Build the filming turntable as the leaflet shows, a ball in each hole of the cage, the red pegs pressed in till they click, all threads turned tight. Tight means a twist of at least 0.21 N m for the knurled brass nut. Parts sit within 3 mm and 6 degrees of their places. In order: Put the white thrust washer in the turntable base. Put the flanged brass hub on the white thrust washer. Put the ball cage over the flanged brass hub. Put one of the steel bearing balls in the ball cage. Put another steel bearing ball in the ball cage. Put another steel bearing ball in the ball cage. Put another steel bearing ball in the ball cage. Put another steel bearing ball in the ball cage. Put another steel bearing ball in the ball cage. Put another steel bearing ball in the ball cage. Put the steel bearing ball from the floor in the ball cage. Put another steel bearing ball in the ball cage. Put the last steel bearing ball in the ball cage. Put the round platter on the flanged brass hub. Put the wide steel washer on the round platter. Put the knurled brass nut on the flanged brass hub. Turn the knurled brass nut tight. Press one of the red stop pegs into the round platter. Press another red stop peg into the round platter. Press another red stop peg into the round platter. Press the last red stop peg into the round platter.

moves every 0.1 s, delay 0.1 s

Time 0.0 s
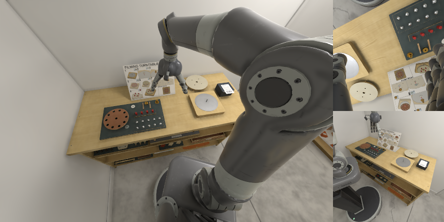C555 R502611367500600500403500526152t500408676i530590678m500590678r470590678e540525278

hold
Ri500503499r500503499
Ri500513494r500513494
Ri500520490r500520490
Ri500528482r500528482
Ri500522485r500522485
Ri500515489r500515489
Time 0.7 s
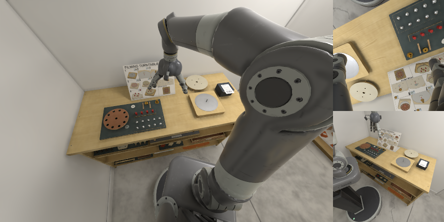C555 R502611367500600500403500526152t500407676i530613666m500590678r470613666e540525278

Ri500508494r500508494
hold
hold
R500497500
R500490500e500491500
R500482500e500482500
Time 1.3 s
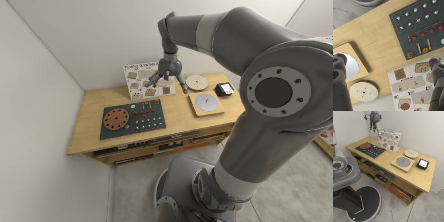C555 R502611367500600500403500526152t500407676i530624658m500590678r470624658e540525278

R500477500e500478500
R500477500e500479500
R500479500e500480500
R501484500e500480500
Re500488501
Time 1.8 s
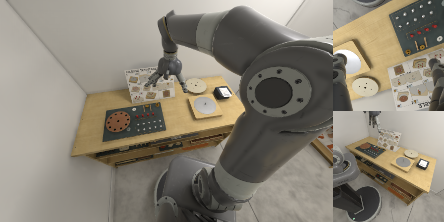C555 R502611367500600500403500526152t500407676i530624658m500590678r470624658e540525278

R500499500
hold
hold
hold
hold
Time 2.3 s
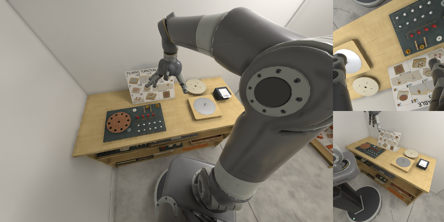C555 R502611367500600500403500526152t500407676i530624658m500590678r470624658e540525278

B503500507
B509500520
R499500500 B515500536
B520501549
B525501560
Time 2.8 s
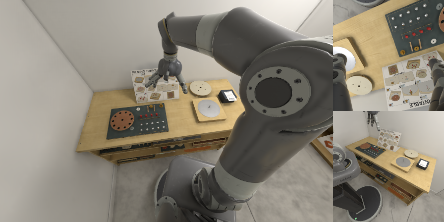C555 R501611367500600500403500526152t500407676i530624658m500590678r470624658e541525277

R499500500 B528502565
B529502569
B529502568
B527502563
B524501556
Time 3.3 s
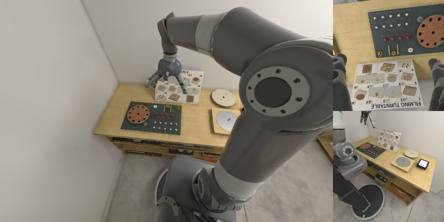C555 R501611367500600500403500526152t500407676i530624658m500590678r470624658e541525276

B520501546
B514501534
B508500519
R501499499
R502499499
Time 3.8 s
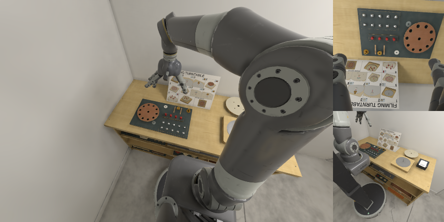C555 R501611367500600500403500526152t500407676i530624658m500590678r470624658e540526278

hold
R500500500
hold
hold
hold
R496500497
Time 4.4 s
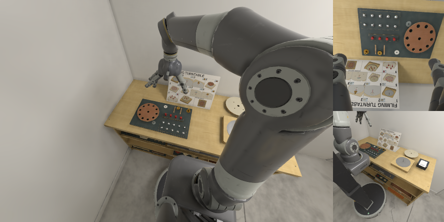C555 R502611367500600500403500526152t500407676i530624658m500590678r470624658e540525278

R491501495
R484505490
R477510486
R470517483
R467522481
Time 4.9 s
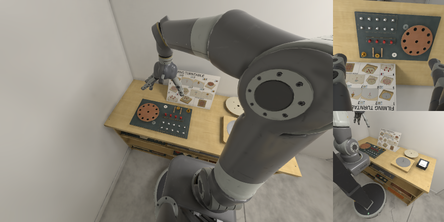C555 R493615362500600500403500526152t500407676i530624658m500590678r470624658e538525277

R471522483
R478519486
R485513491
R491508495
R496504498
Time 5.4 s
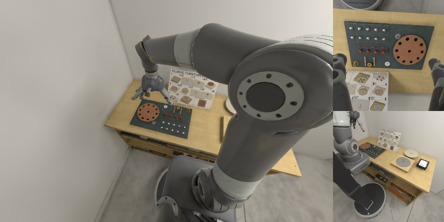C555 R480625355500600500403500526152t500407676i530624658m500590678r470624658e536526279

hold
hold
hold
R501504502500502500500t500508500m500492500
R502509506500503500500t500512500m500488500
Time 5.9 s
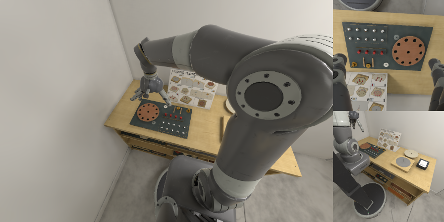C555 R480626355500600500404500527152t500409676i530624658m500589678r470624658e536526279

R504517514500505500500t500511500m500489500
R506526520500508500500t500509499m500490499
R508535526500510500500t500508499m500489499
R509541531500512500500t500507500m500489500
R509544534501513500500t500507500m500488500
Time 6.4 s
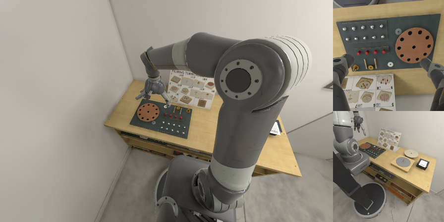C555 R483642367500600499410501543122t500424676i530624658m500569678r470624658e534532294

R510545534501513501500t500507500m500487500
R510545534501513501500t500507500m500488500
R510545534501514500500t500508500m500488500
R510546535501514500500t500508500m500488500
R510546535501513500500t500509500m500488496
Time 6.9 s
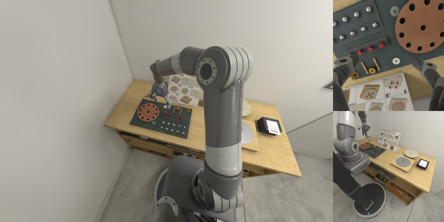C555 R488665384500600499422501563098t500433676i530624658m500554678r470624658e532543310

R510545534501513500500t500509499m500488490
R509545534502513501500t500510499m500487483
R509545534502513501500t500510500m500489486
R510543532501513500500t500510500m500489491
R507540524501509500500t500512494m500495497
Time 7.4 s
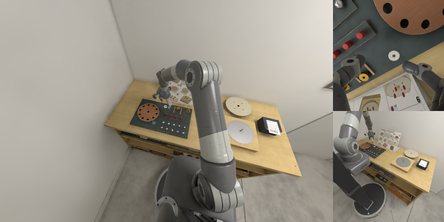C555 R494693404500600499443501582063t500446676i530624658m500533661r470624658e528567332

R504534515502505500500t500512489m500496499
R502524506t500512485m500496500
R500514502501501501500t500513486
R500506500t500510491
R500501500501500500500t500508496
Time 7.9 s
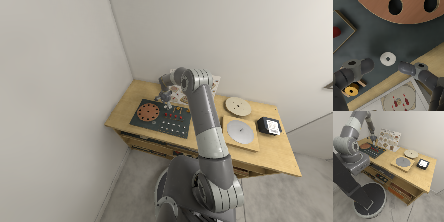C555 R495705408500600499447500585037t500466659i530624658m500527660r470624658e527576337

Rt500503501
R500500500t500500503i500499501m500490496r500499501
Rt500495501i500501499m500501500r500501499
R501501500t500504498m500498499
R501504500t500503499m500505502
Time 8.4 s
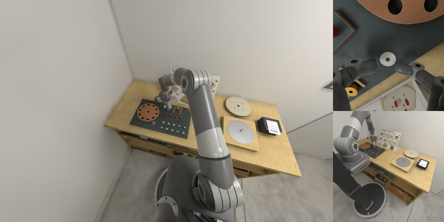C555 R495705408500600500447500585033t500467659i530623658m500524659r470623658e527576337

R500508501t500504499i500502498r500502498
R500511502
R501511501
R501508500
R500505499
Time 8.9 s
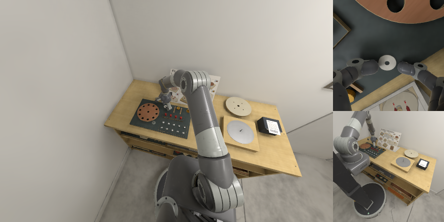C555 R495710409500600500447500585032t500471658i530623659m500526660r470623659e526579338

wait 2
Rt500503500i500502498m500497500r500502498
Rt500505500m500495500
hold
Rm500496500
Rt500499500m500500501
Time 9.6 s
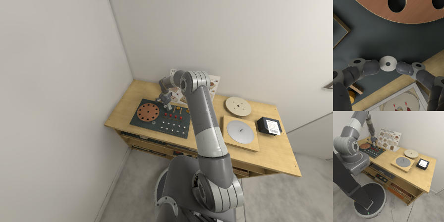C555 R495710409500600500447500585026t500474658i530622659m500523660r470622659e526579338

Rt500500499i500501499m500497499r500501499
Rt500502498i500497502m500494497r500497502
R500502500i500493506r500493506
Rt500504499i500492506m500494498r500492506
Ri500494505r500494505
Ri500495504r500495504
Ri500494504r500494504
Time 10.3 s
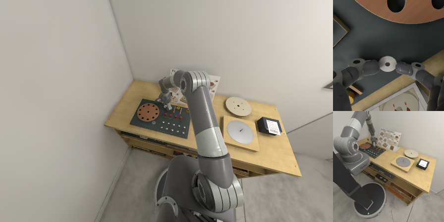C555 R495710409500600500447500585026t500473657i530612668m500522659r470612668e526580338

Ri500496503r500496503
hold
hold
hold
hold
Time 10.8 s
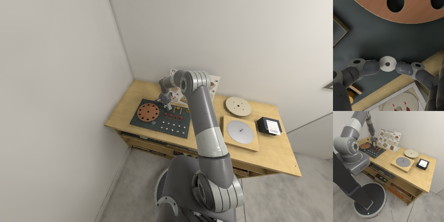C555 R495710409500600501447499585026t500473657i530608671m500522660r470608671e527579338

R500496499
R500488499
R500474500
R502462498
R506456491500501500500
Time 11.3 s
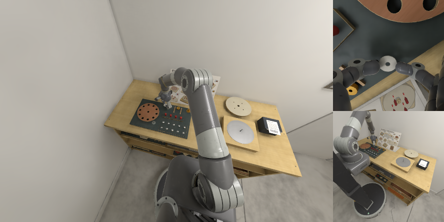C555 R495700409500600501447499585026t500473658i530607671m500522660r470607671e528572335

R512456483500503500500
R521466470500505500500
R529478459499507500500
R534488453499508500500
R536493451500509500500
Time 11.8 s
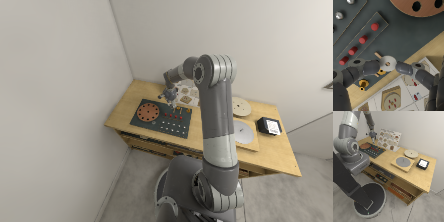C555 R506684394499600501455498589026t500473658i530607671m500522660r470607671e533554323

R539495453500510500500
R543494457500510500500
R547494462500510500500
R550494467500511501500
R553493472500512501500
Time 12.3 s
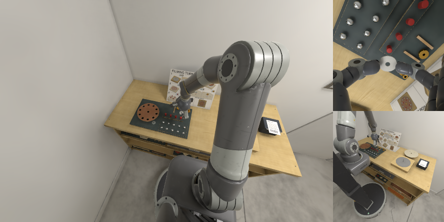C555 R529681370499600504472496596026t500473658i530607671m500522660r470607671e543538305

R555493475500513500500
R556493478500513500500
R557493481500512500500
R558493483500512499500
R559494485500513499500
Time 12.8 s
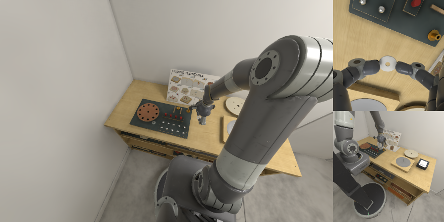C555 R564676356499600505499495600026t500473658i530607671m500522660r470607671e555531290

R559493487501513499500
R559493488501513500500
R559493489501513500500
R560493490501513499500
R560493490501513499500
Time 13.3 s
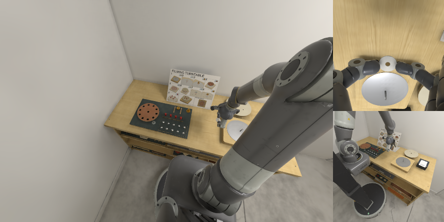C555 R597672350501600508524492597026t500473658i530607671m500522660r470607671e564531286

R559494490501513499500
R559494490501513499500
R559494490501513499500
R557498490501513499500
R552504491500512499500
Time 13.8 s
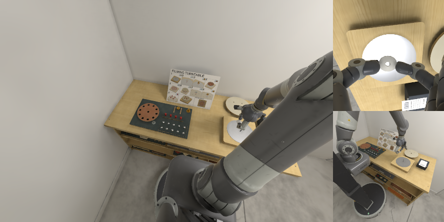C555 R631670344504600509548490587026t500473658i530607671m500522660r470607671e576534287

R538517494500508499500
R524528497501505498500
R511536499
R502537500
R498529500500500500500m500493497
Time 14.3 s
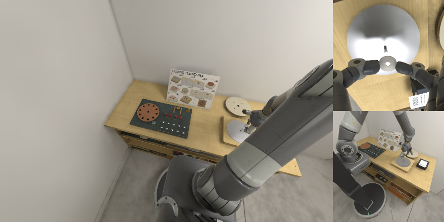C555 R643683342505599509555490583026t500473658i530607671m500522660r470607671e585542292

R498518500
R499507499
R499502499
hold
hold
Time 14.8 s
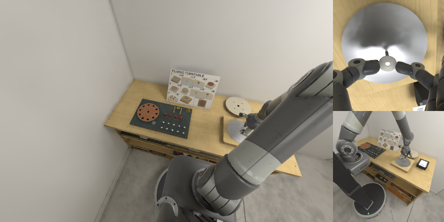C555 R642690342505599509555490583026t500473658i530607671m500522660r470607671e589546296

hold
R500502501
R500504502
R500505502
R501505501
R501506500
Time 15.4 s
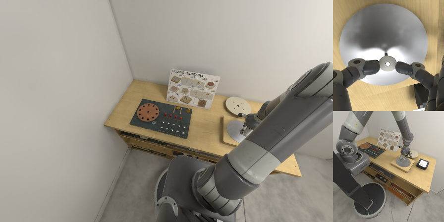C555 R642692343505599509555490583026t500473658i530607671m500522660r470607671e590547297

R500506500
R500505500
R499505500
R500506500
R500506500
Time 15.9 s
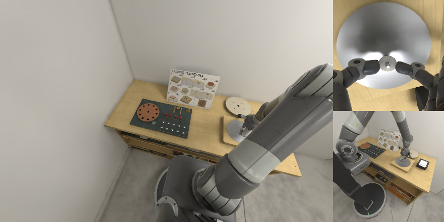C555 R642695343505599509555490583025t500473658i530607671m500522660r470607671e592549298

R500505500
R500505500
R500506500
R500506500
R500505500
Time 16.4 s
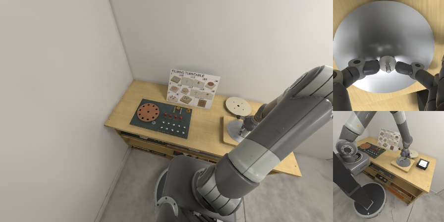C555 R642699343505599509555490583025t500473658i530607671m500522660r470607671e593551299

R500505501
R500505501m500494498
R500504500t500502499m500498499
R500502500t500499500m500501500
Rt500498500m500502500
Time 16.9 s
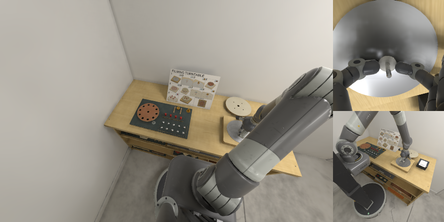C555 R643701343505599509555490583025t500473658i530607671m500522660r470607671e594552300

Rt500497500m500503500
Rt500498500i500504497m500504500r500504497
Rt500499500i500508495r500508495
Rt500501500i500514490r500514490
R500495500i500512491r500512491
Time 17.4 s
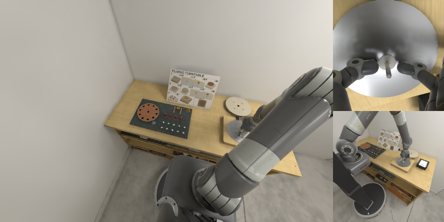C555 R643701343505599509555490583031t500471658i530613667m500526660r470613667e594552300

R499489500i500509492r500509492
R497481501500498499500i500507494r500507494
R494474503500496499500t500502500m500498500
R482479509500491500500i500502498m500498499r500502498
R470489516499483501500i500501499m500499500r500501499
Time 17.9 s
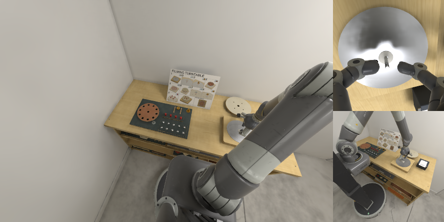C555 R639691345506599510549489587029t500473658i530624658m500525660r470624658e588546297

R460497523499476501500m500498500
R452501528499472500500m500499501
R448502529499471500500i500500501m500498499r500500501
R447502530499470500500i500501500m500500501r500501500
R448503529499470500500
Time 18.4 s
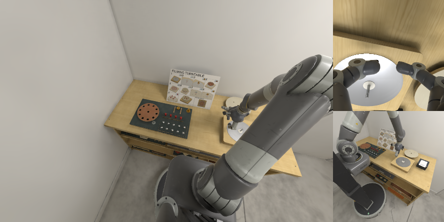C555 R612691360501600509498491600026t500473658i530625657m500523659r470625657e581544300

R447502529499470501500m500501501
R447502529499470501500
R448502529499470500500
R447502530500470500500
R447502530500470500500
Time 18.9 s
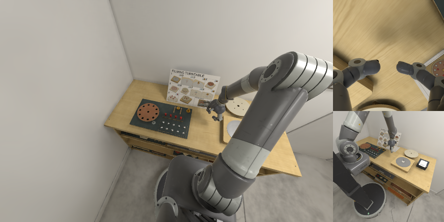C555 R582692376496600506442493582027t500474658i530625657m500524661r470625657e574547309

R448502529499470500500
R448502530500470500500
R449502528500471500500
R453502526500474499500
R463508521500479499500
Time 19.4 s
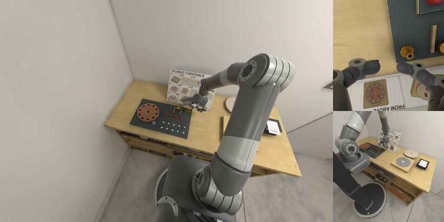C555 R554693392495600502408495538027t500474658i530625657m500524661r470625657e567555320

R474516514500485500500
R486518507501492501500
R496515502
R500508500
hold
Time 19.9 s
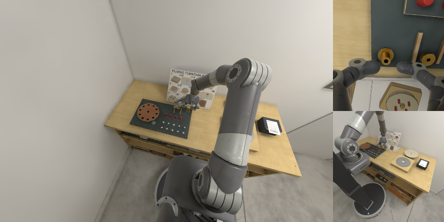C555 R547701396495600501403495524027t500474658i530625657m500524661r470625657e565561326

R500500500500500500500
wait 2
R501504501
R502510501t500503500m500497500
R502514500t500505500m500494500
R501513500
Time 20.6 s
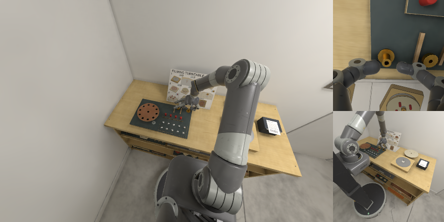C555 R547703396495600501403495524027t500474658i530625657m500524661r470625657e565563328

R500508500t500504500m500494500
R500504500t500503500m500494499
Rt500503500m500494500
Rt500499500m500499500
Rt500500499i500498501m500497498r500498501
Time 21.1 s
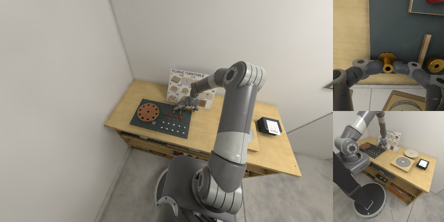C555 R547707396495600501403495524013t500479658i530625657m500516661r470625657e565566329

R500500499t500502498i500493506m500494496r500493506
Rt500504497i500493506m500493495r500493506
R500495500i500492506m500494497r500492506
R500489500t500505498i500492506m500493497r500492506
R506483497500502500500i500492506r500492506
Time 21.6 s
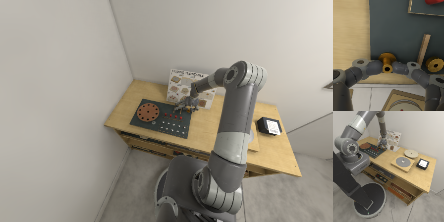C555 R547705396495600501403495524012t500479657i530615664m500515659r470615664e565564328

R514478492500504500500i500492505r500492505
R528481484500507500500i500492505r500492505
R541487477500510500500i500492505r500492505
R550490472500512500500i500492505r500492505
R554490470499513500500i500492504r500492504
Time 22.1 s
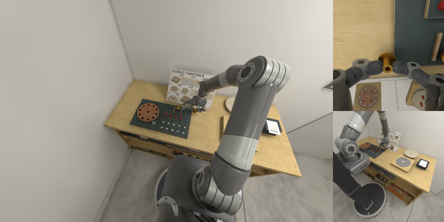C555 R565696386496600503408495538012t500480657i530604672m500515660r470604672e572554317

R555490469499514500500i500492504r500492504
R555490469500514500500
R555490469500514500500
R555489469499514500500i500497501r500497501
R554489470499514500500
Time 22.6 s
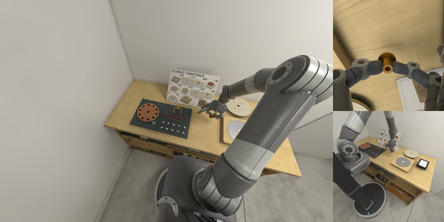C555 R593691371496600504420494560012t500480657i530596676m500515660r470596676e581548306

R554490469499514500500
R555490469500514500500
R555490469500514500500
R554490470499513500500
R553490471499513500500
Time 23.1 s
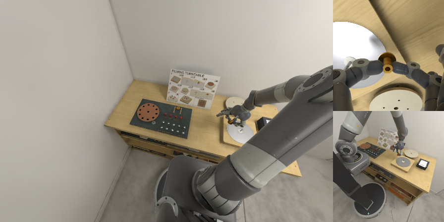C555 R623686353496600504439494579012t500480657i530594676m500515660r470594676e590545293

R544494475500511500500
R534500480500509499500
R521506488500506499500
R508511496
R502509500
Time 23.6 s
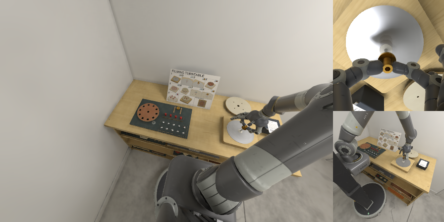C555 R642686343497600505453494588012t500480657i530594676m500515660r470594676e598547287

hold
hold
hold
R499501500
R499504500
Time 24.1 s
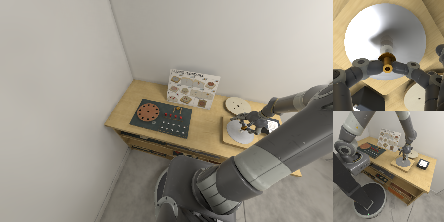C555 R642687343498600505453494588012t500480657i530594676m500515660r470594676e599547287

R498505500
R498505499
R499505499
R500505500
R501507500
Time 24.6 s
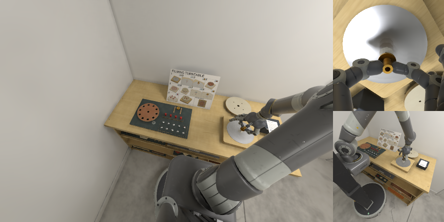C555 R642689343498600505453495588011t500480657i530594676m500515659r470594676e599548288

R501508500
R500508500
R500499500
hold
hold
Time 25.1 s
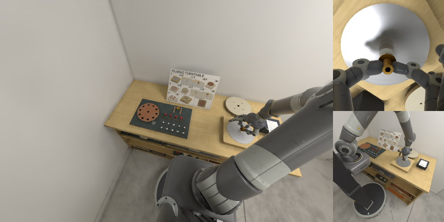C555 R642691343498600505453495588012t500480657i530594676m500515660r470594676e600549288

hold
hold
R500500500
hold
R500499500499500501500
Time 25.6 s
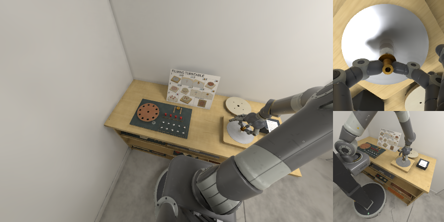C555 R642691343498600505453495588012t500480657i530594676m500515660r470594676e600549288

R500498500498500502500
R501498501497500505500
R502499501495500508500
R502499501495500507500
R501500501497500505500
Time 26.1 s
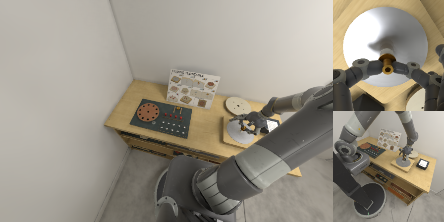C555 R642690343488599498453496588012t500480657i530594676m500515660r470594676e603553290

hold
R500500500499500501500
hold
hold
hold
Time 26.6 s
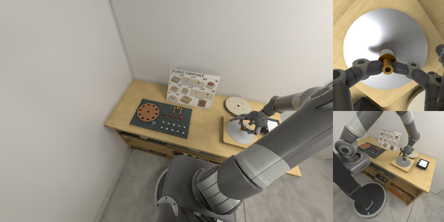C555 R642690343485599496453496588012t500480657i530594676m500515660r470594676e604555291

R500501500
R500504500
R500505500
R500505500
R500505500
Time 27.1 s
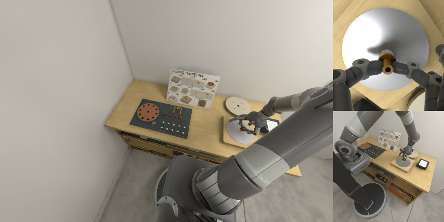C555 R642692343485599496453496588012t500480657i530594676m500515660r470594676e605556292

R500506500501500499500
R500506500502500499500
R499505499503500498500
R499505499503501498500
R500505500503501498500
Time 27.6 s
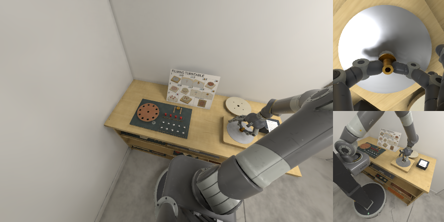C555 R642696343488599500454494588012t500480657i530594676m500515660r470594676e606556291

R500505500503500498500
R500505500503500498500
R500505500503500498500
R500505500504500498500
R500504500504500498500
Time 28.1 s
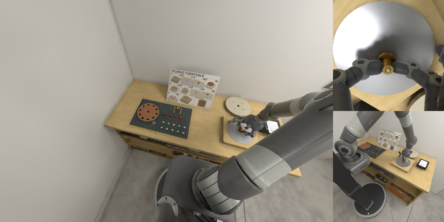C555 R642699343492599506454490588012t500480657i530594676m500515660r470594676e607555289

R500502500
hold
hold
hold
Rt500503499m500495498
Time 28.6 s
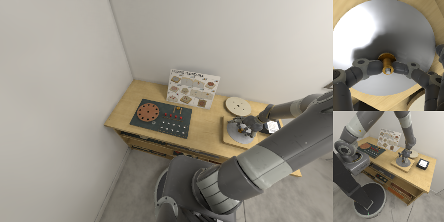C555 R642699343493599508453489588012t500480657i530594676m500515660r470594676e607555288

Rt500501499m500498499
Rt500499500m500501500
Rt500498500m500502500
Rt500497500m500503500
Rt500495500m500504500
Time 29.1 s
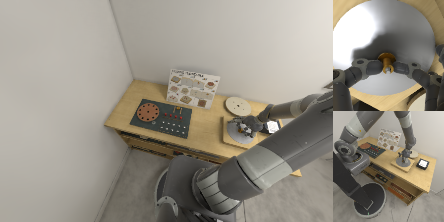C555 R642699343493599508453489588016t500478657i530594676m500517660r470594676e607555288

Rt500494500i500514493m500507500r500514493
Rt500497500i500520489r500520489
hold
Ri500516489r500516489
Ri500512491r500512491
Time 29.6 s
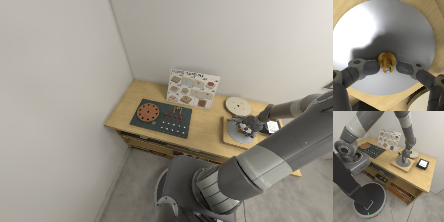C555 R642699343493599508453489588027t500473657i530614665m500524660r470614665e607555288

Ri500510492r500510492
Ri500506495r500506495
hold
hold
R500494500i500501499r500501499
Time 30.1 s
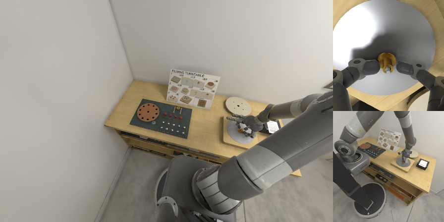C555 R642699343493599508453489588027t500473657i530624658m500524660r470624658e607555288

R499487500
R496478500500499499500
R491474502500498500500t500496501m500504500
R476480506499495500500t500489502m500513503
R462490510499492500500t500486509m500521515
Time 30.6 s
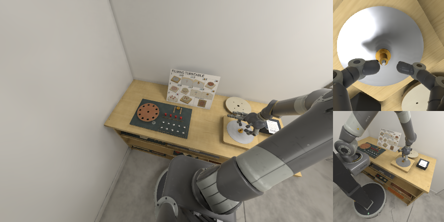C555 R637689345493599508450490586034t500471658i530624657m500527661r470624657e600548286

R450496514499489499500t500477518m500524517
R444499515499487499500t500471516m500526513
R441500515499487500500t500468510m500526505
R441500515499487500500t500475503m500521501
R442500515499487499500m500513500
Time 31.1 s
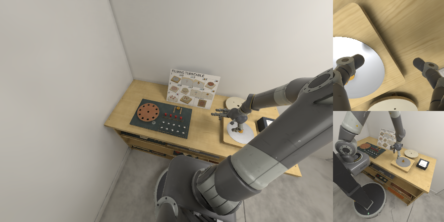C555 R607688352493600504431492572111t500432677i530624657m500566678r470624657e587542291

R442500515500487499500
R441500515500487500500
R442501515499487500500
R442501515499487500500
R441500515500487500500
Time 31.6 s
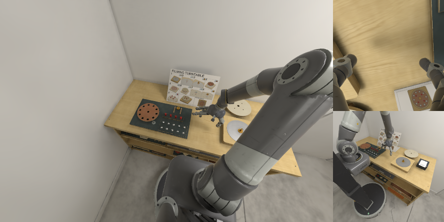C555 R577688360494600502416494554121t500427676i530624657m500571678r470624657e577541298

R441500514500487499500
R442500514500487499500
R442500516500487500500
R442500516500487500500
R442500514500487499500
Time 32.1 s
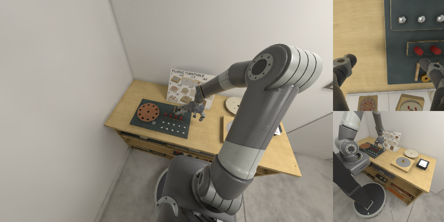C555 R541688369496600500404496529121t500427676i530624657m500571678r470624657e561543309

R441500515501487499500
R441500515500487500500
R442500515500487500500
R442500515501487500500
R441500515501487499500
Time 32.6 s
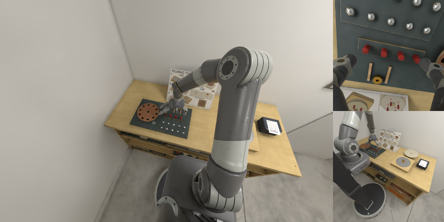C555 R508688377497600499400497504121t500426676i530624657m500571678r470624657e546549318

R442500514501487499500
R442500515501488500500
R442500515501487500500
R442500515501487499500
R443500514501488499500
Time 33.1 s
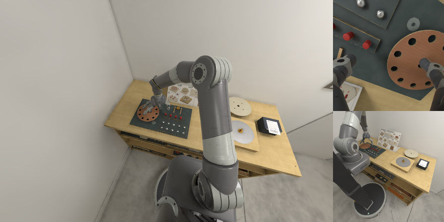C555 R476688385500600499402500479121t500426676i530624657m500571678r470624657e529560327

R447502513501488500500
R460509510501491500500
R473516507501494500500
R487517504
R497513501500499501500
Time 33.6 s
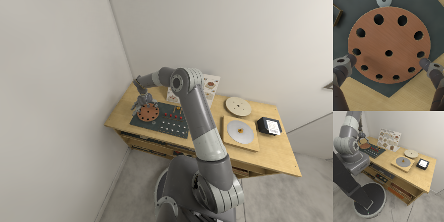C555 R456694390501600500406501465121t500426676i530624657m500571678r470624657e516573332

R501507500
hold
hold
hold
hold
R500505500
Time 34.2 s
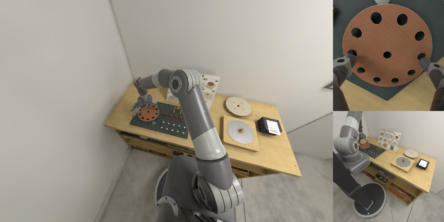C555 R456696390500600500407500464121t500426676i530624657m500571678r470624657e516574333

R500511499
R500512499
R501510500t500496500m500504500
R501507500t500488500m500512500
Rt500489501m500513500
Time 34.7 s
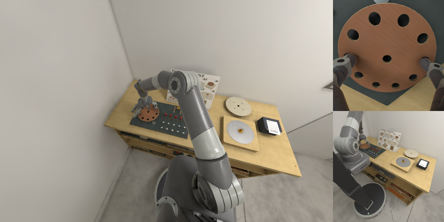C555 R456701390500600500407500464126t500425676i530624657m500574678r470624657e515577334

Rt500488500m500510500
Rt500487498m500513498
Rt500486496m500515496
Rt500485495m500517495
Rm500520494
R501498500t500485494m500521493
R502490500t500484494m500523492
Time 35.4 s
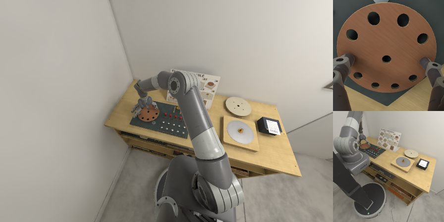C555 R456701390501600500407501464129t500421678i530624657m500574681r470624657e515576334

R505478499500501501500t500483494m500525491
R512470496500504501500t500483494m500527490
R527474493500508500500m500529489
R542483490500512500500t500482494m500531488
R552490487500515500500t500482493m500532487
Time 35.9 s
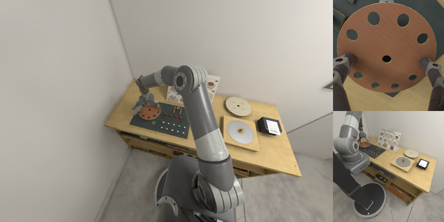C555 R462690388500600500404500471130t500421678i530624657m500574681r470624657e521567330

R557493485500517500500t500481493m500534486
R558495484499517500500m500535485
R558495484499517499500t500479492m500536484
R559495484499517499500t500478492m500536483
R559495484499517500500m500537483
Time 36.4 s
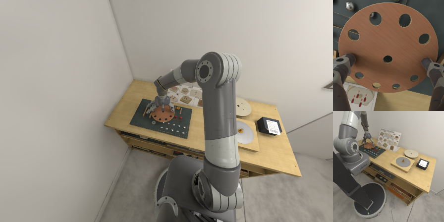C555 R496686379500600501400500505130t500424678i530624657m500578680r470624657e539549318

R558496485500517500500t500476492m500537483
R558496485500517499500m500538482
R558495484499518499500t500475491m500539481
R558495484499517500500m500540481
R559495485499517500500m500541481
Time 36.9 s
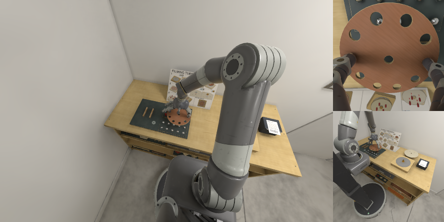C555 R529684371500600501408500539130t500425678i530624657m500579679r470624657e552540307

R558496485499517500500t500474491m500541480
R557496485500517499500t500473491m500542480
R558495485500517499500t500472490m500542479
R558495484499517500500
R559496484499517500500t500471490m500542478
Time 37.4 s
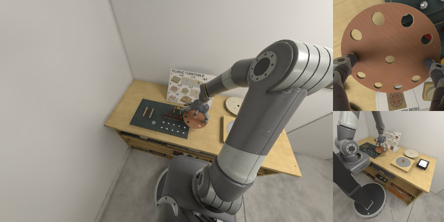C555 R562681362500600501425499567131t500427678i530624657m500581679r470624657e563536298

R558496485500517499500m500542477
R558495485500517499500t500469490m500542477
R558495485500517500500t500469489m500543476
R559495485500517500500
R559495484500517499500t500469489m500544476
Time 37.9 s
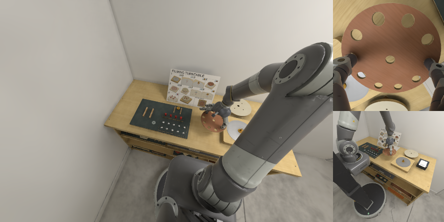C555 R594679354499600501452499587131t500427678i530624657m500581679r470624657e573536292

R557496485500518499500m500544475
R558496485499518500500t500468488m500545475
R558496485499517500500
R556497485500516499500t500467488m500545475
R550500486500515499500
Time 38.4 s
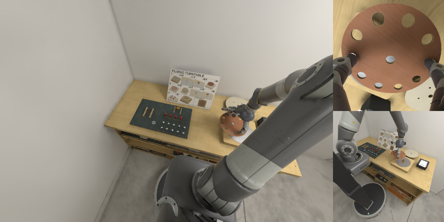C555 R627677345499600500484500599131t500427678i530624657m500581679r470624657e583540290

R538510490500511499500t500467488m500546474
R525520494500507499500
R512521497
R503515499
R499507500
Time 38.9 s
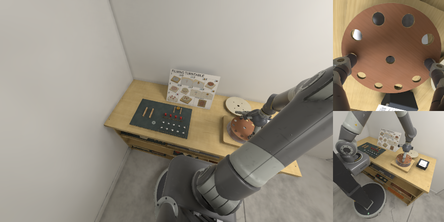C555 R642684341500600500499500600131t500427678i530624657m500581679r470624657e591545292

R499501500500500500500
hold
Rt500466488
Rm500546473
hold
Rt500466487
Rm500547474
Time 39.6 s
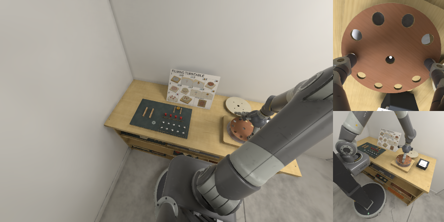C555 R642686341500600500499500600131t500427677i530624657m500581678r470624657e592546293

hold
hold
hold
R500500502499500500500m500545475
R499500504496500500500
R499501505494500500500
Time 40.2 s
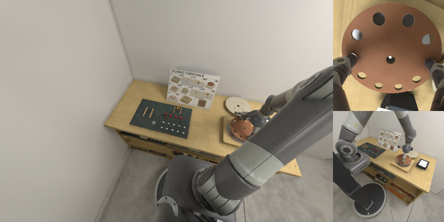C555 R642686342500600497499503600131t500427677i530624657m500582678r470624657e592547295

R500503504494500500500t500466488
R500505502495500500500
R500505501496500499500
R499505500497500500500
R500504500499500500500
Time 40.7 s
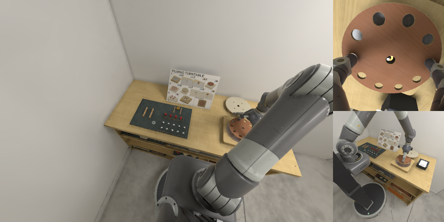C555 R642688343500599488499512599131t500427677i530624657m500582678r470624657e592551301

Rm500544476
R500502498
R499501497
R499501497501500500500
R500502497503500500500
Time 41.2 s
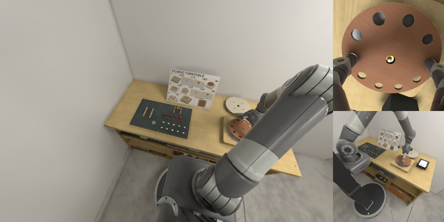C555 R642689342500599489499511599131t500427677i530624657m500582678r470624657e592551301

R500504498505500500500
R500507498506500500500t500467488
R500500500499500500500
R500500501t500467489m500543477
hold
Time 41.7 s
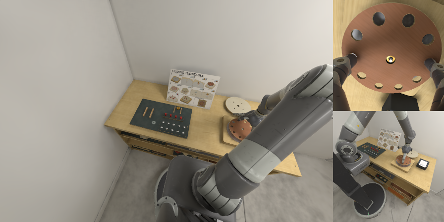C555 R642689342500600492499508600131t500427677i530624657m500582678r470624657e592550299

hold
hold
Rt500468489
hold
hold
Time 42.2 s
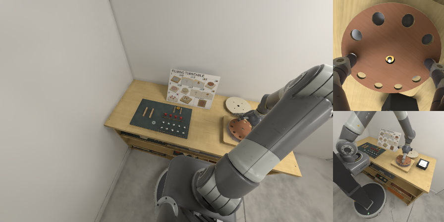C555 R642689342500600492499508600131t500427677i530624657m500581678r470624657e592550299

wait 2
Rt500469490
hold
R500499500
R500497501502500500500
R500496501501500500500
R500498501497500500500
R500501503495500500500
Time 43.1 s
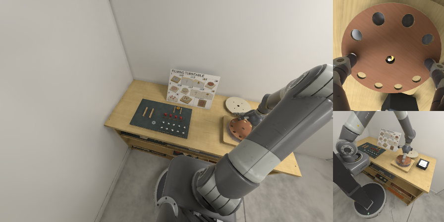C555 R642688342500600492499508600131t500427677i530624657m500581678r470624657e592549299

R500503502496500500500
R500502499
R500501498
R500501497
R500502497501500500500
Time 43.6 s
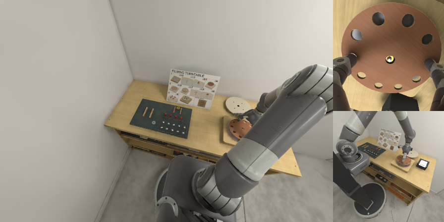C555 R642689342501599488499512599131t500427677i530624657m500581678r470624657e592551301

R500503497503500500500
R500504497505500501500
R500507497506500501500m500543477
R500500500500500500500
R500500501
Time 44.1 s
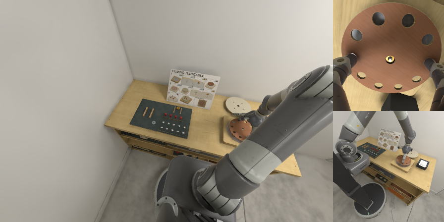C555 R642689342500600493499507600131t500427677i530624657m500582678r470624657e593550299

hold
hold
hold
hold
hold
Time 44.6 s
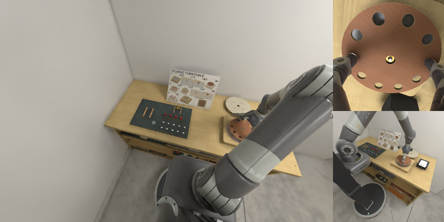C555 R642689342500600492499508600131t500427677i530624657m500582678r470624657e592550299

Rt500468489
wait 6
R500498501501500500500
R500497502
R500497502498500500500
R499499502495500500500
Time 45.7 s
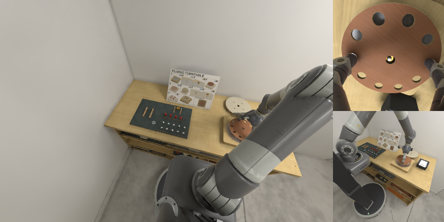C555 R643688343500600492499508600131t500427677i530624657m500582678r470624657e592550299

R499502501496500500500
R500503500t500467489
R500502498
R500501497
R500502497t500467488
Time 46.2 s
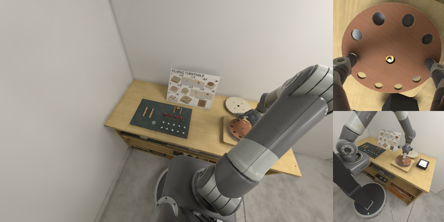C555 R642689342500599488499512599131t500427678i530624657m500582678r470624657e592551301

R500503497502500500500
R500505497504500500500
R500507497506500500500m500542478
R500500500498500500500
hold
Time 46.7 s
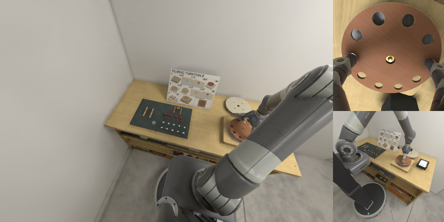C555 R642689342500600491499509600131t500428677i530624657m500582678r470624657e592550300

hold
hold
Rm500543477
hold
hold
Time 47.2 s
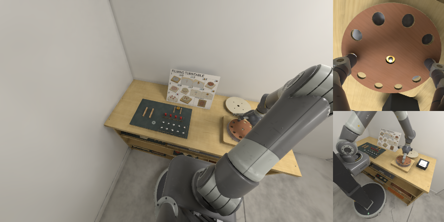C555 R642689342500599489499511599131t500427677i530624657m500581679r470624657e592551300

hold
hold
Rt500468489
hold
R500497499505500500500
R500495498510500500500
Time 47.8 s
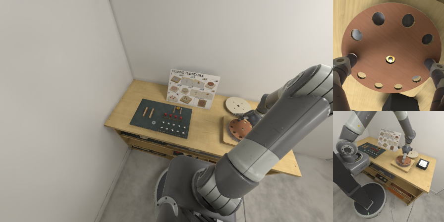C555 R642689342500600492499508600131t500427677i530624657m500581679r470624657e592550298

R500497497509501500500m500544476
hold
R500502501
hold
Rt500469490
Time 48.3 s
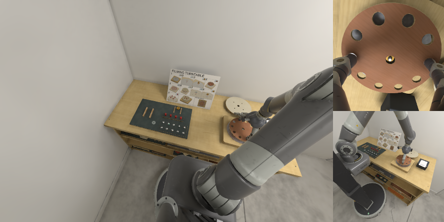C555 R642689341500600500499500600131t500427677i530624657m500581679r470624657e593547294

hold
hold
hold
R499501500
R499503500
R500504500
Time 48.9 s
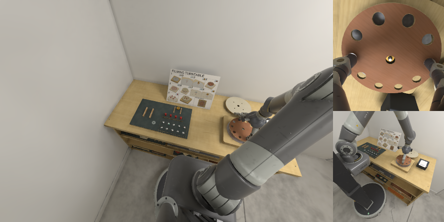C555 R642689341500600500499500600131t500427677i530624657m500582679r470624657e593548295

R500503500
R500503500m500545475
R500503500
R500503500
R500503500t500469490
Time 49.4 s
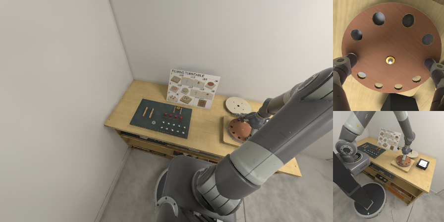C555 R642691341500600500499500600131t500427677i530624657m500582679r470624657e594549295

R500503500
R500503500
R500503500
R500503500
R500503500
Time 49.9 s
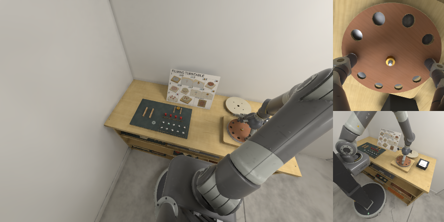C555 R642693342500600500499500600131t500427677i530624657m500582679r470624657e595550296

R500503500
R500503500
R500503500
R500503500
R500503500m500545474
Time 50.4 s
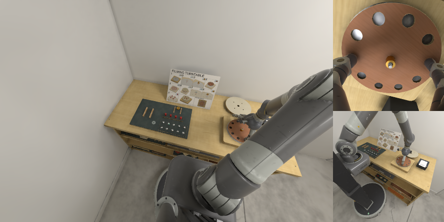C555 R642695342500600500499500600131t500427677i530624657m500582679r470624657e596551297

R500504500t500470490
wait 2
R500503500m500545475
R500502500
R500501499m500545476
Rm500544476
R499500501
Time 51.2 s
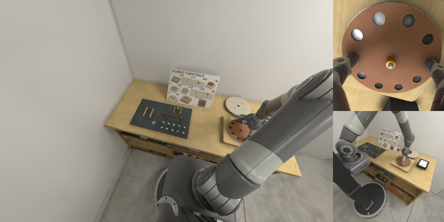C555 R643695341500600500499500600131t500428677i530624657m500582678r470624657e596551297

hold
R499502500
Rm500543476
R500503500
R499503501
R499502502t500470491m500543477
R501501502
Rm500543477
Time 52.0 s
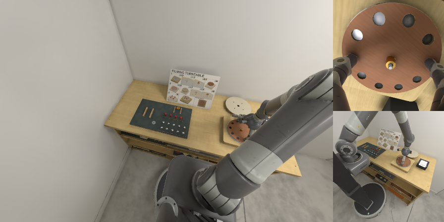C555 R642695342500600500500500600131t500427677i530624657m500582678r470624657e596551297

R501500501
hold
R502501501m500544476
R502502501
R501503500
Rm500545476
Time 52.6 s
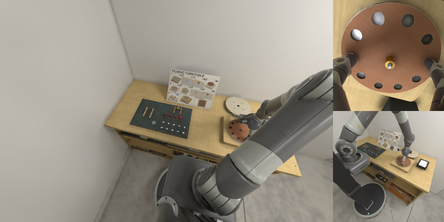C555 R643695342500600500499500600131t500427677i530624657m500581679r470624657e596551297

R500504500m500545475
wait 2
R500503500
R501502499
R502501498
Rt500470490m500545474
R501500499
R501500498m500545475
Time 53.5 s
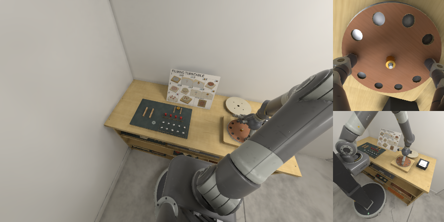C555 R643695341500600500499500600131t500428678i530624657m500582678r470624657e596551297

R501501498m500545475
R501503499t500469490
hold
R501504499m500544476
R500503500
R500502500t500468489
R499502499
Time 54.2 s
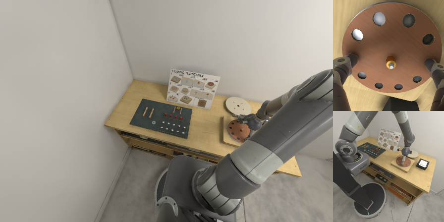C555 R643695341500600500499500600131t500428678i530624657m500582678r470624657e596551297

R498501500m500543476
R498500501m500543477
R498501502
R498502501t500467489
Rm500543477
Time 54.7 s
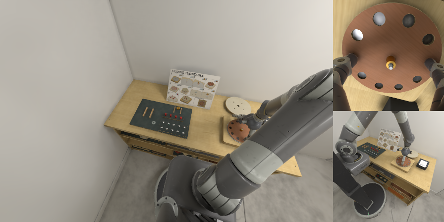C555 R642695341500600500499500600131t500428678i530624657m500582679r470624657e596551297

R499503501
Rm500543476
R499501501
R499501502m500544475
hold
R499500503t500467488
Rm500546474
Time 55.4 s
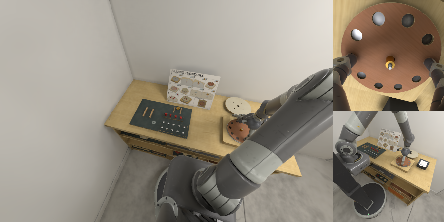C555 R642695342500600500500500600131t500427678i530624657m500581679r470624657e595551297

R500502501
R500503500
Rm500548473
R499504500
hold
R500504500
R501503501t500469489
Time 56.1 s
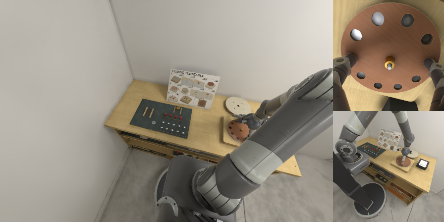C555 R642695342501600500500500600131t500426677i530624657m500580679r470624657e596551297

R501502501
R501501501
R502500501
R503501501
hold
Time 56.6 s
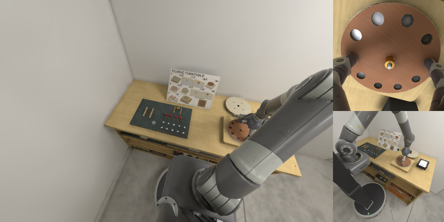C555 R643695342500600500500500600131t500426677i530624657m500580679r470624657e596551297

R501502501
R500503500
hold
R500504500
hold
R501503500
R502502500m500547473
R503502500
R503501499t500470490
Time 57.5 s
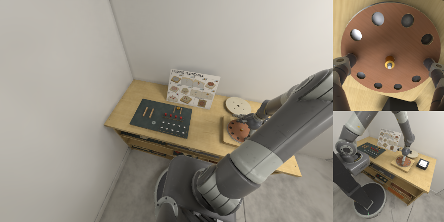C555 R643695342500600500499500600131t500426677i530624657m500580679r470624657e596551297

R503500499
R502501499
R501502500
R500502500
R500503500
hold
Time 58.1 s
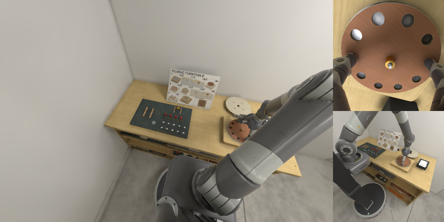C555 R643695342500600500499500600131t500427677i530624657m500581678r470624657e596551297

R501502499
R502502498
R502502498
R502500497
R501500499
R500502500
Rt500468489m500545475
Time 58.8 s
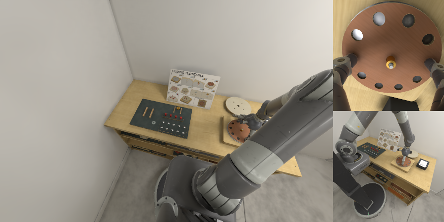C555 R643695341500600500499500600131t500428678i530624657m500582678r470624657e596551296

R500503500
hold
R500503499
R500502498t500467488
R499502498
R499501499m500544476
R498500499
R498501499
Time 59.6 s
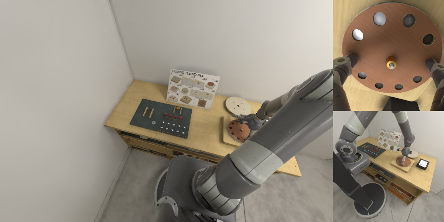C555 R643695341500600500499500600131t500428677i530624657m500583678r470624657e596551296

R498500500m500543476
R498499502
R498501502
R499502500t500466488
R499503500
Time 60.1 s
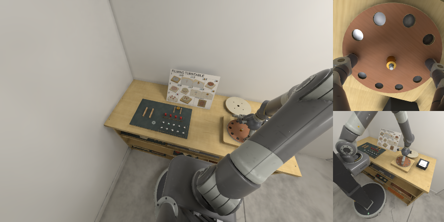C555 R642695341501600500500500600131t500428677i530624657m500583678r470624657e595551297

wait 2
R498502500
R498502502
hold
R497500501
R498500502t500467489
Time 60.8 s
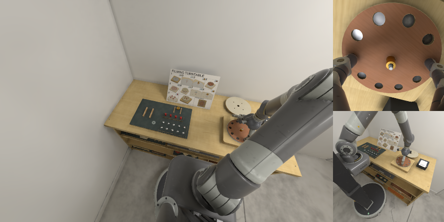C555 R642695341501600500500500600131t500428677i530624657m500582679r470624657e595551297

R499501502
R500502501
R500503501
Rt500468489
Rm500545475
R499502503
R499502504t500468490
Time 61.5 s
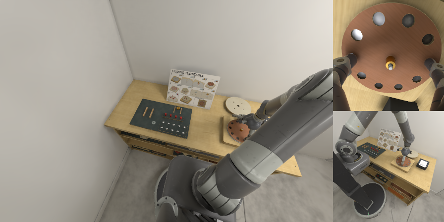C555 R642695342500600500500500600131t500427677i530624657m500582679r470624657e596551297

R499501503t500469490m500546474
R499500503
R500501502
R500502501t500471490
hold
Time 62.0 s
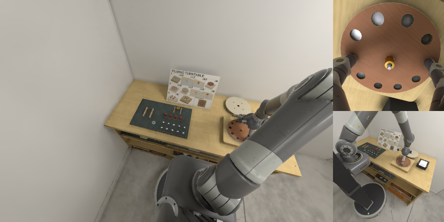C555 R642695342500600500500500600131t500426677i530624657m500580679r470624657e596551297

R500503500t500471491m500547473
hold
R500503501t500471491m500547473
R501502503
hold
R501501503
R501500502t500472491
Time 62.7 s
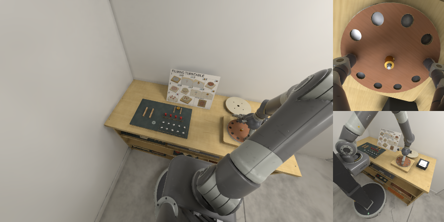C555 R642695342500600500500500600131t500426677i530624657m500580679r470624657e596551298

R501501500
R501502500
R501503500
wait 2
R502502501
R503502502t500471490
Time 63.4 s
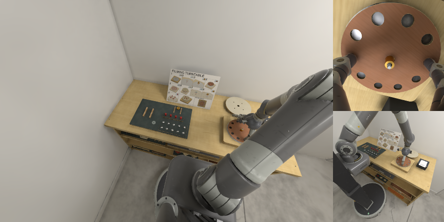C555 R643695342500600500500500600131t500426678i530624657m500581678r470624657e596551297

R504501502
R504500501
R503500500
R501501500
R501502500
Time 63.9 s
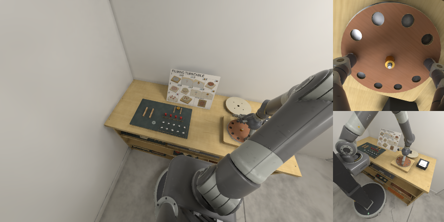C555 R643695342500600500499500600131t500427677i530624657m500581678r470624657e596551297

R501503500
Rt500470490
hold
R503502500
R504502500m500546474
R505501500
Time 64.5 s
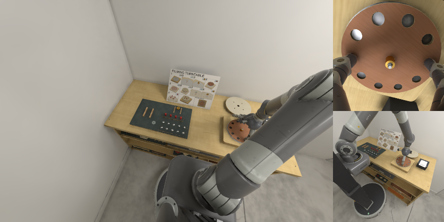C555 R643695342500600500499500600131t500427677i530624657m500581678r470624657e597552297

R505500500
R503500499
R502501499m500546475
R501502499
R501503499t500469489
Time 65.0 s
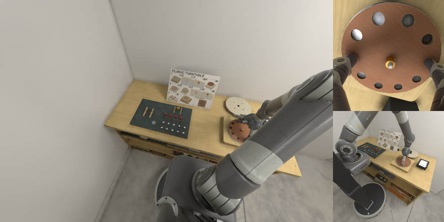C555 R643695342500600500499500600131t500427678i530624657m500581678r470624657e596551297

hold
Rm500545475
R502502499t500468489
R503502499
R504501499
R503500498t500467489
R501500498
R501502499m500544476
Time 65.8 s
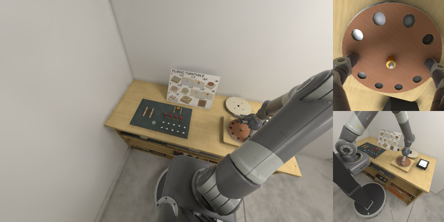C555 R643695341500600500499500600131t500428678i530624657m500582678r470624657e596551296

R501502499500500500500
R500503499
hold
R501503499t500466488
R501502498
R501502497m500544475
R500501497
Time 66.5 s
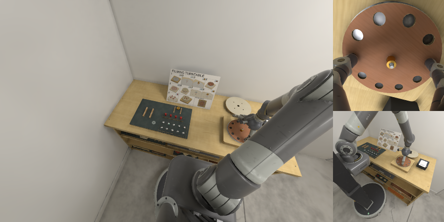C555 R643695341500600500499500600131t500428677i530624657m500583678r470624657e596551296

R500500498
R501501499
R502502499
Rt500465488
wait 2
R501502499t500478494m500525488
R501502500t500490497m500504497
R501501501t500492498m500498499
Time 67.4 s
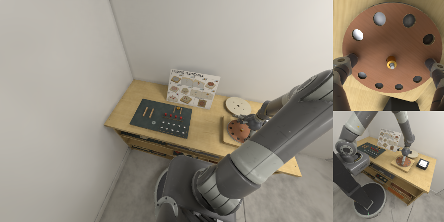C555 R643695341500600500499500600131t500428677i530624657m500583678r470624657e596551296

R500502501t500494498m500495500
Rt500501500i500499501m500489502r500499501
Rt500518502i500496504m500465504r500496504
Rt500529501i500493506m500451501r500493506
Rt500522501i500492506m500461502r500492506
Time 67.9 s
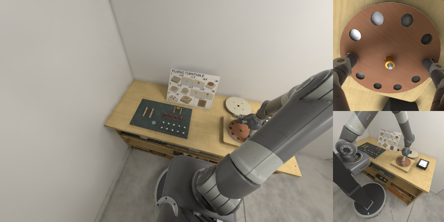C555 R643695342500600501499499600117t500433677i530622660m500573679r470622660e596551296

R500501499500500500500t500510501i500492506m500474502r500492506
R500503499t500503500i500492506m500489501r500492506
R500503498i500492505r500492505
Rt500506499i500492505m500487499r500492505
Rt500508499i500492505m500485499r500492505
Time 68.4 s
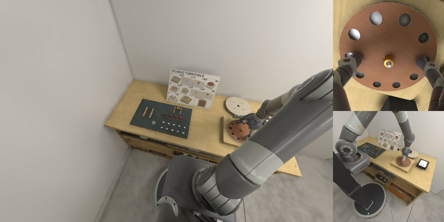C555 R643694342500600501499499600105t500436677i530609669m500565680r470609669e596551296

Rt500509499i500492505m500484499r500492505
R500502498t500507500m500486500
R500497497t500503501i500500499m500494501r500500499
R500491497499499501500t500500501i500505497m500499501r500505497
R494485499499497500500
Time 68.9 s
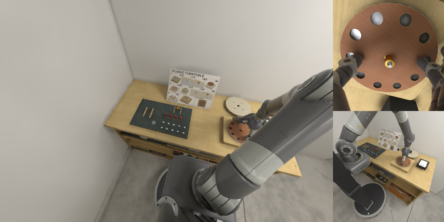C555 R642693341500600500499500600105t500439677i530603671m500567679r470603671e595550295

R485482501500494500500t500499499i500521485m500503499r500521485
R471488504500489500500t500508498m500505498
R458498506500484500500
R448503508500480500500t500508499
R443503508500478501500t500505500m500501500
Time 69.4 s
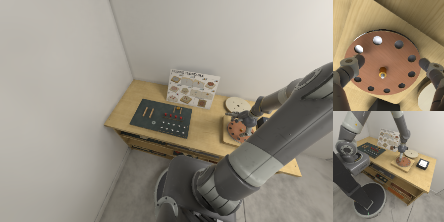C555 R624689344500600500474500597103t500444676i530624657m500571678r470624657e586543293

R441503508500477501500t500504500
R440503509500477501500
R440503509500478501500
R441503509500478500500t500502500
R441504508500477500500t500502500
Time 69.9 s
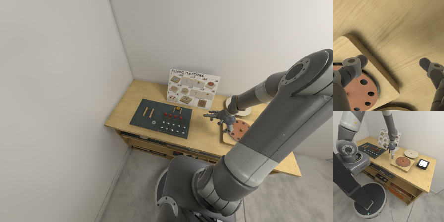C555 R591690349500600500435499576100t500448676i530624657m500571678r470624657e575539296

R441503508500477501500t500493501m500495501
R441503509500477501500t500509499i500498502m500471500r500498502
R441503509500477501500t500504499i500501500m500494500r500501500
R440503509500478501500t500504499m500492499
R440503508500478501500t500505493m500494499
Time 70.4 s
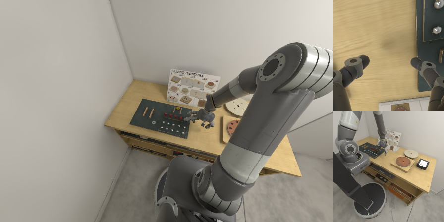C555 R557692353499600500408499540082t500452675i530625656m500558679r470625656e564539302

R441504508500477501500t500509488m500489499
R441504508500477501500t500512483m500488496
R441503509500477501500t500511487m500488489
R441503509500477501500t500508492m500486483
R441503508500478501500t500504497m500488486
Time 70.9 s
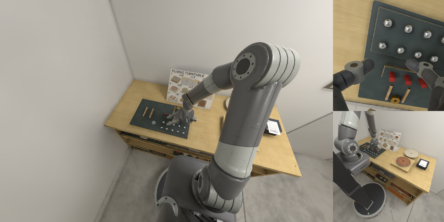C555 R524694358499600499400499496050t500465659i530625657m500538668r470625657e552543311

R441503509501478501500m500490492
R443503508501478501500t500501500m500490498
R445504507500479501500t500501501m500494500
R457509506500483501500t500504502m500495500
R470516505500488501500t500502501m500494498
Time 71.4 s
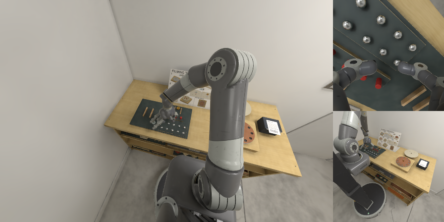C555 R496696362498600498408498460034t500468657i530625657m500526661r470625657e541549318

R485518503501494501500t500509496i500497503m500480491r500497503
R495515500t500501500i500499500m500498500r500499500
R499508499t500509497i500497502m500490496r500497502
R501503500500500500500t500500502i500502498m500510504r500502498
hold
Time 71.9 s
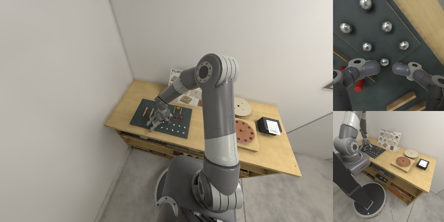C555 R490703363498600498412498452015t500476656i530623658m500515657r470623658e536555324

hold
R501505501
R502510503501501500500t500506501m500496501
R501512503t500506500
R500511501t500506500
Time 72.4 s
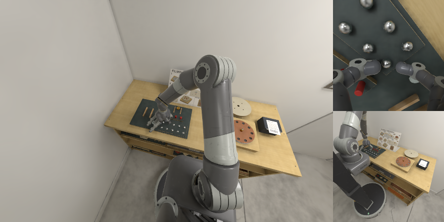C555 R490707363498600499412498453019t500478658i530625656m500520660r470625656e535558326

R500507500t500504500m500495500
Rt500498500m500495500
Rm500495500
Rt500499500i500499501m500498499r500499501
R500502500t500503499i500494505m500497498r500494505
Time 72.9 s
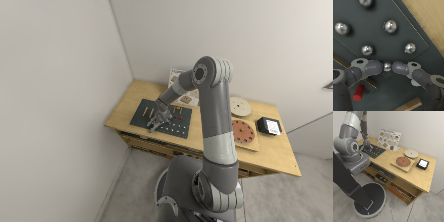C555 R490709364498600499412498453015t500477657i530625656m500515660r470625656e534559327

Ri500493506m500497497r500493506
R500500500t500504499i500493506m500495498r500493506
R500495500i500492506r500492506
R501488500t500504499i500492506r500492506
R507478500500502500500t500504499i500492506r500492506
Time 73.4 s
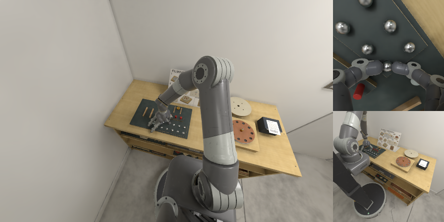C555 R490707364498600499412498453014t500479657i530616664m500516660r470616664e535558326

R516472499499504500500i500492505r500492505
R532477499499507500500i500492505m500494497r500492505
R547487500500511500500i500492505r500492505
R556493499500513501500i500492505r500492505
R559495499499513500500i500492504r500492504
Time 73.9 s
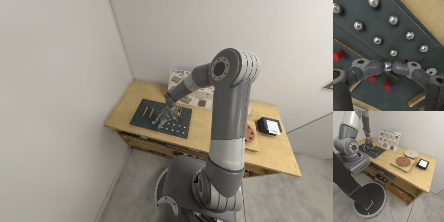C555 R507697363498600500406498466013t500479657i530604672m500516660r470604672e544549319

R560496499499514500500i500495502r500495502
R560497499500514500500
R560496499500514500500i500497501r500497501
R560496498499514500500
R560496499499514499500
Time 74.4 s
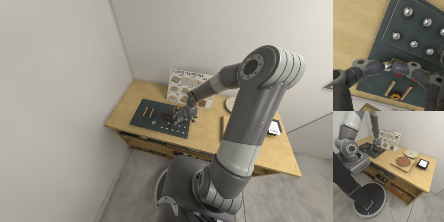C555 R544694363497600500400497494013t500479657i530596675m500516660r470596675e564544310

R560496499500514499500
R560496499500513500500
R560496499500513500500
R560496499500514500500
R559496499500514499500
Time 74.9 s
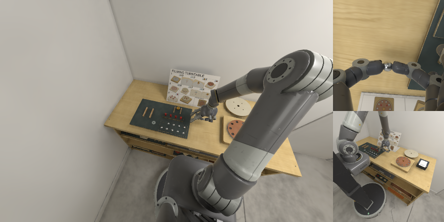C555 R577692362496600500402496521013t500479657i530596676m500516660r470596676e579544302

R560496499500514499500
R560496499500514500500
R560496499500514500500
R560496498500514499500
R559496499500513499500
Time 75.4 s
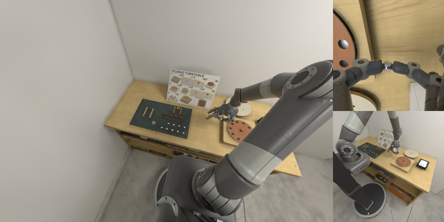C555 R611690362497600501412497547013t500479657i530596676m500516660r470596676e591548298

R559496499500513500500
R556499499500513500500
R551504499500512499500
R536514499500509499500
R521522500501505500500
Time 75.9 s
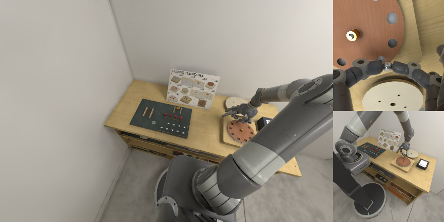C555 R639692361497600501424497565013t500479657i530596676m500516660r470596676e602557298

R509522500501502499500
R502515500t500503499m500496498
R499507500t500501500m500498500
R499503500500500500500t500499500m500501500
R500501500t500498500m500502500
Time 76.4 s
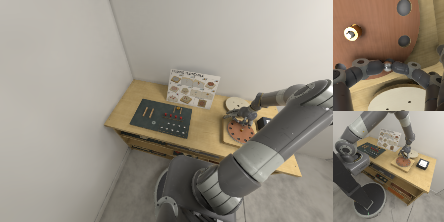C555 R642699361497600502426496567014t500479658i530596676m500517661r470596676e605562300

Rt500496499m500503499
Rt500495500m500504500
Rt500494500i500514493m500506499r500514493
Rt500494501i500517491m500505500r500517491
Ri500517490r500517490
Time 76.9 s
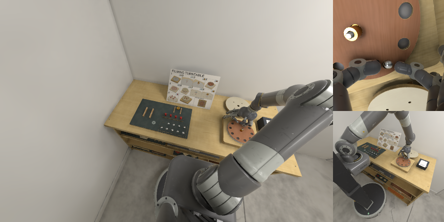C555 R642699361497600502426496567026t500473657i530606671m500522660r470606671e605562300

R500496500t500496501i500515489r500515489
R500490500i500513490r500513490
R493487499500498500500t500500501i500510492r500510492
R483486497500495500500t500503500i500506495r500506495
R469490494500491500500t500504500
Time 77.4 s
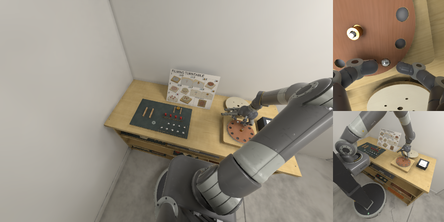C555 R640695361497600502424496565030t500470658i530623659m500524660r470623659e603559298

R457497491500488500500
R448501490500485500500
R443502490499483500500
R442502489499483500500
R442501489500483500500
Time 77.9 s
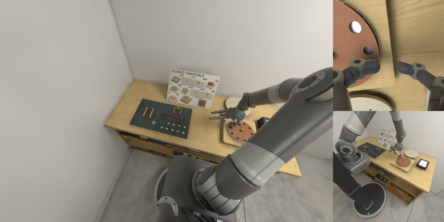C555 R610694355497600501408497539027t500474658i530624657m500524660r470624657e592547296

R442501489500483500500
R441501490499483500500
R442502490499484500500
R442502489500484501500
R442501489500483501500
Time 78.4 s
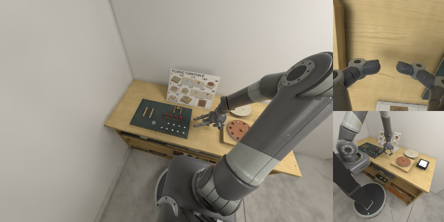C555 R581694350498600500401498511027t500474658i530624657m500524660r470624657e581542297

R442501489500483500500
R442502489500483500500
R442502489500483501500
R444501489500484501500
R447501490500484500500
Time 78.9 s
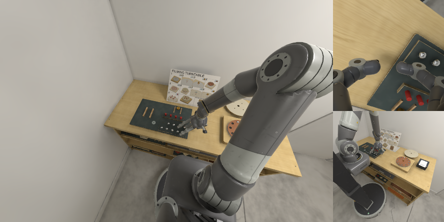C555 R548695343498600500402498478027t500474658i530624657m500524660r470624657e566538301

R456508492500487500500
R469516494500491500500
R484518497499495501500
R494515499
R500509500
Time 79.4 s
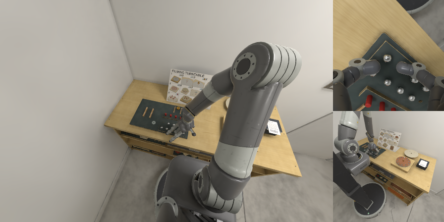C555 R530702340498600499408498461027t500474658i530624657m500524660r470624657e554542310

hold
hold
R500506500501500500500
R500512500t500503500m500496500
R500513499t500504500m500495500
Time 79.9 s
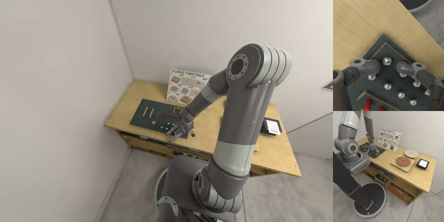C555 R530706340498600499408498460026t500474658i530624657m500523660r470624657e552544313

R500510500m500495500
R500506500t500504500m500495500
Rt500499500m500495500
Rt500498500m500495500
Rm500495500
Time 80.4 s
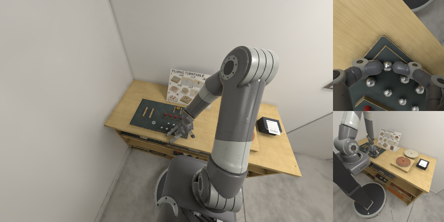C555 R530709340498600500408498461016t500477658i530624657m500516660r470624657e550546315

Rt500501500i500499501m500498499r500499501
Rt500504499i500494505m500496498r500494505
Ri500493506m500496497r500493506
R500495500t500505499i500492506m500495498r500492506
R501488500i500492506m500495498r500492506
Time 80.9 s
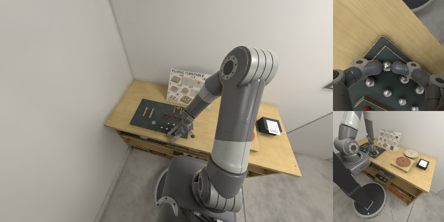C555 R530708340498600500408498460014t500478657i530618663m500515660r470618662e551545314

R508477501500502500500i500492506r500492506
R517471502500504500500i500492505m500494497r500492505
R534476506500508500500i500492505r500492505
R549486509499511501500i500492505r500492505
R557492511499513501500i500492505r500492505
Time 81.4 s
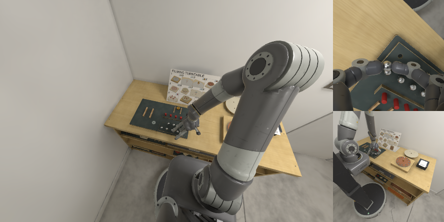C555 R545696343498600500404498471014t500478658i530606670m500515660r470606670e564539302

R560494511500514500500i500492505r500492505
R560494510500515500500
R560493510500515500500
R561493511500514500500
R561494511500514500500
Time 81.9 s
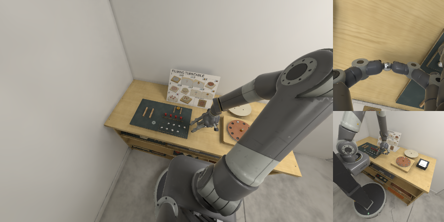C555 R578693349497600500400497499014t500478658i530599675m500515660r470599675e580540295

R560494510500514500500
R560494510500514500500
R560493511500514499500
R559494511500514499500
R557496510500514500500
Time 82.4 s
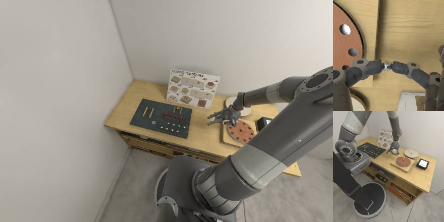C555 R612689355496600501404496526014t500478658i530598675m500515660r470598675e593546292

R552501509500512500500
R539512507500509499500
R523522504501506499500
R510521502
R502515501t500503499m500495498
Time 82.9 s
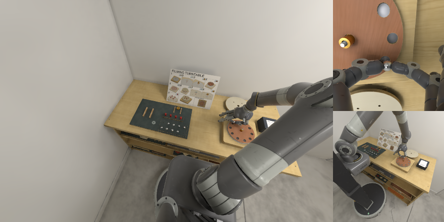C555 R630696358496600501409496540014t500478658i530598675m500515660r470598675e603556295

R499508500500500499500t500501499m500498499
R499504500t500499500m500501500
Rt500498500m500502500
Rt500496500m500503500
Rt500495500m500504500
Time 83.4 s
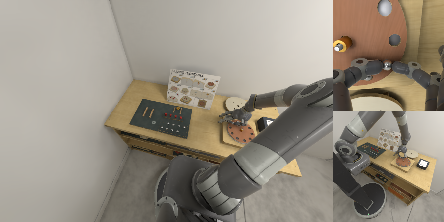C555 R630699358497600501409497541016t500477658i530598675m500517660r470598675e603557296

Rt500495500i500513492m500507500r500513492
Ri500516490r500516490
Ri500516490r500516490
R500495500t500500501i500515489r500515489
R499490500t500502500i500511491r500511491
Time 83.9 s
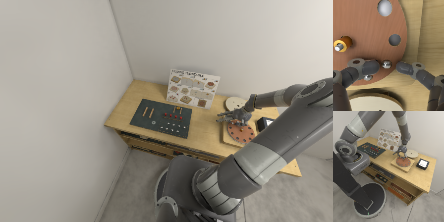C555 R630698358497600501409497540028t500472658i530616664m500524661r470616664e603557296

R492487499500498500500t500502500i500508493r500508493
R482486499500495500500i500505496r500505496
R468490499500491500500
R454497498500488500500
R445501498500486500500
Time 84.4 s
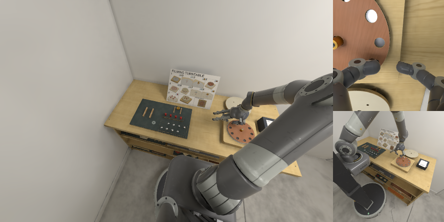C555 R619692357497600502405497531027t500474658i530625657m500524661r470625657e598551294

R441501498499484500500
R440501498499484500500
R440501498500484500500
R440502497500484500500
R440502497500484501500
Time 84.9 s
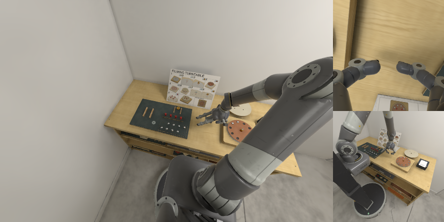C555 R587693356498600500400498501027t500474658i530625657m500524661r470625657e586545297

R440501498500484501500
R440501498500484500500
R439501497500483500500
R440501498500483500500
R441502497500484500500
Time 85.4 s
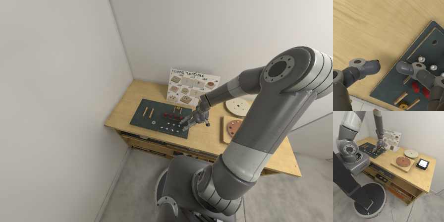C555 R553694354498600500405498469027t500474658i530625657m500524661r470625657e572542303

R440502498500484501500
R440501498500484501500
R440501497500484500500e469503513
R440501497500484500500
R439501498500484500500
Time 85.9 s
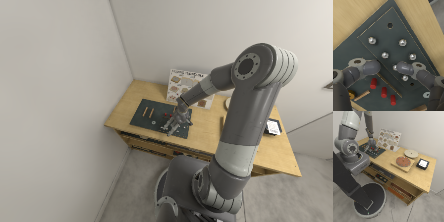C555 R519695353499600499419498441027t500474658i530625657m500524661r470625657e556543310

R442501498500484500500
R445502497500485501500
R454507498500488501500
R467515499500491500500
R482518499500495500500
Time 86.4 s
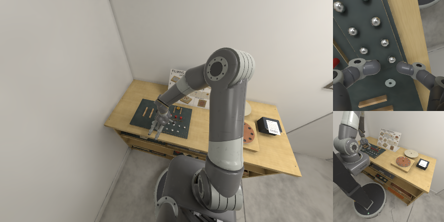C555 R490698352499600498438498422027t500474658i530625657m500524661r470625657e541549318

R494515499
R500509500
hold
hold
hold
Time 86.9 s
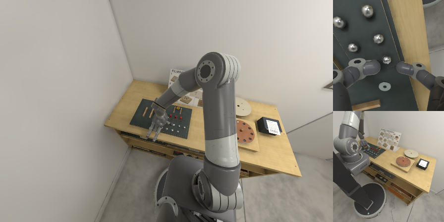C555 R487703351499600498440498420027t500474658i530625657m500524661r470625657e536553322

R501505500
R501511500t500504500m500495499
R501513500
R501511500t500504500m500495499
R500506499t500504500m500495500
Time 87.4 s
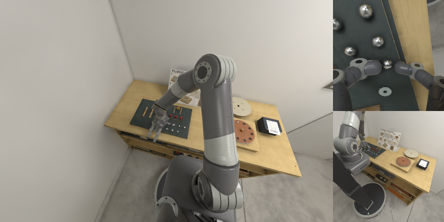C555 R487708351499600498440498420019t500477658i530625657m500520660r470625657e534556325

R500502500t500499500m500495500
R500501500t500498500
Rm500495500
Rt500501500m500498499
Rt500504499i500496503m500497498r500496503
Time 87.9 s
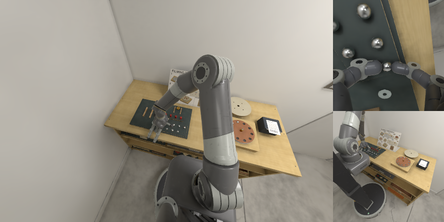C555 R487709351499600498440498420015t500476657i530625657m500515660r470625657e534557325

R500500500i500492507m500497498r500492507
R500495500t500505499m500495498
R501488500i500492506r500492506
R507478500500502500500i500492506r500492506
R515472499500505500500i500492506m500494497r500492506
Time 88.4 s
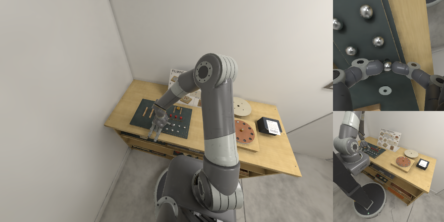C555 R488703351499600499439499421014t500479658i530614666m500516660r470614666e536553322

R531477499500510501500i500492505r500492505
R545486499500515501500i500493505r500493505
R555493499499518500500i500497502r500497502
R559495499499519500500i500496502r500496502
R559495498500519500500i500501499r500501499
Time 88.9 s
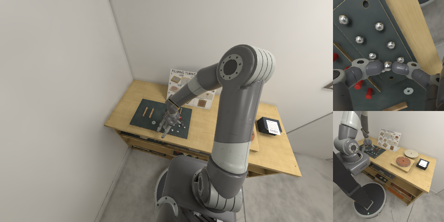C555 R513696351498600499419498441013t500479658i530605672m500515660r470606672e551544312

R559495498500519500500
R560496499499519500500
R560496499499519500500
R559496498500519500500
R559495498500520499500
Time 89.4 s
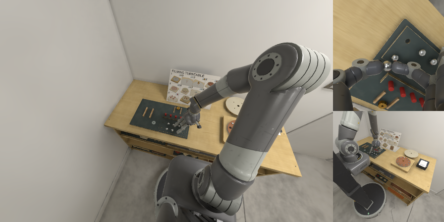C555 R546693350497600500403497475013t500479658i530603673m500515660r470603673e567540302

R559495499500520499500
R559496499500519500500
R559496498500519500500
R560495499500519500500
R559495499499519500500
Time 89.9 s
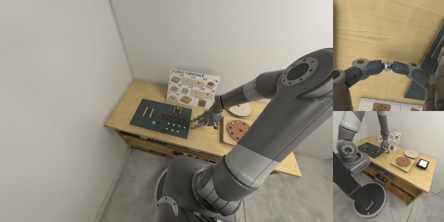C555 R580691350496600501401496513013t500479658i530603673m500515660r470603673e579539294

R559496499499519500500
R559496498500519499500
R558495498500519499500
R555498499500518500500
R550503499500516500500
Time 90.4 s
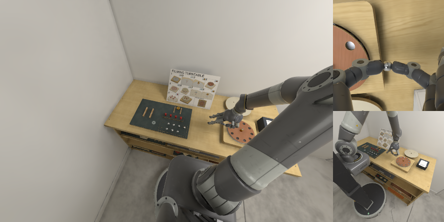C555 R612688349496600502412496547013t500479658i530603673m500515660r470603673e591543290

R536514499500512499500
R521522500501507499500
R509521500500503499500
R502515500500501499500t500503499i500504498m500495498r500504498
R499508500t500501500i500501499m500498500r500501499
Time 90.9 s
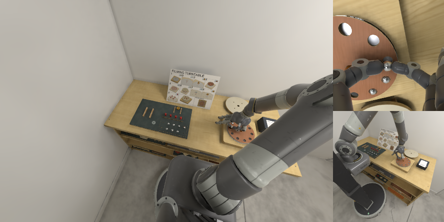C555 R623698349497600502419496559013t500479658i530603673m500515660r470603673e598551293

R499503500t500499500i500499500m500501500r500499500
Rt500498500i500499501m500502500r500499501
Rt500496499m500503499
Rt500495500i500502499m500505500r500502499
Rt500497500i500510493m500507500r500510493
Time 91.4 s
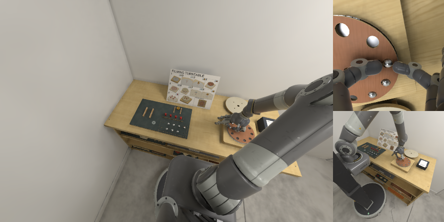C555 R623699349497600502419496558020t500475658i530604673m500519660r470604673e598551294

Ri500515489r500515489
Ri500515489r500515489
R500495500i500512491r500511491
R499489500i500508494r500508494
R491486501500498500500i500504496
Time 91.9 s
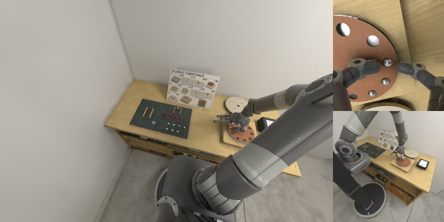C555 R623696349497600502419496558027t500474658i530622660m500524660r470621660e597550293

R479487502500495500500r500503497
R464492503500490500500i500502498r500501499
R451498505500487500500r500502498
R442501506499485500500r500504496
R439502506499484500500
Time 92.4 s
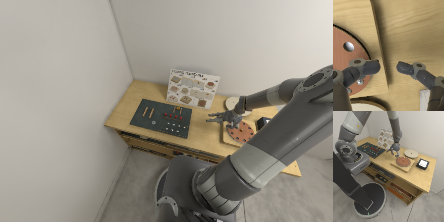C555 R601693351497600501409497541027t500474658i530624657m500524660r470622659e588544294

R438501507500484500500
R437501506500484500500
R438502506500484500500r500504496
R438502507500484500500
R438502507500483500500
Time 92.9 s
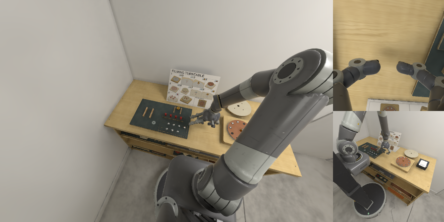C555 R570694354498600501401498514027t500474658i530624657m500524660r470622660e576541300

R438501506500484500500
R437502506500484501500
R437502506500484501500
R438502506500484500500
R438501507500484500500
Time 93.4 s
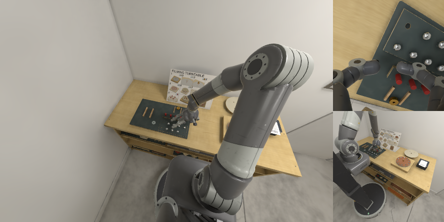C555 R531695358498600500402498479027t500474658i530624657m500524660r470622660e558543310

R439501506500484500500
R442502506500484500500
R451507505500487501500
R464514504501491501500
R480517502501495501500
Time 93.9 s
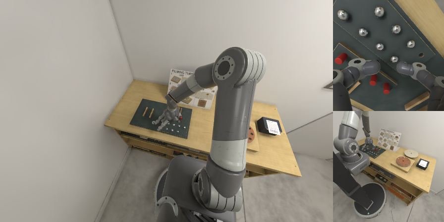C555 R505697360499600499410498456027t500474658i530624657m500524660r470622660e547548317

R493516501500498500500
R500510500
hold
hold
R500500500
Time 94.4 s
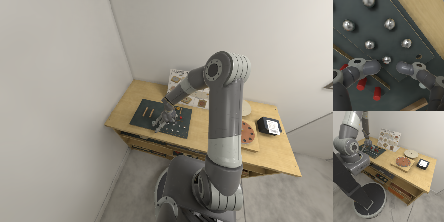C555 R501703361499600499412499453027t500474658i530624657m500524660r470622660e542553322

hold
R500504500
R501510499t500502500m500498500r500503497
R501513500t500505500m500495500
R500512500m500495500
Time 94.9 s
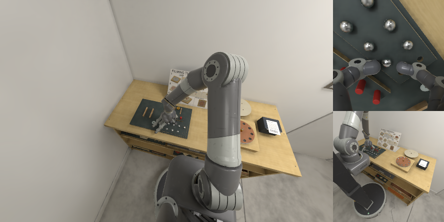C555 R501707361499600499412498453024t500475658i530624657m500523660r470621660e541555324

R500508500t500504500m500495500
R500504500t500499500m500495500
Rt500498500m500495500
Rm500495500
Rm500495500
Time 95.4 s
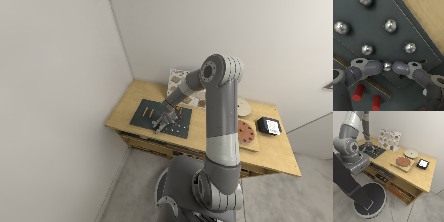C555 R501709361499600499412498453016t500477657i530624657m500517660r470621660e540556325

Rm500495500
Rt500501500m500499499
Rt500503499i500497503m500497498r500501499
Rt500505499i500493506m500495497r500496503
Rt500504499r500493506
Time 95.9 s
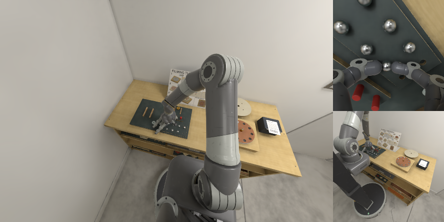C555 R501709361499600499412498453015t500477657i530623658m500515660r470620661e540556325

Ri500492506r500492506
Ri500492506r500495504
Ri500492506r500496503
Ri500492505r500495503
R500497500i500492505r500496502
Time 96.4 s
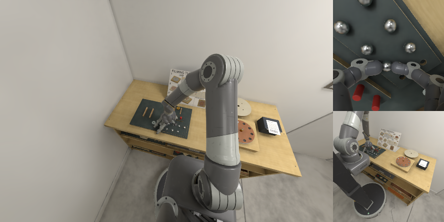C555 R501709361499600499412498453014t500478657i530610668m500515659r470611668e540556325

R501491500i500492505r500497502
R505481499500501500500t500504499i500492505m500494498r500495503
R512472497500503500500i500492504r500493504
R526474494500507500500r500496503
R542484491500511500500r500496502
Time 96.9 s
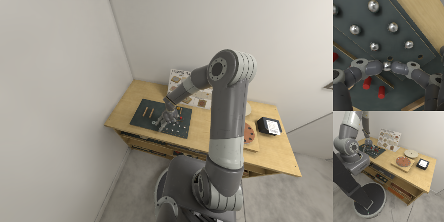C555 R507698360499600500409499458013t500478657i530598675m500515660r470603673e546548318

R552491490500513501500i500496502
R557494489499515501500r500503498
R559495488499516500500
R559495488500515500500
R558495488500515500500
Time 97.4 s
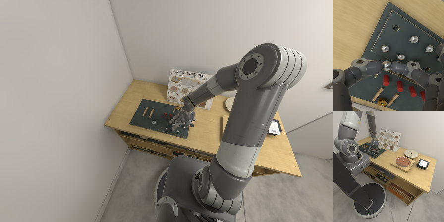C555 R538695353497600500401497485013t500478657i530595677m500515660r470604673e561541306

R559495488499515500500
R559495488499516500500
R559495488500516500500
R558495488500515499500
R558495488500515499500
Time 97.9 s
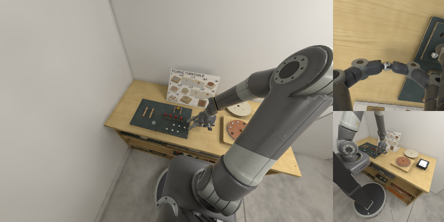C555 R568692348497600501401496512013t500478657i530595677m500515660r470605672e573539297

R559495489500515500500
R559495488499515500500
R559495488499516500500
R557495489500516500500
R555497489500514499500
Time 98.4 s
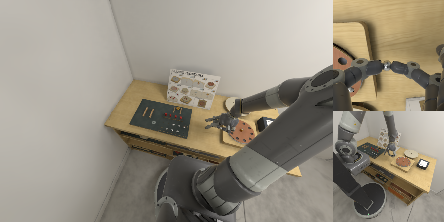C555 R604689341496600502410496544013t500478657i530595677m500515660r470605672e587539286

R552501489500513499500
R540510492500511500500
R526520495500507500500
R513522498500503499500
R504517500t500503499
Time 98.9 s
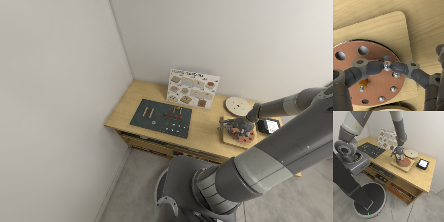C555 R623695337496600502419496558013t500478657i530594677m500515660r470605672e596545285

R499510500t500501500m500497499r500501499
R499504500t500499500m500501500r500501500
Rt500498500m500502500
R500500500t500497500m500503500r500502499
Rt500496500m500504500
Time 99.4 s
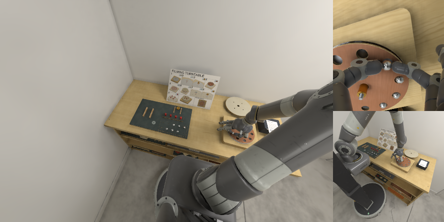C555 R623699337497600502419496558017t500476658i530594677m500516660r470605672e598547287

Ri500515492m500508500r500510493
Rt500498500i500517491r500514490
Ri500517490
R500498500i500515490r500509492
R500492500i500512491r500507494
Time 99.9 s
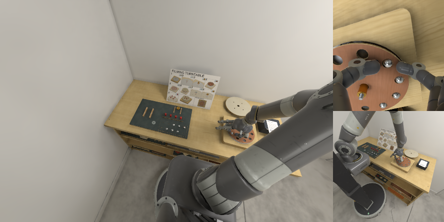C555 R623698337497600502419496558028t500473658i530613666m500524660r470619662e598547287

R495488500500499500500i500511491r500506495
R486486501500496500500t500501500
R474488503500491500500
R461495504500486500500i500502498
R451500505500483500500
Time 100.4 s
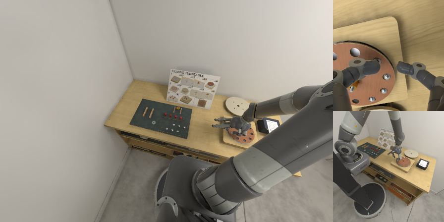C555 R612693338497600502412497547027t500474658i530624658m500524661r470625657e592542286

R445501506500480500500
R442502506499479500500
R441502506500479500500
R441502506500479500500
R441501505500479500500
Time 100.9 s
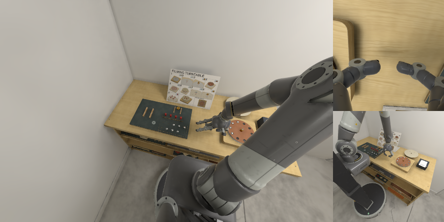C555 R583694340497600501401497513027t500474658i530624657m500524661r470625657e582539290

R441501506500480500500
R442502506500480500500
R442502506500479501500
R441501506500479501500
R441501505500479500500e473503516
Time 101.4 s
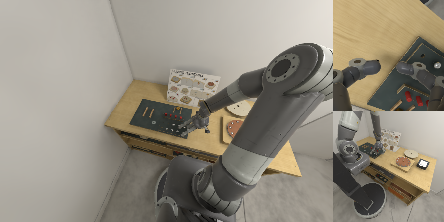C555 R547695344498600499405498469027t500474658i530624657m500524661r470625657e566538301

R441502506500479500500e472505517
R441502506500479500500
R442502505500479501500
R443501506500480501500
R446501505500481500500
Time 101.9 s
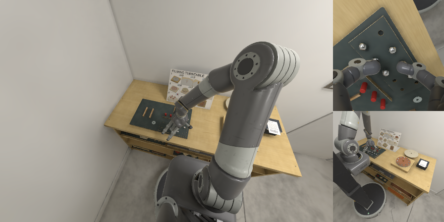C555 R514695347499600499425498434027t500474658i530624657m500524661r470625657e551542310

R453505505500483500500
R466514503500488501500
R480518502501493501500
R492516501
R498510499
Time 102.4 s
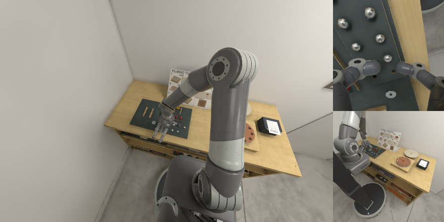C555 R498702349499600499440499420027t500474658i530624657m500524661r470625657e541549319

R501504500
R501501500500500500500
R501500500
hold
R500502500
R500508500
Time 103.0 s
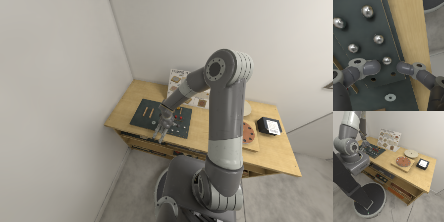C555 R498703349499600499440499420027t500474658i530624657m500524661r470625657e541550320

R500512500t500504500m500494499
R500511500
R501508500t500504500
R501505500t500503500m500495500
R500502500t500498500m500495500
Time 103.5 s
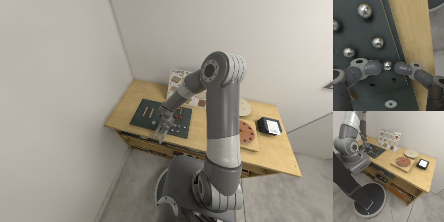C555 R498708349499600499440499420019t500477657i530624657m500519660r470625657e539553322

hold
Rt500499500m500499499
Rt500502500i500497503m500498499r500498501
Rt500504499i500493506m500497498r500493506
R500498500m500496498r500490508
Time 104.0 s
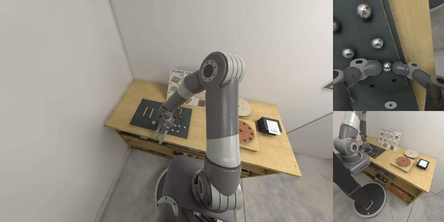C555 R498709349499600499440499420016t500477657i530624658m500516660r470622659e539553323

R500492500t500504499i500492506m500495498r500491507
R504482499500501500500i500492506r500494505
R512473498500503501500i500492506r500497502
R525473495499508501500i500492505m500495498
R542482493499513501500t500504499i500492505r500499501
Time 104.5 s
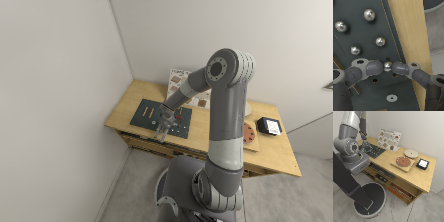C555 R502700348499600499437498422014t500478657i530612667m500516659r470609670e546546315

R555490491499517501500i500492505r500497502
R561494490499519501500i500492505m500494498
R563495489498520501500i500492504r500498501
R563495489498520501500
R562495489499519500500
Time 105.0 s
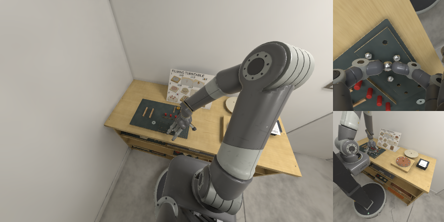C555 R533695343496600498414495449013t500479658i530599674m500516660r470606671e564539302

R562495490500519500500i500496501r500497501
R562495490499520501500
R562495489499520501500r500496502
R562495489500519500500r500494503
R562494490500519500500
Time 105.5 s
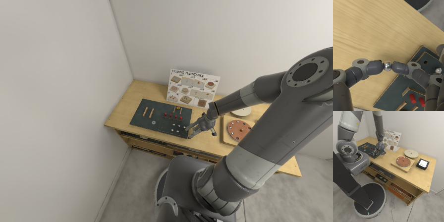C555 R564692337493600499402493481013t500479658i530594676m500516660r470603673e577537291

R562494490499520501500
R562495489499520501500r500496501
R562496489500519500500
R562495489500519500500
R561496490500519501500
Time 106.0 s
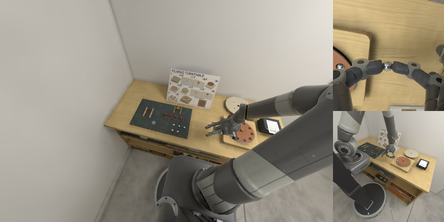C555 R603689331491600502403491522013t500479658i530594676m500516660r470595676e592539277

R559498490500519501500
R549505491501516500500
R534516494500511499500
R519523497500506499500
R508521500
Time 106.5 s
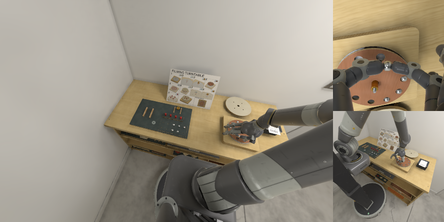C555 R629693327490599505413489549013t500479658i530594676m500516660r470595676e603546275

R502513500t500502499m500497499
R499506500t500501500m500499500
Rt500499500m500501500
R499500500500500500500t500497500m500503500
Rt500495499m500504499
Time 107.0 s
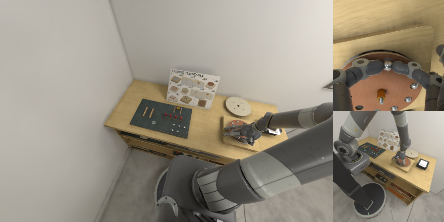C555 R630698327491599505414490549015t500479658i530594676m500517661r470595676e605548276

Rt500494500i500507497m500507500r500507497
Rt500497500i500515492m500506500r500518490
Ri500522488m500504500r500520489
R500499500i500519488r500519487
R500494500i500515489r500513491
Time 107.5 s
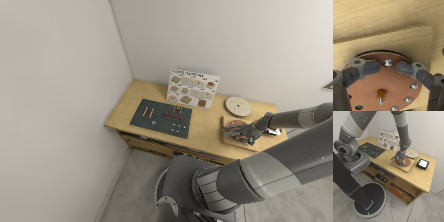C555 R630698327491599505414489549027t500474658i530612667m500524660r470612667e605548276

R498489500i500509493r500509493
R489487503500498500500i500506495r500506495
R478488506500494500500
R464493510499491499500i500501499r500502498
R450499513499488499500i500501499r500504496
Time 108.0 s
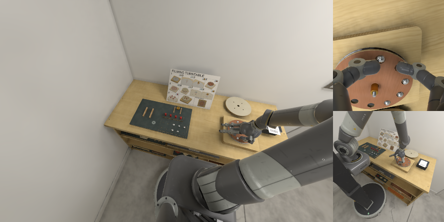C555 R625693328491599505412489546027t500474658i530623658m500524660r470622660e600544275

R443501516499486499500
R441501516500485499500
R440502516500485499500
R440502516500486499500
R440502517500485499500
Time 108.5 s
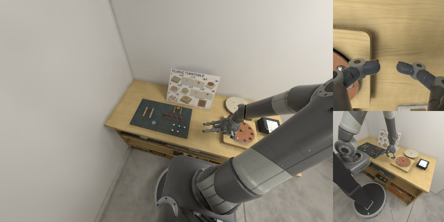C555 R594693336493600502403492521027t500474658i530624657m500524660r470622660e588540285

R440502516500485499500
R440502515500485499500
R440502516500485500500
R440502517500486500500
R440502517500486499500
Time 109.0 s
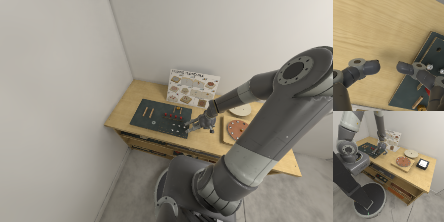C555 R561694345495600500400495492027t500474658i530624657m500524660r470622660e573539298

R439502516500485499500
R440502515501485499500
R442502515501486500500
R445502515501486500500
R455508512501489500500e474512519
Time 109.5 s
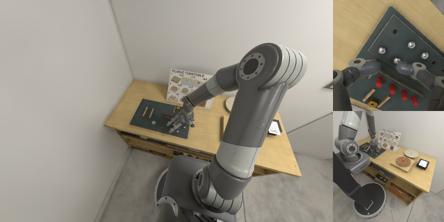C555 R524695355498600499407498462027t500474658i530624657m500524660r470622660e554544312

R468516508500492500500
R483518505500496500500r500503497
R495515502
R501508500r500504496
R501502499
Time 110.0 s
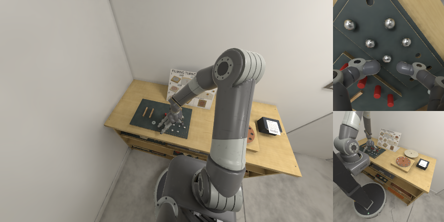C555 R512703358499600499412498453027t500474658i530624657m500524660r470621660e547550319

hold
hold
R500506500
R500511500t500504500m500495500r500503497
R500512500500499500500t500505500
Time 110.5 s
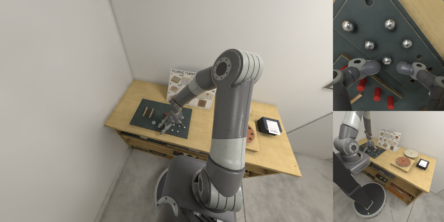C555 R512704358498600499412498453027t500474658i530624657m500524660r470621660e547551320

R500511500m500495500
R500507500t500504500m500495500r500504496
Rt500498500m500495500
Rm500495500
Rm500495500
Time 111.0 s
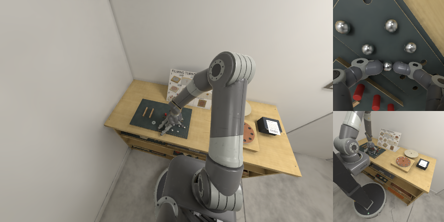C555 R512709358498600499412498452016t500478657i530624657m500517660r470620661e545553323

Rt500501500i500499501m500498499r500504496
R501501500t500504499i500493506m500496498r500501499
R501500500m500496497r500496503
R501495500t500505499i500492506m500495498r500493505
R502487499500501500500i500492506r500493505
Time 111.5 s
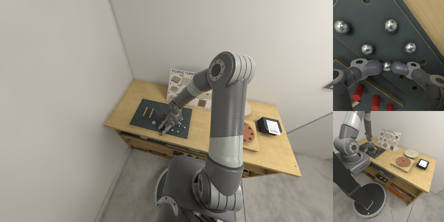C555 R512709358498600499412498452014t500477657i530620661m500515660r470618663e545553323

R509477497500503500500i500492506m500495498r500495503
R518471495500505501500i500492505m500494497
R535477491499510501500i500492505r500502499
R550487487499515502500t500504498i500492505
R558493485499517502500i500492505
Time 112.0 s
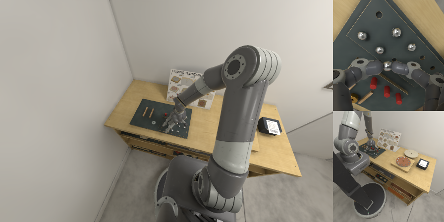C555 R521698356498600499408497461014t500478658i530608669m500515660r470604673e553545313

R561494483499518502500i500492505r500502498
R561495483499518502500
R561495483499518502500
R562495484500518502500
R561495483500517502500
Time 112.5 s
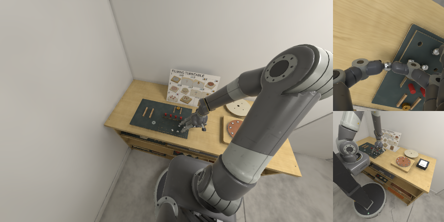C555 R557694346492600500400492498013t500478658i530599675m500515660r470602674e575539296

R561494483500517501500
R561494484500518501500
R561495484500518502500
R561495483500518502500
R562495483500518501500
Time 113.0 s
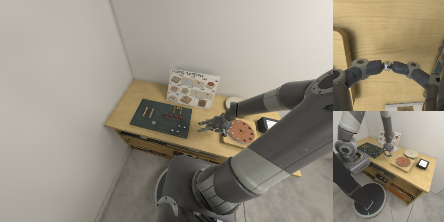C555 R592691337489599504406488531013t500478658i530598675m500515660r470602674e590539281

R560495483501518501500
R560495483501518502500
R561495483501518502500
R559497484501517501500
R553501485501516500500
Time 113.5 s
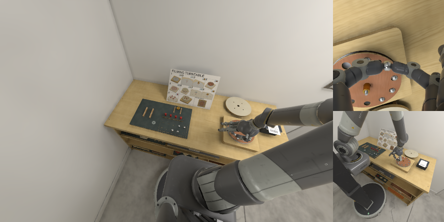C555 R626688328487599510423483561013t500478658i530598675m500515660r470602674e601543269

R539511489501512500500
R525522493500507500500
R512523497500503500500
R503516500t500503499m500495498r500505497
R499508500t500501500m500498500r500502499
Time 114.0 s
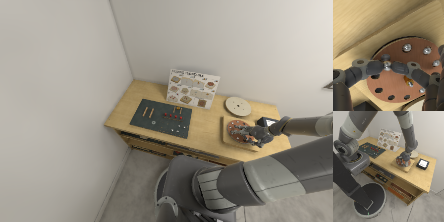C555 R641695323487598513434482573013t500478658i530598675m500515660r470602674e609550268

R499503500500500499500t500499500m500501500r500501500
Rt500498500m500502500r500499500
Rt500496499m500503499
Rt500495499m500504499r500498501
Rt500497500i500513492m500507500r500510494
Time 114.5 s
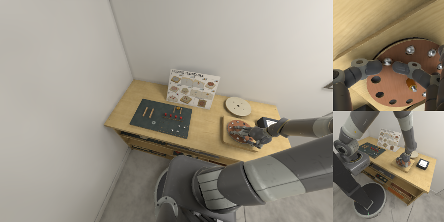C555 R641698323488598513434482573018t500476657i530598675m500518660r470601674e610551269

Ri500519488m500506500r500516489
Ri500520487r500518488
R499496500i500514490r500513490
R499490500i500509492r500510492
R493487501500498500500i500506495
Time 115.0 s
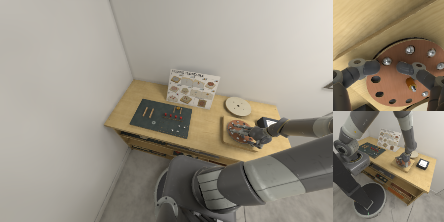C555 R641697323488598513434482573027t500473657i530618663m500524660r470619662e610550269

R482487503499493500500i500504496r500504496
R468491506499488499500
R455497509499483499500i500504496r500502498
R446501510499479499500i500505496r500505496
R441502511499477498500i500503497
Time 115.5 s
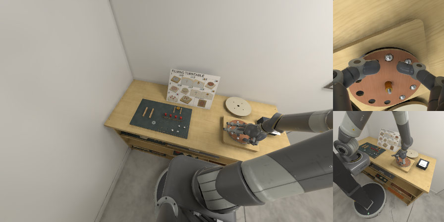C555 R625692326487599509419484557027t500473658i530621660m500524660r470621660e601543272

R439501511499477498500i500504496r500503497
R438502511499477498500i500501499
R438502511499477499500
R439502511499477499500
R439501511500477498500
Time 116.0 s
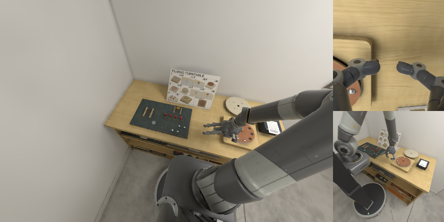C555 R591693332489599502402489516027t500473658i530625657m500524660r470624657e588539283

R438502511500477498500
R438502510500476499500
R439502511500476499500
R439501511501477498500
R438502510501477498500
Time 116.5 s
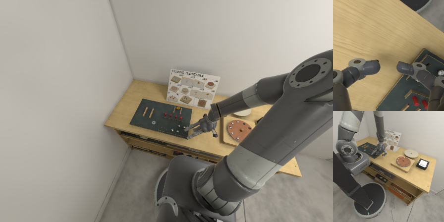C555 R556694338493600498405493470027t500473658i530625657m500524660r470625657e572538296

R439502510501477499500
R440502511501477499500
R440502511501478499500e468507521
R441502510501478499500e468508519
R451506508501481500500
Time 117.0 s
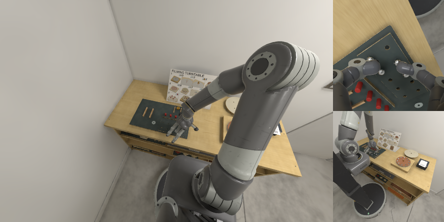C555 R525695343498600497424497435027t500473658i530625657m500524660r470625657e558540306

R465514505501487500500
R481517504501492500500
R492516502
R499510500
R501504499
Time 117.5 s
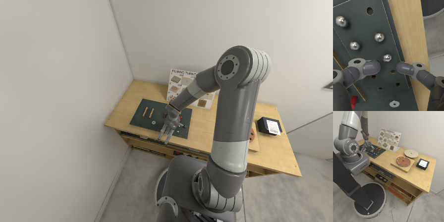C555 R509703346500600498440498420027t500474658i530625657m500524660r470625657e547547317

hold
hold
R501501500
R502506500
R502511500t500504500m500496500
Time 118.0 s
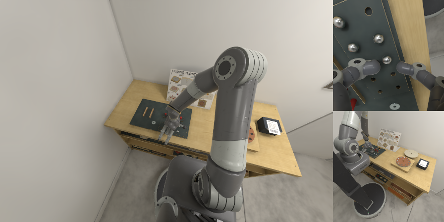C555 R509704346499600498440498420027t500474658i530625657m500524660r470625657e546548318

R501512500t500505500m500495500
R500510500m500495500
R500506500t500504500m500495500
R500503500m500495500
Rt500498500m500495500
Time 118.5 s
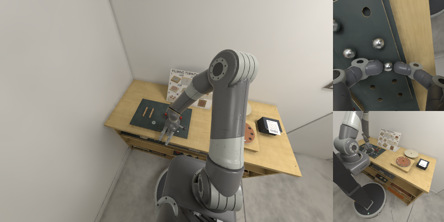C555 R509709346499600498440498420016t500478658i530625657m500518660r470625657e544551320

Rt500498500m500499499
Rt500500499i500498502m500497498r500498502
Rt500503499i500493506m500496497r500493506
R500500500
R500494500t500503499i500492506m500495498r500492506
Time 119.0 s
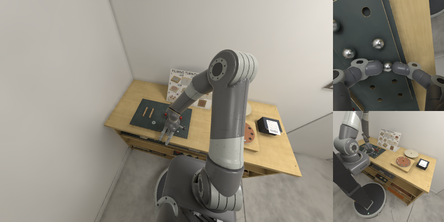C555 R509709346499600499440498420015t500478657i530620661m500516659r470620661e544551320

R501487499t500503499i500492506r500492506
R508477498500503500500i500492506r500492506
R518471497500507501500t500503499i500492505r500492505
R535477496499513501500t500504499i500492505r500492505
R550488494498518501500i500492505m500495499r500492505
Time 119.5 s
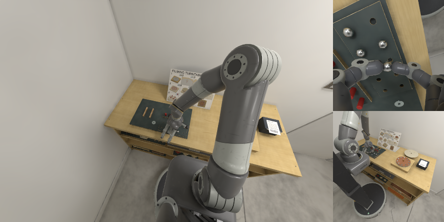C555 R518697345498600499432498427014t500479657i530608669m500516659r470608669e553543311

R558494493498521502500i500492505r500492505
R561495492499523502500i500492504r500492505
R562495491499523501500
R562495492499523501500
R562496491499523502500i500496502m500494497
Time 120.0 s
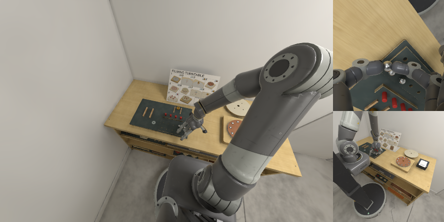C555 R551694340494600498407494463014t500479657i530598675m500516660r470599675e572538297

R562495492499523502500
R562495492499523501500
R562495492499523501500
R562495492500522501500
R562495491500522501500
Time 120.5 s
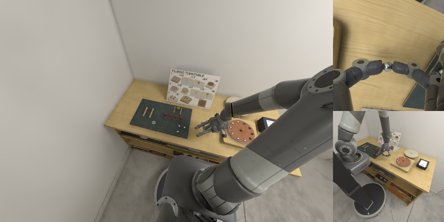C555 R586691336489599501401489506013t500479657i530595676m500516660r470598675e587538284

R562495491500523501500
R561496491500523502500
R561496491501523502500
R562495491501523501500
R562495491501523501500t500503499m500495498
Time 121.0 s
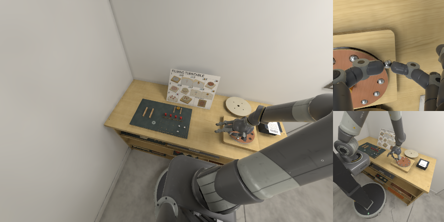C555 R620689331487599507414485549007t500481657i530595676m500511658r470598675e599542274

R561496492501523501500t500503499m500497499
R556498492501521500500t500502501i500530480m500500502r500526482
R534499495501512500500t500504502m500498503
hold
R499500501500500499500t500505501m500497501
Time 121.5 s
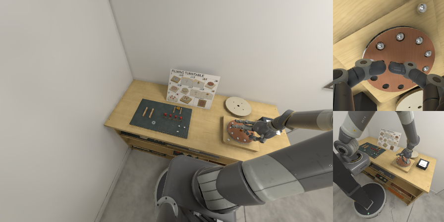C555 R643688328488598512432483571002t500484658i530620661m500509660r470620661e605547270

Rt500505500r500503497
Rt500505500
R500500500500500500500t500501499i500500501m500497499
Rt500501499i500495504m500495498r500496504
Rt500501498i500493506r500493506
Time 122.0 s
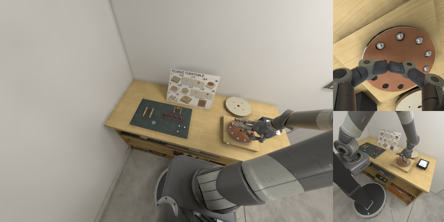C555 R643688328488599512432483571000t500488658i530625657m500508661r470624657e606547270

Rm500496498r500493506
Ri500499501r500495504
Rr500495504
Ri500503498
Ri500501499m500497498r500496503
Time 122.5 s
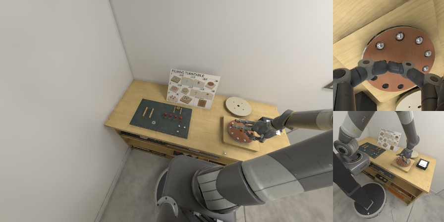C555 R643688328488599512432483571000t500487658i530617664m500507660r470615665e606547270

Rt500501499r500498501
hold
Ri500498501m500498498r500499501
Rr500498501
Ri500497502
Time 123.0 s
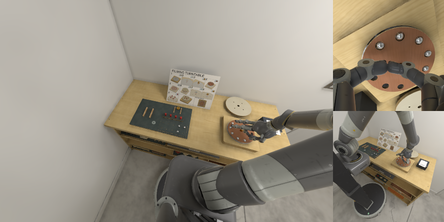C555 R643688328488599512432483571000t500487658i530615665m500507660r470613667e606547270

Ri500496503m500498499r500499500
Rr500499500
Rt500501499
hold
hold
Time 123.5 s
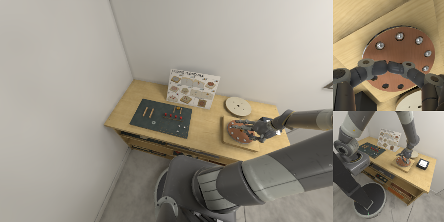C555 R643688328488599512432483571000t500487658i530611668m500507660r470610668e606547270

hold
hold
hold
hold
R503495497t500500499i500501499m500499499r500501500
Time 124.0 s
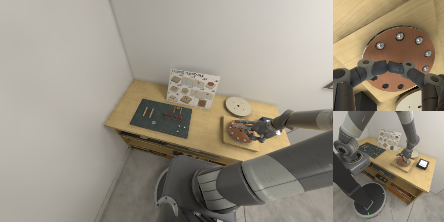C555 R643688328488599512432483571000t500487657i530611668m500507660r470610668e606547270

R508489494499501499500t500496500i500505496m500505500r500505497
R515479490497503498500t500489501i500511492m500513500r500511492
R520469485496504497500t500486502i500513490m500517500r500512490
R526460481495505496500t500489500r500511492
R530456478494506495500
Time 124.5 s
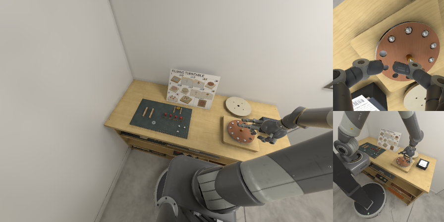C555 R650676322493599508435489575019t500477658i530622660m500520660r470620660e601543268

R529459480495505496500
R523466484495504497500t500499500i500501499m500500501
R516477488496503498500
R509486493498502498500
R505494497499501499500
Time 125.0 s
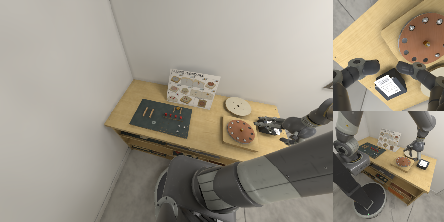C555 R663658313500600501441499581028t500473658i530623658m500524660r470625657e593537266

Rt500501500
hold
Ri500502498
R498500500
R494501502500499500500
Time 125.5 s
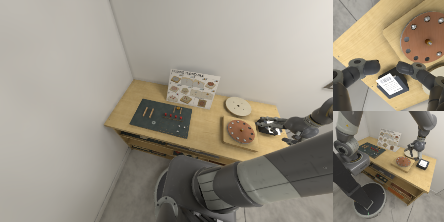C555 R664657313500600500441500581027t500474658i530623659m500524661r470625657e593537266

R489503504500497500500
R478506507500493500500
R466509510500491500500
R456511513500488500500
R448513516500486500500
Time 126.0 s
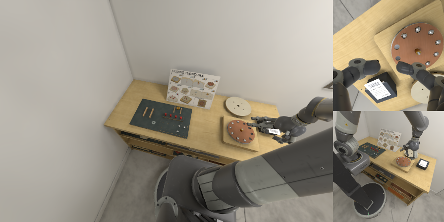C555 R649661317500600500430500571027t500474658i530623659m500524661r470625657e587534267

R445515517500485500500
R444515517500485501500
R444515516500485501500
R444515516500485501500
R444515517500484501500
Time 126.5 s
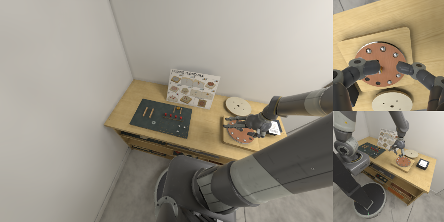C555 R617670327500600500412500548027t500474658i530623659m500524661r470625657e578530270

R444516517500484500500
R444516517501485500500
R444515517501485501500
R444515517500485501500
R444515517500485501500
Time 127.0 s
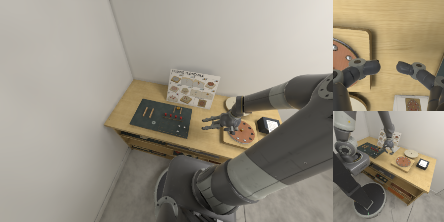C555 R586679336500600500402500520027t500474658i530623659m500524661r470625657e573530279

R444515517500485501500
R444515516500485501500
R444515517500484501500
R444515517501484501500
R444515517501485501500
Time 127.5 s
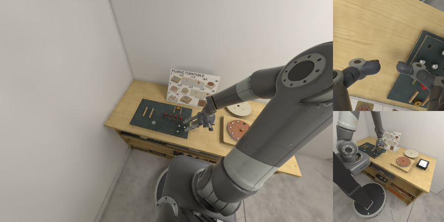C555 R558686345500600499400499493027t500474658i530623659m500524661r470625657e569534290

R445515517500485501500
R445515517500485501500
R448516515500486501500
R460519511501489501500
R474523508501492501500
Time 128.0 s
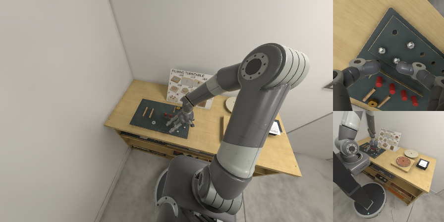C555 R526697354499600499407499464027t500474658i530623659m500524661r470625657e558544311

R487520504
R496514501
R500507500
hold
R501500500
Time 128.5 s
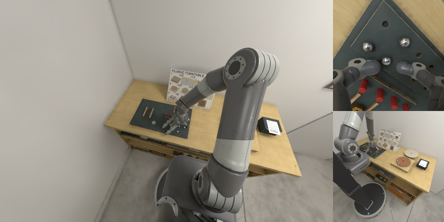C555 R523704355498600499408498461027t500474658i530623659m500524661r470625657e555549317

hold
hold
R501505500
R501510500t500504500i500502498m500495499
R500512500t500505500
R500510500m500495499
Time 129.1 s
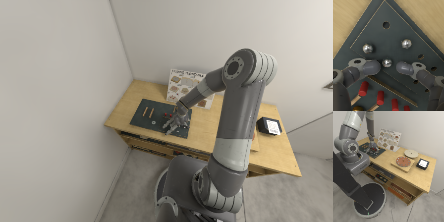C555 R523706355498600499408498461023t500475658i530622659m500522660r470625657e554551320

R500506500t500504500m500495500
Rt500498500m500495500
R499501500
Rt500499500m500499500
Rt500502499i500501499m500498498r500497503
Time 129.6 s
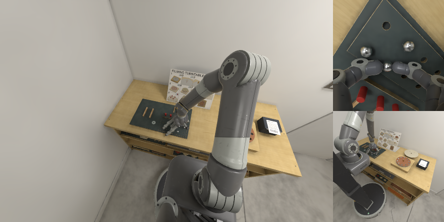C555 R523709355498600499408498461016t500477657i530622659m500516660r470625657e553552321

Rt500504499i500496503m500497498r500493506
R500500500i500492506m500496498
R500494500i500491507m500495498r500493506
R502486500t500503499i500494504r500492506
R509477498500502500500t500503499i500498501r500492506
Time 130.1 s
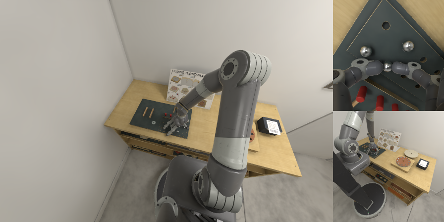C555 R523707355498600499408498461014t500478657i530610669m500516659r470618663e555550318

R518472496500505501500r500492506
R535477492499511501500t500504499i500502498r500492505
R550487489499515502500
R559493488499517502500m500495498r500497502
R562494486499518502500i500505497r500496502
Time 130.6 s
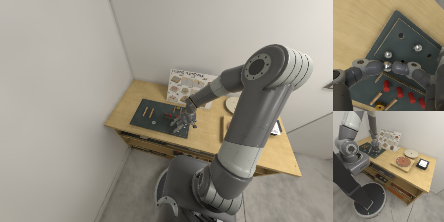C555 R538696352497600499403497475013t500479657i530603674m500516659r470606671e565543307

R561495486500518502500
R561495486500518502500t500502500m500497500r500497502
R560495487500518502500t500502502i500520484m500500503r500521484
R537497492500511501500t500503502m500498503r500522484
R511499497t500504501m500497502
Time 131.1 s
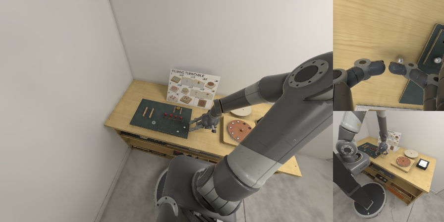C555 R572693344492600501401492510004t500483657i530609669m500510658r470606671e582540292

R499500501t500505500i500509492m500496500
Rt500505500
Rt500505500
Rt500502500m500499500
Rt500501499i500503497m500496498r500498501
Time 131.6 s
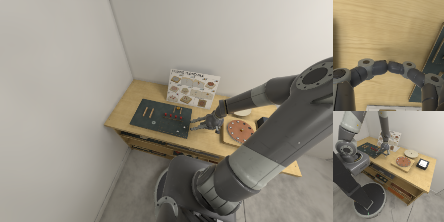C555 R575693344492600501401492512000t500488658i530620661m500508661r470624657e583540291

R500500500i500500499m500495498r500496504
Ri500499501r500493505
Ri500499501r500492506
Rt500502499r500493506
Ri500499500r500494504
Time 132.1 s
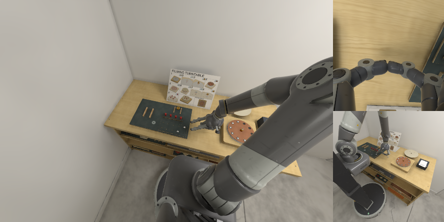C555 R575693344492600501401492512000t500487658i530617663m500507660r470617663e583540291

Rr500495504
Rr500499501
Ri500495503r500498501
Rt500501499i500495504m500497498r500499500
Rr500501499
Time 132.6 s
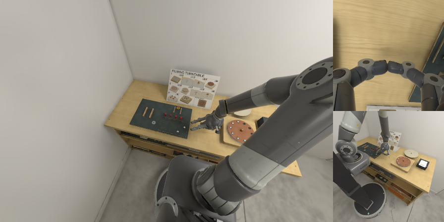C555 R575693344492600501401492512000t500487658i530614665m500507660r470612667e583540291

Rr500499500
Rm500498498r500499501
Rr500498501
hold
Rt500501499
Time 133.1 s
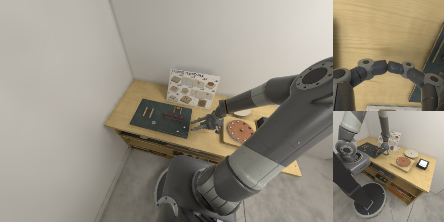C555 R575693344492600501401492512000t500487658i530611668m500507660r470610668e583540291

R501498501i500500499m500498499
R503493502500501500500t500496500i500505496m500504500r500505497
R506485505500503499500t500489501i500511492m500513500r500511492
R511473509500506498500t500486502i500512491m500517500r500513490
R516462513499508498500t500489500i500509492r500510492
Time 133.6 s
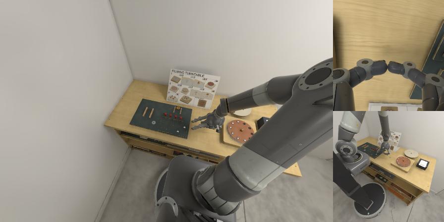C555 R577688345493600502401493516008t500482658i530618663m500514660r470617663e580537287

R520453516499510497500i500504496
R522449518499511497500i500505496
R519453516498510497500i500503497
R516462513498508498500i500505496
R511475510499505498500i500502498
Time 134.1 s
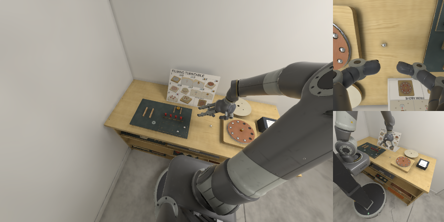C555 R587663354499600501406499534028t500473658i530623658m500524660r470625657e572530279

R507486506t500501500
R503494502500501500500
hold
hold
hold
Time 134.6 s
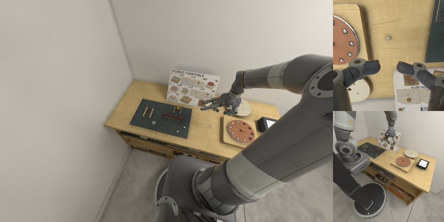C555 R590657356500600500407499537027t500474658i530625657m500524660r470625657e571530278

R500494500
R500488501
R499488502500502500500
R498494503500503501500
R498512503500502501500
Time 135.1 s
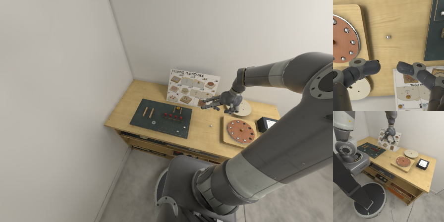C555 R590653357500600501408500538027t500474658i530625657m500524660r470625657e569529277

R499530502
R500542501500501500500
R500547500
R500549500
R500550500
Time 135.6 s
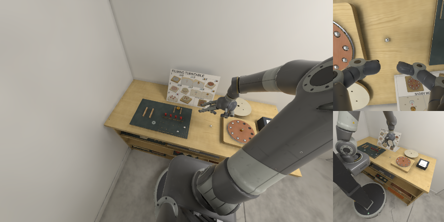C555 R589673358499600500409499541027t500474658i530625657m500524660r470625657e579536288

R500549500
R500548499
R500546499
R500542500
R500530500
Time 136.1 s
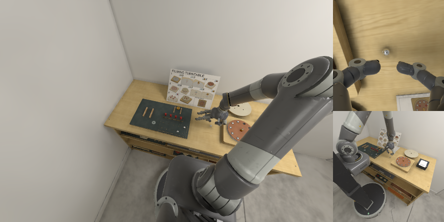C555 R589699357499600500409499541027t500474658i530625657m500524660r470625657e586550304

R500517500
R500507500
hold
hold
hold
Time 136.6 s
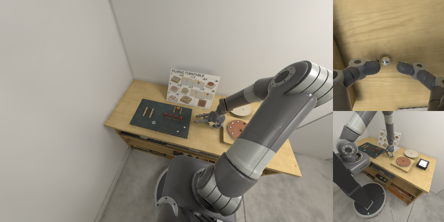C555 R589706357499600500409499541027t500474658i530625657m500524660r470625657e587552307

R501503498
R501507497
R501510497
R500510498t500504500m500496500
R499508499m500495500
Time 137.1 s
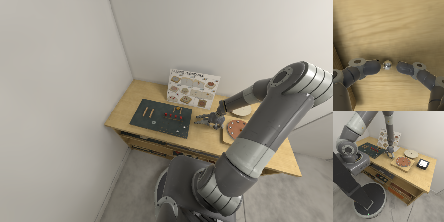C555 R590710356499600500409499541027t500474658i530625657m500524660r470625657e588554308

R500506500t500504500m500495500
R500504500t500503500m500495500
R500502500t500503500m500495500
R500501500t500503500m500495500
Rt500503500m500495500
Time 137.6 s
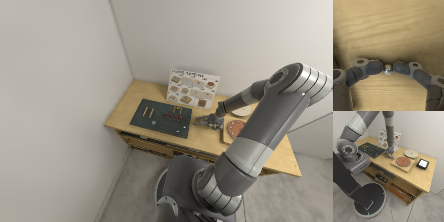C555 R589712356499600501409499541014t500479658i530625657m500517660r470625657e588556310

Rt500499500m500499500
Rt500500499i500498502m500497498r500498502
Rt500501499i500496503r500497503
Rt500501500i500499501m500499500r500499501
Rt500500501i500501499m500502501r500501499
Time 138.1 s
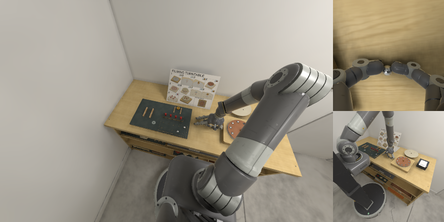C555 R589712356499600501409499541012t500479657i530622659m500515659r470623659e588556310

Rt500498500m500503501
Rt500496500m500505500
Ri500501499m500504500
Rt500496500
hold
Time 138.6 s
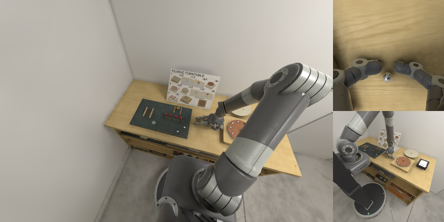C555 R589712356499600501409499541020t500476657i530625657m500520660r470623659e588556310

Rt500498501
Rt500499501
Rt500506500m500496500
R501500503m500495500
R502501505t500506500m500495500
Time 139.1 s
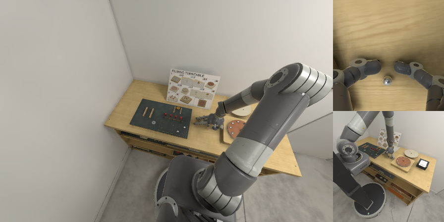C555 R590712357499600501409499541016t500478658i530625657m500517660r470623659e588556310

R501501504t500504500m500495500
Rt500503500m500495500
R500501501t500503500m500495500
Rt500504500m500495500
Rm500495500
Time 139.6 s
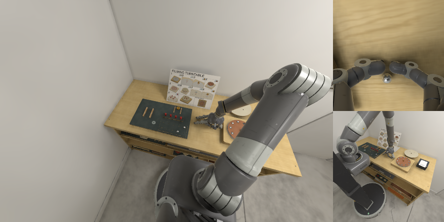C555 R590712358499600501409499541005t500483657i530625657m500511660r470623659e588556310

Rt500504500
Rt500504500
Rt500504500
Rt500504500
Rt500504500
Rt500500499i500499501m500497499
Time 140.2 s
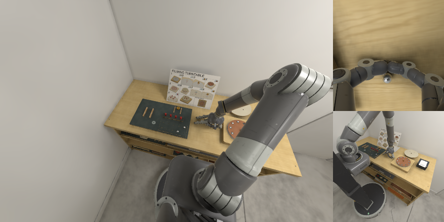C555 R590712358499600501409499541000t500488658i530625657m500508660r470623659e588556310

Rt500502498i500494505m500494497r500498501
Ri500493506m500493497r500493506
Rm500494497
Rt500499500i500498501m500500499r500501500
Rt500491500i500503497m500511500
Rt500486502i500505496m500518501r500506495
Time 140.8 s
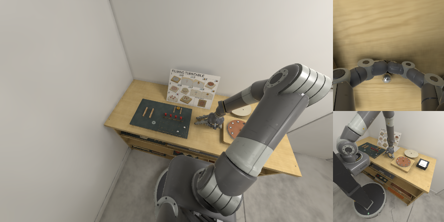C555 R590712358498600501409498541000t500486657i530619661m500508659r470619662e589557310

Rt500485502i500506495m500517501r500506494
Rt500487502r500506494
Rt500489502m500507500
Rr500503497
Rt500494501m500504500r500503497
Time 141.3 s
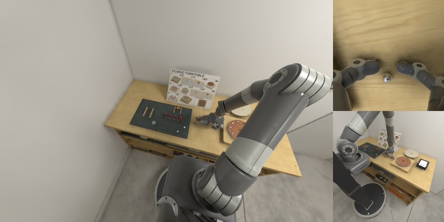C555 R590712358499600501409499541030t500472657i530625657m500525660r470620661e588556310

Rm500502500r500503497
R501501500t500497501r500503497
R502499503t500500501r500505495
R503497507t500505500i500497503m500497499r500504496
R504498510t500507499i500493506m500494498r500499500
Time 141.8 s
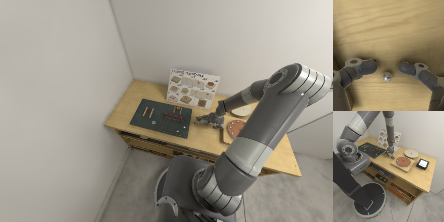C555 R591712360499600501409499541034t500469658i530625657m500527660r470619662e589557310

R505500511i500493506r500496503
R504502510t500501500i500502498m500500501r500507494
R503503507i500504497m500500501r500509492
R501503503500500500500i500505495m500503502r500508494
R500501501r500506495
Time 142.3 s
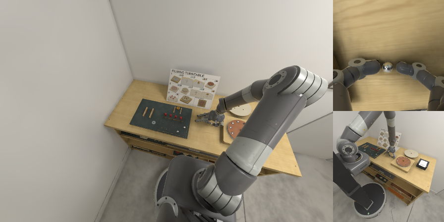C555 R592712364498600501409498541027t500474657i530625657m500524659r470620661e590559312

hold
Rr500503497
R500501500t500504501m500496500
Rm500495500
Rt500505500
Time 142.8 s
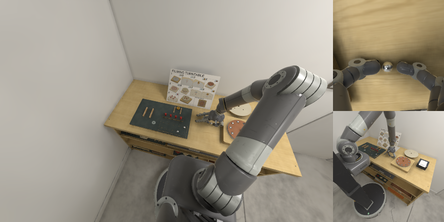C555 R593712364499600501409499541024t500475658i530619662m500522660r470624657e590559312

Rm500495500
Rt500503500m500495500
Rm500495500
Rt500498500m500499500
Rt500500499i500504496m500498498r500498502
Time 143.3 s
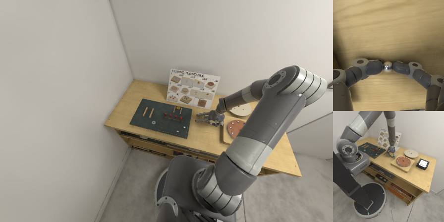C555 R593712364499600501409499541016t500478658i530619662m500517660r470624657e590559312

Rt500502499i500500499m500495497r500493506
Ri500496503
Rt500503499i500493505r500492506
Rt500504499i500493505r500492506
Ri500493505m500495499r500492506
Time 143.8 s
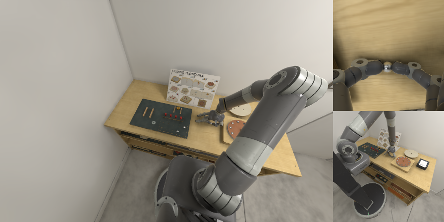C555 R592712364498600501409497541015t500478657i530614665m500516659r470616664e591559311

Rr500492505
Ri500495504r500492505
R501501499m500494498r500492505
R501497499r500492505
R502490499
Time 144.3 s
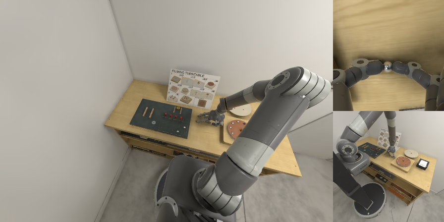C555 R592712364497600501409496541014t500479657i530611668m500516660r470610668e592559311

R504478498r500492505
R508467495500502499500r500492505
R519464488500506501500r500492504
R531468481500509502500
R541477475501512503500
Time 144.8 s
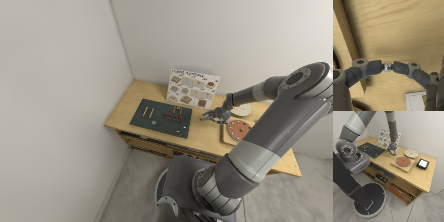C555 R599697360497600502411497546014t500479657i530608671m500516660r470598675e590550302

R547485471502514503500r500498501
R550488469502514503500
R550488469502515503500
R549488470502515503500
R548488470502514503500
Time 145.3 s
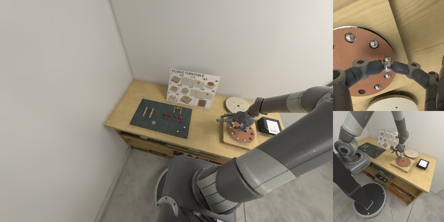C555 R627688342492599508429489570014t500479657i530608671m500516660r470595676e600546279

R548490470503514503500
R547494471503514502500
R540505475502512501500
R530516481501509501500
R518524489501505501500
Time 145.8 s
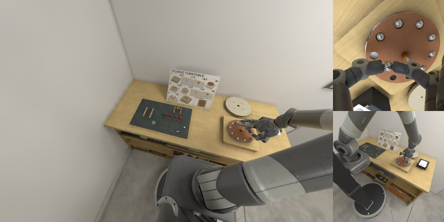C555 R650688328491599514448483584014t500479657i530608671m500516660r470595676e609550268

R508525495501502500500
R502520498500501499500
R500513500m500496498
R500507500t500501500m500498500
R500503500t500499500m500501500
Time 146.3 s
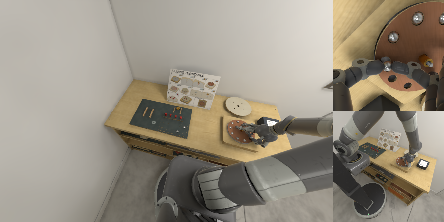C555 R653698327491598515450483585014t500479657i530608671m500516660r470595676e614555269

Rt500498500m500502500
Rt500496499m500503499
Rt500495500m500504500
Ri500508494m500506500r500514492
Ri500507495m500505500r500520488
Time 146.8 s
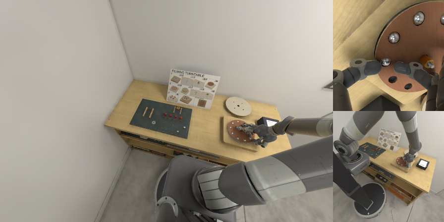C555 R653698327491598515450483585023t500474657i530608670m500521660r470597676e614555269

Ri500513490r500521487
Ri500509493r500515489
R500497500r500511492
R500491500i500505496r500508494
R501482503500498500500t500501501i500505496r500505496
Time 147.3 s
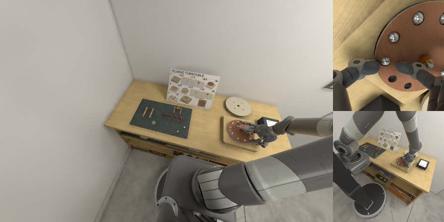C555 R653696327491598515450483585028t500473658i530617664m500524660r470623659e614554269

R504473510499495499500t500501500i500505496r500502498
R509468522498490499500t500501500i500505495
R513466536496485498500i500504496r500504497
R516466544495481497500
R516465547496480496500i500503497r500503497
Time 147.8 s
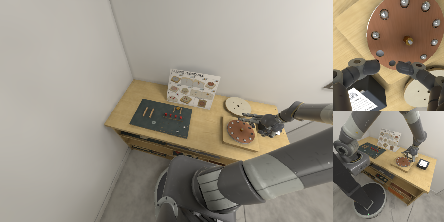C555 R658679341492599508431489572027t500473658i530620661m500524660r470624658e610553276

R516465546497480496500
R516465544497480496500
R515469540497482495500i500503497
R512475534498485496500
R509481524499489497500i500503497
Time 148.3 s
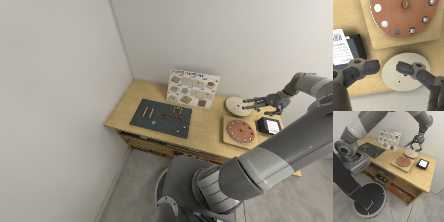C555 R666662362497600501411497546027t500473658i530619662m500524660r470625657e610558288

R507488515499493498500i500503497
R503494508i500503497
R501498503500499499500
hold
hold
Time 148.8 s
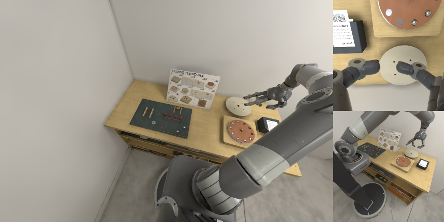C555 R668657369500600500407500537027t500473658i530616665m500524660r470625657e610562294

hold
R502500494i500506495
R506500486500501500500
R511500474
R516501463500502500500i500505496
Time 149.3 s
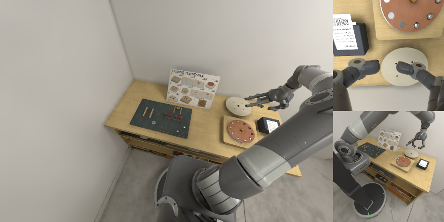C555 R671657362500600500407500538027t500473658i530618663m500524660r470625657e610560290

R520502452500503500500i500505496e506489470
R523502445500503500500i500505496
R524502441500503500500i500504496
R523501442500503500500
R523502442500504500500
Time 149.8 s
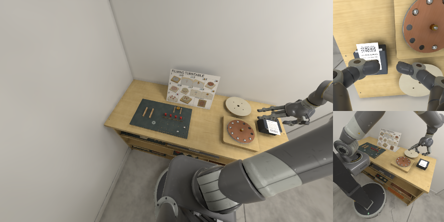C555 R683659333500600500410500543027t500473658i530623658m500524660r470625657e612554273

R524502442500504500500
R525502441500503501500
R524502442500503501500
R524503443499503500500
R524502442499503500500
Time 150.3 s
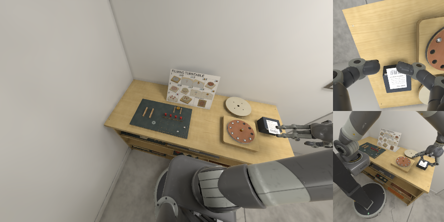C555 R696660303500600501412499548027t500473658i530624657m500524660r470625657e615554261

R524502442500504500500
R524502442500504499500
R524502442499503499500
R523502442499503500500
R524502442500503500500e511517475
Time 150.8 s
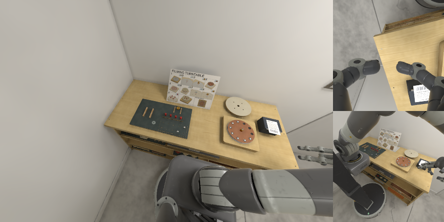C555 R711661267500600500416500554027t500473658i530624657m500524660r470625657e620559246

R524503443500503500500
R521502449500503500500
R517502460
R511501472499502499500
R507500483
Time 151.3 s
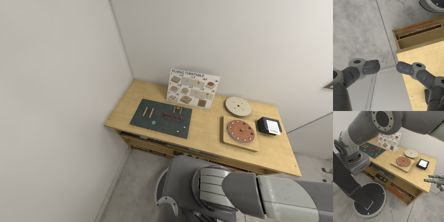C555 R721662242499600500419499558027t500473658i530624657m500524660r470625657e625569237

R503500493
hold
hold
R500499500
R499499500
R495500500
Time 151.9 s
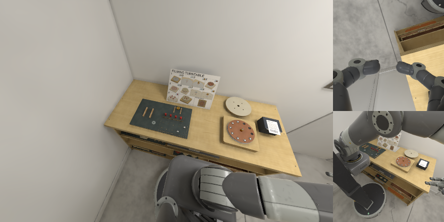C555 R722662240500600500419500558027t500473658i530624657m500524660r470625657e626570236

R489500501499499501500
R479499502497497502500
R469499504496495503500
R459499505495494504500
R451499505494493504500
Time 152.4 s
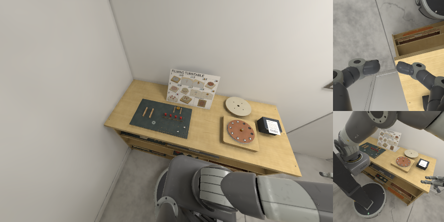C555 R711662241497600495416500554027t500473658i530624657m500524660r470625657e618559237

R446499505493492504500
R444499506492492505500
R445500506492493505500
R449500506492493505500e474478509
R456500504493494504500
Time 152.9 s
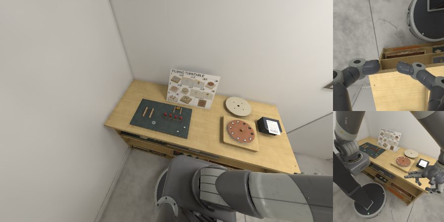C555 R684662244493598482409501542027t500473658i530624657m500524660r470625657e605544242

R465500503495495503500
R477499503497497503500
R487499502498498502500
R494500501
hold
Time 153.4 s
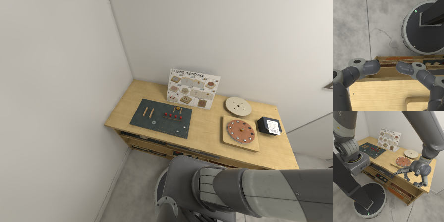C555 R666662245491596472406500534027t500473658i530624657m500524660r470625657e595537245

hold
hold
R500502500
R500505500e501505500
R500509500e500510500
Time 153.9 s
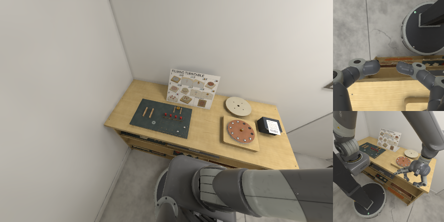C555 R666662245490596473406500534027t500473658i530624657m500524660r470625657e596538245

R500514500e500515500
R500518500e500518500
R500522500e501521500
R500526500e503523500
R500524500e502522500
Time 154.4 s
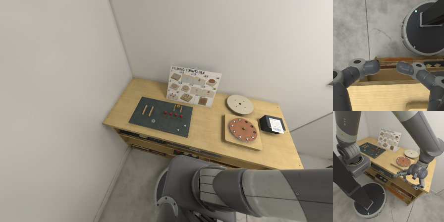C555 R666663245490596473406500534027t500473658i530624657m500524660r470625657e597539245

R500521500e501520500
R499518500e500519500
R499519500e500519500
R500518500e500519500
R500518500e500519500
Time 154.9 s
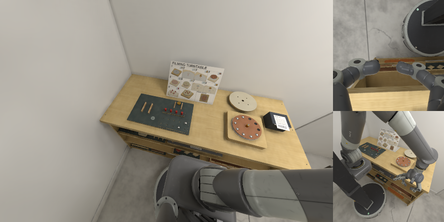C555 R666664245490596473406500534027t500473658i530624657m500524660r470625657e597539245

R500519500e500519500
R500519500e500520500
R500520500e500520500
R500519500e500520500
R500519500e500520500
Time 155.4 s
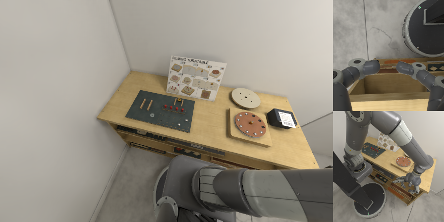C555 R666664245490596473406500534027t500473658i530624657m500524660r470625657e597539245

R500520500e500520500
R499520500e500520500
R499519500e500520500
R500519500e500520500
R500520500e500520500
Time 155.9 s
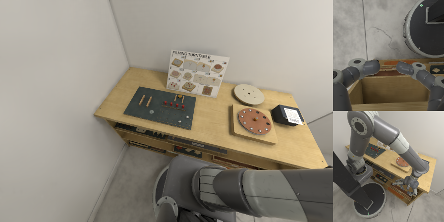C555 R666664245490596473406500534027t500473658i530624657m500524660r470625657e597539245

R500520500e500520500
R500519500e500520500
R500518500e499520500
R500516500e498519501
R500511500e497515501
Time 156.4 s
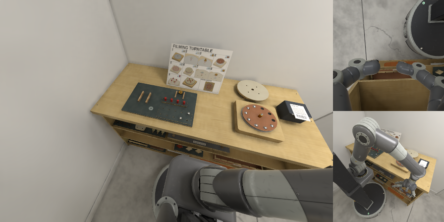C555 R666663245490596473406500534027t500473658i530624657m500524660r470625657e596539245

R500505501e498508500
hold
R500501500
hold
hold
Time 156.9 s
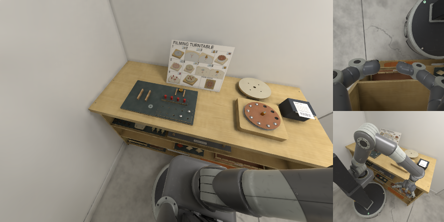C555 R666662245490596473406500534027t500473658i530624657m500524660r470625657e596537245

hold
R498504500500503500500
R496510500500506500500
R493519500500512500500
R490527499501518499500
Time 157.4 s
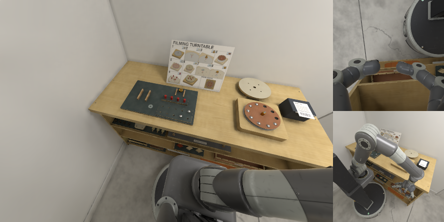C555 R665665245488596473409500540027t500473658i530624657m500524660r470625657e597538245

R487537499501524499500
R483545499502529499500
R481552499502533498500
R479555498502535498500
R478555499501536498500
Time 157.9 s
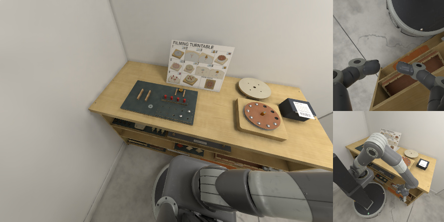C555 R655692245478597486448500586027t500473658i530624657m500524660r470625657e610548243

R478555499501537497500
R477555499501536497500
R477555499501536497500
R476555501501535497500
R475554503500534497500
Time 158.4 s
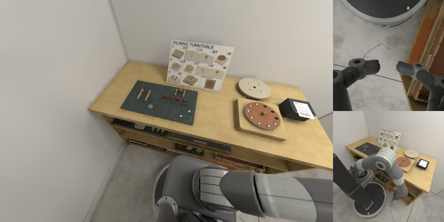C555 R643720245477597502510501599027t500473658i530624657m500524660r470625657e620560240

R473553506500532497500
R471552510500530496500
R469550512500529496500
R467548515500527497500
R466546518499524497500
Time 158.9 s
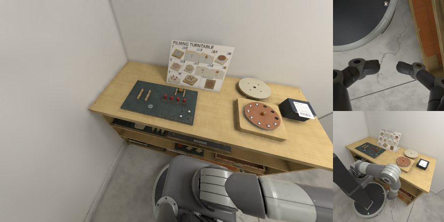C555 R626752251487598513569500573027t500473658i530624657m500524660r470625657e633586233

R465544521499522496500
R464543523499521496500
R463542524499520497500
R464541524499520497500
R466539523499519497500
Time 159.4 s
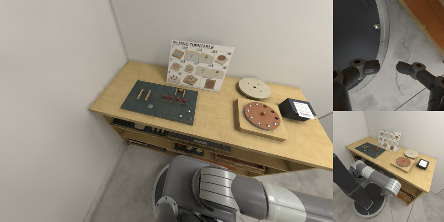C555 R606777263498599513592497538027t500473658i530624657m500524660r470625657e638618227

R471534520499516497500e493558487
R476527516499512498500
R484518511500508499500
R491511507500505499500
R496504503
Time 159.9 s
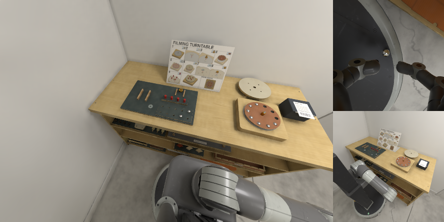C555 R595790271503599511598495518027t500473658i530624657m500524660r470625657e635639224

hold
R500500500500500500500
hold
R500501500
R501506500
R501513500499500501500
R500518501497500501500
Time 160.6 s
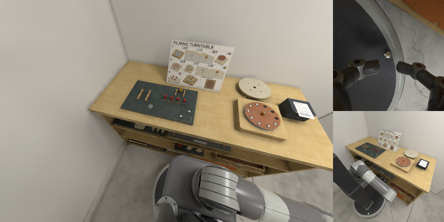C555 R594791271503599511598495517027t500473658i530624657m500524660r470625657e634642225

R500520502497500501500e499516515
R500518501
R501514500
R500510500
R500507500
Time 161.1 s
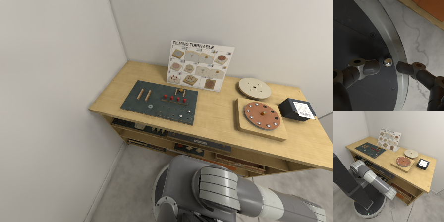C555 R595802271502600508598497517027t500473658i530624657m500524660r470625657e633650231

hold
R500501500
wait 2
Rt500504500m500496500
R500500499t500505500m500495500
Rm500495500
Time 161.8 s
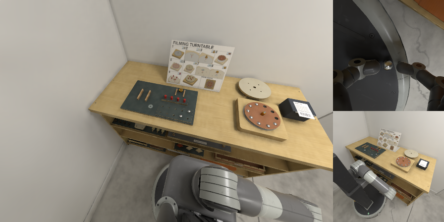C555 R595803271502600508598497517024t500475658i530624657m500522660r470625657e633651231

R500500499t500504500m500495500
R500500499t500503500m500495500
Rt500503500m500495500
Rt500504500m500495500
Rt500500499i500499501m500498498r500499501
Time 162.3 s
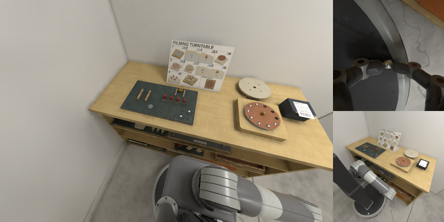C555 R595803271502600508598497517014t500479658i530624657m500516661r470625657e633651230

R500499500t500502498i500495505m500495497r500494505
R500497500i500493506m500494496r500493506
R500495500t500504498i500493506r500492506
R500493500i500492506m500495498r500492506
R500491500i500492506r500492506
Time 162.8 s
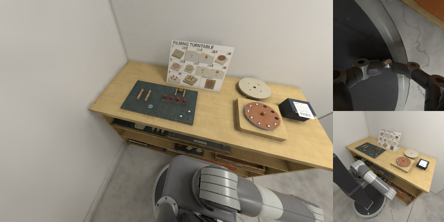C555 R595802271502600508598497517012t500480658i530618662m500514659r470618662e633650230

R500491500i500492506r500492505
R500493500i500492505m500494498r500492505
Rt500504498i500492505r500492505
Ri500493504r500492505
Ri500493504r500492505
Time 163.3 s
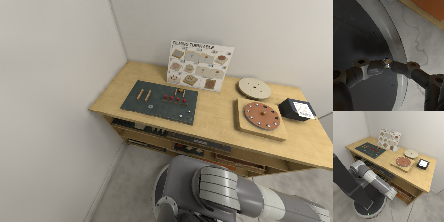C555 R594798271502600508598497517011t500480658i530607670m500514660r470607670e634646230

Ri500494503r500492504
R500499500
R500497500i500496502r500496502
R500493500i500496502r500497501e500493499
R500488500e499488499
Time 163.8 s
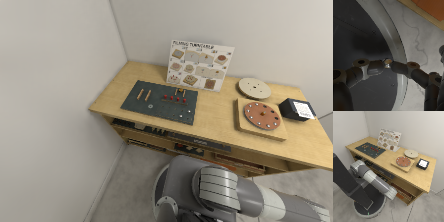C555 R594798271502600508598497517011t500480658i530599675m500514660r470597676e634645230

R500483500e499483500
R500480500e500480501
R500476500e501477500
R500475500e501476500
R500477500e501477500
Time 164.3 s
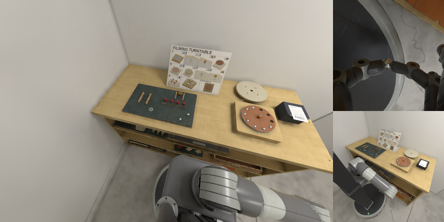C555 R594797271502600508598497517011t500480658i530596676m500514660r470594676e634646230

R500479500e500479500
R500480500e500480500
R500480500e500480500
R499481500e500481501
R500480500e500480500
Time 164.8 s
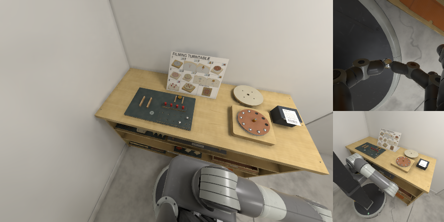C555 R595796271502600508598497517011t500480658i530596676m500514660r470594676e634644230

R500480500e500481500
R500481500e500481500
R500481500e500481500
R500481500e500481500
R500482500e500482500
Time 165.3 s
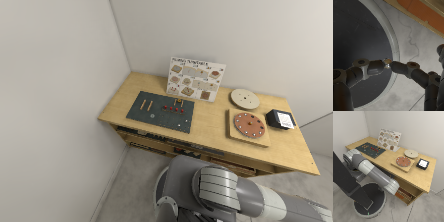C555 R595796271502600508598497517011t500480658i530596676m500514660r470594676e635645230

R500483500e500483500
R500484500e500484500
R500484500e500484500
R500483500e500483500
R500482500e500483500
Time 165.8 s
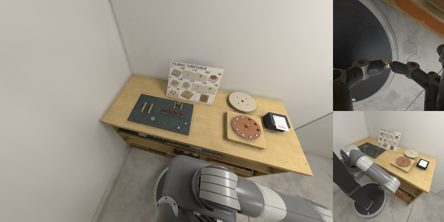C555 R595796271502600508598497517011t500480658i530596676m500514660r470594676e635644230

R500483500e500484500
R500485500e500485501
R500484500e499484501
R500483500e499483500
R500485500e498485500
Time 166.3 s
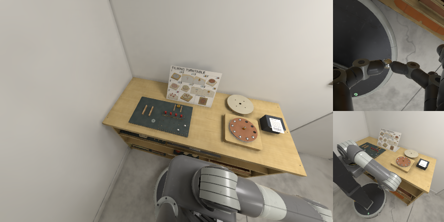C555 R595797271502600508598497517011t500480658i530596676m500514660r470594676e634644230

R499490500e498489500
R500494500e499495500
Re500499500
R500499500
hold
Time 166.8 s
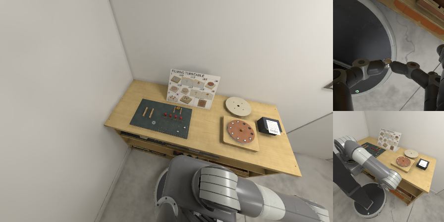C555 R594798271502600508598497517011t500480658i530596676m500514660r470594676e634647230

hold
R505497497499499500500
R510494492499498500500
R519489484500496501500e504478494
R527485476500494501500e505469491
R536480468500492501500
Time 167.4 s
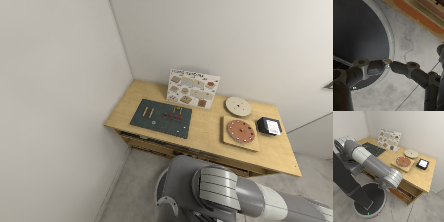C555 R599796267501600507598497521011t500480658i530596676m500514660r470594676e635641229

R540477465500491501500
R543473463499490501500
R542470464499489501500
R540465469499488501500
R537460472499487501500
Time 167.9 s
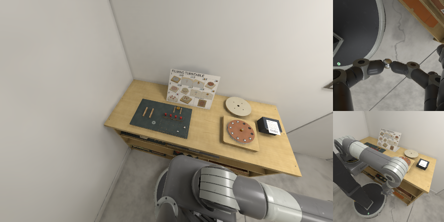C555 R623780246498600506591499541011t500480658i530596676m500514660r470594676e637611228

R533454476499485501500
R528449481499484500500
R523446487499483500500
R519443491499482500500
R514440496499482500500
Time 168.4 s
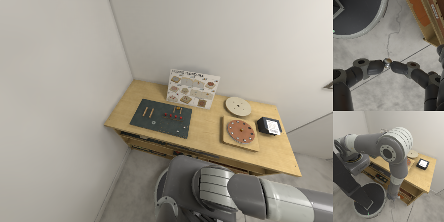C555 R639752236497600504575500567011t500480658i530596676m500514660r470594676e631582232

R511439499499482500500
R510439501499482500500
R509439502499482500500e467450513
R509439502499482499500e463453511
R508439502500482499500e460457506
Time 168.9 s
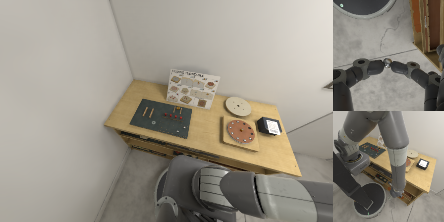C555 R645722235497600501550500587011t500480658i530596676m500514660r470594676e618558237

R508439502500482500500e458462503
R509439503500482500500
R510440508500481500500
R511443515501481500500
R511452529501481500500
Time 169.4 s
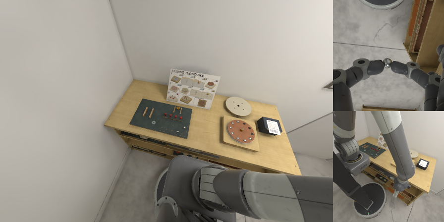C555 R650684237499600500512500599011t500480658i530596676m500514660r470594676e590534240

R510463542502482500500
R509478553503484500500
R508492559503487500500
R507503562504490501500
R506509563504492501500
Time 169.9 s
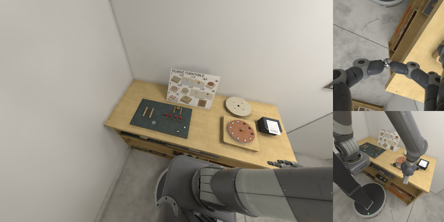C555 R655670264499600503482496598011t500480658i530596676m500514660r470594676e587532248

R505511561504492500500
R504511561504492501500
R505511561503493501500
R505511562503493500500
R505511562504492500500
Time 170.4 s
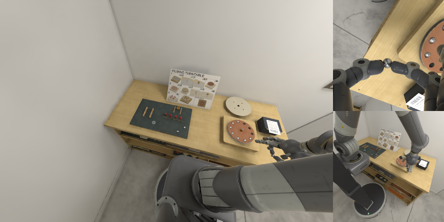C555 R657675295496600508469491595011t500480658i530596676m500514660r470594676e597538256

R505511560504492501500
R505512559504493501500
R504514557503493501500
R503521545503494500500
R502527530502497500500
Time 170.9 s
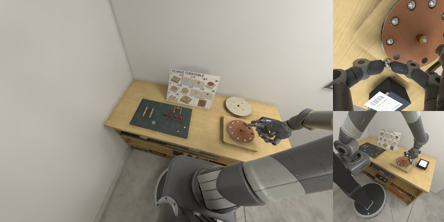C555 R660683331492599513455484588011t500480658i530596676m500514660r470594676e611552272

R502524514502499500500
R501516504
R500507499
hold
hold
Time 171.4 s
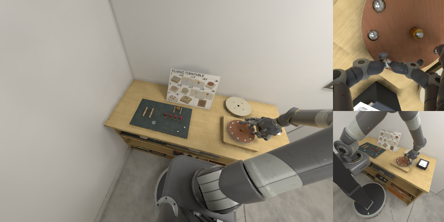C555 R660693337491598515454483587011t500480658i530596676m500514660r470594676e615558275

R500500500
R500501500
R500504498
R500508497
R499510497
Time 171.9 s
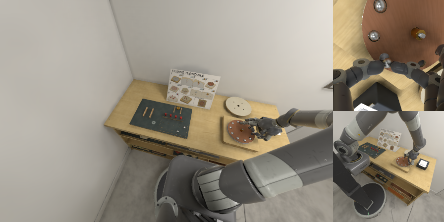C555 R660694336491598515454483587011t500480658i530596676m500514660r470594676e615558275

R499509499t500503499i500499500m500495498
R500506500t500501499m500498499
Rt500499500i500501500m500501500
Rt500498500i500501500m500503500
Rt500496500m500504500
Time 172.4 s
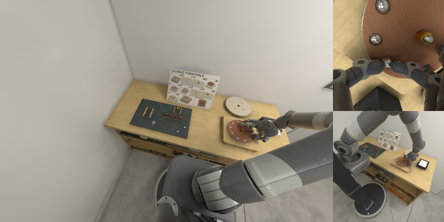C555 R660697336491598515454483587012t500479658i530597676m500515660r470594676e617560275

Rt500493500i500511494m500509500r500513494
Rt500495500i500520488r500517491
Rt500497500i500520487r500520488
Ri500517488r500516489
Ri500511491r500514490
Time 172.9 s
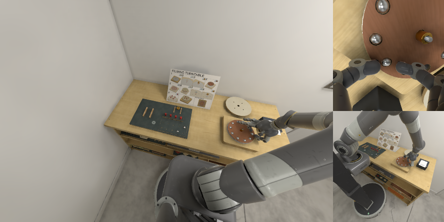C555 R660697336491598515454483587026t500474658i530617664m500523660r470614665e617560275

R500497500r500510492
R500491500i500503497
R496483500500499500500i500504496
R488475501500497500500
R475476503499493499500
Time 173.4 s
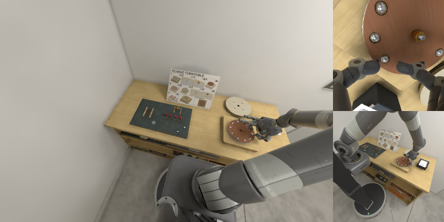C555 R659692336491598515453483586027t500473658i530621661m500524660r470624657e615557274

R459486506499490499500i500503497
R447496508498487499500
R442500508498485499500e481485506
R440501508498484499500i500503497
R440501508498484499500
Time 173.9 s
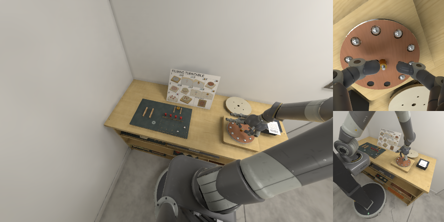C555 R630687340491599510431487571027t500473658i530619662m500524660r470624657e601545276

R439501509498485499500i500503497
R439501508498485499500i500503497
R439501508499484499500i500503497
R440501508499484499500i500503497
R440501508499485499500
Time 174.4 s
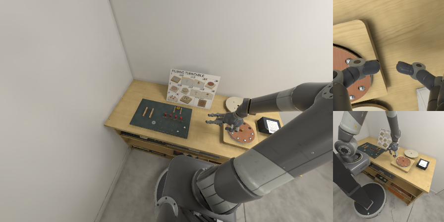C555 R596688344492600505412491547027t500473658i530616664m500524660r470624657e588539284

R439501509499485499500i500505496
R439501508499484498500
R439501508499484498500
R439501508499485499500i500505496
R440501507500485499500i500504496
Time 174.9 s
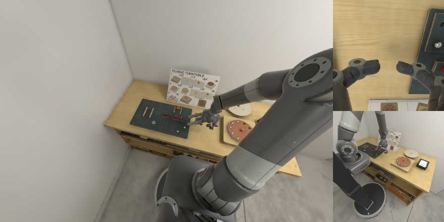C555 R562688349495600501402495519027t500473658i530621660m500524660r470624657e574537294

R441503507500485499500
R443506507500485498500i500504496
R454515506500488499500i500503497
R470525504500493500500
R486528502500496500500
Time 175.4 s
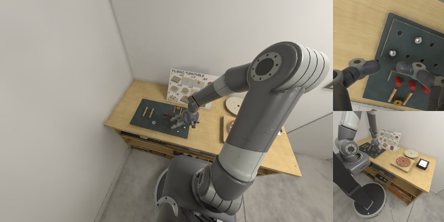C555 R535695352498600499400498496027t500473658i530620661m500524660r470624657e561541307

R495521501i500503497
R499511500
R501504500i500503497
Ri500503497
Ri500503497
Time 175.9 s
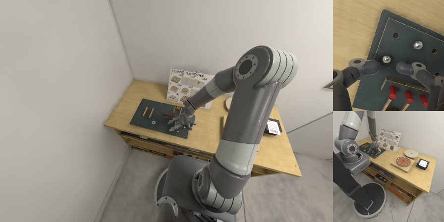C555 R533701352498600500400498494027t500473658i530618662m500524660r470624657e559545313

Ri500507494
R500503499
R500508499i500507494
R501511500t500505500m500495500
R501511501
R500509500t500505500m500495500
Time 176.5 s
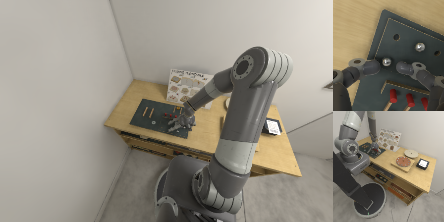C555 R534704352498600500400498494026t500474658i530624657m500523660r470624657e559547315

Rt500504500m500494500
R500501500t500503500m500495500
Rt500503500m500495500
Rt500499500m500494500
Rt500499499m500499499
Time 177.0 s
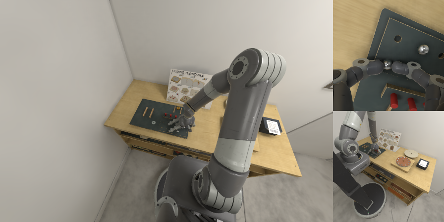C555 R534707352498600500400498494012t500480658i530625657m500515661r470624657e558549317

Rt500501499i500499501m500497498r500498501
R500497500t500503498i500495504m500496497r500493506
R500492500i500493506r500493506
R503482500t500505498i500492507m500495497r500492506
R507470499500501500500i500492506r500492506
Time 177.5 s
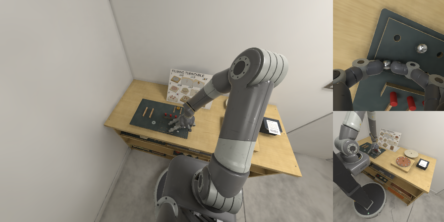C555 R534704352498600500400498494011t500479658i530620661m500514660r470619662e559546313

R517466499500504501500i500492506m500494497r500492506
R533470499500507502500i500492506r500492505
R547479499500509502500i500492505r500492505
R556489498500511502500r500492505
R559495498500512502500i500497502r500492505
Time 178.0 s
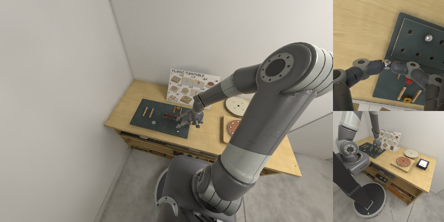C555 R550689352496600501400496506011t500480658i530608670m500514660r470607670e571538297

R560496498500512502500i500495502r500492505
R560495498500512502500
R560495497500512502500
R560496497500512502500i500495503r500499500
R560496498500512501500i500493503
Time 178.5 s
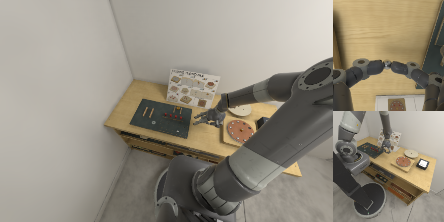C555 R584687350492600502405491529011t500480658i530601673m500514660r470598675e587540288

R560496498501512501500
R559496498501512502500i500497501r500498501
R559495497501512501500
R559496497501512501500
R559496498501512501500
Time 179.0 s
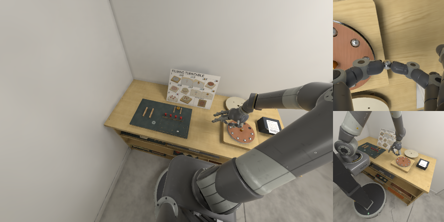C555 R617684349489599506414488550011t500480658i530595676m500514660r470596676e599545281

R559496498501512501500
R559496498501512501500
R558498498502512501500
R551505498502511501500
R540516497501508500500
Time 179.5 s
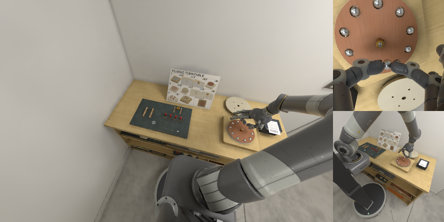C555 R647683348488599511427484566011t500480658i530595676m500514660r470596676e609553278

R526524499501505500500
R514527500501503500500
R506524500
R501517500
R499510500500500499500t500502499m500497499
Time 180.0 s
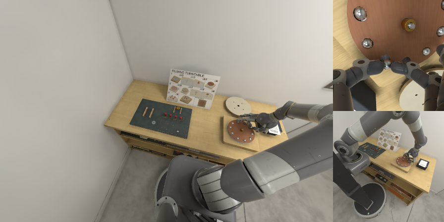C555 R660695348487598513434482573011t500480658i530595676m500514660r470596676e619565280

R499505500t500499500m500499500
Rt500498500m500502500
Rt500497500m500503500
Rt500492500i500510495m500510500r500510495
Rt500495500i500517491r500517490
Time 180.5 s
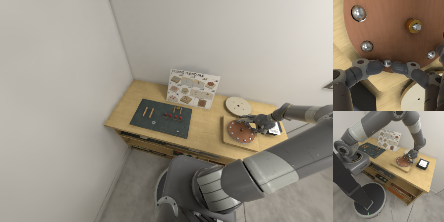C555 R660697348488598513434482573014t500478658i530595676m500515660r470596676e619566281

Ri500517490r500517490
Ri500516489r500515490
Ri500514489r500514489
R500494500i500511491r500511491
R498487500
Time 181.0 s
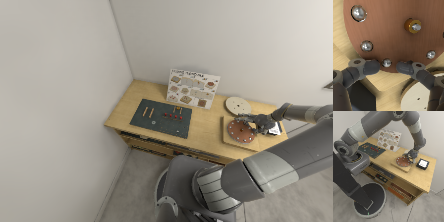C555 R660697348488598513434482573027t500473658i530619661m500524660r470619662e619566280

R492478500500498500500i500504497
R483474500499496500500
R468480500499492499500r500501499e484478494
R453491499499488499500
R444498498499486499500
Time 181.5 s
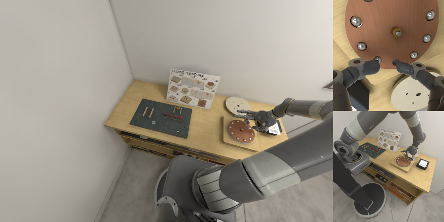C555 R649687347488599511427484566027t500473658i530625657m500524660r470624657e611555278

R440500499499485499500
R439501499498484499500
R439501498498484499500
R439501498499485499500
R439501498499485499500
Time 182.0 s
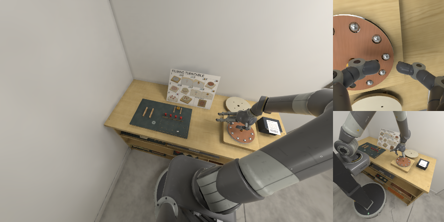C555 R616687346489599505410488542027t500473658i530625657m500524660r470625657e598544280

R439501499499485498500
R439501499499485498500
R438501498499484499500
R439501498500484499500
R440501498500485499500
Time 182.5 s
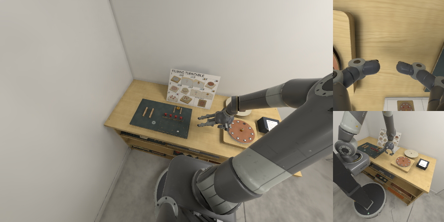C555 R582688345492600501401492514027t500473658i530625657m500524660r470625657e584538287

R439501498500485499500
R439500499500485499500
R439501498500485499500
R439501498500484498500
R439501498500485498500
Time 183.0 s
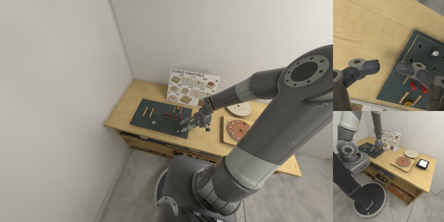C555 R548688344495600499401495484027t500473658i530625657m500524660r470625657e568536295

R442504498500486499500
R448510498501487500500
R463520499501490500500
R478528500500494500500
R490525500
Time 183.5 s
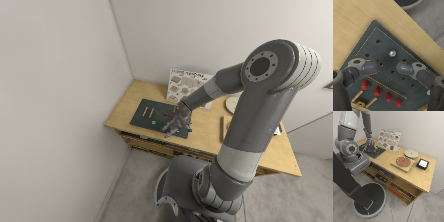C555 R521695343499600499408498462027t500473658i530625657m500524660r470625657e555541309

R498516500
R501507500
hold
R500500500
hold
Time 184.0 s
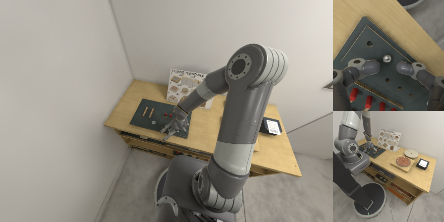C555 R519701343498600499408498461027t500473658i530625657m500524660r470625657e553544312

R500501500
R500506500
R500511499t500505500m500496500
R501512499m500495500
R500510500t500505500m500495500
R500506500t500504500m500495500
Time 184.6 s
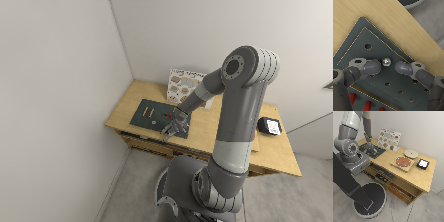C555 R520706343498600499408498461020t500477658i530625657m500520660r470625657e551547316

R500503500t500503500m500495500
Rt500499500m500495500
Rt500498500m500495500
Rm500495500
Rt500500499m500499500
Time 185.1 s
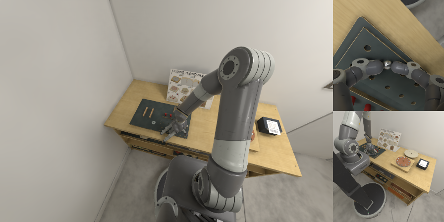C555 R519707343498600499408498461013t500478658i530625657m500514660r470625657e550547316

Rt500503499i500499501m500497498r500498502
Rt500504498i500495504m500496497r500493506
Ri500492507
Rt500504499m500495498r500492506
Ri500492506m500494497r500492506
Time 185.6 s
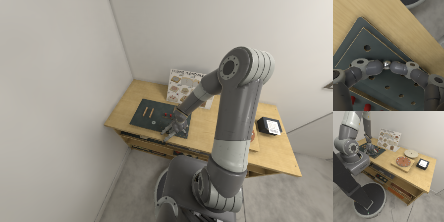C555 R520707343498600499408498461011t500478658i530621660m500513660r470620661e550547316

Ri500492506r500492506
Rt500504498i500492506r500492505
R500499500i500492505r500492505
R500495500i500493504r500492505
R501488500i500497502r500492505
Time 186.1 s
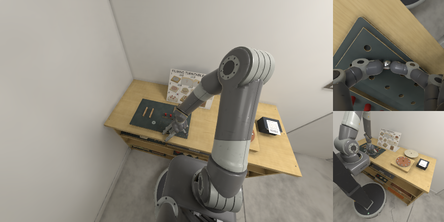C555 R520706343498600499408498461011t500479658i530608670m500513660r470607670e550547316

R506478501500502500500i500495503r500492505
R515473502500506500500i500494503r500494503
R530478503500512500500i500497502
R543487504500518500500i500497501r500498501
R552493506500522501500i500497501r500497501
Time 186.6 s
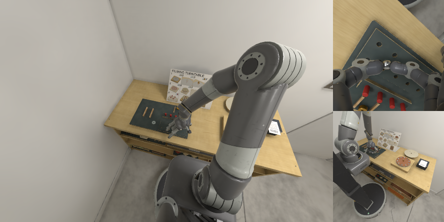C555 R529695344498600500403498474011t500479658i530602673m500513660r470598675e560539305

R557496507500524501500i500498501
R560497506499525500500i500497501
R560496506499525500500i500496501r500499500
R559496507500524500500i500497501
R559496507500524499500i500497501
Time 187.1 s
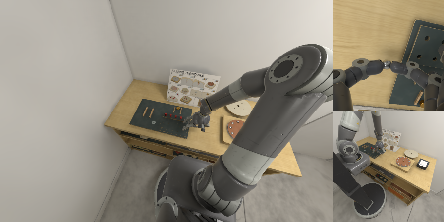C555 R561693348497600500402497521011t500479658i530596675m500513660r470595676e575539297

R558497507500525499500
R558497506500525500500
R559496506500524500500
R559496506500525499500
R558496507500525499500
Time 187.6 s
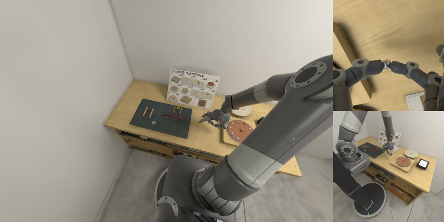C555 R591691351497600502420497560011t500479658i530595676m500513660r470595676e584541294

R558496507500524500500
R559496507500524500500
R559496507501525499500
R558496507501525499500
R557497506500524499500
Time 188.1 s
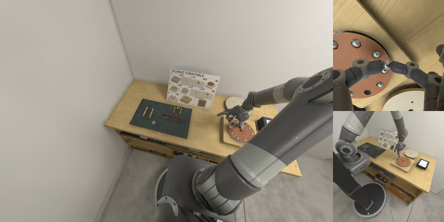C555 R627689355498600503462496592011t500479658i530595676m500513660r470595676e596549294

R555499506500522499500
R548504506501520500500
R534514504501515499500
R521522502500509499500
R509521501
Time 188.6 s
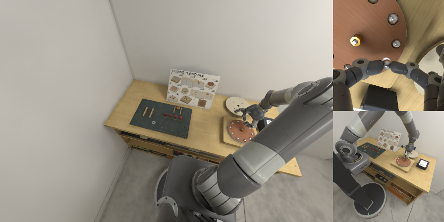C555 R651691358499600504496496600011t500479658i530595676m500513660r470595676e603558298

R502515501m500496498
R499508500t500501499m500498499
R499503500t500499500m500501500
Rt500497500m500502500
Rt500496500m500504500
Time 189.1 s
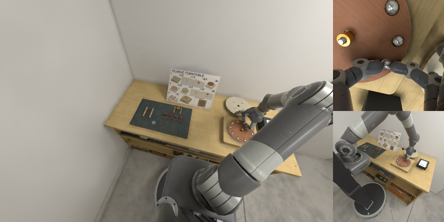C555 R654698358500600503499497600011t500479658i530595676m500513660r470595676e606563300

Rt500493500i500514493m500510500r500514493
Ri500520489m500509500r500517491
Ri500522487r500517490
Ri500516489r500516489
Ri500511491r500514490
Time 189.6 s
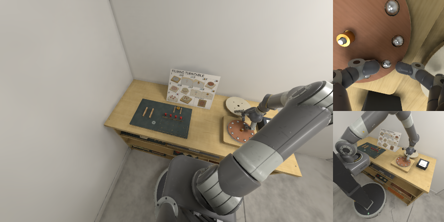C555 R654698358500600503499497600028t500472658i530615665m500523660r470611667e606563300

R500497500t500502500i500507494r500511492
R500490500r500506495
R500480500i500503498
R500470500
R500469500r500502498
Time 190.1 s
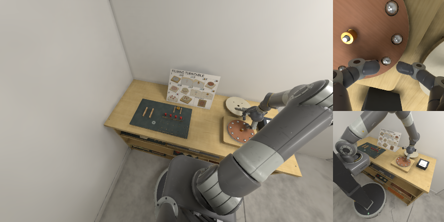C555 R654694358500600504499496600027t500473657i530624657m500524660r470623658e605561299

R500477500
R500488500i500502498
R500495500i500502498
R500499500r500503497
hold
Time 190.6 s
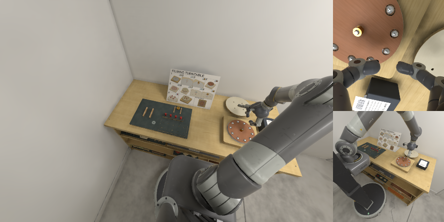C555 R654683358500600504499496600027t500474658i530623659m500524660r470623659e601555296

Ri500503497
Rt500498503i500501498m500503502r500501498
Rt500484514i500493505m500517513r500494505
Rt500463521i500485511m500541520r500486511
Rt500447517i500479513m500552516r500478513
Rt500451507i500483509m500545506r500481511
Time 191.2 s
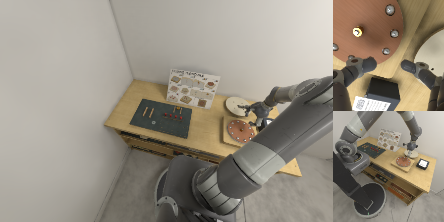C555 R654683358500600503499497600073t500453674i530609670m500550677r470612667e601556296

Rt500465499r500485508
Rt500480496m500516497r500490504
Ri500504497
hold
R500497500t500507500i500492498m500491500r500491500
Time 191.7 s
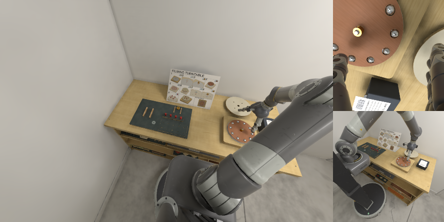C555 R654683358500600503499497600152t500408676i530590680m500589678r470591678e601556296

R500493500t500512500i500489498m500488500r500488500
R499490502499498500500m500488500r500489500e500497497
R497489505498495500500t500509499i500496497m500489499r500489499
R495492509495490500500t500507500i500492499m500489500r500489500
R492497515493485499500t500507500i500490500m500488500r500489500
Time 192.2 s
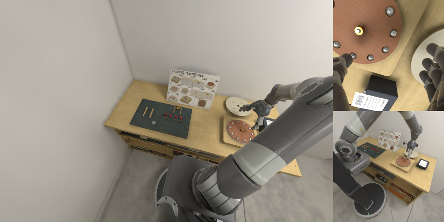C555 R653679360500600501493499600129t500421676i530578679m500573678r470575678e601555297

R490501520492481498500t500507500i500489500m500488500r500488500
R489502521490478497500t500507500i500489500m500488500r500489500
R489502522490477496500t500507500i500490500m500488500r500489500
R488502522490477495500t500508499i500489500m500488500r500488500
R488502521491477495500t500509499i500489500m500488500r500488500
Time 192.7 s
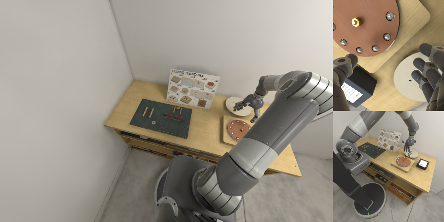C555 R648680371508599485456517588102t500430677i530561678m500556678r470558678e596562310

R488502521492477494500t500510500i500489500m500488500r500488500
R488502521492477493500t500510500i500489500m500488500r500488500
R487502522493477492500t500511500i500488500m500488500r500488500
R487502521494477491500t500511500i500488500m500488500r500488500
R487503520494477491500t500510500i500488500m500488500r500488500
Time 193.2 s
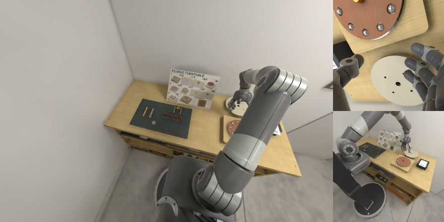C555 R642681381526594478428534560075t500442676i530547678m500540678r470542678e588566319

R487503520495477490500t500511500i500488500m500495500r500489500
R487502520496477490500t500512500i500488500m500495500r500495500
R487502519497477490500t500512500i500494500r500496500
R488502519498477489500t500512500i500495500
R489503519499478489500t500512500
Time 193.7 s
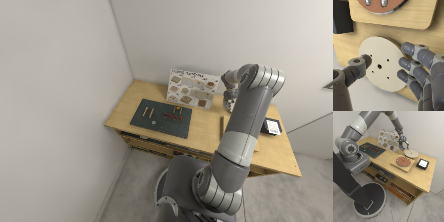C555 R635682394553584489418554517047t500459676i530530679m500529678r470529678e573565326

R489505517500479490500t500503499i500497499m500498499r500498499
R490509514500482492500t500503500i500499500m500499500r500499500
R493515510500487495500t500502500i500499500e492505506
R496517505501492497500t500506499i500498500m500498500r500498500e497507506
R499514502t500501500i500500499m500500501r500501500
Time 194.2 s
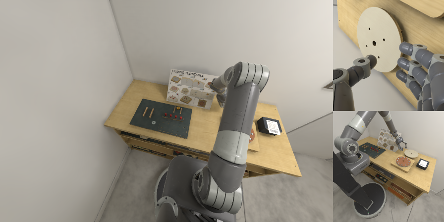C555 R630687402566575508426566490038t500467676i530528678m500528678r470528678e566566329

R500508500t500502500i500501500m500501500r500501500
R500503500500500500500
Rt500501500
hold
hold
R502504500
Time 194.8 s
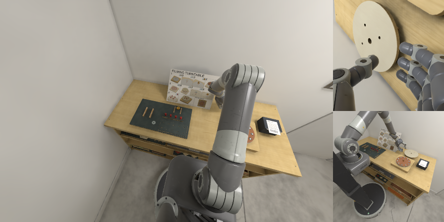C555 R630690402566574510426567489036t500469676i530528678m500528678r470528678e566567330

R504508500
R506513500500501500500
R507515501
R506514501
R503511500
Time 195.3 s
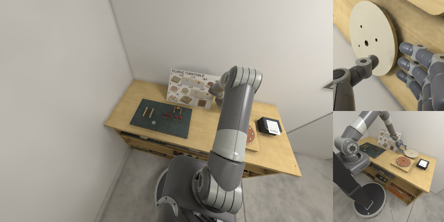C555 R633696403566575509426567490036t500469676i530528678m500528678r470528678e568572333

R503512500
R505514501
R508514501
R509509501
R510504501
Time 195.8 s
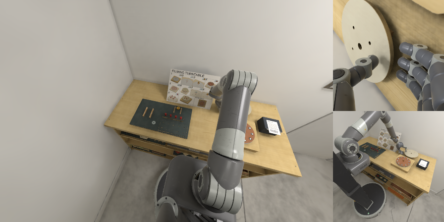C555 R636703403566574509426567490036t500469676i530528678m500528678r470528678e569578335

R511501502
R511500502
R510500501500500499500t500504500i500495500m500496500r500496500
R506499500501500495500t500505500m500499500r500495500
R501497500501500491500t500505500i500494500m500501500r500499500
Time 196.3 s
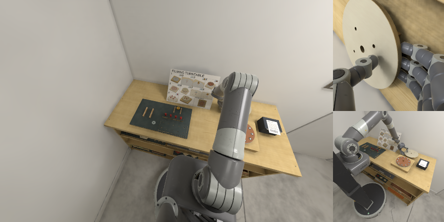C555 R641704404567573509427568490033t500471676i530527678m500527678r470527678e570580336

R498495500501500489500t500505500i500501500m500502500r500502500
R499495500502500488500t500505500
R499495500502500488500t500505500
R498495499501500488500t500505500
R498494500501500488500t500505500i500499499
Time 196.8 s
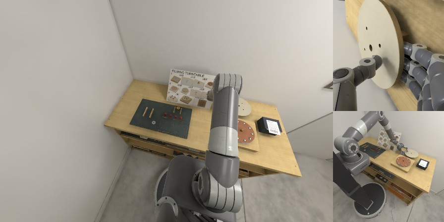C555 R641702404580560511441580492028t500477676i530528679m500529678r470528678e560583340

R498494500502500489500t500505500
R498494500502500489500t500505500e484513506
R499494499501500488500t500505500
R499495499501500489500t500505500
R498494500501500490500t500505500i500499500
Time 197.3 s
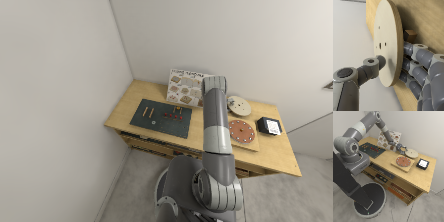C555 R641698404591539513462592495021t500484676i530529678m500529678r470528678e548592344

R498493499501501491500t500505500
R498494500501500492500t500505500
R499497500501500495500t500503498i500496498m500497499r500497499
Rt500514492i500489496m500491497r500490497
Rt500526484i500481494m500483495r500483495
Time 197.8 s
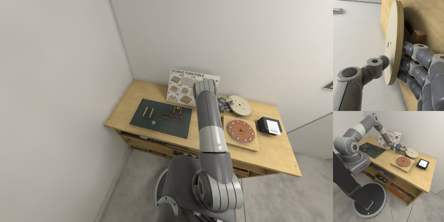C555 R640695404596526513474596497014t500491675i530529678m500528678r470527678e543596345

Rt500532478i500477492m500480493r500480493
R500499500i500479493
R500495500i500479493m500481494r500481493
R500490499500500499500
R500484499
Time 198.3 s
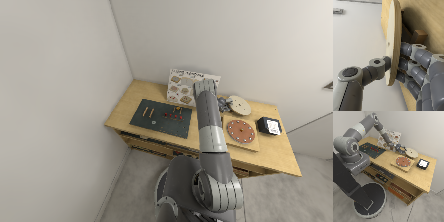C555 R640694404595527513473596497005t500495672i530525677m500524676r470523677e542595345

R499479499
R497476494499501499500
R495476486498502497500
R491483476497503495500
R488491466496504495500
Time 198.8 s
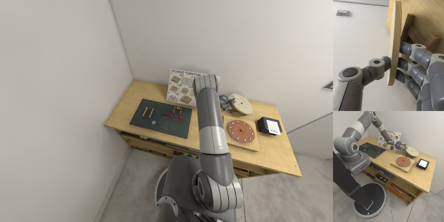C555 R638682399596525511475597495005t500495672i530524677m500523676r470522676e538585342

R484494456495505494500e482493496
R482495447494505492500e479494496
R479495442496504493500
R478494440500503494500
R479495441503502495500
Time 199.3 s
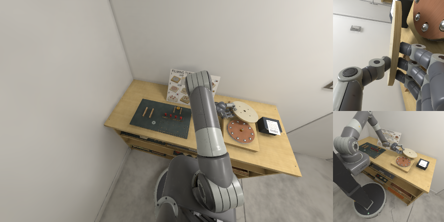C555 R628680372599516503484598488005t500495673i530524677m500523676r470522676e527579338

R481495444505500496500
R484495451506499497500e486494493
R486496459506499497500
R490503469504500498500
R493508479502500498500
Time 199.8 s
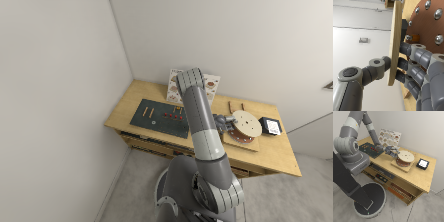C555 R619677345599512507488599498005t500495673i530524677m500523676r470522676e519576335

R497510489501500498500
R499510496
hold
R500501500
hold
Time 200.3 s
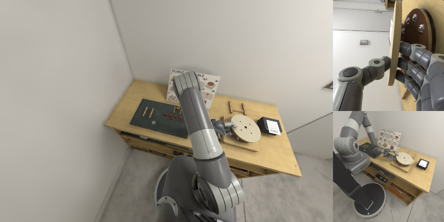C555 R618682341599511507489599499005t500495673i530524677m500523676r470522676e518580336

hold
R500505500500500503500
R501509500500500506500
R502507499500500507500
R502503499500500506500
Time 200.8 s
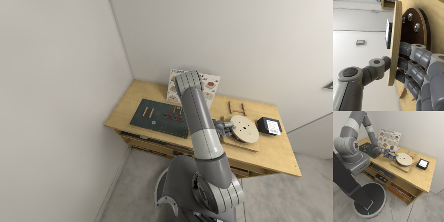C555 R618684341598518507482598499005t500495673i530524677m500523676r470522676e522577336

R501502500500500508500
R501503500499500509500
R501502500499500506500
Rt500528481m500481493r500480493
hold
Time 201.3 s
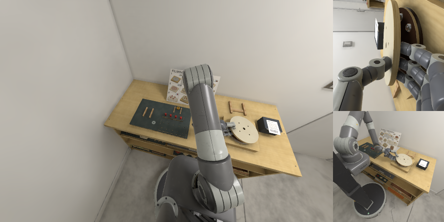C555 R619686341595530506470595498005t500495672i530524677m500524677r470523677e527570333

hold
hold
R500501501500500503500t500524486i500482494m500483494r500482494
R500502503500500506500t500519489i500485495m500486495r500485495
R499502502500500506500t500514493i500488497m500489497r500488496
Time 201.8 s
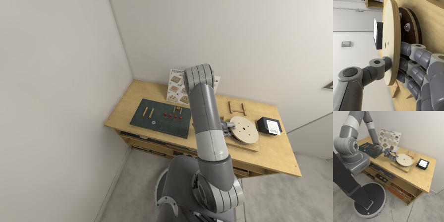C555 R619686341594533506467594498005t500495672i530524677m500524677r470523677e529567332

R498502500500500505500t500509496i500491498m500492498r500491497
R498501497500500504500t500505498i500493498m500494498r500492497
R499502495500500503500t500503499i500493498r500493497
R499501496500500504500t500502500i500494498m500495498r500494498
R498501499500500505500r500495498
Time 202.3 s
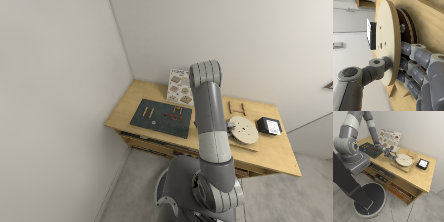C555 R618688340591540506460592498007t500494673i530525678m500524677r470523677e532563330

R498501502500500504500t500503500i500496499m500497499
R498502504500500504500r500496499
R498502503500500504500i500497499
R500502499500500503500m500498499r500497499
R500502498500500502500i500498499
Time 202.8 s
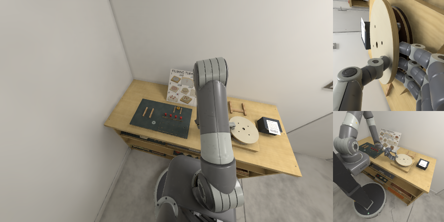C555 R617688341588546506454589498009t500491675i530524678m500524677r470523677e534560328

hold
Rt500504498
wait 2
R499500500
R498500499
R498500499
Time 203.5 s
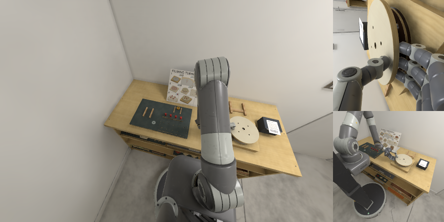C555 R617689340588547506453588498010t500491674i530525678m500525677r470524678e534560328

R498500500
hold
hold
hold
hold
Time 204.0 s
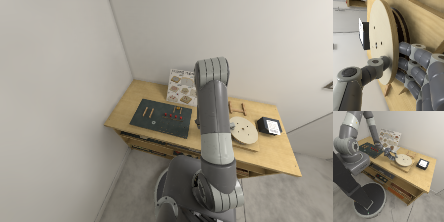C555 R616689340588547506453588498010t500491674i530525678m500525677r470524677e534560328

R505499501499500505500t500504499m500498500
R511498501499500509500t500501500i500499500m500499500r500499500
R510499500500500511500t500499500i500501500m500501500r500501500
R505502499500500511500t500497500i500502500m500502500r500502500
R500505500499500510500t500496500i500503500m500503500r500503500
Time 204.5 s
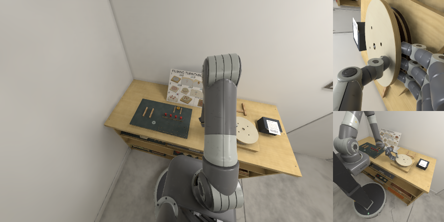C555 R619689341581558505442581497012t500491675i530527678m500527678r470526678e542553322

R497506500499500510500t500495500i500504500m500503500r500503500
R496505500500500508500t500480501i500508500m500509500r500508500
R496505499500500505500t500480501i500509500m500510500r500509500
R494503500500500503500t500485501i500505500m500510500r500509500
R493501500i500499500m500504500r500503500
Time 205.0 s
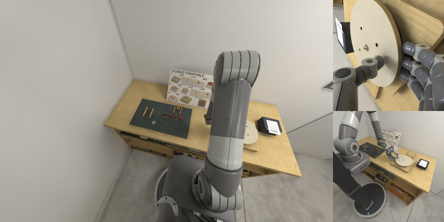C555 R617692341573568505432573496035t500477675i530534678m500535678r470534678e546550320

R491500499500499501500i500499500m500502500r500499500
R491498499500500502500i500497500r500498500
R491489499499500503500i500496500r500496500
R492481499499500504500i500494500m500499500r500495500
R494476499500500504500m500496500r500493500
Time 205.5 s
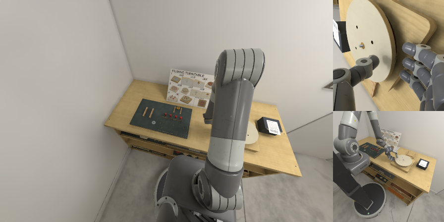C555 R612689340569572505428570495044t500470676i530532678m500538678r470534678e546544312

R498474499500500503500m500493500
R500479500m500492500
R500487500
R500494500
hold
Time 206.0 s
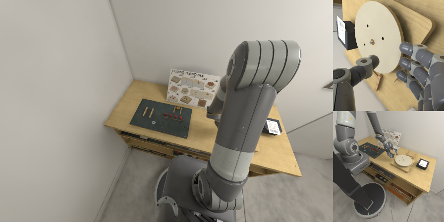C555 R611679340567574505426567495036t500470676i530528678m500529678r470528678e546536302

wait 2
Ri500501500m500500501r500501500
Rt500491503i500513503m500508503r500513503
Rt500470507i500545504m500528506r500546504
Rt500451504i500577491m500548503r500578491
Rt500446498i500574482m500552497r500574482
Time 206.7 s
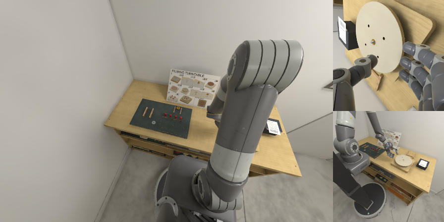C555 R611679340567574505426567495065t500456681i530553683m500544683r470554683e546536302

Rm500537494
Rt500476494i500521488m500519495
Ri500513490r500514490
Rt500496498i500510492r500510492
Rt500503499i500508493m500496500r500508493
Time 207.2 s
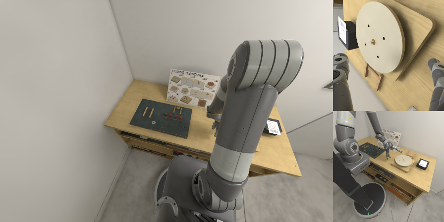C555 R611679340567574505426567495152t500408677i530618662m500590678r470620661e546536302

R497500501500501500500t500512499m500488500
R492500502500503501500
R485501504500505502500t500510499m500490499
R477501505500507504500t500508499m500490499
R469502507500510505500t500507500m500489500
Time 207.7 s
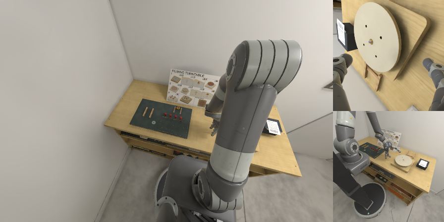C555 R606679341565576501424565499132t500421676i530624657m500576678r470619662e545536302

R462502509500512506500t500507500m500488500
R453503510501514507500t500507500m500487500
R447503512501516508500t500507500m500488500
R444503512502517509500t500508500m500488500
R443504512502518509500t500508499m500488500
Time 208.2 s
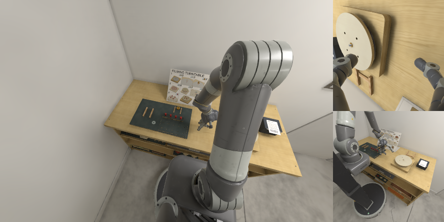C555 R581680346554583487419555521104t500430676i530624657m500558678r470619662e542538305

R443504512503518509500t500509500m500488500
R442504512504518509500t500509500m500488500
R442503512504518509500t500510500m500488500
R443504512504518508500t500510500m500488500
R443504512505519508500t500510500m500488500
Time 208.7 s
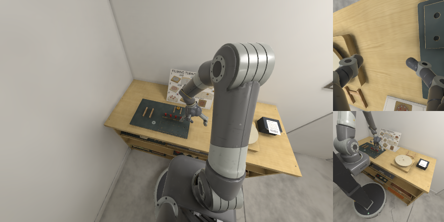C555 R548682352534592478424540552075t500442676i530624657m500541678r470619662e538541309

R443504511506519508500t500510500m500488500
R443503511507518507500t500512500m500488500
R443503511507518506500t500512500m500488500
R442504511507518506500t500512500m500490500
R443504511508518506500t500512500m500495500
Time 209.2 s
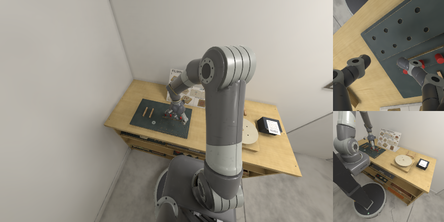C555 R515684358515597481444524579043t500457676i530624657m500524678r470619662e531544312

R443503511509517505500t500512500m500496500
R443504511509517505500t500513500m500498500
R444504511508517504500t500513500
R448505510508516503500t500501499m500498499r500505495
R456510508507514503500t500503499i500499502m500493498r500504497
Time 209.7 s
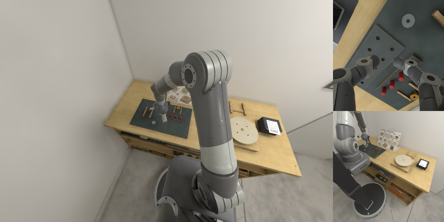C555 R483687365503600492472508596021t500474676i530624657m500519678r470619662e518548312

R466517505506511502500t500502500i500500501m500499500r500505495
R480523504504506501500t500506499i500498502m500496499r500504496
R490526502502503501500t500509498i500494505m500493497r500498501
R497521501t500502500i500500499m500503501r500502498
R500513501t500501500i500504497m500501500r500501499
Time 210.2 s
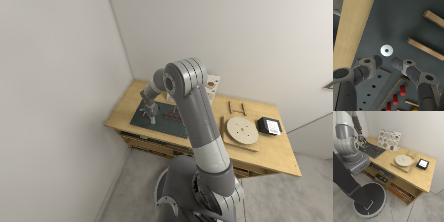C555 R470697367500600499486501599012t500478675i530621661m500513676r470623659e510554315

R501506500t500500501i500509492m500507502r500503498
R501501500501500500500i500505496m500504501
Ri500502498
hold
R501501500i500501499
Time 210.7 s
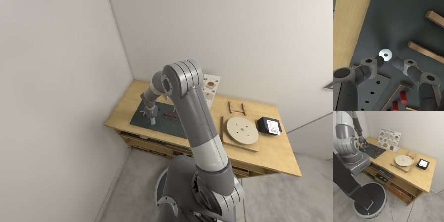C555 R470700367500600500486500599015t500479675i530623658m500518678r470625657e509556316

R502506499
R502510498500499500500
R501511498
R501510499
R500506500
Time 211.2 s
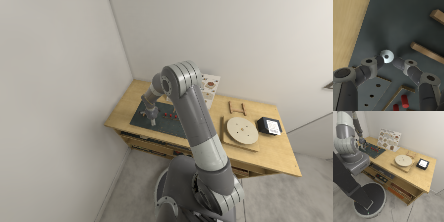C555 R470704366500600500485500599015t500480676i530623658m500518678r470625657e508558318

hold
hold
Rt500503500i500501499m500497500
Rt500504500m500496500
Rm500496500
Rt500504500m500496500
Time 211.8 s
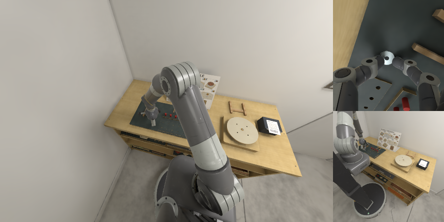C555 R470705366500600500485500599013t500480676i530623659m500516678r470625657e507558318

Rt500505500m500496500
Rm500495500
Rt500501500m500499500
Rt500503498i500501499m500495498r500499501
R500502501t500506497i500497502m500491496r500495504
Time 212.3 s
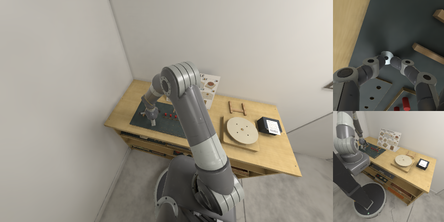C555 R470705366500600500485500599008t500482677i530623659m500513679r470625657e508558318

Rt500507497i500493506m500491496r500491508
Ri500491507
Ri500493505r500492506
Ri500494504r500492506
Ri500494504r500492506
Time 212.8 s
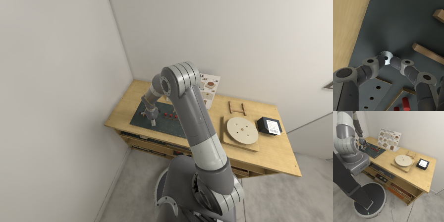C555 R470705366500600500485500599008t500482676i530611668m500513678r470614666e508558318

Ri500494504r500492505
R500500501i500494504r500495503
R500496501
R501490500i500498501r500497502
R508483498500502500500r500496502
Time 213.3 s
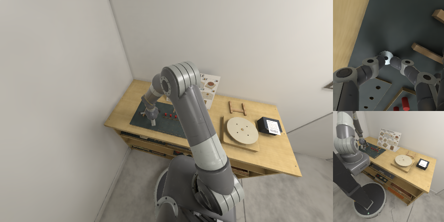C555 R470704366500600500485500599008t500482676i530604673m500513678r470606671e508557317

R517479497500504500500
R533484496500507500500i500499500
R547491493500511500500i500498501r500497501
R556494492501513500500
R560494491501513500500i500496502r500496502
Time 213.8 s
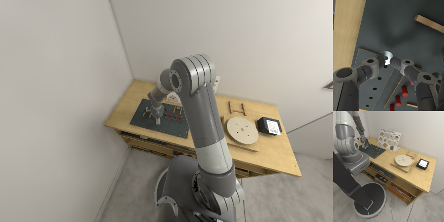C555 R487696364500600501499499600008t500482676i530602673m500513678r470600674e519547311

R561494491500514500500i500497501r500496502
R561494491500514500500
R562494492500513499500i500498501r500497501
R561493492500513499500i500497501
R561493491500514500500
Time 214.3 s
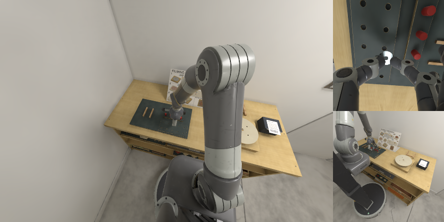C555 R521692359500600502525498597008t500482676i530598675m500513678r470595676e535539306

R561494491501514500500
R561494491501514499500i500498501
R561494492500514499500
R561494492500514499500
R561494492500513499500
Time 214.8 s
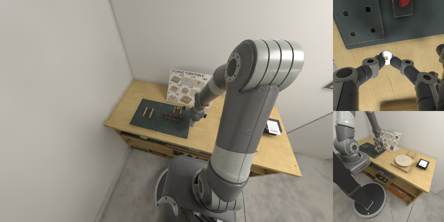C555 R556689355501600503551497586008t500482676i530595676m500513678r470595676e549535301

R561493491500513499500
R560493491500514499500
R561494491501514499500
R561494492501514499500
R561493492500514499500
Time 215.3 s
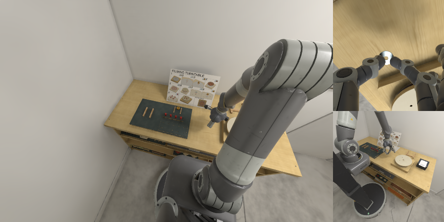C555 R586686350503600504569495572008t500482676i530594677m500513678r470595676e560535298

R561493492500513499500
R561494491500513499500
R560494491500514499500
R559494492501514498500
R556495492501513498500
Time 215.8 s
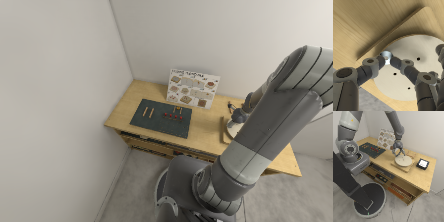C555 R624682345505600503587495548008t500482676i530594677m500513678r470595676e574539298

R547498493500510499500e522510502
R535503495500508499500
R520509498
R506511500500501499500
R500508501
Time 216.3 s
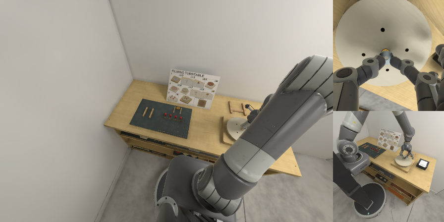C555 R644684343506600502594493535008t500482676i530594677m500513678r470595676e583545300

hold
hold
hold
R499501500
R499503499
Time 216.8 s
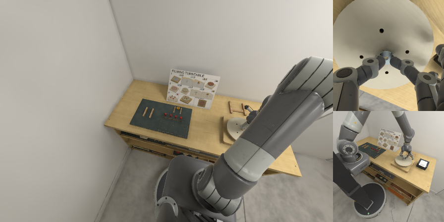C555 R643685343507600502593493535008t500482676i530594677m500513678r470595676e583545300

R499505499
R499505499
R500505500
R500504500t500505498i500507496m500494497r500506497
R500502500t500501499i500517491m500500499r500519490
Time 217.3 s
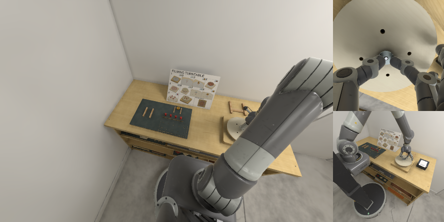C555 R643688342507600502593493535008t500482676i530595676m500513678r470595676e584546301

Rt500498500i500523486m500505500r500522487
Ri500520487m500505500r500521486
Ri500515488m500505500r500515488
Ri500510492
Rm500501500
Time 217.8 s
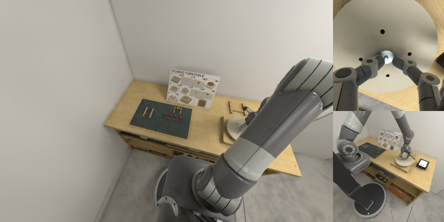C555 R643688342507600502593493535014t500480676i530622659m500518678r470623658e584546301

R500495500
R498489500500499500500t500496500m500503500
R491488504500493500500t500488500m500512500
R482492509500485500500t500488500
R472497514500476500500
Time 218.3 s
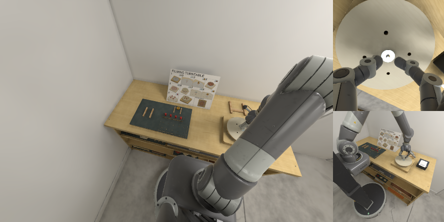C555 R639684344507600503589493545031t500472676i530625657m500526678r470625657e581543299

R464501518499469499500
R458503520499464499500
R455502522500462499500
R455503522500462500500
R455503522500461500500
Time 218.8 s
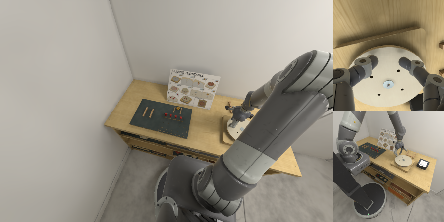C555 R616685356505600507539492592039t500468676i530625657m500530678r470625657e577541298

R456503523500461499500
R455502523500461499500
R454503522500461500500
R455503522501462500500
R456503522501462500500
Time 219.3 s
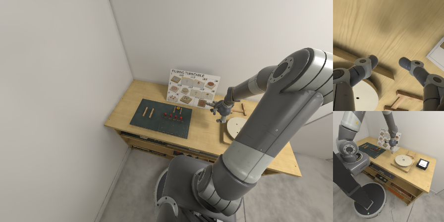C555 R591686368501600509465492593039t500468676i530625657m500530678r470625657e574541301

R456503522500461500500
R455503523501461500500
R455503524501461500500
R455503522501462500500
R455503523501462501500
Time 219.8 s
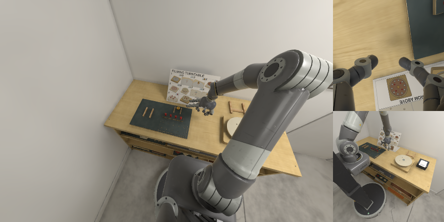C555 R565688381495600508410492542039t500468676i530625657m500530678r470625657e574547308

R455502523501461501500
R456503523501461501500
R456503523501462501500
R455503523501462501500
R456503522501463501500
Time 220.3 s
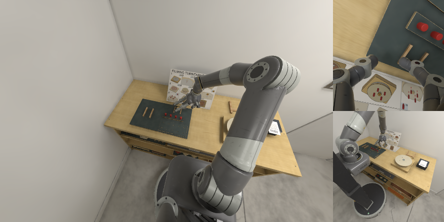C555 R542689392489599503403490476039t500468676i530625657m500530678r470625657e574555318

R460504521501465501500
R468510516501472500500
R477516511501481500500
R488517506500490501500
R497514502500496501500
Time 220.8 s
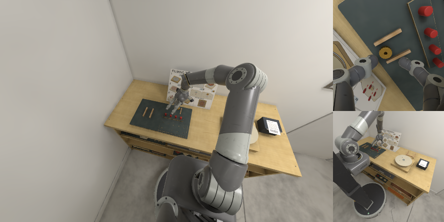C555 R524696401488599497430490430039t500468676i530625657m500530678r470625657e569570331

R501508500
hold
R500500500
hold
hold
R501503500500500499500
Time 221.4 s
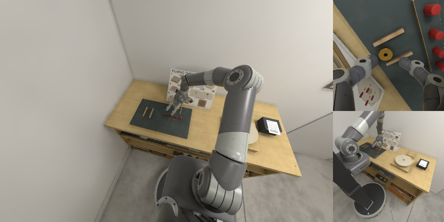C555 R524698401488599498430490429039t500468676i530625657m500530678r470625657e569571332

R501507501
R501511502499500499500
R501513501t500504500m500497500
R500511500t500505500m500490500
R500508500t500505500m500495500
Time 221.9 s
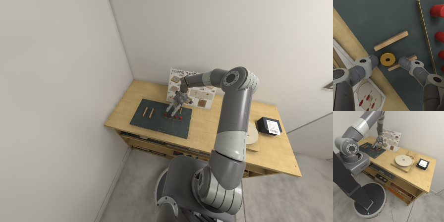C555 R525704402489599497430490429034t500470676i530625657m500528678r470625657e568575334

R500506500t500505500m500495500
Rt500505500m500496500
Rt500501500m500498500
Rt500504499i500497502m500493498r500497502
Rt500508497i500493506m500487495r500493506
Rt500511496i500493506m500483493r500493506
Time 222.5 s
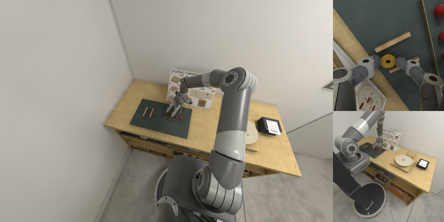C555 R525704402490599497430491429025t500474676i530623658m500522678r470623658e568575335

Ri500492506m500485494r500492506
R499497498t500511497i500492506m500485495r500492506
R499489498i500492506r500492506
R504477498t500511497i500492505r500492505
R511469494500502500500i500492505m500484494r500492505
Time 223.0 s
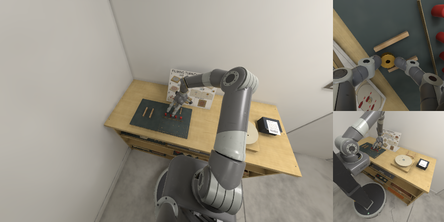C555 R525701402489599497430490429018t500477675i530612667m500518677r470612667e568572332

R527473486500505500500t500497502i500512491m500508504r500511492
R542481479500508500500i500517487m500513505r500516489
R543488479499509501500i500515488r500515488
R523495488i500507494r500507494
R504500497r500505496
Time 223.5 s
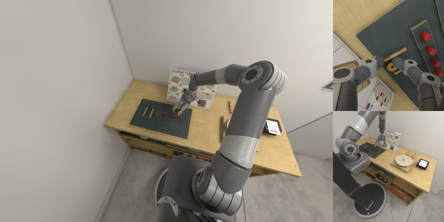C555 R541690394489599499423490437017t500479675i530622659m500519677r470621660e576561322

hold
Rr500503497
hold
R499500501t500494500m500506500
R493502503501499499500t500491500m500509500r500503497
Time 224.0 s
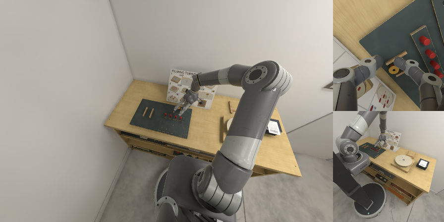C555 R542690393489599498423490438020t500478676i530625657m500520678r470623659e577561322

R487505506501498498500
R478510512501496496500
R471513516502494495500
R468515517503494495500
R473517514503495495500
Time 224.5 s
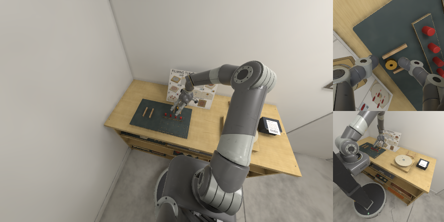C555 R533694398494600499426495433037t500469676i530625657m500529678r470622659e569565327

R485518508
R495517502t500505500m500496500r500502498
R500514500
R501511500m500496500
R500506500t500505500m500496500
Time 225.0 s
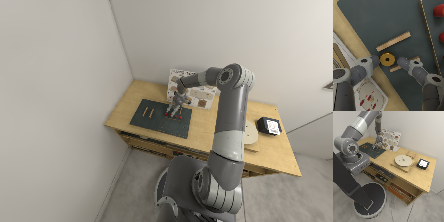C555 R525703402498600501429500430032t500471676i530625657m500527678r470622659e562571334

Rt500500501m500496500r500501499
R500503499t500499500m500496500
Rt500503499i500499501m500497499
Rt500508498i500494505m500490497r500496503
Rt500512496i500493506m500485494r500492507
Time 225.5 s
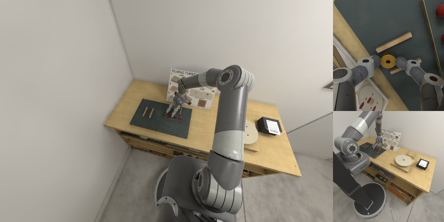C555 R525705402496600501429498430026t500474676i530624657m500523678r470625657e563573334

R500500499i500492506m500485494r500489509
R500496499t500512496i500492506m500483494r500488510
R502491499i500492506r500488510
R507483497502501498500i500492505r500493505
R515478492501503499500i500492505
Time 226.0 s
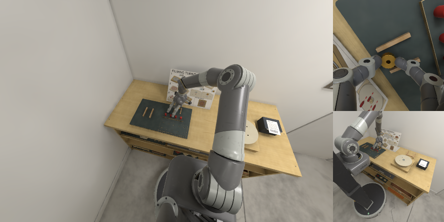C555 R526703402497600501429498429023t500476676i530614666m500522677r470611668e563571333

R530483484500506499500i500492505r500498501
R544490478500508499500i500492505r500497502
R551492474500509500500i500492505r500497502
R553491472500510500500i500492504r500496502
R554491471499511500500r500498501
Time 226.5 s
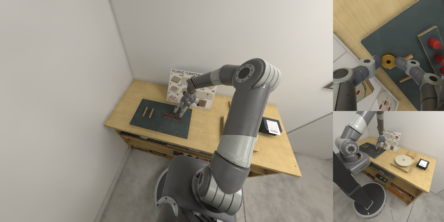C555 R547694391499600503420501440023t500476676i530601674m500522677r470606671e574557319

R554492472499511500500
R554492472500510500500i500497501r500497501
R554492472500510500500
R554491472499511500500
R554492472499511500500r500495502
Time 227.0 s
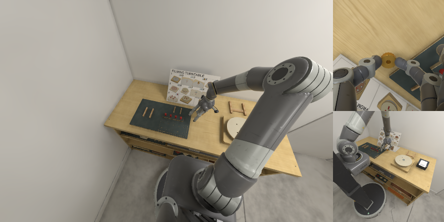C555 R574690377499600503410501456023t500476676i530595676m500522677r470602673e584550307

R554492472499510500500r500495502
R554492472499510500500r500494502
R554491472500510500500
R554492472500510500500
R554492472500511499500
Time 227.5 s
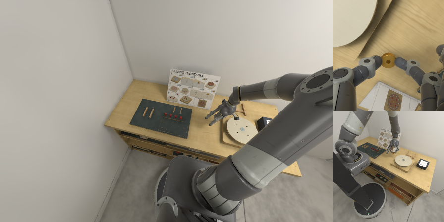C555 R608685360499600503403500477023t500476676i530595676m500522677r470594676e595545289

R554491473500511499500
R552492473499510500500
R549493474499509500500
R541498479500508500500
R530503485500506499500
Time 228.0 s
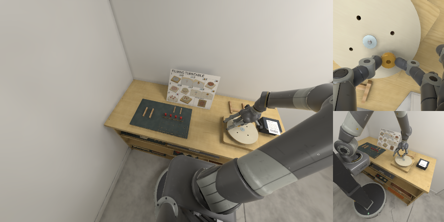C555 R636681345499600503400500496023t500476676i530595676m500522677r470594676e601546279

R516508492500503499500
R504511497
R500507499
hold
hold
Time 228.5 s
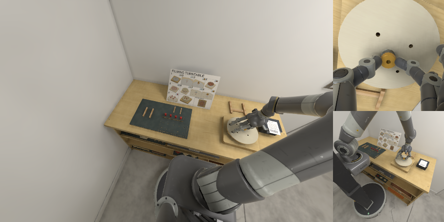C555 R642685342500600503400500500023t500476676i530595676m500522677r470594676e604548278

R500500501
R500502501
R499504501
R499505500
R500505500
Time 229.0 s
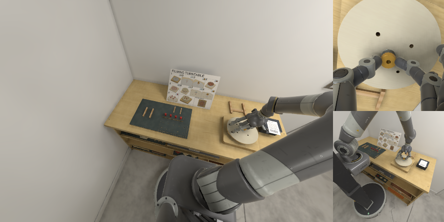C555 R642686342500600503400500500023t500476676i530595676m500522677r470594676e605549279

hold
hold
R500501500499512500500
R500501500499526500500t500511496m500485495
R499501500500539500500
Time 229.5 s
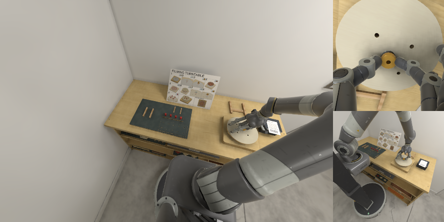C555 R642687342500600502401500513023t500476676i530595676m500522677r470594676e603549282

R499501500500549500500t500510497m500486496
R499501500500554500500
R500501500500554500500
R500501500500554500500
R500501500499555500500
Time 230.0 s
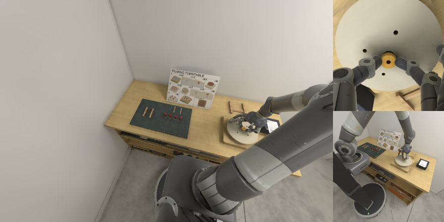C555 R642687342502600501453500588023t500476676i530595676m500522677r470594676e596547289

R499501500499555500500
R499501500500555499500
R500501500500554499500
R500501500500554500500
R500501500500555500500
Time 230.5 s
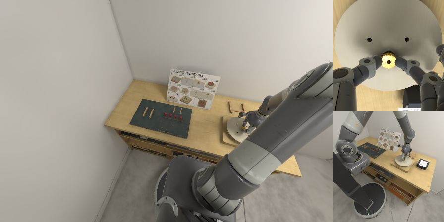C555 R642687342502600499553500585023t500476676i530595676m500522678r470594676e588547299

R500501500499555500500e490504514
R500501500499554500500
R500501499500554500500
R500501499500554500500
R500501500500554500500
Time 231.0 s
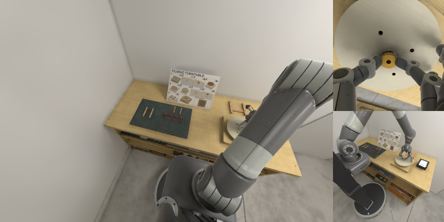C555 R642687342500600497600500496023t500476676i530595676m500522678r470594676e582549307

R499501499500554500500
R499501499500554500500
R499501499500554500500
R499501499500554500500
R499501499500554500500
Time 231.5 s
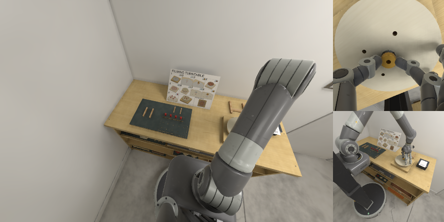C555 R642687342498600499547500412023t500476676i530595676m500522678r470594676e575553315

R499501499500554500500
R499501500500554500500
R499502500500552500500t500507498m500489497
R499501500500542500500t500502499m500496499
R499501500500530500500t500499500m500501500
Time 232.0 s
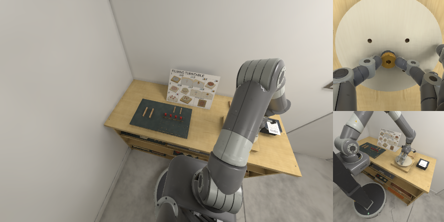C555 R643687342498600501450500414023t500476676i530595676m500522678r470594676e567558323

R499501500500515500500t500498500m500502500
R500501500500501500500t500497500m500503500
R500501500500488500500t500497500m500503500
R500500500500477500500t500497500i500504498m500503500r500504498
R500499500500463500500i500511494r500511495
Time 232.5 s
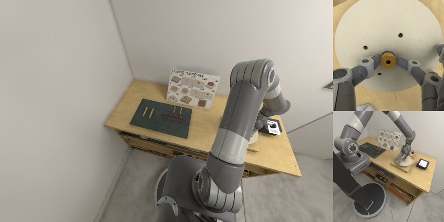C555 R642688342498600502440500420030t500472676i530595676m500525678r470594676e567559324

R500500500500451500500i500520489r500519490
R500500500500447500500t500499500i500520488m500501500r500517490
R500500500500447500500i500517488r500515490
R500499501500446500500i500511491r500512491
R500499500500446500500i500508494r500509493
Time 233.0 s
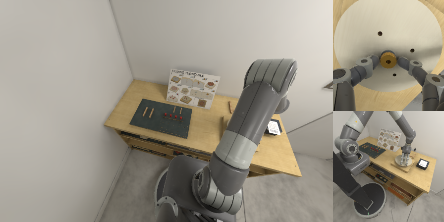C555 R642688342498600499525500403034t500470676i530616664m500528678r470614665e574554317

R500500500500447500500i500505496r500507495
R500500500501447500500
R500500500501447501500
R500500499500447500500i500503497
R500499500500447500500i500503497
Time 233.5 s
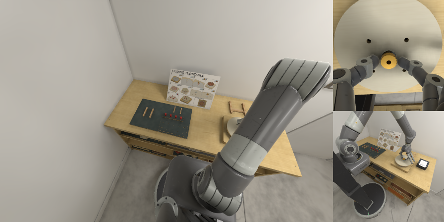C555 R642688342500600498599500483034t500470676i530621660m500528678r470625657e582549306

R499500500500446500500
R500500499500446501500
R500500499500447501500
R500500500500447501500i500503497
R500500500500447501500
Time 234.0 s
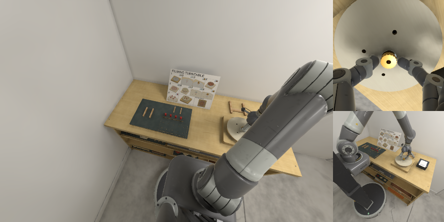C555 R642687342501600499563500577034t500470676i530620661m500528678r470625657e590547298

R500500500501447500500
R500500499501447500500i500503497
R500500499500447501500
R500500500499446501500i500503497
R500500500500446500500i500503497
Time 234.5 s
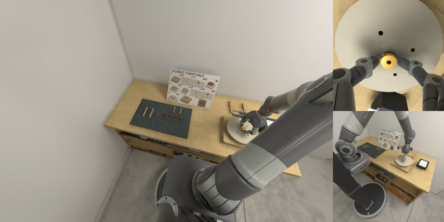C555 R642687342501600500465500594034t500470676i530618663m500528678r470625657e597548289

R500500500500447500500i500503497
R500500500500447501500
R501500501500446501500i500505496
R500500500500446500500i500506495
R499500499500449500500t500505500i500509492m500496500
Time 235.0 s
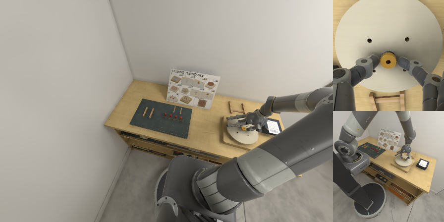C555 R642687342500600500401500516034t500470676i530617664m500528678r470625657e604550282

R499500500500459500500
R501500500500470500500t500505500m500495500
R500501500500484500500t500501500m500499500
Rt500503498i500503497m500495498r500498501
Rt500507497i500499500m500489496r500495505
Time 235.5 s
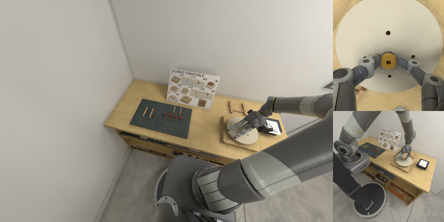C555 R642687342500600500409500459028t500473676i530620661m500525678r470624657e607551278

Rt500510496i500495504m500486495r500493506
R500499501500502500500t500509497i500494505r500492506
R500499501500512500500t500509497i500495504r500492506
R500499500500524500500i500496503r500492506
R500499500500538500500r500492505
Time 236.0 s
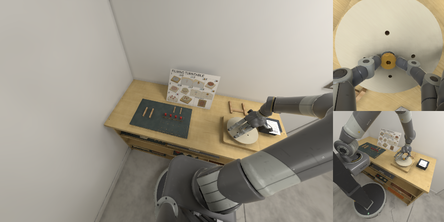C555 R642688342500600500404500472024t500475675i530612668m500523677r470614665e606551280

R500499500500549500500i500497502r500492505
R500499500500553500500r500492505e490496511
R500500500500553500500r500492505
R500500500500553500500r500492505
R499499500499554500500i500499501r500494503
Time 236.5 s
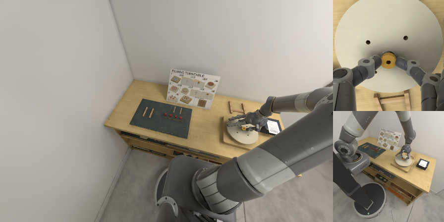C555 R642688342500600500421499562024t500475675i530608670m500523677r470603673e601549286

R499499500499554500500
R500500500500554499500
R500499500500554499500r500498501
R499499500500553500500
R500500500500553500500
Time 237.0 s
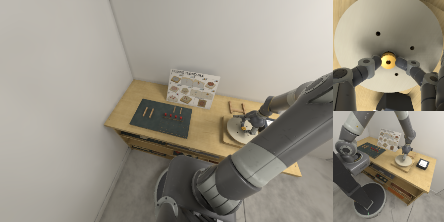C555 R642688342500600500515500599024t500475675i530606672m500522677r470597675e593548294

R500500499500554500500
R499499500500554500500
R499500500500554500500
R500500500500554500500
R500499500499553500500
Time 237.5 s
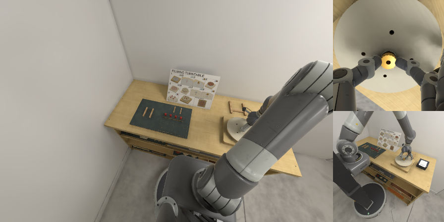C555 R642688342500600500593500536024t500475675i530606672m500523677r470596676e586548302

R499500500499553500500
R499500500500554500500
R499499499500554499500
R500500500500553499500
R500500500500553500500
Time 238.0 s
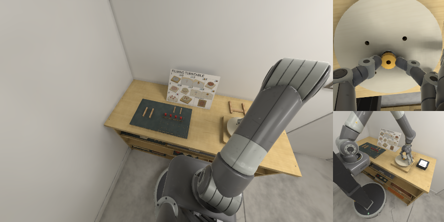C555 R642688342500600500578500438024t500475675i530606672m500523677r470596676e577551311

R500499500500554500500e487507514
R500500500500554500500
R499500500500551500500t500506498m500490497r500499500
R499499500499541500500t500502499i500501500m500497499
R500499500500530500500t500499500m500501500r500501500
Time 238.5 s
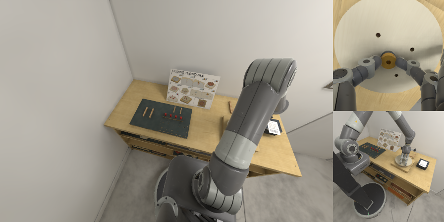C555 R642688342499600500489500401024t500475675i530606672m500523677r470595676e570556320

R500499500500515499500t500498500m500502500r500501500
R500500499500501499500t500497500i500501500m500502500
R500501500500489500500i500498501
R500500500500478500500i500499501
R500500500500464500500i500504497m500501500r500508496
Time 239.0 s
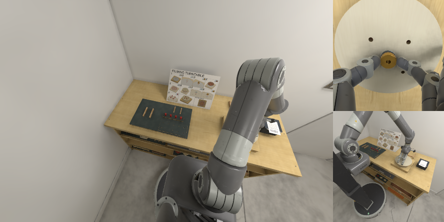C555 R642688342500600500481500402030t500472675i530604673m500525677r470597676e570555319

R500500499500453500500t500499500i500508495m500501500r500510494
R500500500500449500500i500509494
R500499500500448501500i500507495m500501500r500509494
R500499500500448501500t500499501i500507495r500513491
R500500500500449500500i500506496m500501501r500514491
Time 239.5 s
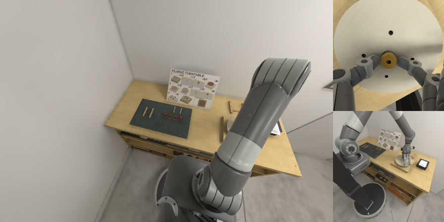C555 R642688342500600500567500426032t500471675i530611668m500527677r470608669e578550311

R500500499500449500500t500499501i500512490r500512491
R500500500500448500500r500508493
R500500500500448500500i500509492m500501500r500505496
R500500500500449501500i500509492r500504497
R500499500500449501500
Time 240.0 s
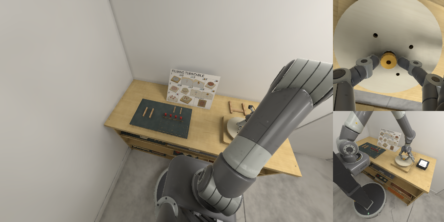C555 R642688342500600500598500518034t500470676i530618663m500528678r470624658e586548302

R500499500500448500500i500505496
R500500499500448500500i500504496
R500501499500449501500
R500500500500449501500i500501499
R500500500500449500500
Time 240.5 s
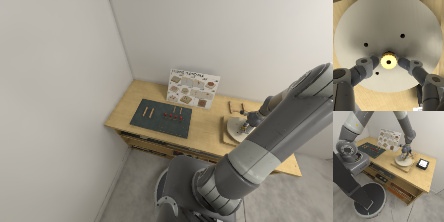C555 R642688342500600500538500593035t500470676i530624657m500528678r470625657e593548295

R500500500500448500500
R499500500500449500500
R500500500500449500500
R500500500500449501500
R500500500500449501500
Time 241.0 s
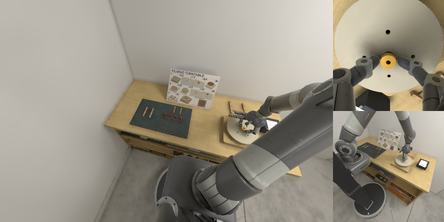C555 R642688342500600500441500581035t500470676i530625657m500528678r470625657e600549287

R500500500500448500500
R500500500500448500500
R500500500500449500500
R500500500500449500500
R500500500500450500500t500505500m500496500
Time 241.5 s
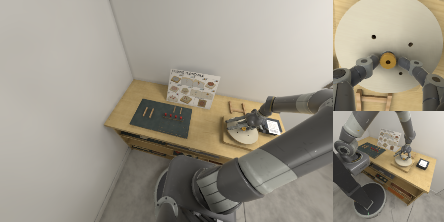C555 R642688342500600500400500494035t500470676i530624657m500528678r470625657e606551280

R500500500500460501500m500495500
R500500500500471501500t500506500m500495500
R500500500500485500500t500502499m500498499
Rt500504498i500498502m500494498r500498501
Rt500507497i500493506m500489496r500494505
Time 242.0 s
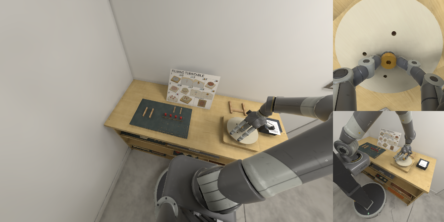C555 R642688342500600500419500441027t500474676i530624657m500524678r470625657e609552277

Rt500509497m500486496r500491508
R500500500500502500500t500509497i500492506r500492506
R500499500500511500500t500509497i500492506m500487496r500494505
R500499500500524500500t500510497i500492506r500494504
R500500500500538500500i500492505r500493505
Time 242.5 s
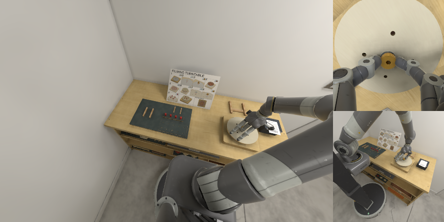C555 R642688342500600499412500452024t500475675i530614666m500522677r470612667e608552278

R500500500500549500500i500492505r500494504
R500499500500553499500i500492505
R500499500500554499500i500492505r500499500
R500500500500554500500i500493504r500499500
R500500500500554500500i500496502r500498501
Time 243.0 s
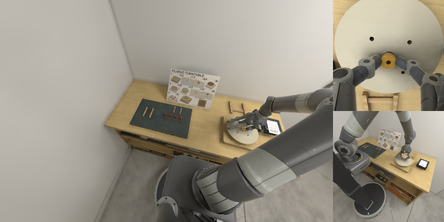C555 R642688342500600500411500545024t500475675i530602673m500522677r470605672e602549285

R500500500500554500500i500498501r500495502
R500500500500553500500i500498501r500495503
R500499500500553500500e490498511
R500499500499554500500t500509497r500495502
R500500500499554500500r500498501
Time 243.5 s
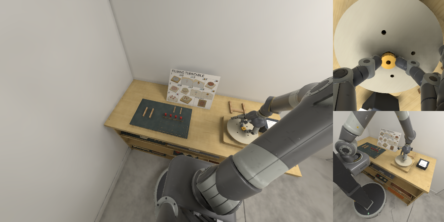C555 R642688342499600500483500599024t500475675i530599675m500522678r470601674e597548291

R500500500500553499500
R500500500500553499500i500499500r500497501
R500500500500554500500r500498501
R500500500500554500500
R500500500499554500500i500497501r500498500
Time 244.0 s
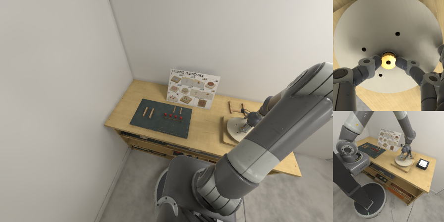C555 R642688342500600500583500555024t500475675i530597675m500522678r470596676e588548300

R500500500499553500500
R500500500500553500500
R499500499500554500500
R499500499500554500500
R500500500500553500500
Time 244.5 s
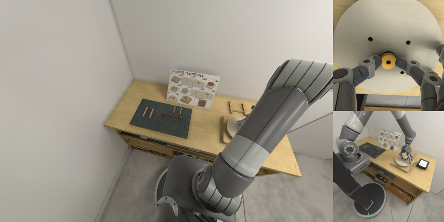C555 R642688342499600500589500455024t500475675i530595676m500522678r470594676e580550309

R499500500500553500500
R499500500499553500500
R500500500499552500500t500507498m500490497
R499500500500542499500t500502499m500497499
R499499500500530499500t500499500m500501500e492503507
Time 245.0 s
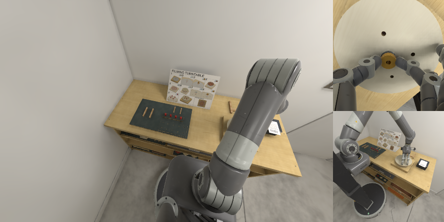C555 R642688342499600500518500402024t500475675i530595676m500522678r470594676e573554317

R500499500500515500500t500498500m500502500
R501500500500501500500t500497500m500503500
R500500499500488500500t500497500
R500500499500477500500i500502499m500502500r500502499
R500500499500463500500t500498500i500515492r500514493
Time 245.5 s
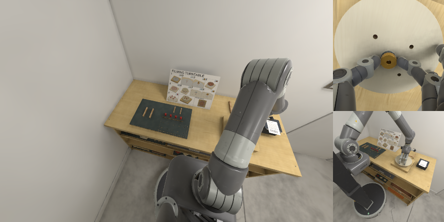C555 R642688342500600500498500400030t500473675i530595676m500526678r470594676e571555318

R500500500500451500500t500498500i500517491m500501500r500517491
R500500500500447500500i500517490m500501500r500521488
R500500500500446501500i500516489r500518488
R500499500500446501500i500513490m500501500
R500499500500446500500i500510492r500508494
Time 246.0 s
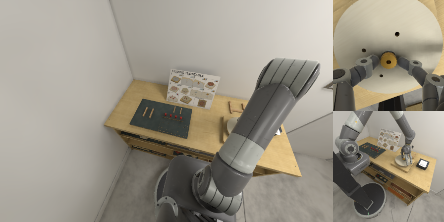C555 R642688342500600500583500445034t500470676i530617664m500527678r470619662e581550308

R500500500500446500500
R500500500500447501500r500502498
R500500500500447501500i500502499r500502498
R500500500500447500500
R500500500501447500500
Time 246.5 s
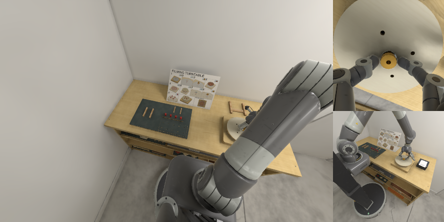C555 R642688342500600499589500545035t500470676i530625657m500528678r470622659e588548300

R500500500500447501500
R500500499500447501500
R500500500500446500500
R500499500500446500500
R500500500500447500500
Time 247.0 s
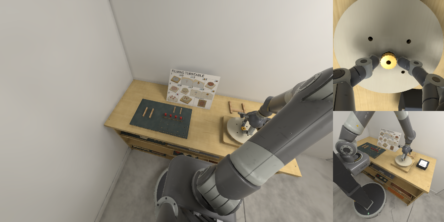C555 R642688342500600500516500599035t500470676i530624658m500528678r470623659e594548294

R500500500500447500500
R500500499500447501500
R500500499500447501500
R500500500500447500500
R499500500500446500500
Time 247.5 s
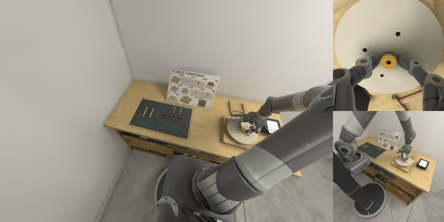C555 R642688342500600500417500555035t500470676i530624658m500528678r470623659e603550284

R500500500500446500500
R501500500500447500500
R500500500500449500500t500504500m500496500r500502498
R499501500500458501500m500495500
R500500500500470501500t500504500
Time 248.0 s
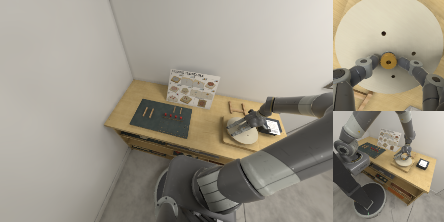C555 R642688342500600500409500459032t500471676i530624658m500527678r470622659e609552278

R500500501500485500500t500501500m500499500
R500500500500496500500t500504499i500499500m500494498r500501499
Rt500507498i500496503m500489496r500498502
R500500500t500509497i500492506m500485495r500494505
R500500500500502500500i500493506m500487496r500492507
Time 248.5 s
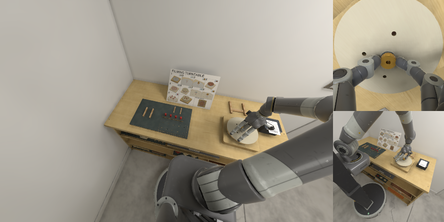C555 R642688342500600499419499441025t500474675i530618663m500522677r470620661e610553277

R500500500500512500500t500509498i500495504m500487496r500491506
R500499500500524500500i500497502r500493505
R500499500500538499500i500497502r500493505
R500500500500549499500r500492505
R499500500500553500500t500508497i500497501r500495503
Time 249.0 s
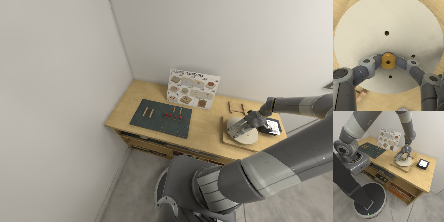C555 R642688342500600500401500483024t500475676i530609669m500522677r470609669e606551281

R500500500500554500500i500497502r500499500
R500500500500554500500i500497502r500498501
R500500500500554500500i500495503r500496502
R500500500500554500500i500497501
R500500500500554500500
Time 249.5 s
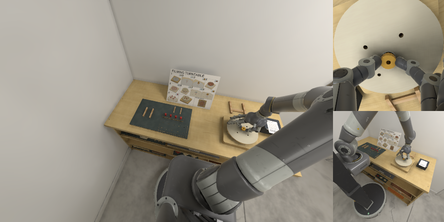C555 R642688342500600500436500577024t500475675i530604673m500522677r470602673e599549288

R500500500499554500500i500498501r500497501
R500500500499553500500i500495502r500497501
R500500500500553499500
R500500499500554499500i500496502r500496502
R500500500500554500500i500496502
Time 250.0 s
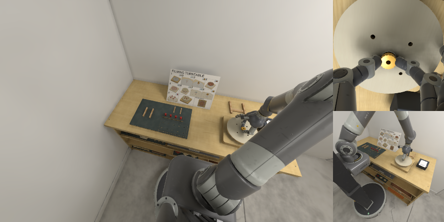C555 R642688342500600500535500594024t500475675i530598675m500522677r470598675e592548296

R500500500500553500500
R499500500500553500500e489501512
R499500500500553500500
R500500499500554500500
R499500500499554500500
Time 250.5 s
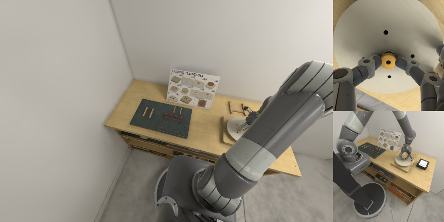C555 R642689342500600500599500517024t500475675i530595676m500522677r470595676e585549304

R499500500499554500500
R500500500500553500500
R499500500500553500500
R499500500500554500500
R499500500500554499500
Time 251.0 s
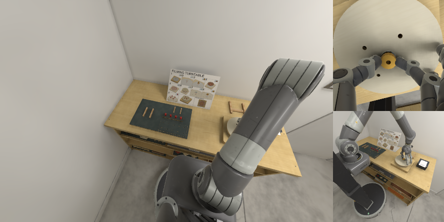C555 R642689342499600500564500423024t500475675i530595676m500522678r470595676e577552313

R499500500500551499500t500506498m500490497
R499500500500542500500t500502499m500496499
R500500500500530500500t500499500m500501500
R500500500500514500500t500498500m500502500
R499499500500501500500t500497500m500503500
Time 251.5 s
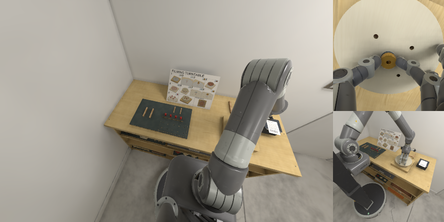C555 R642689342500600500491500400026t500474675i530595676m500524678r470595676e570556319

R500500500500488500500t500497500
R500500500500477500500t500498500m500502500
R500500500500463500500i500511494m500502500r500511494
R500500499500451500500t500499500i500517491r500517491
R501500499500447500500i500523486r500517490
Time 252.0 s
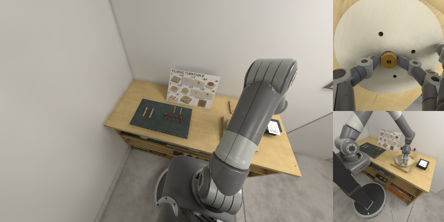C555 R642689342500600500535500406032t500471675i530600674m500527678r470599674e575552314

R501500500500446500500t500499500m500501500r500516489
R500499501500446501500i500510492r500512491
R500499500500447501500i500507494r500511491
R500500499500447500500i500506495r500507494
R500500499500446500500
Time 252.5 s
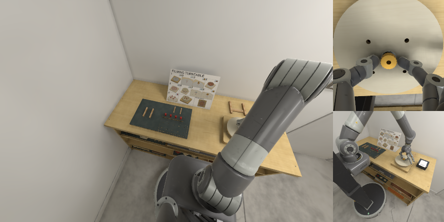C555 R642689342500600500599500483034t500470676i530621660m500528678r470621660e583549305

R499500500500446500500i500502498
R500500500500447501500r500501499
R500500500500447501500i500501499
R500500500500447500500i500503497
R500500500500447500500
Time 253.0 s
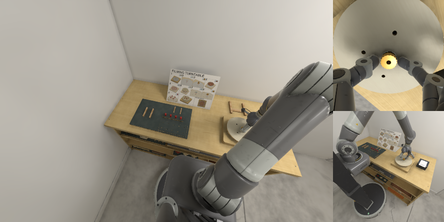C555 R642689342500600500564500577034t500470676i530622659m500528678r470624657e591548297

R500500500500447501500
R500500499500447501500
R500500499500446500500
R500500500500446500500
R500500500500447500500e515504483
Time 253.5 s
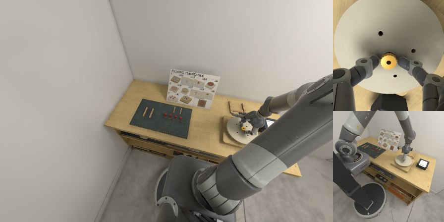C555 R642689342500600500465500594034t500470676i530622659m500528678r470624657e598549289

R500500500500447501500
R500500500500447501500
R500500500500447500500
R500500500500446500500
R500500500500446500500
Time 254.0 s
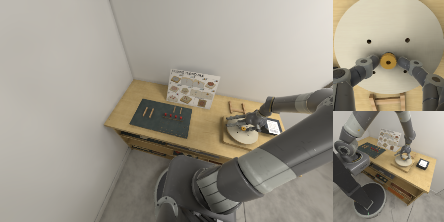C555 R642688342500600499401500517034t500470676i530622659m500528678r470624657e606551281

R500500500500449501500t500503500i500502498m500496500
R500500500500459501500t500504500m500495500
R500500500501470500500
R499500500500484500500t500504500i500503497m500495500
R499500500500496500500t500501500m500498499
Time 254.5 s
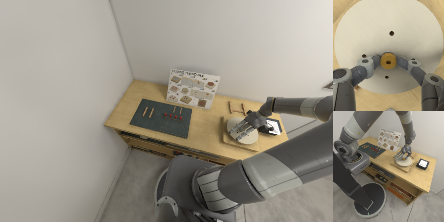C555 R642688342500600500417500444028t500473676i530621660m500525678r470624657e610553276

Rt500504499i500502499m500493498r500497503
R500500500t500507498i500497502m500488496r500493506
R500500500500502500500t500511496i500494505m500482494r500493506
R500500500500511500500t500519493i500492506m500472488r500492506
R500500500500523500500t500523491i500492506m500466484r500492506
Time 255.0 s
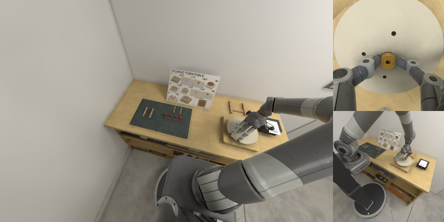C555 R642688342500600500417500444024t500474675i530618663m500522678r470618662e610553277

R500500500500536500500t500524490i500492506m500465483r500492506
R500500500500546500500t500524490i500492505r500492505
R500499500500550500500i500492505r500492505
R500499500500550500500i500496502r500492505
R500500500500550500500i500495503r500492505
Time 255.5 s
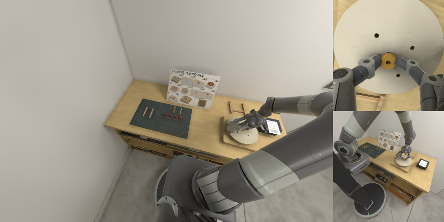C555 R642688342499600500402499520022t500475675i530606671m500521677r470607670e604550282

R500499500499550499500i500495503r500492504
R500499500499550500500
R500500500500551500500
R500499499500550499500r500496502
R500499499500550499500
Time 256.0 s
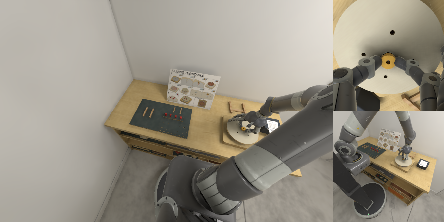C555 R642689342500600500462500592022t500476675i530601674m500521677r470598675e598548290

R500500500500551500500
R500500500500550500500
R500499499499550500500
R499499500499548500500
R499500500500534500500
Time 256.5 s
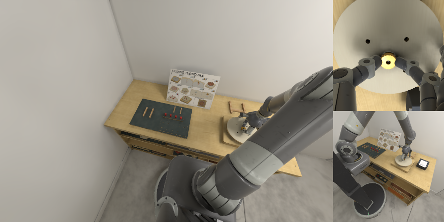C555 R642689342500600500555500583022t500476675i530600674m500521677r470595677e591548297

R499499499500520500500
R499499499500519500500
R499500500500523500500
R499499500500525500500
R499499500499525500500
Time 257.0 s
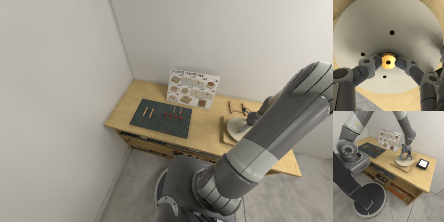C555 R642689342500600500588500548022t500476675i530600674m500521677r470595677e588548301

R499499500499526500500
R499499500500526500500
R499499500500525500500
R499499500500525500500
R499499500500526500500
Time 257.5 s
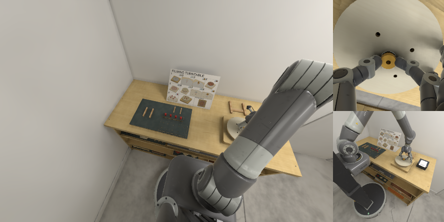C555 R642689342500600500600500499022t500476675i530600674m500521677r470595677e583549305

R499499500500526500500
R499499500500525500500
R499499500500525500500
R499499500500526500500
R499499500500526500500
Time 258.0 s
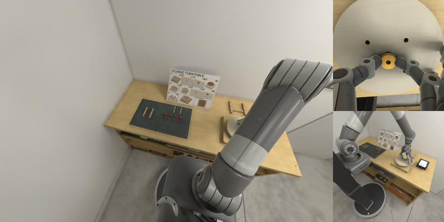C555 R642689342500600499587500451022t500476675i530600674m500521677r470595677e579550310

R499499500500526500500
R499499500500525500500
R499499500501525500500e496501504
R500499500501526500500
R500499500500526500500
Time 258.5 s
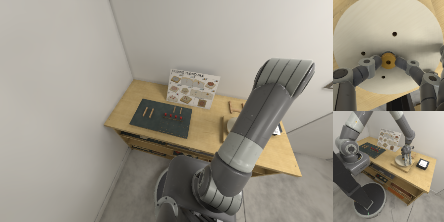C555 R642689342500600500553500415022t500476675i530600674m500521677r470595677e576552313

R499499500500526500500
R499499500500526500500
R500499500500526500500
R500499500500526500500
R500499500500526500500
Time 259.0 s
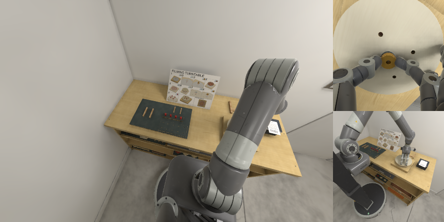C555 R642689342500600500506500400022t500476675i530600674m500522677r470595677e572555318

R500499500500526500500
R500499500500526500500
R500499500500521500500
R500499500500515500500
R500499500501509500500
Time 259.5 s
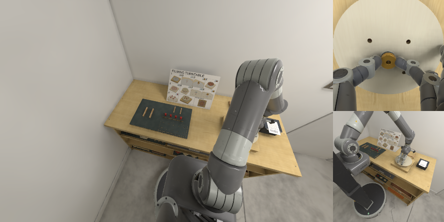C555 R642689342500600499463499407022t500476675i530600674m500522678r470595677e568558322

hold
hold
hold
hold
hold
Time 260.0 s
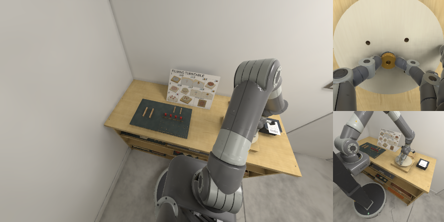C555 R642689342500600500458500409022t500476675i530600674m500522678r470595677e568558322

R500498500
hold
hold
Rt500512496m500481493
Rt500501500m500499500
Rt500498500m500501500
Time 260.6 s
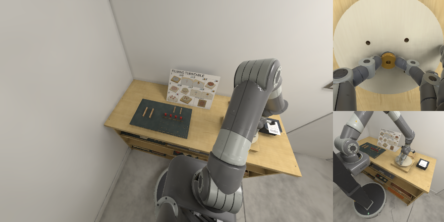C555 R642689342500600500459500409023t500475675i530600674m500522678r470595677e568558322

Rt500497500m500502500
Rt500496499m500503499
R499500500
Rt500499500
Ri500508495m500502500r500510495
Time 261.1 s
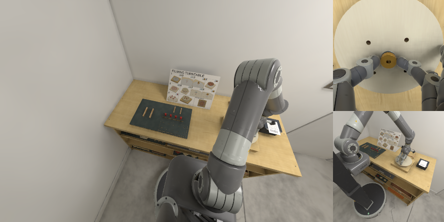C555 R642688342500600500458500409031t500471675i530600674m500526678r470595677e568557322

R500500500500494500500t500499501i500514491r500517491
R500500500500483500500i500515490r500523486
R500500499500469500500i500514490r500519487
R500500499500456500500i500512491
R500500500500448500500i500509493r500508493
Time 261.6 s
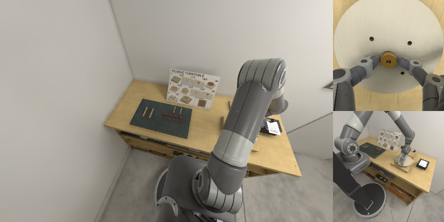C555 R642689342500600500493500400034t500470676i530617663m500527678r470618663e572554318

R500500500500446500500
R500499500500447500500i500502498r500504497
R500499500500447500500i500501499
R500500500500446500500
R500500500500446501500i500503497
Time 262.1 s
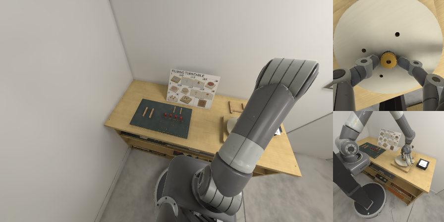C555 R642688342500600500583500444034t500470676i530622659m500527678r470625657e580550309

R500499500500453501500t500505500i500502498m500496501
R500499500500464500500
R499500500500478500500t500505500m500496500
R500500500500491500500t500502500m500499500
Rt500503499i500502498m500493498r500498501
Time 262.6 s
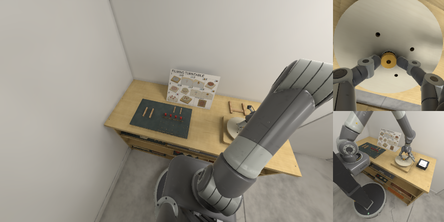C555 R642688342500600500600500509028t500474676i530622660m500525679r470625657e585549304

Rt500506498i500499501m500488496r500495505
Rt500509497i500494505m500483494r500493506
Rt500509497i500492506m500485495r500492506
Rt500510497i500491507m500485495r500492506
R499501499i500493505m500485495r500492506
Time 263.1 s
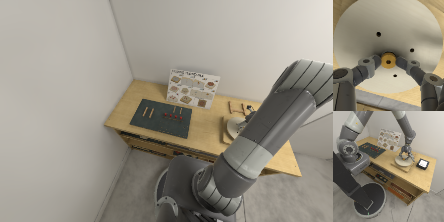C555 R642688342500600500600500509026t500474676i530617664m500523678r470618662e585549304

Ri500492505r500492505
Ri500496503r500492505
Ri500495503r500492505
Ri500495503r500492505
R500500499500501500500t500512496i500499500m500481493r500492505
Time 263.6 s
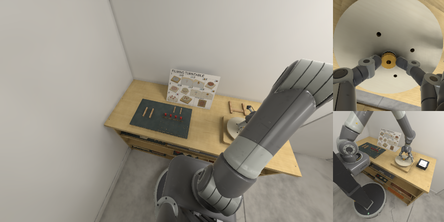C555 R642688342500600500600500509025t500475676i530607671m500524678r470605671e585549304

R500500499500506500500t500519493i500500499m500470487r500495502
R500501499500512500500t500524490i500499500m500463483r500497501
R500500499500519500500i500495503m500463482r500498501
R500500500500524500500t500524490i500493504r500497501e497501504
R500500501500526500500
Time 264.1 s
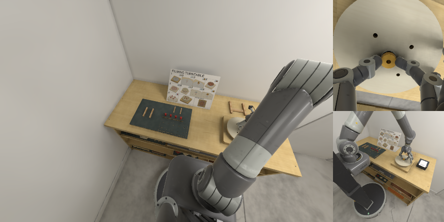C555 R642688342500600500599500486022t500476675i530602673m500522677r470598675e583549306

R500500501500527500500m500465483r500497501
R500500500500527500500
R500500500500526500500
R500500500500492500500i500498500
hold
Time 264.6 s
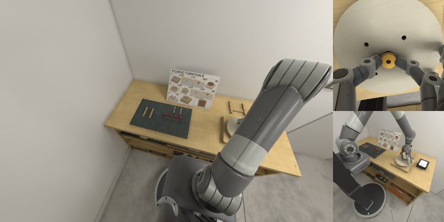C555 R642688342500600500583500444022t500476675i530598675m500522677r470595676e580550309

hold
Ri500498501
hold
hold
hold
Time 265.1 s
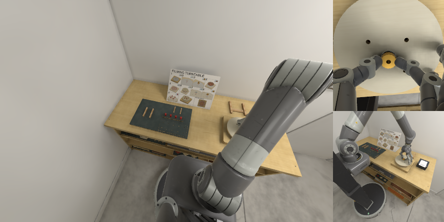C555 R642688342500600500591500459022t500476675i530595676m500522677r470595676e581550308

Rt500531485i500501500m500454474
Rt500532484m500452472
R500500500500502500500t500533483m500451471
R500500500500505500500i500499500
R500500500500508500500
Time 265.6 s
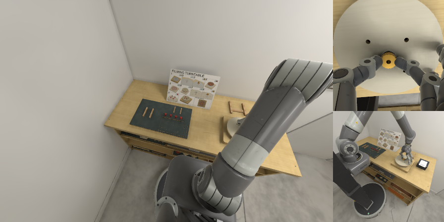C555 R642688342500600500590500457021t500477675i530595676m500522677r470595676e581550308

R500500500500512500500
R500500500500512500500
R500500500500500500500
hold
hold
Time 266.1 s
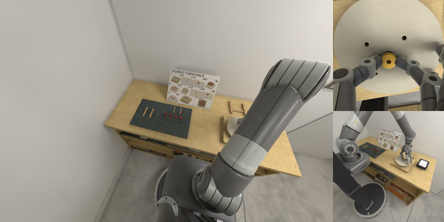C555 R642688342500600500586500449022t500477675i530594676m500522677r470595676e581550308

hold
hold
hold
R500500500500503500500
R500500500500506500500
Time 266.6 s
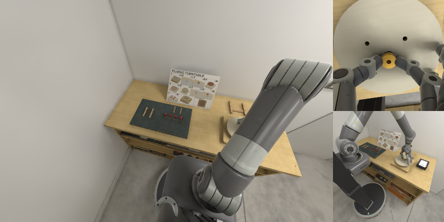C555 R642688342500600500587500450022t500477675i530594676m500522677r470595676e581550308

R500500500500508500500
R500500500500510500500
R500500500500500500500
hold
hold
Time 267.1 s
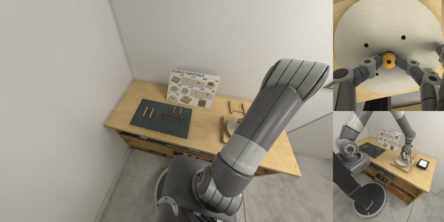C555 R642688342500600500584500445021t500477675i530594676m500522678r470595676e580550309

hold
hold
hold
R500500500500503500500t500531485m500452472
R500500500500506500500t500530486m500453473
R500500500500510500500t500529486m500454474
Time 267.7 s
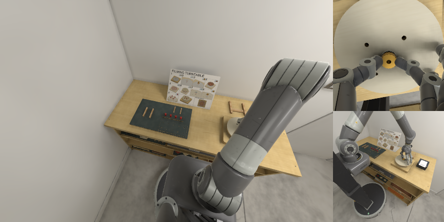C555 R642688342499600500582501443021t500477675i530594676m500522678r470595676e580550309

R500500500500513500500
R500500500500514500500t500528487m500455475
R500500500500513500500
R500500500500510500500
R500501499500506500500
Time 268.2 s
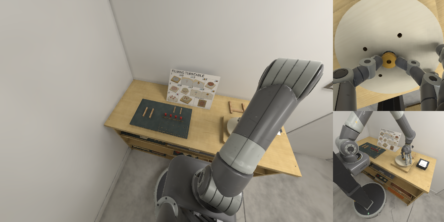C555 R642688343499600501568501427022t500477675i530594676m500523678r470595676e578551311

R500501499499504500500
R499501499499504500500t500527488m500455475
R499501498499504500500
R499501498499504500500
hold
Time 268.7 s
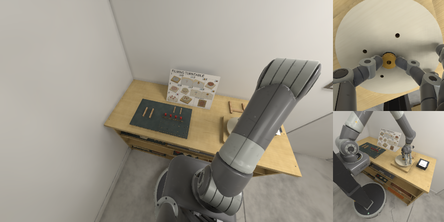C555 R643688343499600501564501423022t500477674i530594676m500523678r470595676e578551311

hold
R498502498
hold
hold
R500500500500500500500
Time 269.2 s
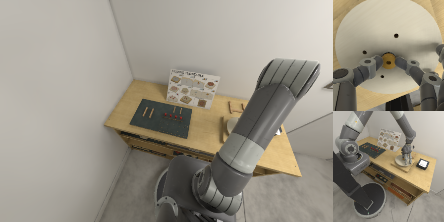C555 R643687343500600501563501422016t500480673i530594676m500520677r470595676e578551311

Rt500523490m500461479
hold
hold
Rt500518492i500502499m500466481r500502499
Rt500508497i500512494m500480491r500512494
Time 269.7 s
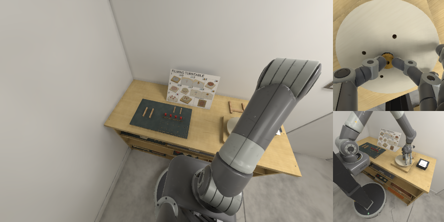C555 R644687343500600501563501422009t500484672i530594676m500516676r470595676e578551311

Rt500494502i500523487m500500499r500520489
Rt500487503i500527482m500511502r500523486
Rt500484504i500518487m500513503r500518487
Rt500482504i500511491m500514503r500512490
Rt500485503m500508501
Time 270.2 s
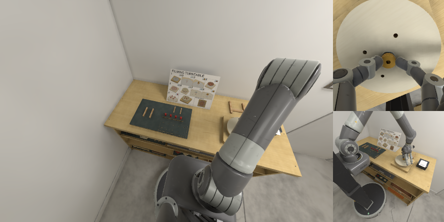C555 R643688343499600501563501422032t500472675i530622659m500527678r470620661e578551311

R500500500t500495501m500501500
R499497499t500501500
R498493499t500504500
R495486499499499500500m500498500
R489477502499497500500m500499500
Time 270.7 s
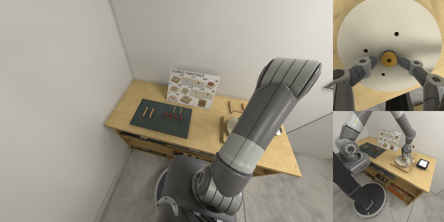C555 R642686342499600501563501422037t500468676i530625657m500529678r470620661e577550311

R478475506500493500500t500506500m500495500
R462486510500487500500t500506498i500498501m500491497r500503497
R449497514500482500500t500502500i500499500m500498500r500504496
R442501517499480500500t500507498i500499501m500490497r500503497
R440502517499480500500t500516495i500497503m500478492r500501499
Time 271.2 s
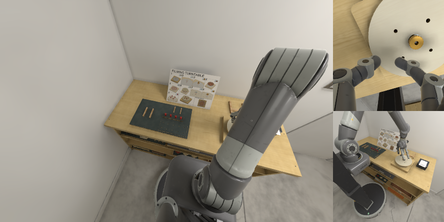C555 R620678349500600500581500442025t500474676i530624657m500522677r470620661e563540305

R439503517500480500500t500502500i500501500m500498500r500505496
R440503516500480500500t500497501i500501499m500507503r500503497
R439503517500479501500r500505496
R439503517500479501500r500505496
R440503517500480500500t500498501i500504496
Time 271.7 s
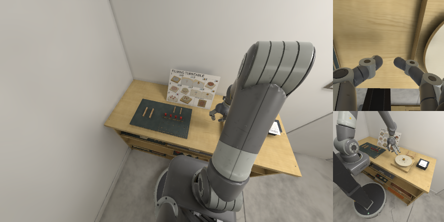C555 R585680358500600500598500479023t500476675i530621660m500522678r470621660e550537303

R440503516500480500500i500505496
R439503517500480501500
R440503517500480501500
R440503517500480501500i500501499
R440504516500480500500
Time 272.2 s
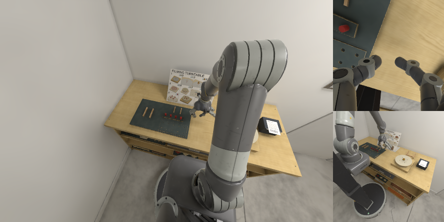C555 R551682367500600500598500518024t500475676i530625657m500522678r470625657e538538304

R443506515500481500500
R451512513500483501500
R466524510500488501500
R482529506500494501500
R493524502501498501500
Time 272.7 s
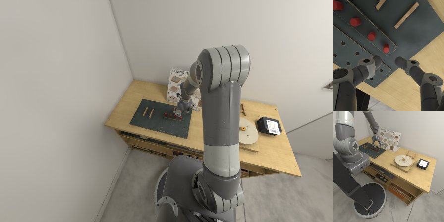C555 R529691373501600499590500544024t500475676i530625657m500522678r470625657e530545312

R499514500
R501506499
hold
R501500500500500500500
hold
R501502500
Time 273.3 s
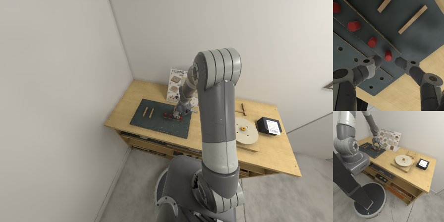C555 R528695374500600500590500544024t500475676i530625657m500522678r470625657e529547315

R501507500
R500512499
R500513499
R501510500t500505500m500495500
R501505500
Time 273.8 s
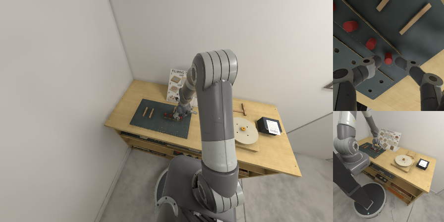C555 R528700373500600500590500544024t500475676i530625657m500522678r470625657e529549317

R500502500t500505500m500495500
Rt500505500m500495500
Rt500505500m500495500
Rt500502499i500499501m500497499
Rt500506498i500496503m500490496r500496503
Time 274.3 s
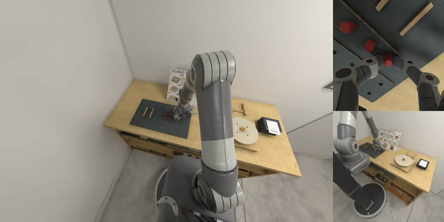C555 R528701373500600500590500544013t500481676i530625657m500517679r470625657e529550318

Rt500510495i500493506m500483492r500493506
Rt500511495i500493506m500482492r500493506
R500498500t500512495i500492506m500481492r500492506
R500494500i500492506r500492506
R500489500i500492506r500492506
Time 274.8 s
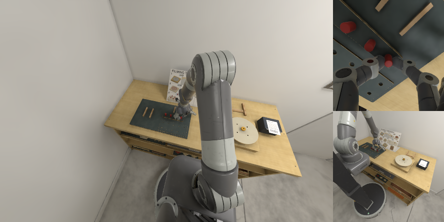C555 R528700373500600500590500544010t500482675i530616664m500515678r470616664e529549317

R501485499i500492505r500492505
R503483499i500492505r500492505
R508481498500501500500i500492505r500492505
R518482496500504500500i500492505r500492505
R534488493500508500500
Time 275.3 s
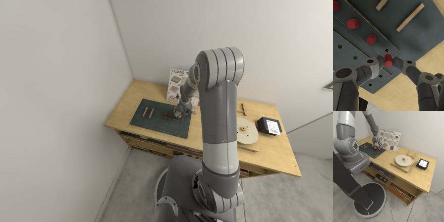C555 R530692373500600500590500543010t500482675i530605671m500515678r470605671e530545313

R547492491499510500500
R555494489499512500500
R558493488500513500500
R560493487500513500500
R559493487500513500500
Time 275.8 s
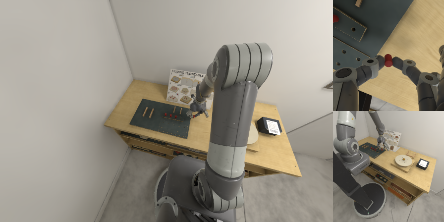C555 R559687367500600500598500522010t500482675i530599675m500515678r470600675e544540308

R559493488500513499500
R559493488500513499500
R559493488500513500500
R559493488499513500500
R559493488499513499500
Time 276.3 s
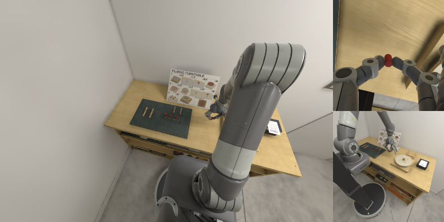C555 R592683360500600500600500497010t500482675i530599675m500515678r470599675e557540306

R558493488500512499500e526504498
R559493487500512499500e527506498
R560493487500513500500e525508501
R559493488500513500500
R558493489500513499500
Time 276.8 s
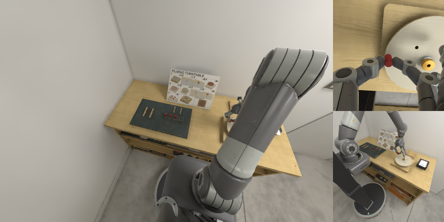C555 R626679354500600500596500472010t500482675i530599675m500515678r470599675e571544306

R556494488500513499500
R550497489501511499500
R540503492501508499500
R526509495500506500500
R512512498
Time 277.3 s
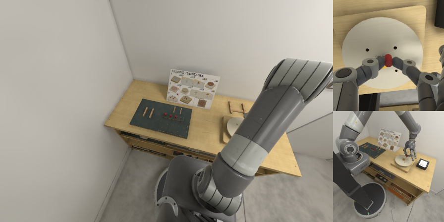C555 R651678348500600500589500454010t500482675i530599675m500515678r470599675e582550308

R503511499
R499506499
hold
hold
R499503501500500498500
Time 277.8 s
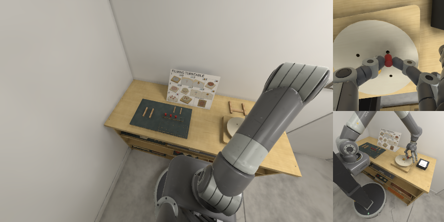C555 R654682348500600500588500452010t500482675i530599675m500515678r470599675e585554310

R499506501500500497500
R499507501
R499507501499500499500
R500507500
R500505500500500499500
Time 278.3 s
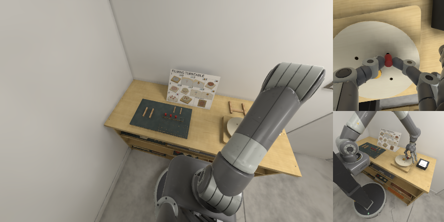C555 R654685348503600499588497452010t500482675i530599675m500515678r470599675e584554311

R500503500
R500503500
R500503500
hold
hold
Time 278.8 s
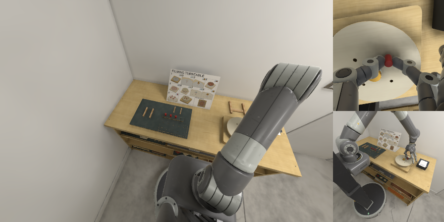C555 R654687348504600499588496452010t500482675i530599675m500515678r470599675e584555312

R500502500499500499500t500519491i500502498m500469484r500502499
R499503500498500497500t500530484m500455471
R499504500t500532483i500501499m500452468r500501499
Ri500496502
R501505500499500499500i500495502m500452468r500499500
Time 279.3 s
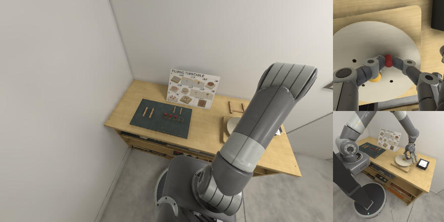C555 R654687348507600498587493452008t500483674i530601674m500515677r470601674e583555313

R500508500499500498500i500495502r500497501
R499509500499500498500r500496501
R500511500
R501511500r500497501
R500512500
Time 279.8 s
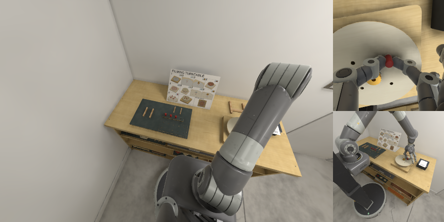C555 R654689348509600497587491452008t500484674i530595676m500515677r470596675e582556315

hold
hold
R501507500
R501502500
R501499500500500501500
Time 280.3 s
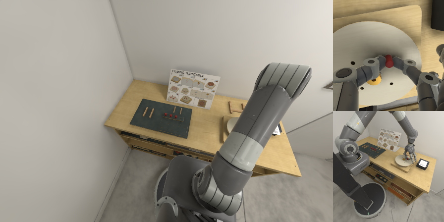C555 R654689348509600497587490452008t500484674i530595676m500515677r470595676e582556315

R501498500501500502500
hold
R500498500
hold
hold
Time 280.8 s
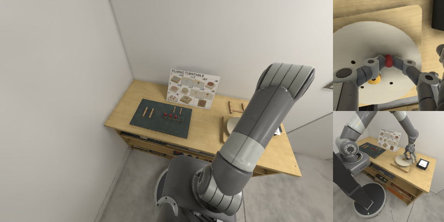C555 R654688348507600497587492452008t500484674i530595676m500515677r470595676e582556314

hold
R500501500499500499500
R500503500499500498500
R500505500
R500508500
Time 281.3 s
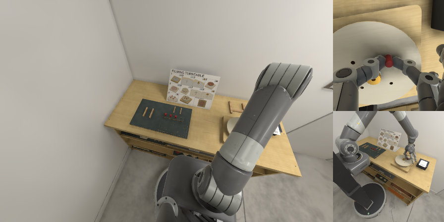C555 R654689348509600497587491452008t500484674i530595676m500515677r470595676e582556315

R500510500
R500512500
hold
hold
R500507500
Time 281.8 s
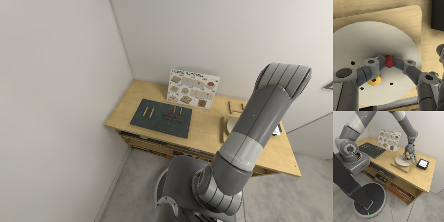C555 R654689349509600497587490452008t500484674i530595676m500515677r470595676e582556315

R500502500
R501500500
R501500500500500501500
hold
R500500500
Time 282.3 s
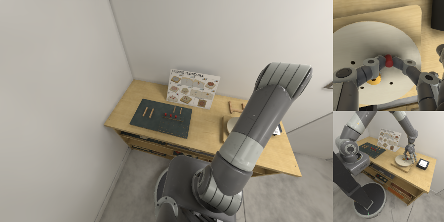C555 R654689348508600497587491452008t500484674i530595676m500515677r470595676e582556314

hold
hold
hold
Rt500524488m500462478
Rt500508497m500486495
Rt500499500m500501500
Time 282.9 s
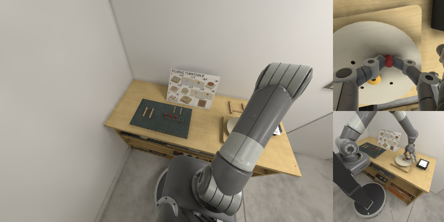C555 R654689348508600497587491452008t500484674i530595676m500515677r470595676e582556314

Rt500498500m500502500
Rt500497500m500502500
Rt500497500m500502500
hold
hold
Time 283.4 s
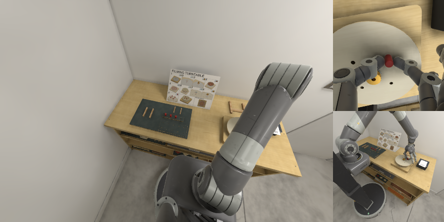C555 R654689348508600497587491452016t500480675i530595676m500519678r470595676e582556314

Rt500498501i500513493m500502500r500513493
Rt500498501i500517491m500502500r500520489
R500499500t500497501i500517490m500502500r500518490
R500494500i500516489r500515490
R499487500i500514490m500501500r500512491
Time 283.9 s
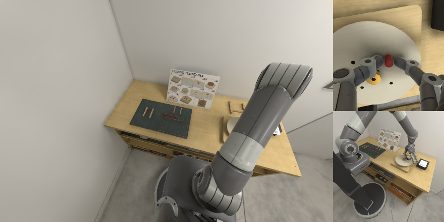C555 R654688348508600497587491452020t500477675i530611667m500521678r470613666e582556314

R493478501500498500500r500510492
R485474503500496501500t500498500i500506495m500501500
R469481506500494501500m500501500
R454492509500491501500
R445499512500488501500
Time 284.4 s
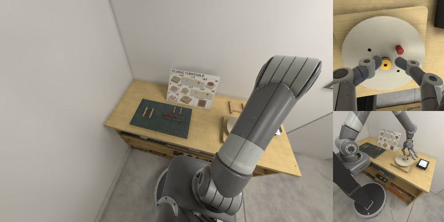C555 R643678350508600498591492459024t500475676i530624658m500522678r470624657e575549310

R442502513500487501500
R441502512500487501500
R441502512500487502500
R441502512500487502500
R441502513500488501500
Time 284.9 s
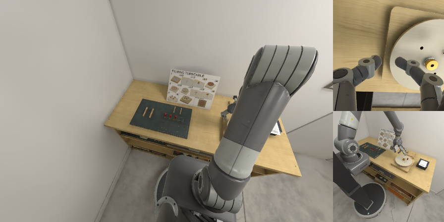C555 R608679358506600500599494485024t500475676i530624657m500523678r470624657e558540305

R441502513499488502500
R441503512499487502500
R442502512500487501500
R441502512500487502500
R441502513500487502500
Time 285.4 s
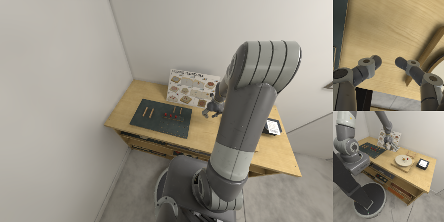C555 R574680365504600501599496510024t500475676i530624657m500523678r470624657e545537304

R442502513500488501500
R442502513500488501500
R441502512499487502500
R441502512499487502500
R442503512500487502500
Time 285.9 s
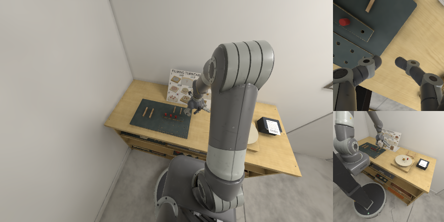C555 R545681371502600500595498532024t500475676i530624657m500523678r470624657e536538305

R445506512500488501500
R450511511500489501500
R463521508500492501500
R479528504500496501500
R492525502
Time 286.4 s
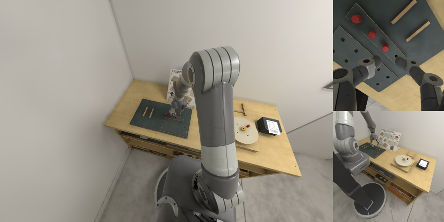C555 R519689376501600500587499550024t500475676i530624657m500523678r470624657e526544310

R499516500
R501507500
hold
hold
R500500500500499500500
hold
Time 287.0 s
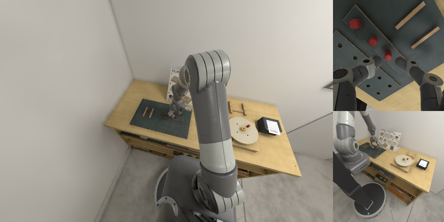C555 R517695377500600500587500550024t500475676i530624657m500523678r470624657e524548315

hold
R501506500
R501512499
R501514499
R501512500t500503500m500496500
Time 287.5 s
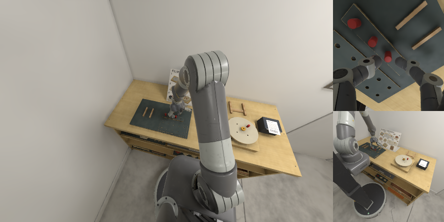C555 R518698377500600500586500551024t500475676i530624657m500523678r470624657e524550317

R500506500t500509500m500495500
R500502500t500506500m500495500
R500501500m500495500
Rt500504500m500495500
Rt500503499i500499501m500494498r500499501
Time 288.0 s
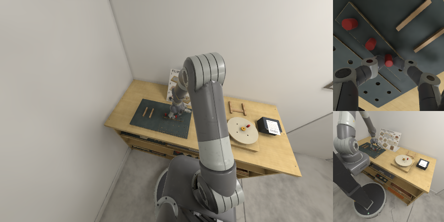C555 R518701377500600500586500551014t500481676i530624657m500517678r470624657e524552319

Rt500508497i500493506m500488495r500493505
Rt500512495m500482492r500493506
Ri500492506m500483492r500492506
R500499500t500512495i500492506m500482492r500492506
R500495500i500492506r500492506
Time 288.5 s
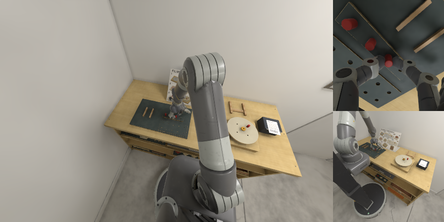C555 R518701377500600500586500551010t500482675i530618663m500516678r470618663e524552319

R500490499i500492505r500492505
R500487499i500492505r500492505
R501484500i500492505r500492505
R505482499500501500500i500492505r500492505
R512482495500503500500i500492505r500492505
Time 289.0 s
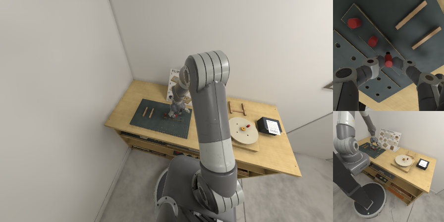C555 R518695377500600500586500551010t500482675i530606671m500516677r470606671e524549315

R527486490500505500500
R541491486500508500500
R550494483499510501500
R555494481499510500500
R556493480500511500500
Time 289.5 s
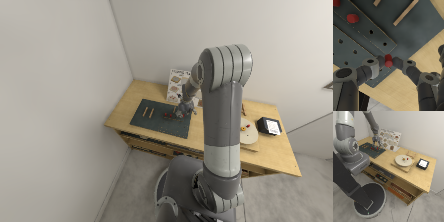C555 R538688369500600500592500538010t500482675i530598675m500516677r470598675e535541308

R555494480500511500500
R556494480499510500500
R556494480499511500500
R556494480500511499500
R556494480500511499500
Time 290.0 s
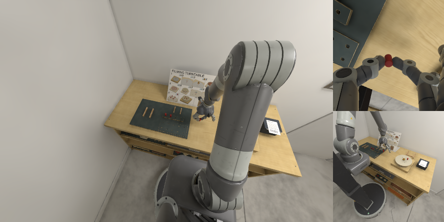C555 R569685358499600500598501518010t500482675i530598675m500516677r470598676e548537302

R556493481500510500500e525498492
R556494481500510500500e525499493
R556494480499511499500e522500495
R555494480499511499500e520502496
R555494481500511500500
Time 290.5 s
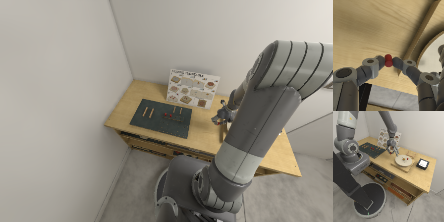C555 R601681347500600500600500497010t500482675i530598675m500516677r470598676e561536299

R556494480500511500500
R556493480500510499500
R555493481500510499500
R554494481500511499500
R551496482500510499500
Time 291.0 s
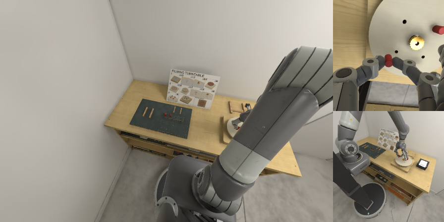C555 R632678337500600500597500477010t500482675i530598675m500516677r470598676e574540298

R540502486500507500500
R528509490500505500500
R515512495500503499500
R505512498
R500507500
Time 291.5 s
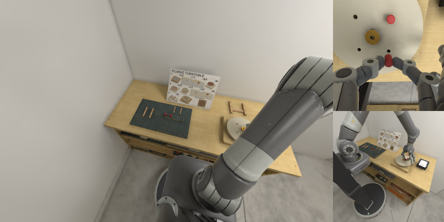C555 R648681331500600500594500466010t500482675i530598675m500516677r470598676e583545300

hold
hold
hold
R499502500499500498500
R498505500499500497500
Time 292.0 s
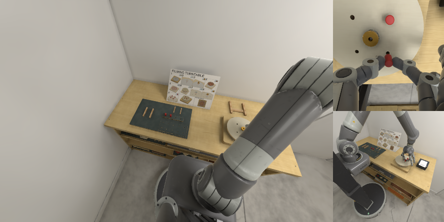C555 R648682331501600500594499466010t500482675i530598675m500516677r470598676e583545300

R497507500499500497500
R499508499
R500507500500500499500
R500504501
R499503500
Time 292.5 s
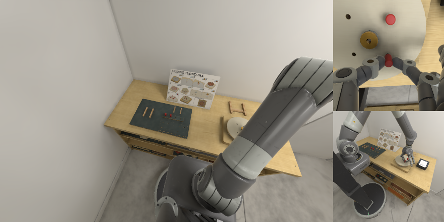C555 R648686331505600499594495467010t500482675i530598675m500516677r470598676e582546303

R499504500
hold
hold
hold
R500503500499500498500t500515494i500501499m500477490r500501499
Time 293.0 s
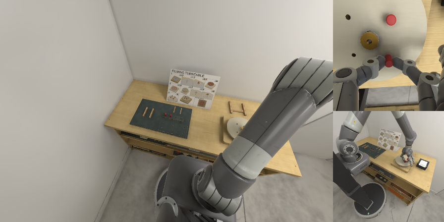C555 R648686331505600499594495466010t500483675i530598675m500516677r470598676e582546303

R500504500499500496500t500525488i500503498m500463479r500502498
R499504500t500532482i500502499m500453469r500501499
R499505500499500499500i500499500m500452469r500498500
R500507500499500499500t500531483i500497501r500497501
R499509500499500498500r500497502
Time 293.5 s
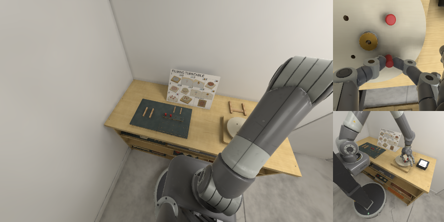C555 R648687331509600498594491467008t500485674i530599675m500516677r470598675e580546304

R499510499i500497501r500498501
R499512499
R499514499
R499515499
R499512499
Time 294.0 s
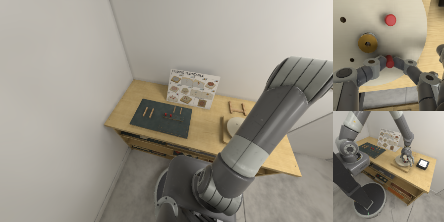C555 R648689331511599498594489466008t500485673i530595676m500516677r470595676e580547306

R499511499
R499507499
R499502499
R500500499
R500498499500500502500
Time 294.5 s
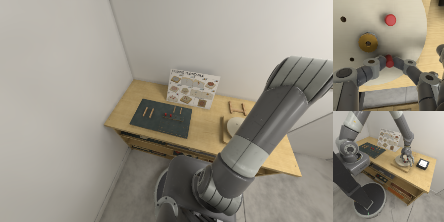C555 R648688331511599497594489466008t500485674i530595676m500516677r470595676e579547305

hold
hold
hold
hold
R500499500t500522489m500464480
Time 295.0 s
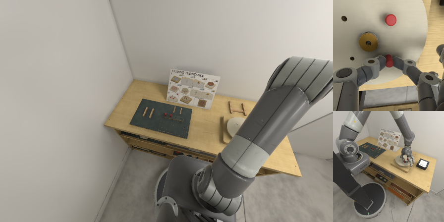C555 R647688331509600497594490466008t500484674i530595676m500516677r470595676e580547305

Rt500507498m500488496
Rt500499500m500501500
Rt500498500m500502500
Rt500497499m500503499
Rt500497499
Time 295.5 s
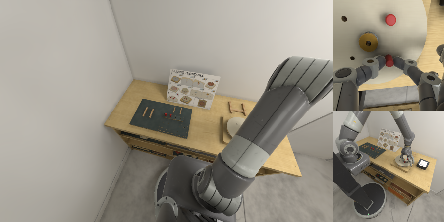C555 R648688331509600497594491466014t500482675i530595676m500519678r470595676e580547305

hold
Rt500499500i500504498m500502500r500504498
R500499500t500498501i500515492r500515492
R500494500t500497502i500520488m500502501r500520489
R499487500i500519488r500520488
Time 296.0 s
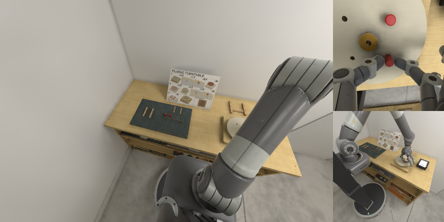C555 R647688331509600497594491466019t500479674i530603672m500521677r470603672e580547305

R493478502500499501500t500497501i500516489r500516488
R484474506500496501500t500497500m500501500r500511491
R469482511500493501500t500498500i500507495
R456493515500490501500r500504497
R449499518500488501500
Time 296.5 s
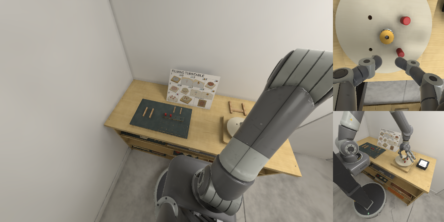C555 R634677335508600499597492476024t500475676i530623658m500523678r470624657e570539299

R446501519500487501500
R444502519500487501500i500501499
R444502519500487501500
R444503520500486502500
R444502520499487502500
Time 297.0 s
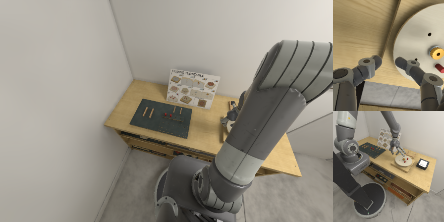C555 R604678346507600501600493502024t500475676i530625657m500523678r470625657e557534297

R444502519499487502500
R444502519500487502500
R444502519500487501500
R445502519500487501500
R444502520500487502500
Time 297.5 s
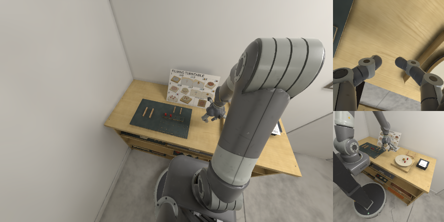C555 R572680357505600501596495527024t500475676i530625657m500523678r470625657e546534298

R444502520500487502500
R444502519500487502500
R444503519499487501500
R445503519499487501500
R445502520500487502500
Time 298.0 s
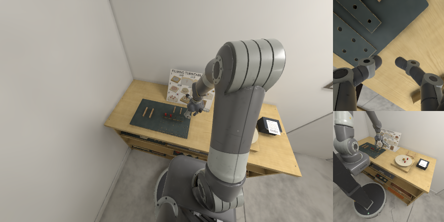C555 R541681367503600501586497550024t500475676i530625657m500523678r470625657e535537303

R445501520500487502500
R445503519500487501500
R447507518500488501500
R454512516499489501500
R469521511500492501500
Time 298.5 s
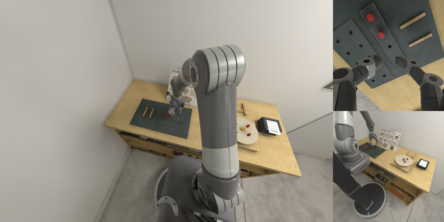C555 R511684378501600500572500570024t500475676i530625657m500523678r470625657e524544310

R483528506500496501500
R493524502
R499515501501500501500
R501507499
hold
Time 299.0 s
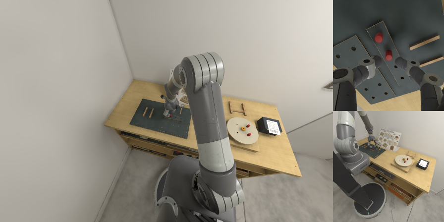C555 R506695379500600500569500572024t500475676i530625657m500523678r470625657e521551317

hold
hold
hold
R501506501
R502512501
R502513501
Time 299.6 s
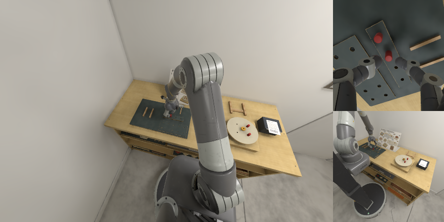C555 R507697380500600500569500572024t500475676i530625657m500523678r470625657e521552318

R501511500t500503500m500496500
R500507500t500504500m500495500
hold
R500501500t500504500m500495500
Rt500504500m500495500
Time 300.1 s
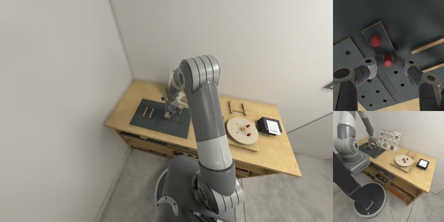C555 R507701380500600500569500572015t500479675i530625657m500518678r470625657e521554320

Rt500504500
Rt500501500m500497499
Rt500505498i500495504m500490496r500497502
Rt500510496i500493506m500483493r500493506
R500499500t500511495i500493506m500482492r500492507
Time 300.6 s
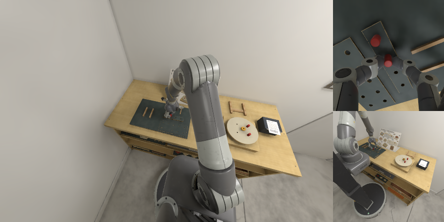C555 R507701380500600500569500572011t500481676i530621660m500515678r470621660e521554320

R500495500t500512495i500492506m500481492r500492506
R500490500i500492506m500482492r500492506
R500486499i500492506r500492506
R501483499i500492505r500492505
R507481499500501500500i500492505r500492505
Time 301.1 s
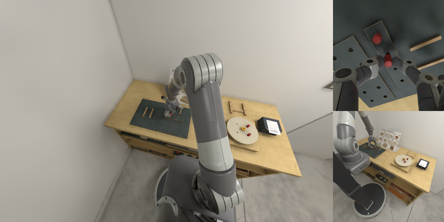C555 R507695379500600500569500572010t500482675i530610668m500515678r470610669e522551317

R516481497500504500500i500492505r500496502
R533486494500508500500i500492505r500495503
R547492491500511500500i500492504r500495503
R556494489499512500500i500496502r500494503
R560493488499513500500i500497501r500497501
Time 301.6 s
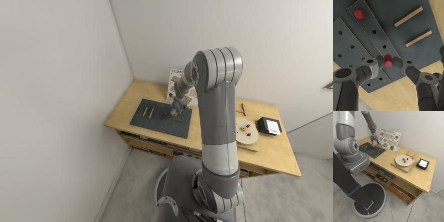C555 R527688376500600500580500560010t500482675i530598675m500515678r470601674e531544311

R560493488500514500500i500497501r500498501
R560493488500514500500r500497501
R561493488499514499500
R560493487499514499500
R560493488500514500500i500499500r500497501
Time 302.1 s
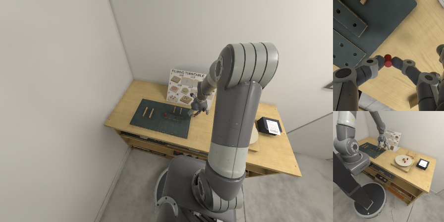C555 R557685370500600500592500539010t500482675i530595676m500515678r470597675e542540308

R561493488500514500500
R561494488500514499500
R560493488500514499500
R560493488500514500500
R560493487500514500500
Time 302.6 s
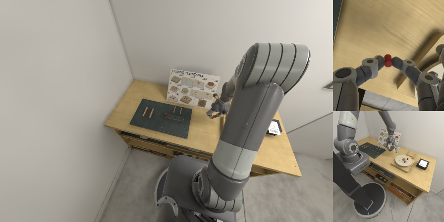C555 R595680362500600500600500510010t500482675i530594676m500515678r470594676e557540305

R561494488500514499500e526505500
R560494488500514499500
R558493488500513500500
R555494489500512499500
R545500491500511499500
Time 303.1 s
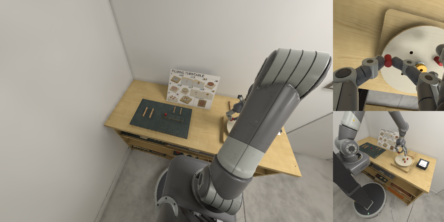C555 R627677356500600500599500484010t500482675i530594676m500515678r470594676e571544306

R532508494500508500500
R517512497
R506512499500501499500
R500508500
hold
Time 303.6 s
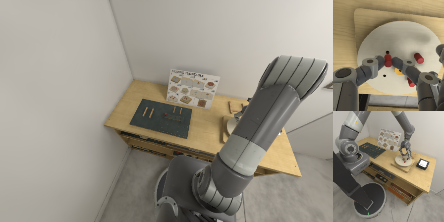C555 R637682354500600500597500476010t500482675i530594676m500515678r470594676e577548309

hold
hold
R499502499500500498500
R499505499500500497500
R499507500500500497500
R499508500
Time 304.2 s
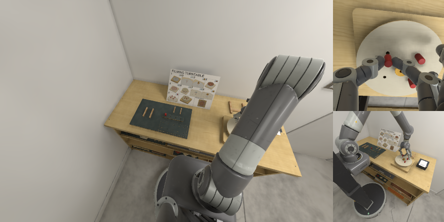C555 R637684354503600500597497476010t500482675i530594676m500515678r470594676e575549310

R499507500500500499500
R500505500
R500503500
R500503499
R500503499
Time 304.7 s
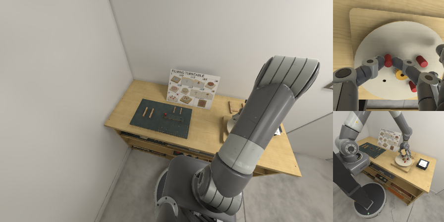C555 R636686354504600500597496476010t500482675i530594676m500515678r470594676e575549311

hold
hold
R499503500499500498500t500520492i500504499m500470485r500504498
R499504500499500497500t500530484m500455471
R499504500t500532483i500502500m500452468r500502499
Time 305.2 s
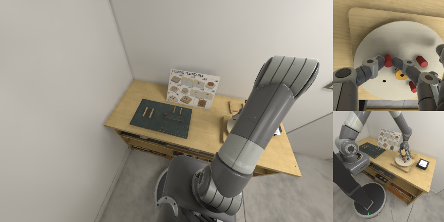C555 R636687354506600499597494476009t500482675i530597675m500515677r470596676e574550312

R500505500i500498501r500499501
R500507500499500498500t500530484m500453469r500498501
R500508500499500497500m500452468r500498501
R499510500t500530484i500498500
R499512500
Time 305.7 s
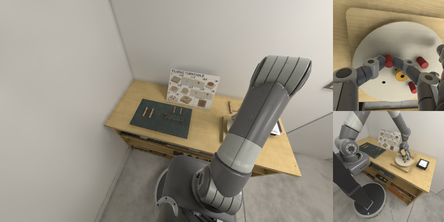C555 R637688354510599499597490476008t500484674i530596676m500515677r470595676e573550313

R500513499
R499512499
R499513498
R499512499
R499507499
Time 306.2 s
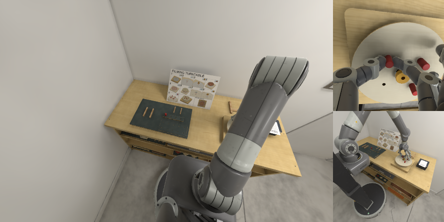C555 R637689355511599499597490476008t500484673i530594676m500515677r470595676e574551314

R499502498
R500500499500500501500
R500498499500500502500
hold
hold
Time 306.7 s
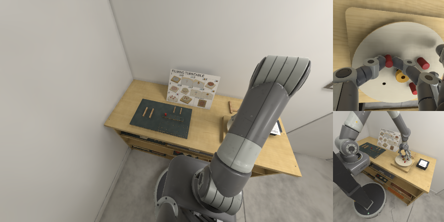C555 R636688354508600499597491476008t500484674i530594676m500515677r470595676e573550313

hold
hold
Rt500524488m500462478
Rt500508497m500486495
Rt500499500m500501500
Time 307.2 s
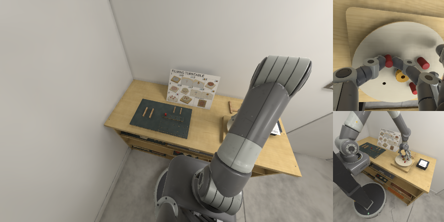C555 R636688354508600499597492476008t500483674i530594676m500515677r470595676e573550313

Rt500498500m500502500
Rt500497500m500503500
hold
Rt500497500i500502499m500503500r500502499
Rt500498500i500504498r500504498
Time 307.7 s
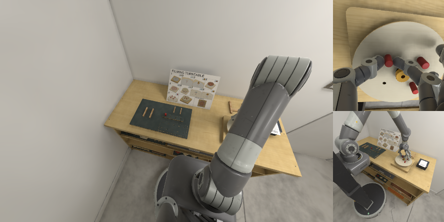C555 R636688354508600499597492476016t500480675i530594676m500519678r470595676e573550313

Ri500517491r500515492
Rt500498501i500520489m500502500r500517490
R500499500i500517490r500516490
R500494500t500498501i500515489r500515490
R499487500i500511492r500511492
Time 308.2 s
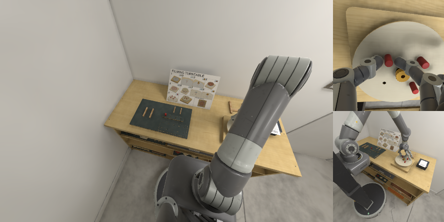C555 R636688354508600499597492476021t500477675i530613666m500521678r470611667e573550313

R492478501500498501500r500509493
R482474504500496501500t500498500i500504497m500501500
R466482507500493500500i500501499
R452493510500490501500
R444500512500488501500
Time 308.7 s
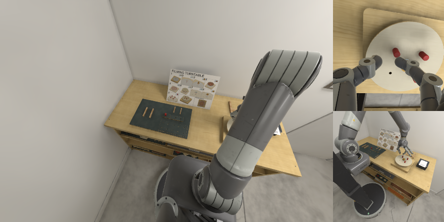C555 R628678355508600500598492482024t500476676i530625657m500522678r470624658e566543308

R441502512499487501500i500503497
R440503512499487501500
R439503513500487502500
R440502512500487502500
R440502512500487501500
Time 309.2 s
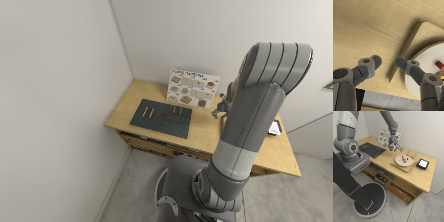C555 R592679363506600501599494509025t500475676i530622659m500523678r470624658e551538304

R440502512499487501500
R439503513499487502500
R440503513500488502500
R441502512500488501500
R440502512500487501500
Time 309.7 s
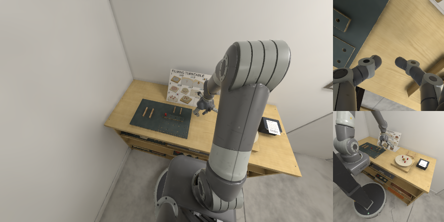C555 R558680370504600502594496533025t500475676i530622659m500523678r470624658e539538304

R439502512499487502500
R440502513499487502500
R440502513500487501500
R440503512500487501500
R440503512499487501500
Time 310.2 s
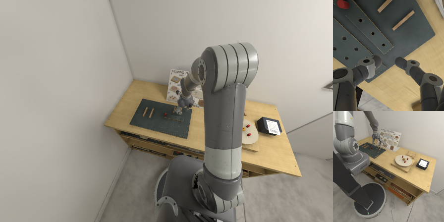C555 R527681376502600501584498554025t500475676i530622659m500523678r470624658e529541307

R443505512499488501500
R448510511500489502500
R462521508500492502500
R478529505500495501500
R491525503
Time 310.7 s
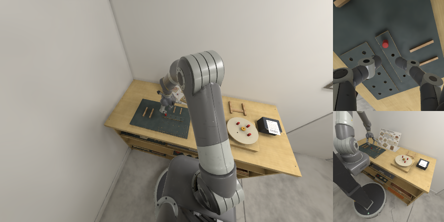C555 R498687382501600500571500571025t500475676i530622659m500523678r470624658e518549314

R498516500
R501507500
hold
hold
hold
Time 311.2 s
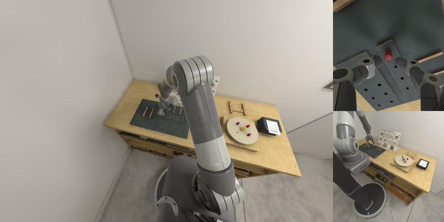C555 R496695382500600500569500572025t500475676i530622659m500523678r470624658e516554318

R501507499
R501513500
R500514500
R500511500t500504500i500502498m500495500
R500507499t500505500
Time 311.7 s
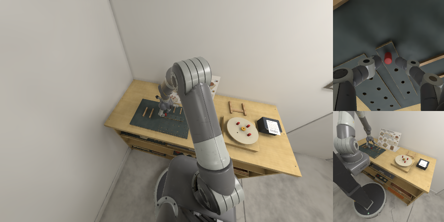C555 R496700382500600500569500572025t500475676i530622659m500523678r470624657e515557320

R500503500m500495500
Rt500505500m500495500
Rt500505500m500495500
hold
Rt500502499m500495498
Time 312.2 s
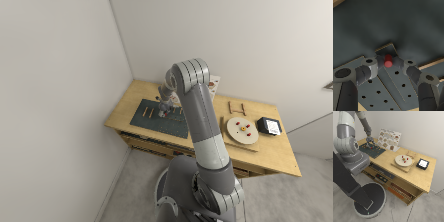C555 R496701382500600500569500572013t500481676i530621660m500517679r470624657e515557321

Rt500506497i500499500m500488494r500497503
Rt500511495i500496504m500481491r500493506
R501499500i500493506r500492506
R501495500t500512495i500493505m500482492r500492506
R500490500i500493505r500492506
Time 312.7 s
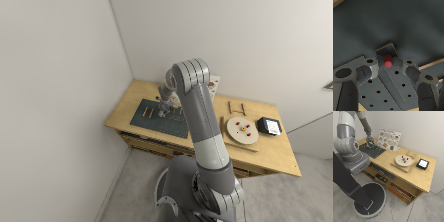C555 R496701382500600500569500572010t500481675i530616665m500515678r470617663e515557320

R500486500i500493505r500492505
R501484499t500511496i500493504r500492505
R506482498500501500500r500492505
R514481495500503500500r500492505
R529486490500507500500i500495503r500492505
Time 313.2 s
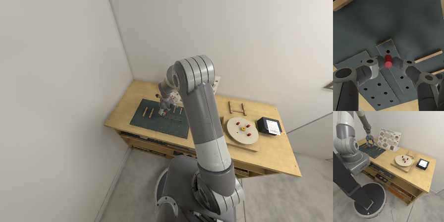C555 R498692382500600500570500571010t500482675i530605671m500515678r470606671e518551315

R543492485500510500500i500493503r500493504
R553494482500512500500
R556494481499514500500
R557494480499514500500i500496502
R557494480500514500500
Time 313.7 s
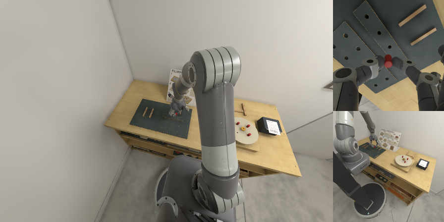C555 R521688374500600500583500556010t500482675i530598675m500515678r470598675e527543310

R558494480500514499500
R557494480499514499500
R557494481499514500500
R558493481500513500500
R558494480500513499500
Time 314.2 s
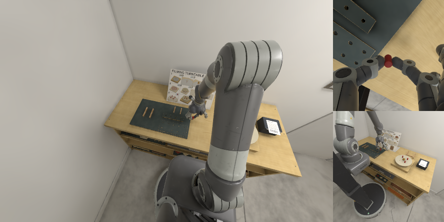C555 R556684362500600500596500529010t500482675i530595676m500515678r470598675e543536302

R557494480499514499500
R557494481499514500500
R557494481500514500500
R557494480500514499500
R557493480500513499500
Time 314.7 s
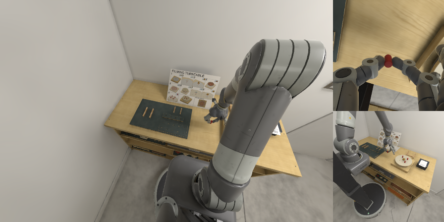C555 R588681351500600500600500503010t500482675i530595676m500515678r470598675e554535299

R557494481500513500500
R557494481499514500500
R556494481499514499500
R552496482500512499500
R542502485500510499500e522507501
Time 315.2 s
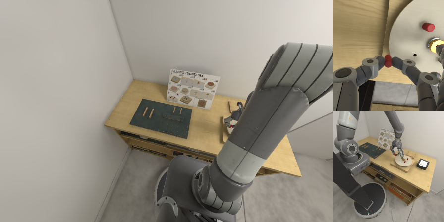C555 R620678340500600500597500477010t500482675i530595676m500515678r470598675e567537299

R530508489500507500500e519509503
R516512495500504500500e512508506
R504512499
R500507500
R499502500
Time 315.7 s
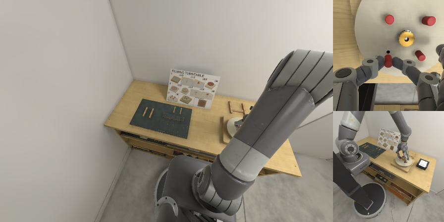C555 R631682336499600500595501468010t500482675i530595676m500515678r470598675e573541301

hold
hold
R500503500500500499500
R500507500500500498500
R500508500
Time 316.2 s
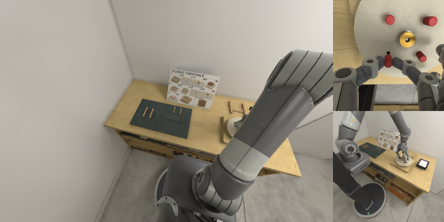C555 R631683336501600500595499468010t500482675i530595676m500515678r470598675e573542302

R500507501500500499500
R500505500
R500504500
R500504500
R500504500
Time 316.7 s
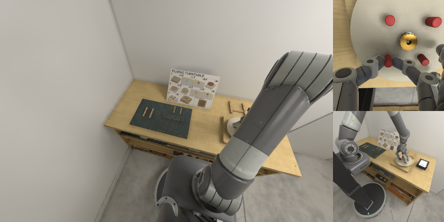C555 R631687336502600500595498468010t500482675i530595676m500515678r470598675e574543303

hold
hold
hold
R500502500500500499500t500520491i500503498m500470485r500501499
R500502500499500498500t500530484i500504498m500455472
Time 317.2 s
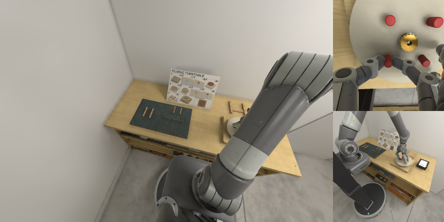C555 R631687336502600500595498468010t500482675i530595676m500515678r470598675e574543304

R499502500499500498500t500532482i500502499m500452468r500500499
R500503500t500531483i500499500r500497501
R500505500500500499500i500498501
R500507500499500498500i500498501
R499509500499500498500r500498501
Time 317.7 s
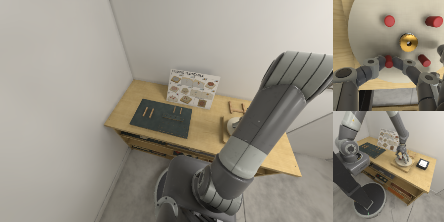C555 R631688337505600499595495468008t500484674i530596675m500515677r470597675e573543305

R499508500
R500510500
R500512500
R500512501
hold
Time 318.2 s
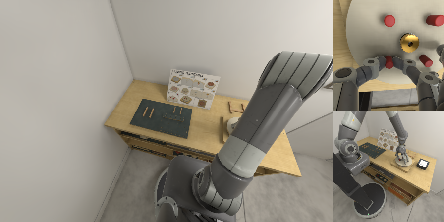C555 R631689337507600499594493468008t500484673i530595676m500515677r470595676e573544306

R501507500
R501502500
R500500500500500501500
R500498500501500502500
hold
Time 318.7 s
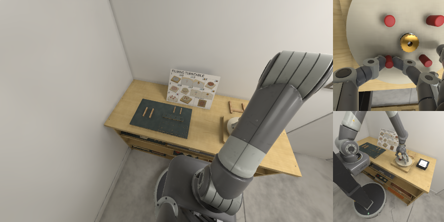C555 R631689336507600499594493468008t500484674i530595676m500515677r470595676e572544305

R501498501
hold
hold
R500499500t500523489i500499500m500461478
Rt500508497i500499500m500486495
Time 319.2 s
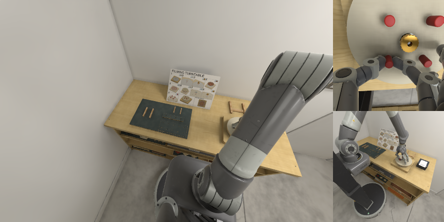C555 R631689336505600499594495468008t500484674i530595676m500515677r470595676e573544305

Rt500499500i500501500m500501500
Rt500498500i500501500m500502500
Rt500497499m500503499
Rt500497499m500503499
Rt500494501i500514492m500505500r500514492
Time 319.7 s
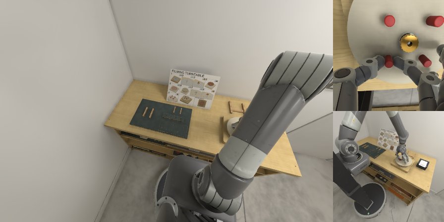C555 R631689336505600499594495468015t500480674i530596676m500519678r470595676e573543305

Ri500519489r500517491
R500499500i500520488r500517490
R500494500t500498501i500517488r500515490
R500488500i500511491r500514490
R500477501i500508494
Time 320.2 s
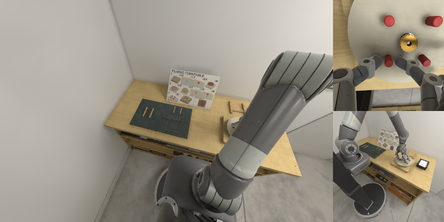C555 R631687336505600499594495468024t500475675i530618662m500523678r470615664e572542303

R503466504t500495500m500505500r500506495
R508459512t500487500m500513500
R513456521t500479500i500501499m500521500r500502498
R517454528499500501500t500481500m500519500
R519455531m500512500r500501499
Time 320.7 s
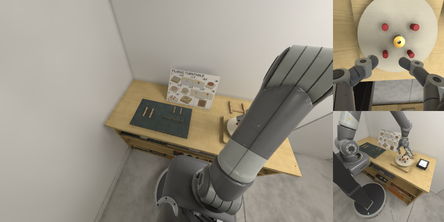C555 R635666343505600500594495468052t500462676i530624657m500537678r470624657e567537298

R518460527
R515468522
R510478516
R506487509
R503494504
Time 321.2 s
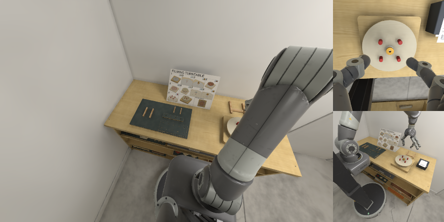C555 R642648355505600499594495468069t500453676i530625657m500545678r470625657e568539300

hold
hold
hold
hold
hold
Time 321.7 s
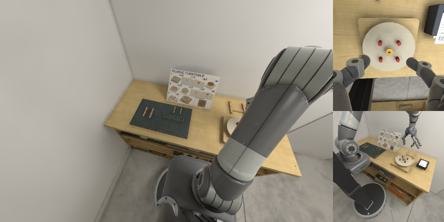C555 R643647356505600499595495468069t500453676i530625657m500545678r470625657e568539301

hold
hold
hold
hold
hold
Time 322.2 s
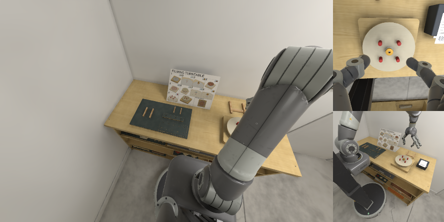C555 R643647356505600499595495468069t500453676i530625657m500545678r470625657e568539301

done
